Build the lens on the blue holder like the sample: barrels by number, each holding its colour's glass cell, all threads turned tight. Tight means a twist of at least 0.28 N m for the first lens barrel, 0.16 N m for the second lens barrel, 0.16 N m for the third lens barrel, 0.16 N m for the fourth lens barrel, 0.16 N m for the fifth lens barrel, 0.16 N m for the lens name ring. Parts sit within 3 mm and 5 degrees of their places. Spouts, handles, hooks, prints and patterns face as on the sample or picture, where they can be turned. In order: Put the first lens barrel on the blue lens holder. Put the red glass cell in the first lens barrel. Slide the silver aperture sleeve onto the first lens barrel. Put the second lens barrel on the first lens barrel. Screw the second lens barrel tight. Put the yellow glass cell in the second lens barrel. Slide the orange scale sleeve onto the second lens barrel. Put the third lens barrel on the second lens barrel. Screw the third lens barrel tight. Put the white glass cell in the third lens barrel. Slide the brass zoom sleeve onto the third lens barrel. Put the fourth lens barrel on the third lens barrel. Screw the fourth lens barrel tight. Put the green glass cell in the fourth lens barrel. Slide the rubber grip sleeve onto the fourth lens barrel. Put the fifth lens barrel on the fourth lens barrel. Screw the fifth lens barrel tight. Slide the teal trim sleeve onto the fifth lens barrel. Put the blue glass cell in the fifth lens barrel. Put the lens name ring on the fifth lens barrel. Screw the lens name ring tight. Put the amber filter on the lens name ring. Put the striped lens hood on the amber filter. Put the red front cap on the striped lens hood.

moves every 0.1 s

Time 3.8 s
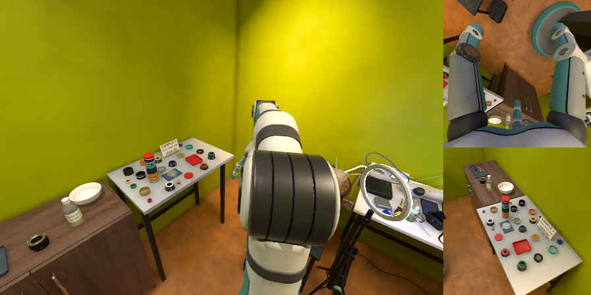C529 R534609392500600500423500436158t500410647i585472647m553573647r447573647l415472647e518539292 E460529

hold
E509510
E530535
E554564
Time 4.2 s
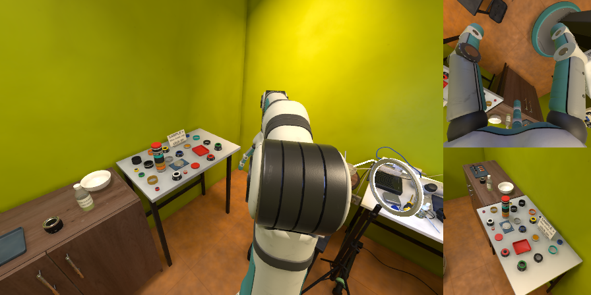C533 R545607390500600500419500442158t500410647i585472647m553573647r447573647l415472647e522538291 E464533

E570582
E567579
E546555
hold
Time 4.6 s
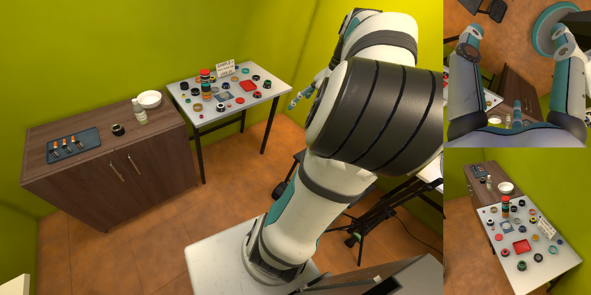C551 R585601376500600500407500464158t500410647i585472647m553573647r447573647l415472647e538531286 E479551

hold
hold
hold
hold
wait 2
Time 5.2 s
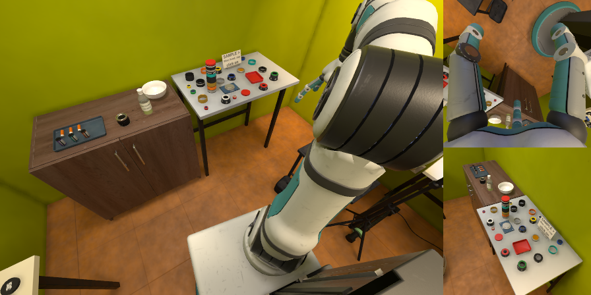C552 R588600375500600500406500466158t500410647i585472647m553573647r447573647l415472647e539531286 E480552

B503499500
B509497500
R500500501 B516494500
B523491500
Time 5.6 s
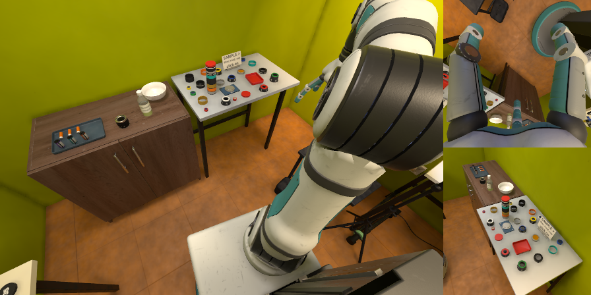C552 R588600375500600500406500466158t500410647i585472647m553573647r447573647l415472647e539531285 E480552

B529488500
B535486500
B540484500
B545482500
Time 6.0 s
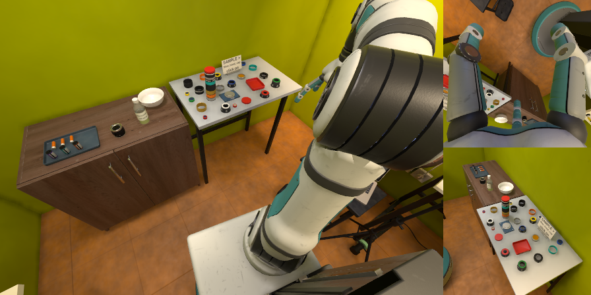C552 R588600375500600500406500466158t500410647i585472647m553573647r447573647l415472647e538531283 E480552

B549480500
B552479500
B555478500
B557477500
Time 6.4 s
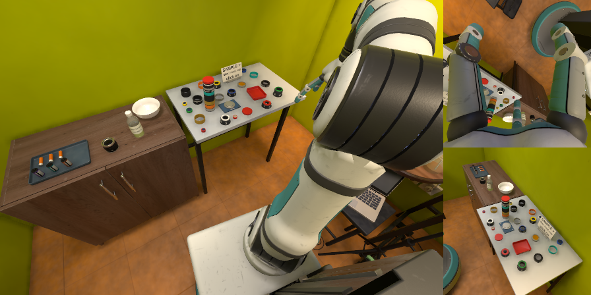C552 R588600375500600500406500466158t500410647i585472647m553573647r447573647l415472647e538531282 E480552

B559477500
B559477500
B559477500
B558477500
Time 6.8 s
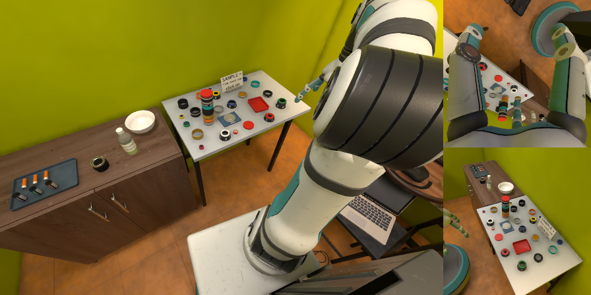C552 R588600375500600500406500466158t500410647i585472647m553573647r447573647l415472647e538531282 E480552

B555478500
B552479500
B549481500
B545482500
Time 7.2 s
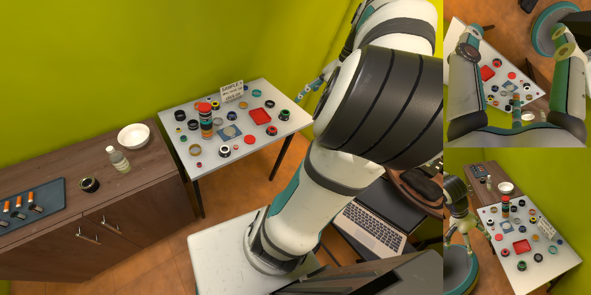C552 R588600375500600500406500466158t500410647i585472647m553573647r447573647l415472647e538531283 E480552

B541484500
B535486500
R500499498 B529488500
B523491500
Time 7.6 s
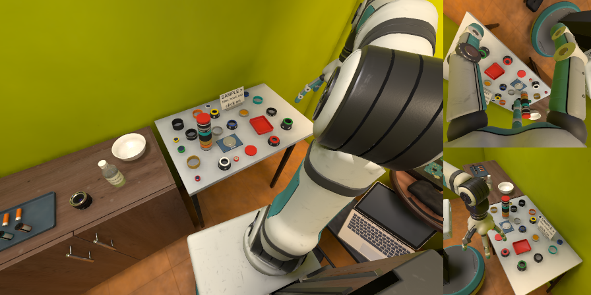C552 R588600374500600500406500466158t500410647i585472647m553573647r447573647l415472647e538531284 E480552

B516494500
B509496500
hold
hold
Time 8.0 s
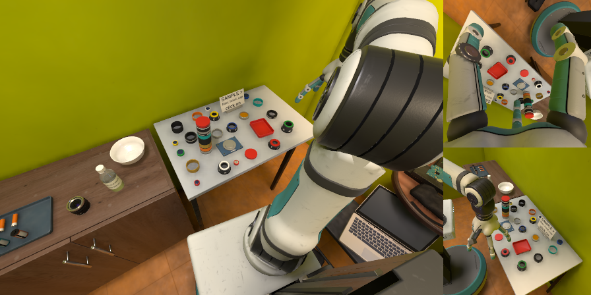C552 R588600374500600500406500466158t500410647i585472647m553573647r447573647l415472647e538531285 E480552

hold
hold
hold
hold
hold
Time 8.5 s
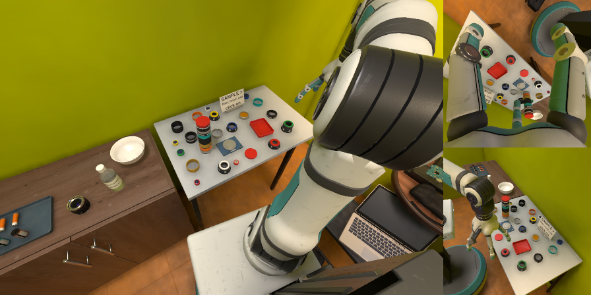C552 R588600375500600500406500466158t500410647i585472647m553573647r447573647l415472647e539531286 E480552

R500498499
R500494499e500495500
R500487500e500487500
R500480500e500481500
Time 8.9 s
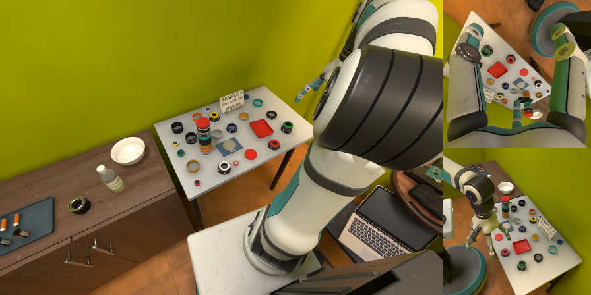C552 R588600375500600500406500466158t500410647i585472647m553573647r447573647l415472647e539531286 E480552

R500474499e500479500
R500475499e500479500
R500477500e500479500
R500479500e500479500
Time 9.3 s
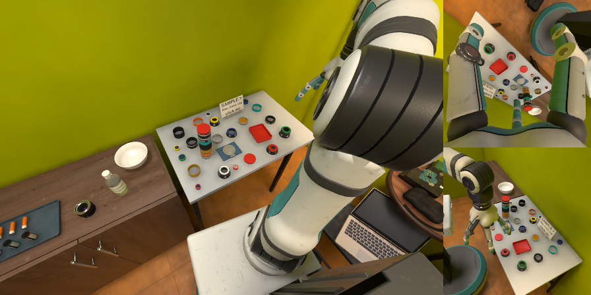C552 R587599375500600500406500466158t500410647i585472647m553573647r447573647l415472647e538530286 E480552

R500479499e500479500
R501480499e500479500
R501480499e500479500
R500484500e500479501
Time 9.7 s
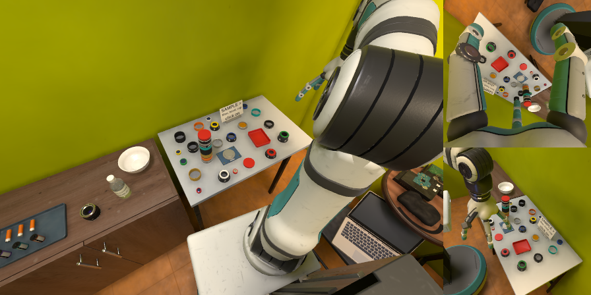C552 R588599374500600500406500466158t500410647i585472647m553573647r447573647l415472647e538531286 E480552

R500491500e500486500
hold
hold
hold
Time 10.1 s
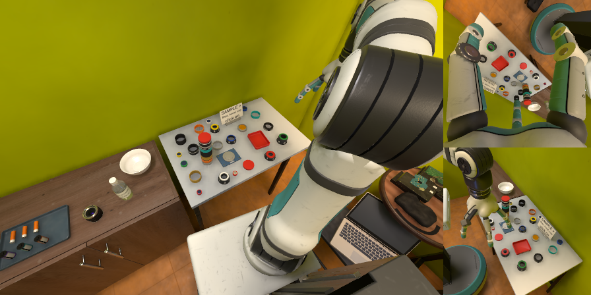C552 R588600375500600500406500466158t500410647i585472647m553573647r447573647l415472647e539531286 E480552

hold
R499501500
R496512502500501500500t500504500i496501500m498497500r502497500l504501500
R493525504500502500500t500507500i493502500m496494500r504494500l507502500
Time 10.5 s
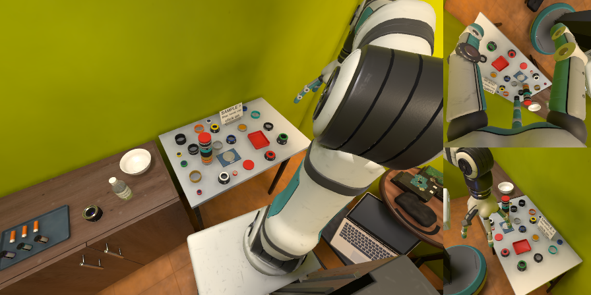C552 R587601375500600500406500466158t500410647i585472647m553573647r447573647l415472647e539531286 E480552

R489538506500503500500t500510500i491503500m494492500r506492500l509503500
R487547508500504500500t500510500i491503500m494492500r506492500l509503500
R486551509500504500500t500509500i490503500m494492500r506492500l510503500
R486552509501504500500t500506500i490504500m494491500r506491500l510504500
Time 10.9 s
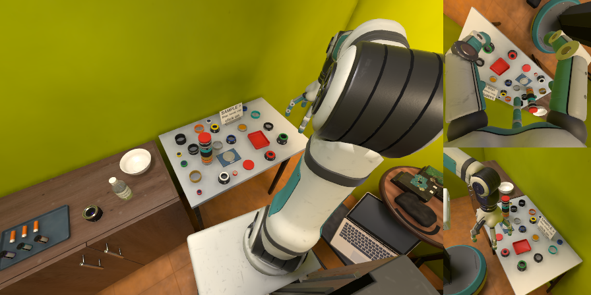C552 R582622379500600499404500471136t500424647i573476647m545562647r455562647l427476647e540532290 E480552

R485552509501504500500t500505500i490504500m494491500r506491500l510504500
R485551508500505500500t500505500i490504500m494491500r506491500l510504500
R485551509500505500500t500506500i490503500m493491500r507491500l510503500
R485552509501504500500t500507500i489503500m493491500r507491500l511503500
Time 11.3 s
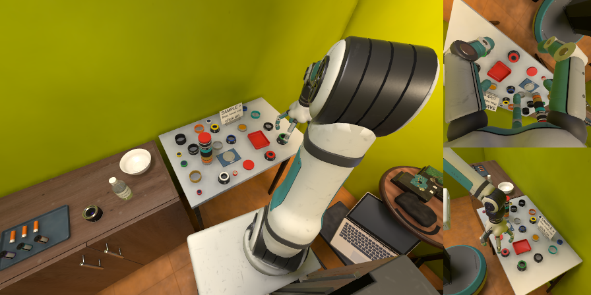C552 R575645383500600499402500478114t500431647i560481647m537551647r463551647l440481647e542534300 E480552

R485552509501504500500t500508500i489503500m493491500r507491500l511503500
R486551508501504500500t500509500i489503500m493491500r507491500l511503500
R487547508501504500500t500509500i489504500m493491500r507491500l511504500
R488543507500504500500t500509500i489504500m493491500r507491500l511504500
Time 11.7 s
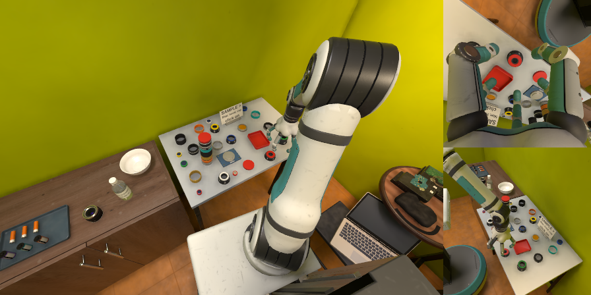C552 R569668387500600500401500484089t500441647i548484647m529540647r471540647l452484647e545539313 E480552

R490533505t500509500i495502500m497495500r503495500l505502500
R493523503501502500500t500510500i495501500m497496500r503496500l505501500
R496511501t500510500
R499503499t500506500
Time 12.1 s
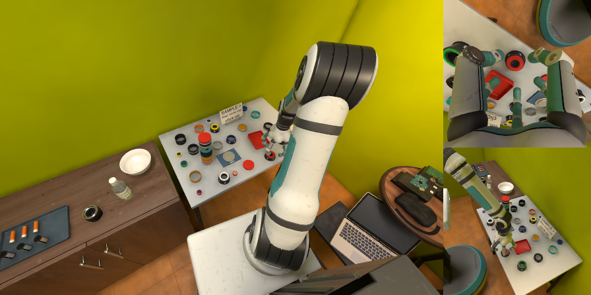C552 R565679389500600500401500488072t500453647i541487647m525535647r475535647l459487647e546544320 E480552

Rt500502499i498501499m499499499r501499499l502501499
Rt500503500i500500499m500500499l500500499
Rt500502500
Rt500502500i501500500r499501500l499500500
R500498499
R500498498
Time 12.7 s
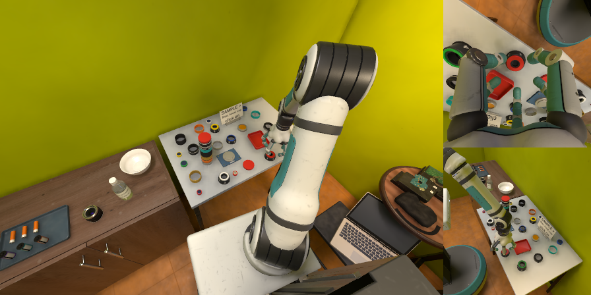C552 R565679389500600500401500488068t500458647i540487646m524534646r476534646l460487646e546544320 E480552

hold
hold
hold
R499510503
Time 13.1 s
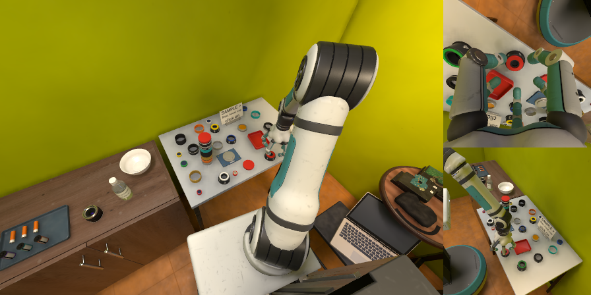C552 R565679389500600500401500488068t500458647i540487646m524534646r475534646l460487646e546543320 E480552

R498522507
R498523506
R499516503
R499508500
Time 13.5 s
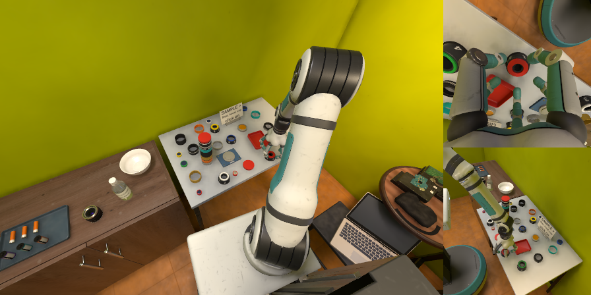C552 R565688391500600500401500487068t500458647i540487646m524534646r475534646l460487646e547548326 E480552

hold
hold
hold
R500508499
R500517499
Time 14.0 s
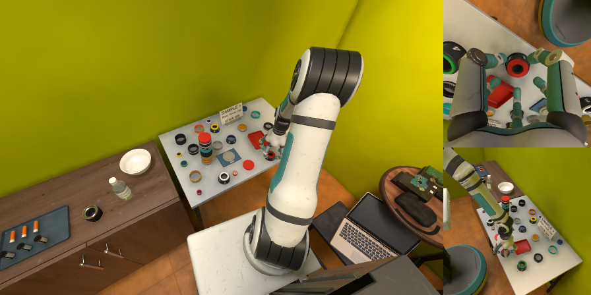C552 R564690391500600500401500488068t500458647i540487646m524534646r475534646l460487646e547549328 E480552

R500517499
R501511499
hold
R500500499
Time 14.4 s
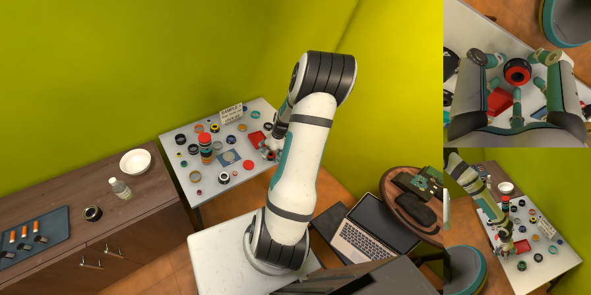C552 R565696391500600500401500487068t500458647i540487646m524534646r475534646l460487646e548552331 E480552

hold
hold
R500500499
R500501499
R500502499
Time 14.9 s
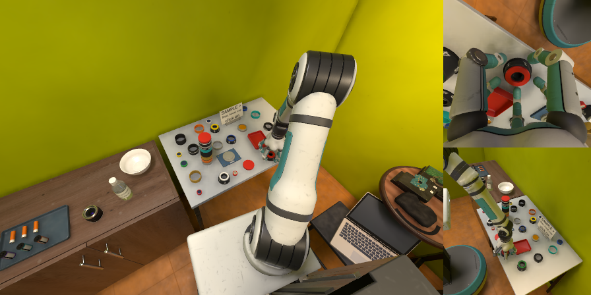C552 R564696391500600500401500488068t500458647i540487646m524534646r475534646l460487646e548552331 E480552

R500503499
R500503499
R500503499
R500502499
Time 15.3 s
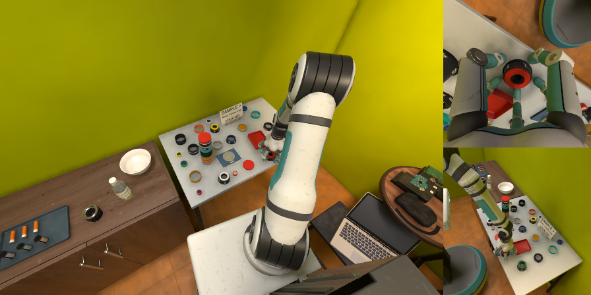C552 R564698391500600500401500488068t500458647i540487646m524534646r475534646l460487646e548553332 E480552

R500502499
R500503499
R500499499m500500501
Rr500500501
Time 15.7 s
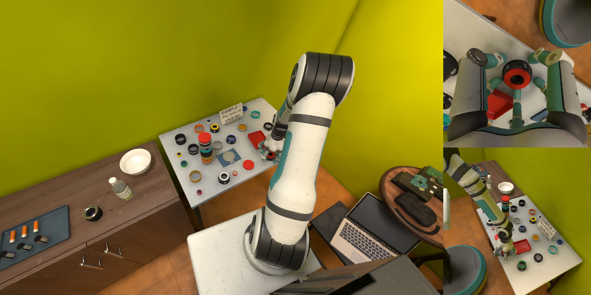C552 R564698391500600500401500488068t500458647i540487646m525534646r475534646l460487646e548553333 E480552

hold
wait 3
R501499499t500502500i499500500m498498500r502498500l501500500
R501498500500500500500t500505500i496501500m497495500r503495500l504501500
Rt500505500m497495500r503495500
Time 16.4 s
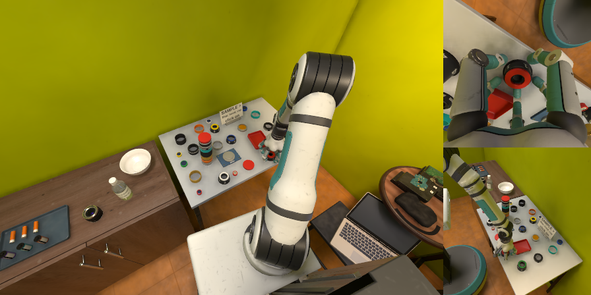C552 R565697391500600500401500488061t500461647i538487646m523531647r477531647l462487646e549553332 E480552

Rt500505500i496501500m497495500r503495500l504501500
Rt500505500i496501500m497496500r503495500l504501500
Rt500505500i496501500m496496500r504495500l504501500
Rt500505500i496502500m496496500r504496500l504502500
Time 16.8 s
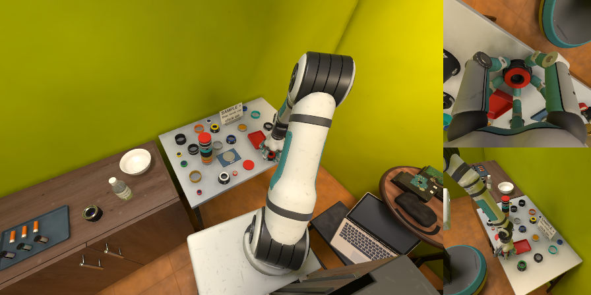C552 R565697391500600500401500488050t500467647i534489646m519527647r481526647l466489646e549553332 E480552

Rt500505500i496502500m496495499r504495499l504502500
Rt500500499i496502500m500499499r501500499l504502500
R500499499t500500499i496501500l504501500
Ri501500500l501500500
Rt500510497i490503496m492489495r508489495l510503496
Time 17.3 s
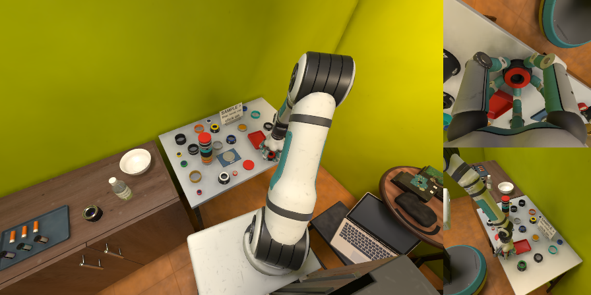C552 R565697391500600500401500488050t500467646i531490647m520527647r481527647l469490647e549553332 E480552

Rt500518493i479507490m485480489r514479489l520506490
Rt500523489i471509484m480474483r519474483l528509484
Rm481475484r518475484l527509485
Rm482475484
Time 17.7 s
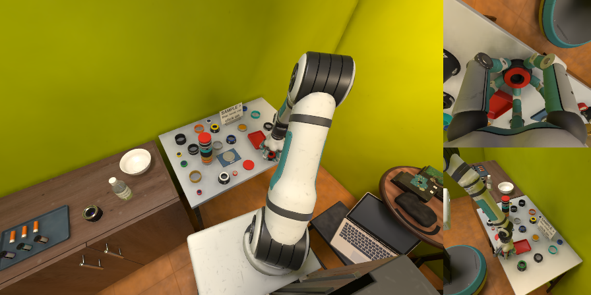C552 R564697391500600500401500487045t500469646i530491646m518525646r482524646l471490646e549553332 E480552

Rt500522490
R500497499
R498490499
R492482499
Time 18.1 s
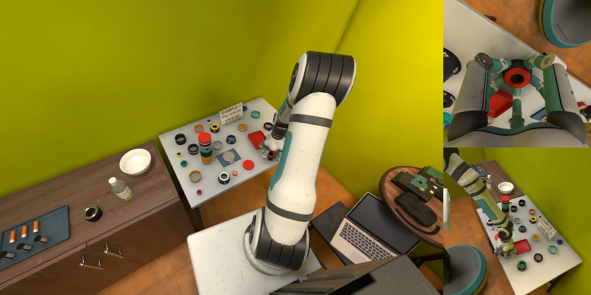C552 R564696391500600500401500488045t500469646i530491646m518525646r482524646l471490646e548552331 E480552

R476480498500499500500
R460481498
R451482499500498500500
R447483498
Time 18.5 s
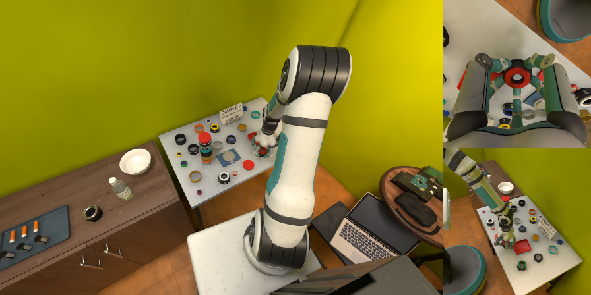C552 R549688391500600500401501486045t500469646i530491646m518525646r482524646l471490646e540547326 E480552

R447483498500498501500
R448483498500497501500
R448483498r519476484l526510485
R449484498500498501500
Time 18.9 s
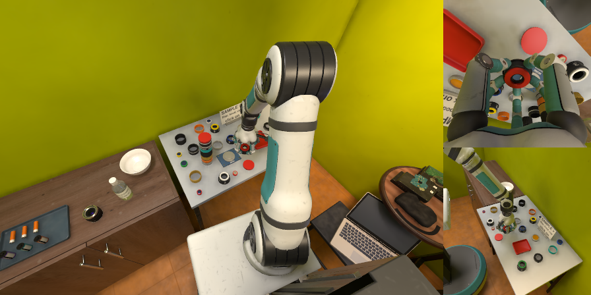C552 R526681390500600500402500483045t500469646i530491646m518525646r482524646l471490646e530543321 E480552

R455488499500498501500
R464494499
R479504499
R493510499
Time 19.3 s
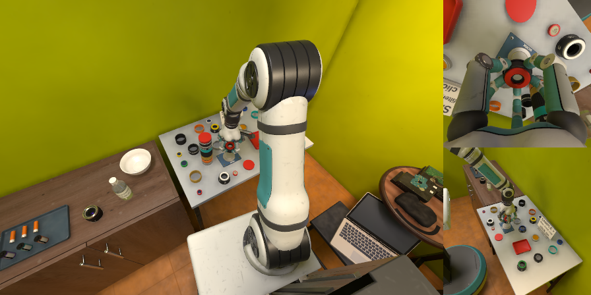C552 R510678390500600500402500481045t500469646i530491646m518525646r482524646l471491646e524543320 E480552

R500508499
R501502500
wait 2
R501499499
hold
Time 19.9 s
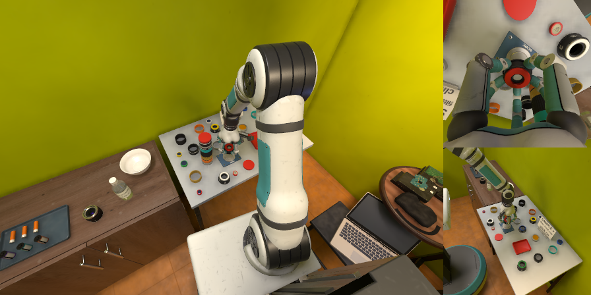C552 R510681390500600500402500481045t500469646i530491646m518525646r482524646l471491646e524544322 E480552

R501502498t500521490i471507484l526510485
R501506496
R501510496
R501512498
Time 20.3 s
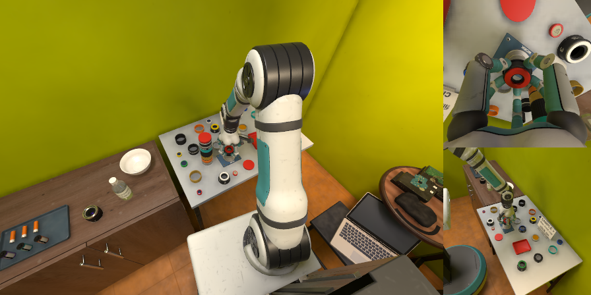C552 R510684389500600500402500481045t500469646i530491646m518525646r482524646l471491646e524545323 E480552

R501512499
R501512499
R501511499
R501510499
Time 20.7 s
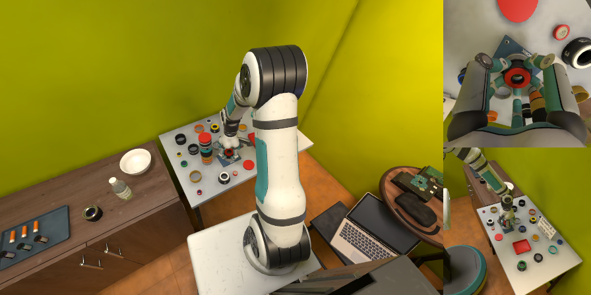C552 R510690389500600500402500481045t500469646i530491646m518525646r482524646l471491646e523547326 E480552

R501509500
R501507500
R501505499
R501504499
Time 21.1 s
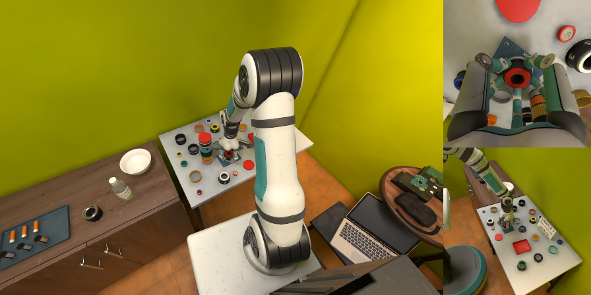C552 R510693389500600500402500481045t500469646i530491646m518525646r482525646l471491646e522549329 E480552

R500503499
hold
R501501499
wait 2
R501501499500519500500
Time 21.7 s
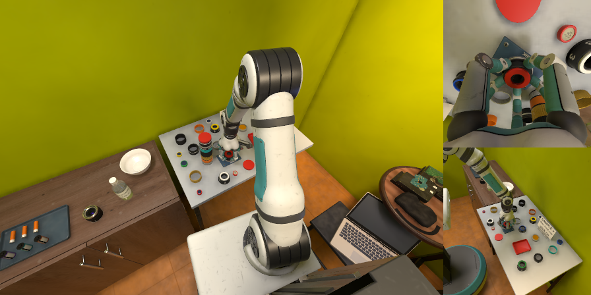C552 R510693389500600500402500481045t500469646i530491646m518525646r482524646l471491646e522549329 E480552

R501501499500539500500
R501501499500546500500
R501501499500547500500
R501501499500548500500
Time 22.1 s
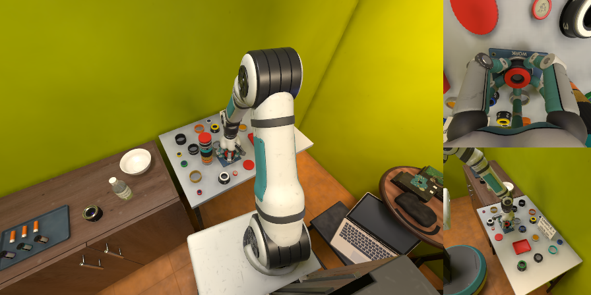C552 R510693389500600500409500542045t500469646i530490646m519525646r483525646l471491646e522549329 E480552

R500501499500548500500
R500501499500547500500
R500501499500544500500
R500501499500528500500i471509484r517475484l527510484
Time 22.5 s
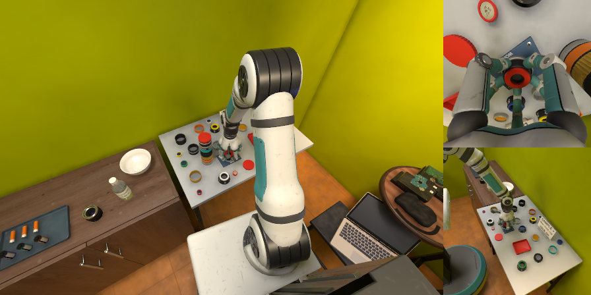C552 R510693389500600500457500590045t500469646i530489646m519524646r483525646l471492646e522549329 E480552

hold
Ri472512484m479477484r515473484l528507484
hold
R500501499500502500500
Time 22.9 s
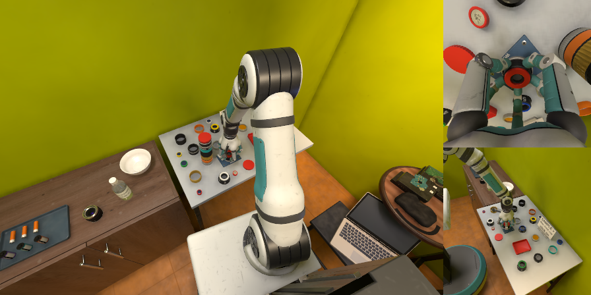C552 R510693389500600500465500593045t500469646i529489646m519524646r483525646l470492646e522549329 E480552

R500501500500506500500
R500501500500509500500
R500501500500511501500i473513484m479478484r515473484l529506484
R500501500500512501500
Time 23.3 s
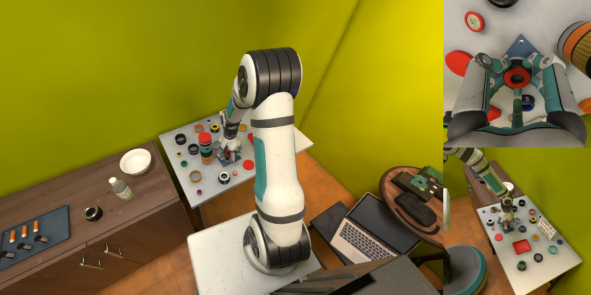C552 R510693389500600500475500597045t500469646i529489646m519524646r483525646l470492646e522549329 E480552

R500501500500512500500
R500501500500511500500
R500501500500512500500
R500501500500512500500i473514484m479478484r514473484l529505484
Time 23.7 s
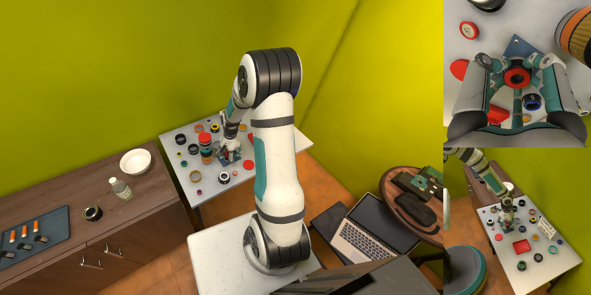C552 R510693389500600500490500600045t500469646i529489646m520524646r484526646l470493646e522549329 E480552

R500501500500512501500
R500501499500512501500i474516484m476480484r511471484l530502484
R500501499500510500500i475518484m474481484r510469484l531500484
R501499500500497500500i475520484m473482484r508468484l532497484
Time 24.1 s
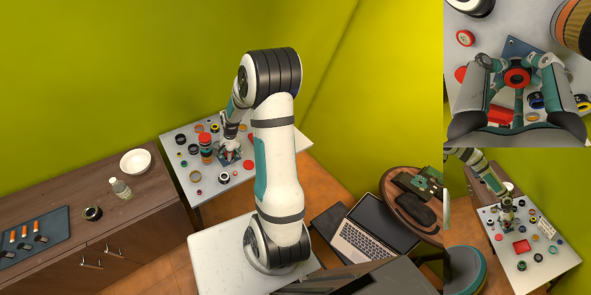C552 R510693389501600501503499600045t500469646i528486646m522522646r486528646l469495646e522549329 E480552

hold
Ri476520483m473483484r508468483l532497483
hold
Ri477520484
Rt500513495i484509492m484489492r509482492l520502492
Rt500502499i497502499m497498499r501496499l504500499
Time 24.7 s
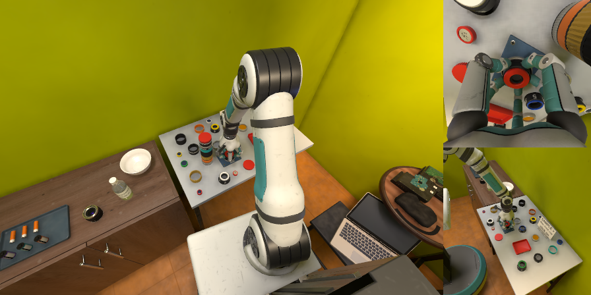C552 R510693389501600501495499600045t500469646i528488646m519523646r484526647l469493646e522549329 E480552

Rt500499500i500499500m501500500r500501500l499500500
Ri501500500m500501500r499501500
Rt500500499i501501500m500501500l499499500
Rt500499500r499501500l499499500
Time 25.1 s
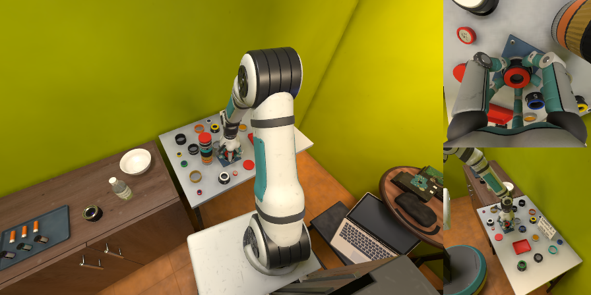C552 R510693389500600501497499600049t500467647i530487646m521524647r483528647l467493646e522549329 E480552

R501494498t500496500i503500500m501503500r497503500l496498500
R501481496t500494500i506500500m503507499r495504500l496497500
R500471488t500502500i502503500m497501499r500495499l504498500
R498471472500498500500t500509500i501502500m498501500r502493500l509500500
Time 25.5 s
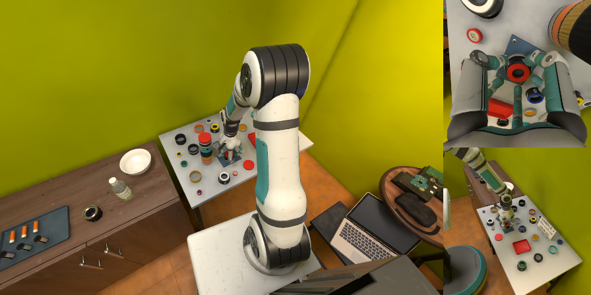C552 R510686387500600501498499600057t500463646i534488646m522529646r480530647l465491646e523545323 E480552

R495479457499496500500t500512500i501501500m499501500r505491499l512502500
R493492446499495500500t500505500r503496500l505501500
R488503442499495501500t500504500r503496500l505501500
R479508443499495501500t500506498i491503498m494492498r505493497l508502497
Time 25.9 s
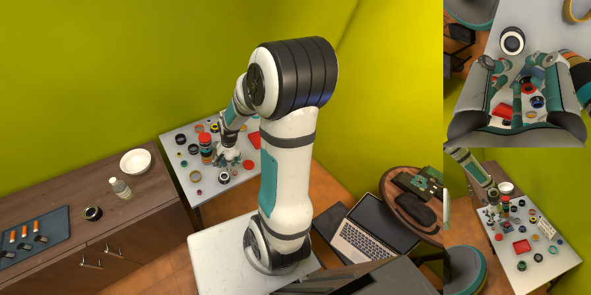C552 R506682365500600500491500600044t500473647i535489646m521529646r484522647l474492647e523537308 E480552

R468508448500495500500t500501500i500500501m500500501r500499500l501500500
R458508457500495500500t500500501i498501500m499498500r500500501l500500501
R451508466499495501500t500499501i497501501m499498501
R450508473499496501500m497496500
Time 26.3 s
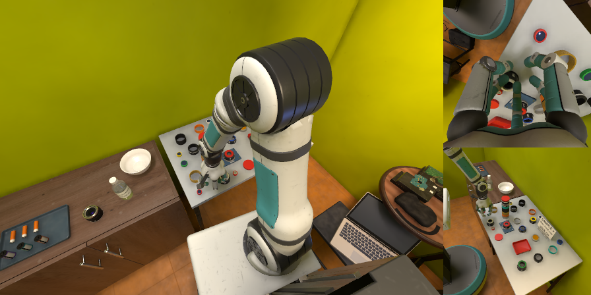C552 R488686346500600501484499599039t500475647i531490646m519526646r485520647l477492647e516536302 E480552

R456509479499497501500i496501500
R471512487i495502500m497496500
R485513493i495502500m497496500
R494507498m498497500
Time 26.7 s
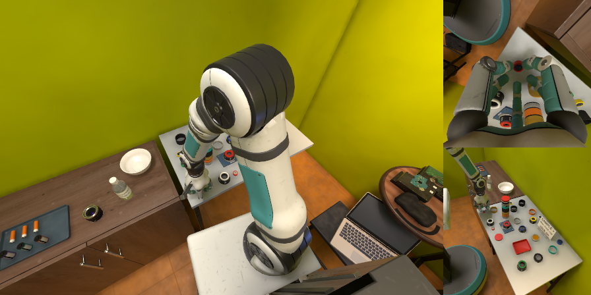C552 R476690340500600500481500598035t500475647i527491647m516522647r485520647l477492647e508539304 E480552

hold
Ri499500500
hold
hold
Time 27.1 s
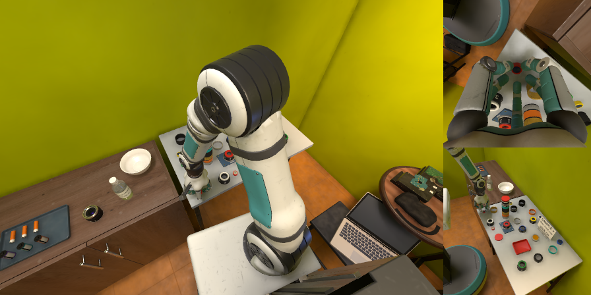C552 R474691340499600500481500598033t500476647i524492647m515520646r485520647l477492647e507539304 E480552

hold
hold
R502500501
hold
R501499500
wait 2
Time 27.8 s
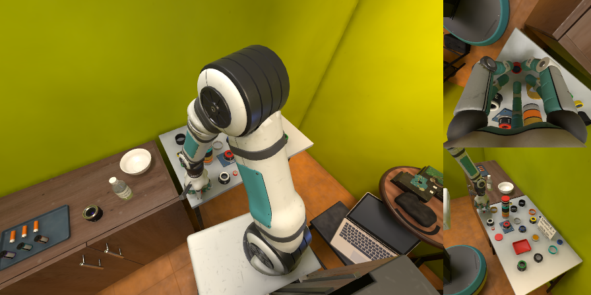C552 R474691340499600500481500598033t500476647i524492647m515520646r485520647l477492647e507539304 E480552

R502505499
R502512499t500501500i499500500r501498499l502501499
R502513499t500505500i495501500m497497500r503495499l505502499
R501509500i495502500m497496500l506502500
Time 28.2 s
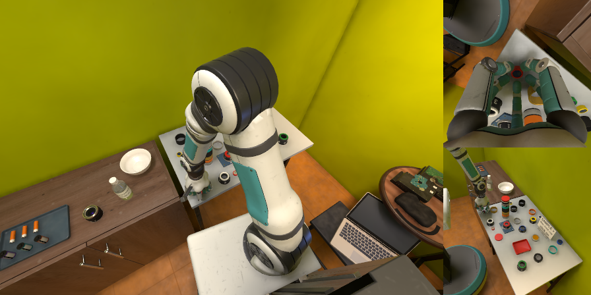C552 R475696340500600500481500598028t500478647i521493647m514519647r487518646l479493646e505541307 E480552

R501505500t500505500i495502500m497496500r503496500
Rt500505500i495502500m497496500r503497500l505501500
Rt500505500i495502500m497496500r503496500l506502500
Rt500500499i499500500m498498500r501500500l501500500
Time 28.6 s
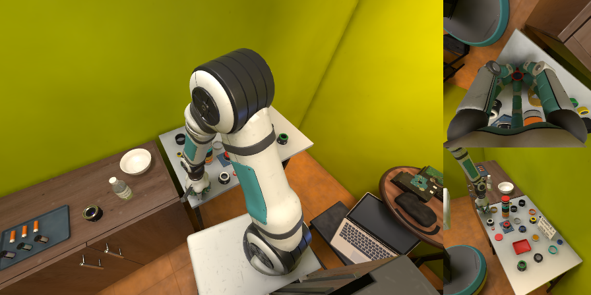C552 R475697340499600500481500598021t500482648i518494648m511516648r489515647l483495648e504542308 E480552

Rt500503498i494502497m497496497r503496497l505502497
Rt500504497i494502496m497495496r503495496l506502496
Rm497496497r503495497
Rr503496498
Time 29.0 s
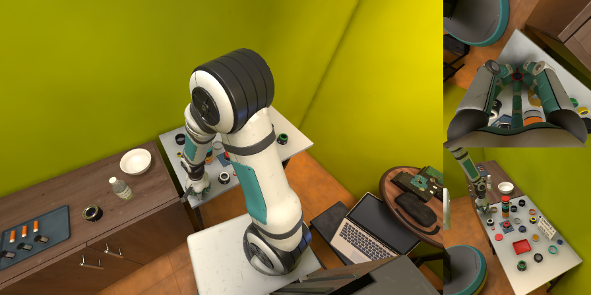C552 R475697340499600500481500598020t500482646i517494647m511515646r489515646l483495647e504542308 E480552

R502498499
R504491501t500503499
R507481505
R518477516500498500500
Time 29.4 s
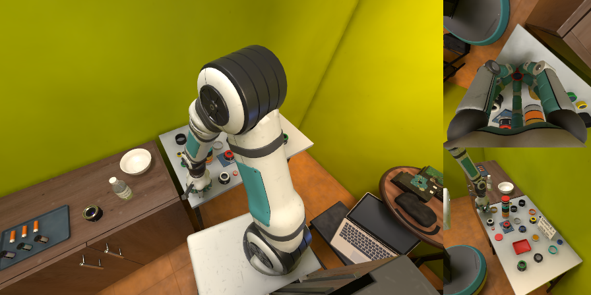C552 R477692342499600500481500598020t500482647i517495647m511515646r489515646l483495647e507540306 E480552

R531477528500497500500
R539478536500496500500
R542478538500494500500
R542480539500494499500
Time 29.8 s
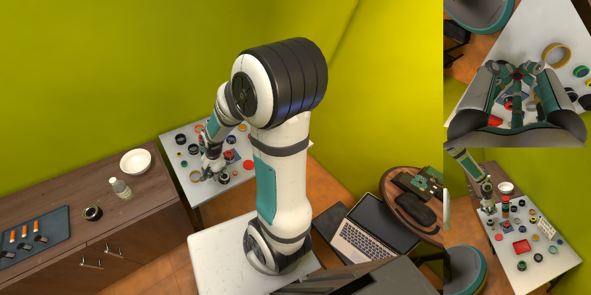C552 R493682357499600499473500596020t500482647i517495647m511515646r489515646l483495647e518537305 E480552

R540481541500494499500
R536487545500494499500
R531493550501494500500
R522501551501495500500
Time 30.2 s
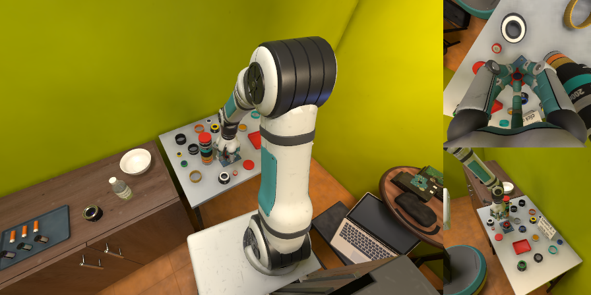C552 R506678375499600499466500594020t500482647i517495647m511515646r489515646l483495647e524538311 E480552

R513509547500497499500
R507515531
R503516514
R501510503
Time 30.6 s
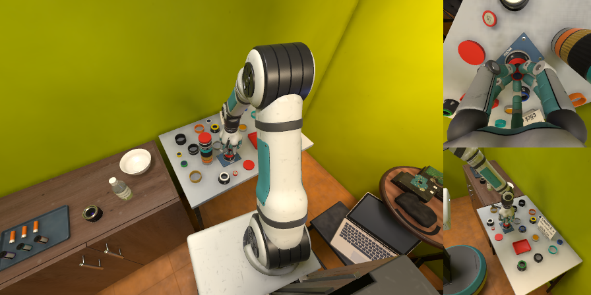C552 R510684389500600498463501593020t500482647i517495647m511515646r489515646l483495647e524545323 E480552

R501504500
hold
R501499499501500500500
R500499499
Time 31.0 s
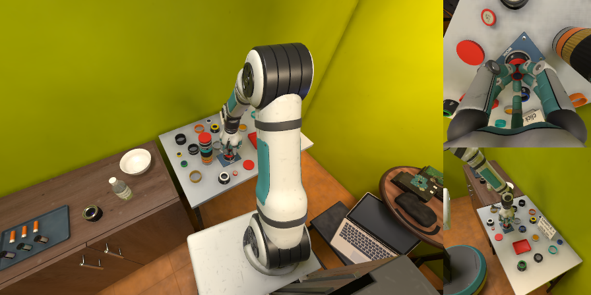C552 R510685389500600500463500593020t500482647i517495647m511515646r489515646l483495647e524545324 E480552

hold
hold
hold
R501502500
R501505500
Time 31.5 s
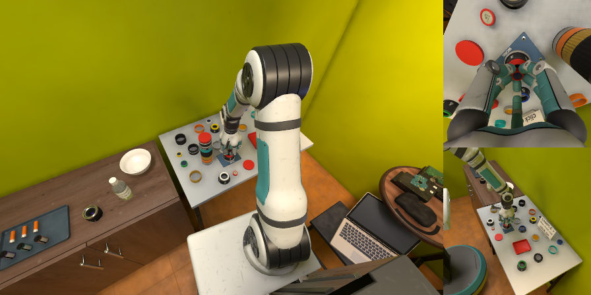C552 R510686389500600500463500593020t500482647i517495647m511515646r489515646l483495647e524545324 E480552

R501506499
R501505499
R501503499
R500502500t500502499i496501498m498497498r502496498l504501498
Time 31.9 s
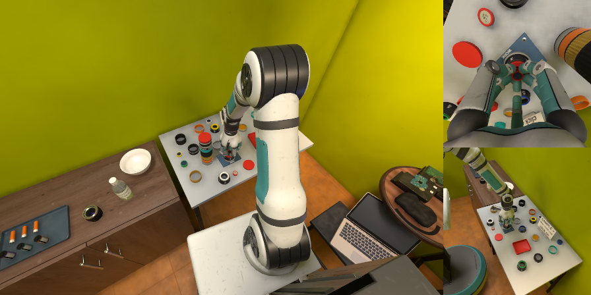C552 R510688389500600500463500593020t500482647i517494647m511515646r489515646l483495647e523546325 E480552

Rt500501499i499500499m499499499r500499499l501500499
Rt500499500i500500499m500501500r500501500l499500500
Ri501500500r499501500
Rt500499500m500501500r499501500l499500500
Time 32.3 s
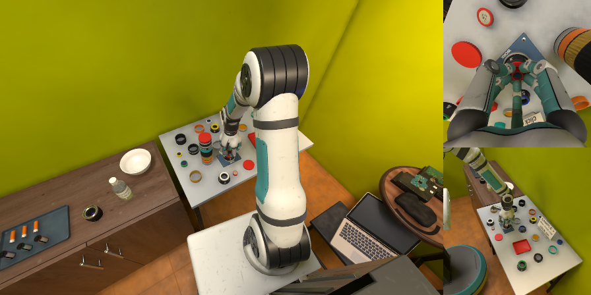C552 R510688389500600500463500593022t500481647i519494647m512516647r489516646l483494647e523547326 E480552

Rt500499500i501500500m501501500r499501500l498500500
Rt500496500i503499500m502503500r498503500l496499500
Rt500495500i505499500m503504500l494498500
R501500499t500495500i505499500m502503500l494498501
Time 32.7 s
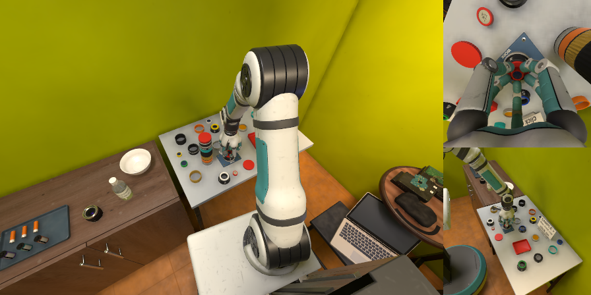C552 R510688389500600500463500593029t500477646i521493646m513518646r487518646l479493646e523547326 E480552

Ri504499500
Rt500499500
R501498499500499500500t500498500i504498500m502503500r497503500l497499500
R500489501500497500500t500495500i505498500m505507500r495507500l495498499
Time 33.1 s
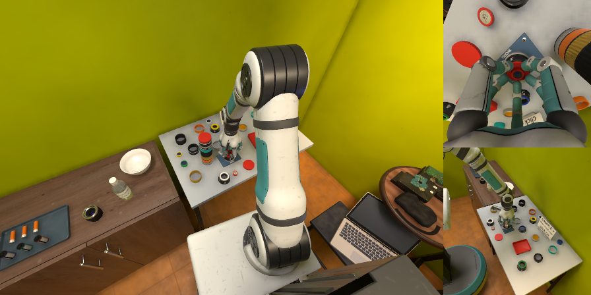C552 R510687389500600500462500593034t500474646i525492646m515520646r486520646l475492647e523547326 E480552

R497479504500494500500t500492500i507497500m506508500r494508500l493498499
R490476514500482500500t500490500i509497501m507509501r493509501l491497500
R483481523500469500500t500489500i510497500m507509500r493509500l489497500
R478494529500463500500t500490500i510497500m506508500r494508500l490497500
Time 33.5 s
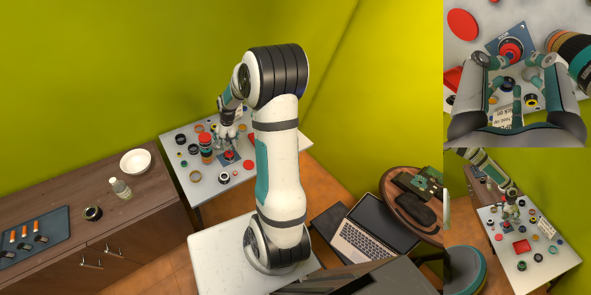C552 R504679397500600500434500575059t500462647i535489646m522531646r478530646l465489646e522546324 E480552

R477507530500461500500t500494500m503505500
R480518527500462500500
R484523522500467501500
R490522514500479501500
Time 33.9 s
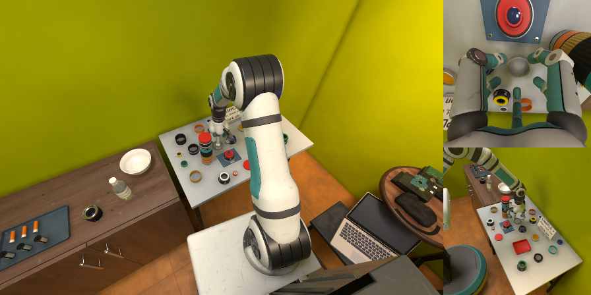C552 R496687408500600499405501532067t500458647i540487646m524534647r475534646l460487646e517555334 E480552

R495517506501491500500
R499508502501497500500
R501502500
hold
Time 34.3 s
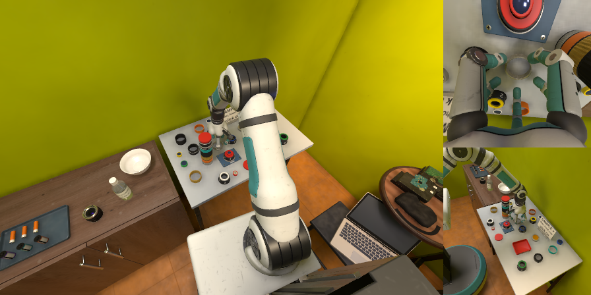C552 R495691409500600499404501527068t500458647i540487646m524534647r475534646l460487646e516559338 E480552

hold
R500507498
R500515498t500502500i499500500m499499500r501499500l501500500
R500516498t500505500i496501500m497496500r503497500l504501500
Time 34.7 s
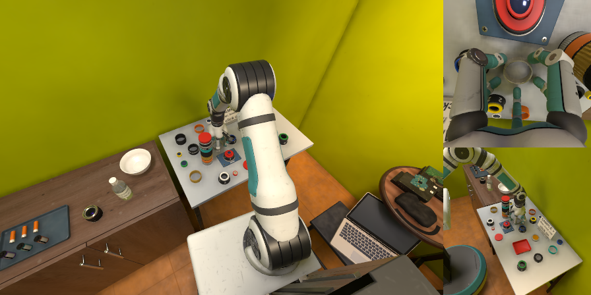C552 R495695409500600499404501527066t500459647i540487646m524534647r476533646l460487646e515560339 E480552

R501511499
Rt500505500i496502500m497496500r503497500l504501500
R501500499t500505500i496502500m497496500r502496500l504501500
Rt500505500i496502500m497496500r502496500l504501500
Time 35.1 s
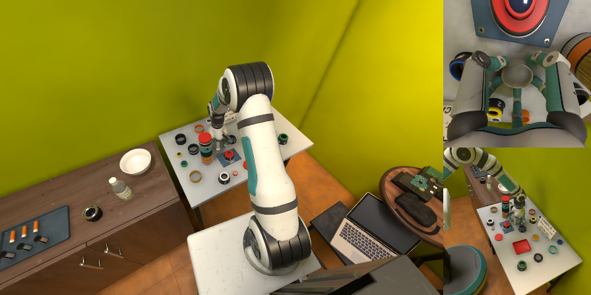C552 R495697408500600499404500527056t500465647i535489646m521530647r479530646l465489646e515562340 E480552

Rt500499500i496501500m500499500r500499500l504501500
Rt500499500i495501500m501500500r499501500l499500500
Rt500505498i496501498m497495498r503496498l504502498
Rt500511497i489503496m492489496r508489496l511504496
Rt500515495i483505493m488483492r512484493l519506493
R501497499t500514495i483506493r512484493l519506493
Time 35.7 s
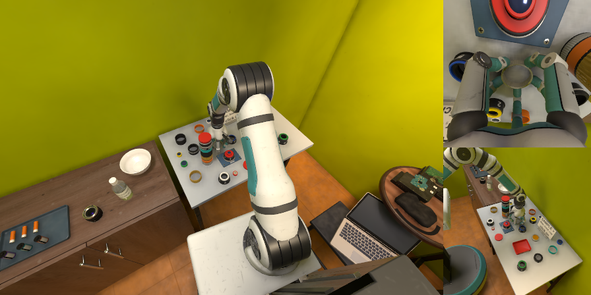C552 R495697408500600499404501527053t500466647i532490646m520528646r480529646l467489646e515562340 E480552

R504488499r511484493
R508477497
R521468493l517505493
R532464488500499500500m488484492
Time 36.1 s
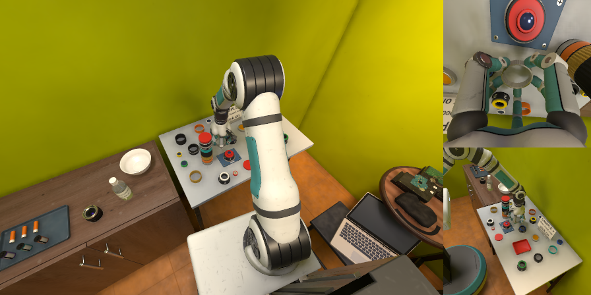C552 R501687406500600500404500527053t500466647i532490646m521528646r480529646l467489646e518556335 E480552

R532470479
R525480471500499500500
R514493465
R506503464499499500500
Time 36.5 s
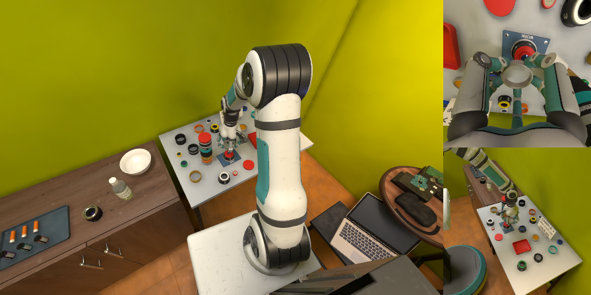C552 R510681394500600500403500526053t500466647i532490646m520528646r480529646l467489646e524546325 E480552

R502511476
R501514490
R501510497
hold
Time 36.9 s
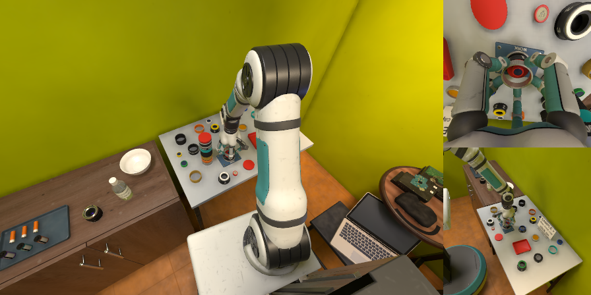C552 R510685389500600499403500525053t500466647i532490646m520528646r480529646l467489646e523546324 E480552

hold
hold
hold
R500502499
R500504499
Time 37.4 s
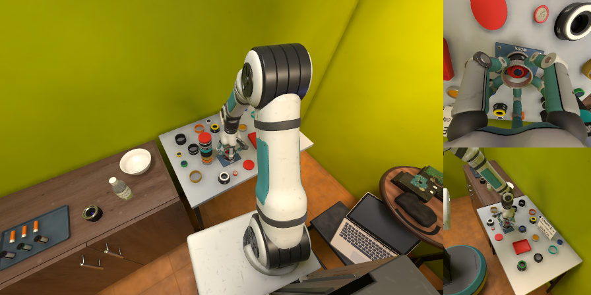C552 R510686389500600499403500525053t500466647i532490646m520528646r480529646l467489646e523546324 E480552

R501505499
R501504500
R501504500
R501505499
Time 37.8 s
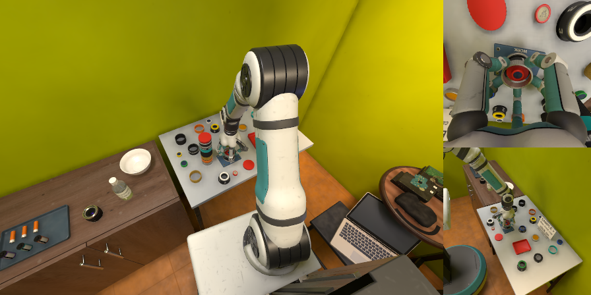C552 R510688389500600499403500525053t500466647i532490646m520528646r480529646l467489646e523547326 E480552

R501505499
R501505499
R501505500
R501505500m488485492r510483493l517506493
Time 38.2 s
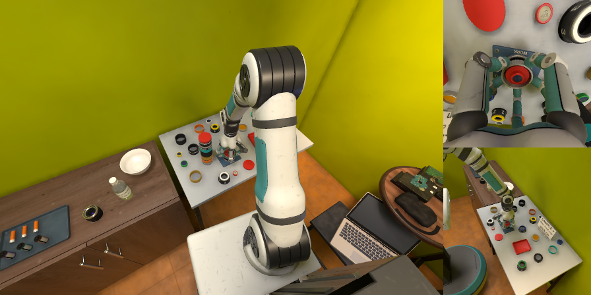C552 R510691389500600499403500525053t500466647i532490646m520528646r480529646l467489646e523548328 E480552

R501504500
R501505499
R501505499
R501505500
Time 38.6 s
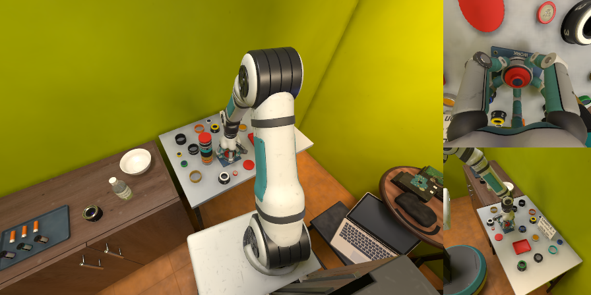C552 R510693389500600499403500525053t500467646i532490646m520528646r479529646l467489646e522549329 E480552

hold
R501499499
hold
hold
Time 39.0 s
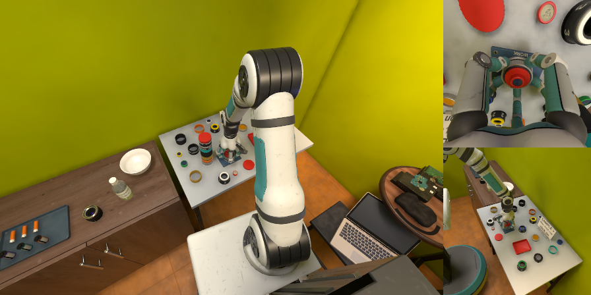C552 R510693389500600499403500525053t500466646i532490646m520528646r479529646l467489646e522549329 E480552

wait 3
Rt500507497i492503497m494492497r505491497l509503497
Rt500499500i499500500m500499500r500499500l501500500
Ri501500500m500501500r500501500l499500500
R501500500
Rt500499500i501500500m500501500r499500500
R501497500r499500500l499500500
R501486500501499500500t500495500i504498500m503503500r497503500l495498500
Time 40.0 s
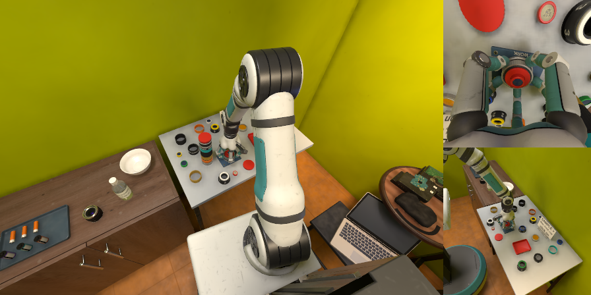C552 R510693389500600499403500525058t500464647i534489646m521530647r478531647l465489646e522549329 E480552

R501473503501497500500t500498500i502499500m501501500r499501500l498499500
R502465512500492500500
R503464524500488500500r501499500l501501500
R501473538500484500500
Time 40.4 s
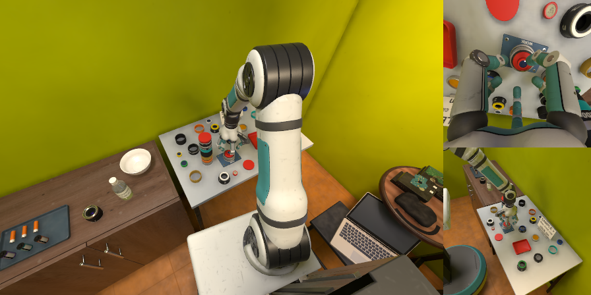C552 R511679395500600500401500515061t500462647i536488646m523531647r477532647l463488646e524545324 E480552

R497483549500481500500
R489488553500480500500
R481488551500481500500
R474488549501485500500
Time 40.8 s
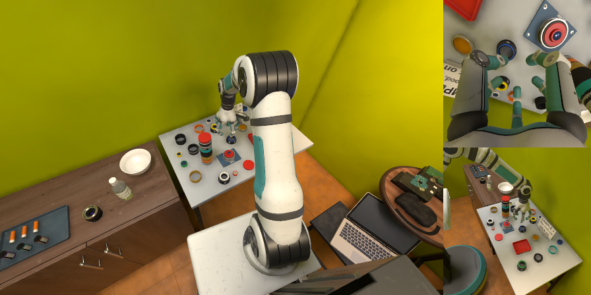C552 R506673417500600499401500485060t500462647i536488646m523531647r477531647l463488646e522554334 E480552

R471491547501490501500
R472501543501495501500
R475513538
R482526527
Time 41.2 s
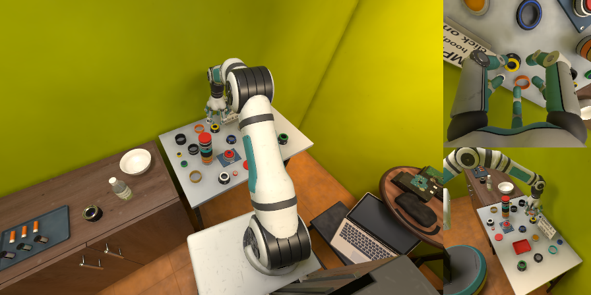C552 R494674436500600499403500476060t500462647i536488646m523531647r477531647l463488646e516569346 E480552

R490535516
R496532506
R499523501
R500511500
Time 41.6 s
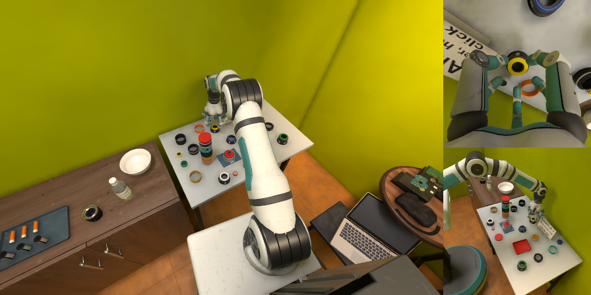C552 R491687440500600500403500476060t500462647i536488646m523531647r477531647l463488646e514579351 E480552

hold
R501499500
hold
R501500499
R501507498
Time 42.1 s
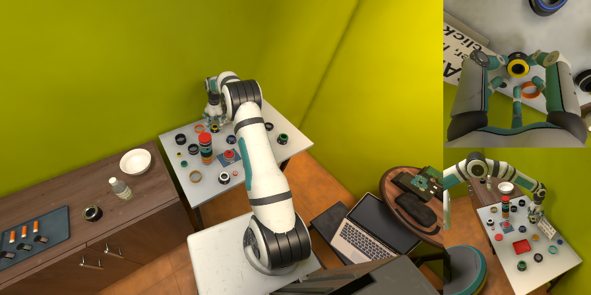C552 R491688441500600500403500476060t500462647i536488646m523531647r477531647l463488646e514580352 E480552

R501514498
R501516498
R500513499t500502500i499500500m499498500r501499500l501500500
R500510499t500505500i496501500m497495500r503496500l504501500
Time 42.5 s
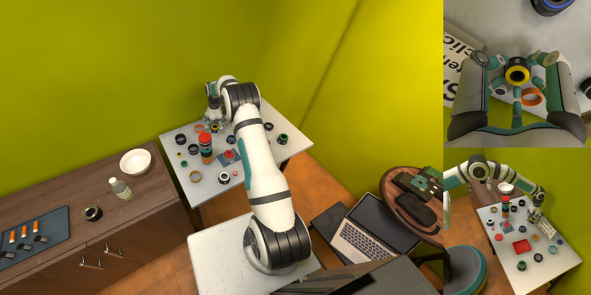C552 R491695440500600500403500476060t500462647i536488646m522531647r478531647l463488646e513583353 E480552

R501506499t500505500
R501503499t500505500i496501500m497496500r503496500l504501500
Rt500505500i496501500m496496500r503496500l504501500
Rt500505500i496501500m499499500r503496500l504501500
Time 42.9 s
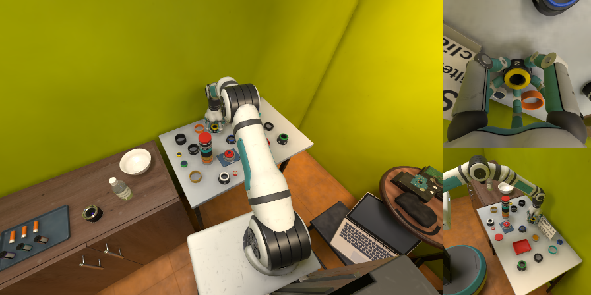C552 R490697440500600500403500476049t500468647i532490646m520527647r481527647l468490646e513584354 E480552

Rt500500499i496501500r500500499l504501500
Rt500499499i501500500r500500499l501500500
Rt500510496i489504495m491488494r508489495l510503496
Rt500519492i479507489m485479488r515480489l520507490
Rt500524489i470510484m481473483r519474484l529509484
Ri472509485
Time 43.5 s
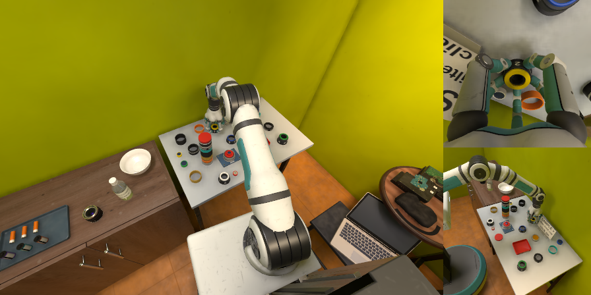C552 R490697440500600500403500476045t500470646i529490646m518525646r482525646l471491646e513584354 E480552

Rl527509485
R501498499
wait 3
R501486497500498500500
R503474494500494500500
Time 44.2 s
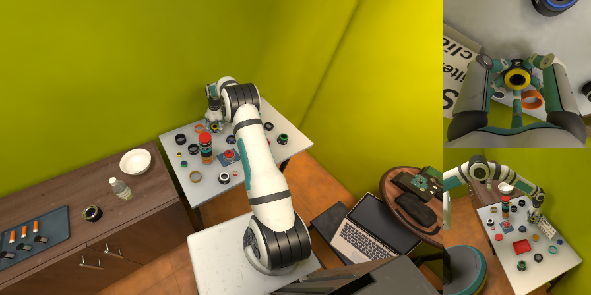C552 R491695440500600500403500475045t500470646i529490646m518525646r482525646l471491646e513582353 E480552

R506469485500481500500
R510471476500467500500
R512474470500459500500
R512480468500457500500
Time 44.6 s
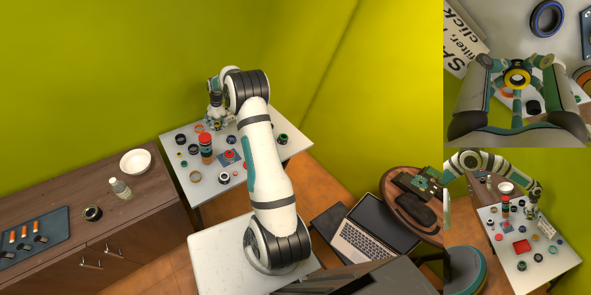C552 R494683431500600501423500437045t500470646i529490646m518525646r482525646l471491646e516568345 E480552

R513487466500456500500
R514491465499456500500
R515493461499458500500
R517495457500463500500
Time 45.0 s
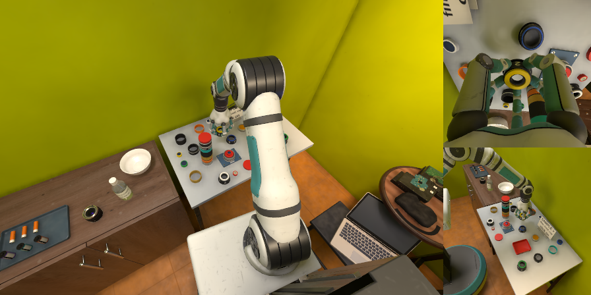C552 R500679415499600500477500403045t500470646i529490646m518525646r482525646l471491646e519555335 E480552

R519497452500477500500i473510486m483473484l526509486
R520499450
R518501454
R514504462
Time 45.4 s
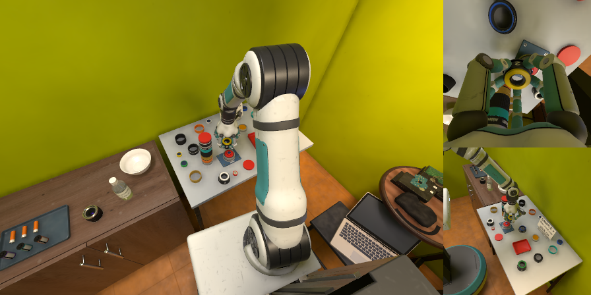C552 R507678395499600500498500400045t500470646i529490646m518525647r482525646l472491646e523545323 E480552

R509510477
R504513491
R502509498
hold
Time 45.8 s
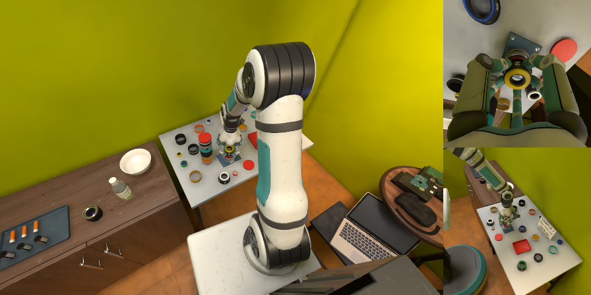C552 R510683389500600500497500400045t500470646i529490646m518525647r482525646l472491646e524544322 E480552

R501499499
Ri473511485m482473483l526508486
hold
R500503500
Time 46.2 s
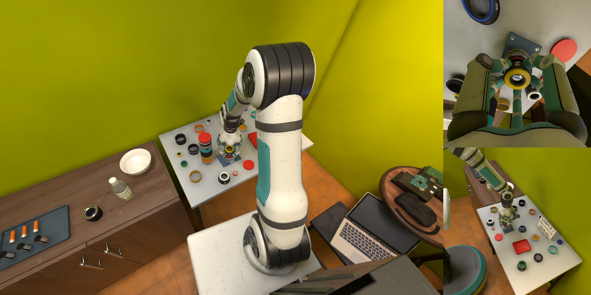C552 R510683389500600500497500400045t500470646i529490646m518525647r482525646l472491646e524544322 E480552

R500508500
R501509500
R501507499
R501505499
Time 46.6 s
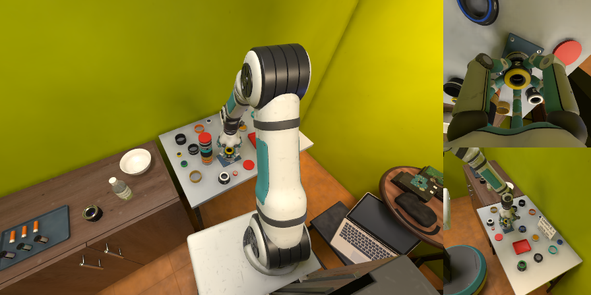C552 R510687389500600500497500400045t500470646i529490646m518525647r482525646l472491646e523546325 E480552

R501503499
hold
hold
R501500499500521500500
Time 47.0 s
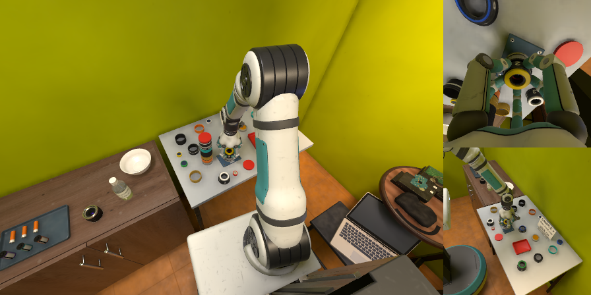C552 R510688389500600500497500400045t500470646i529490646m518525647r482525646l472491646e523546325 E480552

R501500499500542500500
R501500499500550500500
R500500499500550500500
R500500499500550500500
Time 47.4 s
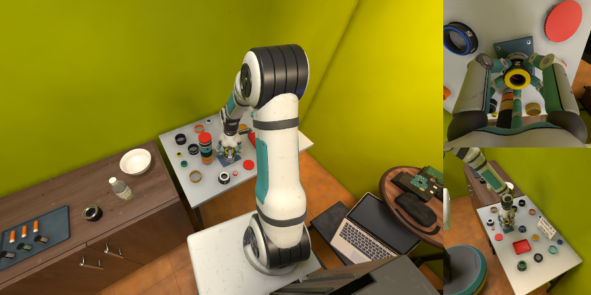C552 R510688389500600500434500424045t500470646i529490646m518525647r482525646l472491646e523546325 E480552

R500500499500551500500
R500500499500551500500
R500500499500550500500
R500500499500550500500t500523488i474512485m483473483r518476484l525509486
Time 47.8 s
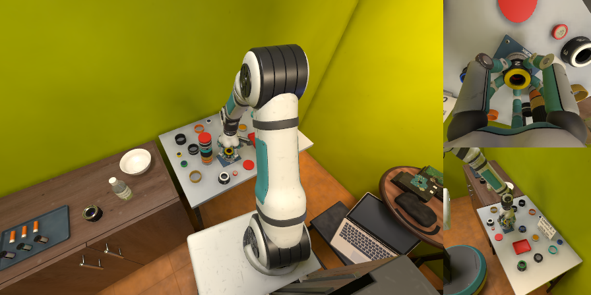C552 R510688389500600500402500482045t500470646i529490646m518525647r482525646l472491646e523547325 E480552

R500500499501551500500
R500500499501551500500
R500500499500550501500
R500500499500550501500
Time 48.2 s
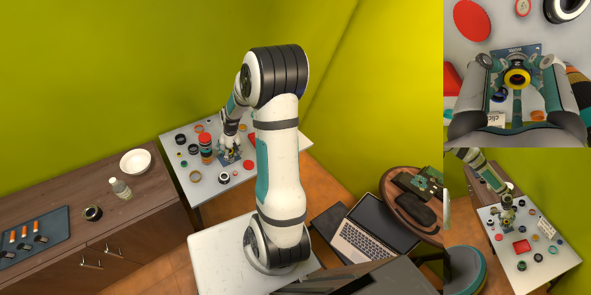C552 R510688389500600500422500562045t500470646i529490646m518525647r482525646l471491646e523546325 E480552

R500500499500551500500
R500500500500551500500
R500500500500550500500
R500500500500550500500
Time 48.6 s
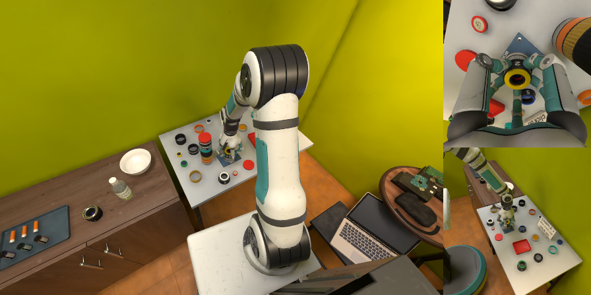C552 R510688389500600500487500599045t500470646i530491646m518525647r482525646l471491646e523546326 E480552

R500500500500547500500t500518492i479509490m487479488r514481489l520506491
R500500500500530500500t500506498i493503498m495492497r505493497l507502498
Rt500499500i500500501m500500501r500500501l499500500
Ri501500500m500501500r500501500
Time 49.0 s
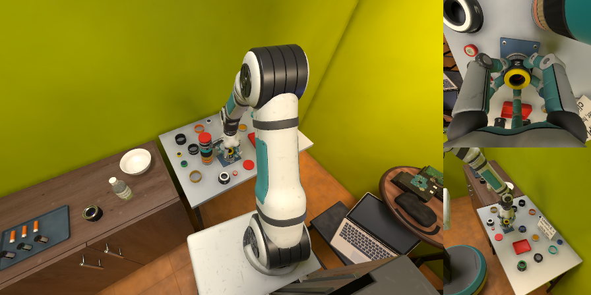C552 R510688389500600500532500595047t500469647i530490647m519526647r482526646l470490646e523547326 E480552

Rt500500499
Rt500500499i501500499m501500499r500500499l500500499
R500500500500496500500t500498499i503500499m502502499r499502499l498499499
R500499500501479500500t500497500i504499500m503503500r498503500l497499500
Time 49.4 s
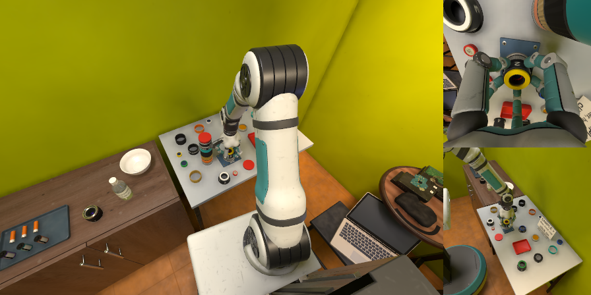C552 R509688389500600499530500596050t500467646i532490646m520527647r481527646l469490646e523547326 E480552

R501499499501460500500t500497500i502499500m502502500r498503500
R501499499500451500500r499501500
R501499499500449500500
R501499499500449500500
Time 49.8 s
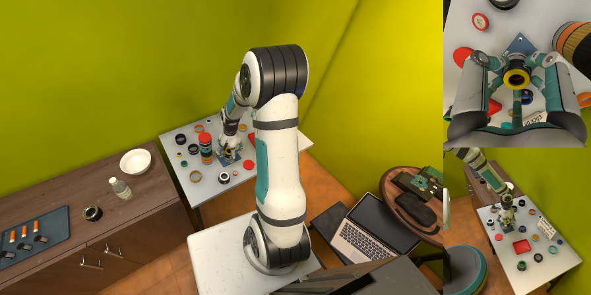C552 R509688389500600500463500593056t500464646i534489646m522529647r479529646l466489646e523546325 E480552

R501499499500450500500
R501499500500450500500t500499501l499500501
R501499500500450500500i501500501
R501499499500450500500
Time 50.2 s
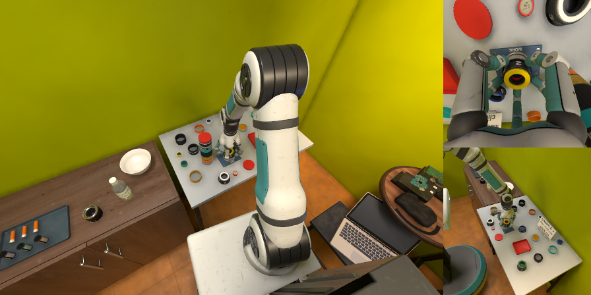C552 R510688389500600500409500542056t500463647i534489646m522529647r479529646l466489647e523546325 E480552

R501499499500450500500
R501500499500449500500
R500500499500449500500
R500499500500450500500
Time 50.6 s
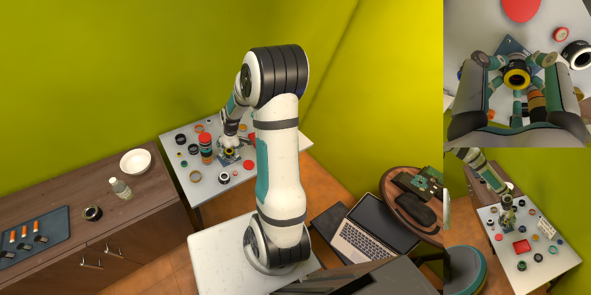C552 R510688389500600500406500467057t500463647i535489647m522529647r479529646l465489647e523547325 E480552

R501499500500450500500
R501499499500450500500
R501499499500450500500t500502500i497501500m499499500l502500500
R501499499500450500500t500506500i494502500m497496500r502497501l505501500
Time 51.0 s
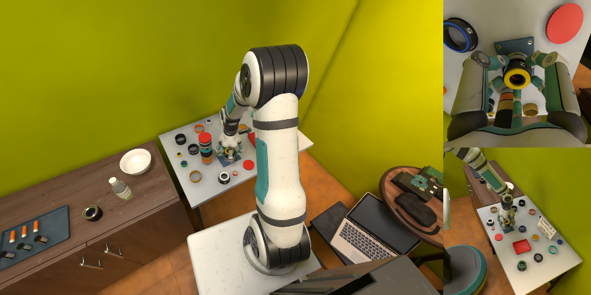C552 R510688389500600500454500411056t500464647i535489647m522529647r479529646l466489647e523547325 E480552

R501499499500453501500
R501499500500470501500t500506500i494502500m497496500r502496501l505502500
Rt500501500i499500500m497496500r503495500l501500500
R500500499t500502499i497500499m499499499r501498499l502501499
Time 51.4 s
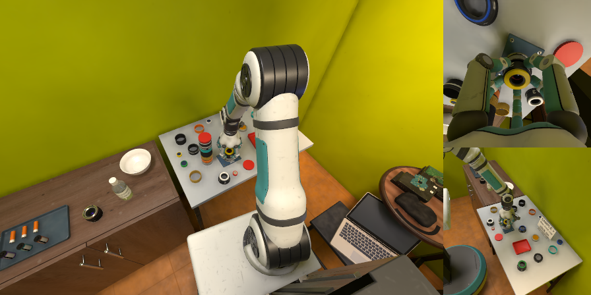C552 R510688389500600499498499400049t500468647i531491648m519526647r481527647l469490647e523547326 E480552

Rt500510496i486504494m493490495r508489495l513504495
R500500499501504500500t500519492i475508488m486481489r514481489l523508489
R500499499500521500500t500524488i469510482m482475483r518475483l530510483
R501499499500540500500
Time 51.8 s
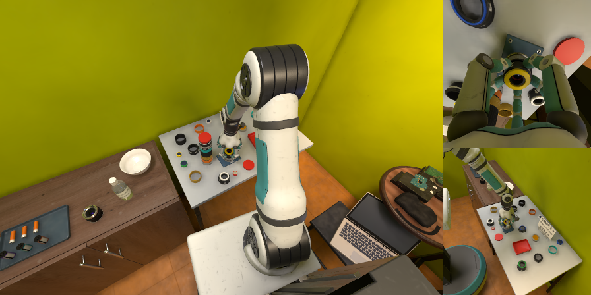C552 R509688389500600500484500401045t500470647i529491647m519525646r483526647l471490646e523547325 E480552

R501499499500549500500t500522489m481476484
R500499499500551500500
R500499499500551500500
R500499499500550500500
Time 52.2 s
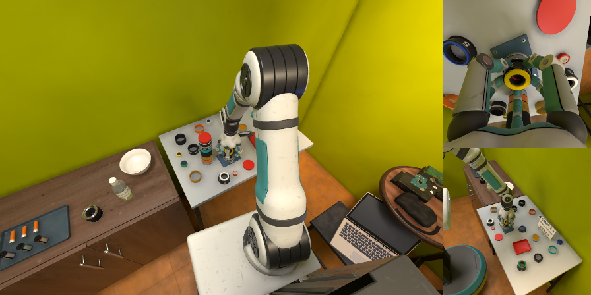C552 R510688389500600500421500439045t500470646i529491647m519525646r483526647l471490646e523547325 E480552

R500499499500550500500
R500499499500550500500
R500499499500550500500
R500499499500551500500
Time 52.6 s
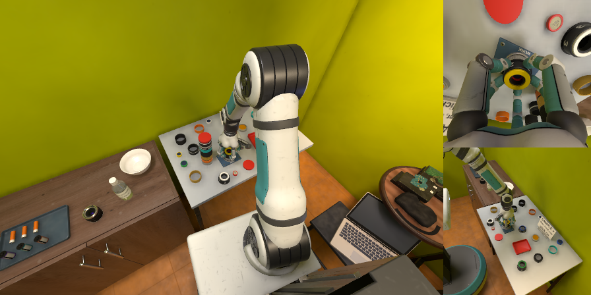C552 R510688389500600500400500500045t500470646i529491647m519525646r482526647l471490646e523546325 E480552

R500498499500551500500
R500498499500550500500
R500498500500550500500
R500498500500551500500
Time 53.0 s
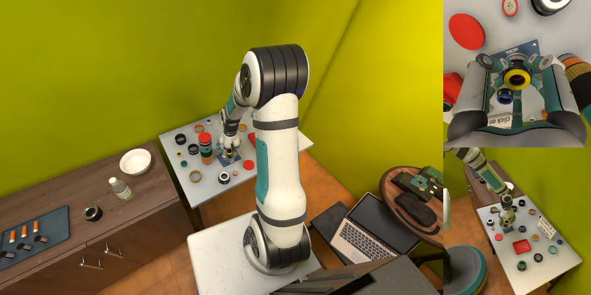C552 R510688389500600501435500576045t500470646i529491647m518525646r482525647l471490646e523546325 E480552

R500498500500551500500
R500498500500550501500r516474483l529509484
R500498500500550501500
R500498500500547500500t500517493i477508489m486481489r513480489l523507489
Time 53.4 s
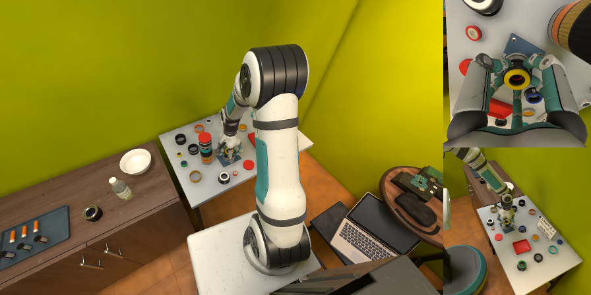C552 R510688389500600500505500600045t500470647i529491647m518525646r482525647l471490646e523547325 E480552

R500498500500530500500t500506498i492503497m495493497r505493497l508503497
Rt500499500i500499500m501500500r500501500l500501500
Ri501500500m501501500l499500500
R501499499i501500500r500501500
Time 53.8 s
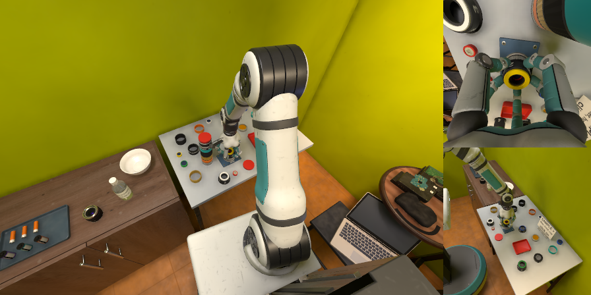C552 R509688389501600500531500595049t500468647i531490647m519526647r481527647l468490647e523547325 E480552

Rt500500499m501501500l500500499
R501499499500496500500t500498499i502499499m502502499r499502499l498499499
R501499499500479500500t500496499i504498499m502503499r498503499l496499499
R501499499500460500500t500496500m502502500
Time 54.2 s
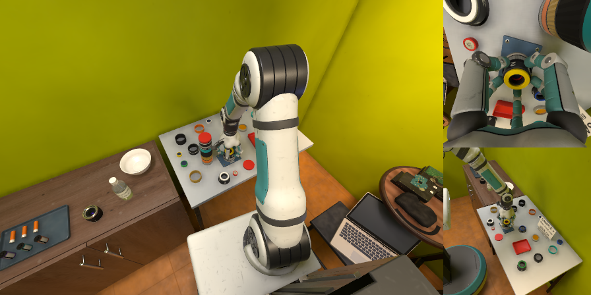C552 R510688389501600500510500600054t500465646i533489646m521528646r480529646l466489646e523546325 E480552

R501499499500451500500t500498500i503499500l499500500
R501499500500450500500r499500500
R501500500500450500500
R501500499500450500500
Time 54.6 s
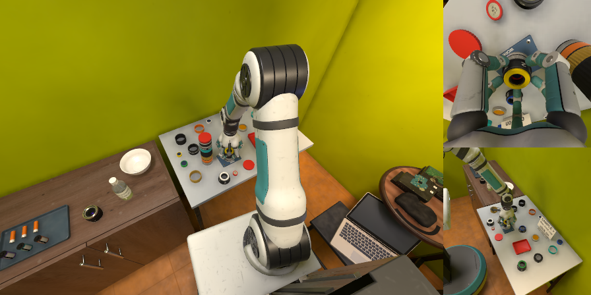C552 R510688389500600501439500579057t500464646i535489646m522529646r478530646l466489646e523546325 E480552

R500499499500450500500
R500499499500449500500
R501499499500449500500
R501499499500450500500
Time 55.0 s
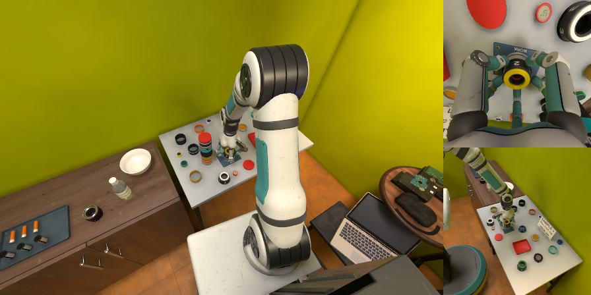C552 R510688389500600500403500524057t500464646i535489646m522529646r478530646l466489646e523546325 E480552

R501499499500450500500
R501499500500450500500
R501499500500450500500
R501499499500450500500
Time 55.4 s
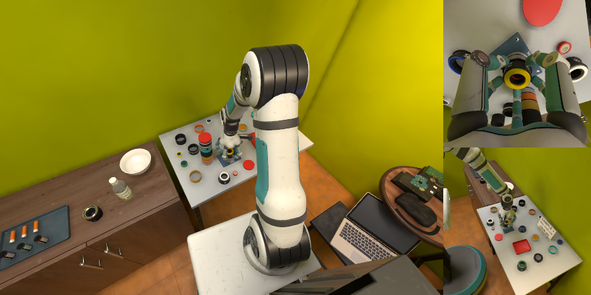C552 R510688389500600500418500442057t500464646i535489646m522529646r478530646l466489646e523546325 E480552

R501499499500449500500
R501499499500449500500t500501500i499500500m499499500
R500500499500450500500t500504500i496501500m497497500r502497500l504501500
R500500499500454500500
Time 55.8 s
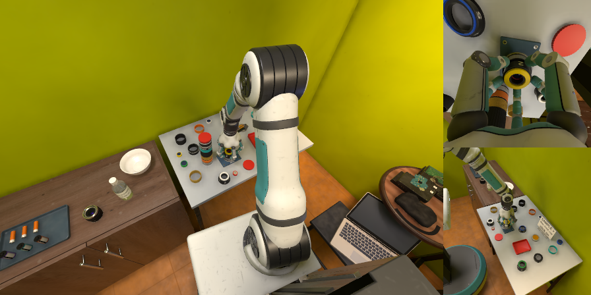C552 R509688389500600500480500402053t500466646i533489646m520528646r479529646l467489646e523547325 E480552

R501499500500471500500t500504500i496501500m497497500r503497500
Rt500504500i496501500m497496500r503497500l504501500
Rt500499500i495502500m501500500r502497500
R501499499500500501500t500503499i496502498m497495498r502497499l504502499
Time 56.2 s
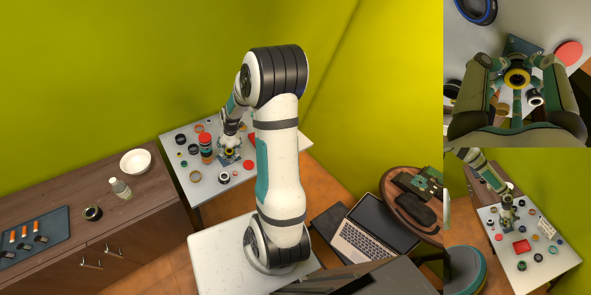C552 R510688389500600500497500400050t500467647i531490647m519527647r481526647l470490647e523547326 E480552

Rt500511495i485505493m490486492r509487493l515505493
Rt500519491i474508486m484477486r516479486l525508486
R500499499500503500500t500521490i472509484m483475484r518476484l528509484
R500499499500521500500m483476485r517477485
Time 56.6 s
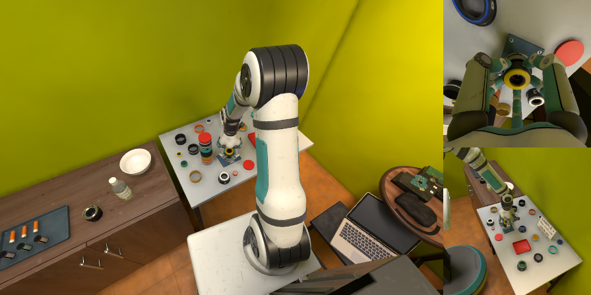C552 R510688389500600500492499400045t500469646i529490646m519524646r482524645l471490645e523547325 E480552

R501498499500540500500m482477485
R501498499500549500500i473510485r516478486
R500498499500550500500
R500498499500550500500
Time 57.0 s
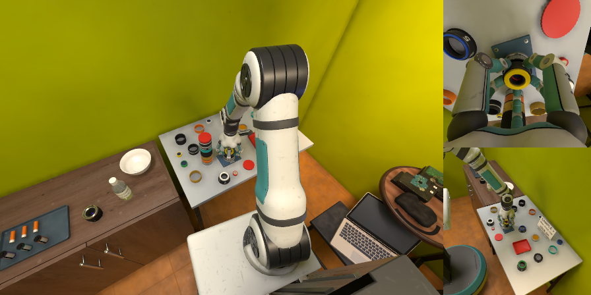C552 R510688389500600500428500431045t500470646i529490646m519525646r482524645l471490645e523547325 E480552

R501498499500551500500
R501498499500551500500
R500498499500550500500
R500498499500550500500
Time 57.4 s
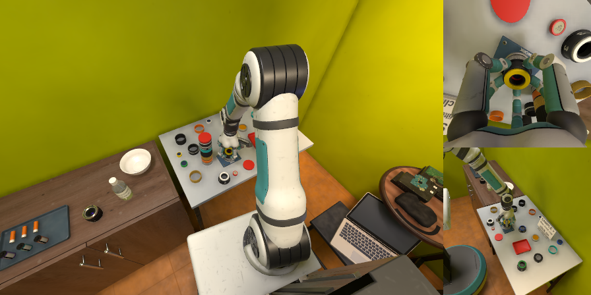C552 R510688389500600500400500500045t500470646i529490646m518525646r482524645l471490645e523547325 E480552

R500498499500551500500
R500498499500551500500
R500498499500550500500
R500498499500550500500
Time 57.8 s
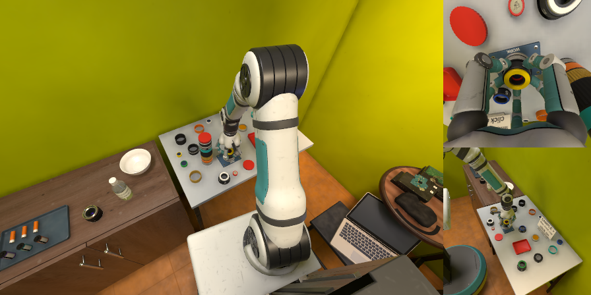C552 R510688389500600500428500569045t500470646i529490646m518525646r482524645l471490645e523547325 E480552

R500498499500551500500
R500498499500551500500
R500498499500550500500
R500498499500550500500m482478485r518479485
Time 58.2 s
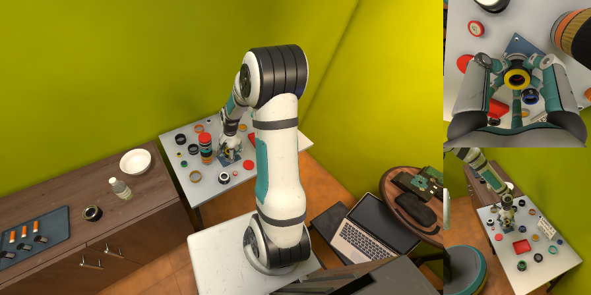C552 R510688389501600500486500599045t500470645i529491646m518525646r481524645l471490645e523547325 E480552

R500498499500547500500t500515493i479507490m486483490r514483490l521507490
R500498499500530500500t500505498i493502497m495494497r505494497l507502497
Rt500499500i500499500m500499500r500499500l500499500
Ri501500500m501500500r499500500
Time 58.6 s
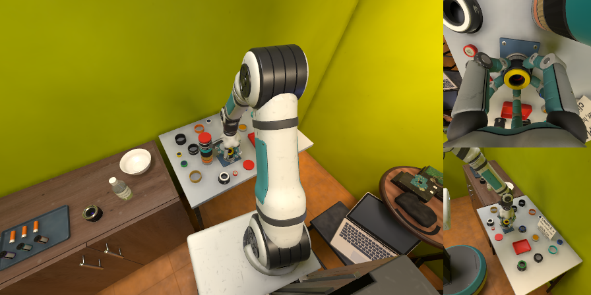C552 R509688389501600500531500595049t500468646i531490646m519526646r480526646l469490646e523547325 E480552

Rt500499500l500500499
Ri501500500m500500499r500500499
R501499500500496500500t500498500i502499500m501501500r500501500l499500500
R501499500500478500500r500501500l499499500
R501499499500459501500m501501500r500501500
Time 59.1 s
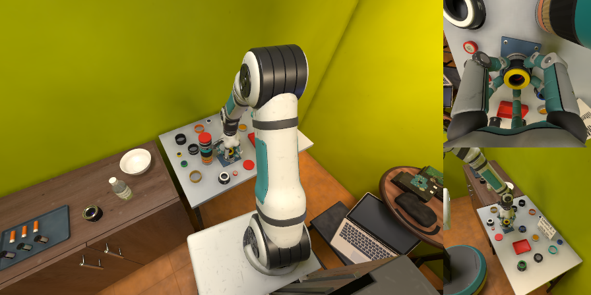C552 R510688389501600500518500598051t500466646i532489646m520527646r480527646l468489646e523547326 E480552

R501499499500450501500
R501499500500449500500
R501499500501449500500
R500499499500449500500t500499500i501500500l499500500
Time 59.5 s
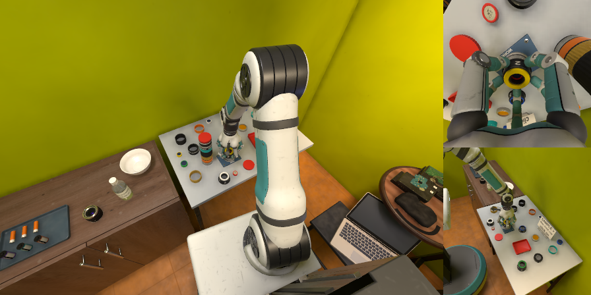C552 R510688389500600500445500583053t500466646i533489646m520528646r479528646l468489646e523546325 E480552

R501499499500448500500m501501500r499501500l498500500
R501500499500448500500t500499500i501500500
R501499499500449500500t500499501l498500501
R500499499500449500500r500501501
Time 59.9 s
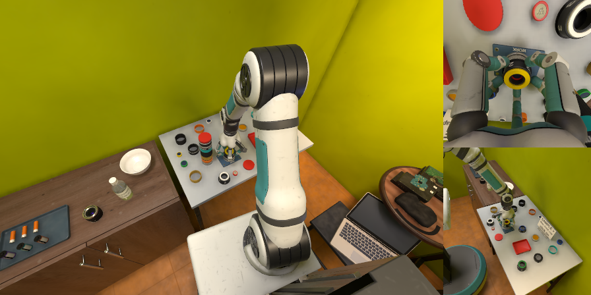C552 R510688389500600500402500520055t500465646i534489646m521529646r479529646l466489646e523547325 E480552

R501499499500448500500i501500501
R501499499500448500500t500502500i499500500r501500500l501500500
R501499500500449500500t500505500i496501500m498497501r503496500l505502500
R501499500500452500500t500506500i495502500
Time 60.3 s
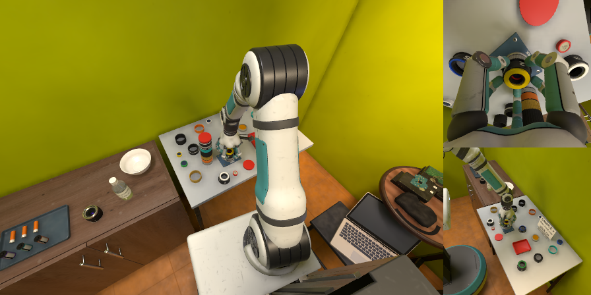C552 R510688389500600500416500445053t500466647i533489647m521529646r480529647l466489647e523547325 E480552

R501500499500470500500t500505500i495502500m497497500r503496500l505502500
Rt500500499i500499500m496496500r503496500l505502500
R500499499t500505498i495501498m496495498r503495498l505502498
R500499499500503501500t500513495i483505493m490486493r510486493l516505493
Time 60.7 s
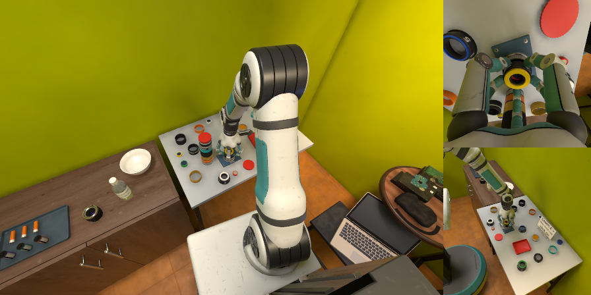C552 R510688389500600500433500425048t500468647i531490647m519526647r481526647l470490647e523547325 E480552

R501500499500519501500t500522490i473509486m484478486r516479486l526509486
R501499499500537500500t500523489i470510484m482476484r518476484l528509484
R500499499500545500500
R500499499500546500500i472510484
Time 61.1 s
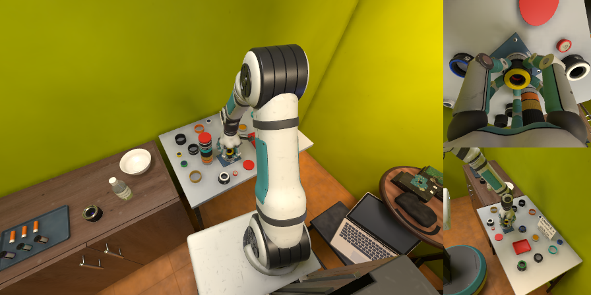C552 R510688389500600500407500463045t500470646i529490646m518525646r482524646l471491646e523547325 E480552

R500498499500546500500m484476484
R500498499500546500500
R500499499500547500500
R500498499500547500500
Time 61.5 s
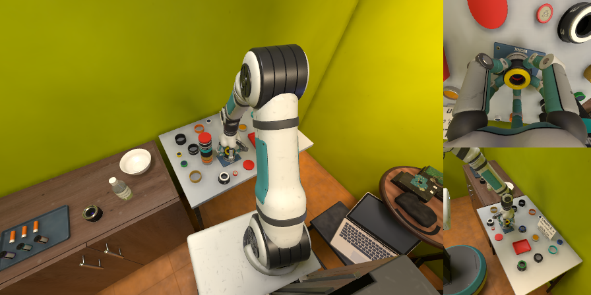C552 R510688389500600500403500523045t500470646i529490646m518525646r482524646l471491646e523547325 E480552

R500498499500546500500
R500498499500546500500
R500498499500546500500
R500498499501543500500
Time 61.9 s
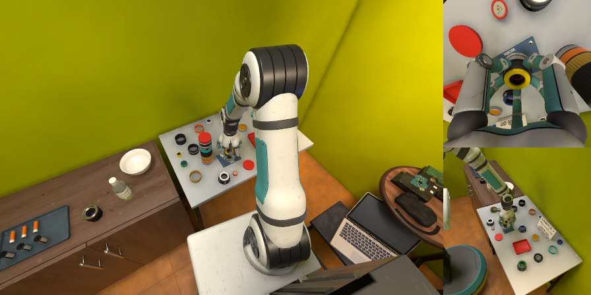C552 R510688389501600500447501585045t500470646i529490646m518525646r482524646l471491646e523547325 E480552

R500498499501527500500
R500498499500510501500
Ri472512484m484476485r516476484l528507484
R500498499500500500500
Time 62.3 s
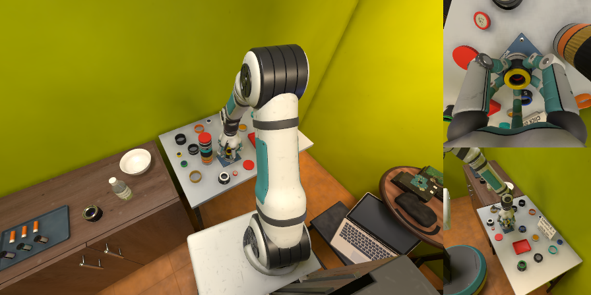C552 R510688389500600500470500595045t500470646i529490646m519525646r482525646l471491646e523547325 E480552

hold
hold
R500498499500504500500
R500498499500509500500
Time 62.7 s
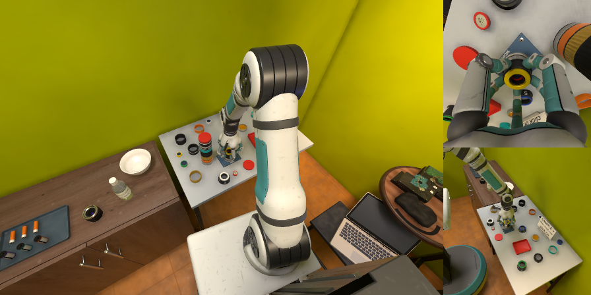C552 R510688389500600500472500596045t500470646i529490646m518525646r482525646l471491646e523547325 E480552

R500498499500511500500
R500498499500512500500i473513484l528506484
R500498499500512500500
R500498499501511500500
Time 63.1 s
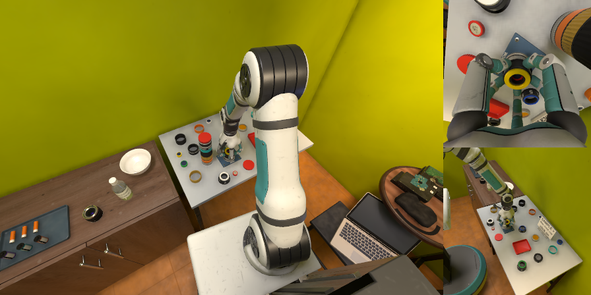C552 R510688389500600500488500599045t500470646i529490646m519525646r483525646l471491646e523547325 E480552

R500498499501511500500
R500498500500511500500
R500498500500509500500
R500498500500506500500r515475485l528505485
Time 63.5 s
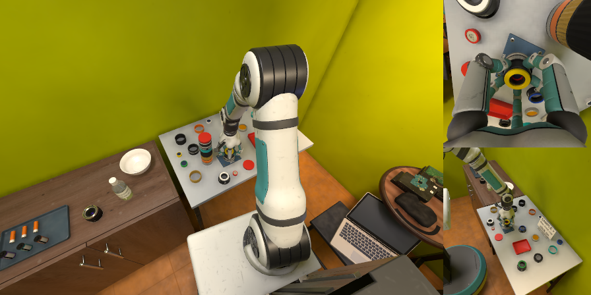C552 R510688389501600500502500600045t500470646i529490646m519525646r483525646l471491646e523547325 E480552

R500498500500505500500
R500498500500505500500
R500498499501505500500i473515484m482477485l529503485
R500499499500499500500
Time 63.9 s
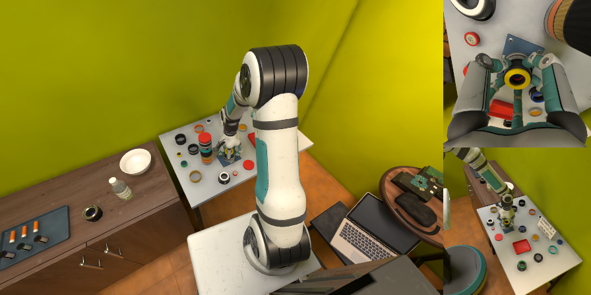C552 R510688389501600500509500600045t500470646i529488646m520524646r484526646l471493646e523547325 E480552

Ri474517484m481478485r512473485l529501485
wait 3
Rt500511496i485508494m490488494r507486494l515501494
Rt500499500i499500500m500499500r500499500l501500500
Ri501500500m500501500r500501500l499500500
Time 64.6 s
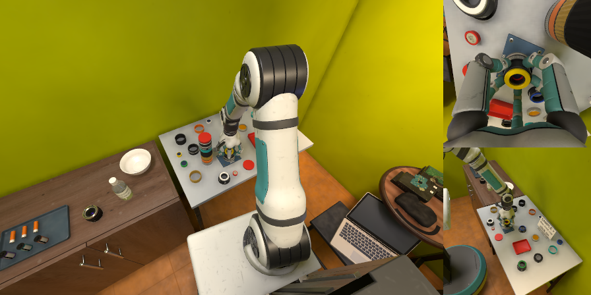C552 R510688389500600499506500600048t500468647i530488647m520525647r483526647l470492647e523547326 E480552

hold
Rt500500499i500501499m500500499r500500499l500499499
R501497499500500500500t500499500i501500500m500500499r499500500
R501485500t500495500i505499500m503503500r497503500l496498500
R501469500t500501500i501501500m500502500r498499500l499498500
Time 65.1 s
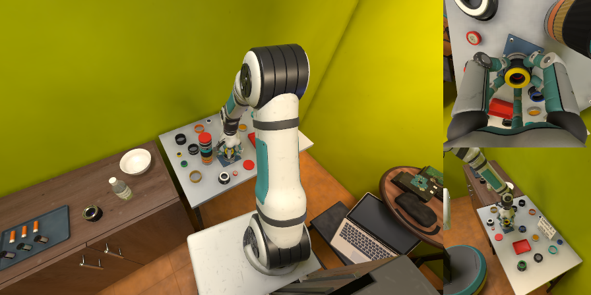C552 R510686389501600499506501600052t500466647i532488646m521527646r481528647l468491646e523546324 E480552

R501454500t500505500r499499500
R500445502500499500500t500505500i500501500m499501500r499499500l500499500
R498442510t500505500
R495446520500499500500t500504498i494502498m496495498r504494498l506502498
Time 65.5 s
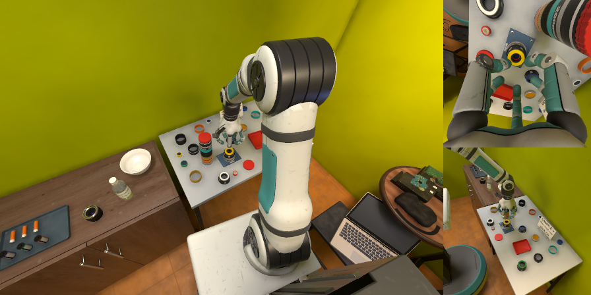C552 R509663391501600500505500600050t500471647i533489646m521529646r480528647l467489646e525538312 E480552

R490460533500499500500t500512495i482506493m489485493r511485493l518506493
R483474543500498500500t500501500i498501500m499499500r501499500l501501500
R471491542i500500502m500500502r500500502l499500502
R460504533500499500500i503499504m502502504r498503504l497499504
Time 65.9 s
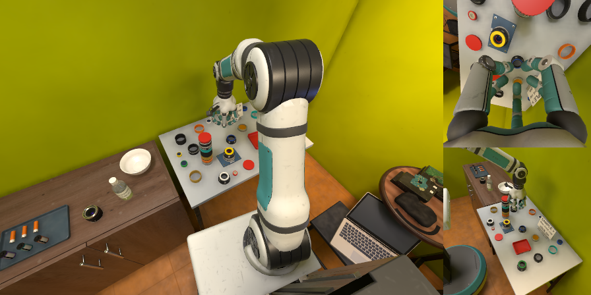C552 R501651407501600500503500600038t500475645i526491645m517523645r484522645l474492645e522543319 E480552

R452515519500499501500m499499502
R448522506501498501500t500501500i498501499m499498499r502498499l502500499
R448526495t500510496i487505493m492489494r509488493l513504494
R449528489t500500501i500501500m499499500r501500500l501500500
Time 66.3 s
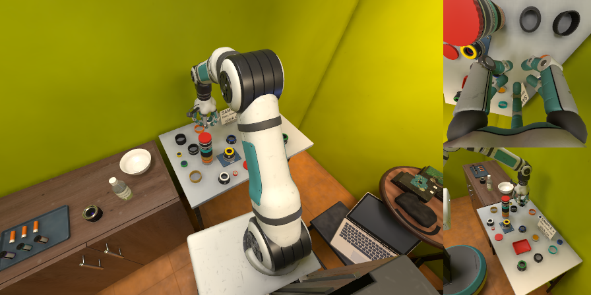C552 R479660412501600500501500600032t500476645i523493645m515520645r486519645l477492645e512551327 E480552

R451529483500499501500i503499502
R454530477500498501500r496506503
R457531473
R459532472501499501500t500499500
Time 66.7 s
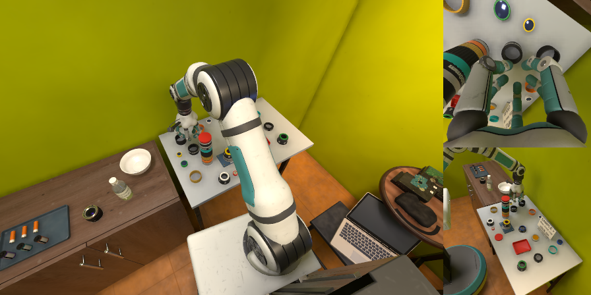C552 R458674403501600500499500600036t500474647i525492647m515521646r485521646l476492646e502556329 E480552

R463532475
R470532478500499501500
R481529486
R491522493
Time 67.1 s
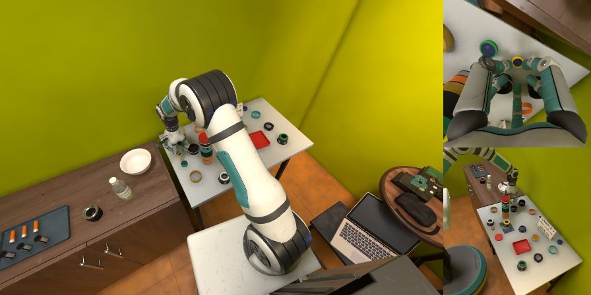C552 R445688394500600500498500600037t500473647i525492647m515521646r485522646l475492646e493562330 E480552

R498511497
hold
R501499499
R501499500500500500500
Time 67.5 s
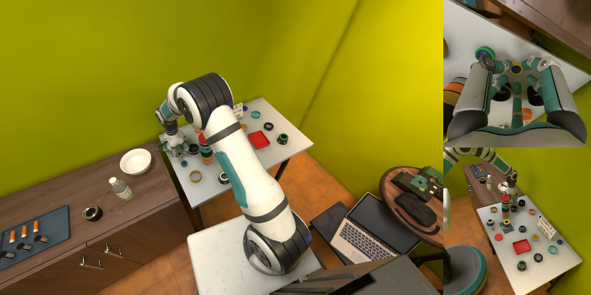C552 R443691393500600500498500600037t500473647i525492647m515521646r485522646l475492646e492564330 E480552

hold
R501500499
R502506499
R502512499t500502500i498500500m499499500r500499500l501500500
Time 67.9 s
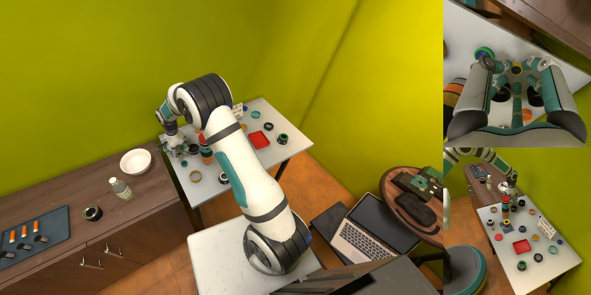C552 R443693393500600500498500600037t500473647i525492647m515521646r485522646l475492646e491564331 E480552

R502512499t500506500i495502500m497497500r502496500l504501500
R501508499
R501503499t500506500i495502500m497496500r503496500l504502500
Rt500506500i495502500m498496500r503496500l504502500
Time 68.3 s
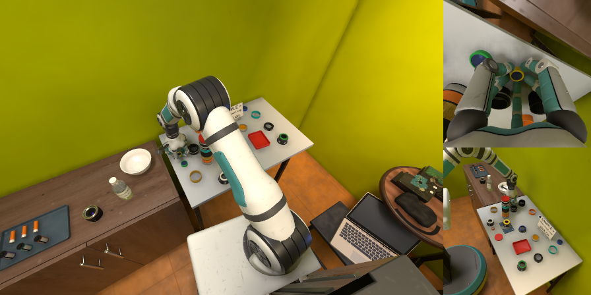C552 R444697393500600500498500600029t500479647i522493647m513519646r486519646l478493646e490566332 E480552

R501499500t500506500i495501500m498496500r503496500l504502500
Rt500500499i495502500m500499500r500500499l502501500
Rt500504498i496501498m498497498r502496498l503501498
Rt500506497i495502497m496495497r504494497l505501497
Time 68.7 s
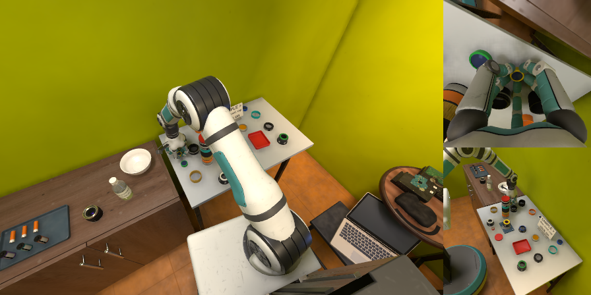C552 R444697393500600500498500600025t500481647i518494647m512517647r487518647l480494647e490567332 E480552

Rt500506498
Rt500505498m497496498
R502497500r503495498
R503487501
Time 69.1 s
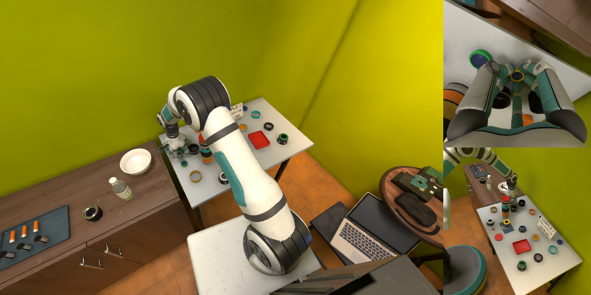C552 R444696393500600500498500600024t500482647i518495647m512517647r487518647l481494646e490566332 E480552

R506475505500498500500
R516468517500490500500
R527467529500483500500
R535469535500477500500
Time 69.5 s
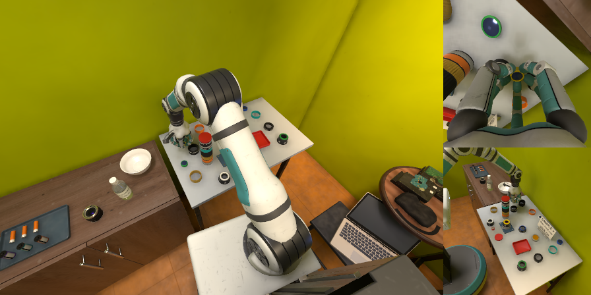C552 R452683402500600500480500598024t500482647i518495647m512517647r487518647l481494646e496562332 E480552

R540473534500474500500
R545475527500473500500
R551478518500472500500
R555482507500473500500
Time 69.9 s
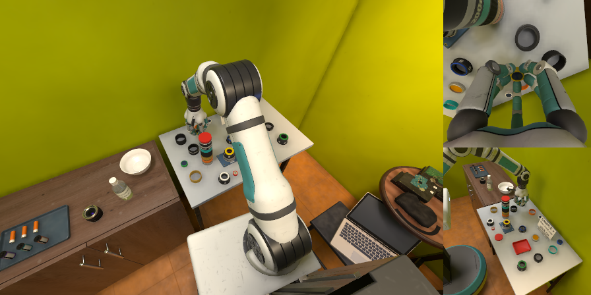C552 R472673413499600500442500582024t500482647i518495647m512517647r487518647l481494646e507558333 E480552

R557485498501476500500
R556489488501484499500
R554494479500493499500
R548501469i495501497r504494496l504502498
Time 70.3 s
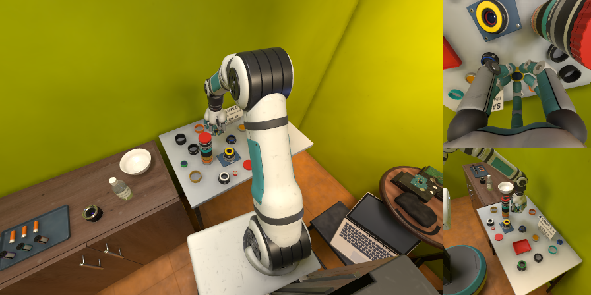C552 R496670406499600500427499569024t500482647i518495647m512517647r487518647l481494646e518549327 E480552

R541506460
R533510458
R525513462
R515516476
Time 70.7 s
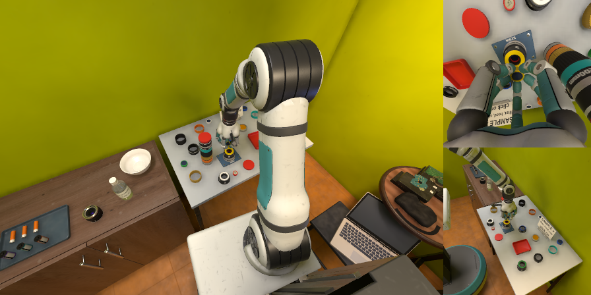C552 R509675390500600500427499569024t500482647i518494646m512517647r488517647l480494646e524542318 E480552

R507517489
R503511497
hold
hold
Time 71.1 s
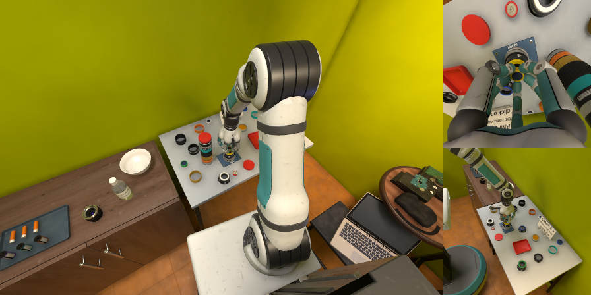C552 R510679389500600500427500569024t500482647i518494646m512517647r488517647l480494646e524543319 E480552

hold
R501502499
R501505500
R501506500
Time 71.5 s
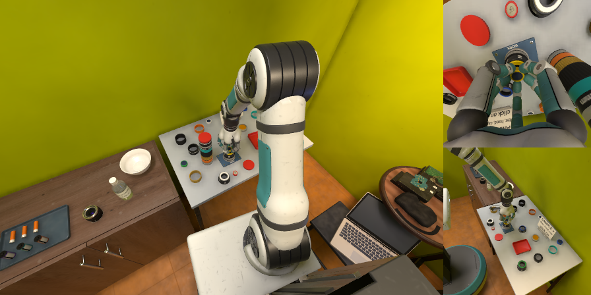C552 R510681389500600500427500569024t500482647i518494646m512517647r488517647l480494646e524543320 E480552

R501505499
R501503499
R501502499t500504498i497501498r502496498l503501498
Rt500501499i499500499m499499499r501499499l501500499
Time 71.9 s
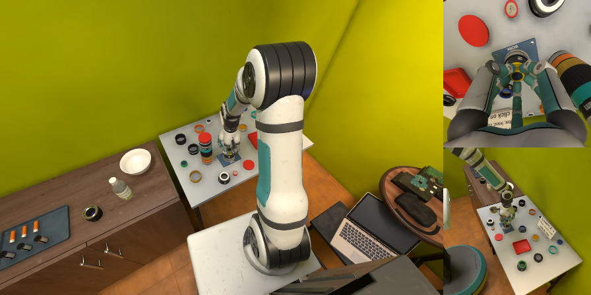C552 R510682389500600500427500569024t500482647i518494646m512517647r487518647l480494646e524544322 E480552

Rt500499500i501500500m500501500r500501500l499500500
Rm501501500
Rt500499500i501500500r499500500l499500500
Rt500498500i501499500m501501500r499500500
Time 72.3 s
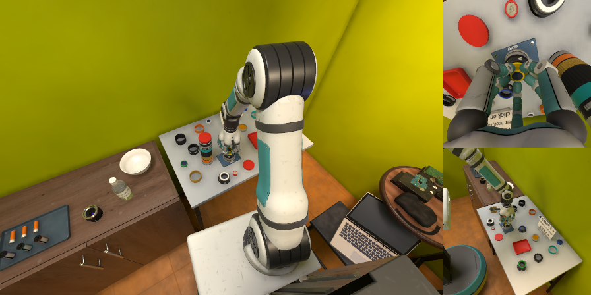C552 R510682389500600500427500569027t500481647i519494647m513518647r487519647l479494646e524544322 E480552

Rt500496500i503499500m502502500r498502500l497499500
Rt500492500i505498500m503504500r496505500l495498500
Rt500494500r496505500l496498500
Rt500497500r498503500l498499500
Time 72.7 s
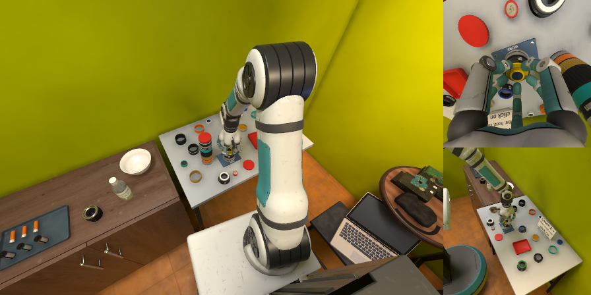C552 R510682389500600500427500569038t500474647i524493646m515521647r483523647l475492646e524544322 E480552

Rm501500500r500500499l501500500
R500498500500499500500t500499500i502499500m501501500r499500500l499499500
R498489504t500495500i505498500m503504500r497503500l495498500
R495480511500498500500t500492500i508497500m505507500r495507500l492497500
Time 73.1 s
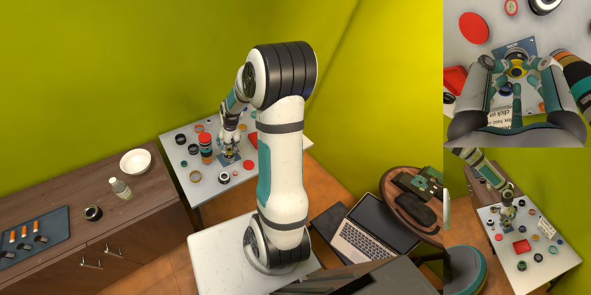C552 R509679390500600500427500568043t500471647i527491646m517524647r482524646l473491646e524544321 E480552

R488480528500492500500t500490500i511497500m506509500r494509500l489497500
R480486544500486500500t500489499i511496500m507509499r494510500l489497500
R474494552500481500500i509497500m505507499r496506500
R470499552500477500500t500495500i505498500m503504500l495498500
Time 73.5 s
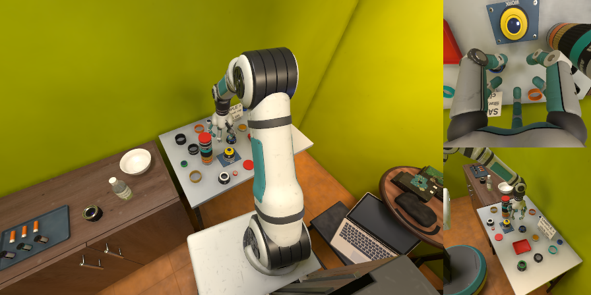C552 R499675409500600500413501549066t500459646i539487646m524533646r476534646l462488646e520549328 E480552

R467504549500476501500
R463508545501476501500
R459513541501476501500
R456517537501476500500
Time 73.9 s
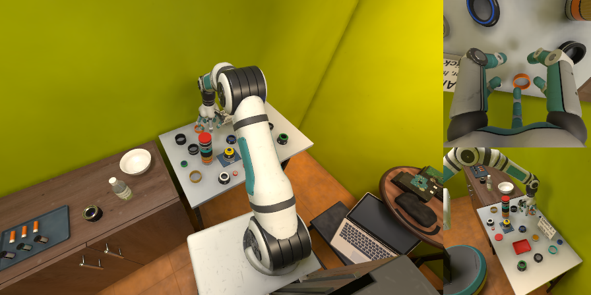C552 R482679429500600499401500514068t500458647i540487647m525534646r475534646l460487646e512565342 E480552

R457519532501480500500
R462519527501485501500
R474519518501492501500
R487517510501497501500
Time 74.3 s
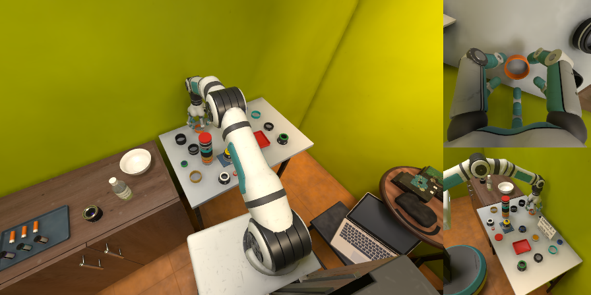C552 R468688439500600499400500495068t500458647i540487647m525534647r475534646l460487646e504585351 E480552

R495509504
hold
hold
hold
hold
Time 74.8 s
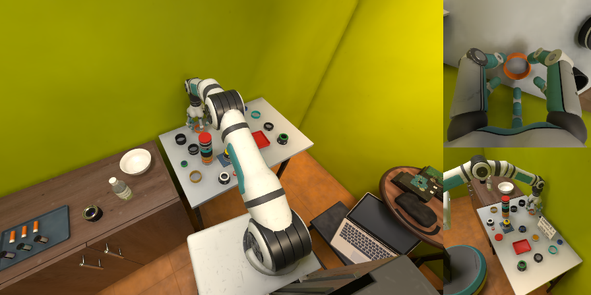C552 R467690440500600500400500495068t500458647i540487647m525534647r475534646l460487646e503588352 E480552

hold
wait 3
R502509499
R502519499t500502500i499501500m499499500r501499500l501500500
R501519499t500505500i495502500m497496500r502496500l504501500
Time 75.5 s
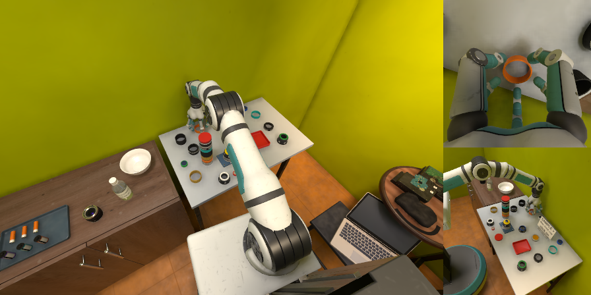C552 R467694440500600500400500495068t500458647i540487647m525534646r475534646l460487646e502590353 E480552

R501511499t500505500
R501505499t500505500i495501500m497496500r502496500l504502500
Rt500505500i495501500m497496500r503497500l504502500
Rt500505500i495501500m497496500r503497500l504502500
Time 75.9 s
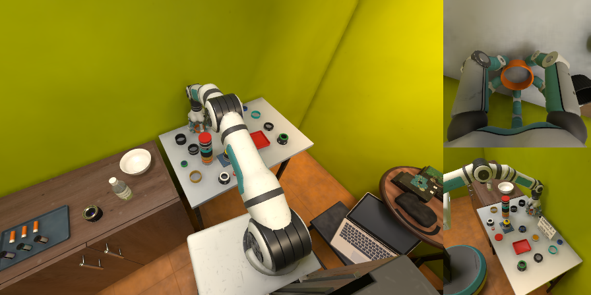C552 R467698440500600500400500495057t500464647i534489647m522530647r478530646l465489646e502592353 E480552

Rt500501500i495502500m499499500r501499500l504501500
Rt500503499i497501499m498497499r502497499l503501499
Rt500508497i490503496m493491496r507491497l509503497
Rt500513495i483505493m489485493r511485494l516505494
Rt500514494i482506492m488484492r512484492l518505493
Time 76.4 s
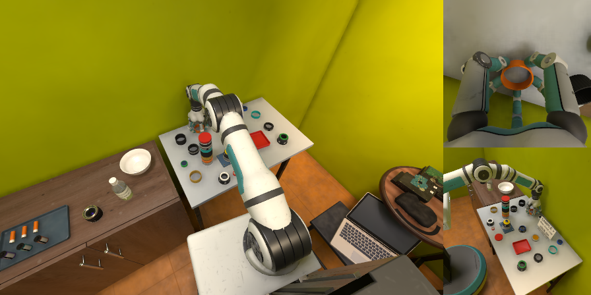C552 R467698440500600500400500495054t500466647i532489647m521529647r479529647l466489646e502592353 E480552

R501497499
R503489497t500513495
R508480494
R520476484
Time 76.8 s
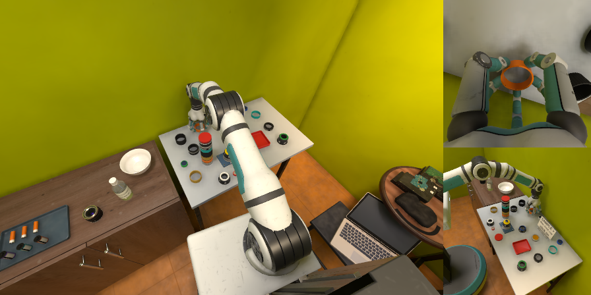C552 R469693439500600500400500495053t500467646i532489646m520528646r479528646l467489646e503588352 E480552

R532476474
R539476468500499500500
R541476467
R541477467
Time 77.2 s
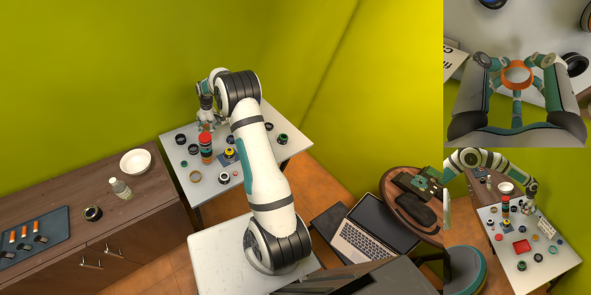C552 R484683426499600501400499494053t500467646i532489646m520528646r479528646l467489646e511567343 E480552

R541478466
R539480464499499499500
R537483460
R532488456499499500500
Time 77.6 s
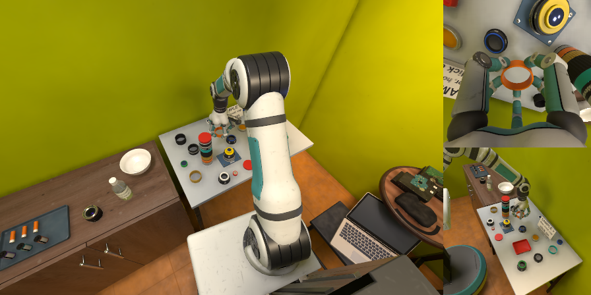C552 R498676413500600500400500493053t500467646i532489646m520528646r479528646l467489646e520551331 E480552

R527494453
R520501455
R514507461
R508512475l517506493
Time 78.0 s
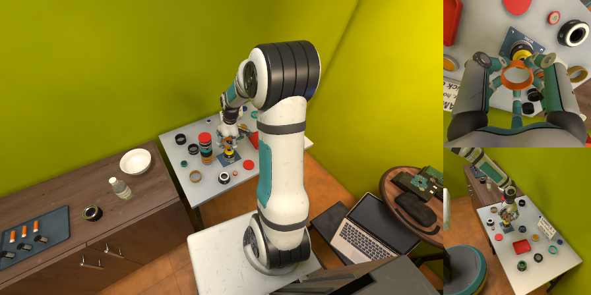C552 R509675392499600500400499493053t500467646i532489646m520528646r479528646l467489646e524542319 E480552

R503514489
R501509498
R501503499
hold
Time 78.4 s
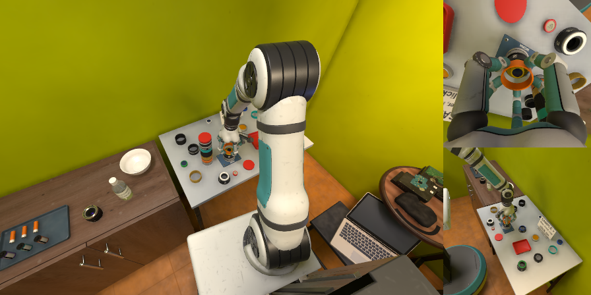C552 R510680389500600499400500493053t500467646i532489646m520528646r479528646l467490646e524543320 E480552

hold
hold
R500501500
R500504500
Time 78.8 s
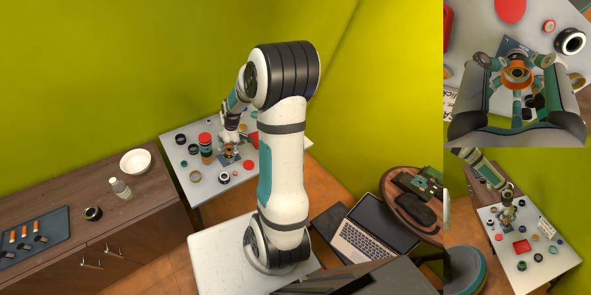C552 R510680389500600499400500493053t500467646i532489646m520528646r479528646l467490646e524543320 E480552

R501505500
R501505500r513486493
R501505499
R501505499
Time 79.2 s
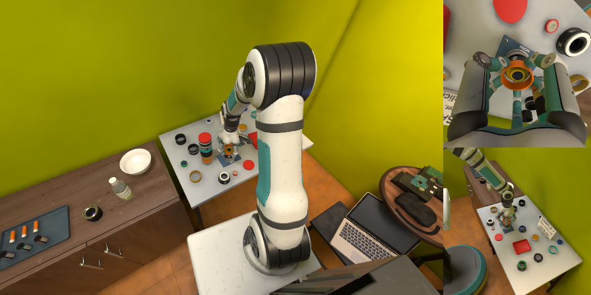C552 R510682389500600499400500493053t500467646i532489646m521528646r479529646l467490646e524544322 E480552

R501504499
R501504500501499500500
R501504499
R500505499500500500500
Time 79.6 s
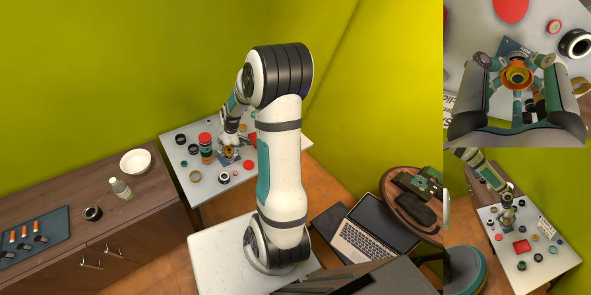C552 R510685389500600500400500492053t500467646i532489646m521528646r479529646l467490646e524545323 E480552

R500505499
R501505500
R501505499
R501504499
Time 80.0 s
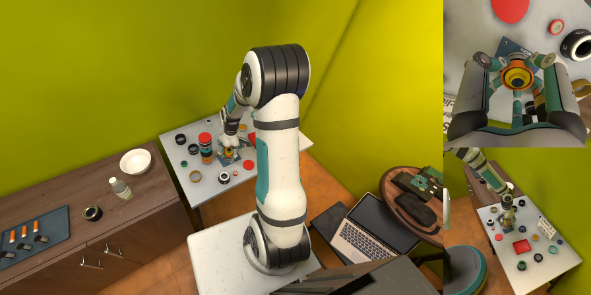C552 R510687389500600500400500492053t500467646i532489646m521528646r479529646l467490646e523546325 E480552

R501504499
R501504499
R501503499
R501499499
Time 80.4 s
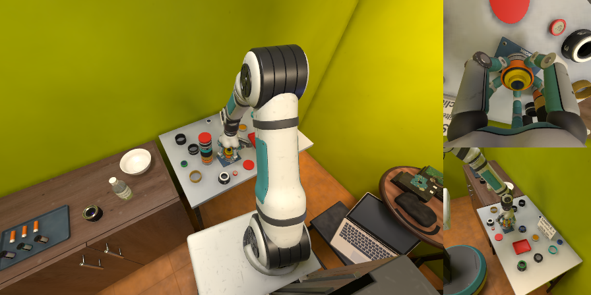C552 R510688389500600500400500492053t500467646i532489646m521528646r479529646l467490646e523547326 E480552

Ri483507493r512485492
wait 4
Rt500506498i491503497m494492497r506492497l509503497
Rt500499500i499500500m500499500r500499500l501500500
Ri501500500m500501500r500501500l499500500
hold
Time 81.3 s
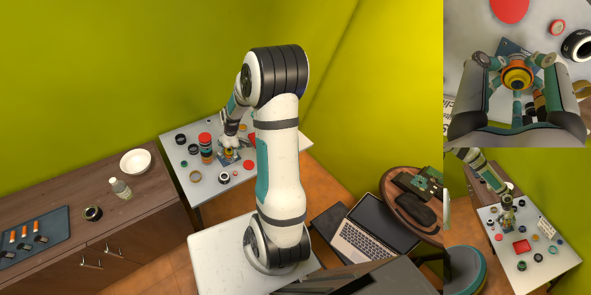C552 R510688389500600500400500492056t500465647i534489647m522530647r478530647l465489646e523547326 E480552

Rt500499500i501500500m500501500r500501500
R501497500500499500500m501501500l499500500
R501485499500495500500t500495500i505498500m503504500r497504500l495498500
R501470498500488500500t500498500i502499500m501501500r499502500l498499500
R504461494500474500500r499501500
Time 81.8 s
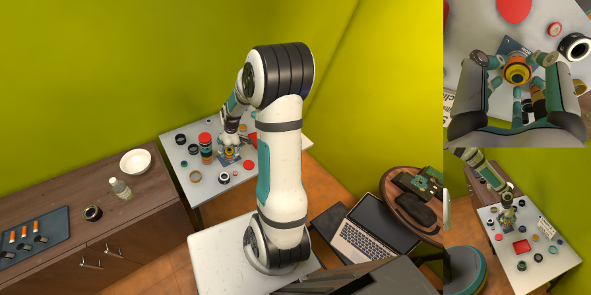C552 R510682389500600500401500483063t500461647i537488647m524532647r477533647l463488646e524544321 E480552

R507463488500462500500r501499500l501500500
R510479479500458500500
R510497470500460500500
R500512462500463500500
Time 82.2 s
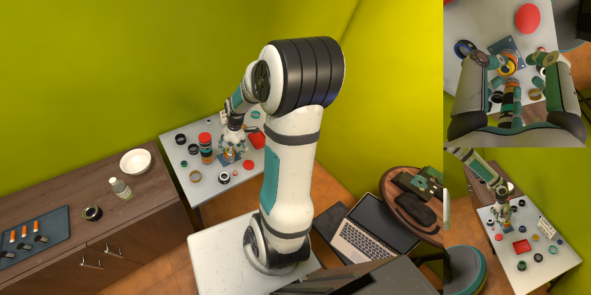C552 R513673380500600500428500431061t500462647i537488647m523531647r477532647l463488646e527537310 E480552

R488519456500468500500
R480522455500481500500
R477522459
R483520471
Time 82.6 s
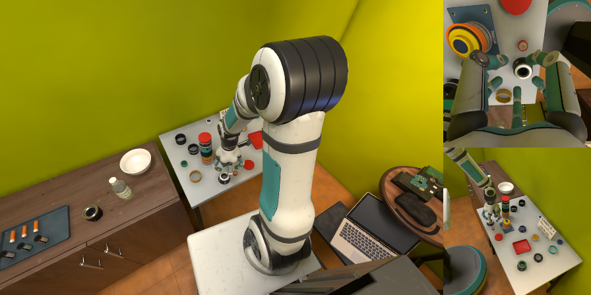C552 R506682362500600500452501412061t500462647i537488647m523531647r477532647l463488646e524536306 E480552

R491517484
R497510493t500499500
hold
hold
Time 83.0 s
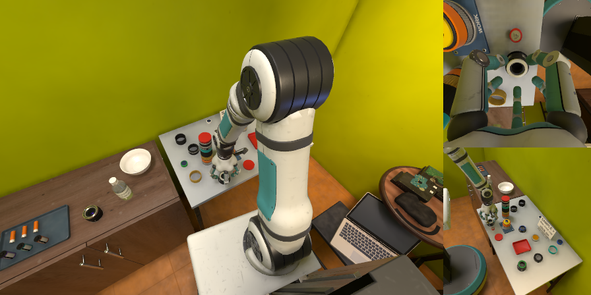C552 R503687357500600500451500413061t500461647i536488647m523531647r477532647l463488646e521537308 E480552

hold
R501508500
R501516500
R501517500
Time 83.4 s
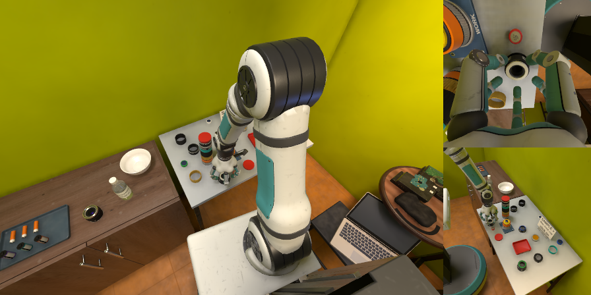C552 R503690358500600500451500413062t500461647i536488647m523531647r477532647l463488646e520539311 E480552

R501513500t500502500i498501500m499499500r501498500l501500500
R501510499t500505500i495502500m497496500r503496500l504501500
R501507499t500505500i495502500r503496500
Rt500505500i495502500m497496500r503496500l504501500
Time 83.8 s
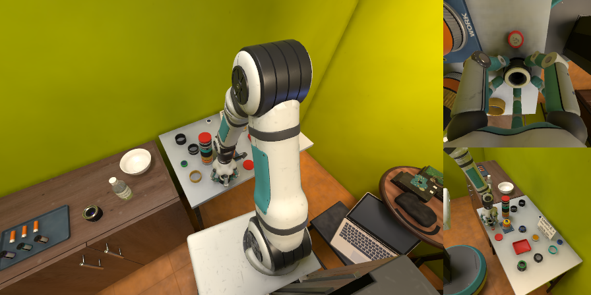C552 R503695358500600500451500413054t500465647i533489647m521529647r479529647l466489646e519541316 E480552

Rt500505500i495502500m497496500r503496500l504501500
Rt500505500i495502500m497496500r503496500l504501500
Rt500501500i499500500m499500500r500499500l504502500
Rt500501499i498501499m499498499r501498499l500501500
R501500499t500509496i487504494m492489494r508489494l511504495
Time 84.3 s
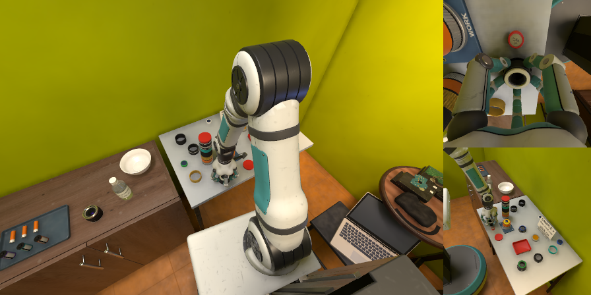C552 R503696358500600500451500413049t500468647i531490647m520527647r481527647l469490647e519541316 E480552

Rt500518492i476508488m485480488r515480488l521507489
Rt500523489i469510482m481474483r519474483l529509484
R501497500i470510483m482475484
R502485502500499500500
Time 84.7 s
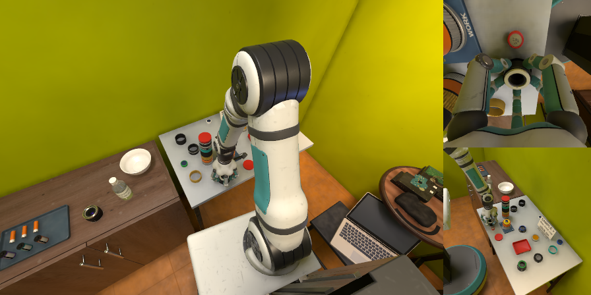C552 R503695358500600500451500413045t500470646i528491646m518525646r481525646l471491646e519541316 E480552

R503471506l527509485
R505460518500496500500
R507457532500494500500
R510461544500492500500
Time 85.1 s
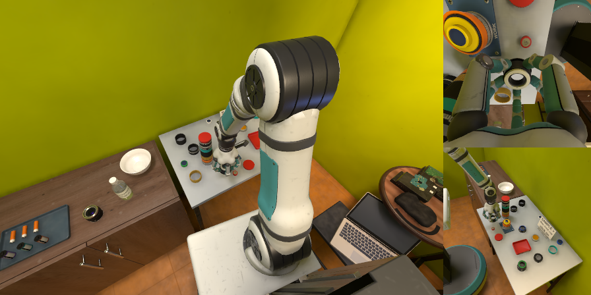C552 R505680366500600500456500410045t500470646i528491646m518525646r481525646l471491646e523536307 E480552

R511470549500492500500
R511484549500493500500
R510497544500495500500r520476484
R507508528500497500500
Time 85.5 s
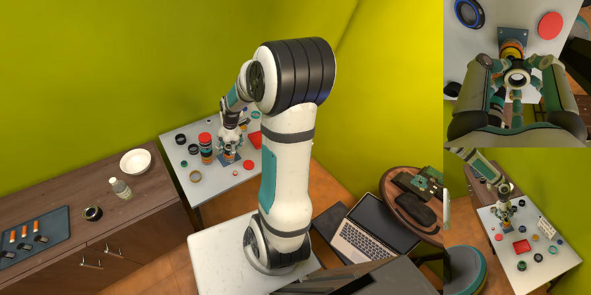C552 R509673386500600500466500406045t500470646i528491646m518525646r481525646l471491646e525540314 E480552

R503512511
R501508501
R501502499
hold
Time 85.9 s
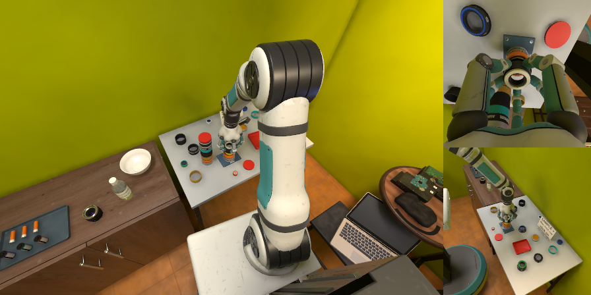C552 R510676389500600500467500406045t500470646i528491646m519525646r482525646l471491645e525542318 E480552

hold
R500503499
R500508499
R501509499
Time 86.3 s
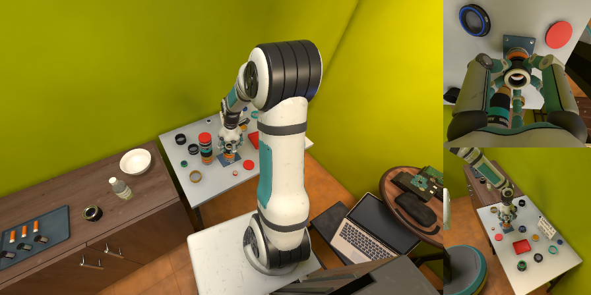C552 R510678389500600500467500406045t500470646i528491646m519525646r482525646l471491645e524543320 E480552

R501507499
R501505499m481476484l527507485
R501503499
R501501500
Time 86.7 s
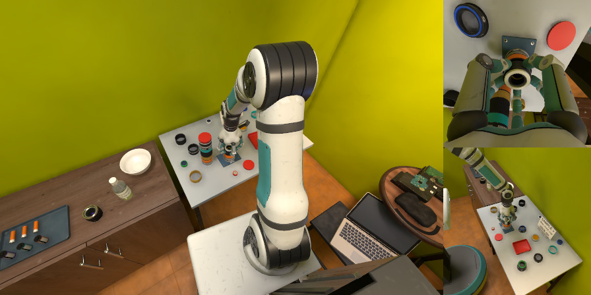C552 R510681389500600500467500406045t500471646i529491646m519525646r482525646l471491645e524544321 E480552

hold
hold
R501501500500522500500
R501501499500544500500
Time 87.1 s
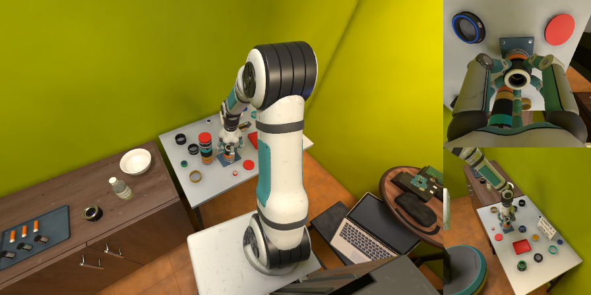C552 R510681389500600500447500415045t500471646i529491646m519525646r482525646l471491645e524544322 E480552

R501501499500551500500
R501501500500552500500
R501500500500552500500
R500500500500552500500
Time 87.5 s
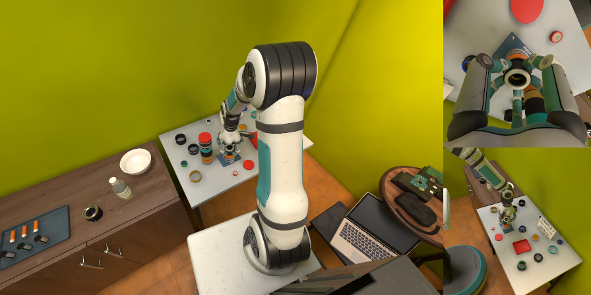C552 R510681389500600500403500476045t500471646i529491646m519525646r482525646l471491645e524544322 E480552

R500501500501553500500
R501500500501553500500i471511484r520476484
R501500500500552501500
R501500500500552501500
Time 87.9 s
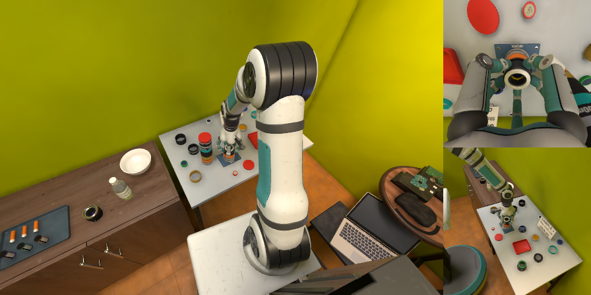C552 R510681389500600500414500552045t500470646i529491646m519525646r482525646l471491645e524544321 E480552

R501500501500552500500
R500500501500552500500
R501500501501553500500m480477484
R501500501501553500500
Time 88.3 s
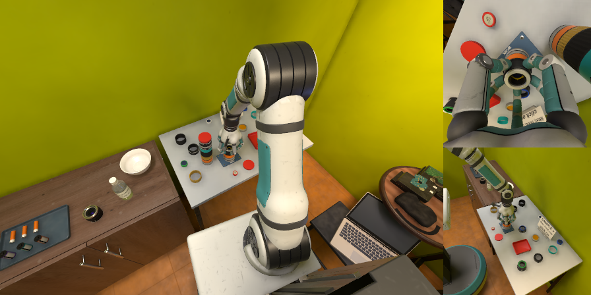C552 R510681389500600500476500597045t500470646i529491646m519525646r482525646l471491645e524544322 E480552

R501500501500552500500
R501501501500548500500t500516492i478509488m485482489r515482489l521506490
R501501501501531500500t500506498i492503497m495494497r506494497l507502497
Rt500499500i500500501m501500500r500501500l500501500
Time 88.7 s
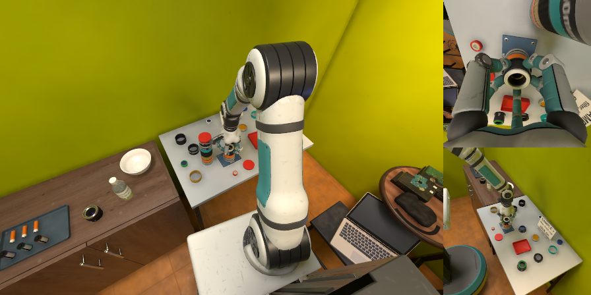C552 R510681389500600500531500595046t500469646i529490647m519525646r481525646l470490646e524544322 E480552

R501500500500502500500i501500500m500501500l499500500
Rm500501500r500501500
R501501500t500500499i500500499m500501500
R501501500500497500500t500498500i502500500m501502500r499502500l498499500
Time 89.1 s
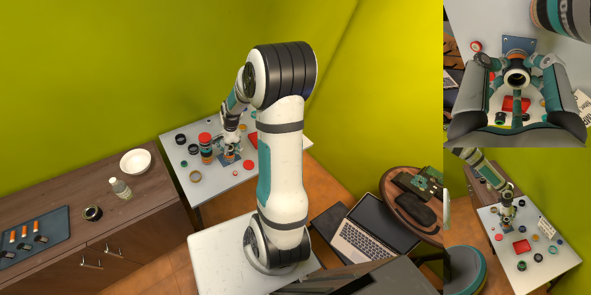C552 R510681389500600500531500595050t500467646i531489647m520527646r481527646l469490646e524544321 E480552

R501500500500479500500t500497500i503500500m502503500r498503500l497499500
R501499500500460500500m501502500
R501499499500451500500r499501500
R501499499500450500500l501500500
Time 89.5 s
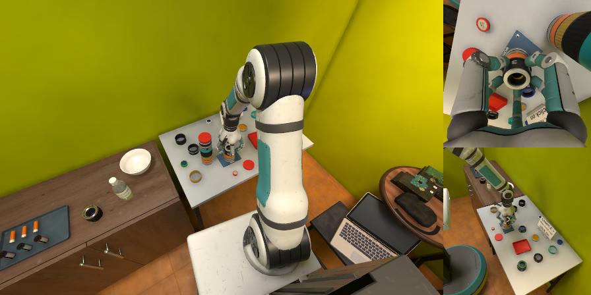C552 R510681389500600500472500596055t500465646i534489647m521529646r479529646l466489646e524544322 E480552

R501499499500450500500i501499500l500501500
R501499499500450500500t500499500l500500501
R501499499500450500500l499500501
R501499499500449501500m500501500
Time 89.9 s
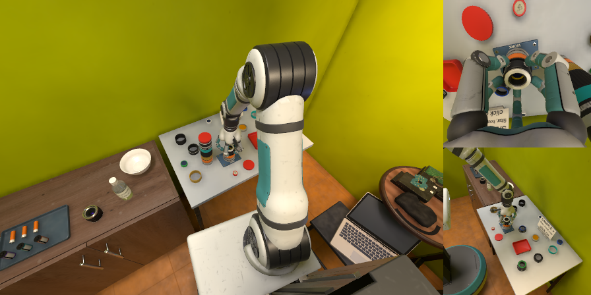C552 R510681389500600500414500551056t500464646i534488647m521529646r479529646l466489647e524544321 E480552

R501500499500449501500
R501500500500450500500
R501499500500450500500
R500499499500450500500
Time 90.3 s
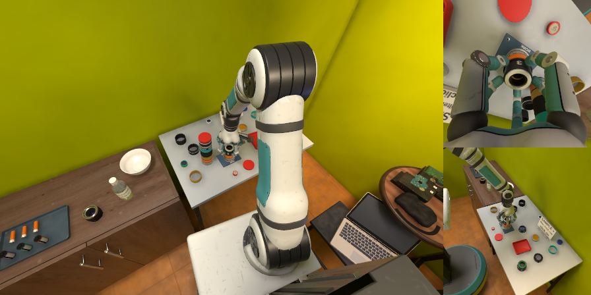C552 R510681389500600500403500477056t500464646i534488647m521530646r479529646l466489647e524544322 E480552

R501499499501450500500
R501499499501449500500
R501499499500449500500
R500499499500450500500t500501500i498501500m499499500r501499500l502501500
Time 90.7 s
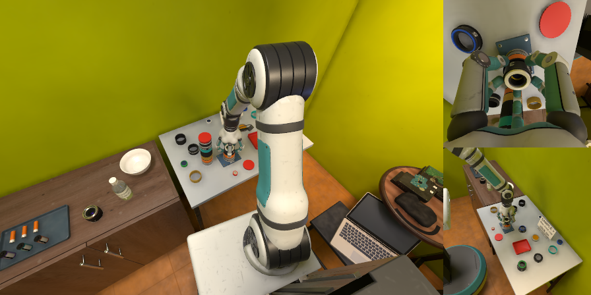C552 R510681389500600500446500416056t500464646i534488647m521530646r479529646l466489647e524544321 E480552

R501500500500450500500t500505500i495502500m498496500r503496500l505502500
R501500500500453500500i495502500l505502500
R501499499500471500500t500505500i495502500m498496500r503496500l506502500
R501499499500490500500t500505500i497501500m500499500r500501500l501500500
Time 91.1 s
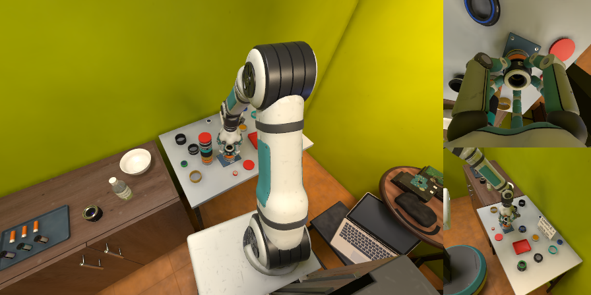C552 R510681389500600500497500400049t500468647i531490647m520527647r480527647l469490648e524544321 E480552

Rt500503499i494502498m497496498r504496498l506502498
Rt500511495i483505492m490486493r511486493l518506492
R501499499500504500500t500518491i473508485m484477486r517477486l528509485
R501499499500521500500t500520489i470509482m482475484r519475483l530510482
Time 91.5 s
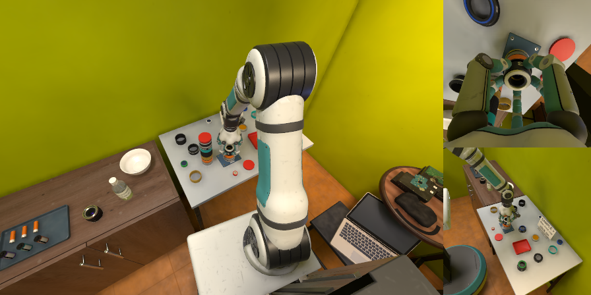C552 R510682389500600500491500400046t500470646i529491646m519526646r482525646l471491647e524544321 E480552

R501498499500540500500t500520490i471510483r518475484
R501498499500549500500l529509483
R501498499500550500500
R501498499500551500500m483476485
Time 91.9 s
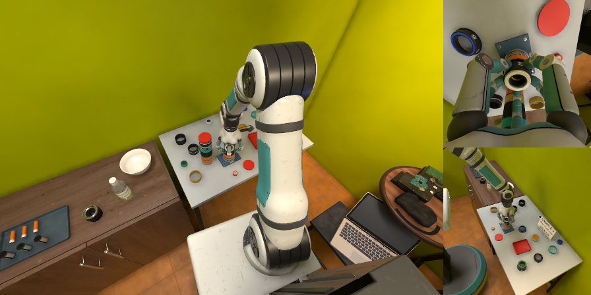C552 R510682389500600500427500431045t500471646i529491646m518526646r482525646l471491646e524544321 E480552

R501498499500551500500
R500498500501550500500
R500498500501550500500
R500498500500551500500
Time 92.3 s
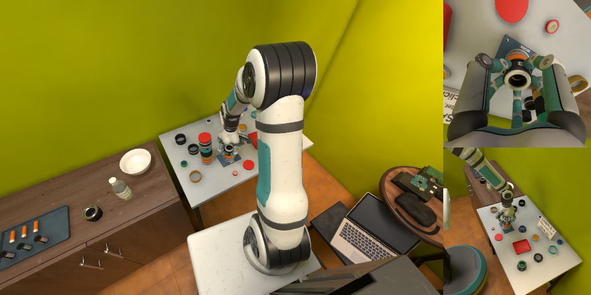C552 R510682389500600500400500501045t500470646i529491646m519525646r482525646l472491646e524544321 E480552

R500498500500551500500
R500498500501550500500
R500498500501550500500
R500498500500550500500
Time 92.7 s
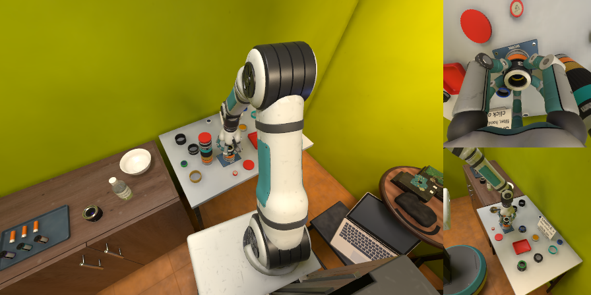C552 R510682389500600500428500570045t500470646i529491646m519525646r482525646l472491646e524544322 E480552

R500498501500550500500
R501498501501551500500
R501498501501551500500i470508484r517477485l528510484
R501498501501550500500
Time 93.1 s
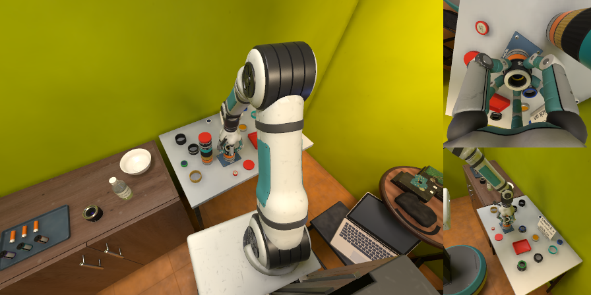C552 R510682389500600500487500599045t500470646i529491646m519525646r482525646l472491646e524544322 E480552

R501498501500547500500t500515493i477507489m486482490r513482490l522508489
R501498501500530500500t500505498i492503497m495494497r505493497l508503497
Rt500499500i500501500m500501500r499500500l500499500
R501498501501501500500i501501500r500501500
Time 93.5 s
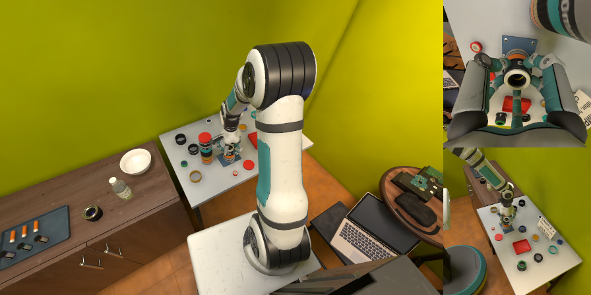C552 R510682389500600499532500595048t500468646i531490647m519526646r481526646l470489647e524544322 E480552

Ri500501500m500501500r500501500l500500499
Rt500500499i500501500m500501500r500501500l500501500
R501499500500496500500t500499499i502500499m502502499r498502499l498500499
R501499500500478500500t500498499i503500499m502502500r498502500l497500499
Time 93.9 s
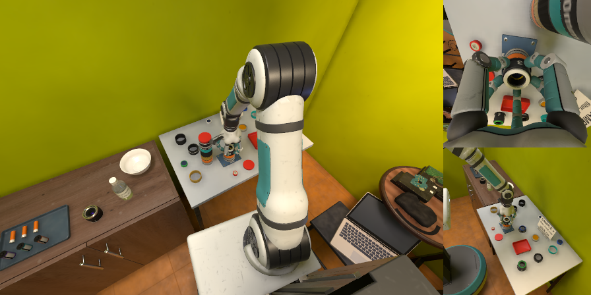C552 R510681389500600500526500597052t500466646i532490647m520527646r480527646l468489647e524544322 E480552

R501499500500459500500r499502500
R501499499500451500500l499500500
R501499499500450500500
R501499499500450500500i501499500l499500500
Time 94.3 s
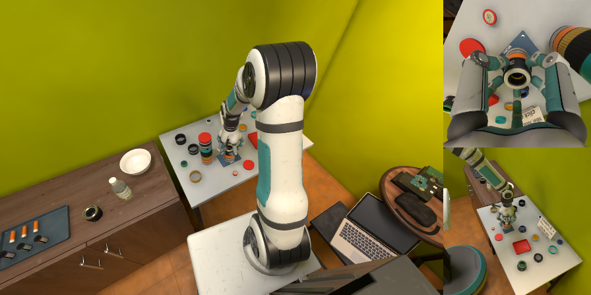C552 R510681389500600500455500589054t500465645i534490646m521528646r480528646l467489646e524544321 E480552

R501499499500450500500t500499501r499501500l499500500
R501499499500450500500m500501500
R501499499500450500500
R500499499500449500500
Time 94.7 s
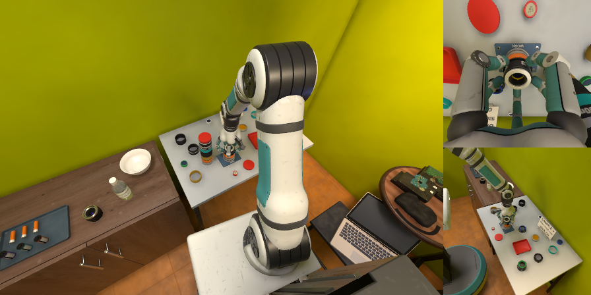C552 R510681389500600500406500533056t500464646i535489646m521529646r479529646l466489646e524544321 E480552

R500499499500449500500
R501500499500450500500
R501500500500450500500
R501499500500450500500
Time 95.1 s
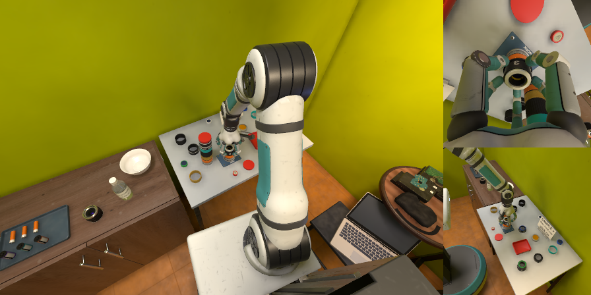C552 R510681389500600500409500459056t500464646i535489646m521529646r479529646l466489646e524544321 E480552

R501499499500450500500
R501499499500450500500
R501499499500449500500t500501500i499500500m500499500r500499500l501500500
R501499499500449500500t500505500i496501500m498497500r502497500l504501500
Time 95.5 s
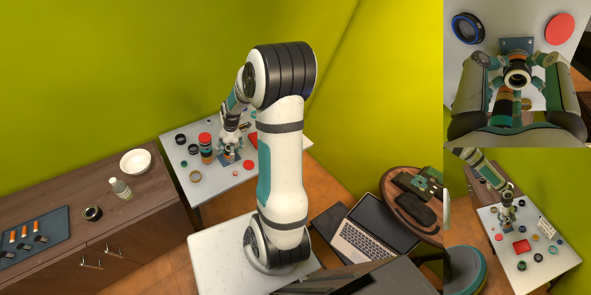C552 R510681389500600500463500407055t500464646i535489646m521529646r479529646l466489646e524544321 E480552

R501499499500453500500
R501499500500471501500t500505500i496501500m497497500r503497500l504501500
Rt500505500i496501500m497497500r500501500l504502500
R501499499500499500500t500499500i496501500m501500500r500501500l499500500
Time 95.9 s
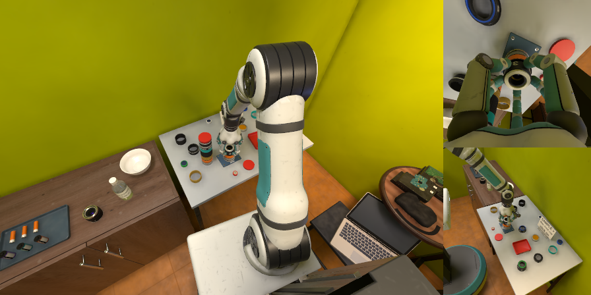C552 R510681389500600500497500400049t500469647i530490646m519527647r479528647l469490647e524544321 E480552

Rt500499500i496501500m501500500
Rt500506498i495502498m496494498r504494498l507503498
Rt500515494i484505492m489484492r511485492l519507492
Rt500521490i474509485m483477486r517477486l528510485
R500500499t500522489i472509484m482475484r518475485l529510484
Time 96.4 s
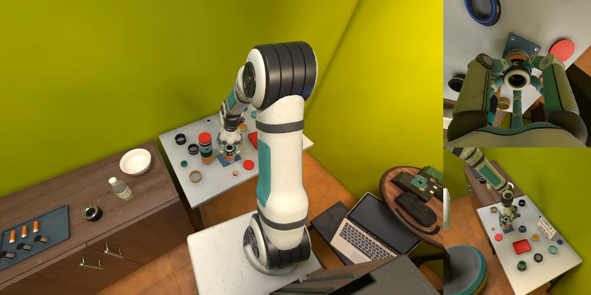C552 R510681389500600500497500400046t500471646i528491646m519525646r481527646l471490646e524544321 E480552

hold
Rr516476486
Ri473509485m482477485
R500499499
hold
R500499499500511500500
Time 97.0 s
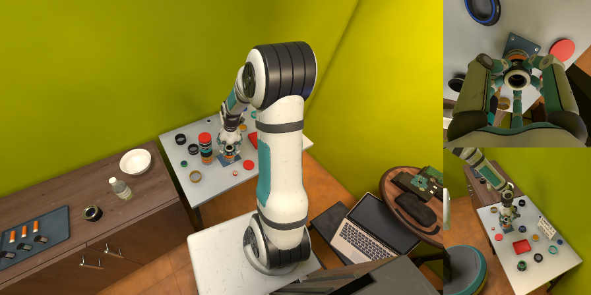C552 R510681389500600500495500400045t500471646i528491646m519525646r482526646l471490646e524544321 E480552

R500499499500531500500
R500499499500546500500
R500499499500551500500
R500499499500551500500
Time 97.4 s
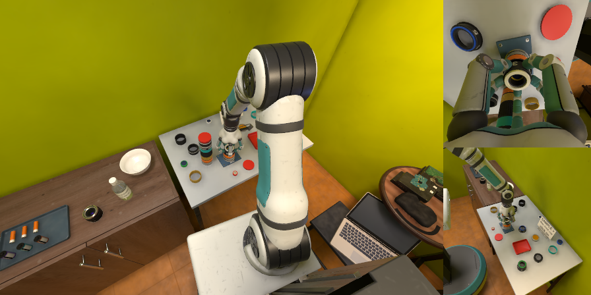C552 R510681389500600500435500424045t500471646i528491646m519525646r482526646l471490646e524544322 E480552

R499499499500551500500
R499499499500551500500
R499499500500551500500
R499499500501551500500
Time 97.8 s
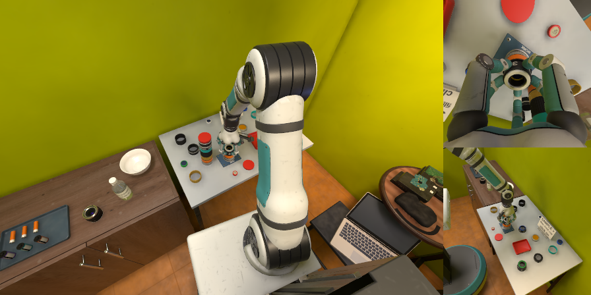C552 R510682389500600500400500490045t500471646i528490646m519525646r482526646l471490646e524544322 E480552

R499499500501552500500
R499499500500552500500
R500499501500551500500
R500499501500551500500i474510485r514475486
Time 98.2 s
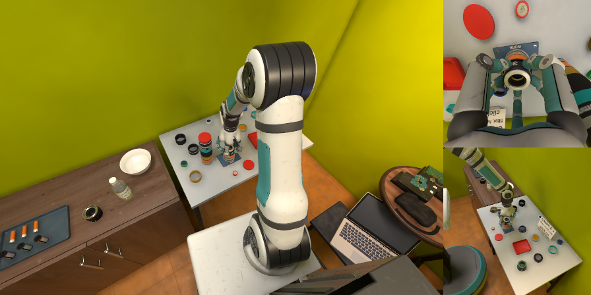C552 R510682389501600500422501562045t500471646i528490646m519525646r482526646l471490646e524544322 E480552

R500499501501551500500
R500499501501551500500
R500499501501551501500
R500499501500551501500
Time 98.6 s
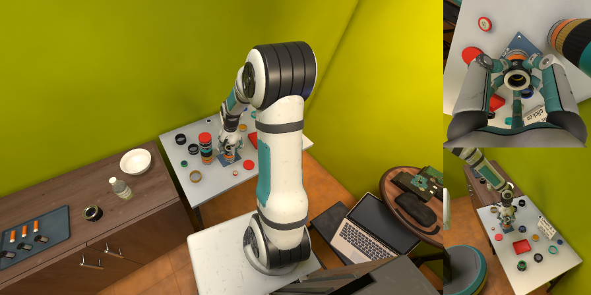C552 R509682389500600500486500599045t500471646i528491646m518525646r481526646l471490646e524544322 E480552

R501499501500551500500
R501499501500540500500t500511495i486505494m490488494r508487494l515505494
R501499501501520500500t500501500i499500500m500499500r500499500l501500500
Rt500499500i501500500m501500500r500501500l499500500
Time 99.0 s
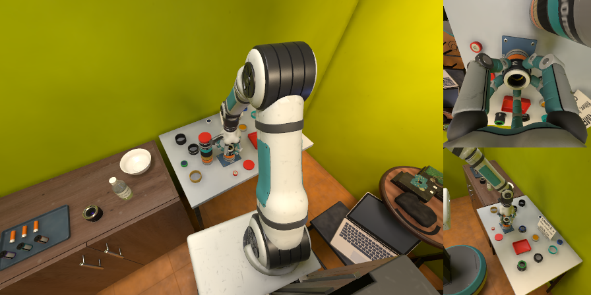C552 R509681389500600500531500595046t500470646i529490646m519525646r481526646l470489646e524544322 E480552

R501499500m500501500r500501500
Rt500500499i500501499m500501499
Ri501500500m500501500r499501500l500500499
R501499500500489500500t500497500i503500500m502503500r498503500l497500500
R501499500500468500500t500497500l497500500
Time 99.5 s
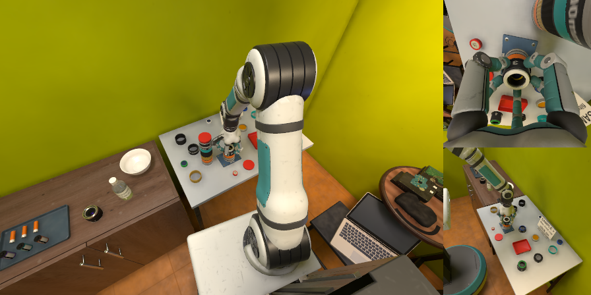C552 R509681389500600500519500598053t500466647i532490646m521528646r479529646l467488646e524544321 E480552

R501499499500454500500m501501500r499501500
R501499499500451500500t500499500r500499500
R501499499500450500500t500499500i501499500m500501500
R501499499500450500500i501499500
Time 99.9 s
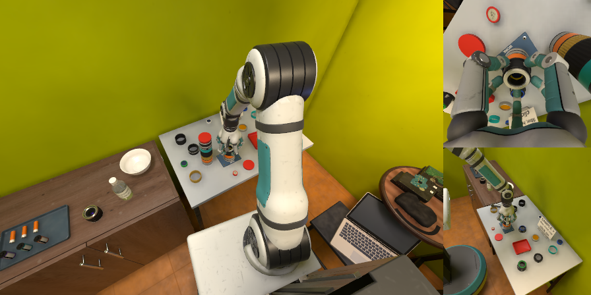C552 R509681389500600500447500585055t500464646i533489646m521529646r479529646l466488646e524544321 E480552

R501499499500450500500t500499500i502499500r500500501
R501500500500450500500
R501500500500450500500
R501499499500449500500
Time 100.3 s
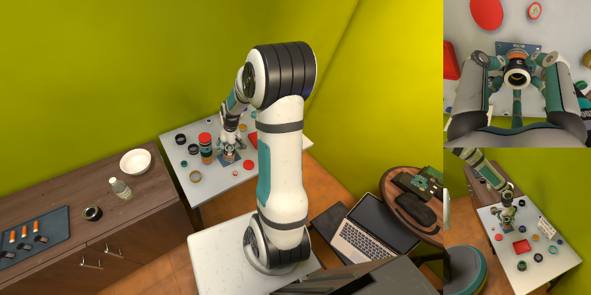C552 R510681389500600500403500525056t500464646i535488646m521529646r479529647l466488646e524544321 E480552

R501499499500449500500
R501499499500450500500
R501499499500450500500
R500499499500450500500
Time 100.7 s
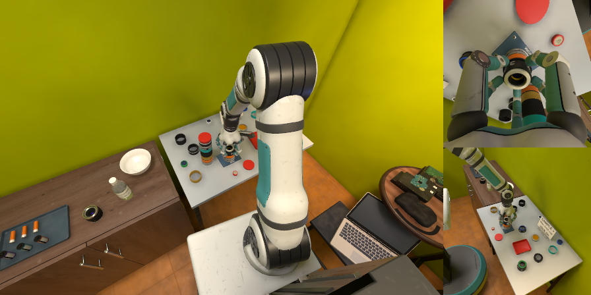C552 R510681389500600500413500451056t500464646i535488646m521529646r479529647l466488646e524544321 E480552

R500499499500450500500t500503500i498501500m499498500r503496499l503501500
R501499500500450500500t500505500i496501500m498497500r504495499l504502500
R501499500500461500500l504502500
R501500499500481500500t500505500i496501500m498497500r503496500l504502500
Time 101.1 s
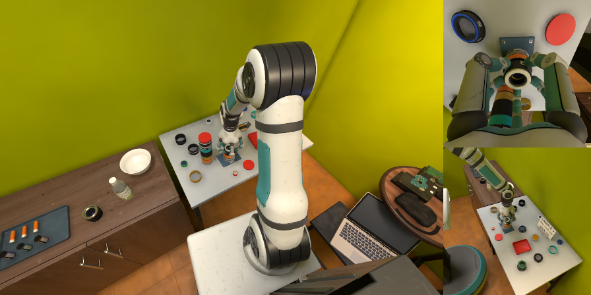C552 R509681389500600500459500409049t500468647i532489646m520528646r481526647l469490646e524544321 E480552

Rt500500501i496502500m500501500r500501500l504501500
Rt500499500i501500500r500501500l505501500
R501500499500513500500t500508496i490503496m494491496r508491495l510503496
R501500499500534500500t500517492i479507490m487481490r514481489l521507489
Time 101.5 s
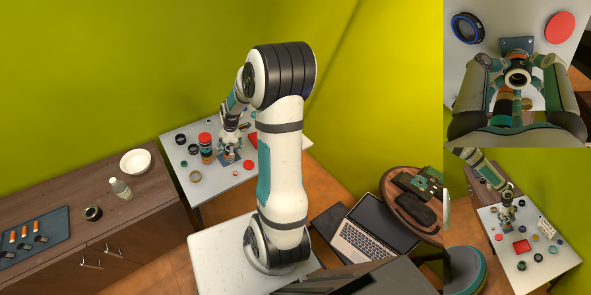C552 R509681389500600500447500415047t500469646i531489646m519527646r482525646l471491647e524544321 E480552

R501499499500548500500t500522489i471510484m482475484r518474483l529509482
R501499499500551500500m483476486r517476485l528508484
R501498499500551500500m483477486
R501498499500551500500
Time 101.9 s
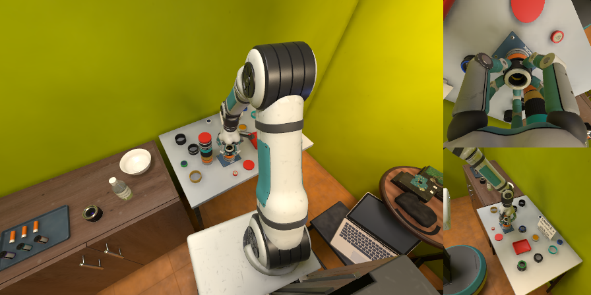C552 R510682389500600500403500476045t500470646i530489646m518526645r482524646l472491646e524544321 E480552

R501498499500550500500i473511485
R501498499501550500500
R500498499501551500500
R500498499500551500500
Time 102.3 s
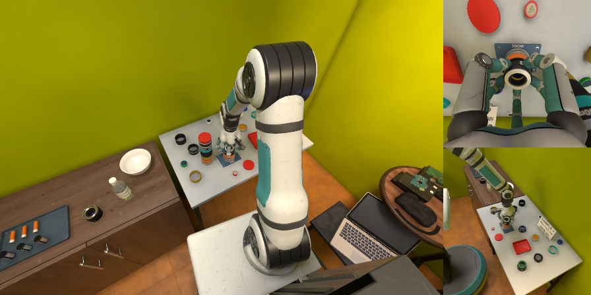C552 R510682389500600500413500550045t500470646i530489646m518526645r482524646l472491646e524544321 E480552

R500498499500551501500
R500498499500552500500
R500498499500548500500
R500498499500529500500
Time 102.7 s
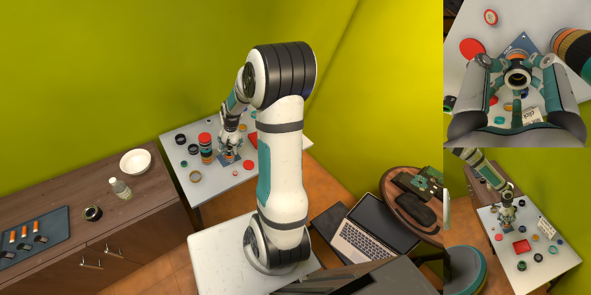C552 R510682389500600500467500594045t500470646i530489646m518526645r482524646l472491646e524544321 E480552

hold
hold
R499498500500501500500
R499498500500505500500
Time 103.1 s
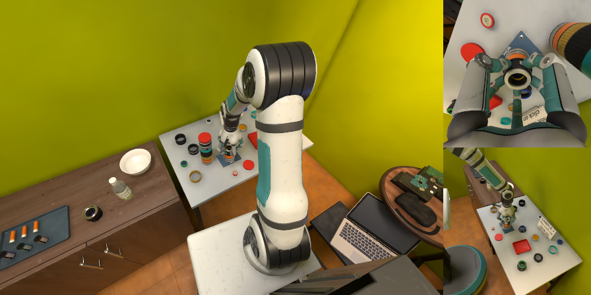C552 R510682389500600499471501596045t500470646i530489646m518525645r483524646l472492646e524544322 E480552

R499498500501509500500
R499498500501510500500i473512485r516476485l528506485
R499498500500511500500
R499498500500512500500
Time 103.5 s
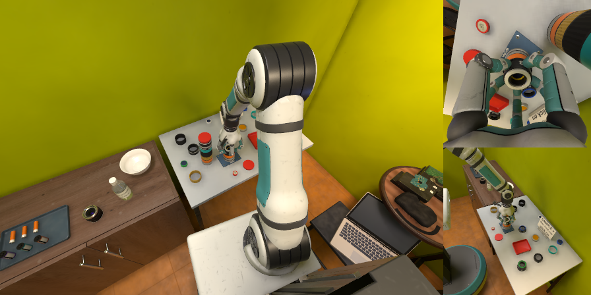C552 R510682389500600500487500599045t500470646i530489646m518525645r483524646l472491646e523544322 E480552

R499498500500512500500
R499498500500511500500
R499498500501511500500
R499498500501512500500i474513485r515475485l528505485
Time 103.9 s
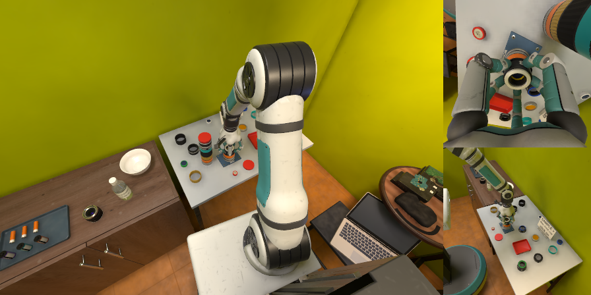C552 R510682389501600500503500600045t500470646i529489646m519525645r483524646l472492646e523544321 E480552

R499498500500512500500
R499498500500512501500
R499498500500512501500
R500499499500496500500i475517485m479480486r511473485l529500485
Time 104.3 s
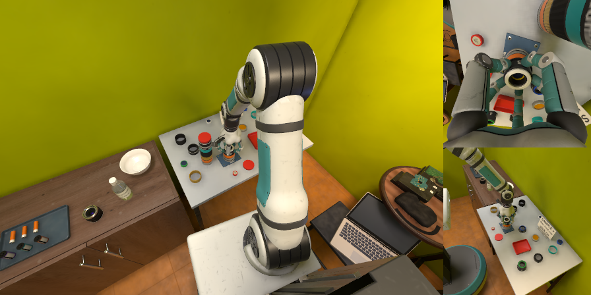C552 R510682389500600499516501599045t500470646i529486646m522523645r486526646l472495646e524544322 E480552

Rt500521490i475519484m477481485r509471484l529498485
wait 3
Rt500512495i485508493m488488493r507485493l517502493
R500499499500502500500t500501500i498501500m499499500r501498500l502500500
Rt500499500i501500500m500501500r499500500l500499500
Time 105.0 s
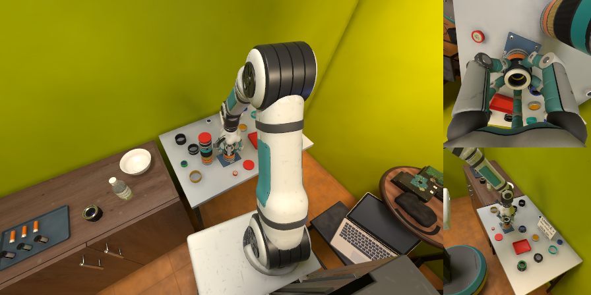C552 R510682389500600500509500600046t500469646i529487646m520525646r483526646l471493646e524544321 E480552

Rl500499500
Rt500500499i501501499m500500499r500500499l500499499
R501498499t500499499m500500499r500500499l500499499
R501487499t500496500i504499500m502503500r498502500l497498499
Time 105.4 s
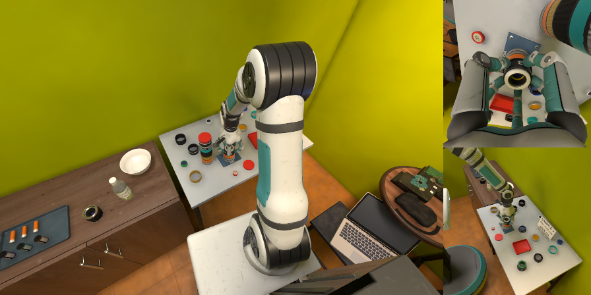C552 R510681389500600499510501600050t500467646i531487646m521527645r482528646l469492646e524544321 E480552

R501473499t500494501i506500501m503505501r495504500l494496500
R501462500m502505501
R501460500i503501501m501503501
R501466500m500501500
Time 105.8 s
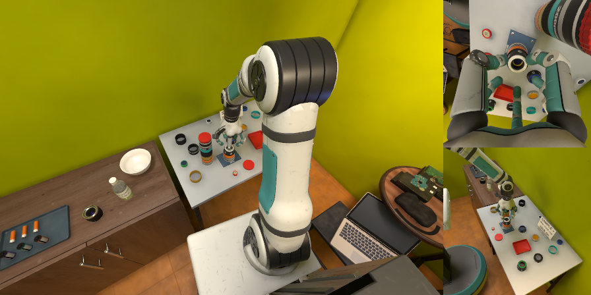C552 R510665389500600500510500600061t500462647i537487647m523531646r478531646l463488646e526539313 E480552

R501475500i500501500
R500486500
hold
R501500499
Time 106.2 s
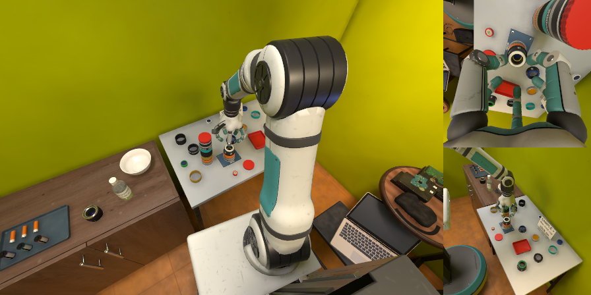C552 R510661389500600500510500600061t500461647i537488647m523531646r477531646l463488646e526537309 E480552

hold
hold
hold
R501499499 B503500500
B512500500
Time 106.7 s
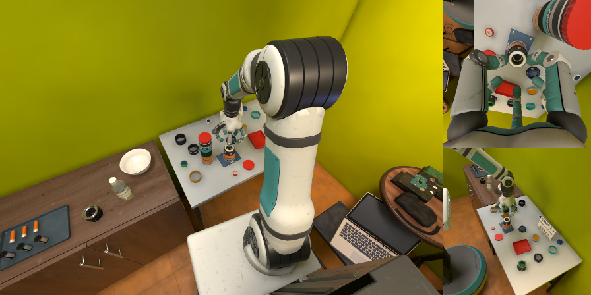C552 R510661389500600500510500600061t500461647i537488647m523531646r477531646l463488646e526537310 E480552

B524501500
B535501500
B541501500
B543501500
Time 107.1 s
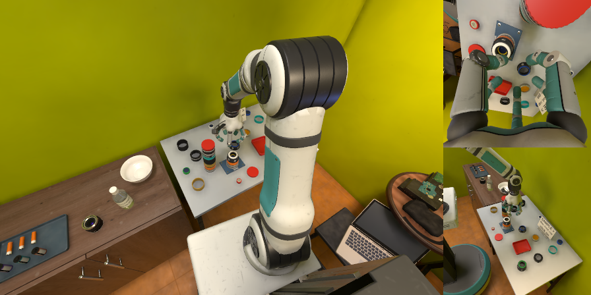C552 R510661389500600500510500600061t500461647i537488647m523531646r477531646l463488646e526537309 E480552

B539501500
B532501500
R502498497501500500500 B521501500
hold
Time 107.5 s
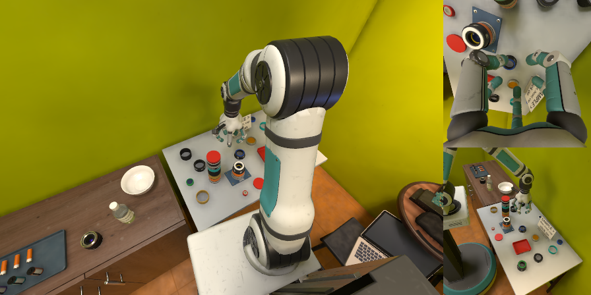C552 R510661388500600500510500600061t500461647i537488647m523531646r477531646l463488646e527537307 E480552

hold
hold
hold
hold
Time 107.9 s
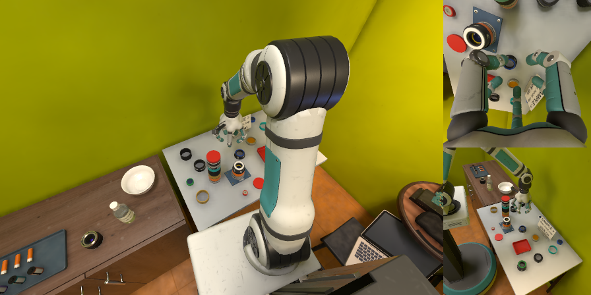C552 R510660389500600500510500600061t500461647i537488647m523531646r477531646l463488646e526537309 E480552

hold
hold
hold
R497499507500493500500t500502500i498501500m499499500r500499500l501500500
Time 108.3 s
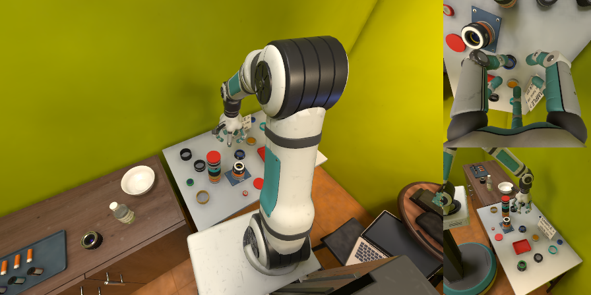C552 R510661389500600500510500600061t500461647i537488647m523531646r477531646l463488646e526537309 E480552

R493500516500485500500t500505500i495502500m497497500r502497500l504501500
R492505520500471500500
R492508519500458500500i497501500m497497500r502497500l504501500
R492509518500453500500t500503499i496501499m498497499r502497499l504501499
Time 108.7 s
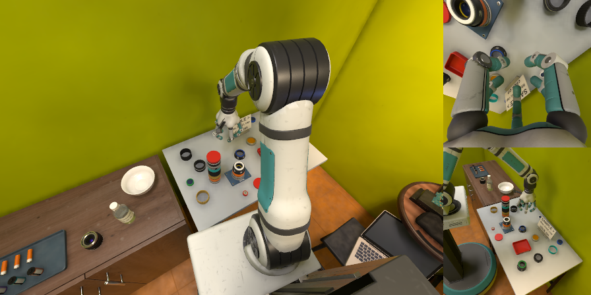C552 R506663397501600500468500595053t500466647i532490647m520528646r479529646l467489646e524541316 E480552

R493509516500452500500t500509497i489504496m494491496r507491496l511504496
R494509515500451501500t500499500i500500501m500499500r501499500l501500500
R494508516500451501500t500497501i503499501
R493508516500452500500
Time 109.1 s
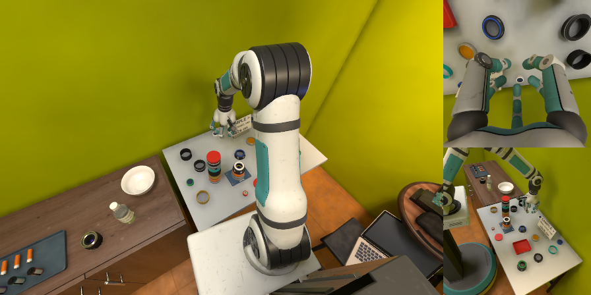C552 R503667404500600499413500549047t500468646i529491646m518525645r482525645l471490645e522545324 E480552

R493508516500452500500m501502501r499502501l497499501
R493509515501452500500
R494509515501452501500
R494508516500452501500
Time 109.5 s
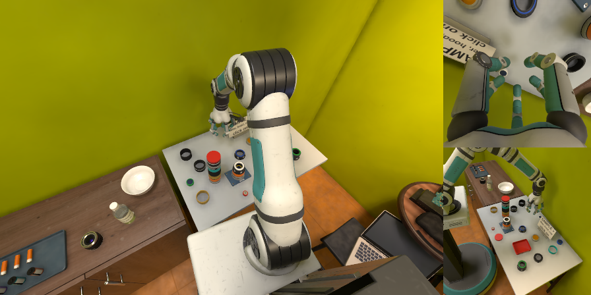C552 R500671411500600500402500479050t500466647i532490647m519527646r481527646l468489646e520550330 E480552

R494508516500452500500
R493509515500452500500
R493509516501452500500
R492510518501452500500
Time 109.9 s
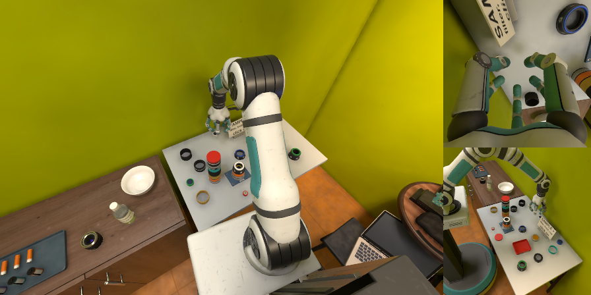C552 R497675419501600500441500419050t500466647i532490647m519527646r481527646l468489646e518557336 E480552

R492512518500454500500
R494516515500468501500
R496516511500483501500
R499510505
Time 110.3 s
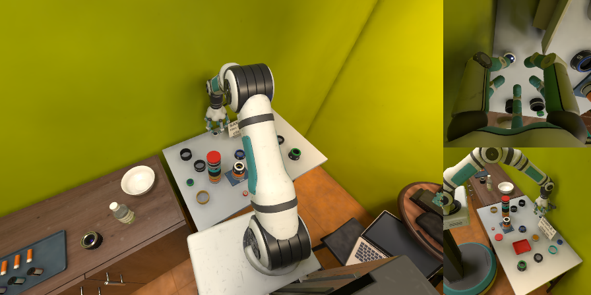C552 R493682426500600499487499401050t500466647i532490646m519527646r481527646l468489646e516565343 E480552

R500503501501499500500
R501499499
hold
hold
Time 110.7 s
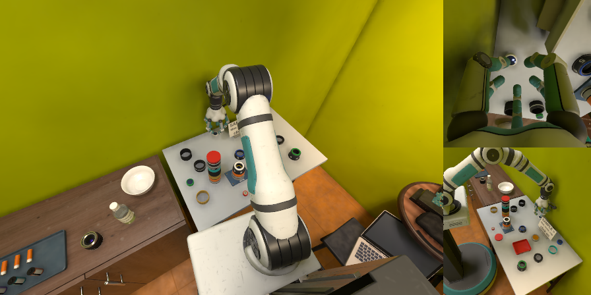C552 R493683426500600500488500401050t500466647i532490646m519527646r481527646l468489646e515565343 E480552

hold
R499504502
R498511504
R498518503
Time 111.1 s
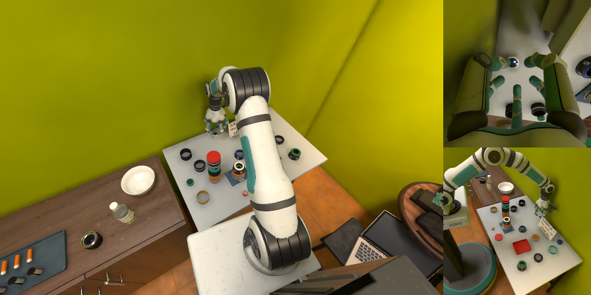C552 R492687427500600500488500401050t500467647i532490646m519527646r481527646l468489646e515567345 E480552

R499520502
R499513502
R499505502
hold
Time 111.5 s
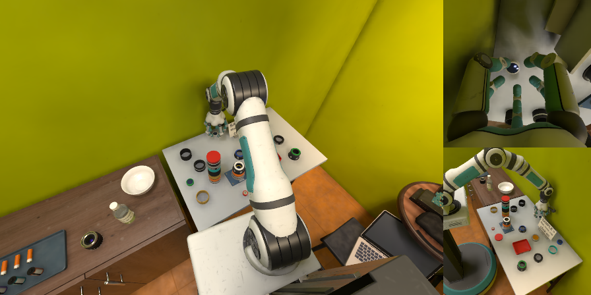C552 R492691428500600501487501401049t500468646i532490646m519527646r481527646l468490646e514570347 E480552

hold
R499506501t500498500
R499513501t500501500i499500500m500499500r500499500l501500500
R499514501t500504500i496501500m498497500r502497500l504501500
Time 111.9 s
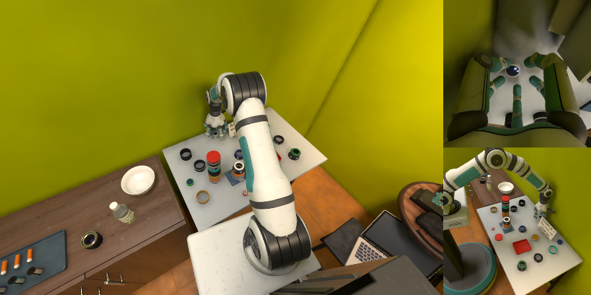C552 R492695428500600501487501401048t500469646i531490646m519526646r481527646l469490646e514571348 E480552

R499509501t500504500
R500504501t500504500i496501500m497497500r502497500l504501500
Rt500504500i496502500m497497500r502497500l504501500
Rt500504500i496502500m498497500r502497500l504501500
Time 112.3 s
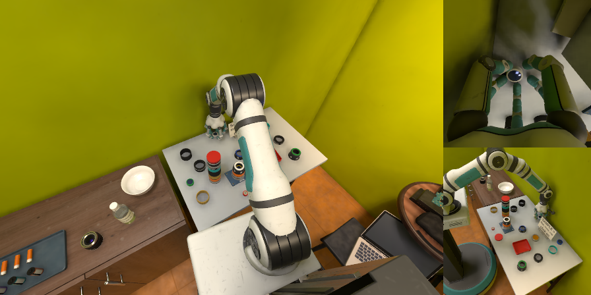C552 R492697428500600501488501401040t500474646i527491646m517523646r483523646l473492646e513573348 E480552

Rt500504500i495502500m498496500r502497500l504501500
Rt500504500i495501500m498496500r502497500l504501500
Rt500504500i495501500m497496500r502497500l504501500
Rt500504500i495501500m497497500r502497500l504501500
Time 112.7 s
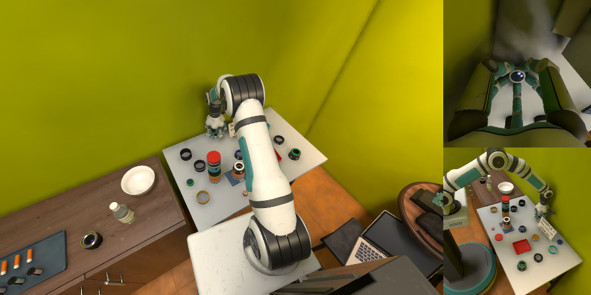C552 R492697428500600500488500401030t500479647i521493647m514519647r485520646l478493647e513573348 E480552

Rt500499500i495502500m499500500r503496500l505501500
Rt500499500i497501500r500501500l500499500
Rt500504498i496502497m497495497r503496497l505501497
R501497499i495502497l505502497
R500486499r503496498
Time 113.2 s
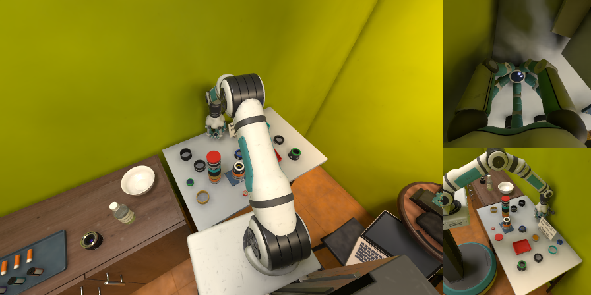C552 R492697428500600500488500401029t500479646i520494647m514518646r486519646l479493646e513573348 E480552

R501472499m497496498
R503458496500501500500
R505451490500503500500l505501498
R510454479500505500500
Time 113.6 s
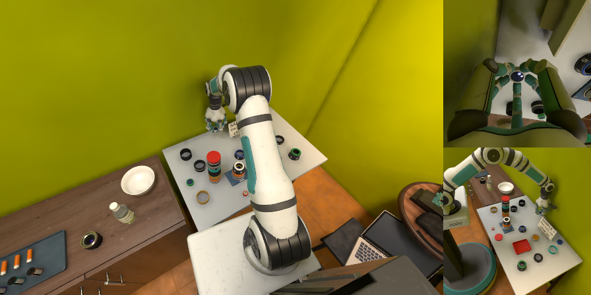C552 R493681426500600500486500401029t500480646i520494647m514518646r486520646l478493647e515564342 E480552

R515463467500506500500
R520476457500506500500
R522487450499506500500
R523494448499506500500
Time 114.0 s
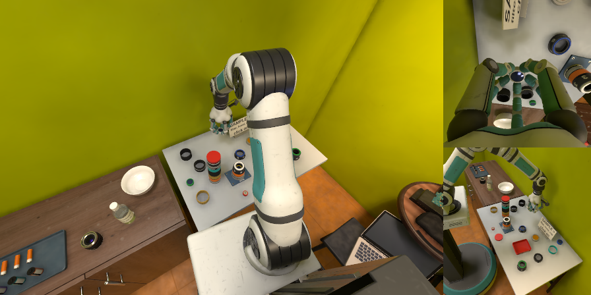C552 R500669408500600501477501403029t500480646i520494647m514518646r486519646l479493647e520548327 E480552

R524496448499506500500
R524497448499506500500
R524497448499506500500
R524497447500506500500
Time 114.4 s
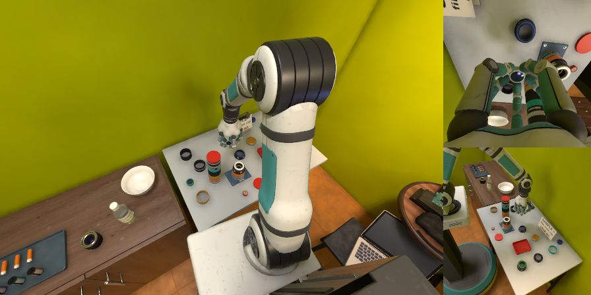C552 R509668389500600500469500405029t500480646i520494647m514518646r486519646l479493647e526538311 E480552

R523497448500506500500
R521499454499504500500
R518502462
R512509476499501499500
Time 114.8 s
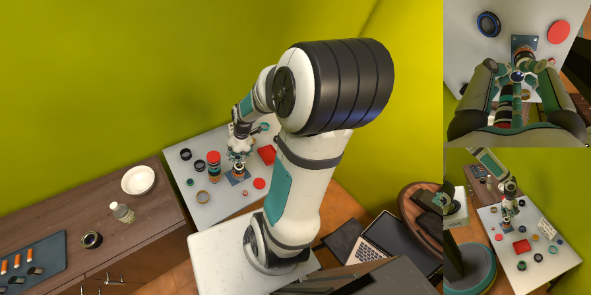C552 R519668366500600500462500407029t500480646i520494647m514518646r486519646l479493647e530532296 E480552

R505513489
R501510497
hold
R501499500
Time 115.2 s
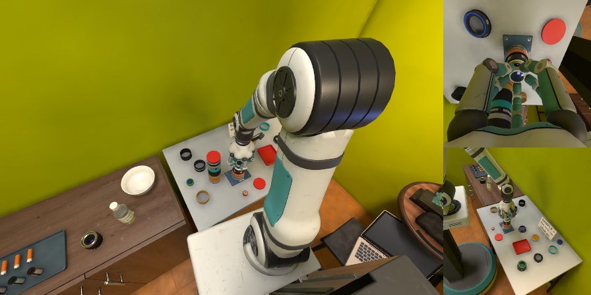C552 R520672363501600500461500408029t500480646i520494647m514518646r486519646l479493647e530533297 E480552

hold
hold
hold
R501503500
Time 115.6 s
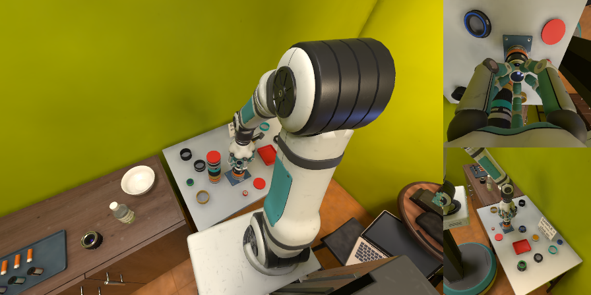C552 R520672363501600500461500408029t500480646i520494647m514518646r486519646l479493647e530533297 E480552

R501505500
R501506499
R501505499
R500503500
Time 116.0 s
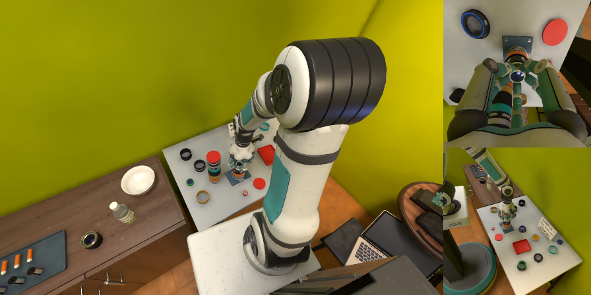C552 R520675363501600500461500408029t500480646i520494647m514518646r486519646l479493647e530533299 E480552

R500502500t500503499i497501499m497497499r503497499l504501499
R501501499t500501500i499500500m499499500r501499500l501500500
Rt500499500i501500500m500500499r499500500l499500500
R501500499m500500499r499500500
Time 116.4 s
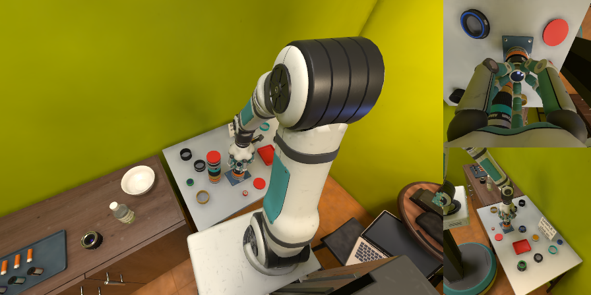C552 R520675363501600500462500408031t500479647i521493647m514519646r485520647l478493647e530534300 E480552

Rt500499500m501501500r499501500l499500500
Rt500499500i501500500m501501500l498499500
Rt500497500i504499500m502503500r498503500l496499500
Rt500496500i505498500m502503500r498503500l495498500
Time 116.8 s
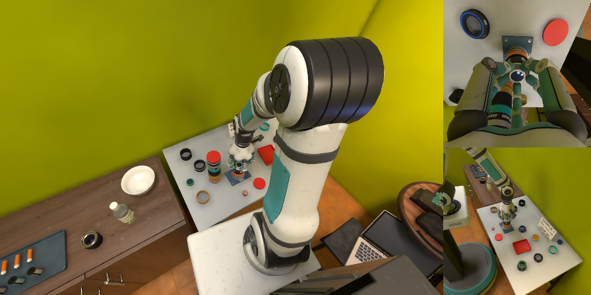C552 R520675363501600500461500408035t500476647i522493647m515521646r484522647l476492647e530534300 E480552

Rt500496500i505498500m501502500l497499500
Rr500501500l499500500
Rt500498500r501499500
R501497499t500498500i502500500m501501500r501500500l499500500
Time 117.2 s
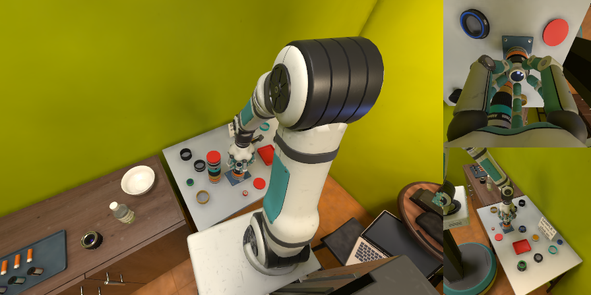C552 R520675363501600500462500408039t500473647i526491647m516522646r483523647l474491647e530534300 E480552

R500487494t500495500i505499500m503504500r498503500l496499500
R499475487t500492500i508498500m505506500r495506500l493497500
R498465475t500490500i510497500m506508500r494508500l490497500
R496461463t500489500i510496500m506509500r493509500l489497500
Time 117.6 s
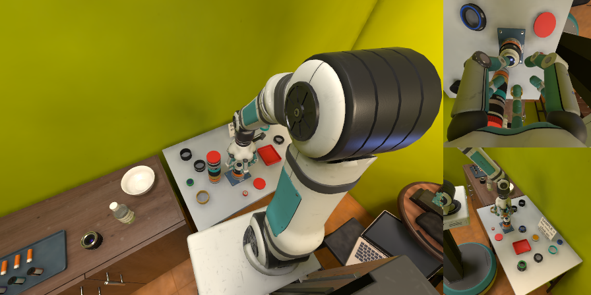C552 R519664355501600500461500408056t500463647i534489647m521529646r479529647l466489647e531531286 E480552

R489462458
R480466460500501501500t500496500
R466476467499507501500
R453486475499512500500
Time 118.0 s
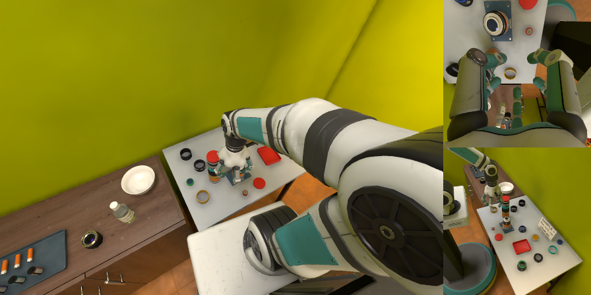C552 R510652341500600501457501410068t500458647i540487647m524534646r475534647l460487647e538531262 E480552

R445497483499516500500
R444506488499517501500
R448520491499514501500
R457533493499511501500
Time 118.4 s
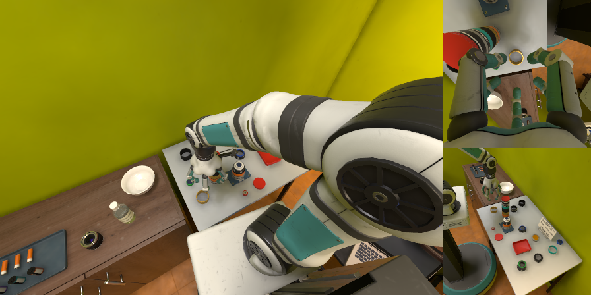C552 R485656334501600500437501422068t500458647i540487647m524534646r475534647l460487647e537530271 E480552

R471546495
R485554498
R495555499500501501500
R499551499
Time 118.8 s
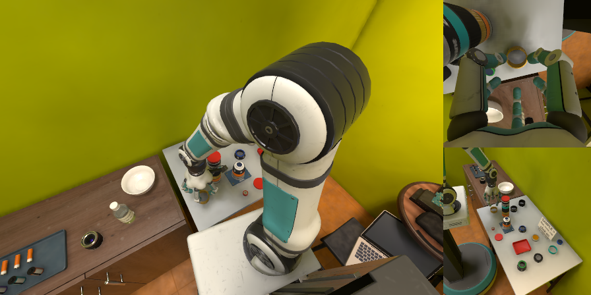C552 R479676333501600500434501425068t500458647i540487647m524534646r475534647l460487647e521532289 E480552

R501539500
R501526500
R501513499
R501504499
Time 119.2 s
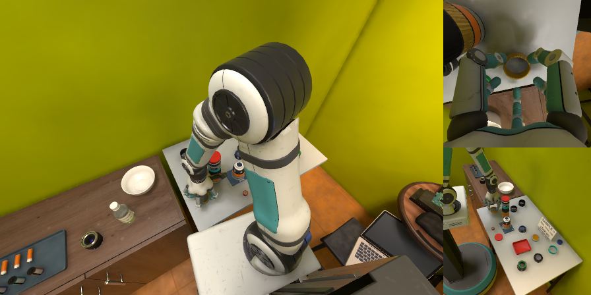C552 R479689333501600500434500425068t500458647i540487647m524534646r475534647l460487647e512536298 E480552

hold
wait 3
R502499500
hold
hold
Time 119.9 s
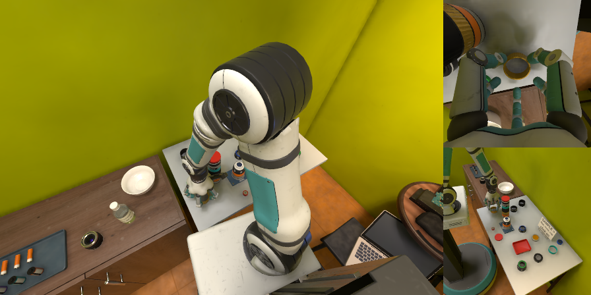C552 R479689333500600500434500425068t500458647i540487647m524534646r475534647l460487647e512536299 E480552

R501500500
hold
R501501500
R501509500
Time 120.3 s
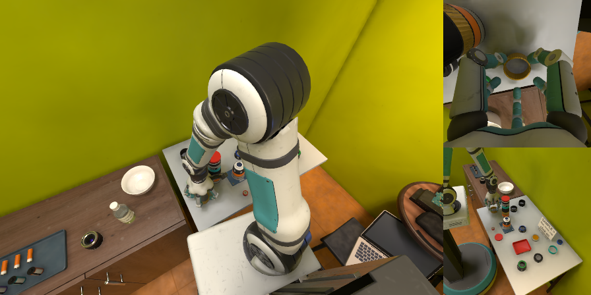C552 R479689333500600500434500425068t500458647i540487647m524534646r475534647l460487647e511536299 E480552

R501518500t500502500i498501500m500499500r501498500l502500500
R501518500t500505500i495502500m498496500r503496500l505501500
R501512500t500505500r503496500
R502505500t500505500i495502500m497496500r503496500l505501500
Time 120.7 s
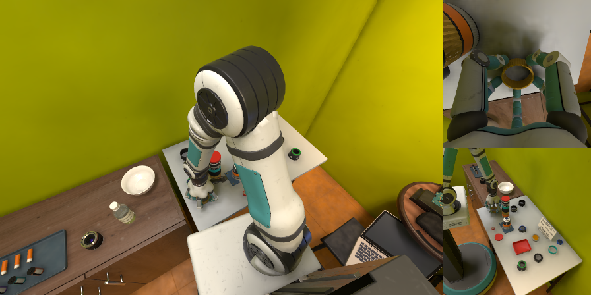C552 R479696333501600500434500425060t500463647i536488647m523531646r477531647l464488647e506540304 E480552

R502501499t500505500i495502500m497496500r503496500l505501500
Rt500505500i495502500r503496500l505502500
Rt500501500i499500500m500501500r501500500l502501500
Rt500505498i493502497m496494498r505494497l507502498
Rt500510496i486504494m491488495r509487494l513504495
Rt500514494i480506491m488483492r512483491l518506492
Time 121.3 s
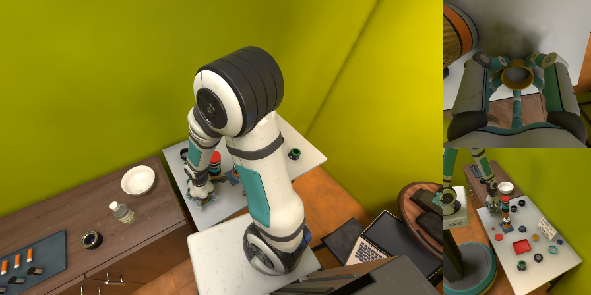C552 R479696333500600500434500425054t500466647i533489646m521529646r479529647l467489647e506540305 E480552

Rt500513495i481506492m489485493r512484492
R501497500
R501484500
R501468500
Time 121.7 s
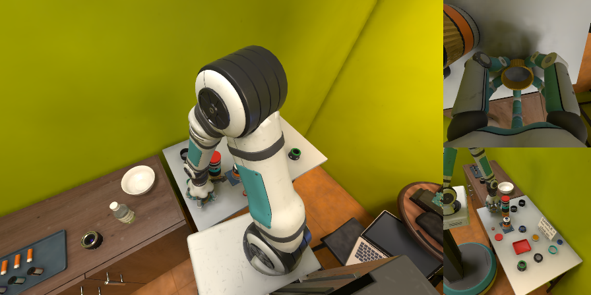C552 R479695333501600500434500425053t500466646i533490646m521529646r479528646l468489646e508538303 E480552

R501452499
R502442499
R504437501
R508437503
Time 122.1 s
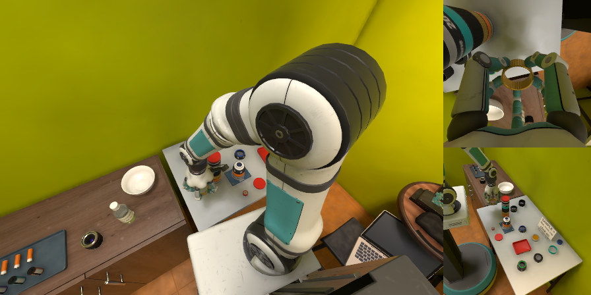C552 R480670334500600500434500425053t500466646i533490646m521529646r479528646l468489646e525531284 E480552

R518441506499498500500
R530448509499496500500
R542460515500494500500
R551473521500491499500
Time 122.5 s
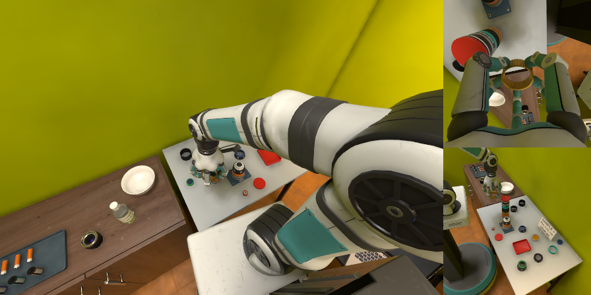C552 R491648338499600500438500421053t500466646i533490646m521529646r479528646l468489646e539531266 E480552

R552492529500489499500
R548508536500489499500
R541524540500489499500
R534535541500489499500
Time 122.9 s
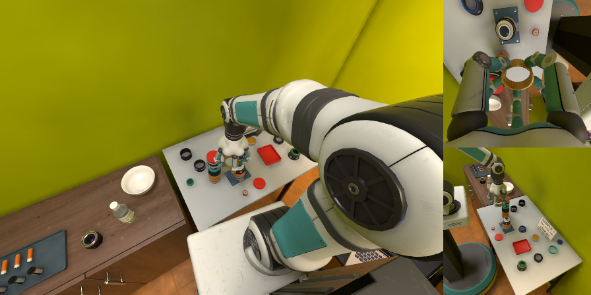C552 R511650352499600500452499412053t500466646i533490646m521529646r479528646l468489646e534530271 E480552

R527542535500491499500
R520544527501493499500
R512538515
R505528506m490484493
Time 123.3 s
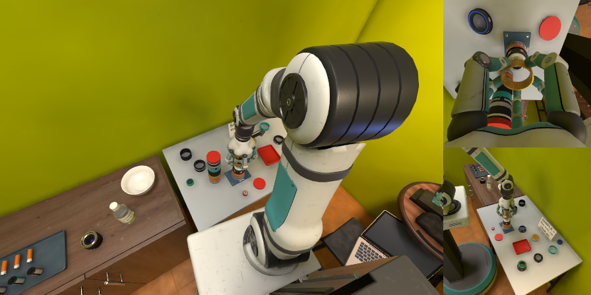C552 R520668363500600499461499408053t500466646i533490646m521529646r479528646l468489646e530532293 E480552

R502515500
hold
hold
R501500500
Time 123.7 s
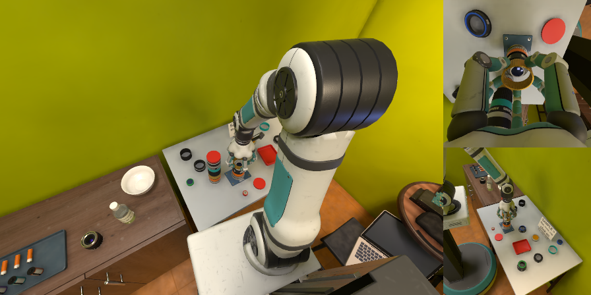C552 R520671363500600500461500408053t500466646i533490646m521528646r480528646l468489646e530533296 E480552

hold
R501502500
R501504500
R501505499
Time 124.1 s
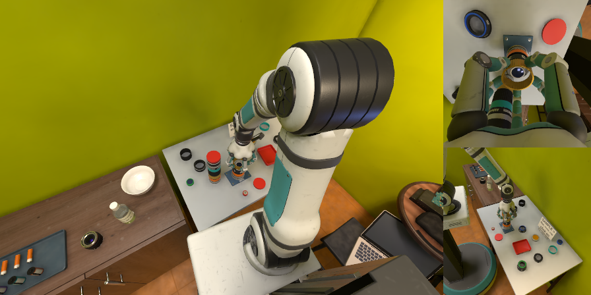C552 R520673363500600500461500408053t500466646i533490646m521528646r480528646l468489646e530533297 E480552

R500504499
R500504500
R501505500
R501505499
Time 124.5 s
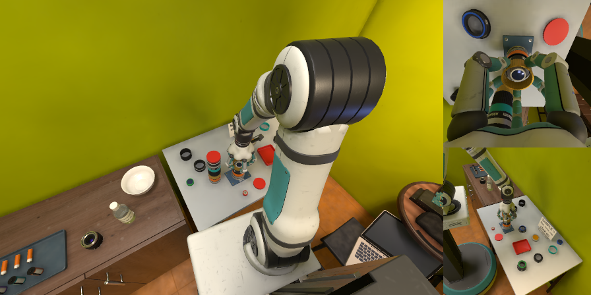C552 R520675363500600500461500408053t500466646i533490646m521528646r480528646l468489646e530534300 E480552

R501504499
R501504499
R501505500
R501505500
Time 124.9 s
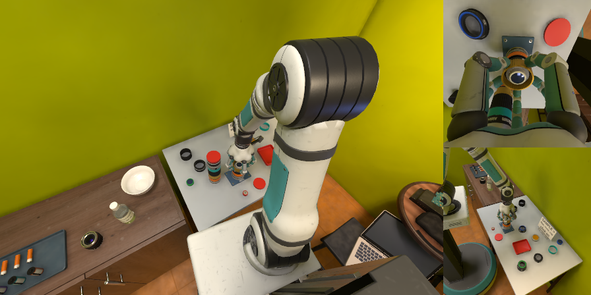C552 R520677363500600500461500408053t500466646i533490646m521528646r480528646l468489646e529534302 E480552

R501504500
R501504499
R501505499
R501505500
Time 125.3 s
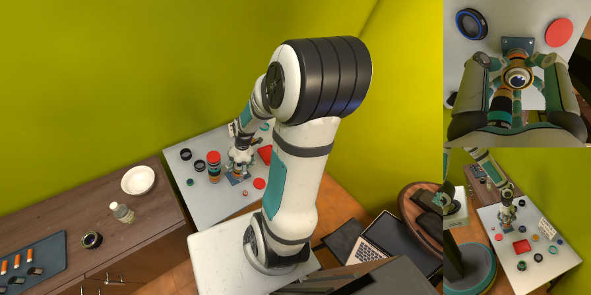C552 R520680363500600500461500408053t500466646i533490646m521528646r480528646l468489646e529535304 E480552

R500505500
R500505500
R501504499
R501499499
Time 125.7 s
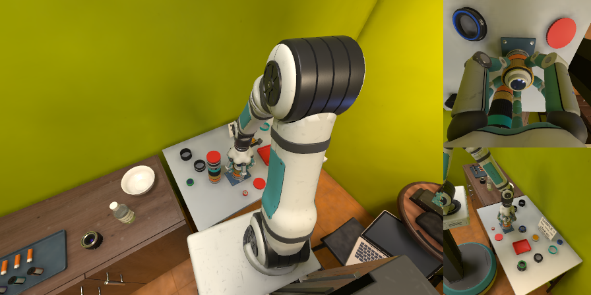C552 R520681363500600500461500408053t500467646i533490646m521528646r480528646l468490646e529535306 E480552

hold
Rr511485493l517505493
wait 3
Rt500511495i483505493m490486493r510487494l515504494
Rt500505499i492502498m495494498r504494498l507502498
Rt500499500i500500501m500500501r500500501l500500501
Ri501500500m501500500r500501500l499500500
Rm501500500
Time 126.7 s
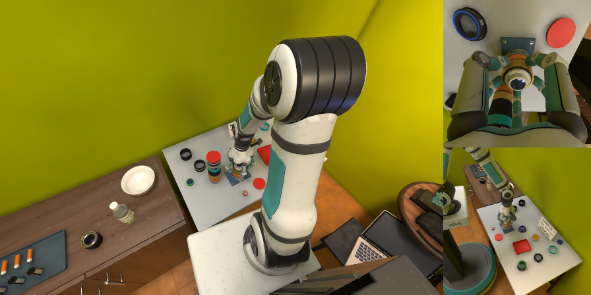C552 R520681363500600500461500408056t500464647i535489647m522530647r479530647l466489647e529535305 E480552

R501498500t500500499i501500499m501500499r500501499l500500499
R501485500t500498500i501500500m501501500r499501500l499500500
R502470500t500499500i501500500r499501500l499500500
R508457502500502500500t500499500m500501500
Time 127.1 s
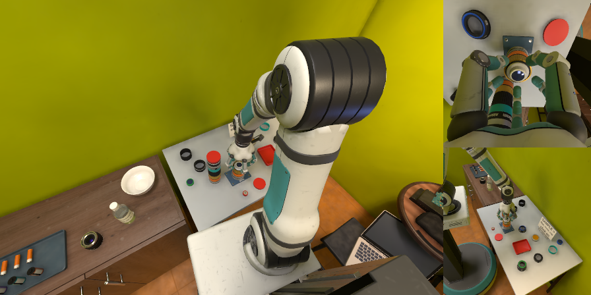C552 R521673363500600500461500408059t500463646i536489647m523530647r478531647l465489646e530533299 E480552

R517454505500503500500t500499500l499500500
R530467511500504500500i501499500l499499500
R543485515499506500500t500499500l499499500
R551502520499507500500t500499500
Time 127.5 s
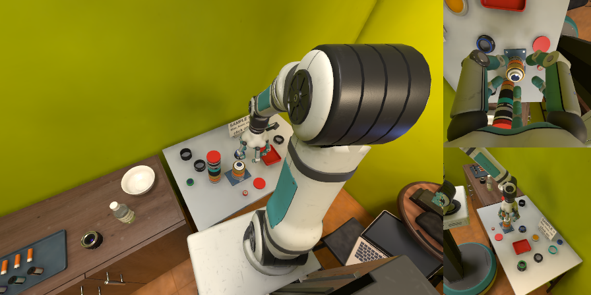C552 R535661369500600500454500411060t500462646i536488647m523531647r478531647l464488646e533532291 E480552

R555513521500507500500l499500500
R557518521500507500500
R557519521500507499500
R557519521501507499500
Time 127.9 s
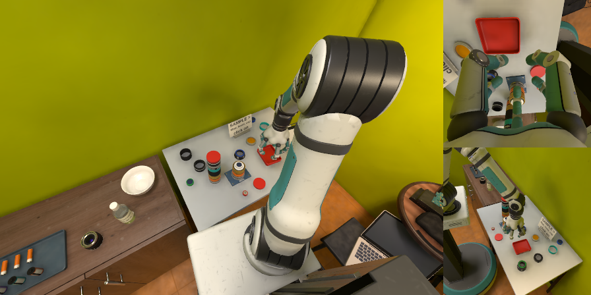C552 R559669378499600499444499417060t500462646i537488647m523531647r478531647l464488647e540535305 E480552

R557519521501507499500
R557519520500507499500
R556519520500507499500
R553518520501506499500
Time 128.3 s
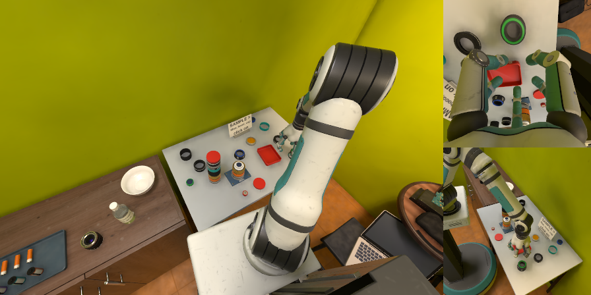C552 R584677387499600499436499423060t500462646i537488647m523531647r478531647l464488647e552544318 E480552

R547518518501504499500
R533519512
R518517506
R507510502
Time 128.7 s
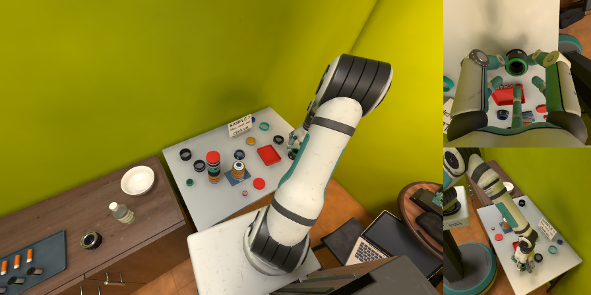C552 R596684392499600499434499425060t500462646i537488647m523531647r478531647l464488647e560552326 E480552

hold
hold
hold
hold
hold
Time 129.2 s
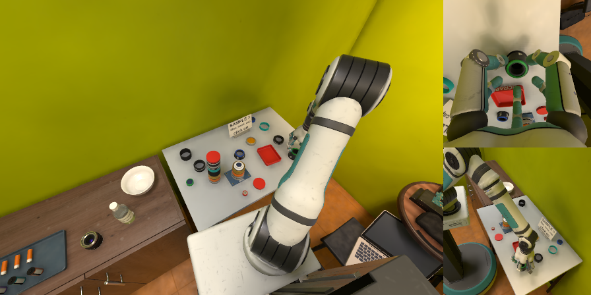C552 R596685392500600500434500425060t500462646i537488647m523531647r478531647l464488647e561552326 E480552

R498499498
hold
hold
hold
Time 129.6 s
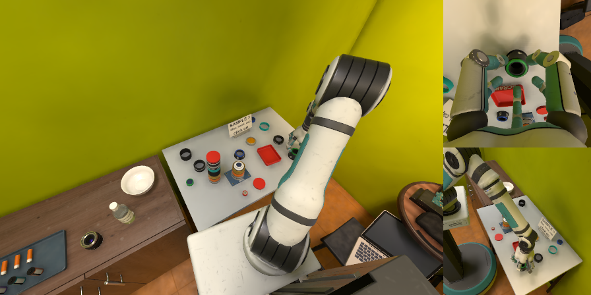C552 R596685392500600500434500425060t500462646i537488647m523531647r478531647l464488647e561552326 E480552

R500509499
R500518500
R500520500
R500516499t500501500i498501500m499499500r501499500l501501500
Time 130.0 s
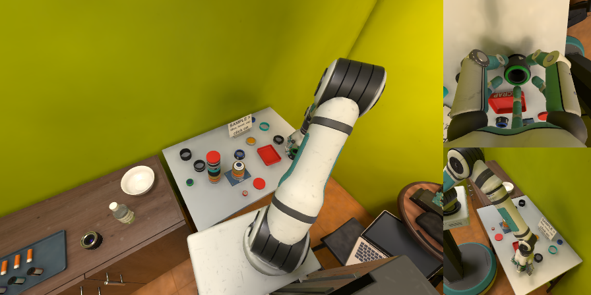C552 R596692392500600500434500425060t500462646i537488647m523531647r478531647l464488647e562555329 E480552

R500512498t500504500i495502500m497496500r503496500l505502500
R500508499
Rt500504500i495502500m497496500r503496500l505501500
R499500499t500504500i495501500m497496500r503496500l505501500
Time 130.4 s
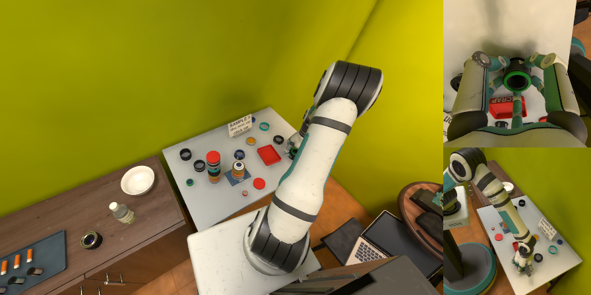C552 R596695392500600500434500425051t500466646i531490647m520527647r481527647l469490647e563557331 E480552

Rt500504500i495501500m497496500r503496500l505501500
Rt500504500i499500500m499500500r499500500l500501500
Rt500504498i492503497m496494497r504494497l507503497
Rt500512495i481507491m489484492r511484492l518506492
Rt500519491i472509485m483476485r518476485l528509485
Rt500520490i471510483m482475483r518475483l529509483
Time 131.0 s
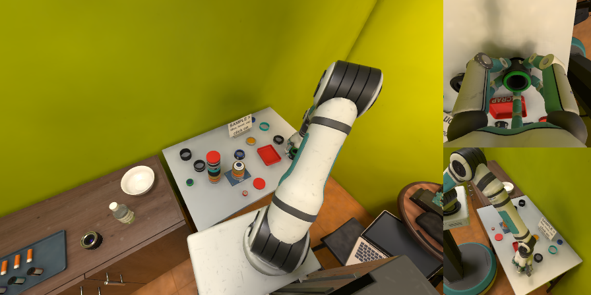C552 R596695392500600500434500425045t500469646i529490646m518525646r482525646l471490646e563557331 E480552

R499497499m483476484r518476484l528509484
R497488498
R491479495
R476474490500499500500
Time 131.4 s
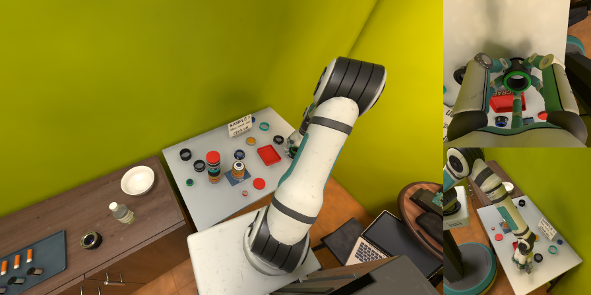C552 R594691391500600500434500425045t500470646i529490646m518525646r482525646l471490646e561554329 E480552

R461474484500497500500
R454474481500495500500
R452475480500493500500
R451476480500492501500
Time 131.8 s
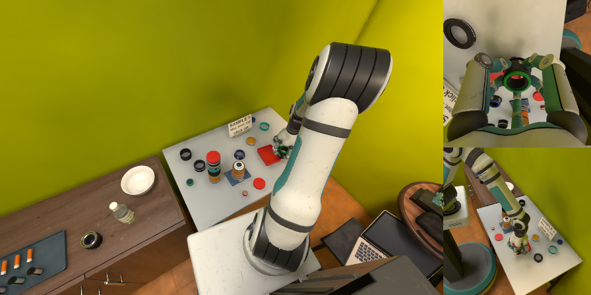C552 R573679383501600500441501419045t500470646i529490646m518525646r482525646l471490646e550543318 E480552

R451476480500492501500
R451476480499492501500
R451476480499492501500
R450479481500492500500
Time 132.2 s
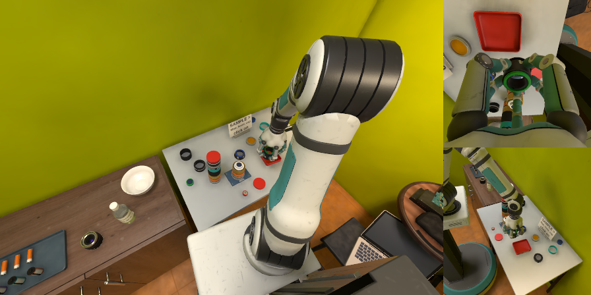C552 R552669375500600500451500413045t500470646i529490646m518525646r482525646l471490646e539536305 E480552

R449482480500492500500
R448487479499493501500
R449492480499494501500
R453497482500495501500
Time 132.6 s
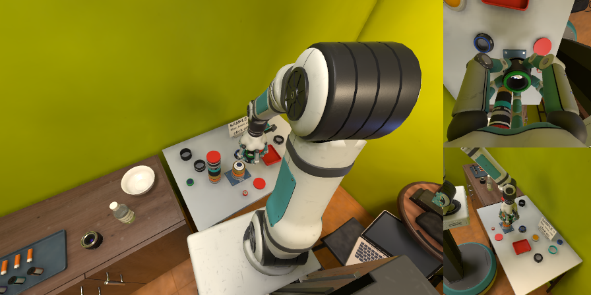C552 R529664366501600500460500408045t500470646i529490646m518525646r482525646l471490646e533532293 E480552

R460502484500497501500
R476509490
R490514496
R498510500
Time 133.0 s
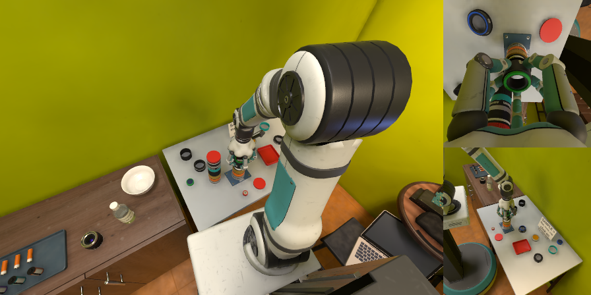C552 R520668363501600500462500408045t500470646i529490646m518525646r482525646l471490646e531532293 E480552

R500503500500499501500
hold
Ri472512484m484475485r518477485
hold
hold
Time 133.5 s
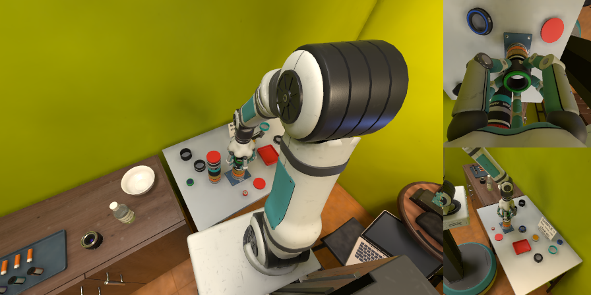C552 R520669363500600500463500407045t500470646i529490646m518525646r482525646l471491646e530532294 E480552

R502499500
hold
R502499500
hold
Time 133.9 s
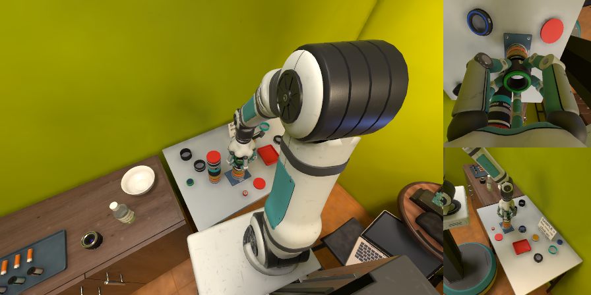C552 R520669363500600500463500407045t500470646i529490646m518525646r482525646l471491646e531532294 E480552

hold
hold
R501504500
R500508500
R500509499
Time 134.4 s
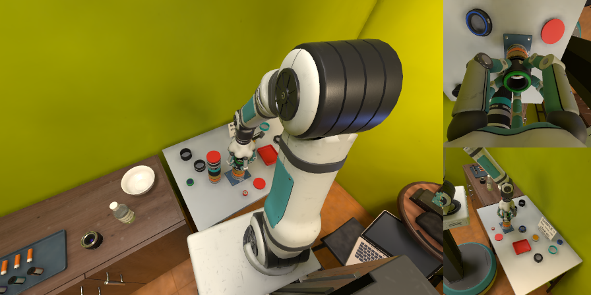C552 R520671363500600500463500407045t500470646i529490646m518525646r482525646l471491646e530533296 E480552

R501507499
R501505499
R501504500
hold
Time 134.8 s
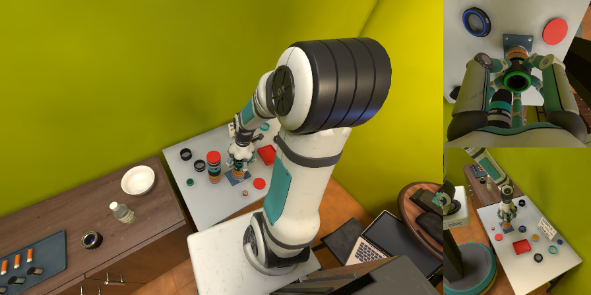C552 R520674363500600500463500407045t500470646i529490646m518525646r482525646l471491646e530533298 E480552

hold
R501501499500522500500
R501501499500544500500
R501501499500552500500
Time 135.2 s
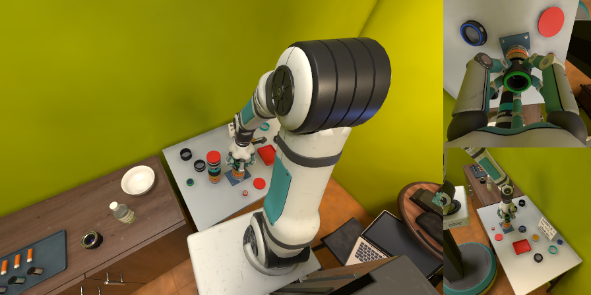C552 R520674363500600500435500424045t500470646i529490646m518525646r482525646l471491646e530533298 E480552

R501501499500553500500
R501501499500553500500
R501501499500553500500
R501501499500553500500
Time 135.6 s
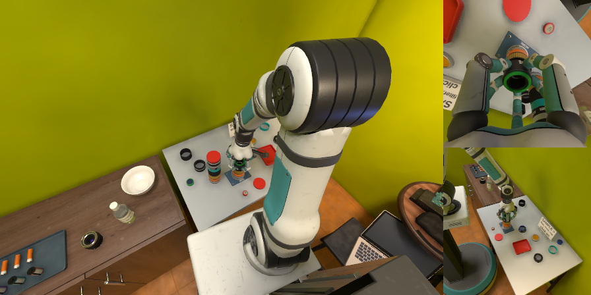C552 R520674363500600500400500492045t500470646i529490646m518525646r482525646l471491646e530533298 E480552

R501501500500553500500
R501501500500552500500
R501501499500552500500
R501501499500553500500
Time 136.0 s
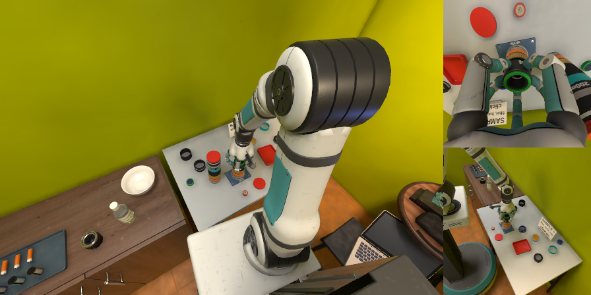C552 R520674363500600500424500565045t500470646i529490646m518525646r483525646l472491646e530533298 E480552

R501501500500553500500
R501501500500553500500
R501501500500553500500
R501501500500553500500
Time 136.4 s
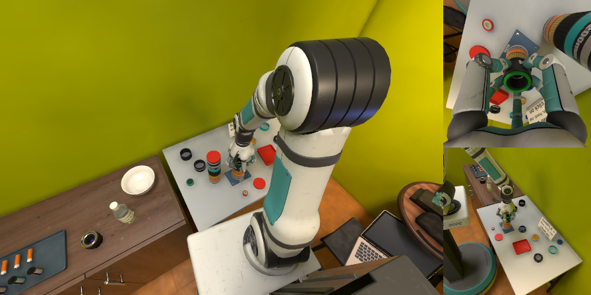C552 R520674363500600500493500600045t500470646i529490646m518525646r483525646l472491646e530533298 E480552

R501501500500553500500
R501501500500553500500
R501501500500552500500
R501501500500552500500i472513484m483475484l527508485
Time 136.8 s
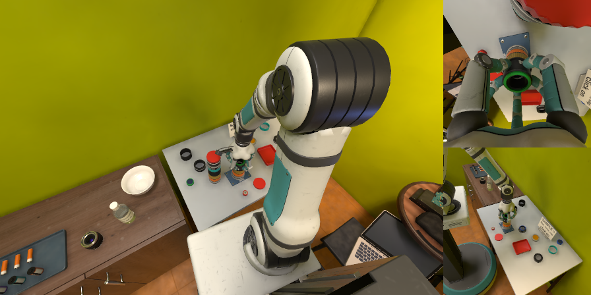C552 R520674363500600500565500576045t500470646i529490646m518525646r483525646l471491646e530533298 E480552

R501500500500553500500
R501500500500553500500
R501501500500553500500
R501501500500552500500
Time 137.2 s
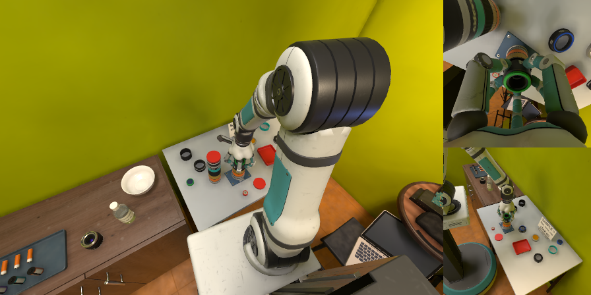C552 R520674363500600500599500516045t500470646i529490646m518525646r482525646l471491646e530533298 E480552

R501500500500552500500
R501500500500552500500
R502500500500552500500
R502500500500552500500
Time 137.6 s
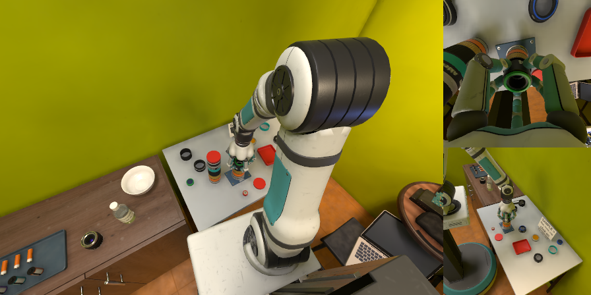C552 R520674363500600500575500434045t500470646i529490646m518525646r482525646l471491646e530533298 E480552

R501501500500549500500t500514493i478510488m487480489r514482489l521507489
R501501500500531500500t500505498i492504497m496493497r505494497l508502497
R502500500500511500500t500499500i500500501m500500501r500500501l500500501
Ri501500500m501500500r500501500l499500500
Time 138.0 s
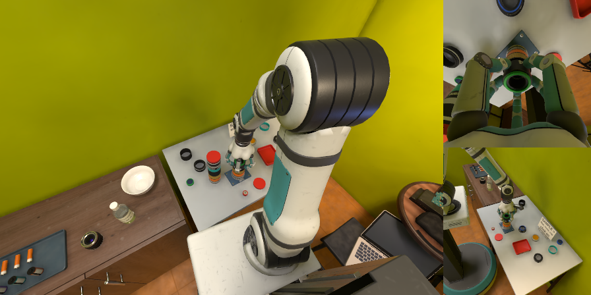C552 R520674363500600500536500407047t500469646i530490647m519526647r481526646l470490646e530533298 E480552

R501501499m501500500
Rt500499500i501500499m500500499r500500499l500500499
R501501500500496500500t500497500i503500500m501502500r499502500l498499500
R501500500500477500500m501502500r499502500l498499500
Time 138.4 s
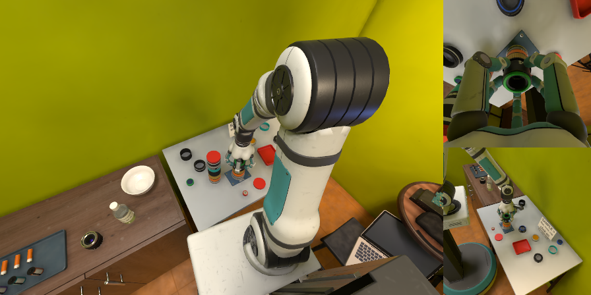C552 R520674363500600500538500408051t500467646i532490646m519527646r481527646l468490646e530533299 E480552

R501499500500457500500r499502500
R501499499500449500500t500501500
R501499499500448500500t500501500i501499500m501501500l499500500
R501499499500447501500t500499500r499501500
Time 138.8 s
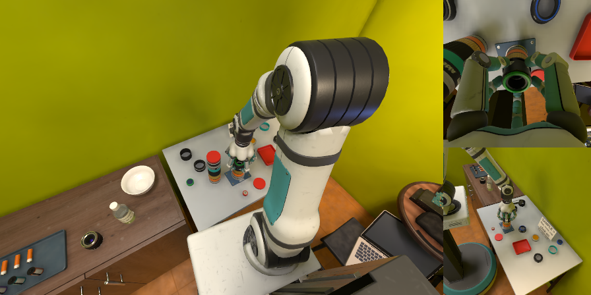C552 R520674363501600500589499454054t500466646i534490647m521529647r480529646l467489646e530533298 E480552

R501500500500447501500l499500500
R501500500500448500500
R501499500500448500500t500499501l499500500
R500499499500447500500
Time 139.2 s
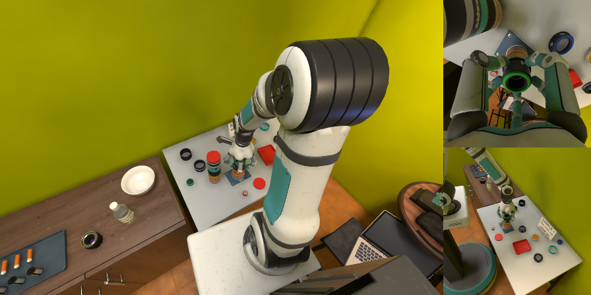C552 R520674363500600500595500532056t500464646i534489647m521529647r479530646l466489646e530533298 E480552

R501500499500447500500
R501500499500447500500
R501499500500448500500
R501499500500448500500
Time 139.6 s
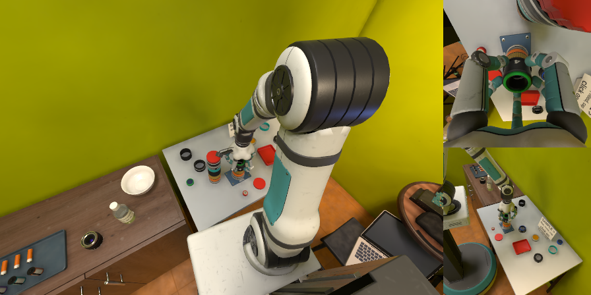C552 R520674363500600500543500590056t500464647i534489647m521529647r479530646l466489647e530533298 E480552

R501499499500447500500
R501500499500447500500
R500500499500448500500
R500500499500448500500
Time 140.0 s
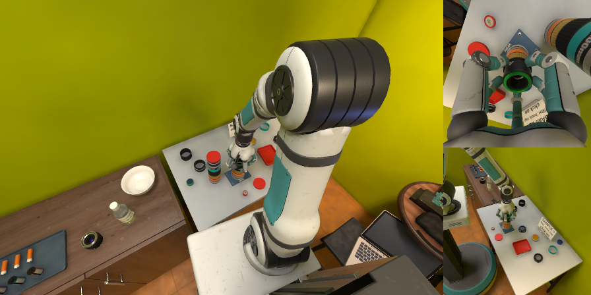C552 R520674363500600501475500597056t500464647i534489647m521529647r479530646l466489647e530533298 E480552

R501499500500447500500
R501499500500447500500
R501499499500447500500
R501500499500448500500
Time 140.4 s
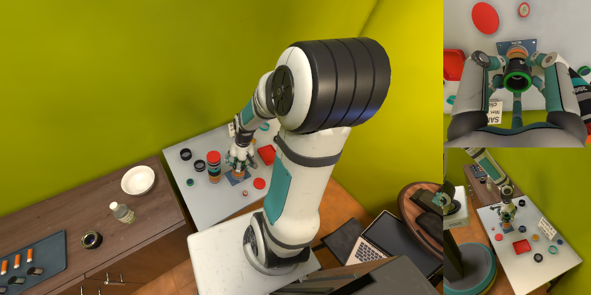C552 R520674363500600500409500541056t500464647i534489647m521529647r479530647l465489647e530533298 E480552

R501500500500448500500
R501499500500447500500
R501499499500447500500
R501499499500447500500t500502500i499501500m499499500r500499500l501500500
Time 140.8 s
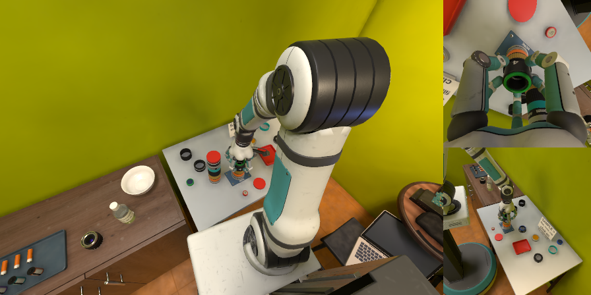C552 R520674363500600500407500463056t500464647i534489647m521529647r479530646l465489647e530533298 E480552

R501500500500448500500t500505500i495502500m497496500r502496500l504501500
R500500500500448500500t500506500r503496500l505501500
R500499500500463500500t500506500i495501500m497496500r503496500
R501499499501485500500t500501500i495502500m499498500r503496500l502501500
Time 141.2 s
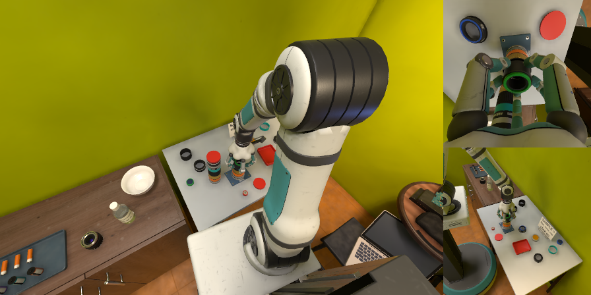C552 R520674363500600499453499412049t500468647i531490647m519527647r480527647l469490647e530533299 E480552

R501499499501497500500t500507497i492502497m495493497r505494497l508503497
Rt500515493i481506491m488483491r511484491l519506491
R501500500500501500500t500522489i472509484m483476484r518476484l529509484
R501499500500516500500t500522489i471509483m483475484r518476484l529509484
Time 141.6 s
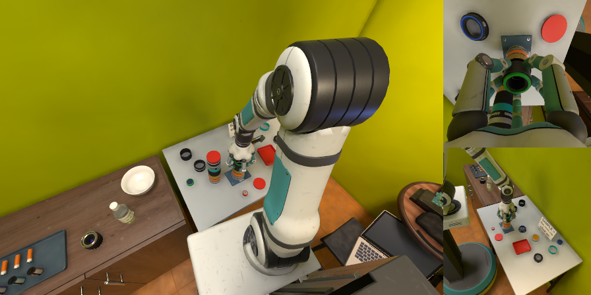C552 R520674363500600500455500411045t500470646i529491646m518525646r481525646l470490646e530533298 E480552

R501498500500537500500m483476484
R501498500500549500500i472509484
R501498500500553500500r516476485
R501498500500553500500l528507485
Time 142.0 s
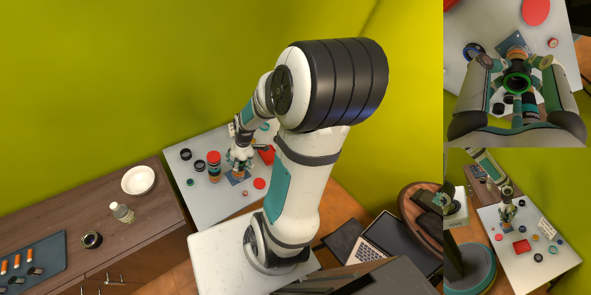C552 R520674363500600500410500457045t500470646i528491646m518525646r482526646l470491646e530533299 E480552

R501498500501553500500
R501498500501553500500
R501498500500552500500
R501498500500552500500
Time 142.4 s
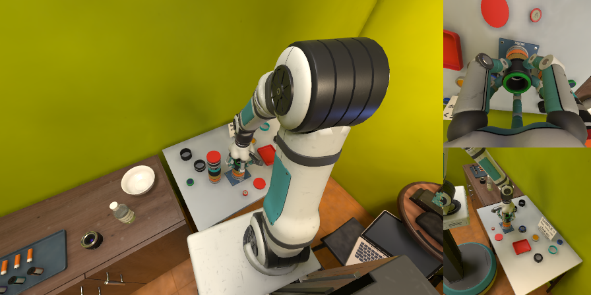C552 R520674363500600500406500534045t500470646i528491646m518525646r482525646l470491646e530533299 E480552

R501498500500553500500
R501498500500553500500
R501498500501553500500
R501498500501553500500
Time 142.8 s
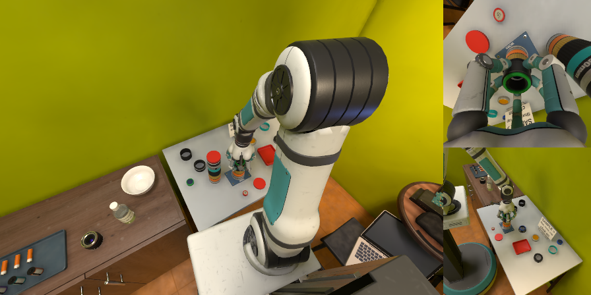C552 R520674363500600500459500591045t500470646i528491646m518524646r482525646l470491646e530533298 E480552

R502498500500553500500
R502498500500552500500
R502498500500552500500
R502498500500553500500
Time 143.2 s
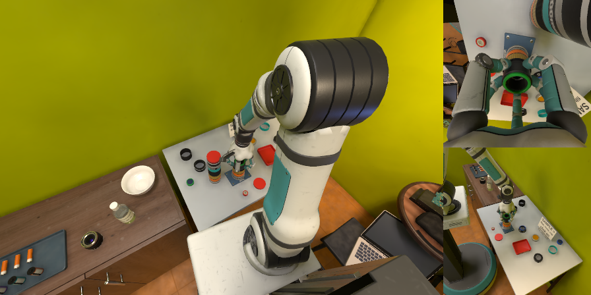C552 R520674363500600500537500593045t500470646i528491646m518524646r482525646l470491646e530533299 E480552

R502498500500553500500
R502498500501553500500m482478485r515476485l529506485
R502498499501553500500
R502498499500552500500
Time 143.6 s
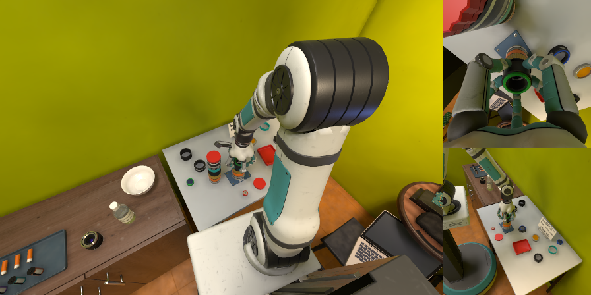C552 R520674363500600500592500538045t500470646i528491646m517525646r481525646l470490646e530533299 E480552

R502498499500552500500
R501498499500553500500
R501498499500553500500
R502498499500553500500
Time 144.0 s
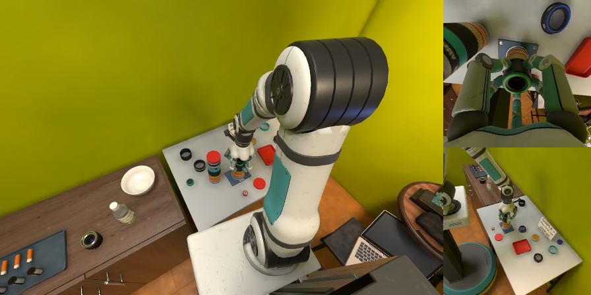C552 R520674363500600500592500461045t500470646i528491646m517525646r481525646l470490646e530533299 E480552

R501498499500553500500
R501498499500553500500
R501498499500543500500t500512495i484505493m490486493r510486493l517504493
R501498499500522500500t500501500i498500500m499499500r501498500l502500500
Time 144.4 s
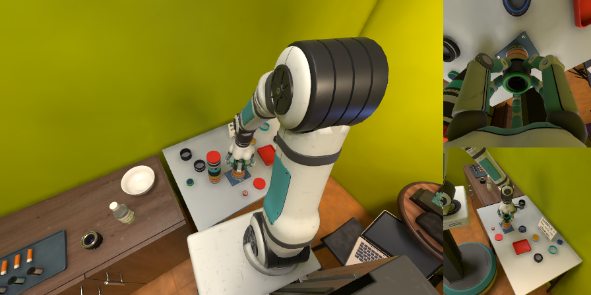C552 R520674363500600500541500409045t500470646i528491646m517525646r481525646l470490646e530533299 E480552

Rt500499500i501500500m500501500r499500500l499500500
hold
Rt500500499i500500499m500500499r500500499l500500499
Rt500500499i500500499m500500499r500500499l500500499
R501499499500490500500t500497499i503499499m502503499r498503499l497499499
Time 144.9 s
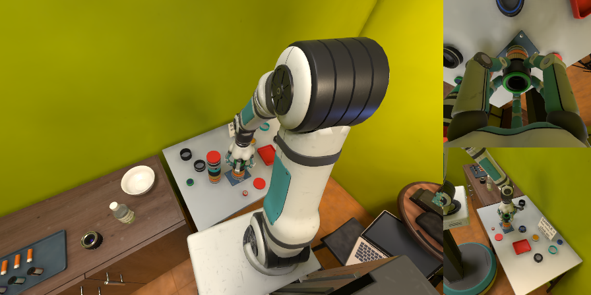C552 R520674363500600500536500407050t500467647i530491647m518527646r480527646l468489646e530533298 E480552

R501498499500469500500t500496500i503499500m502503500
R500499499500454500500t500497500l498499500
R500499500500449500500i502499500r500501500
R501500500500448500500m501500501r501500501l500500501
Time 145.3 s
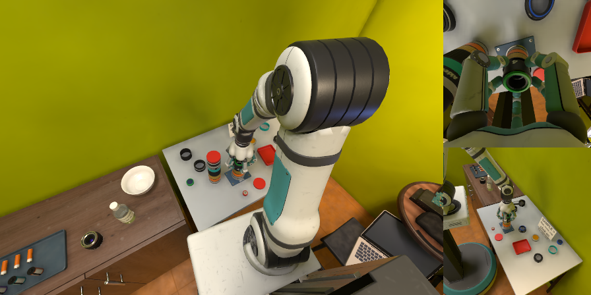C552 R520674363500600500583500444056t500463646i533490646m520529646r478529646l465488646e530533298 E480552

R501500500500448500500i501499500
R501499499500448500500m501500500
R501499499500448500500
R501499499500448500500t500501500i499500500m499498500r501499500l502501500
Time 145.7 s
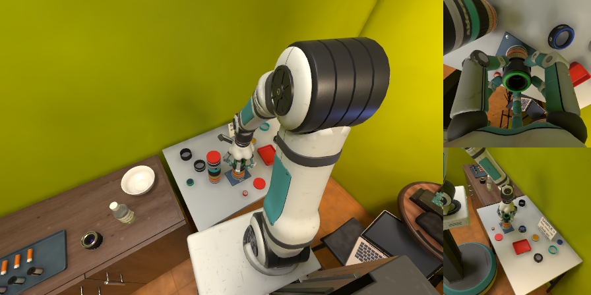C552 R520674363501600500600499509056t500463646i534489646m521529647r479529647l465488647e530533298 E480552

R501500500500448500500t500504500i496501500m497496500r503496500l505502500
R501499500500450500500
R501499499500468500500t500504500i496501500m497496500r503496500l505502500
R501499499500488500500t500499500i496502500m497496500r503496500l501500500
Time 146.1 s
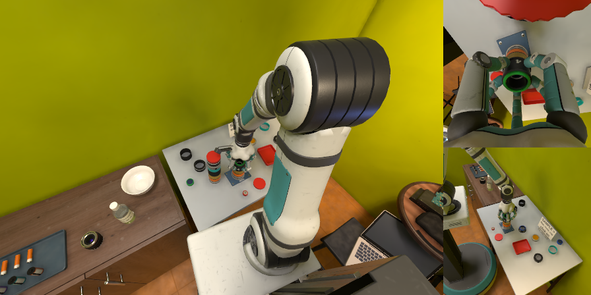C552 R520674363501600500566499575049t500466647i532490647m519526647r481526647l469490647e530533298 E480552

Rt500502500i497501499m498497499r502497499l504501499
R501500499499502500500t500511496i485504494m491487493r509488493l515505493
R501500499500518500500t500519491i475507487m485479486r515480486l526509486
R500500499500537500500t500521490i471509484m483476484r517476484l529510484
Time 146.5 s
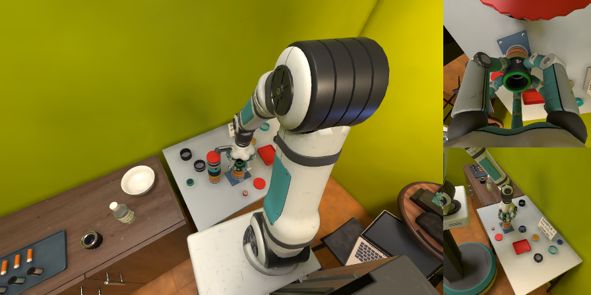C552 R520674363501600500572500569045t500468646i530490646m518524646r483524646l471490646e530533298 E480552

R500499499500546501500
R501499500500548500500r516477485
R501499500500548500500
R500499500500547500500l527509485
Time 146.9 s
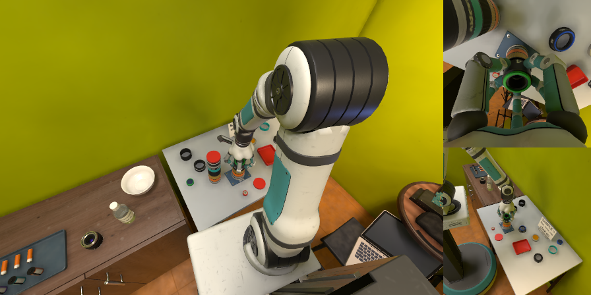C552 R520674363500600499600500506044t500468646i530491646m518524646r483524646l471491646e530533299 E480552

R500499500500547500500
R501499500500546500500
R501498500501530500500
R501498500501511500500
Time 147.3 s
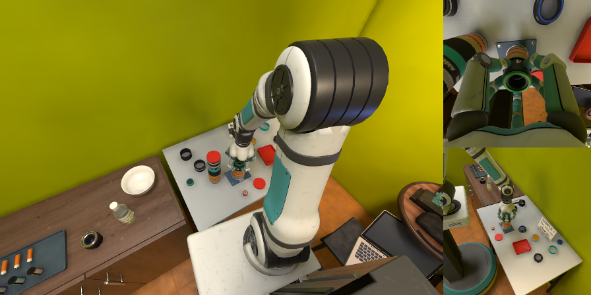C552 R520674363500600500585500448044t500468646i530490646m518524646r483524646l471491646e530533298 E480552

R501499501500502500500
hold
Rl528507485
R501498500500504500500
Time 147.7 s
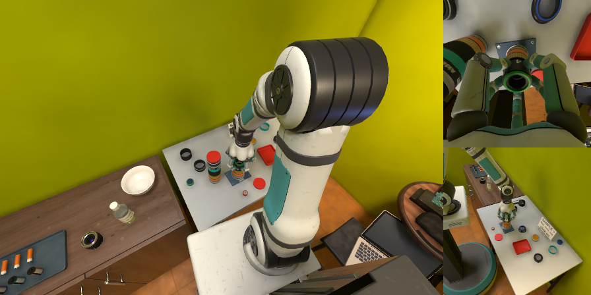C552 R520674363500600499584500446044t500468646i530490646m518524646r483524646l471491646e530533299 E480552

R501498500500509500500
R501499501500511500500
R501499501500511500500
R501498501501512500500
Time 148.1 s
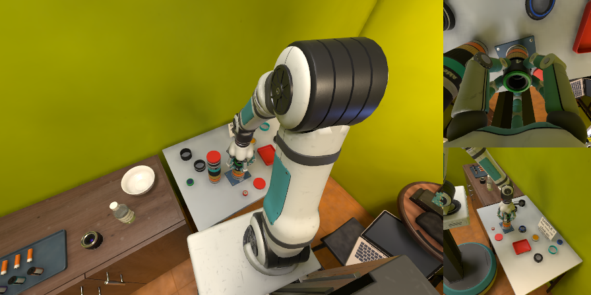C552 R520674363500600499576499435044t500468646i530490646m518524646r483524646l471491646e530533299 E480552

R501498501501512500500
R501499501500512500500
R501499501500512500500m481478484r514476485l528505485
R501498501500512500500
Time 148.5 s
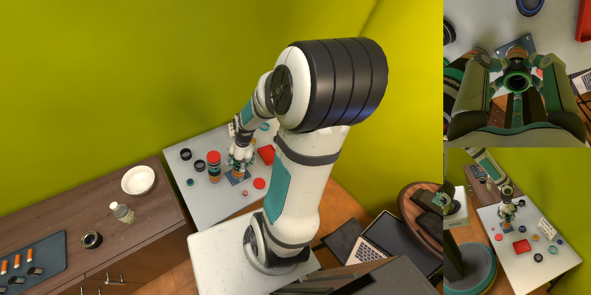C552 R520674363500600500563500423044t500468646i530489646m519523646r484525646l471492646e530533299 E480552

R501498501500512500500
R501499501500512500500
R501498501501512500500i473512484m479479484r512474485l529502485
R501498501501512500500i474514484r511473485l530500485
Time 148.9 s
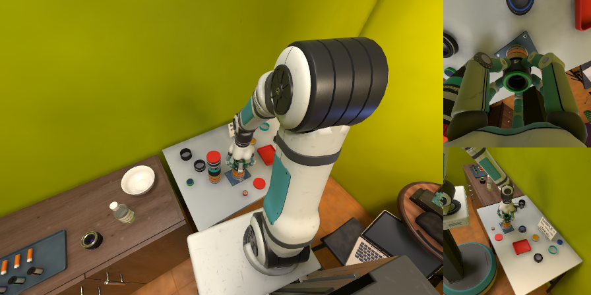C552 R520674363500600500550500413044t500469646i528487646m520522646r486526646l470494646e530533299 E480552

R501498501500512500500i475516484m477481484r509473485l530498485
R501498501500513500500i476518485m476482484r508472485l531496485
R501498501500513500500i476520485m474484485r506471486l532494485
R501499500500496500500i477521485m473485484r505470485l532491484
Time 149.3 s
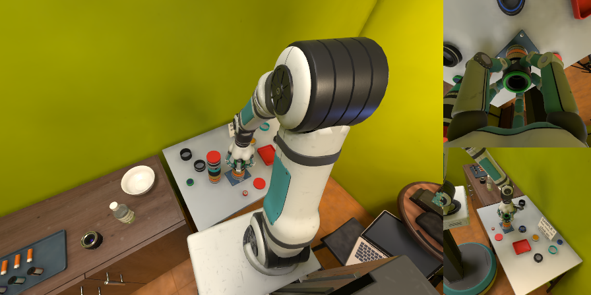C552 R520674363500600499537499407044t500469646i527484645m522520645r488527645l470497646e530533299 E480552

Ri478523485m472486484r503469485l533488484
hold
Ri479522485m474485485r505470485
hold
Rt500512495i487513493m485491493r504482493l521498492
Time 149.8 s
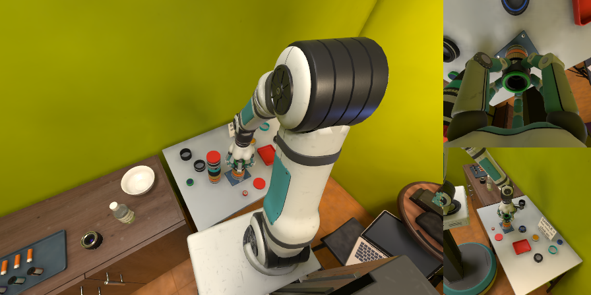C552 R520674363500600499545499411044t500468646i528488645m520521645r485526646l469494646e530533299 E480552

Rt500501500i498500500m499499500r501498500l502500500
Rt500499500i500499500m500501500r500501500l500499500
R500500499i500499500m500501500l500499500
Rt500499499i500500499r499499499l500498499
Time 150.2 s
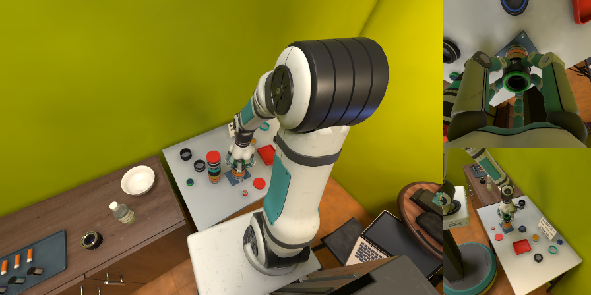C552 R520674363500600500544499410048t500467646i529486646m522523646r486529646l467495646e530533299 E480552

Ri501500499m499501499r499499499
R500493499t500496500i504499500m501503500r496502500l496497500
R500478499i504499500m501504499
R498462499500499500500t500501501i504503501m498503501r496499501l500495501
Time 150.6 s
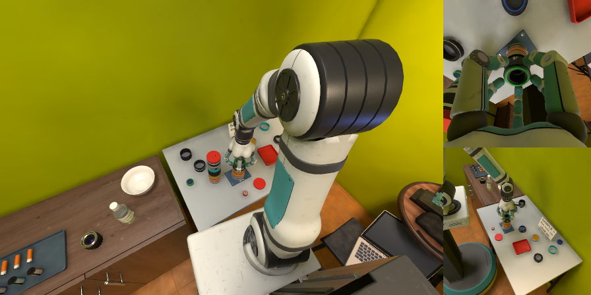C552 R520668362500600500543499410054t500463646i532485646m522526646r482530646l464492646e530532295 E480552

R494449498500496500500t500503501m498503501r497499501l501496501
R484445497500493500500t500504501i502503501m499503501l501497501
R471449494500491500500t500501500i500501500m499500500r500498500l502500500
R459458492500490500500t500508497i488504496m492490496r507489496l513504496
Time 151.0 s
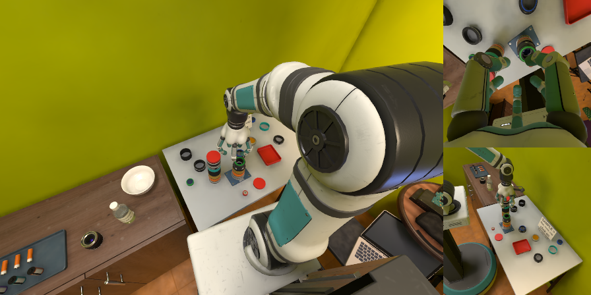C552 R512648362501600500551500414052t500467647i535488647m521528647r480528647l465489647e532530278 E480552

R450470491499489501500t500502500i499501500m499499500r501499500l502501500
R444484490499488501500t500501500i498501500m499499500r501499500l503501500
R441499490499488500500t500501500i498501500m499498500r502498500l503501500
R442513490499488501500t500510496i486505495m491487494r509487494l515505494
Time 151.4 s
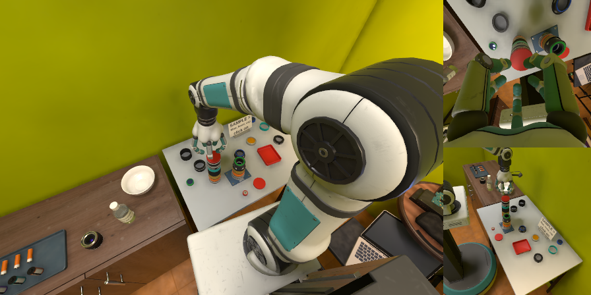C552 R485641357501600500567499426041t500471646i529491645m517523645r484523646l473491646e532530278 E480552

R445526491499489501500t500500501i500500501m500500501r499501501l500500501
R452537492500489501500i503499502
R460546493500488501500l492497503
R471553494500488501500
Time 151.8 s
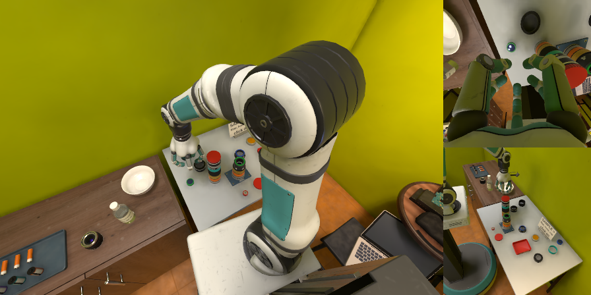C552 R466657353501600500579499439043t500470647i529491646m517523647r482524647l472491647e520532291 E480552

R483559496500489501500t500499500r499501500
R492561498500491502500
R498559499500493501500
R502551499500496501500
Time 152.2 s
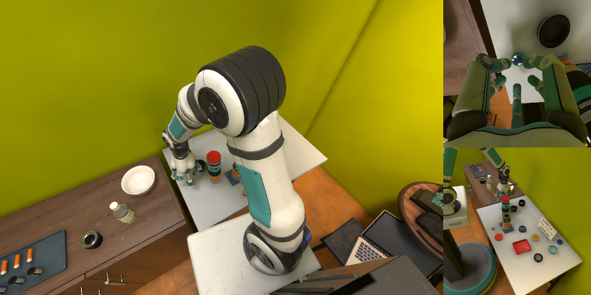C552 R462683353501600499586499449044t500470647i529491646m518524647r482525646l471490647e507539304 E480552

R502538499501498501500
R502523499
R502510499
hold
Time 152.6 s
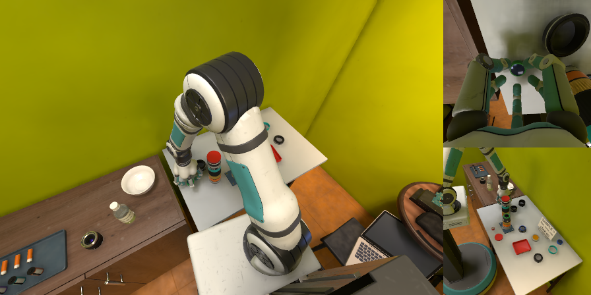C552 R462691353500600500586500450044t500470647i529491646m518524647r482525646l471490647e501544311 E480552

hold
hold
R501506499
R502513499t500502500i499500500m499498500r501499500l502501500
R502513500t500505500i496501500m497496500r503496500l505502500
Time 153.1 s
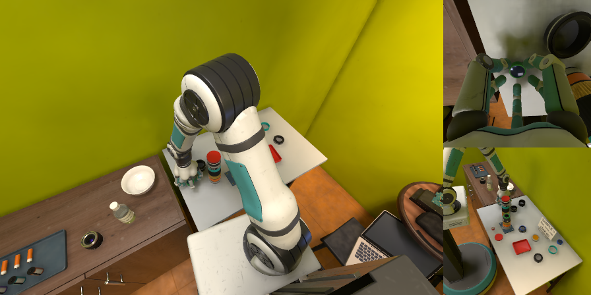C552 R462694353500600500586500450044t500470647i529491646m518524647r482525646l471491647e499546312 E480552

R501509500t500505500
R501504499t500505500i496501500m497496500r503496500l505502500
Rt500505500i495502500m497496500r503496500l505502500
Rt500505500m497496500r503496500l505502500
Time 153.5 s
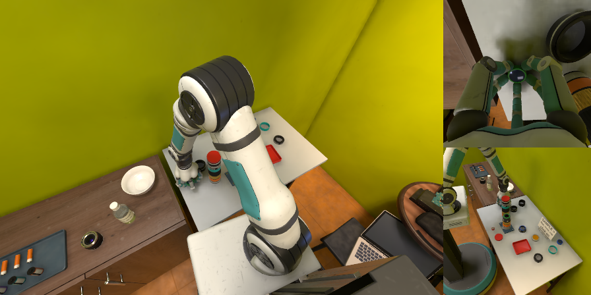C552 R462697352500600500586500450034t500475647i525492647m515520647r485521647l476492647e498547314 E480552

Rt500500499i495502500m499500500r500499500l500500499
Rt500503498i498501499m497497498r502497498l504501498
Rt500506498i495501498m495494497r504495497l507502497
Rt500506498
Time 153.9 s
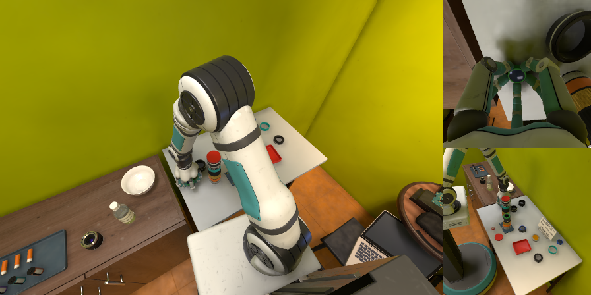C552 R462697352500600500586500450032t500476647i523493647m514519647r486520647l477492647e498547314 E480552

Ri496501498m496494497
R501497500
R501486500
R501472500
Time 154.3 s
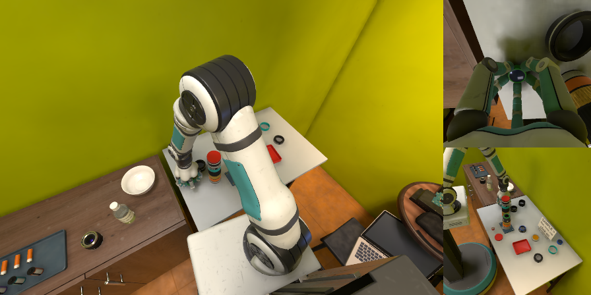C552 R462695352500600500586500450032t500477647i523493647m514519647r486520647l477493647e500546312 E480552

R501457499
R501447499
R502442500
R505442501499499500500
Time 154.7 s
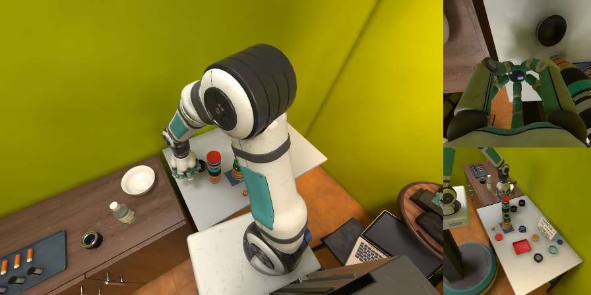C552 R462673353500600501586500450032t500477647i523493647m514519647r486520647l477493647e510537300 E480552

R512444502
R521448504
R533454505
R542462507m495495497r502494498
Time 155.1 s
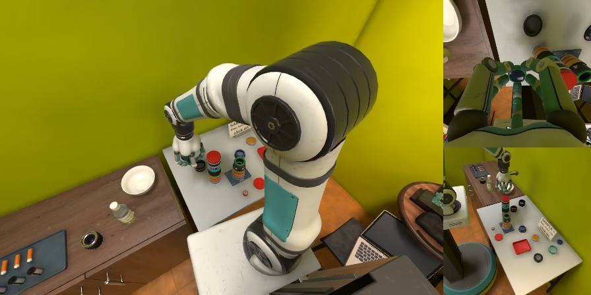C552 R471651354499600500587500450032t500477647i523493647m514519647r486520647l477493647e524531288 E480552

R549472509500499499500
R553483510
R556496510
R556507510
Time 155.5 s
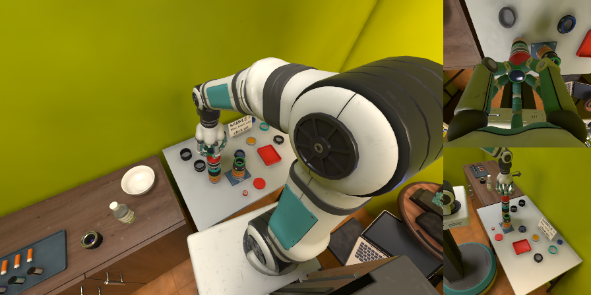C552 R493643358500600500587500451031t500477647i522493646m514519647r485520647l477492647e532530279 E480552

R554518510500499500500
R551526509
R544532508
R535533506
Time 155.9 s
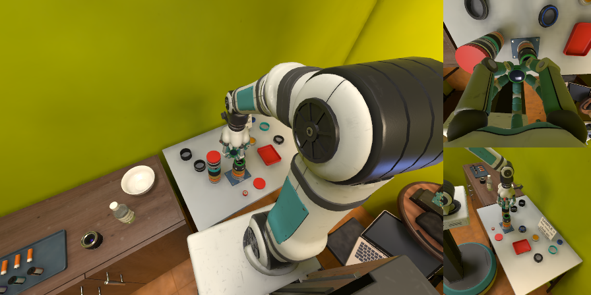C552 R514653362499600500588501452031t500477647i522493646m514519647r485520647l477492647e532530282 E480552

R521530504
R509523501m496494497r504495497l506503497
R502513500
R501504499
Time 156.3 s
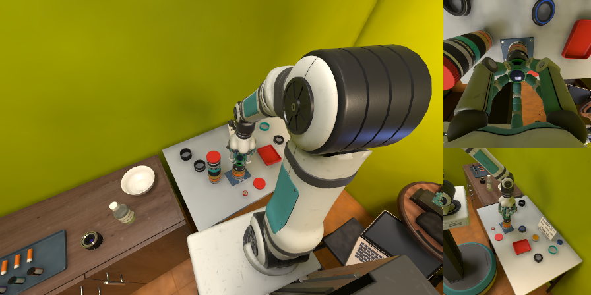C552 R520663363499600500588500452031t500477647i523493646m514519647r486520647l477493647e531531289 E480552

hold
hold
R501503500
R501505500
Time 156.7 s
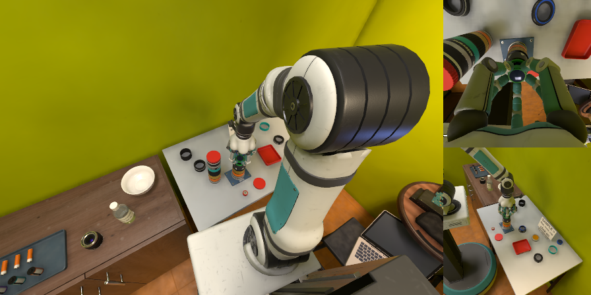C552 R520663363500600500588500452031t500477647i523493647m514519647r486520647l477493647e531531290 E480552

R500506499
R500505499
R501504500
R501503500t500503498i497501498m497496498r502496498l505502498
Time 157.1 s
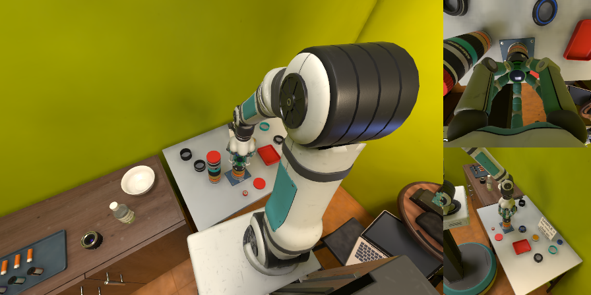C552 R520666363500600500588500452031t500477647i523493646m514519647r486520647l477493647e531532292 E480552

Rt500501499i499500499m499499499r501499499l502501499
Rt500499500i501500500m501500500r500501500l499500500
R501501500500500500500m501501500
Rt500499500i501500500r500501500l499500500
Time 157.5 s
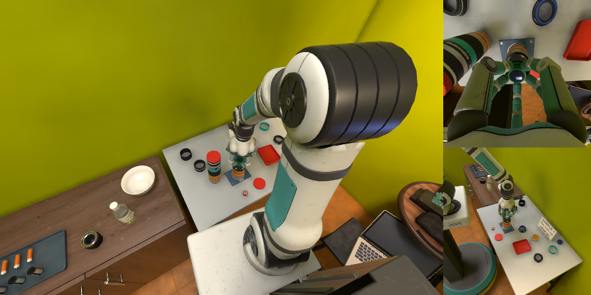C552 R520666363500600500588500452033t500475647i523492646m514519646r485521647l475492647e531532292 E480552

Rt500499500i501500500m502502501r499501500
Rt500497500i503499500m503504501r498503500l497499499
Rt500495500i505498500m505507501r497504500l495498499
R500500499t500496500i504499501r498502500l497499500
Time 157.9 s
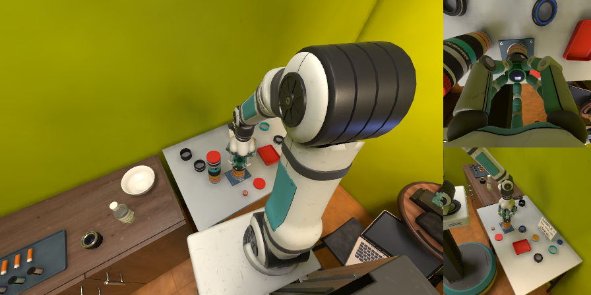C552 R520666363500600500588500452040t500472647i526492646m516522647r484523647l473492647e531532292 E480552

Ri502499500m502502500
Rm500499500
R501497500i501500500m500500499r499501500
R500487502t500496500i505499500m502503500r497504500l496499500
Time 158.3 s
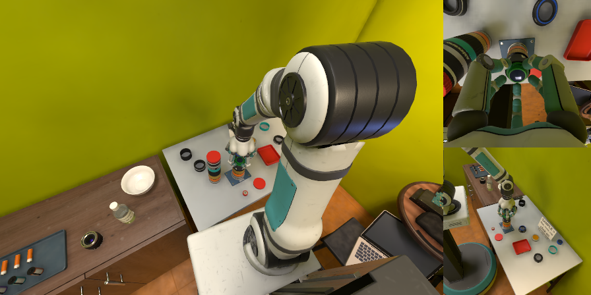C552 R520666363500600500588500452044t500470647i528491646m518524647r483524647l471491647e531532292 E480552

R498477506500498500500t500492499i508498500m504506499r495506499l493497499
R491476518500494500500t500490499i510497500m506508500r494508500l490497499
R483481531500489500500t500492500i509497500m505507500r495507500l491497500
R475492540500483500500t500495500l494498500
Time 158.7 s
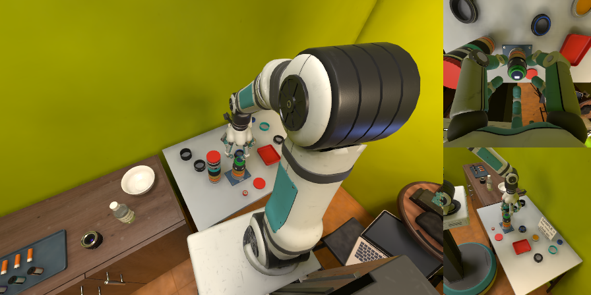C552 R515657371500600500592500460063t500460646i537488647m523532647r477532647l463488646e530532292 E480552

R469501543500477500500i503499500
R462510537500474500500
R456516527500473501500
R452520516501473501500
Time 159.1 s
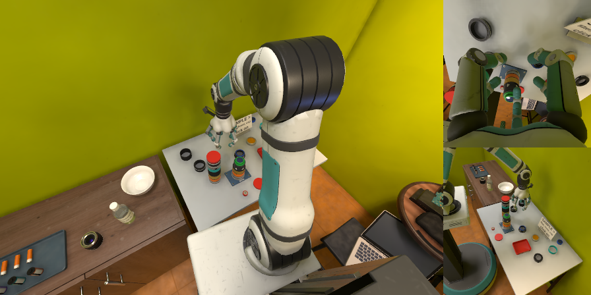C552 R499661387500600499600500497068t500458646i540487647m525534647r475534647l460487646e523537309 E480552

R451522509501474501500
R450523504501474501500
R450524503500473501500
R450524503500474501500
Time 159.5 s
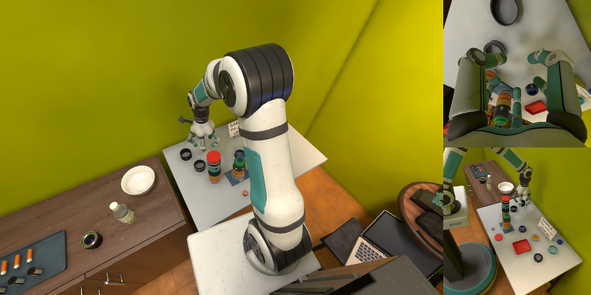C552 R477671390501600500593500536068t500458646i540487647m525534647r475534647l460487646e512545319 E480552

R451524503501476501500
R455523502501481501500
R462521502500487501500
R475519501500493501500
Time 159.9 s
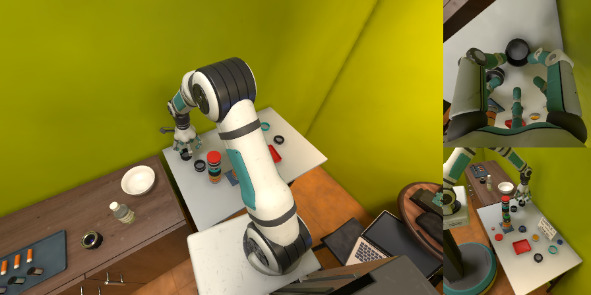C552 R457682391501600500579500562068t500458646i540487647m525534647r475534647l460487646e500554326 E480552

R487516501
R496508500
R500502499
hold
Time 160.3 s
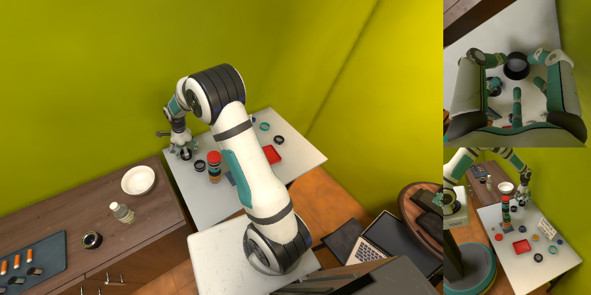C552 R453686392500600500577500563068t500458646i540487647m525534647r475534647l460487646e497557328 E480552

hold
R501507500
R501515500
R502517499
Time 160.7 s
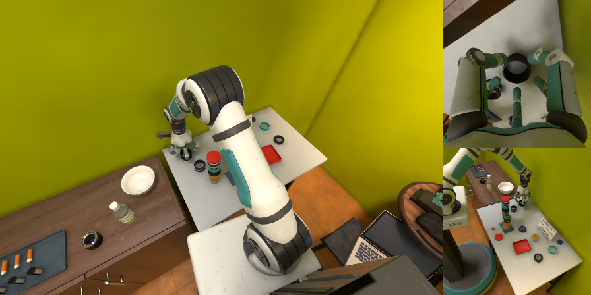C552 R453690392500600500577500563068t500458646i540487647m525534647r475534647l460487646e496559329 E480552

R502513499t500501500i498500500m499499500r501499500l501500500
R501510499t500505500i495501500m497496500r503496500l505501500
R501507499
Rt500505500i495502500m497496500r503496500l504502500
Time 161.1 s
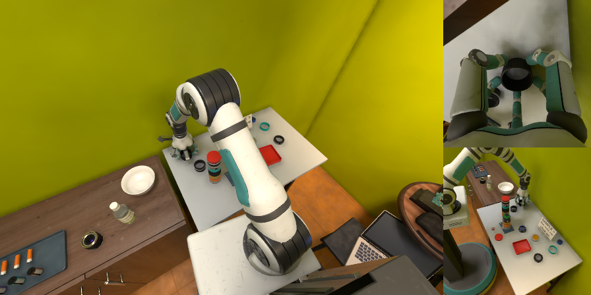C552 R453695391500600500577500563061t500462646i537488647m523531647r477531647l463488647e495562331 E480552

Rt500505500i495502500m497496500r503496500l504502500
R501499500t500505500i495502500m497496500r503496500l504502500
Rt500499500i495501500m499499500r500499500l505501500
Rt500502499i497501498m497497498r502497498l504501498
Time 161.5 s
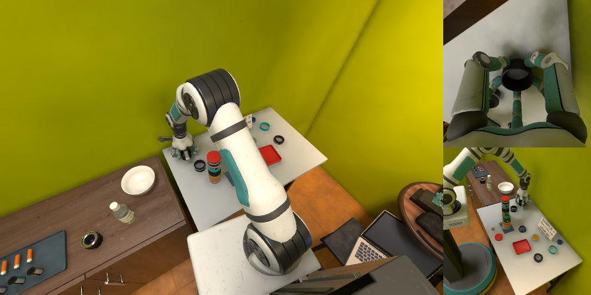C552 R453695392500600500577500563054t500465647i532490647m521528647r479528647l466489647e495562331 E480552

Rm497496498
Ri498501499m498497499r502497499l502501499
hold
R502497499
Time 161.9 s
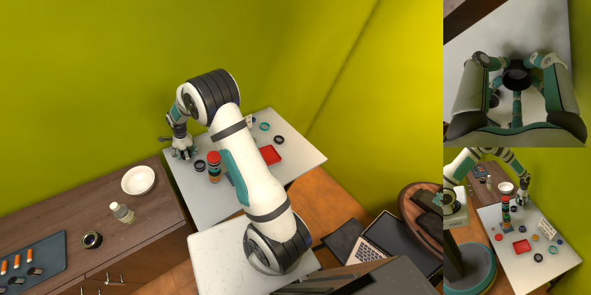C552 R453695392500600500577500563051t500466646i531490646m520527646r480527646l468489646e495562331 E480552

R505488499500499500500
R511477499500498500500
R526470498500491500500
R541468496500481500500
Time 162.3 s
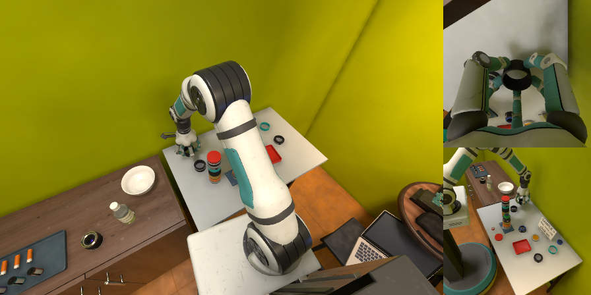C552 R461685391500600500570500571050t500466646i530490646m520527646r481527646l468489646e500556328 E480552

R550468496500471500500
R551468496500463500500
R551468496500459500500
R551468495500458499500i499500499
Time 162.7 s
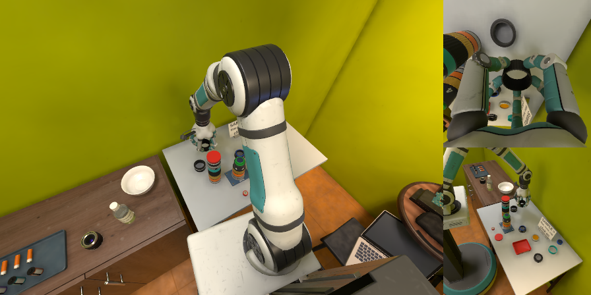C552 R483672389499600500522500598050t500466646i530490646m520527646r481527646l468489646e513544319 E480552

R550469494500458499500
R548471493500459499500
R548473486500459499500i499500500
R547474477499458499500
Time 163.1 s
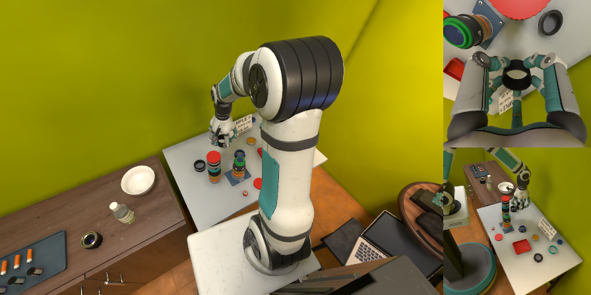C552 R503660384499600500460499592050t500466646i530490646m520527646r481527646l468489646e524537307 E480552

R542479466499459499500
R536487458500462499500
R529497457500472499500
R522505462500483500500
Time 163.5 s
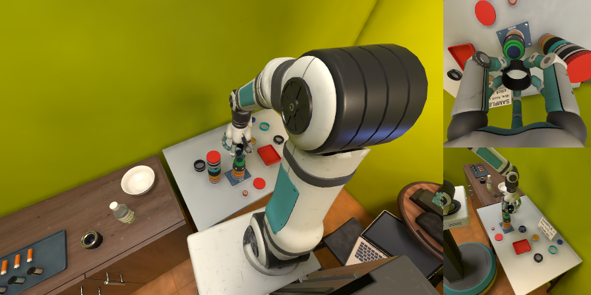C552 R517656368500600501422499562050t500466646i530490646m520527646r481527646l468489646e531531289 E480552

R513513476499491500500
R506517489
R502512497
hold
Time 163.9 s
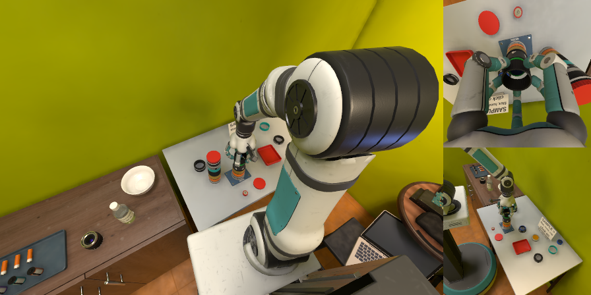C552 R520661363500600500419500558050t500466646i530490646m520527646r481527646l468489646e531531287 E480552

hold
Rl502500500
R501500500
R501503500r500499500l502500499
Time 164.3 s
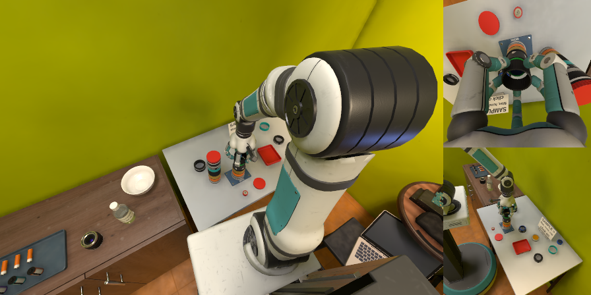C552 R520661363500600500419500558050t500466646i530490646m520526646r481526646l468489646e531531288 E480552

R500506500
R500508500i500501500
R501508500
R501506499
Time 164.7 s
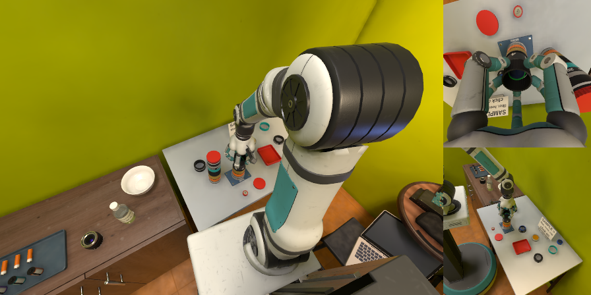C552 R520664363500600500419500558050t500466646i531490646m520526646r480527646l469489646e531531290 E480552

R501505499i499500500
R501506499r501499499
R501505499
R501504500l501501500
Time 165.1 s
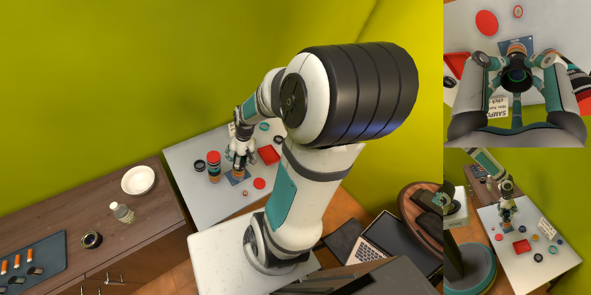C552 R520666363500600500419500558053t500465646i532490646m520527646r479528646l467489646e531532292 E480552

hold
hold
hold
hold
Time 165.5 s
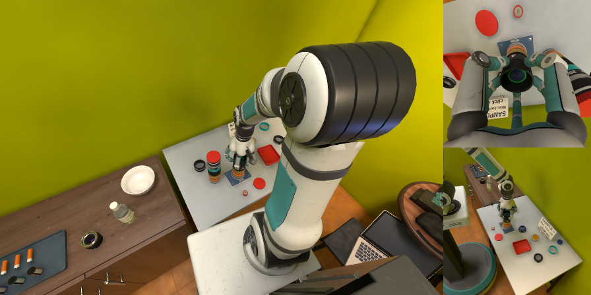C552 R520666363500600500419500558054t500465646i533489647m521528646r479528646l466489646e531532292 E480552

R500502499t500506498i492502497m495494497r505494498l508502498
R500506499t500510497i487504495m492490495r508490496l513504496
R501510500t500512496i485504494m490488494r509488494l516504494
R501512500m491488495
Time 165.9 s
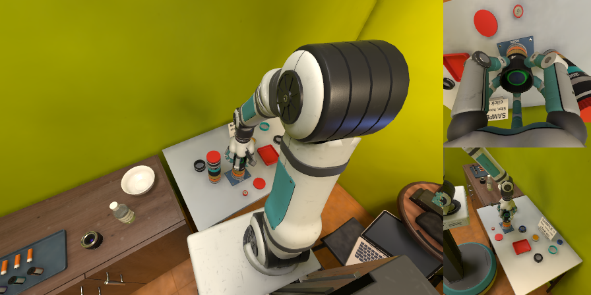C552 R520669363500600500419500558052t500465646i532489646m520527646r480528646l467489646e530532294 E480552

R500513500r509488495
R500514499l515504495
R501513499l514504495
R501511500
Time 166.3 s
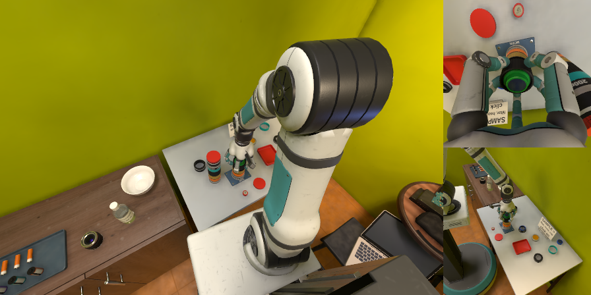C552 R520673363500600500419500558052t500465646i532489646m520527646r480528646l467489646e530533298 E480552

R500509500
R500503500
R501497499t500509497i489503496m493491496r507491496l511503496
Rt500503499i496501499m498497499r502497499l504501499
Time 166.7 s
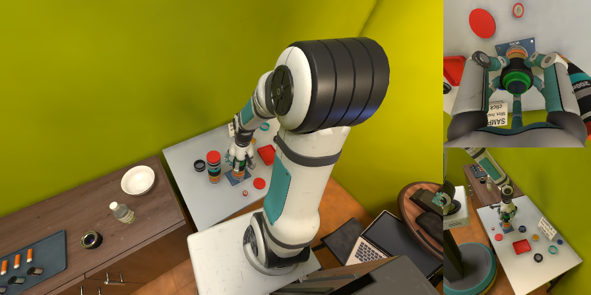C552 R520674363500600500419500558053t500465646i532489646m520527646r479528646l466489646e530533298 E480552

Rt500499500i501500500m500500499r500500499l500499500
Rm501500500r500501500
Rt500499500m501500500l499500500
Ri501500500m500501500r499500500
Rt500497500i502499500m501502500r498502500l498499500
Rt500496500i505498500m503504500r497504500l495498500
Rt500496500l496498500
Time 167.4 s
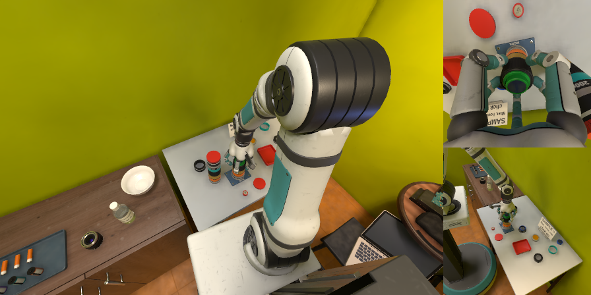C552 R520674363500600500419500558063t500460647i537488647m523531646r476532646l462487646e530533298 E480552

R501499500m502503500l498499500
hold
Ri501500500
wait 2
R500486500500497500500
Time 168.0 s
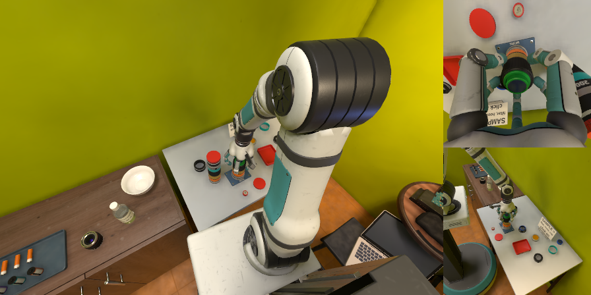C552 R520673363500600500419500558067t500459647i539487647m524533646r475534646l460487646e530533298 E480552

R501471501500492500500t500502500i498501500m499499500r501499500l501501500
R502461505500478500500l502501500
R503460512500465500500t500505498i493502498m496494498r504494498l507502498
R504474523500461500500t500501500i499500500m499499500r501498500l502501500
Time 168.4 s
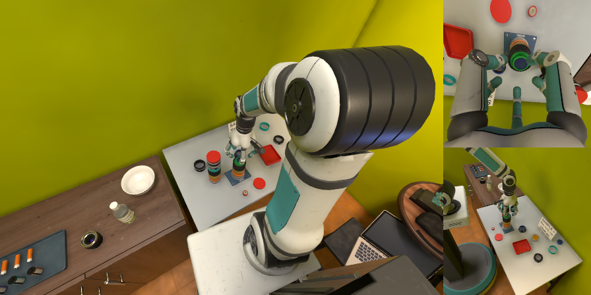C552 R520657367500600500403500523060t500462646i535488646m522530646r478531646l464488646e531531289 E480552

R505492533500461500500t500503499i496501499m497497499r503497499l504501499
R506511539500459500500t500499501i502500501m501501501r500501501l499500501
R506524540500458500500
R506537537500470500500r499501501
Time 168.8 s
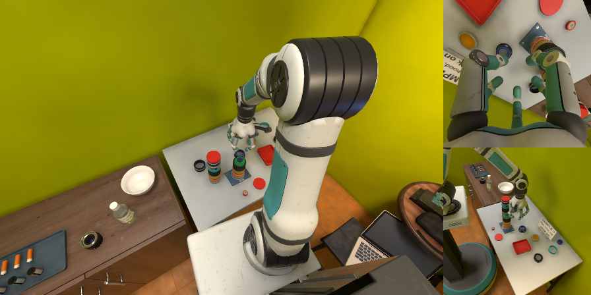C552 R523663384500600499407500464060t500461647i536489646m522530646r478531646l464488646e530535303 E480552

R506545533501485500500
R505548523501494500500
R503546513
R502536506
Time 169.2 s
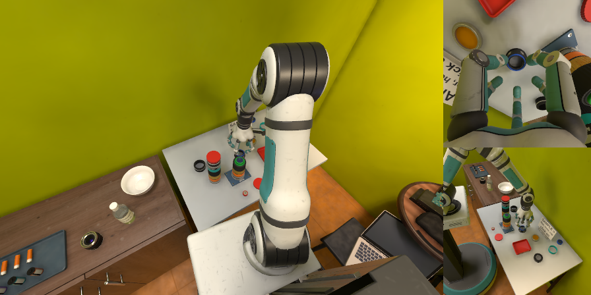C552 R524684393500600499410500456061t500461647i537488647m523531646r477531647l464488646e530544323 E480552

R501525501
R500512499
hold
hold
R501500499
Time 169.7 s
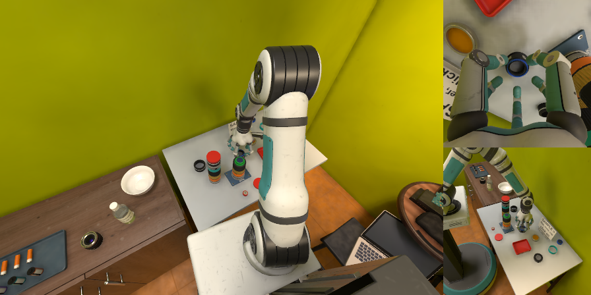C552 R524688393500600500410500456061t500461647i537488647m523531646r477531647l464488646e529547328 E480552

R501501499
R501507499
R500514499
R500516499
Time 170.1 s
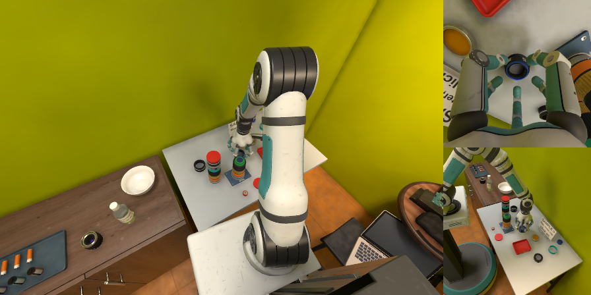C552 R524692393500600500410500457061t500461647i537488647m523531646r477531647l464488646e529549330 E480552

R500514499t500502500i498500500m499499500r501499500l501500500
R501510499t500505500i495501500m497497500r503496500l504501500
R501507499t500505500
Rt500505500i495502500m497496500r503496500l504501500
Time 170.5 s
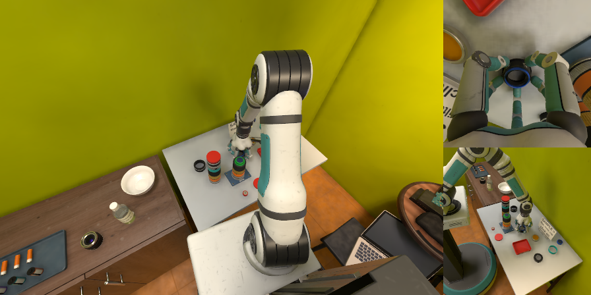C552 R524697393500600500410500456054t500465647i533489647m521529646r479528647l466489646e529552333 E480552

Rt500505500i495502500m497496500r503496500l504502500
Rt500505500i495502500m497496500r503496500l504502500
Rt500500499i499500500m500499500r500499500l505502500
Rt500508497i489503496m494491496r507490496l510503496
Rt500516493i478507489m487482490r514481489l521506490
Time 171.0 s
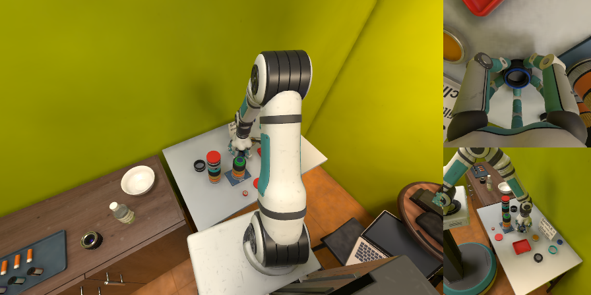C552 R524697393500600500410500457047t500469646i530490647m519526646r482526647l470491647e529552333 E480552

Rt500523489i470510482m482475483r518475482l528509483
Ri471509483m482476484r518475483l528508484
R500497500
R500484499500499500500t500521490
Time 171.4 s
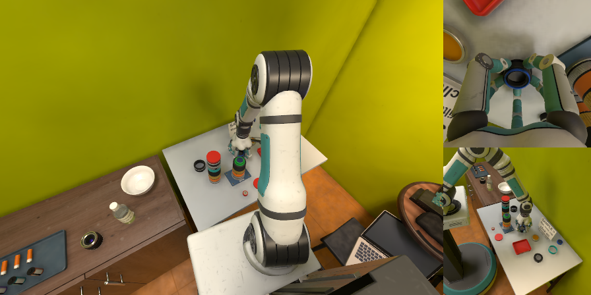C552 R524696393500600500410500456045t500470646i529491646m518525646r482525646l470491646e529552333 E480552

R501469498500496500500
R500454495500484500500
R499444490500472500500
R498441483500465500500
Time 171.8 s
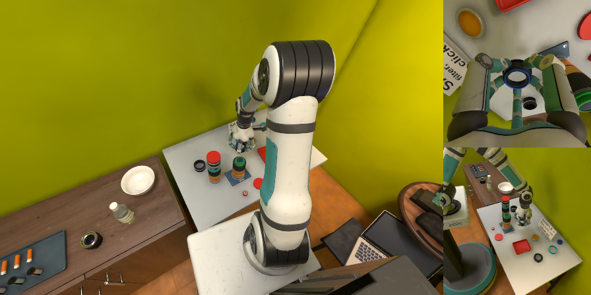C552 R524675390500600500427500432045t500470646i529490646m518525646r482525646l470491646e530542320 E480552

R498444476500463500500
R496455466500462500500
R494467455499463500500
R494483451499470500500
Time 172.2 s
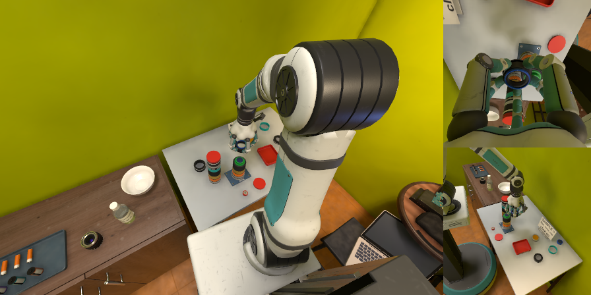C552 R521658374500600501474501404045t500470646i529490646m518525646r482525646l470491646e531533297 E480552

R494497454499478500500
R496508470499488500500
R499513487
R501510497
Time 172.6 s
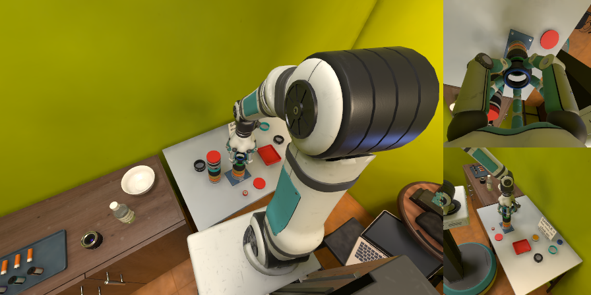C552 R520661363500600500489500401045t500470646i529490646m518525646r482525646l470491646e531531287 E480552

R501504500
hold
Ri472510484m482477485r517475484l528507485
R501500499500499500500
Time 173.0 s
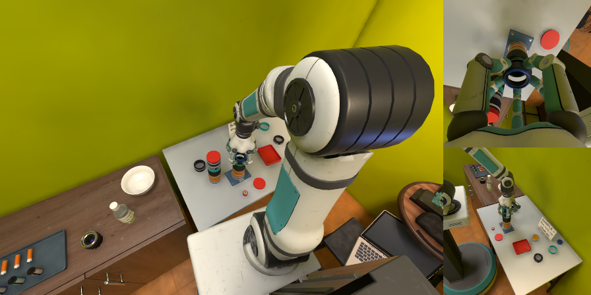C552 R520662363500600500489500401045t500470646i529491646m518525646r482525646l470491646e531531288 E480552

R501504499
R500507499
R500508500
R501507500
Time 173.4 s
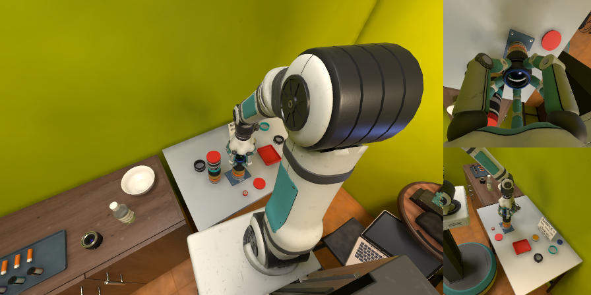C552 R520665363500600500489500401045t500470646i529491646m518525646r482525646l470491646e531531290 E480552

R501505500
R501504500
hold
hold
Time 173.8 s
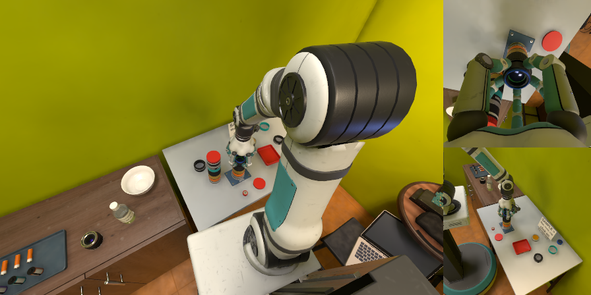C552 R520666363500600500489500401045t500470646i529491646m518525646r482525646l471490646e531532292 E480552

R500501500500522500500
R500501500500544500500
R501501499500553500500
R500501499501553500500
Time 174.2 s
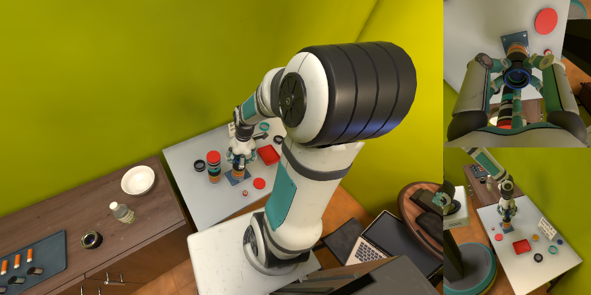C552 R520666363500600500434500425045t500470646i529491646m518525646r482525646l470491646e531532292 E480552

R500501500500553500500
R500501500500553500500
R500501500500553500500r518476484l529507484
R500501500500553500500
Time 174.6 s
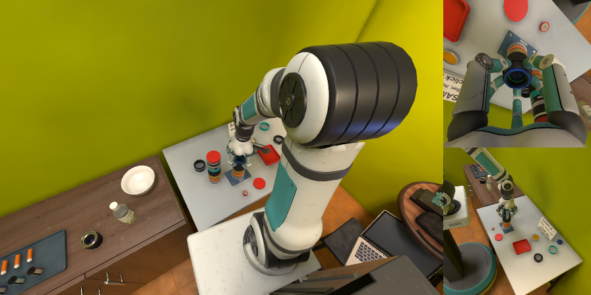C552 R520666363500600500400500494045t500470646i529491646m518525646r482525646l471491646e531532292 E480552

R500501500500554500500
R500501500500554500500
R500501500500553500500
R500501500500553500500
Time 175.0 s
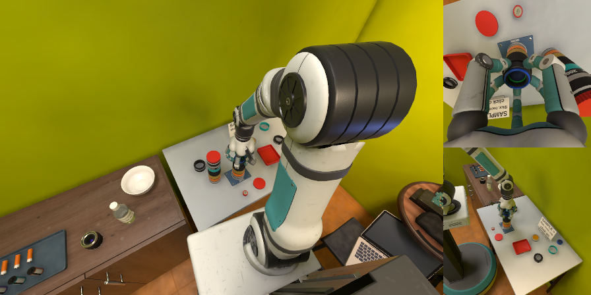C552 R520666363500600500426500567045t500470646i529491646m518525646r482525646l470490646e531532292 E480552

R500501500500553500500
R501501500500553500500
R501501500500553500500
R500501500500553500500
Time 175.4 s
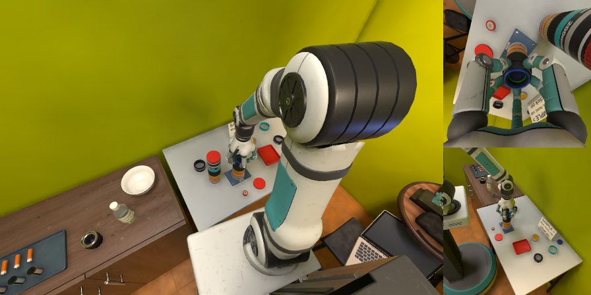C552 R520666363500600500496500600045t500470646i529491646m518525646r482525646l470491646e531532292 E480552

R500500500500553500500
R501500500500553500500
R501500500500553500500
R501500500500553500500
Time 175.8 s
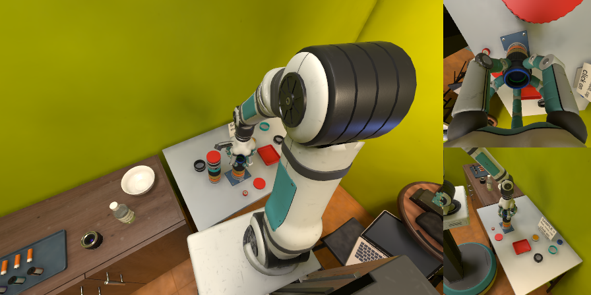C552 R520666363500600500569500572045t500470646i529491646m518525646r482525646l470491646e531532292 E480552

R501500500500552500500
R500500500501552500500
R500500500501553500500
R501500500500553500500
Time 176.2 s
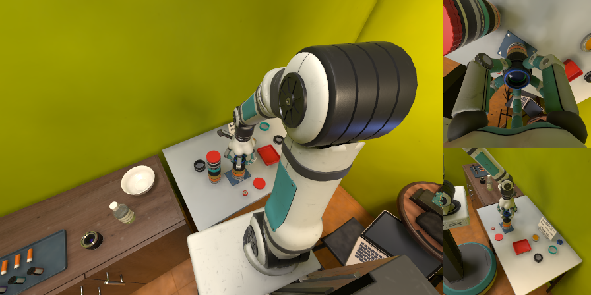C552 R520666363500600500600500501045t500470646i529491646m518525646r482525646l470491646e531532292 E480552

R501500500500552501500m483477485l529506484
R501500500500552500500
R501500500500552500500
R500500500500552500500
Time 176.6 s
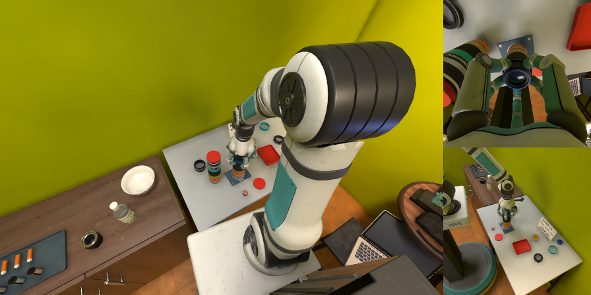C552 R520666363500600500572500430045t500470646i529491646m518525646r482525646l470491646e531532292 E480552

R500500499501552500500t500520491i473509485m484478486r517477485l528506485
R500500499501539500500t500510496i486505494m492489494r509488494l514503494
R501500500500518500500t500499500i499500500m499500500r500500501l500500501
Ri501500500m500501500r499500500l499500500
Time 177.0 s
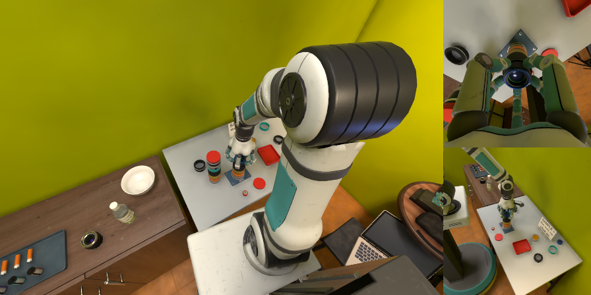C552 R520666363500600500533500406048t500468647i530490647m519526646r481526647l469490647e531532292 E480552

Rr499500500
Rt500500499i501500499m500500499r500500499l500500499
Rt500499500i501500500m500501500r499501500l499499500
R500500499500486500500t500496500i503499500m502503500r498503500l497498500
R500500499500465500500t500496500r498503500l497498500
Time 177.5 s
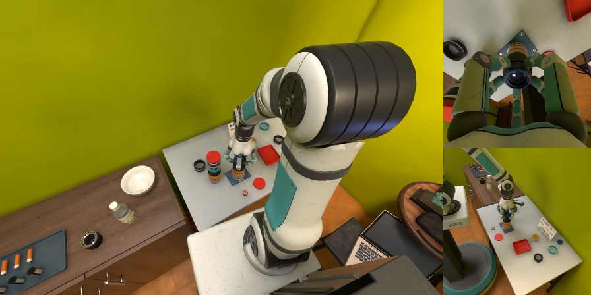C552 R520666363500600500548500412053t500465646i533490647m520528646r480529647l467489647e531532292 E480552

R501500500500451500500t500498500r499502500l498499500
R501499500500448500500m501500500
R501499500500447501500
R501499499500447501500i501500500
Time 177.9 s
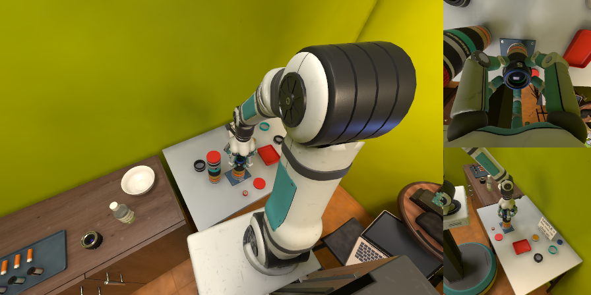C552 R520666363500600500593500463056t500464646i534489647m521529646r479530647l466489647e531532292 E480552

R501500499500448500500t500499500
R501500500500448500500
R501500500500447500500
R501499500500447500500m500501500
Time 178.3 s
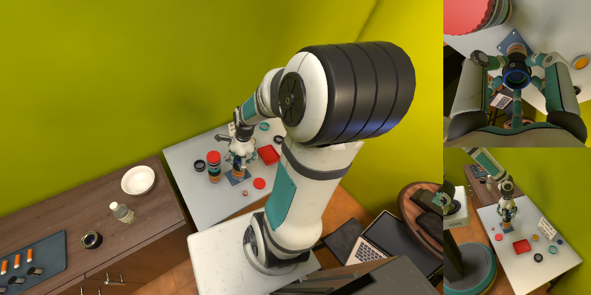C552 R520667363500600500587500549057t500463646i535489647m522529646r479530647l466489647e531532292 E480552

R501499499500447500500
R501499499500448500500
R501500499500448500500
R500500500500447500500
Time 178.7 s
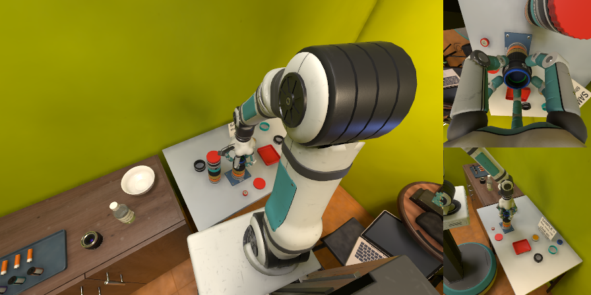C552 R520667363500600500526500597057t500463646i535489647m522530646r479530647l466489647e531532292 E480552

R500499500500447500500
R501499500500447500500
R501499499500448500500
R501500499500448500500
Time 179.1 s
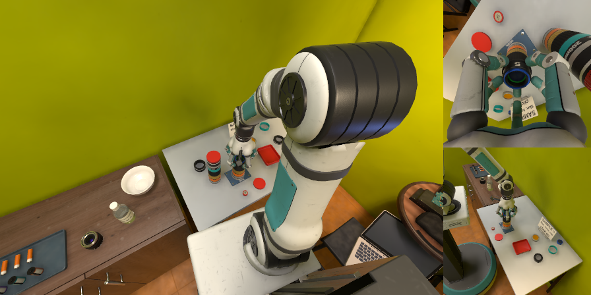C552 R520666363500600500449500586057t500463646i535489647m522530646r479530647l466489647e531532292 E480552

R501500500500447500500
R501500500500447500500
R501499500500448500500
R501499499500448500500
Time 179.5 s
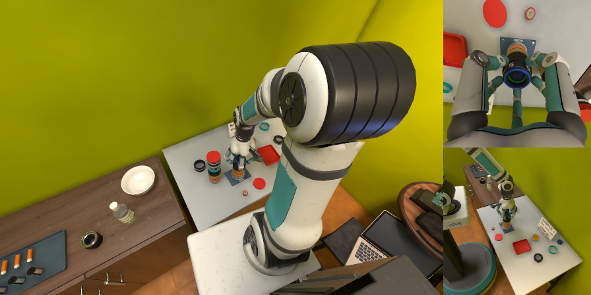C552 R520667363500600500403500523057t500463646i535489647m522530646r479530647l466489647e531532292 E480552

R500499499500447500500
R500500499500447500500
R501500500500447500500
R501499500500447500500t500502500i497501500m499498500r502497500l503501500
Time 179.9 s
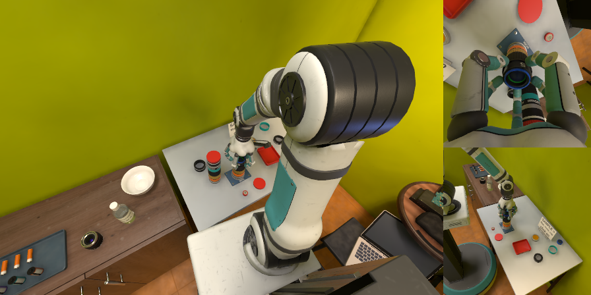C552 R520667363500600500416500446057t500463646i535489647m522530646r479530647l466489647e531532292 E480552

R501499500500448500500t500504500i495501500m497496500r503495500l505502500
R501499499500456500500t500504500i495501500
R501500499500476500500t500504500i495501500m497496500r503495500l505502500
Rt500504500i499500500m497496500r501499499l501500500
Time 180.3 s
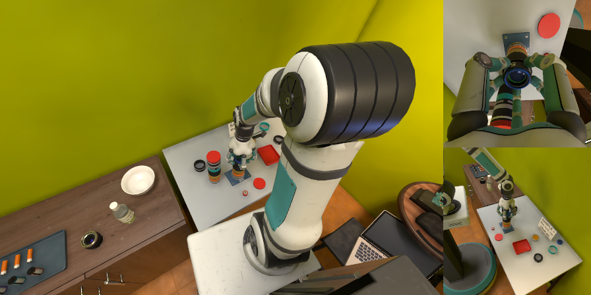C552 R520667363500600500453500412049t500467647i531490647m519527647r481526647l470490647e531532292 E480552

Rt500502499i495501498m498497499r504496498l504502498
Rt500510496i484505493m491487494r511486493l516506493
R501500500500508500500t500517491i473508486m485479486r517477486l526509486
R501499500500528500500t500520490i470509483m482476484r519474483l529510484
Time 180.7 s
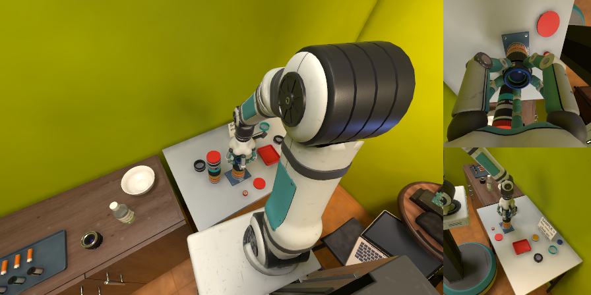C552 R520667363500600499444500417045t500469646i530490646m519525646r482525646l471491646e531532292 E480552

R501499500501546500500r518475483
R501499500501552500500i471510484
R501499500500553500500
R501499500500553500500
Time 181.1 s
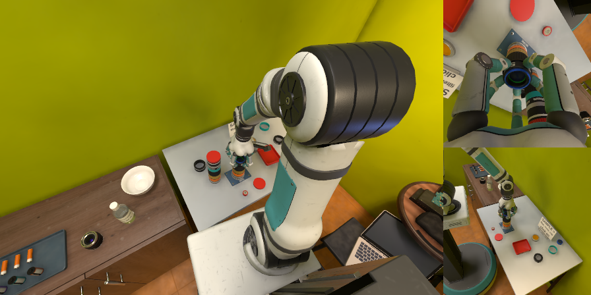C552 R520667363500600500402500481045t500469646i530490646m519525646r482524646l471491646e531532292 E480552

R501499499500553500500
R501499499500552500500
R501499499500552500500
R500499499500553500500
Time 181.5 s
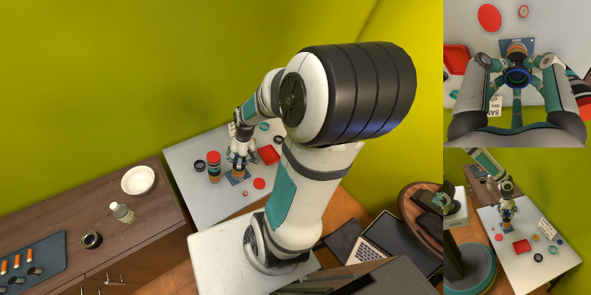C552 R520667363500600500418500557045t500469646i530490646m519525646r482524646l471491646e531532292 E480552

R500499499500553500500
R500499499500553500500
R500499500499553500500
R500499500499553500500
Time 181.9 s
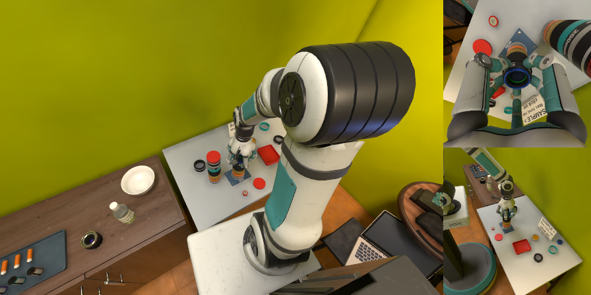C552 R520667363500600500483500599045t500469646i530490646m519525646r482524646l471490646e531532292 E480552

R500499499500553500500
R500499499500552500500
R500499500500552501500
R500499500500553501500
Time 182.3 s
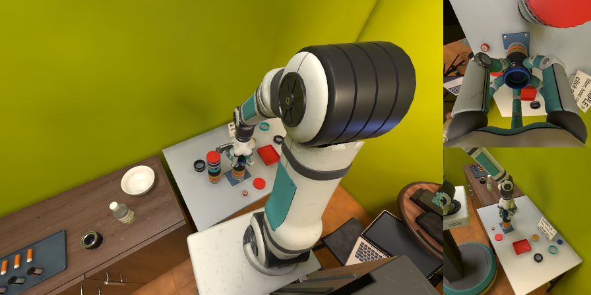C552 R520667363500600500559500581045t500469646i530490646m518525646r482524646l471490646e531532292 E480552

R500499500500553500500i472511484m481478484l529509484
R500499500500553500500
R500499500500553501500
R500499500500553501500
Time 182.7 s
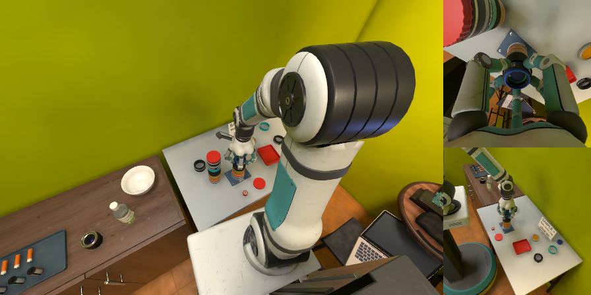C552 R520667363500600500599500514045t500469645i530491646m518525646r481524646l471490646e531532292 E480552

R500499500500553500500
R500499500500553500500
R500499500501552500500
R501499500501552500500
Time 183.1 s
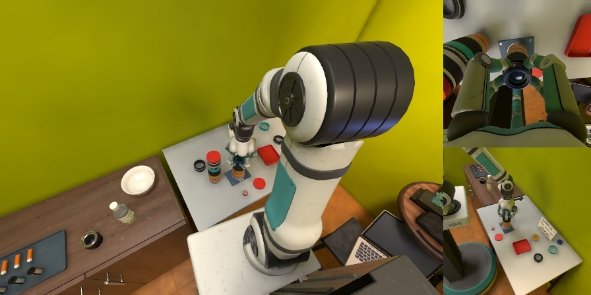C552 R520667363501600500585499447045t500470645i530491646m518525646r481524646l471490646e531532292 E480552

R501499500501553501500
R501499500500550501500t500514494i478508489m486482489r515481489l522508489
R501498500500531500500t500505498i492503497m495494497r505493497l508503497
Rt500499500i501500500m500501500r500501500l499500500
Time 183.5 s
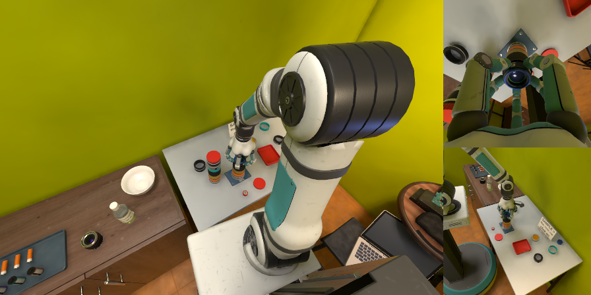C552 R520667363500600499534499406047t500469646i530491646m518526646r481525647l471490647e531532292 E480552

hold
Rt500499500i501500500m500501500r500500499
Rr500500499l500499500
R500499499500497500500t500498500i502499500m501501500r499501500l498499500
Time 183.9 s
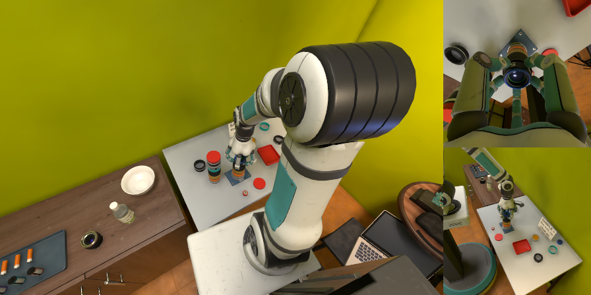C552 R520666363500600500534500406050t500467646i532490647m519528647r480527647l469489647e531532292 E480552

R500500499500481500500t500498500m502502500r499501500
R501500500500463500500
R501500500500455500500i502499500r499502500l498499500
R501499499500454500500t500499500r499502500l498500500
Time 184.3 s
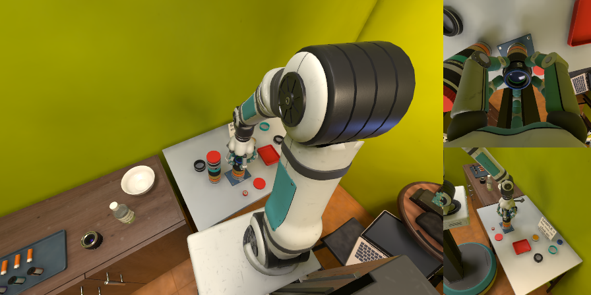C552 R520667363500600500572500431054t500465646i534489647m521529647r479528647l467489647e531532292 E480552

R501499499500453500500
R501499499500453501500
R501500500500454501500t500499501
R501500500500454500500t500500501i498500500m499498500r502499500l502501500
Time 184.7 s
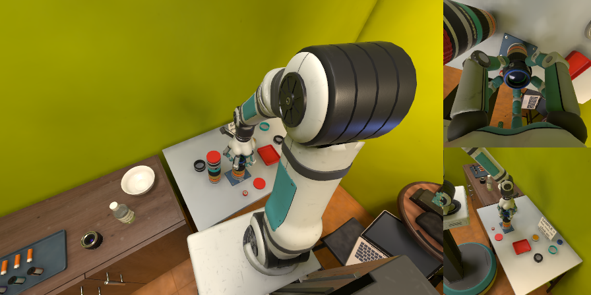C552 R520667363500600500600500503056t500464646i535489647m521530647r478529647l466489647e531532292 E480552

R501499500500453500500t500504501i495501500m497496500r504496500l505502500
R501499499500457500500t500505500m497496500l505502500
R501499499500473500500t500506500i495502500m497496500r503496500l505502500
Rt500501500i495502500m500499500r500499500l501500500
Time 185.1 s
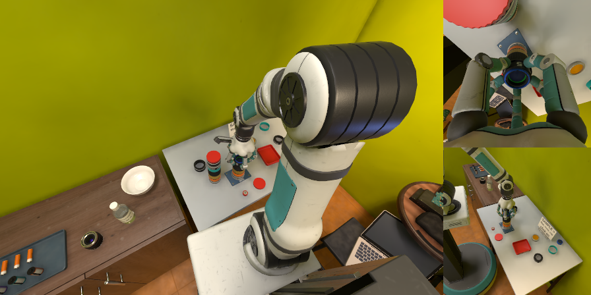C552 R520666363500600500586500551049t500468647i531490647m519527647r481526647l469490647e531532292 E480552

Rt500508496i489503495m494490495r507490495l512504495
R501500500500504500500t500516492i479506489m487481489r514481489l522507489
R501500500500521500500t500523489i471509483m482474483r519474483l531510482
R501499500500540500500m483476484l530509483
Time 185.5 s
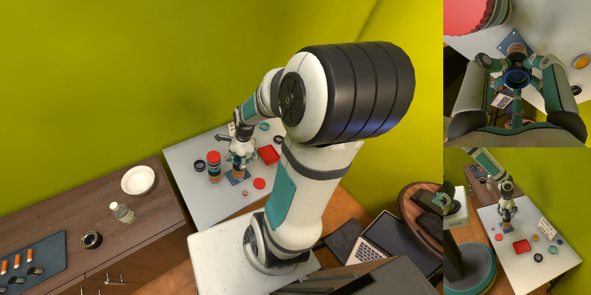C552 R520667363500600500595500531045t500470646i529490646m518525646r482525646l470491646e531532292 E480552

R500499500500548500500t500521490r517475484
R500499500500550500500m482477485
R501499499501550500500
R501499499501546500500
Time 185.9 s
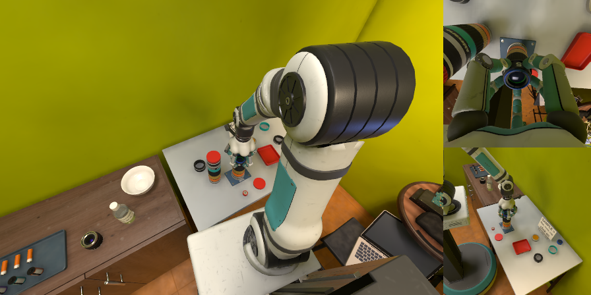C552 R520667363500600500591500459045t500470646i529490646m518525646r482525646l470491646e531532292 E480552

R500499500500529500500
hold
Rl530507484
hold
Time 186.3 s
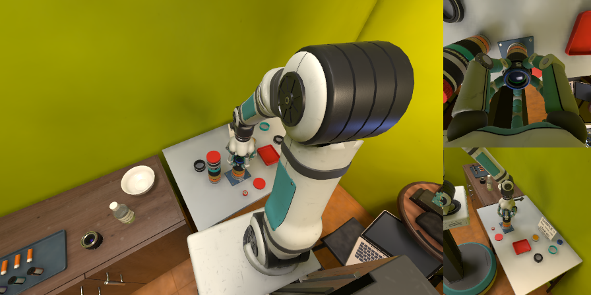C552 R520667363500600500583499444045t500470646i529490646m518525646r482526646l470492646e530532292 E480552

R501499499501501501500
R501499499501506501500i473511484m481477484l530506483
R501499500500510500500
R500499500500511500500
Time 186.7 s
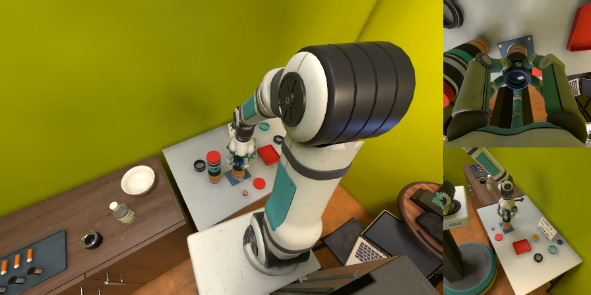C552 R520667363500600500577500437045t500470646i529490646m518525646r482526646l470492646e531532292 E480552

R500499500500511500500
R501499500500512500500
R501499500500512500500
R500499499501512500500
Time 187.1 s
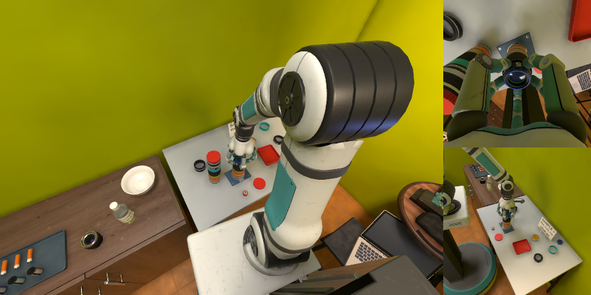C552 R520667363500600500566499425045t500470646i529490646m519525646r483526646l470492646e531532292 E480552

R500499499501512500500i473512484m480478485r515474484l531505484
R501499500500512501500
R501499500500512501500
R500499500500512500500i473513484m478479484r514473483l531503483
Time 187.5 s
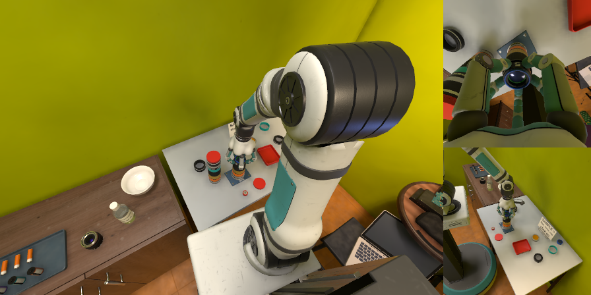C552 R520667363500600500553500415045t500470646i528488646m521523646r485527646l470493646e531532292 E480552

R500499500500512500500
R501499499500496501500i474517484m475481484r511470483l531501483
hold
hold
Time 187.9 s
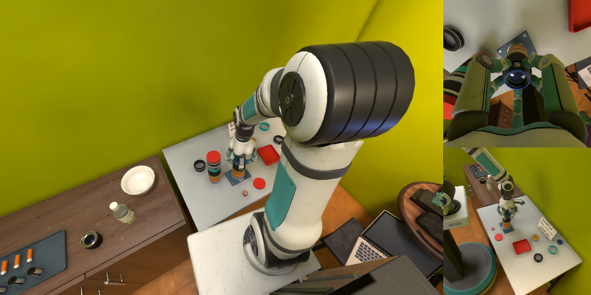C552 R520667363500600499555500417045t500470646i528489646m519524646r483527646l470491646e531532292 E480552

hold
Ri475516484m476481484r512471483l532504483
Rt500510495i486508493m488489493r507485493l517502493
R500499499500502500500t500499500i499500500m500499500r500499500l501500500
Ri501500500m501500500r499500500l499500500
Rm500501500r499501500
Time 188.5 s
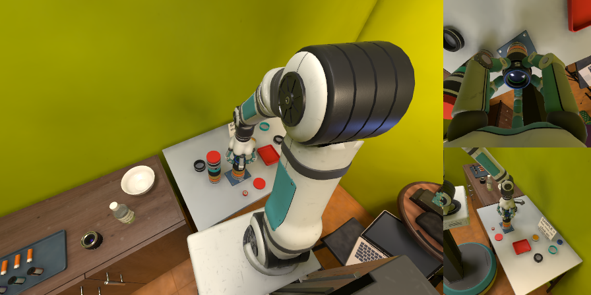C552 R520667363500600499554499416049t500468646i530488647m521525647r483528647l468491647e531532292 E480552

Rt500500499i500501500m500501500l500499500
Rt500499500i501500500r499501500l499499500
R501492500t500497500i502500500m501502500r498502500l497499500
R502478501t500493500i507499499m503506499r495504499l494498499
R505469507501498500500t500491501i510499500m504508500r494505500l492497500
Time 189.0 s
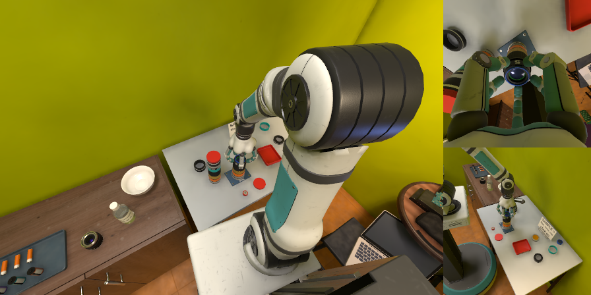C552 R520662363500600499554499416055t500465646i532488646m522527646r480530647l466489647e531531289 E480552

R510468516500496500500t500494500i508499500l494498500
R517479528500494500500t500497500m501504500
R523497540500491500500t500499500
R526511547500488500500m500501500
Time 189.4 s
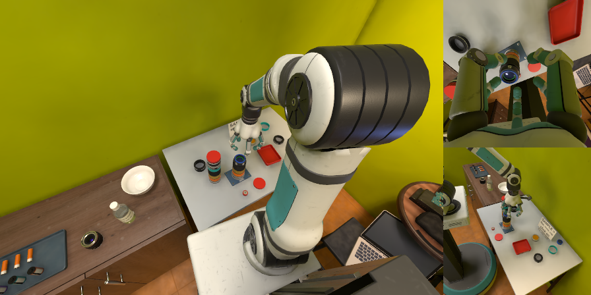C552 R527654375500600500562500421067t500459646i540487646m525534646r476534647l460487647e532532293 E480552

R527519550500487500500
R528523549500486500500
R528524549501486500500
R528523549501486500500
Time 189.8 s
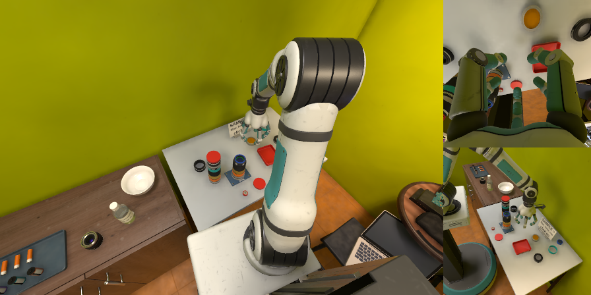C552 R538663396499600499576500435067t500458647i540487647m525534646r476534647l460487647e535540315 E480552

R527523548501486499500
R527523548501486499500
R527523548502486500500
R527523548502486500500
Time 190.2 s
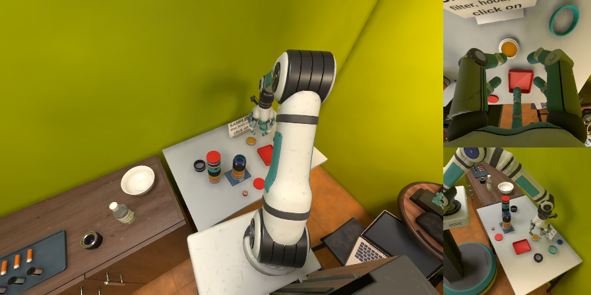C552 R550674418500600499588500453067t500458647i540487647m525534646r476534647l460487647e540554335 E480552

R527523549501486500500
R526523547501489500500
R524523543501492500500
R519521534501495499500
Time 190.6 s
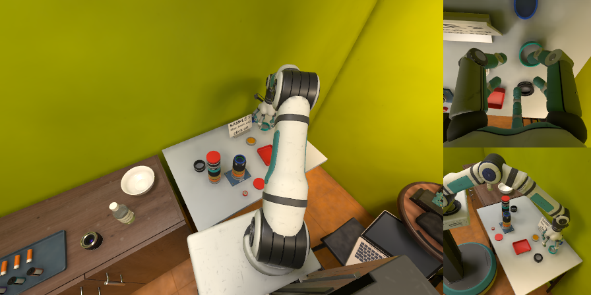C552 R562684438499600499595500469067t500458647i540487647m525534646r476534647l460487647e546574350 E480552

R512519521
R505513509
R501505502
R499499500501500500500
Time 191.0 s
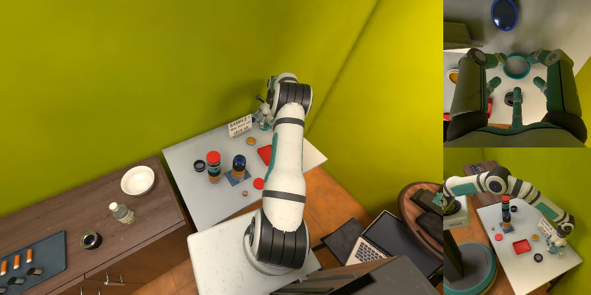C552 R565690444500600499595500470067t500458647i540487647m525534646r476534647l460487647e548583354 E480552

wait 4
R499498499
hold
hold
hold
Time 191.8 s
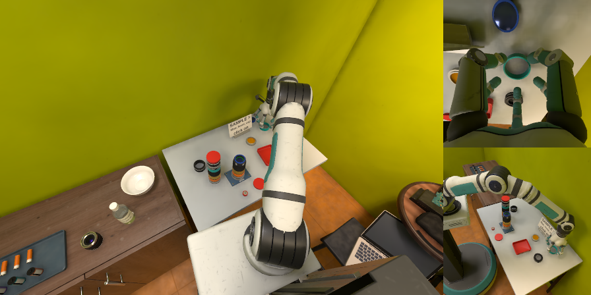C552 R565690444500600500595500470067t500458647i540487647m525534646r476534647l460487647e548582354 E480552

R499508499
R499517499t500502500i499501500m499499500r501498500l502500500
R499517499t500505500i496502500m497496500r503496500l505501500
R500511499t500505500r503496500
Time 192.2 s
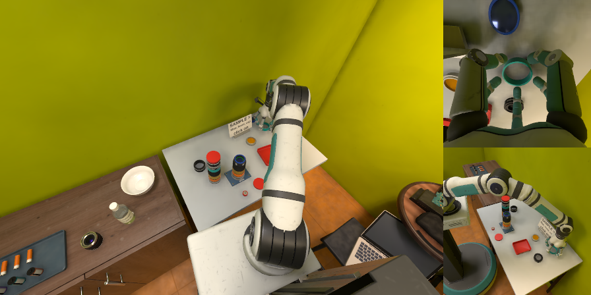C552 R564696444500600500595500470064t500460647i539487646m524533646r477532647l462488647e548586355 E480552

R500505499t500505500i495501500m497496500r503496500l505502500
Rt500505500i495501500m497496500r503496500l505502500
Rt500505500i495501500m497496500r503496500l505502500
Rt500500499i495502500m501500500r500499500l501500500
Rt500505498i494502498m496494498r504493497l507502497
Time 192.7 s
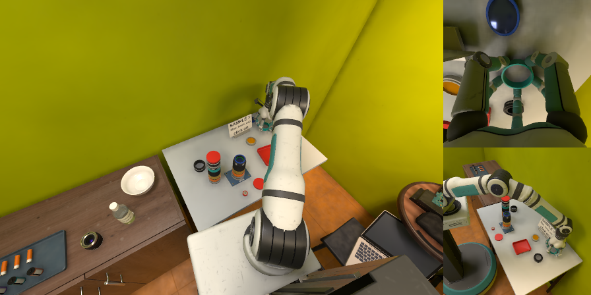C552 R564697444500600500595500470056t500465647i534489647m521530647r479530647l466489647e548586356 E480552

Rt500510496i488504495m492489495r508487494l514504494
Rt500515495i482506492m488484492r512483492l519506492
Rt500514495
R500497498
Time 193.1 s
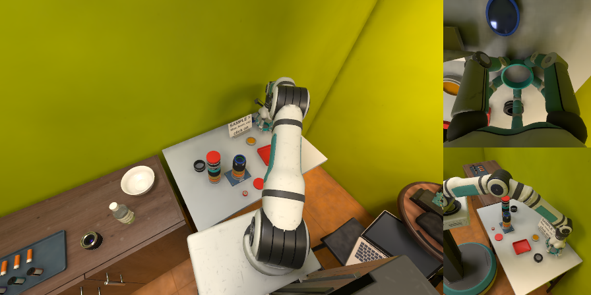C552 R564697444500600500595500470053t500466646i533489646m521528646r480528646l467489646e548586356 E480552

R499488495
R496477489
R490471475
R484470460500499500500
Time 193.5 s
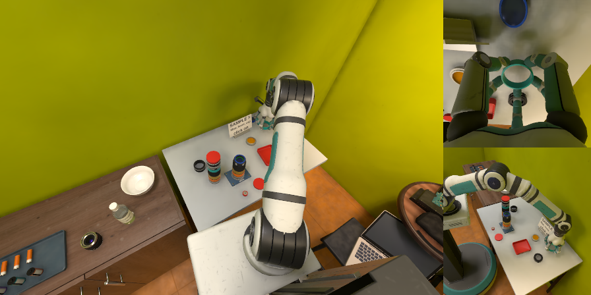C552 R562690439500600500595500470053t500466646i533489646m521528646r480528646l467489646e547576351 E480552

R482470452
R482471450
R481472450
R481472451
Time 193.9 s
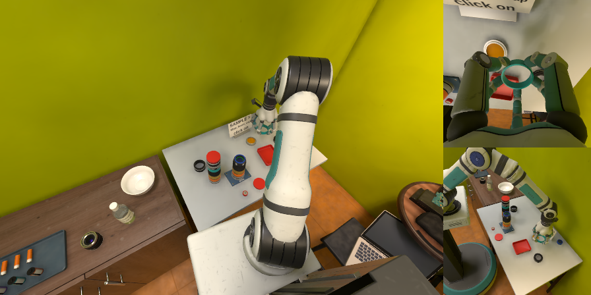C552 R554677418500600501596500471053t500466646i533489646m521528646r480528646l467489646e542555336 E480552

R481471451
R481471450499499500500
R480472450
R479473451
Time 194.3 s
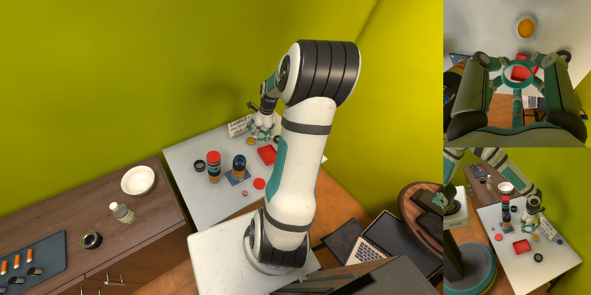C552 R546665397500600501596500472053t500466646i533489646m521528646r480528646l467489646e537540316 E480552

R476475452
R471478453
R466483454
R463487457499499501500
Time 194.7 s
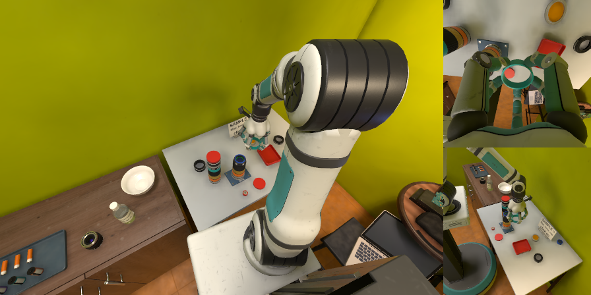C552 R533656377501600501596500472053t500466646i533489646m521528646r480528646l467489646e533532295 E480552

R464492462
R469497468
R480505481
R491511492
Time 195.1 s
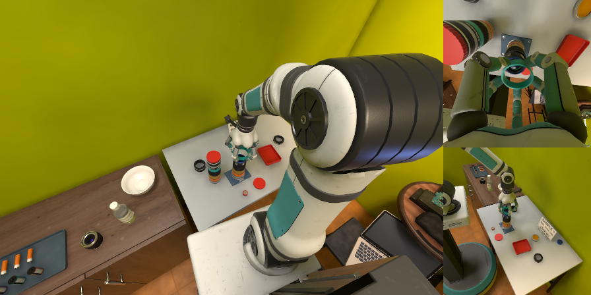C552 R520655364500600501596500473053t500466646i533489646m521528646r480528646l467489646e532530284 E480552

R498510498
hold
hold
hold
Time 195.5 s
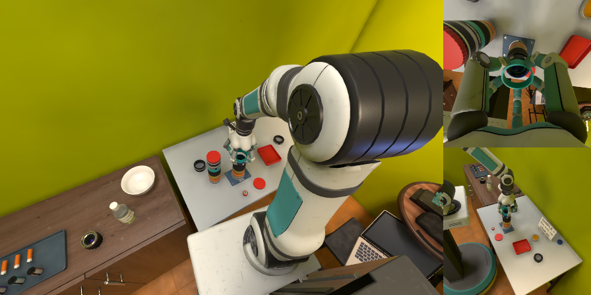C552 R520658363500600500596500473053t500466646i533489646m521528646r480528646l467489646e532531285 E480552

hold
hold
R502500500m488486493r510483492l518507493
hold
hold
R501499500
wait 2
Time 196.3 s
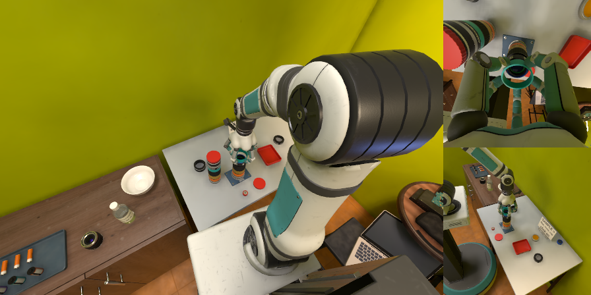C552 R520658363500600500596500473053t500466646i533489646m520528646r480528646l467489646e532531285 E480552

R501502500
R501504500
R501505499
R501504499
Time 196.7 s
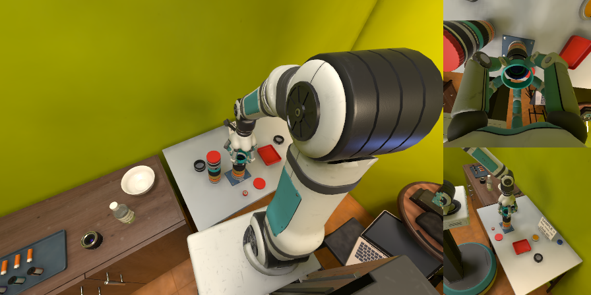C552 R520660363500600500596500473053t500466646i533489646m520528646r480528646l467489646e532531287 E480552

R500504499
R500505500
R501505500
R501504499
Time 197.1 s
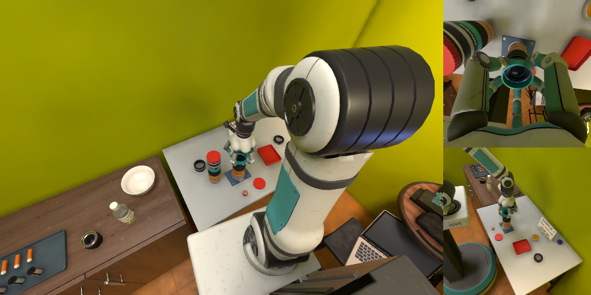C552 R520662363500600500596500473053t500466646i533489646m520528646r480528646l467489646e531531288 E480552

R501504499
R501505499
R501505500
R501504500
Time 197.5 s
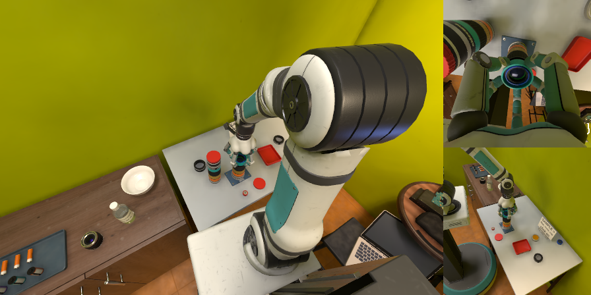C552 R520664363500600500596500473053t500466646i533489646m520528646r480528646l467489646e531531290 E480552

R501504500i483504493m489486493r511484492l518508492
R501504499
R501504499
R501504500
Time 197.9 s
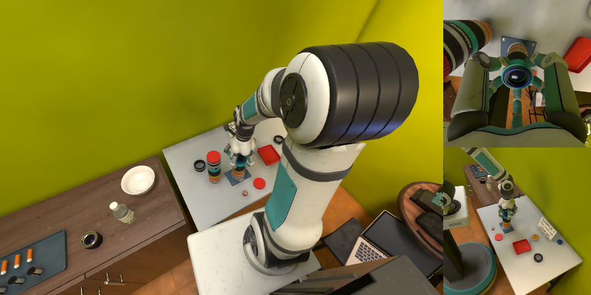C552 R520666363500600500596500473053t500466646i532489646m520528646r480528646l467490646e531532292 E480552

R501503500
R501499499
hold
hold
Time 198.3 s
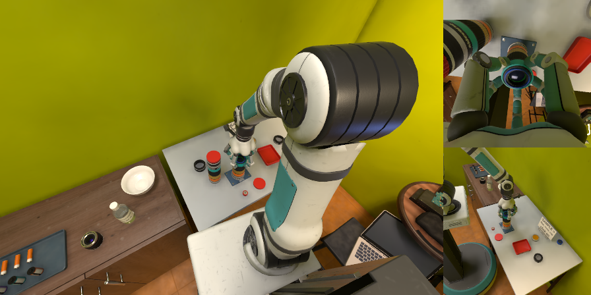C552 R520666363500600500596500473053t500466646i532489646m520528646r480528646l467490646e531532292 E480552

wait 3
Rt500507498i491503497m494493497r505492497l509503497
Rt500501500i499500500m500499500r500499500l501500500
R500500500t500499500i501500500m500501500r500501500l499500500
hold
Rt500499500i501500500m500500499r500500499
R501498500t500499500i501499500m501501500r499500500l499500500
R502486501t500495500i504498500m503504500r497503500l495498500
R503474504t500501500i499500500m501501501r499500500l500499500
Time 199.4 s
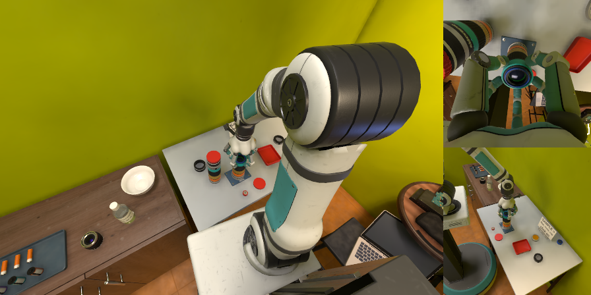C552 R520664363500600500596500473059t500463647i536488647m522531646r478531647l464489647e531531290 E480552

R507468515t500506498i493503498m496495499r504494498l508502498
R512470528t500512496i485505495m491488496r509487495l516505495
R517481541t500501500i500500501m500499500r500500501l501500500
R521493550i503499501m501502501r498503501l497499501
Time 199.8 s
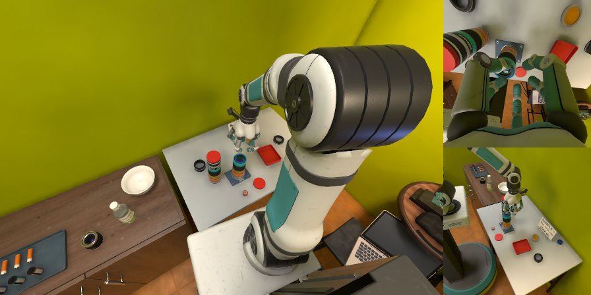C552 R525652375499600500596500473043t500470644i527491644m518524644r483524644l473491644e532532292 E480552

R522502554i506498502m503504502r496505502
R522507553501498499500i503499501r499501501l497499501
R522511552501490499500
R521514550501480500500
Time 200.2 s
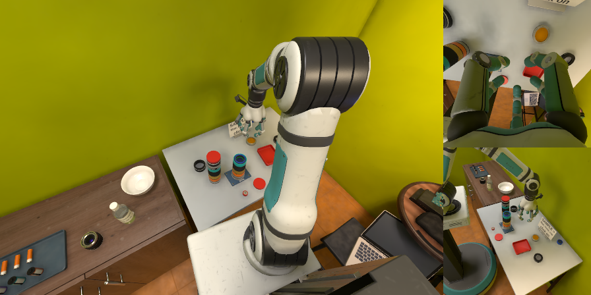C552 R534655398500600499598500479053t500466646i533489646m520528646r479528647l467489646e533538312 E480552

R519515545501468500500
R517514539501459500500
R515513535501455500500
R515512535501454500500
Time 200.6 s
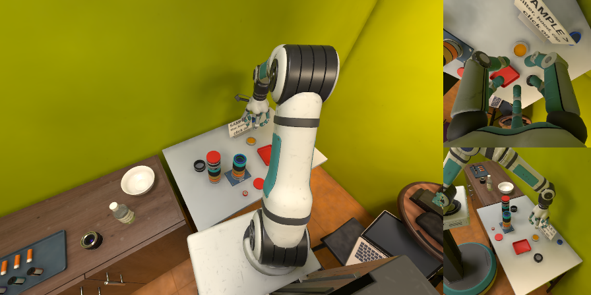C552 R542661416500600499594500535053t500466646i533489647m520528646r480528647l467489646e536548328 E480552

R514512535501454500500
R514513534501454500500
R514513534501454500500
R514512534501454500500
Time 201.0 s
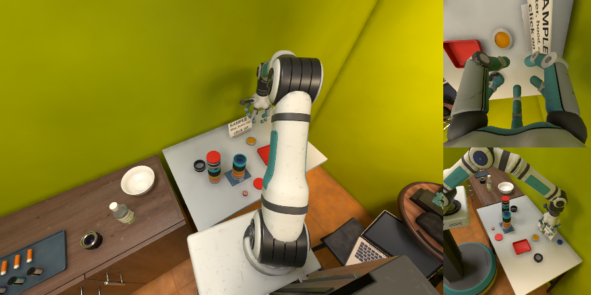C552 R548667432500600500549501587053t500466646i533489647m520528646r480528647l467489646e539560341 E480552

R514513534501454500500
R514515534501454500500
R514518533501454500500
R513522530501456500500
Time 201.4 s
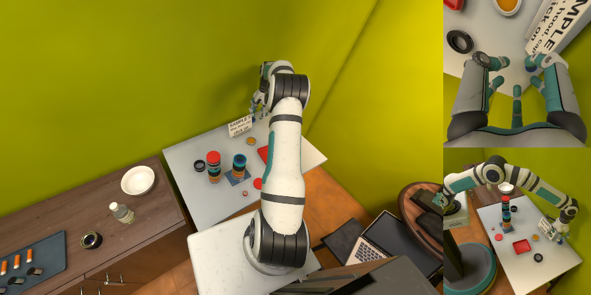C552 R554674447499600500482500598053t500466646i533489647m520528646r480528647l467489646e543576352 E480552

R511529525501461500500
R508534520501469500500
R505531512501481500500
R502523504501492499500
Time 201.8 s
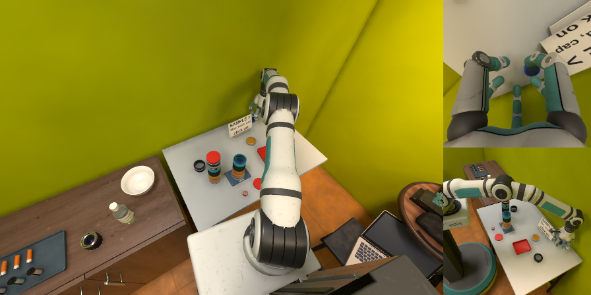C552 R557687456499600499441500581053t500466646i533489647m520528646r480528647l467489646e545596359 E480552

R500511500
R499503499500500500500
hold
hold
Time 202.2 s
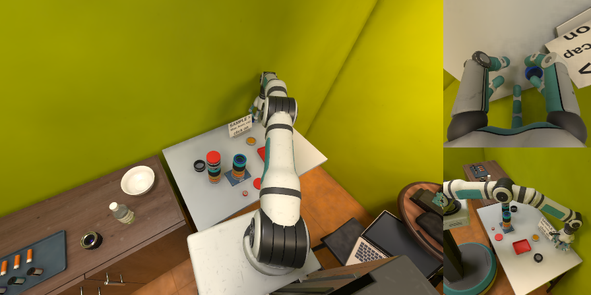C552 R558692457500600499438500579053t500466646i533489647m520528646r480528647l467489646e545599360 E480552

hold
hold
R500498498
R499498497
R499498498
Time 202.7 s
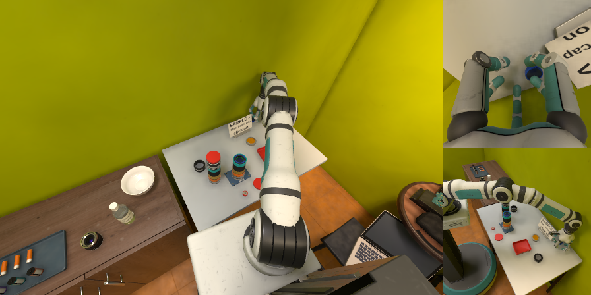C552 R558691456500600499439500579053t500466646i533489647m520528646r480528647l467489646e545598360 E480552

hold
hold
R500502499
R500506498
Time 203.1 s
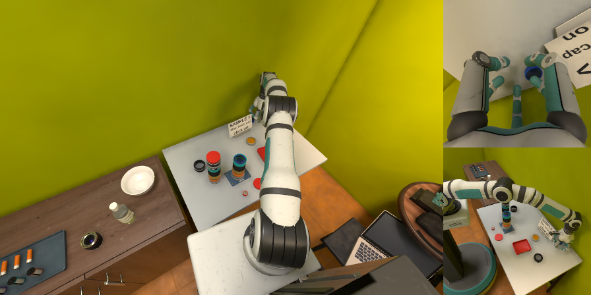C552 R557692456500600500439500579053t500466646i533489647m520528646r480528647l467489646e545598360 E480552

R500507498
R500506499
R500504499
R501502498
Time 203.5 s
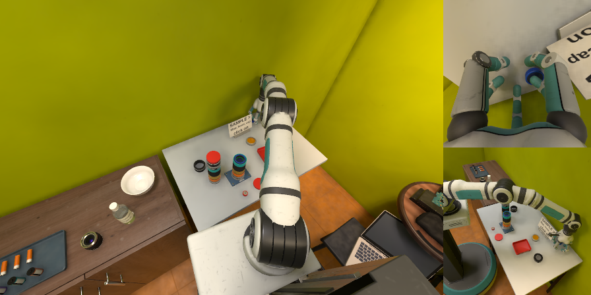C552 R558695456499600500438500579053t500466646i533489647m520528646r480528647l467489646e545600360 E480552

R503501496
R506501494
R509501492
R511501491
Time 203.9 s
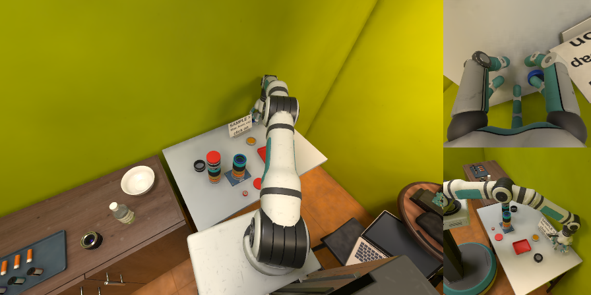C552 R560695455499600500439500579053t500466646i533489647m520529646r480528647l467489646e546597360 E480552

R510501491m501499501
R508500492
R505496495
R503494497t500501500i498501500m498499500r501498500l501500500
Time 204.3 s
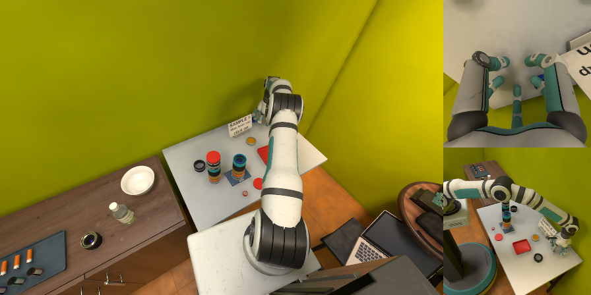C552 R563695452499600500439500579053t500466646i533489647m521528647r480528647l467489646e547594359 E480552

R499492499500499500500i497501499m497497499r502497499l502501500
R495491500500496500500t500506498i491503497m494492497r505493497l508503497
R489492502500491500500t500501500i499501500m499499500r501500500l501501500
R483494505500487500500t500504499i495502498m497496498r503496498l505502498
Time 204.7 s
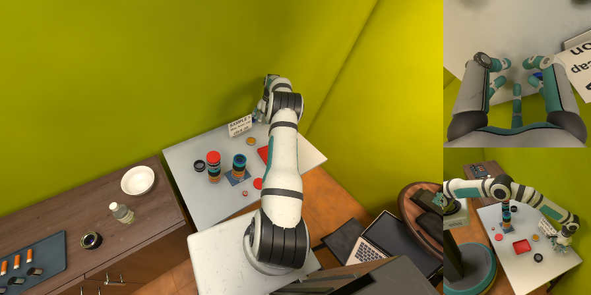C552 R561692452499600499433500574043t500469645i528491645m517523645r483524645l471491645e546593358 E480552

R481497506500486500500t500498501i503499501m502503501r498503501l498499501
R483499504500488500500i503499501r498502501l498499501
R489500502501492500500
R494499501501495500500
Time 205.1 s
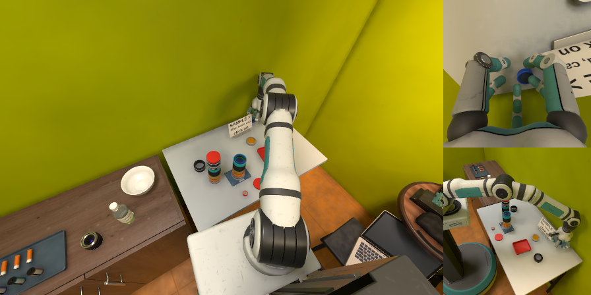C552 R554692455500600500421500562048t500468646i530490646m519525646r481526646l470490646e543595359 E480552

hold
hold
hold
R499500499t500503500i498501500m498498500r502498500l502501500
R498501500t500501500m499498500
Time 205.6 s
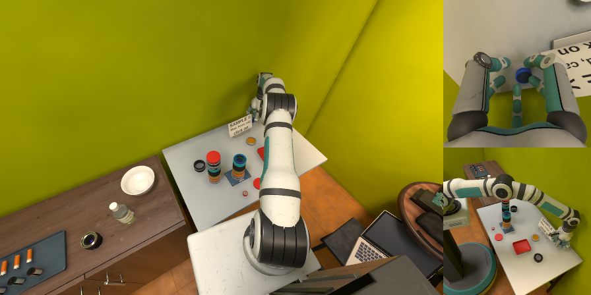C552 R554692455500600500420500560048t500468646i531490646m519526646r481526646l470490646e543595359 E480552

R497502501i500500501m500500501r500500501l500500501
R497502501t500502500i498501500m499499500r501498500l502500500
R498502501t500504499i495501498m497496498r503496498l505501498
R499503499t500500501i499500500m499499500r501499500l501500500
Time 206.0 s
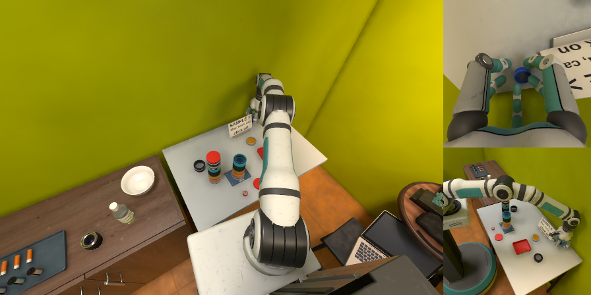C552 R553693456500600500420500560042t500471646i528491646m517524646r483523646l472491646e542597360 E480552

R500503499t500501500i499500500m499499500r501499500l501500500
R500502499t500505498i493502497m496494497r504494497l507502497
R500502499t500501500i501500500m501500500r499500500l499500500
R500501499i501500501m501501501r499502501l499500501
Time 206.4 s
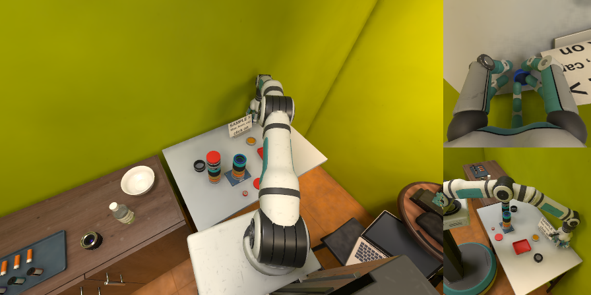C552 R553695456500600500420500560034t500474645i524492645m515520645r485520645l476492644e542598360 E480552

R500501499
R500501498m501503502r498503502
R500499499
Rm502503501
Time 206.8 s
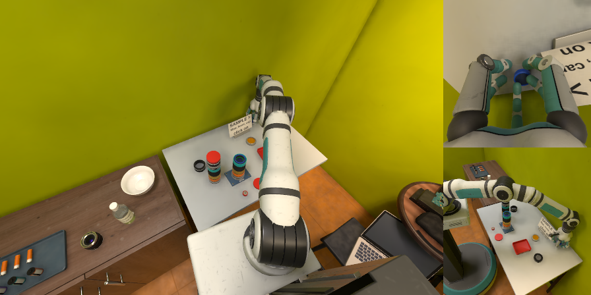C552 R553695456499600500420499560039t500472647i527491647m516522646r484522646l473491646e542598361 E480552

Rr498503501
Rm502502501
Rm501502501
hold
R500500498
hold
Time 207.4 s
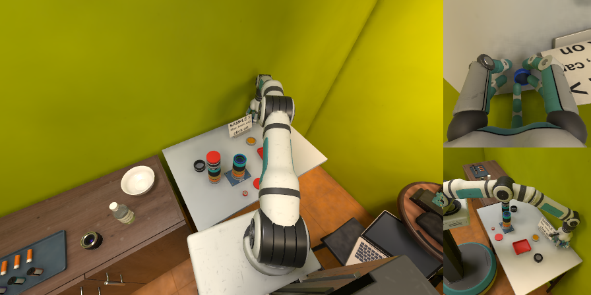C552 R553695456499600500420499560042t500472647i527491647m517524647r483524647l473491647e543598360 E480552

R500501497
R502501496
R504501496r499501501
R507501495m501500501
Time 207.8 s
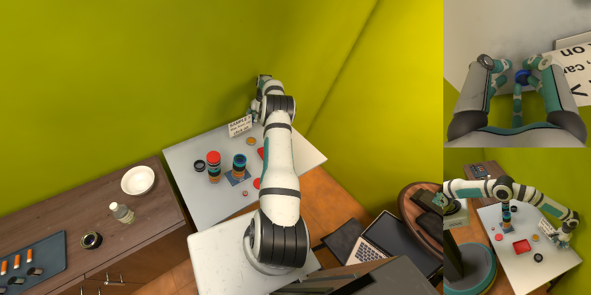C552 R554694456499600500420499560043t500472647i527491647m517525647r483525647l473491647e543597360 E480552

R509502494
R511502493499500499500r500499500
R511502493m501499500
R509502494
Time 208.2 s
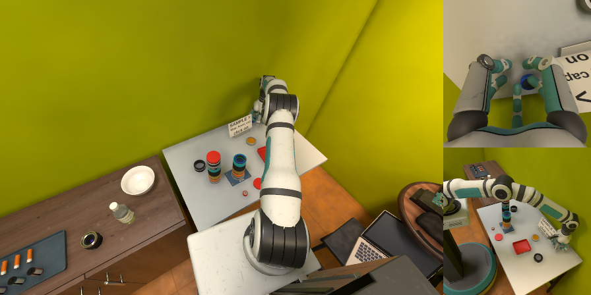C552 R557694454500600500420500560043t500472647i527491647m517525647r482525647l473491647e545595360 E480552

R506502495m501499500r501499500
R503501497
Rm499500500
hold
hold
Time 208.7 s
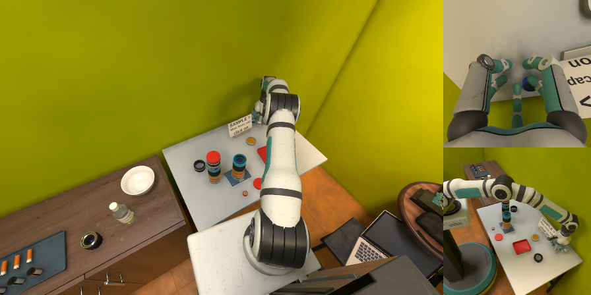C552 R559695453500600499420500560041t500472647i527491647m517524647r483524647l473491647e545595359 E480552

R500496499t500496500i503499500m501502500r498502500l497499500
R500493499t500493500i506498500m504505500r496505500l493498500
R499492499t500490500i509497500m506508500r494508500l490497500
R498494499t500489500i511496500m507509500r493509500l489497500
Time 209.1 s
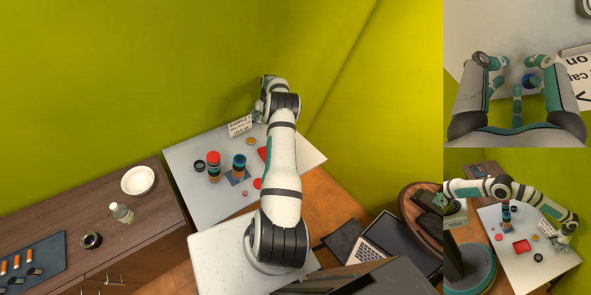C552 R559693453500600499420500560053t500465647i532490647m520528647r480528647l467489646e545593359 E480552

R497496500500501500500t500489500i512496500m507510500r493510500l489496500
R496497500500502500500t500491500i510497500m506508500r494508500l490497500
R495498500t500494500
R495498501500502500500
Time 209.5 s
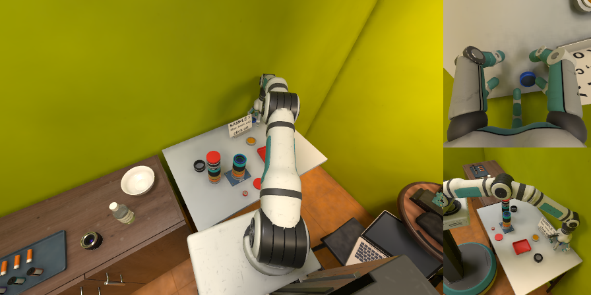C552 R557692453500600499421501562077t500453647i544486647m527537647r473537647l456486647e544593359 E480552

R494499501
R494499500500501500500
R494499500500501500500
R495499500500502500500
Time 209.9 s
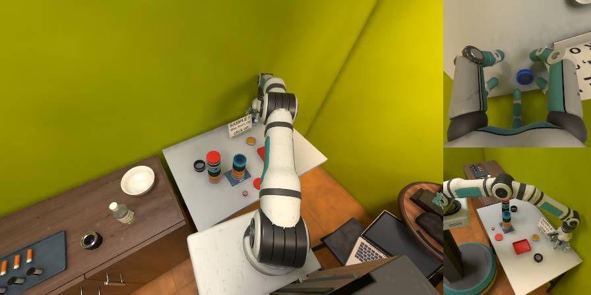C552 R555692454500600499423501564079t500452647i545485647m528538647r472538647l454485647e543594359 E480552

R497500500
R499501500
R499503499
R499504499
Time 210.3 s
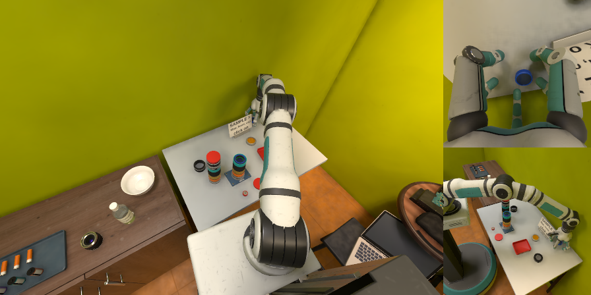C552 R554694454500600499423501564079t500452647i545485647m528538647r472538647l454485647e543595360 E480552

R500505499
R500506499
R500506499
R500504499t500502500i498500500m498498500r502498500l502500500
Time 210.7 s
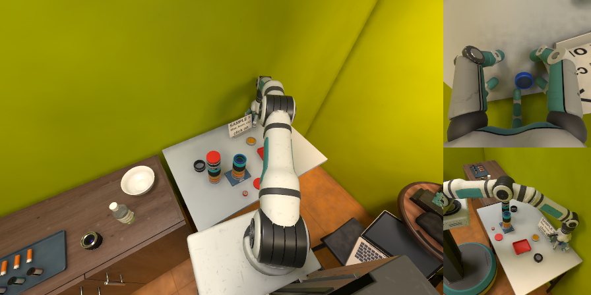C552 R554697454500600499423501564079t500452647i545485647m528538647r472538647l454485647e543597360 E480552

R499502499t500505500i495501500m496496500r503495500l505501500
R498499500t500505500m496496500
R498498501t500505500i496502500l505502500
R498499501t500504499i495502499m497495498r504495498l505502499
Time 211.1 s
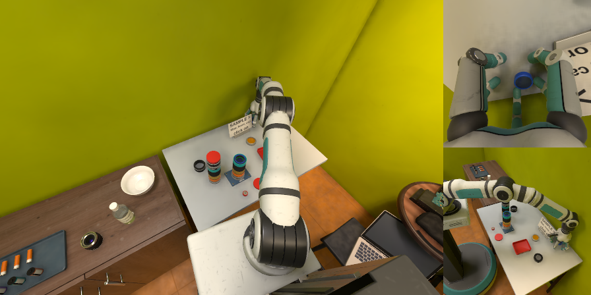C552 R553697455500600499423501564068t500458647i540487647m524534647r475534647l460487647e543598360 E480552

R500499500t500501500i499501500m500499500r501500500l501500500
R502499498
R505499497l499500500
R508498496
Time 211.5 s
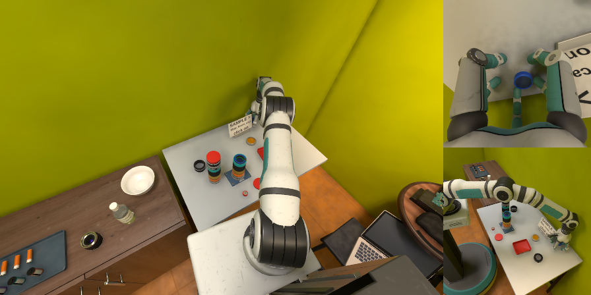C552 R554697455500600499423501564067t500458647i539488647m525534647r476534647l460487646e543598360 E480552

R510498495
R509499495
R507499496
R505499497
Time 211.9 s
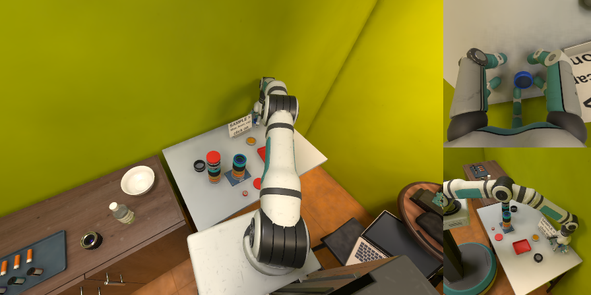C552 R558697453500600499423501564067t500458647i539488647m525534647r476534647l460487646e545596360 E480552

hold
hold
hold
R498499501
R495499503
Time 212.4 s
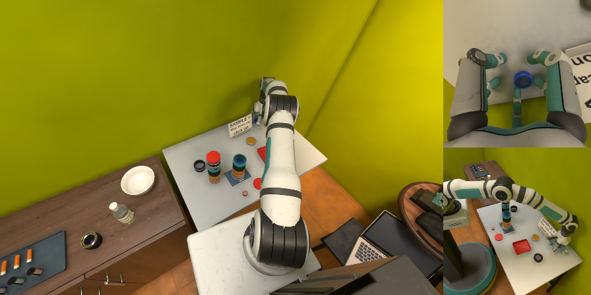C552 R558697453500600499423501564067t500458647i539488647m525534647r476534647l460487646e545597360 E480552

R493499504501501500500
R493499503t500502500i498500500m498498500r501498500l501500501
R494498503500501500500t500505500i495501500m496495500r503495500l504501501
R496499502t500505500l504501500
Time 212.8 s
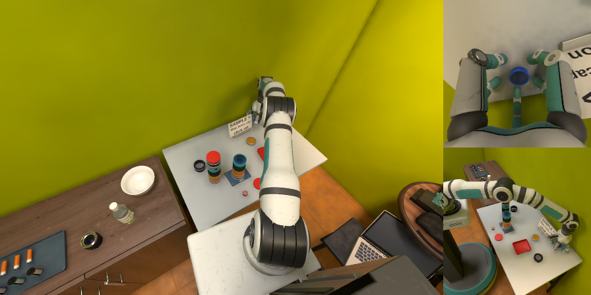C552 R556697455500600500424500565063t500460647i538488647m523532647r477532647l461487647e544599360 E480552

R498499500t500505500i495502500m497495500r504495500l506502500
Rt500505500i495502500m496495500r504495500l506502500
Rt500505500i495502500m496495500r504495500
Rt500505500i495501500m496495500r504495500l505502500
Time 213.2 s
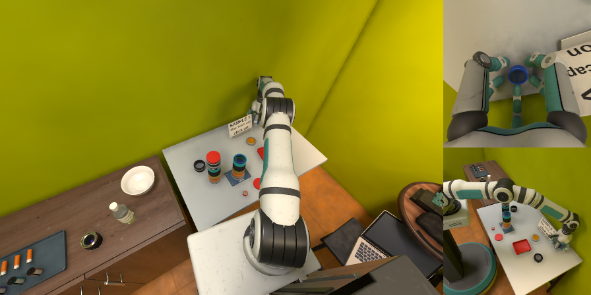C552 R555697456500600499424501566049t500467647i532490647m519526647r481526647l468489647e543600361 E480552

Rt500505500i495501500m496495500r504495500l506502500
Rt500505500i495501500m496495500r504495500l506502500
Rt500505500i495502500m496495499r504495499l506502499
Rt500505500i495502500m496495499r504494499l506502499
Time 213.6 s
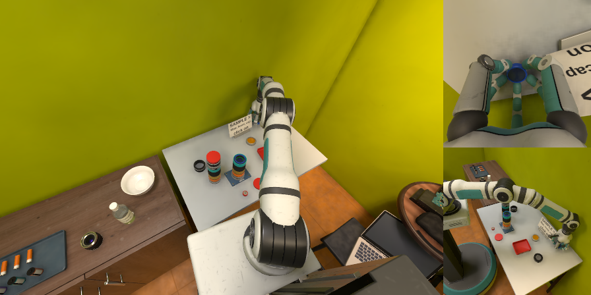C552 R555697456500600499424501566037t500472647i526491647m515521647r485521647l474492647e544600361 E480552

Rt500500499i495502500m499499499r501499499l506502500
Rt500503499i497501499m497496498r503496498l504501499
Rt500505498i495502497m496494497r504494497l505501497
hold
Rt500504498
Rl505502498
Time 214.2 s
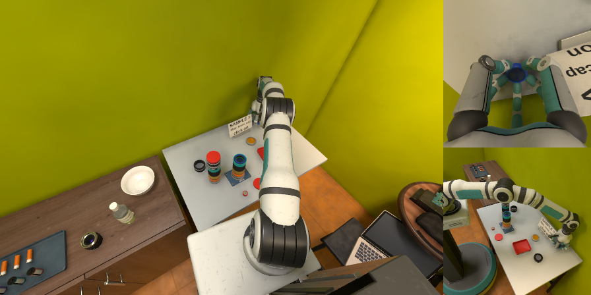C552 R555697456500600499424501566035t500473647i525492647m515520647r485520647l475492646e544600361 E480552

R500497499
R500484499
R500468499
R499452498
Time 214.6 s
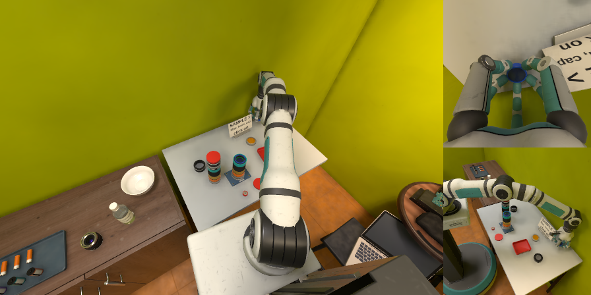C552 R555688456500600499424500566035t500473647i525492647m515520647r485520647l475492647e543596359 E480552

R498443494
R495442485
R491448475
R486463464
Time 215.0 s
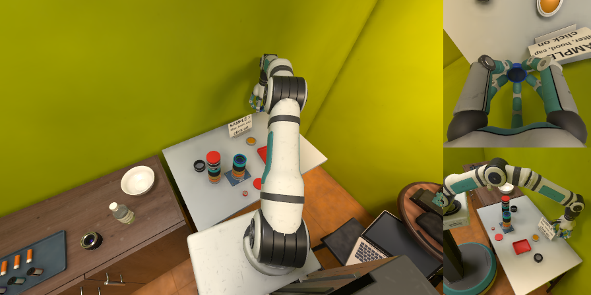C552 R552665448500600500425500566035t500473647i525492647m515520647r485520647l475492647e542577352 E480552

R484477457
R482486450
R480490445500499500500
R478492442
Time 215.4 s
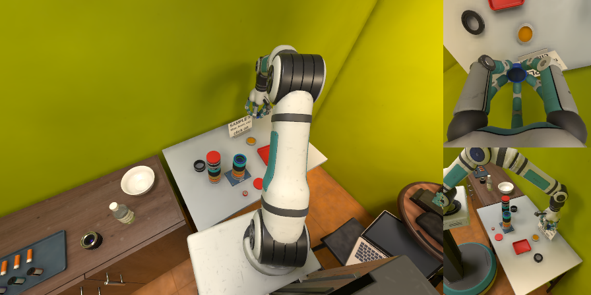C552 R544659426500600501424500565035t500473647i525492647m515520647r485520647l475492647e538555336 E480552

R478493442
R478493442
R479493442
R479493441
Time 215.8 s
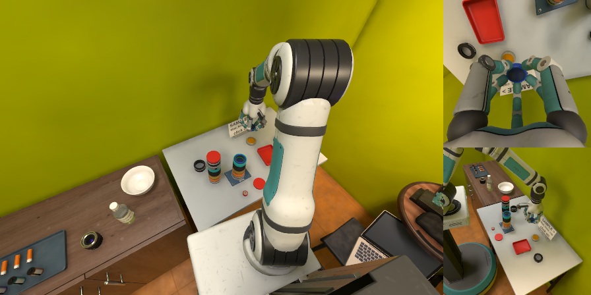C552 R535657404501600501424500565035t500473647i525492647m515520647r485520647l475492647e534541317 E480552

R479493442499499500500
R479493442
R479493442
R480494445
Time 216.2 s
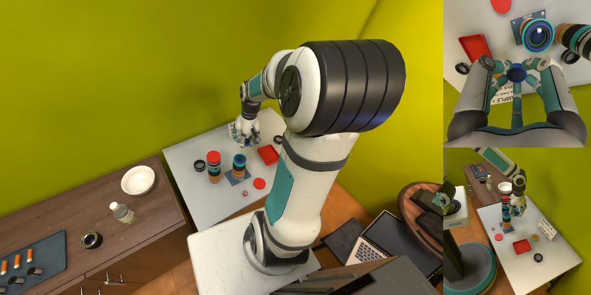C552 R525654376501600501423500564035t500473647i525492647m515520647r485520647l475492647e532533296 E480552

R482497450
R487503463
R493511480
R498512493
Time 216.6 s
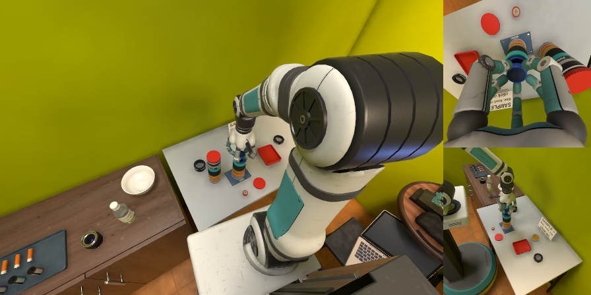C552 R520656363501600500423500564035t500473647i525492647m515520647r485520647l475492647e532530284 E480552

hold
R500500500499500501500
Ri495501498r505495497
R501499500
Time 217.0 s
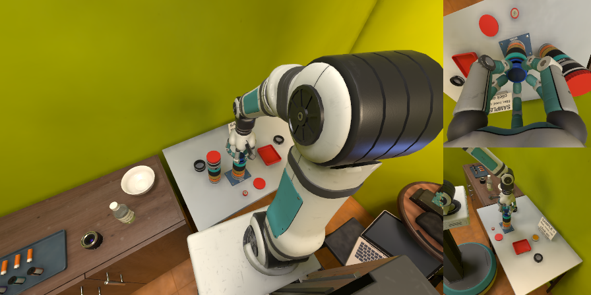C552 R519657363500600499423500564035t500473647i525491647m515520647r486520647l475492647e532531285 E480552

R501501500
R501504500
R501506500
R501505500
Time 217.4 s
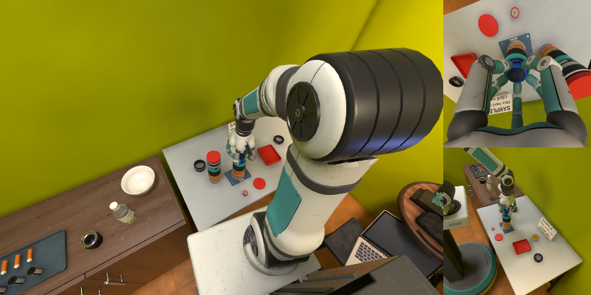C552 R520659363500600499423500564035t500473647i525491647m515520647r486520647l475492647e531531286 E480552

R501504500
R501503500t500503499m495496497r503495498l504501498
R501502499t500502500i498501499m498498499r502498499l502501499
Rt500500499i501500500m501500500r501500500l500501500
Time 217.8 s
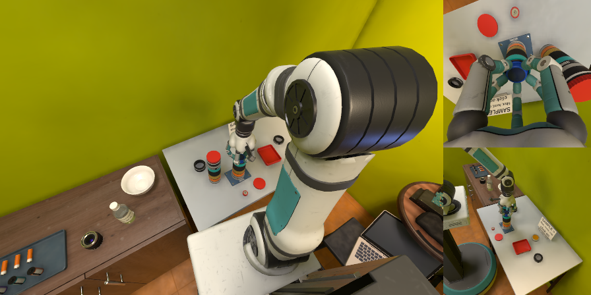C552 R520661363500600499423500564035t500473647i525491647m515520647r485520647l475492647e531531288 E480552

Rt500500499r500501500l499500500
Rt500499500m501501500
Rt500499500i501500500r499501500l499499500
Rt500498500i502499500m501501500r499501500l499499500
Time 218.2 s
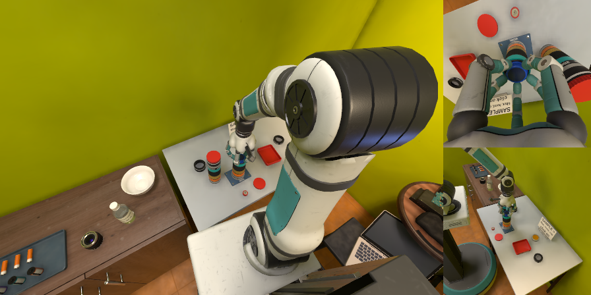C552 R520661363500600499423500564039t500471647i527491647m516521647r485522647l473491647e531531288 E480552

Rt500496500i504499500m502503500r498503500l497499500
Rt500497500i503499500
Rt500499500m503504500r497504499
Rm501502500
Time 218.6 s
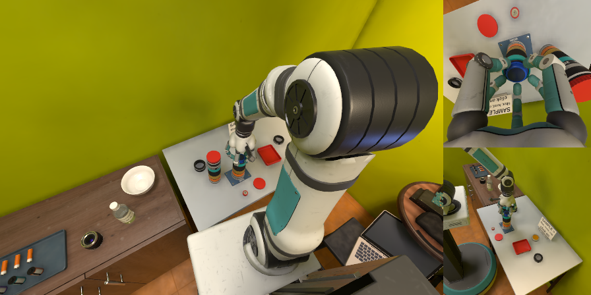C552 R520661363500600499423500564046t500468647i530490647m518525647r482525647l471491647e531531287 E480552

Rr499501500
hold
R501500500m500500499
R501500501
R502500501
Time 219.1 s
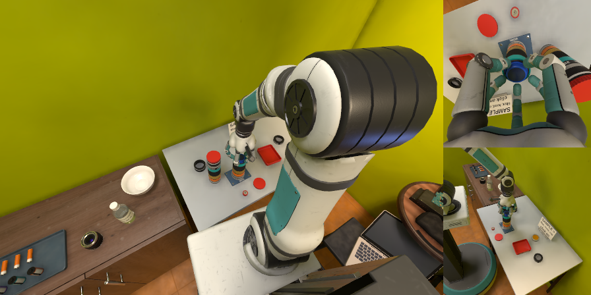C552 R520661363500600499423500564046t500469646i530490647m518525646r482526647l471491647e531531288 E480552

hold
hold
R501498500
R502487501t500496500i503499499m502503500r498503499l496499499
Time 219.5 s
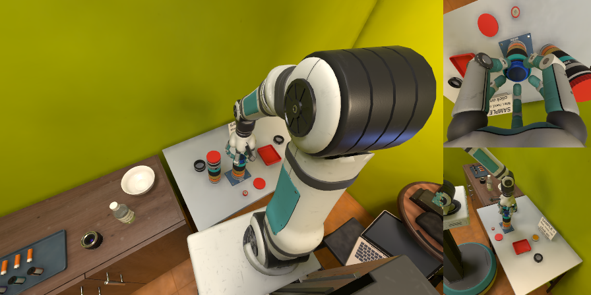C552 R520660363500600499423501564047t500469646i530490647m519525646r482526647l471491647e531531288 E480552

R506477505t500493500i507498499m504506500r496506499l493497499
R518478514500499500500t500490500i510497500m506508500r494508500l490497500
R530486525500498500500
R538499534500498500500m503504500
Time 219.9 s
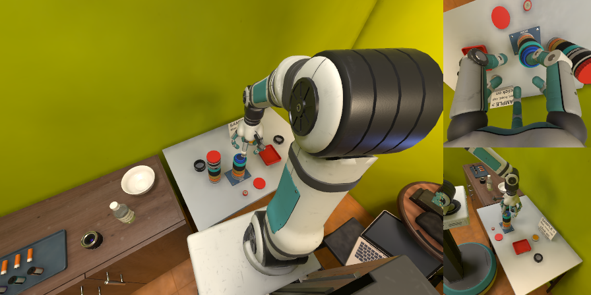C552 R527652370500600500422500563064t500459647i538487646m524532646r477532647l462488646e533531287 E480552

R542510538500497500500l498499500
R543518538500497499500
R543523537501497499500
R541526536501496500500
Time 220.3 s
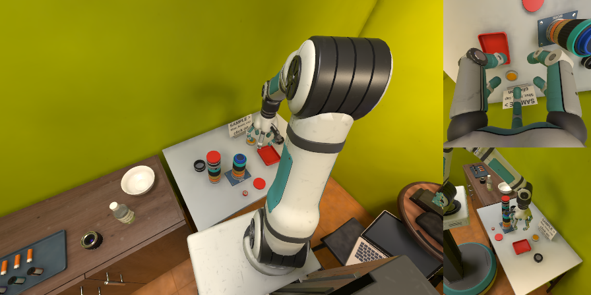C552 R547661388500600499419500559067t500458647i540487647m525534646r476534647l460487646e536535305 E480552

R540528535501496500500
R539530535501497499500
R539530535501497499500
R539529535500497499500
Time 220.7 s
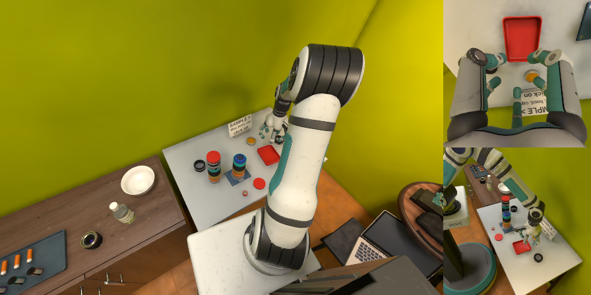C552 R565674403500600499416500555067t500458647i540487647m525534646r476534647l460487646e545546324 E480552

R539529534501497499500
R536529532501497499500
R531527528
R521523519501499500500
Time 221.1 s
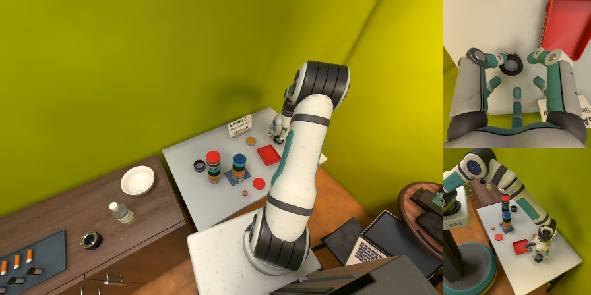C552 R579686416500600499415501552067t500458647i540487647m525534646r476534647l460487646e553561338 E480552

R511519510
R504510503
R500503500
R499499499
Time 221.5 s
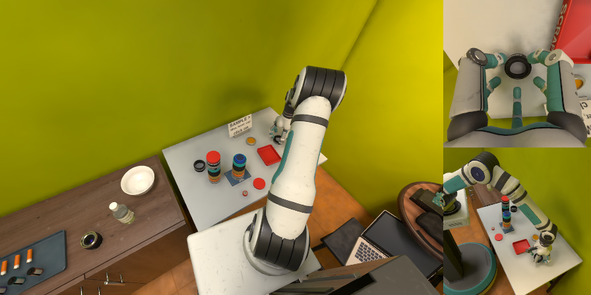C552 R581690418500600499414500552067t500458647i540487647m525534646r476534647l460487646e556565342 E480552

hold
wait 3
R499498498
hold
R499499499
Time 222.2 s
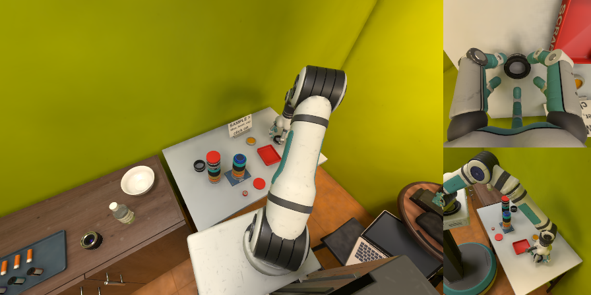C552 R581690418500600500414500552067t500458647i540487647m525534646r476534647l460487646e555565342 E480552

hold
hold
R499508499
R499517500t500502500i499501500m499499500r501498500l501501500
R500517500t500505500i496502500m497497500r503495500l504502500
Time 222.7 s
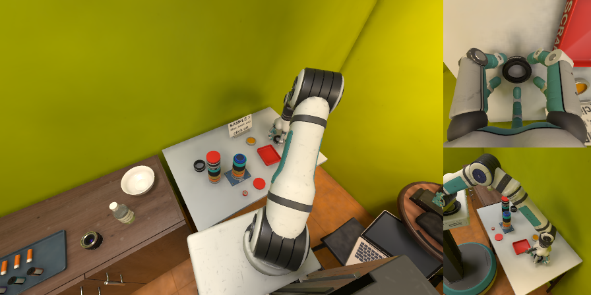C552 R581694418500600499414500552067t500458647i540487647m525534646r476534647l460487646e556567343 E480552

R500511499
R500504499t500505500i495501500m497496500r503495500l505501500
Rt500505500i495501500m498496500r503495500l505501500
Rt500505500i495501500m498496500r503495500l505501500
Rt500499500i500501500m497496500r500500499l505501500
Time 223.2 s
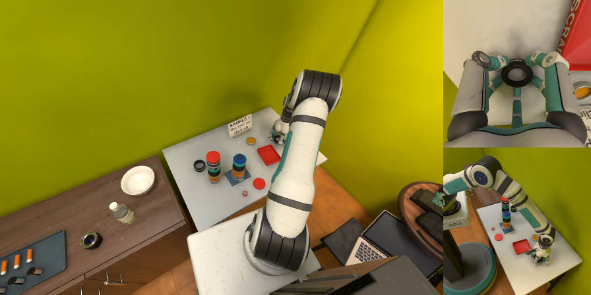C552 R581697418500600500414500552055t500464647i535489647m521529647r479529648l466489647e556569344 E480552

Rt500505498i493502498m496495498r505493497l506502498
Rt500514494i482506492m489486493r512483491l517506492
Rt500522490i472509486m484478486r518475485l527509486
Rt500523490i471509485m483476485r519474484l528510485
R499497498m483477486
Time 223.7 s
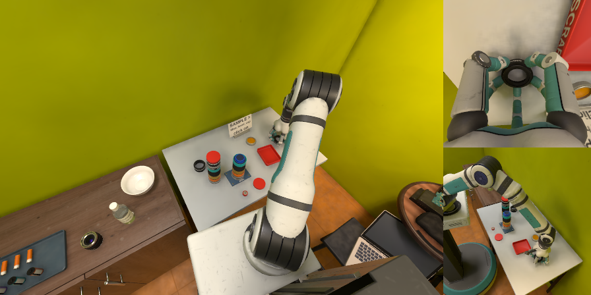C552 R581697418500600500414500552052t500466646i533489646m520527646r481527646l468489646e556569344 E480552

R496487496
R491475491500497500500r518474484
R480468481500489500500
R469465471500479500500
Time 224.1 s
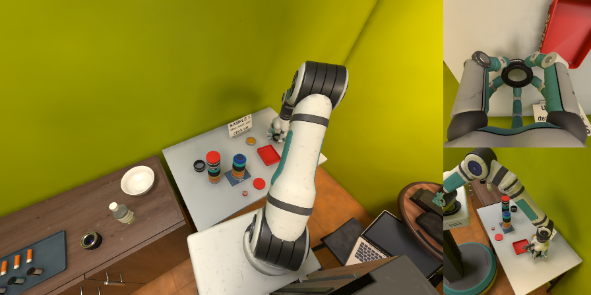C552 R574687413500600500409500541052t500466646i533489646m520527646r481527646l468490646e553561339 E480552

R463464465500469500500
R461465464500461500500
R461466464500456500500
R462466464499455500500
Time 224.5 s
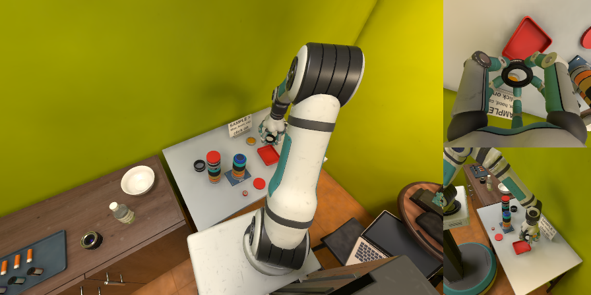C552 R558672398501600501401501483052t500466646i533489646m520527646r481527646l468490646e543545323 E480552

R462465464499456500500
R462466464499456500500
R461468463499455500500
R460470462499456501500r517474484
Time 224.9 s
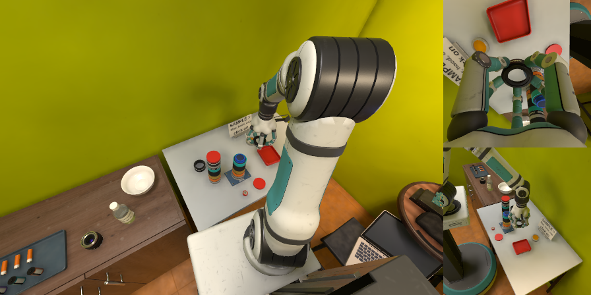C552 R541658382501600501433501426052t500466646i533489646m520527646r481527646l468490646e535535303 E480552

R459475461499457501500
R458480461500460501500
R461490464499471501500
R468500469499482500500
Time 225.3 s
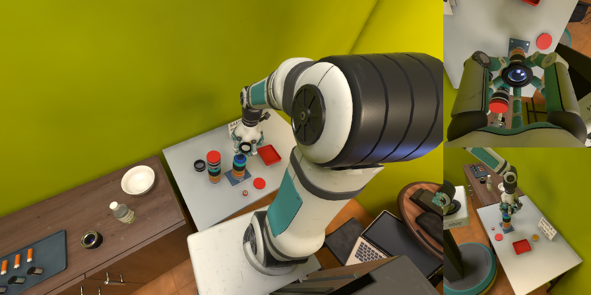C552 R523651366501600501478501403052t500466646i533489646m520528646r480527646l468490646e532531284 E480552

R481511482499491500500
R492516493
R499512498
hold
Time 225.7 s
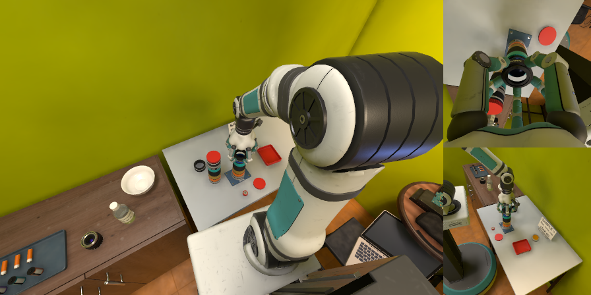C552 R520657363501600500483500402052t500466646i533489646m520528646r480527646l468489646e532531284 E480552

R501500500500500501500
R500499500
hold
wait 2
R502500500r516473484
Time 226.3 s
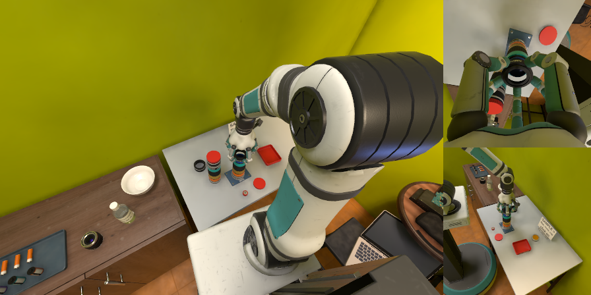C552 R520656363500600500483500402052t500466646i533489646m520528646r480527646l468489646e532531284 E480552

hold
hold
R501499500
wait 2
R501504500
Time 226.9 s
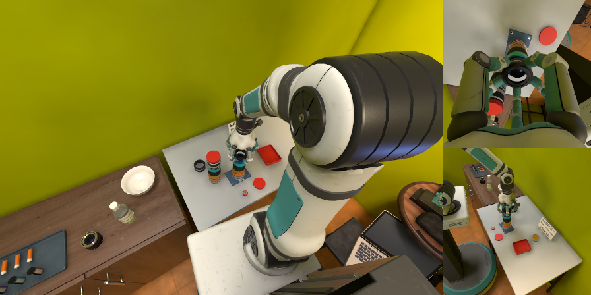C552 R520657363500600500483500402052t500466646i533490646m520528646r480527646l468489646e532531284 E480552

R501508500
R501508500
R501506499
R501505499
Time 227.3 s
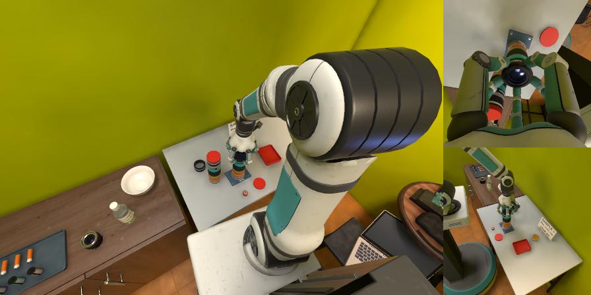C552 R520660363500600500483500402052t500466646i533490646m520528646r480527646l468489646e531531287 E480552

R501504499
R501502500
hold
hold
R501500500500522500500
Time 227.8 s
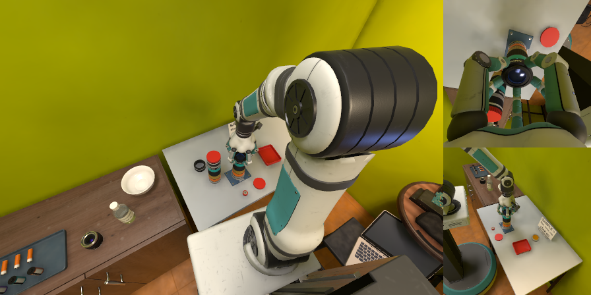C552 R520661363500600500483500402052t500466646i533490646m520528646r480527646l468489646e531531288 E480552

R501500500500544500500
R501501500500551500500
R501500500500551500500t500521491i472507486r517474485l528511485
R501500499500552500500
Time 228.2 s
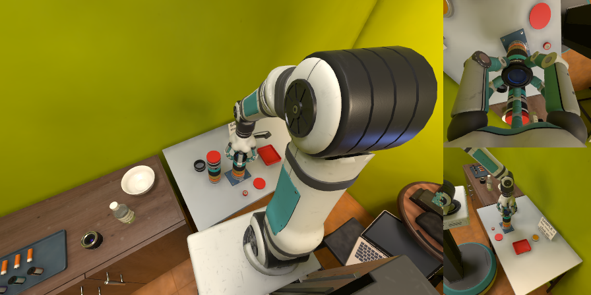C552 R520661363500600500423500437052t500466646i533489646m520528646r480527646l468489646e531531288 E480552

R501501499500552500500
R501500500500551500500
R501500500500551500500
R501500500499552500500
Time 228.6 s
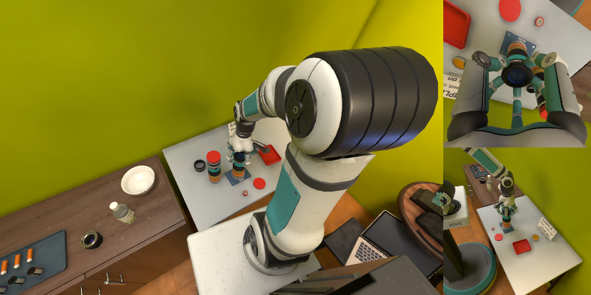C552 R520661363500600500400500509052t500466646i532489646m520527646r480527646l468490646e531531288 E480552

R501500499499552500500
R501500499500551500500
R501500499500551500500
R501500500500552500500
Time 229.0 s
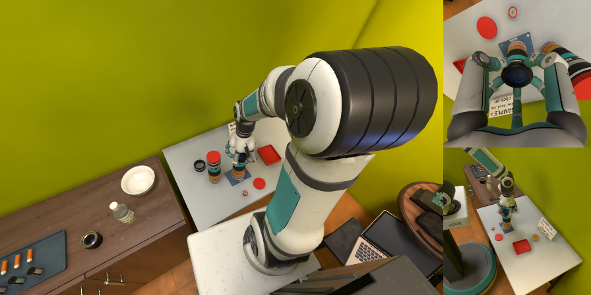C552 R520661363500600500436500577052t500466646i532489646m520527646r480527646l468490646e531531288 E480552

R501500500500552500500
R500500499500551500500
R500500499500551500500
R501500500500552501500
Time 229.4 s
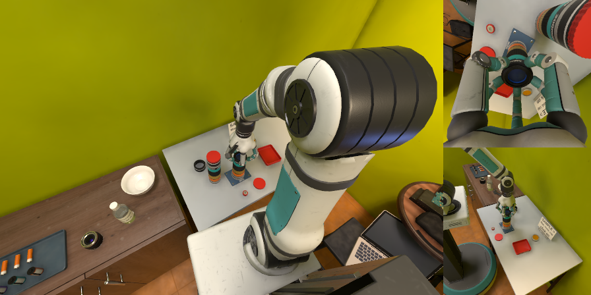C552 R520661363500600500508500600052t500466646i532489646m520527646r480527646l468490646e531531288 E480552

R501500500500552501500i472508487r516473485l528509485
R500500500500552500500
R500500500500551500500
R501500500500551500500
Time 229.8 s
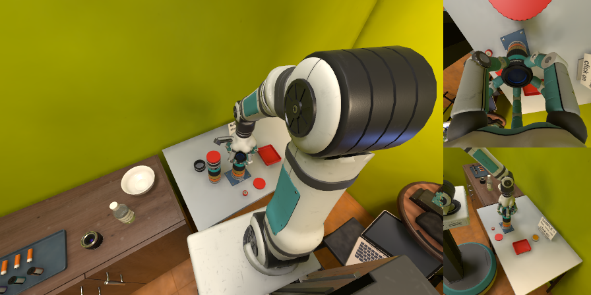C552 R520661363500600500576500565052t500466646i532489646m520527646r480527646l468489646e531531288 E480552

R501500500500552500500
R500500500500552500500
R500500500501551500500
R501500500501551500500
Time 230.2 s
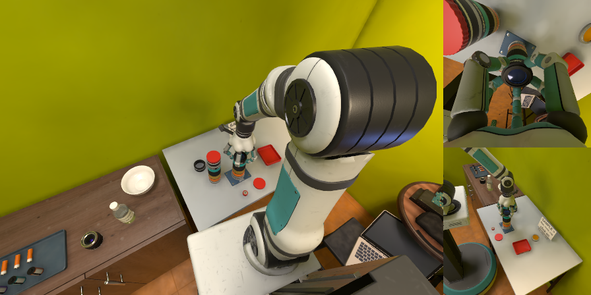C552 R520661363500600500600500493052t500466646i532489646m520528646r480527646l468489646e531531288 E480552

R501500500500552500500
R501500500500552500500
R501500500500551500500
R501500500501551500500t500520491i474508487m484478487r515474486l527510486
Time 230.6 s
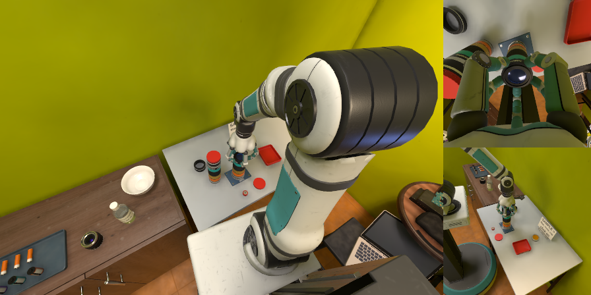C552 R520661363500600500566500425052t500466646i532489646m520528646r480527646l468489646e531531288 E480552

R501500500500538500500t500510497i487504495m492489495r508487495l514505495
R501500500500517500500t500499500i499500500m500499500r501500500l501500500
Ri500499500m501500500r500501500l499500500
Ri501500500m500501500
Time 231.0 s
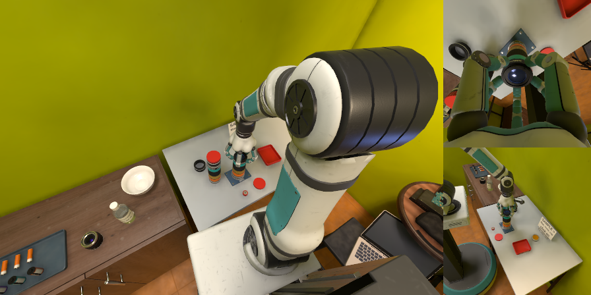C552 R520661363500600500536500407056t500464646i534489646m521529646r479529647l465489647e531531288 E480552

Rt500500499r500500499
Rt500499500i501500500m501501500r499500500l500499500
R500500500500486500500t500497500i503499500m502502500r498501500l498499500
R501500500500465500500i502499500r498501500
R501500499500452500500t500499500r499501500
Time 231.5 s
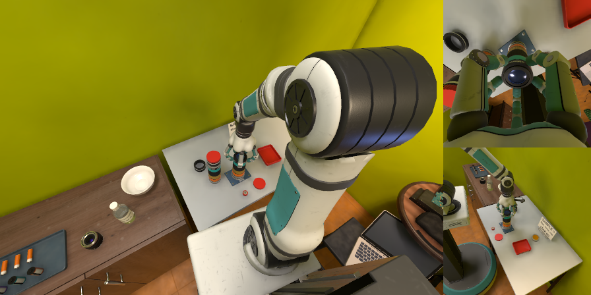C552 R520661363500600500558500419060t500461646i536488646m522531646r477530647l464488647e531531288 E480552

R501499499500448500500r499502500l499500500
R501499500500447500500t500499500i501500500l499500500
R501499500500447501500l499500500
R501500500500447501500l499500500
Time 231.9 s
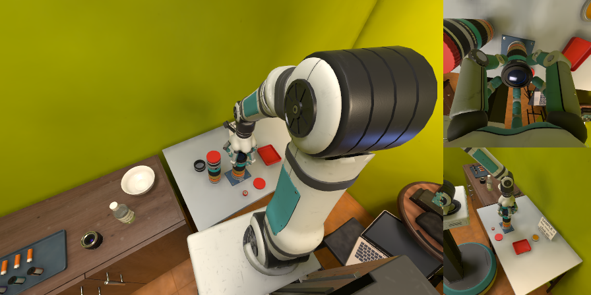C552 R520661363500600500599500485062t500461646i537488646m523532646r476532647l463488647e531531288 E480552

R501500499500448500500m501501500
R501499499500448500500
R500499500500447500500
R501499500500447500500
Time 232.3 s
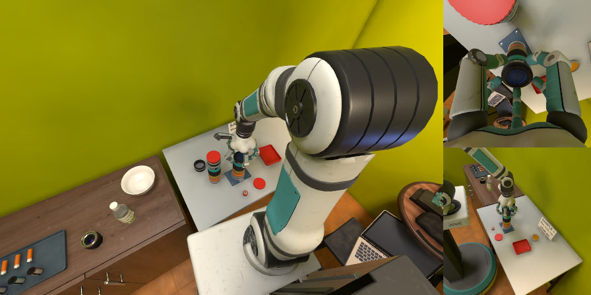C552 R520661363500600500580500560063t500460646i537488647m523532646r476532647l462488647e531531288 E480552

R501500500500447500500
R501500499500448500500
R501500499500448500500
R501499500500447500500
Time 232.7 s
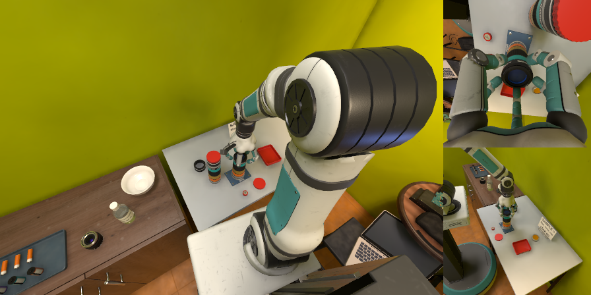C552 R520661363500600500513500599064t500460646i537488647m524533646r476532647l462488647e531531288 E480552

R501499500500447500500
R500499500500448500500
R500500499500448500500
R501500499500447500500
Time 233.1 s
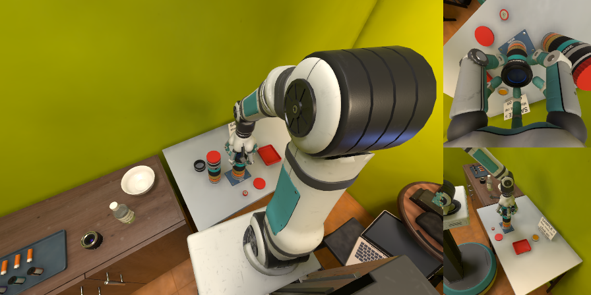C552 R520661363500600500447500584064t500460646i537488647m524533646r476532647l462488647e531531288 E480552

R501499500500447500500
R501499500500448500500
R501500499500448500500
R501500499500447500500
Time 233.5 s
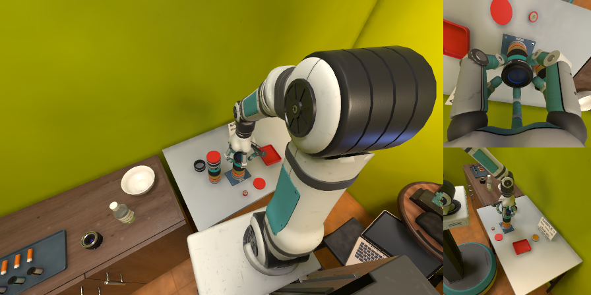C552 R520661363500600500401500511064t500460646i537488647m524533646r476532647l462488647e531531288 E480552

R501499500500447500500
R500499500500447500500
R500499499500447500500t500502500i497501500m499498500r503497500l503501500
R501500499500448500500t500504500i495501500m498496500r504496500l505502500
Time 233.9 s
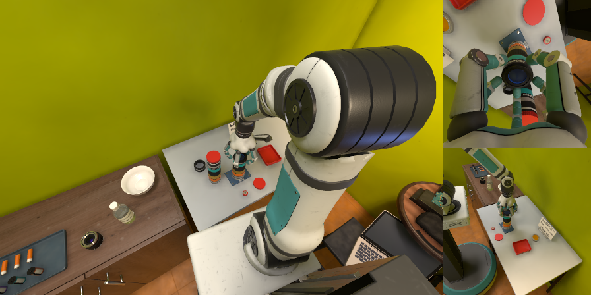C552 R520661363500600500423500436063t500461646i537488646m523532646r477532647l463488647e531531288 E480552

R501500500500456500500m497497500
R501499500500476500500t500504500i495501500m497497500r503495500l505502500
Rt500504501i500500499m499499501r500499500l501500500
Rt500501500i497501499m499498500r503497499l503501499
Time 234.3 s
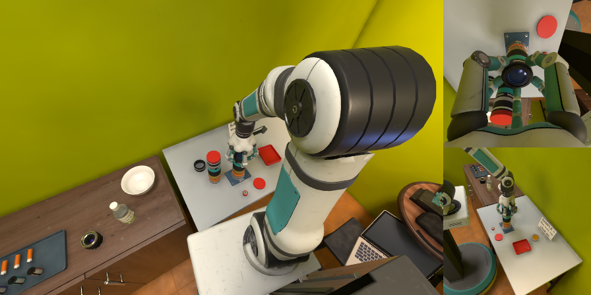C552 R520661363501600500455500411056t500465647i535489647m521530647r479529648l466489647e531531288 E480552

Rt500509496i485505494m492488494r510487493l515505494
R501500499500508500500t500517492i474508488m485479488r517478487l525508488
R501500499500528500500t500521490i470510484m482475484r519474483l530510484
R501499500500546500500t500520491i471510485m482476486r519475484
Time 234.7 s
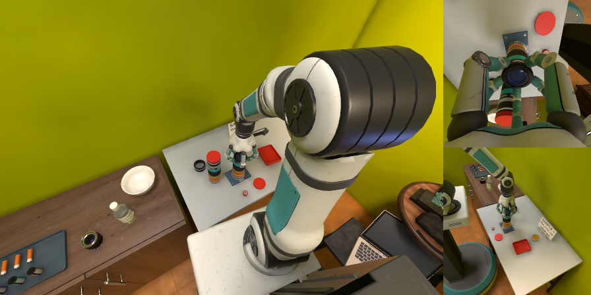C552 R520661363501600500439500421052t500466646i533489646m521528646r480527646l468490646e531531288 E480552

R501499500500552500500l528509485
R501499499500553500500
R501499499500553500500
R501498499500553500500
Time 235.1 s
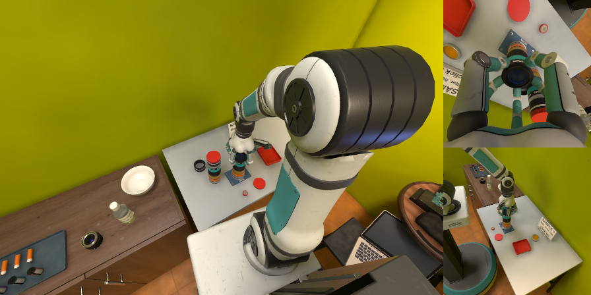C552 R520662363501600500401501488052t500466646i533489646m521528646r480527646l468490646e531531288 E480552

R501498499500553500500
R501499500500552500500
R500499500500552500500
R500498499500553500500
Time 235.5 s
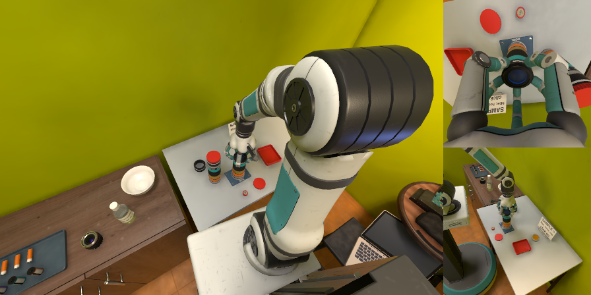C552 R520662363500600499422501562052t500466646i533489646m521528646r480527646l468490646e531531288 E480552

R501498499501553500500
R501498500501553500500
R500498500500553500500
R500498500500553500500
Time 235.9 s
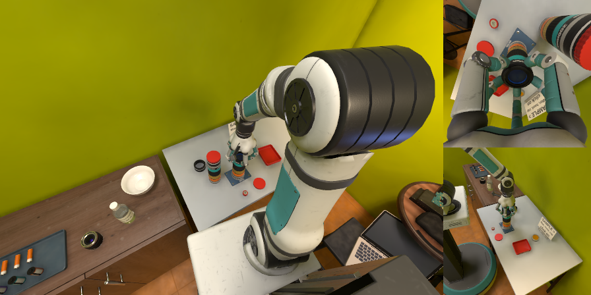C552 R520662363500600499491501600052t500466646i533489646m521528646r480527646l468490646e531531288 E480552

R501498500500552500500
R501498500501552500500i472511486m481477486r519476485
R500498500501553500500
R500498500500553500500
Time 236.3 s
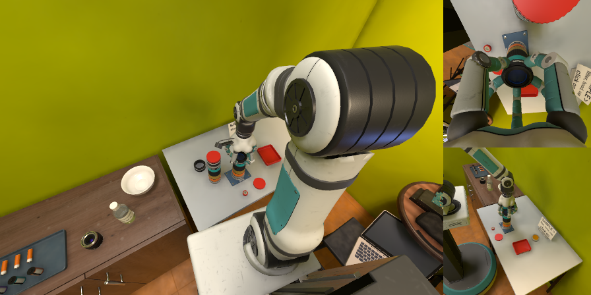C552 R520662363500600500565500576052t500466646i533489646m520528646r480527646l468490646e531531288 E480552

R501498500500553500500
R501498500500553500500
R501498500501552500500
R501498500501552500500
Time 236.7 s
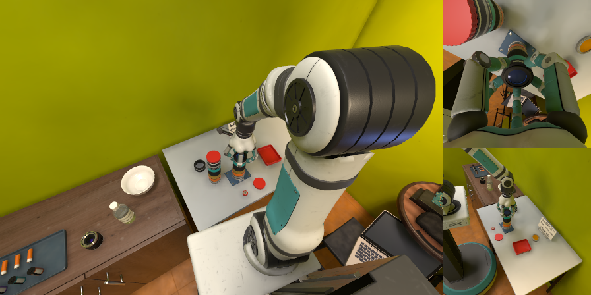C552 R520662363500600500599500517052t500466646i533489646m520528646r480527646l468490646e531531288 E480552

R501498500500553500500
R501498500500553500500
R501498500500553500500
R501498500500553500500
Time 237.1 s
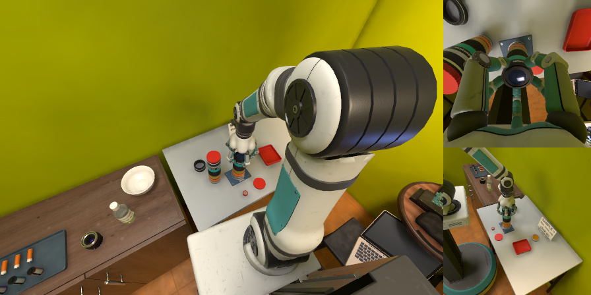C552 R520662363500600500581500441052t500466646i533489646m520528646r480527646l468490646e531531288 E480552

R501498500500549500500t500515494i478509491m486482491r515481490l522507490
R501498500500530500500t500505498i492503497m495494497r505493497l508503497
R501498499500511500500t500499500i500499500m500499500r500499500l500500501
Rm500500499r500500499l499500500
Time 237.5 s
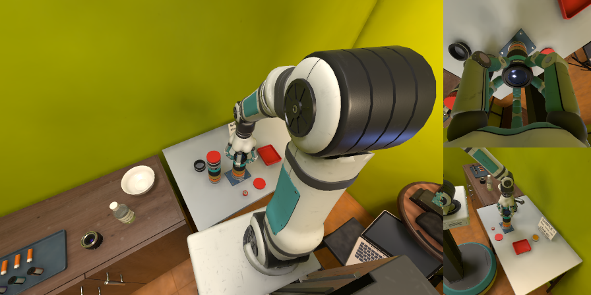C552 R520662363500600500536500407054t500465646i534489646m521529646r479528647l467490647e531531288 E480552

Rt500499500i501500500m500500499
Rm500501500r500500499l500500499
R501499500500496500500t500498500i502500500m501502500r499502500l498499499
R501499500500479500500t500497499i502499499
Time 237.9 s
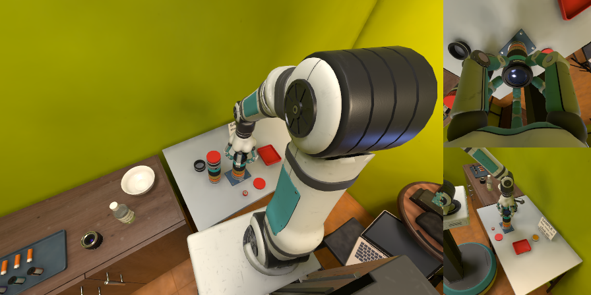C552 R520661363500600500542500409059t500463646i535489646m522531646r477530646l465489646e531531288 E480552

R501499499500461500500t500498500r499502500
R501500499500453500500i501500500
R501500499500451500500l498499500
R501500500500451500500t500499500i501500500r499501500
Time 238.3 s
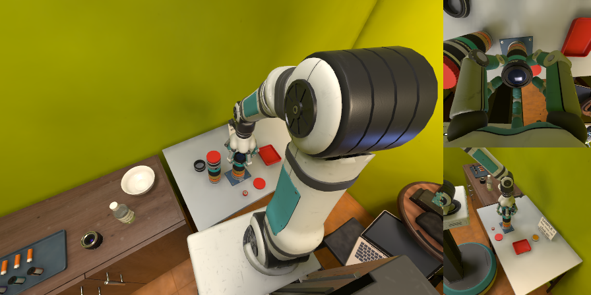C552 R520661363500600500587500450061t500462646i537488646m523532646r477531646l464488646e531531288 E480552

R501499500500451500500i501500500
R501499500500451500500m501500500r500501500
R501499499500451501500t500500501i499500501m500499501r501499501l500500501
R501500499500451501500t500503501i496501501m498497501r503496501l503501501
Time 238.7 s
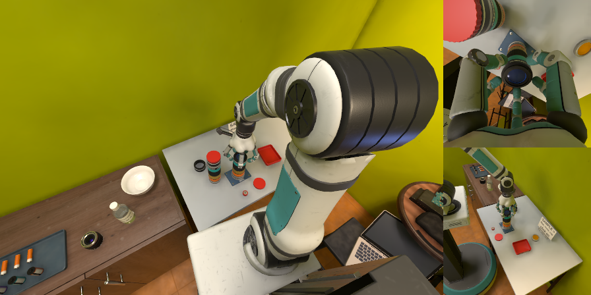C552 R520661363499600500595501531062t500461646i537488647m523532646r477532647l462487647e531531288 E480552

R501500500500455500500t500504500r503496500l504502500
R501499500500472500500t500505500i495502500m497496500r504495499l505502500
R500499500500490500500t500503500i494502500m497495500r504495500l505502500
Rt500500499i499500500m498498500r501499500l501500500
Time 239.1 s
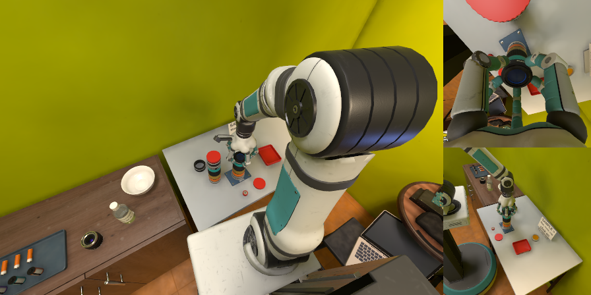C552 R520661363499600500579500561055t500464647i534489648m521529647r479529648l466489647e531531288 E480552

R501499499500504500500t500508496i488503495m493490495r508490495l511504495
R501500499500522500500t500517493i477507489m487481489r515481488l522507489
R501500500500541500500t500523490i469510483m482475483r519474483l530510484
R501499499500550500500t500522491i470510484m482476485l529509485
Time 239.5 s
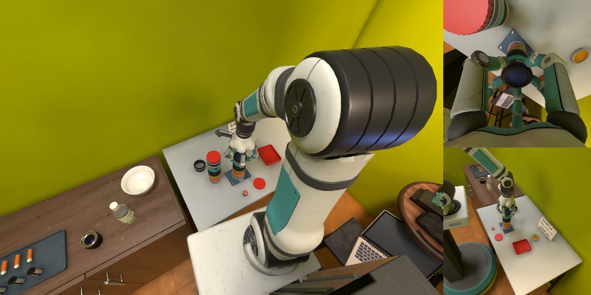C552 R520662363500600500597500524052t500465646i532489646m520527646r481527646l467490646e531531288 E480552

R501498499500551500500r517475485
R501498500500551500500l528508486
R500498500500551500500
R500498499500536500500
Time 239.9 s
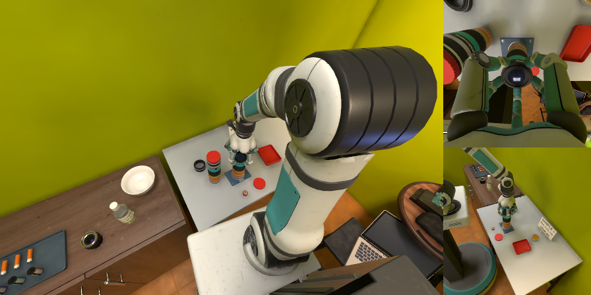C552 R520662363500600500588500452052t500465646i532489646m520527646r481528646l467490646e531531288 E480552

R501498499500515500500
Rm481477486r516474485l529506486
hold
hold
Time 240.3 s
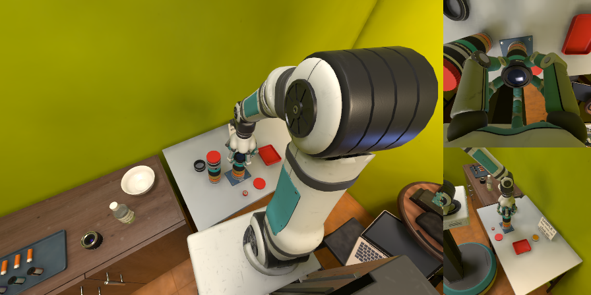C552 R520662363500600500584500446052t500465646i532489646m521526646r481528646l467490646e531531287 E480552

Ri471512484m480478485r515474485
R500498500500501500500
R500497499
hold
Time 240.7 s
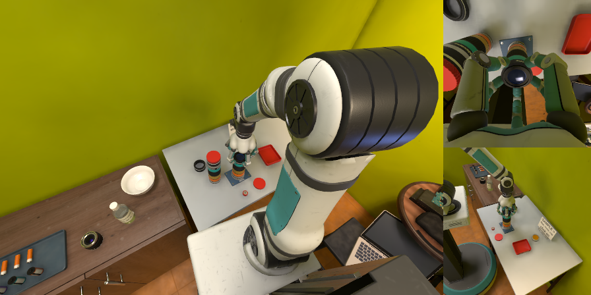C552 R520661363500600500584500446052t500465646i532490646m520527646r480527646l467490646e531531287 E480552

hold
R501497499500505500500
R501497499500510500500
R501497499500512500500
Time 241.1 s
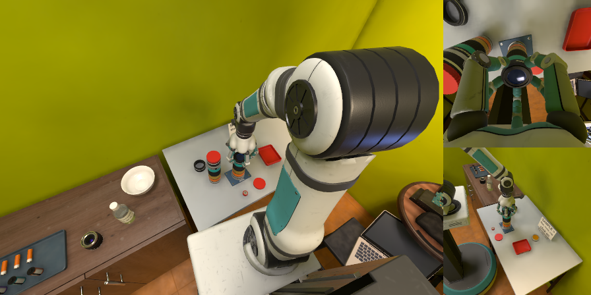C552 R520661363500600501580500441052t500465646i532490646m520527646r480527646l467490646e531531287 E480552

R500497499500512500500
R500497499500512500500
R501497499500512500500r515473485l529505486
R501497499500512500500
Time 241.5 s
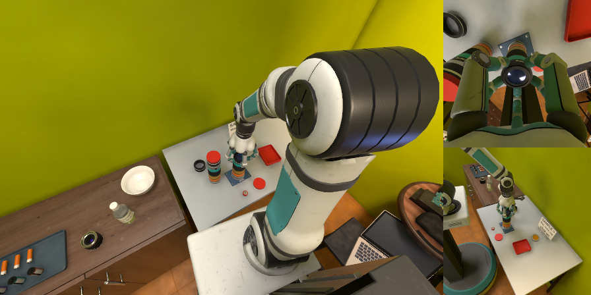C552 R520662363500600501568500426052t500465646i532489646m520527646r481528646l467490646e531531287 E480552

R500497499500512500500
R500497499500512500500
R501497499500512500500
R501497500500512500500i472514484m478479485r513472485l530502486
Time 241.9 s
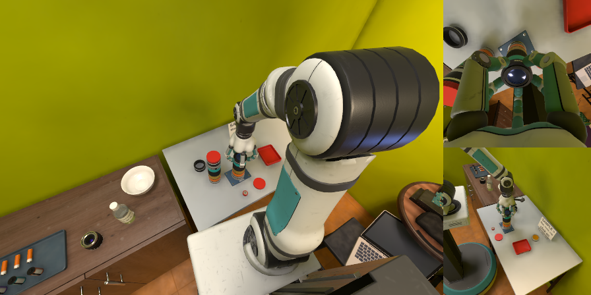C552 R520662363500600501555500417051t500466646i531486646m523525646r483529646l466493646e531531287 E480552

R500499499500497500500
Ri473518484m475482485r509470484l531498485
R501499499
hold
hold
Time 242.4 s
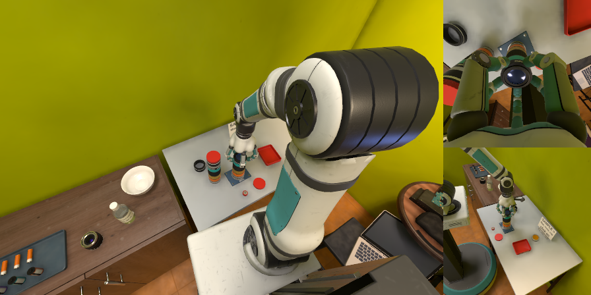C552 R520662363500600501560501420051t500466646i531488646m520526646r481528646l466491646e531531287 E480552

R500499499500502500500t500514495i482509492m486486492r510481492l521503492
Rt500503499i496503499m496497499r502495499l505500499
Rt500499500i501500500m500501500r499500500l500499500
Rr499500500l500499500
Rt500499500m499501500l500499500
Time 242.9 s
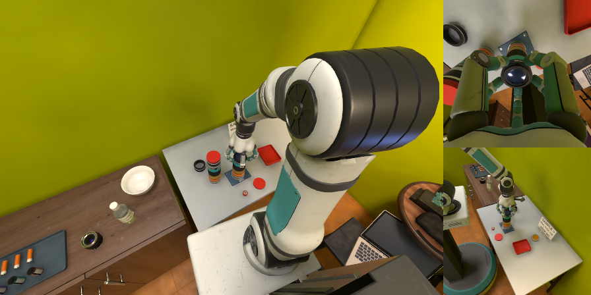C552 R520661363500600501559501419055t500464646i533487647m522527647r480530647l464491647e531531287 E480552

R501497499i500501500m499500500r499500500l500499500
R501486501t500497499i503500499m501503499r497502499l497498499
R503474505t500494499i507499499m503506499r495505499l495497499
R508469517t500495501i507499500m503506500l495497500
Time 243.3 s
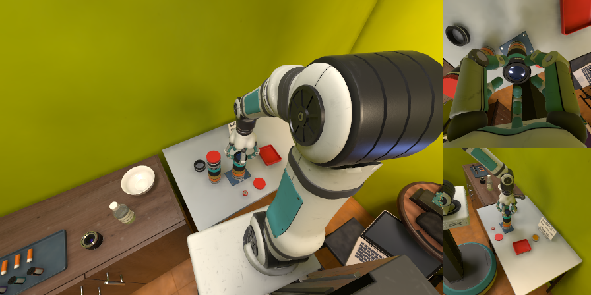C552 R520656364500600501559501419061t500461646i536487646m523530646r478532646l462489646e532531284 E480552

R513473531t500498501i504500501r497503501l498498501
R517490541499499500500t500500501r499500501
R519508546
R519524546500499500500r500499500
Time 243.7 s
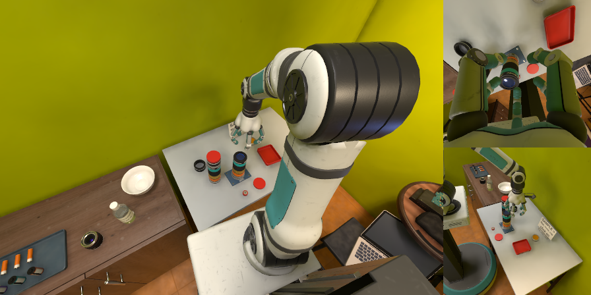C552 R527651380500600500559500419068t500458647i540487647m525534647r475534647l460487647e532532296 E480552

R518534543
R517540540501499500500
R517542538501498500500
R516542537
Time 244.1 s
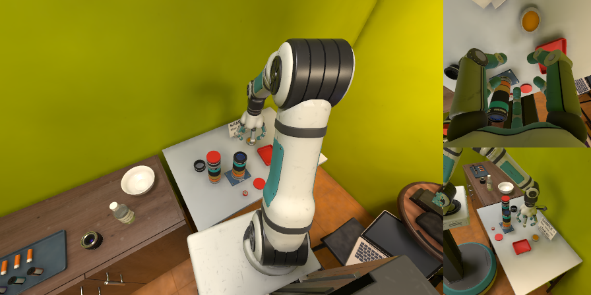C552 R534667398500600499561500421068t500458647i540487647m525534647r475534647l460487647e534542319 E480552

R515542537
R514540534501499500500
R513537530
R509530520
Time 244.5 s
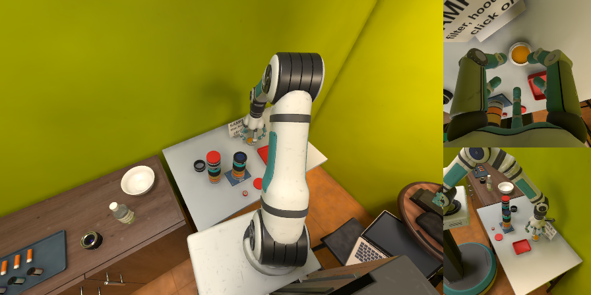C552 R541685413499600499562500421068t500458647i540487647m525534647r475534647l460487647e537556337 E480552

R504522510
R501511503
hold
hold
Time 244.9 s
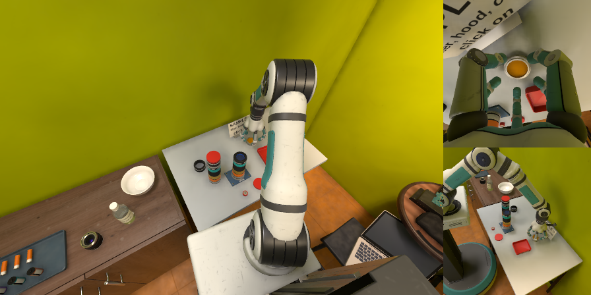C552 R542691416500600500562500421068t500458647i540487647m525534647r475534647l460487647e537560341 E480552

hold
R500499499
hold
hold
R500500499
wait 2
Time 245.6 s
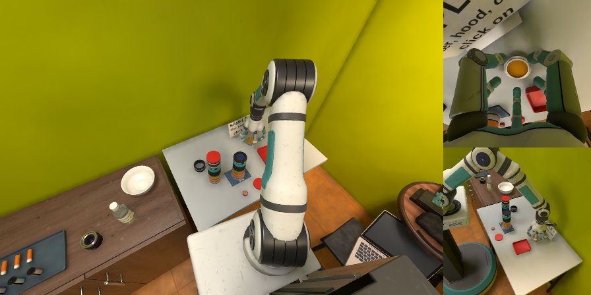C552 R542692416500600500562500421068t500458647i540487647m525534647r475534647l460487647e537560341 E480552

R500499499
hold
R500503499
R500511499
R500515499t500504500i496502500m498497500r503497500l504501500
R500513499t500505500i494502500m497496500r504495500l505501500
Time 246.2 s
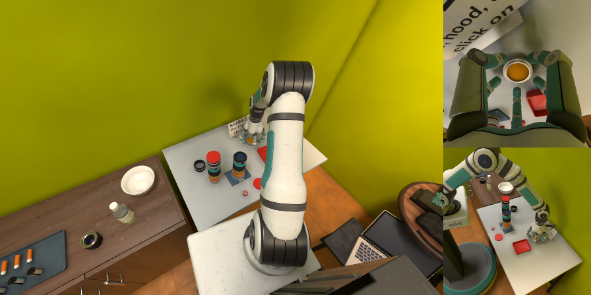C552 R541696416500600500562500421066t500459647i539487647m525533647r476533647l461487647e537562343 E480552

R500507499t500505500l505501500
R500502499t500505500i494502500m497496500r503495500l505502500
Rt500505500i494502500m497496500r503495500l505502500
R500501499t500503500i499500500m497496500r501499500l505502500
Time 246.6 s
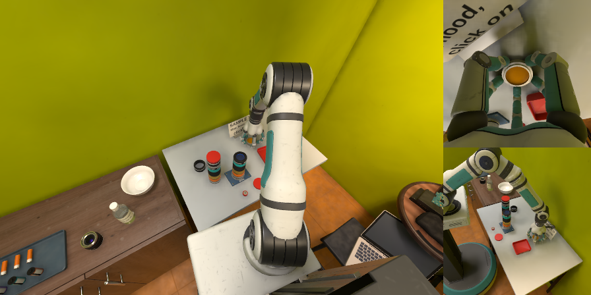C552 R541698417500600500562500421056t500465647i534489648m522530647r479529647l466489647e537563344 E480552

Rt500503499i495502498m498497499r503496498l504501499
Rt500506497i490503496m495493496r506492496l509503496
Rt500510496i485505494m492488494r509487494l513504494
Rt500510496i484505494m491488494r509487494l514504494
hold
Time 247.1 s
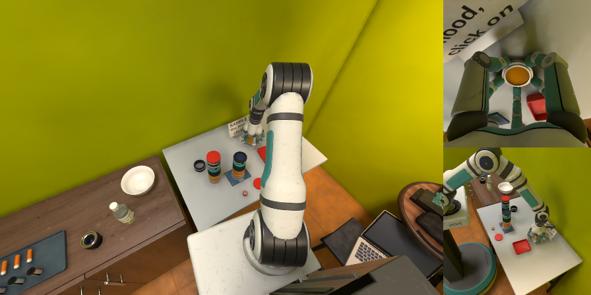C552 R541698417500600500562500421053t500466646i533489647m521529646r479528646l468489646e537563344 E480552

R500493497m492488495r509488495
R499481494i485505495
R495467487
R491458477
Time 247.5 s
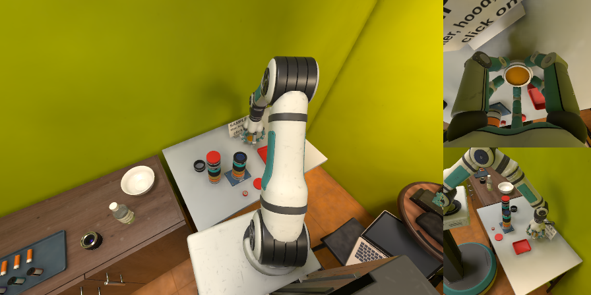C552 R540688412500600500562501421053t500466646i533489647m521529646r479528646l468489646e537558339 E480552

R488454470
R487452468
R487453466
R486455464
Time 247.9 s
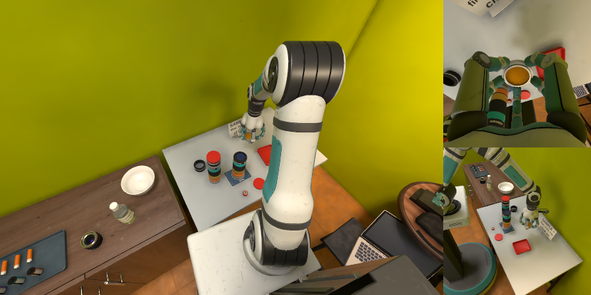C552 R534668398500600501562501421053t500466646i533489647m521529646r479528646l468489646e534543321 E480552

R485458462
R484462459
R482469454
R480477450
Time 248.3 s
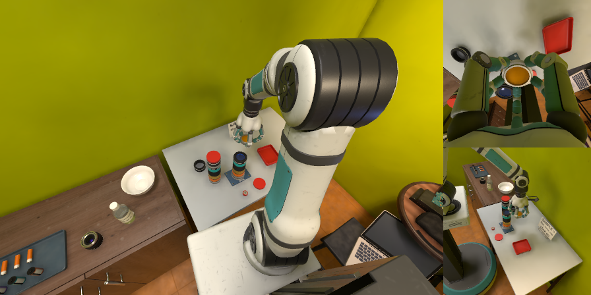C552 R526653380500600501562501421053t500466646i533489647m521529646r479528646l468489646e532533299 E480552

R481485451499499500500
R483492455
R487500467
R494509483
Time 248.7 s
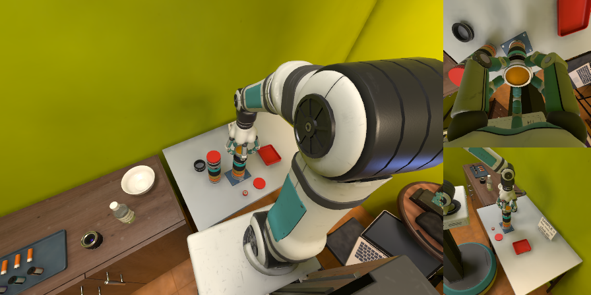C552 R520651364500600501562500422053t500466646i533489647m521529646r479528646l468489646e532530281 E480552

R499511495
R500506499
hold
Ri485506494m493488495r510489495l513505495
hold
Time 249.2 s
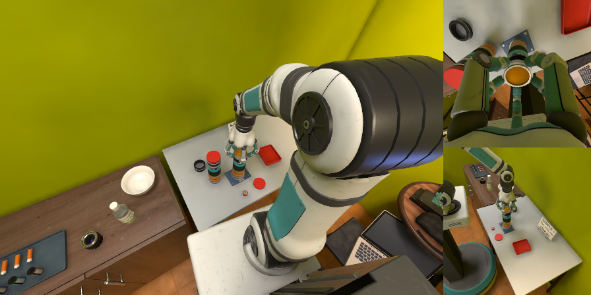C552 R519654363500600500562500422053t500466646i533489647m521529646r480528646l468489646e532530282 E480552

hold
hold
R501500501
hold
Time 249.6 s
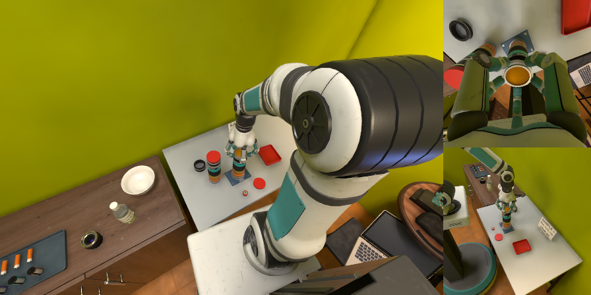C552 R519654363500600500562500422053t500466646i533489647m521529646r480528646l468490646e532530282 E480552

hold
hold
R501504499t500515494i478509490m488482492r514482491l520507491
R502509499t500521490i471511484m483476486r518476485l528509485
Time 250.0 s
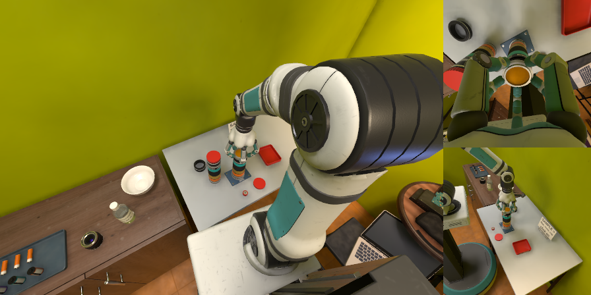C552 R519655363500600500562500422053t500467646i533489647m521528646r480528646l468490646e532530283 E480552

R501510500i470511484m483475486r518475485
R501509500
R501507499
R501506499i470512484m483474485
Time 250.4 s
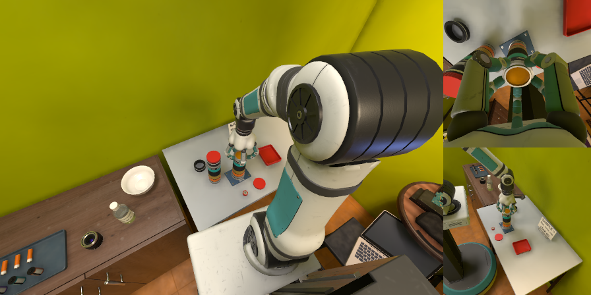C552 R520658363500600500562500422052t500467646i533489646m521529646r480528646l469490646e532531286 E480552

R501508499
R501510499
Ri470510485m482476486
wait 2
R500503499
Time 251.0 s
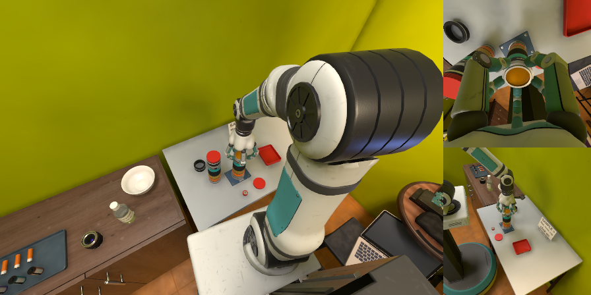C552 R520659364500600501562500422052t500468645i533489646m521529646r480528646l469490645e531531287 E480552

R500499499t500515494i477508490m486481491r514480490l521506491
R501499499t500505498i492503497m495493497r505493497l508502497
Rt500499500i499500500m500499500r501500500l500501500
Ri501500500m500501500r500501500l500500499
Rl500500499
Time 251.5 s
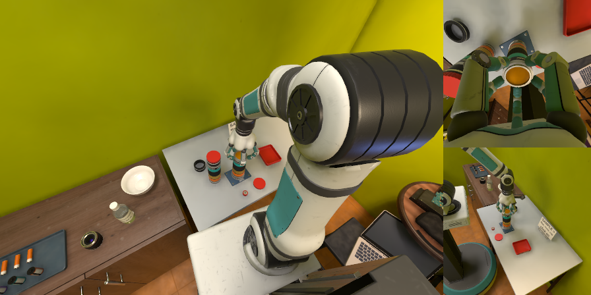C552 R520658363500600500562500422056t500465646i535489647m522531646r479530646l467490646e532531285 E480552

Rt500500499m500501500r500500499l500500499
R500498500t500499500i500500499r499500500
R497486501t500495500i505498500m503504500r497503500l495498501
R490474502t500493501i506498500m504505500r496505500l493498501
R473470506t500495501m503504500r497504500l494498501
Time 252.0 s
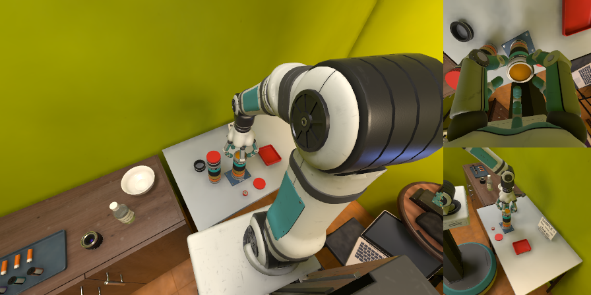C552 R517653364500600500562500422064t500461646i538487647m524534646r477532646l463488646e532530282 E480552

R457474510500499500500i502500500m501501500
R446481514499498500500t500499500
R441490515499498500500m499499500
R440500515500498501500
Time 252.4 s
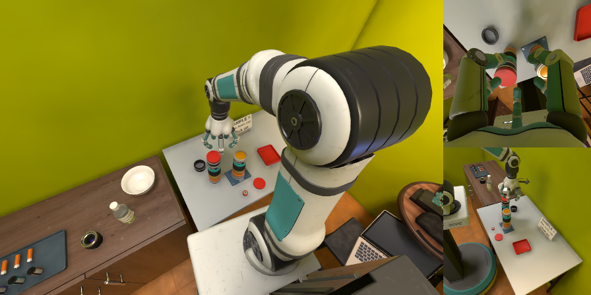C552 R495644369501600500564499423068t500458646i541487647m525535646r475534646l460488646e528531288 E480552

R443509514500498501500
R455525511500498501500
R468541508500498501500
R483553505500498501500
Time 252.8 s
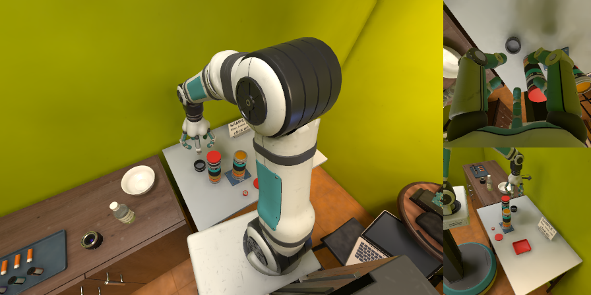C552 R475654374501600499566499425068t500458646i541487647m525534646r475534646l460488646e518535301 E480552

R493559502501498501500
R499559500501498501500
R502555499
R503543499
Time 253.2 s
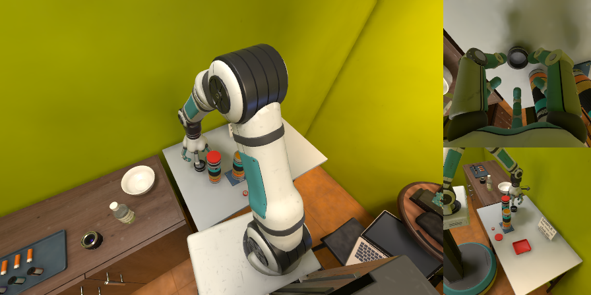C552 R472680375501600499568499427068t500458646i541487647m525534646r475534646l460488646e509543315 E480552

R502528499
R502513499
R502504499
hold
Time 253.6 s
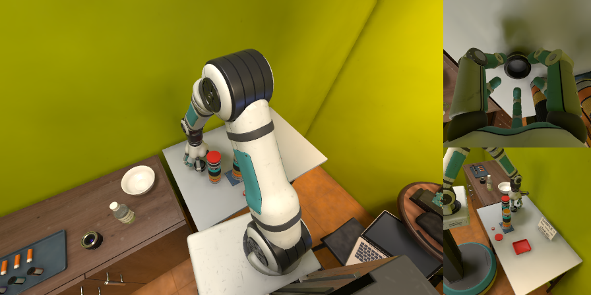C552 R472688374500600500568499427068t500458646i541487647m525534646r475534646l460488646e507546319 E480552

hold
R501507500
R501514500
R501516500
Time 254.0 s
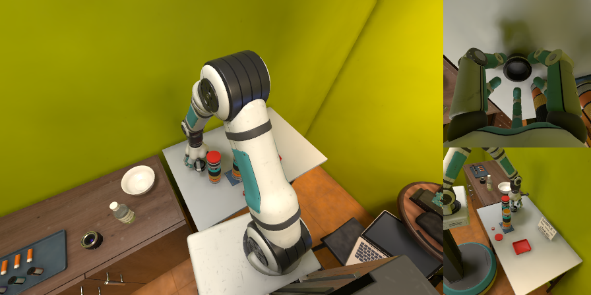C552 R472691375500600500568499427068t500458646i541487647m525534646r475534646l460488646e505548321 E480552

R501513500t500501500i498500500m500499500r500499500l501500500
R502509499t500505500i495501500m498496500r502496500l504501500
R501506499
R501503499t500505500i495502500m497496500r503497500l504501500
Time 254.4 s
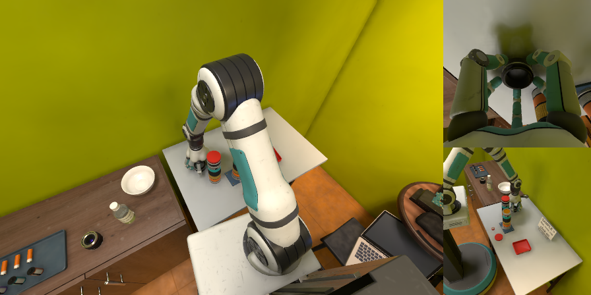C552 R473696375500600500568500427062t500462646i537488647m523532646r477532646l463488646e504551323 E480552

Rt500505500i495502500m497497500r503497500l504501500
Rt500504500i495502500m497497500r503497500l504501500
Rt500499500i495502500m499499500r502496500l504501500
Rt500503499i495502498m497496499r503496499l504501499
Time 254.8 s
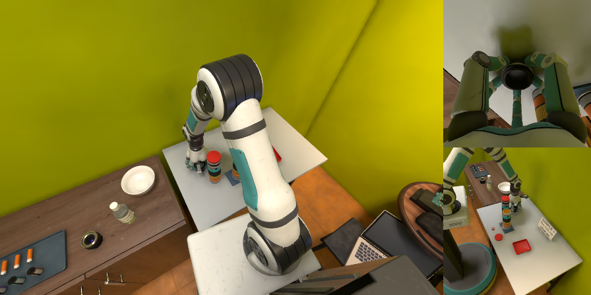C552 R472696375500600500568500427056t500464647i534489647m521530647r478529647l466489647e504551324 E480552

Rt500512495i484505493m491486494r510487494l515505494
Rt500521492i473508487m484477488r516479488l525508488
Rt500522490i471509484m483475485r518476485l528509485
R501497500
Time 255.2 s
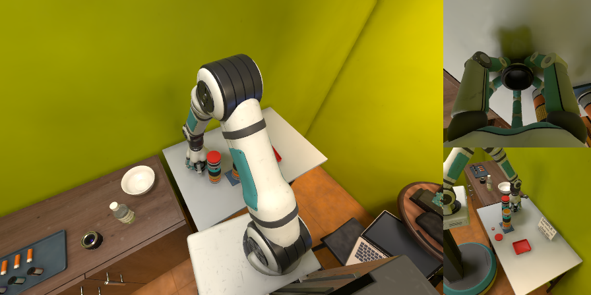C552 R473696374500600500568500427052t500467646i532490646m520528646r480528646l468490646e504551324 E480552

R501485500i471509485
R501471499
R501457499l527509487
R501447500
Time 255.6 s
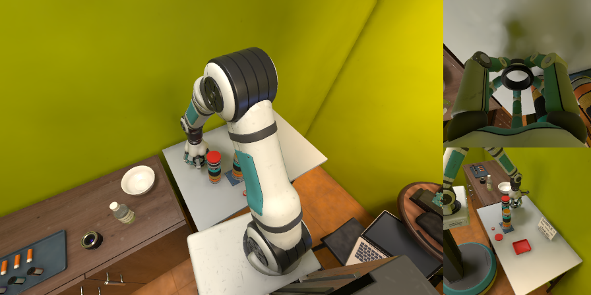C552 R472682374500600500568500427052t500467646i532490646m520528646r480528646l468490646e508545317 E480552

R502442500
R504441500
R510443503500502500500
R518446505500505500500
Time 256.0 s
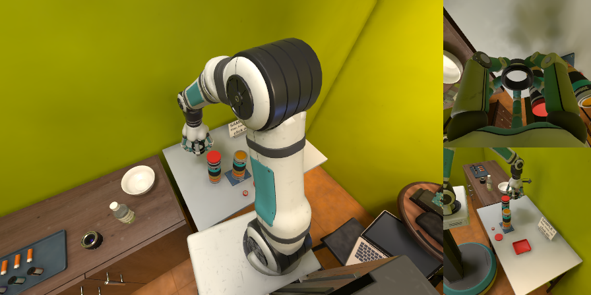C552 R475657376500600501567501425052t500467646i532490646m520528646r480528646l468490646e516537304 E480552

R530456506499508500500
R541467505499511500500
R550479497500513500500
R554488487500514499500
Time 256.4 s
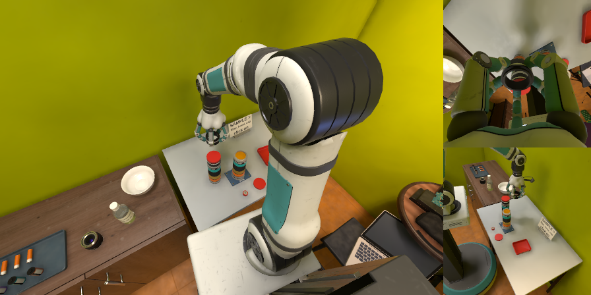C552 R494644376499600500553500415052t500467646i532490646m520528646r480528646l468490646e525532294 E480552

R555495479500514499500
R553500475500513500500
R548503475500511500500
R540506479500508499500
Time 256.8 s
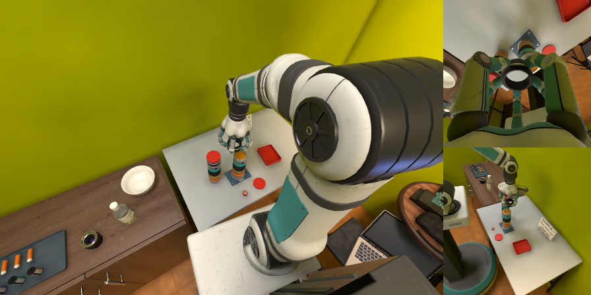C552 R515644366499600500536501407052t500467646i532490646m520528646r480528646l468490646e532530281 E480552

R525512487
R512515494
R504511498
hold
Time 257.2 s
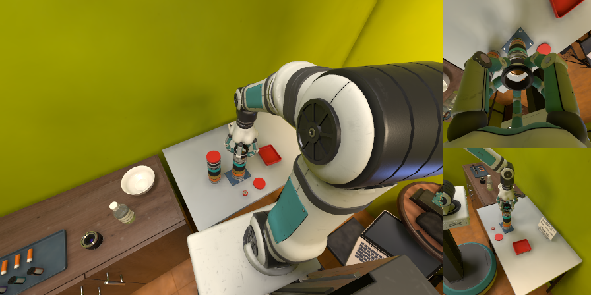C552 R520649363500600500535500406052t500467646i532490646m520528646r480528646l468490646e533530279 E480552

hold
hold
R501503500
R501507500
R501508500
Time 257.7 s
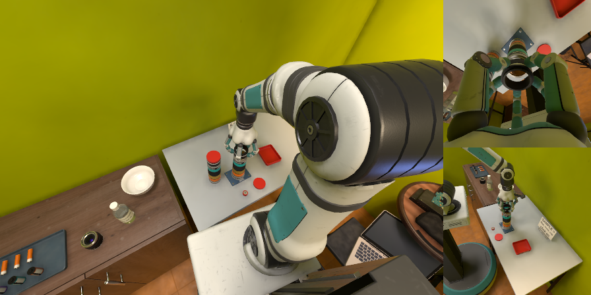C552 R520651363500600500535500406052t500467646i532490646m520528646r480528646l468490646e532530280 E480552

R501507500
R501506500
R501506499
R501506499
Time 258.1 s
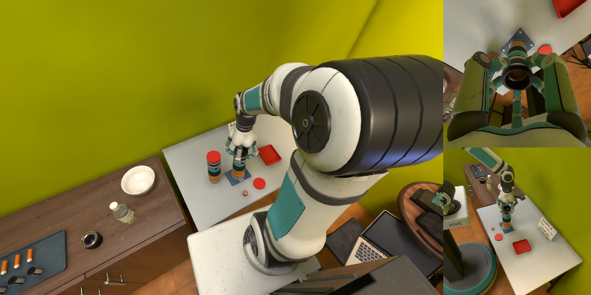C552 R520654363500600500535500406052t500467646i532490646m520528646r480528646l468490646e532530282 E480552

R501506500
R501508500
R500510499
R500510499
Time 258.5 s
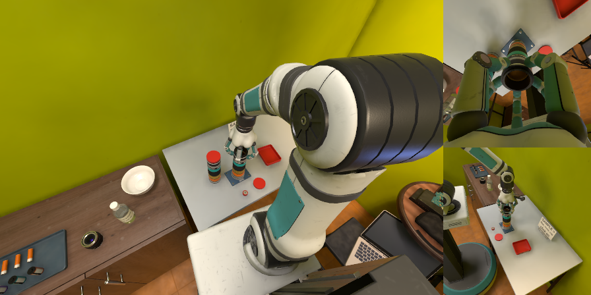C552 R520655364500600501535501406052t500467646i532490646m520528645r480528645l468490645e532530284 E480552

hold
hold
R501503499
R501499499t500516494i478507490m487482491r513482491l521507491
R500499500t500505498i492503497m495493497r505494497l508502497
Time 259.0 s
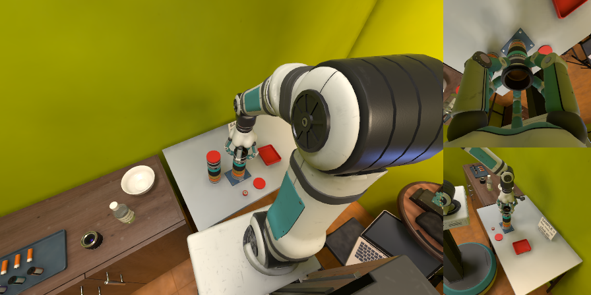C552 R520654363500600500535500406052t500467646i532490646m520528646r480528645l468490646e532530283 E480552

R500499500t500500499i500501500m500500501r501500500l500501500
Rt500499500i501500500m500500499r500500499l499500500
Rm500500499r500500499
Rt500499500r500500499
R501497500i500499500m500501500r499500500l499500500
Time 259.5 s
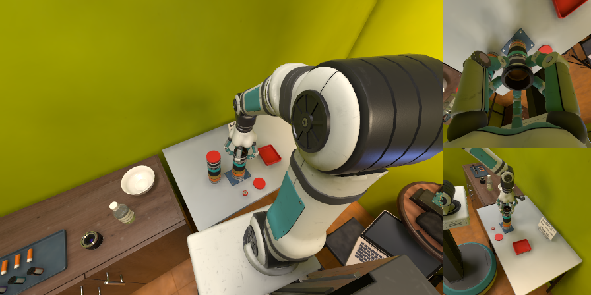C552 R520654363500600500535500406057t500465646i535489647m522530646r479530645l466489646e532530283 E480552

R502486499t500495500i505498500m503503501r497504501l495498500
R506473497t500494500i506497500m504504501r496505501l494498500
R517466491500501500500i505498500r497504501
R529468486i502499500m501501500r499501500
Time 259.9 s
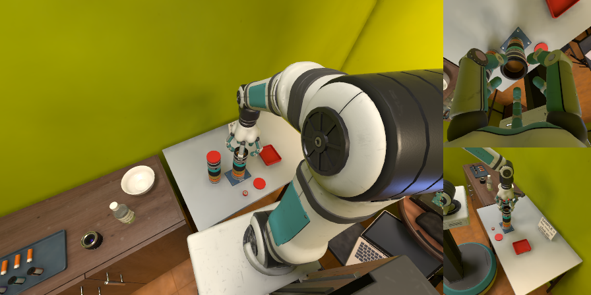C552 R523644362500600500534500406067t500459646i540487647m525534646r475534646l461488646e533530274 E480552

R540483481499502500500
R545501478499503500500
R539521482
R529538487500502499500
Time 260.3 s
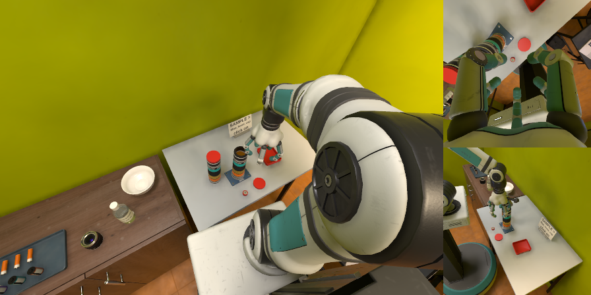C552 R540644354499600500532500405068t500458646i540487647m525534646r475534646l460487646e532531266 E480552

R518551492500502499500
R509557496500502499500
R504559498500503500500
R501559499500503500500
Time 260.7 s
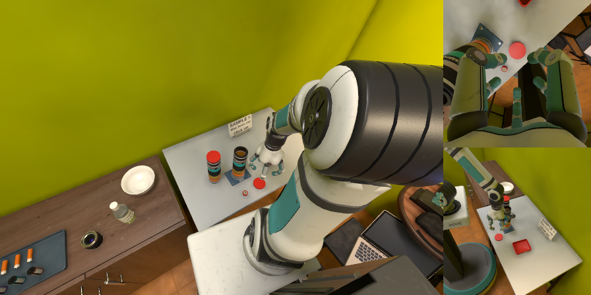C552 R545667351499600500528500404068t500458646i540487647m525534646r475534646l460487646e534530283 E480552

R500555500
R500549499
R500538499501501500500
R500526499
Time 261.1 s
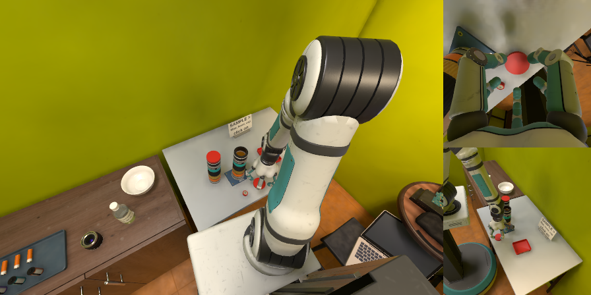C552 R545689351500600499526500403068t500458646i540487647m525534646r475534646l460487646e538536305 E480552

R500512500
hold
R501499499
hold
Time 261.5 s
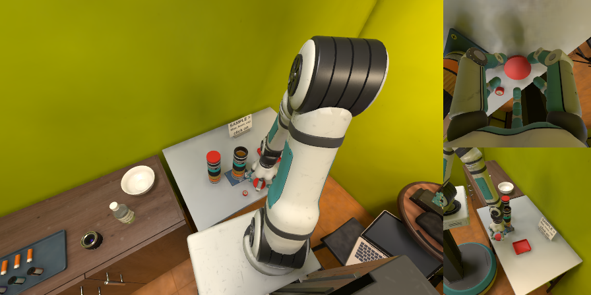C552 R545692351500600500526500403068t500458646i540487647m525534646r475534646l460487646e539537309 E480552

R500501499
R500507500
R501513500i498501500m499499500l501500500
R501513500t500504500i495502500m497496500r502497500l504501500
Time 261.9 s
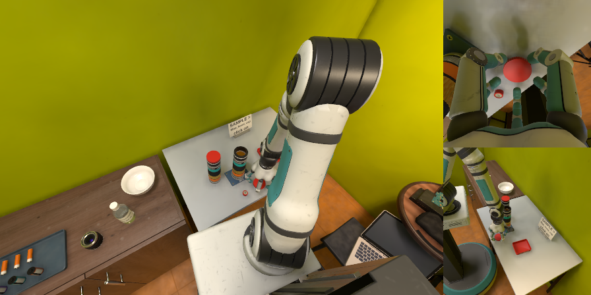C552 R545695351500600500526500403067t500458646i540487647m525534646r475534646l460487646e539539313 E480552

R501509499
R500504499i495502500m497496500r502497500l504501500
Rt500504500i495502500m497496500r502497500l504501500
Rr502497500
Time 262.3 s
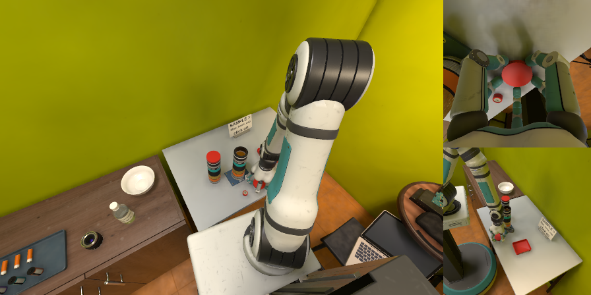C552 R545698351500600500526500403058t500463646i535489647m521529646r478531646l464488646e539540315 E480552

Rt500504500i495501500m497496500r502497500l504501500
Rt500499500i499500500m501500500r502497500l499500500
Rt500502499i496501498m498496498r502498499l503501499
Rt500506498i490503496m494492496r505493497l509503497
Rt500510497i485505494m491488495r508490495l514505495
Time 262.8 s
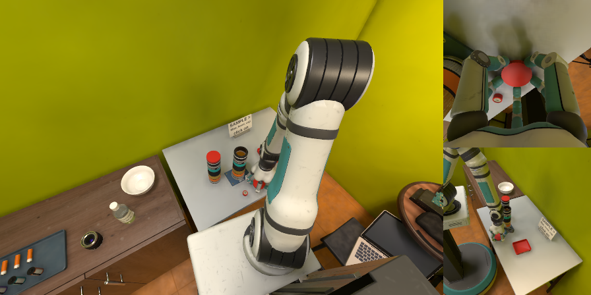C552 R545698351500600500526500403054t500464646i532489646m520528646r479529646l466489646e539540315 E480552

hold
Ri487504495r507490496l513504495
R501492499
R501477499t500509497
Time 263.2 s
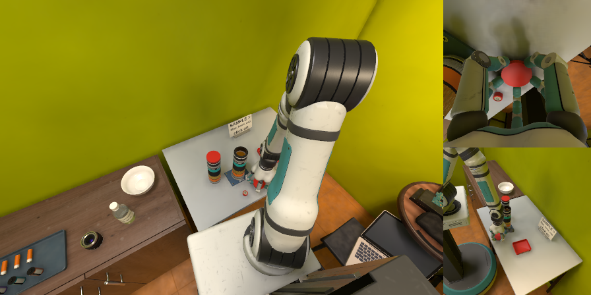C552 R545695351500600500526500403053t500465646i532490646m520527646r479528646l466489646e539539314 E480552

R500460499500499500500
R500446499500498500500
R500438500500498500500
R499436501499498500500
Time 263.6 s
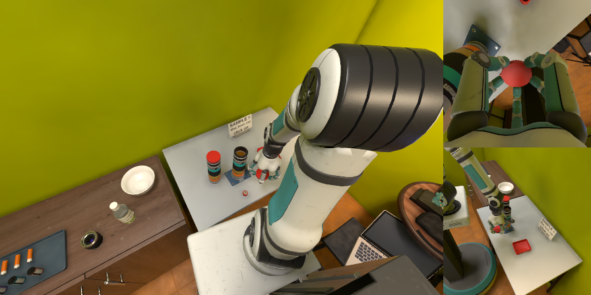C552 R545672351500600501528501404053t500465646i532490646m520527646r479528646l466489646e535531290 E480552

R496437503499497500500
R490438505499497500500
R480445510499497500500
R466457517499497500500
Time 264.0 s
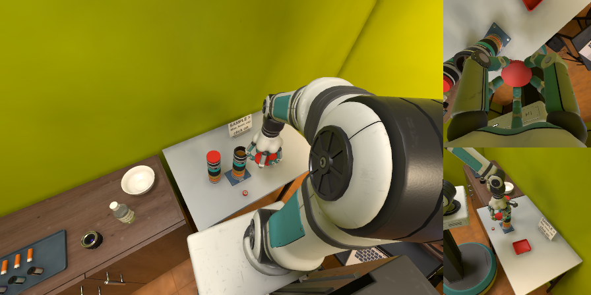C552 R540649353500600500532500405053t500465646i532490646m520527646r479528646l466489646e532530269 E480552

R457471522500497501500l513503496
R454485523500498501500
R463498519
R480510511
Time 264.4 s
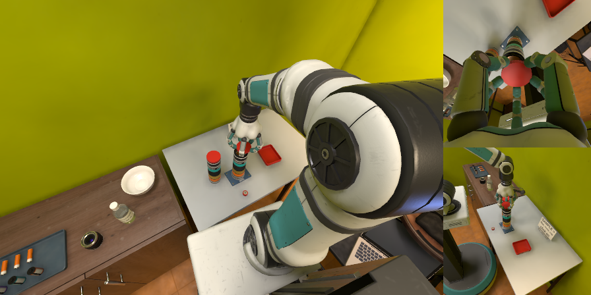C552 R521642363501600500535500406053t500465646i532490646m520527646r479528646l466489646e534530273 E480552

R493512504
R499507500
hold
hold
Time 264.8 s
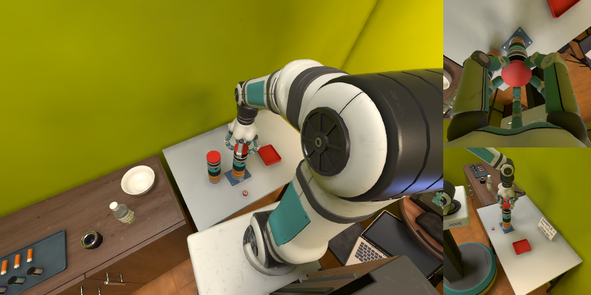C552 R520645363500600500535500406053t500465646i532490646m520527646r479528646l466489646e533530276 E480552

R501499500
R501501500t500515494i480506492m488483492r512484492l521505491
R501505500t500520491i473508486m484477486r516478487l529508486
R501508499t500521491i472509486m483477486r516477487
R501507499
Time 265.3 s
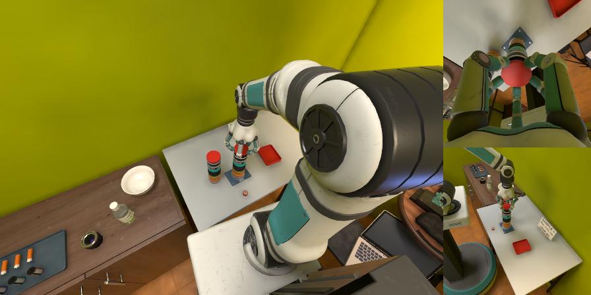C552 R520647363500600500535500406052t500465646i531490646m519527646r479527645l467489646e533530277 E480552

R501506500
R501506500i473508486
R501505500
R501505500
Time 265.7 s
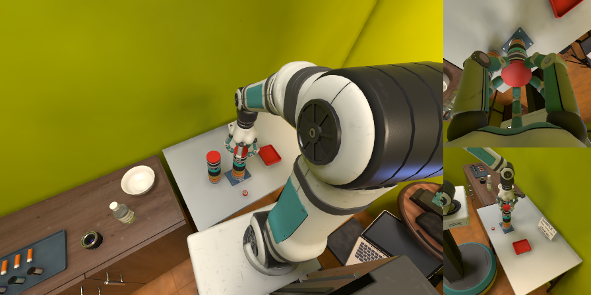C552 R520649363500600500535500406052t500465646i531490646m519527646r479527645l467489646e533530279 E480552

R501507499
R501509499
R501510499
Rt500520491i472509486m484477486r517478487l528509486
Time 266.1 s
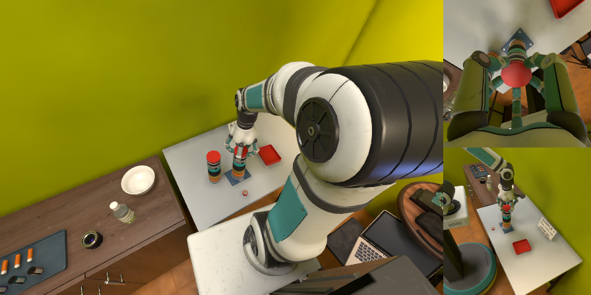C552 R520650364500600501535501406051t500465646i531490645m519527645r479527645l467489646e532530280 E480552

R500509499
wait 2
R501503499
R501499499t500515494i478507490m487482491r513483491l521507491
R500499499t500505499i492502498m495493498r505494498l508503498
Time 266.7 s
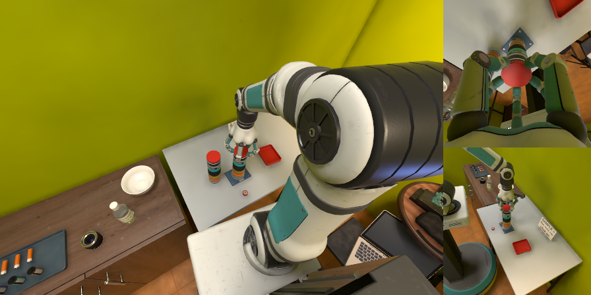C552 R520649363500600500535500406052t500466646i531490646m519527645r479528645l467489646e533530279 E480552

R500499500t500499500i499500500m499500500r500499500l500500501
Ri500500499m500500499r499500500l499500500
Rt500500499i500500499m500500499r500500499
Rt500500499i500500499m500500499r500500499l500500499
R501498499t500499500
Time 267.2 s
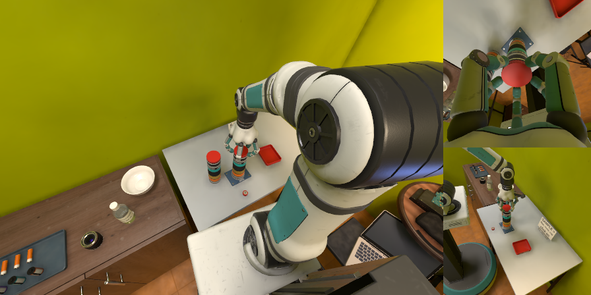C552 R520649363500600500535500406057t500463646i534490646m520529646r478529645l464489646e533530279 E480552

R501488499t500495500i504499500m502503500r498503500l496499500
R502478500t500490501i511496501m507509501r495508501l491497500
R510473501t500488501i514495501m509511501r493511501l488496500
R520473503t500488501i513495501m509511501r492511501l488496501
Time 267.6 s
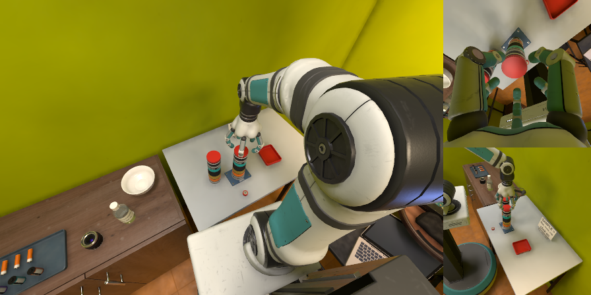C552 R523640363500600500535500406077t500452647i544486647m527538646r473537646l455486646e533530274 E480552

R527475504t500493500i508497500r495507500
R529478505r497504500
R524483504
R516488502
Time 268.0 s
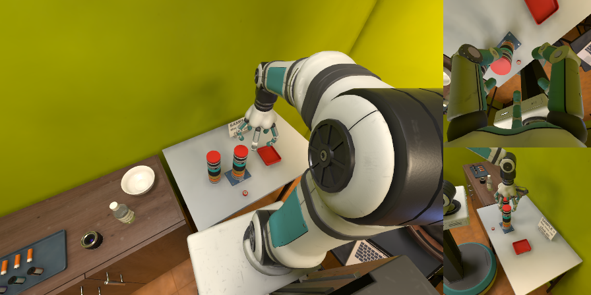C552 R533631365499600500535500406089t500447646i550484647m531543647r469543646l450484647e533530271 E480552

R508494501
R503498500
hold
hold
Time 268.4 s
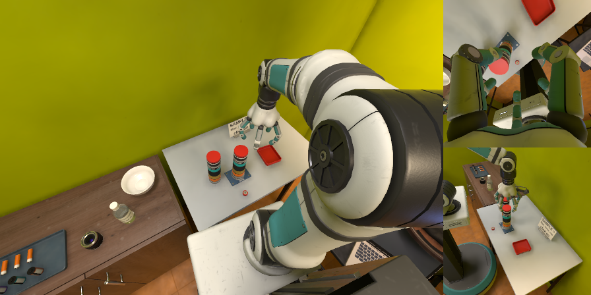C552 R535630365500600500535500406089t500447646i550484647m531543647r469543646l450484647e533530271 E480552

hold
hold
hold
hold
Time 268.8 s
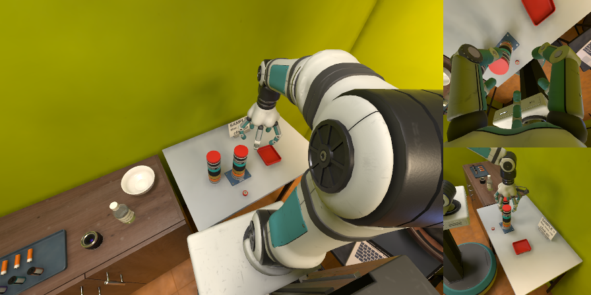C552 R535630365500600500535500406089t500447646i550484647m531543647r469543646l450484647e533530271 E480552

done
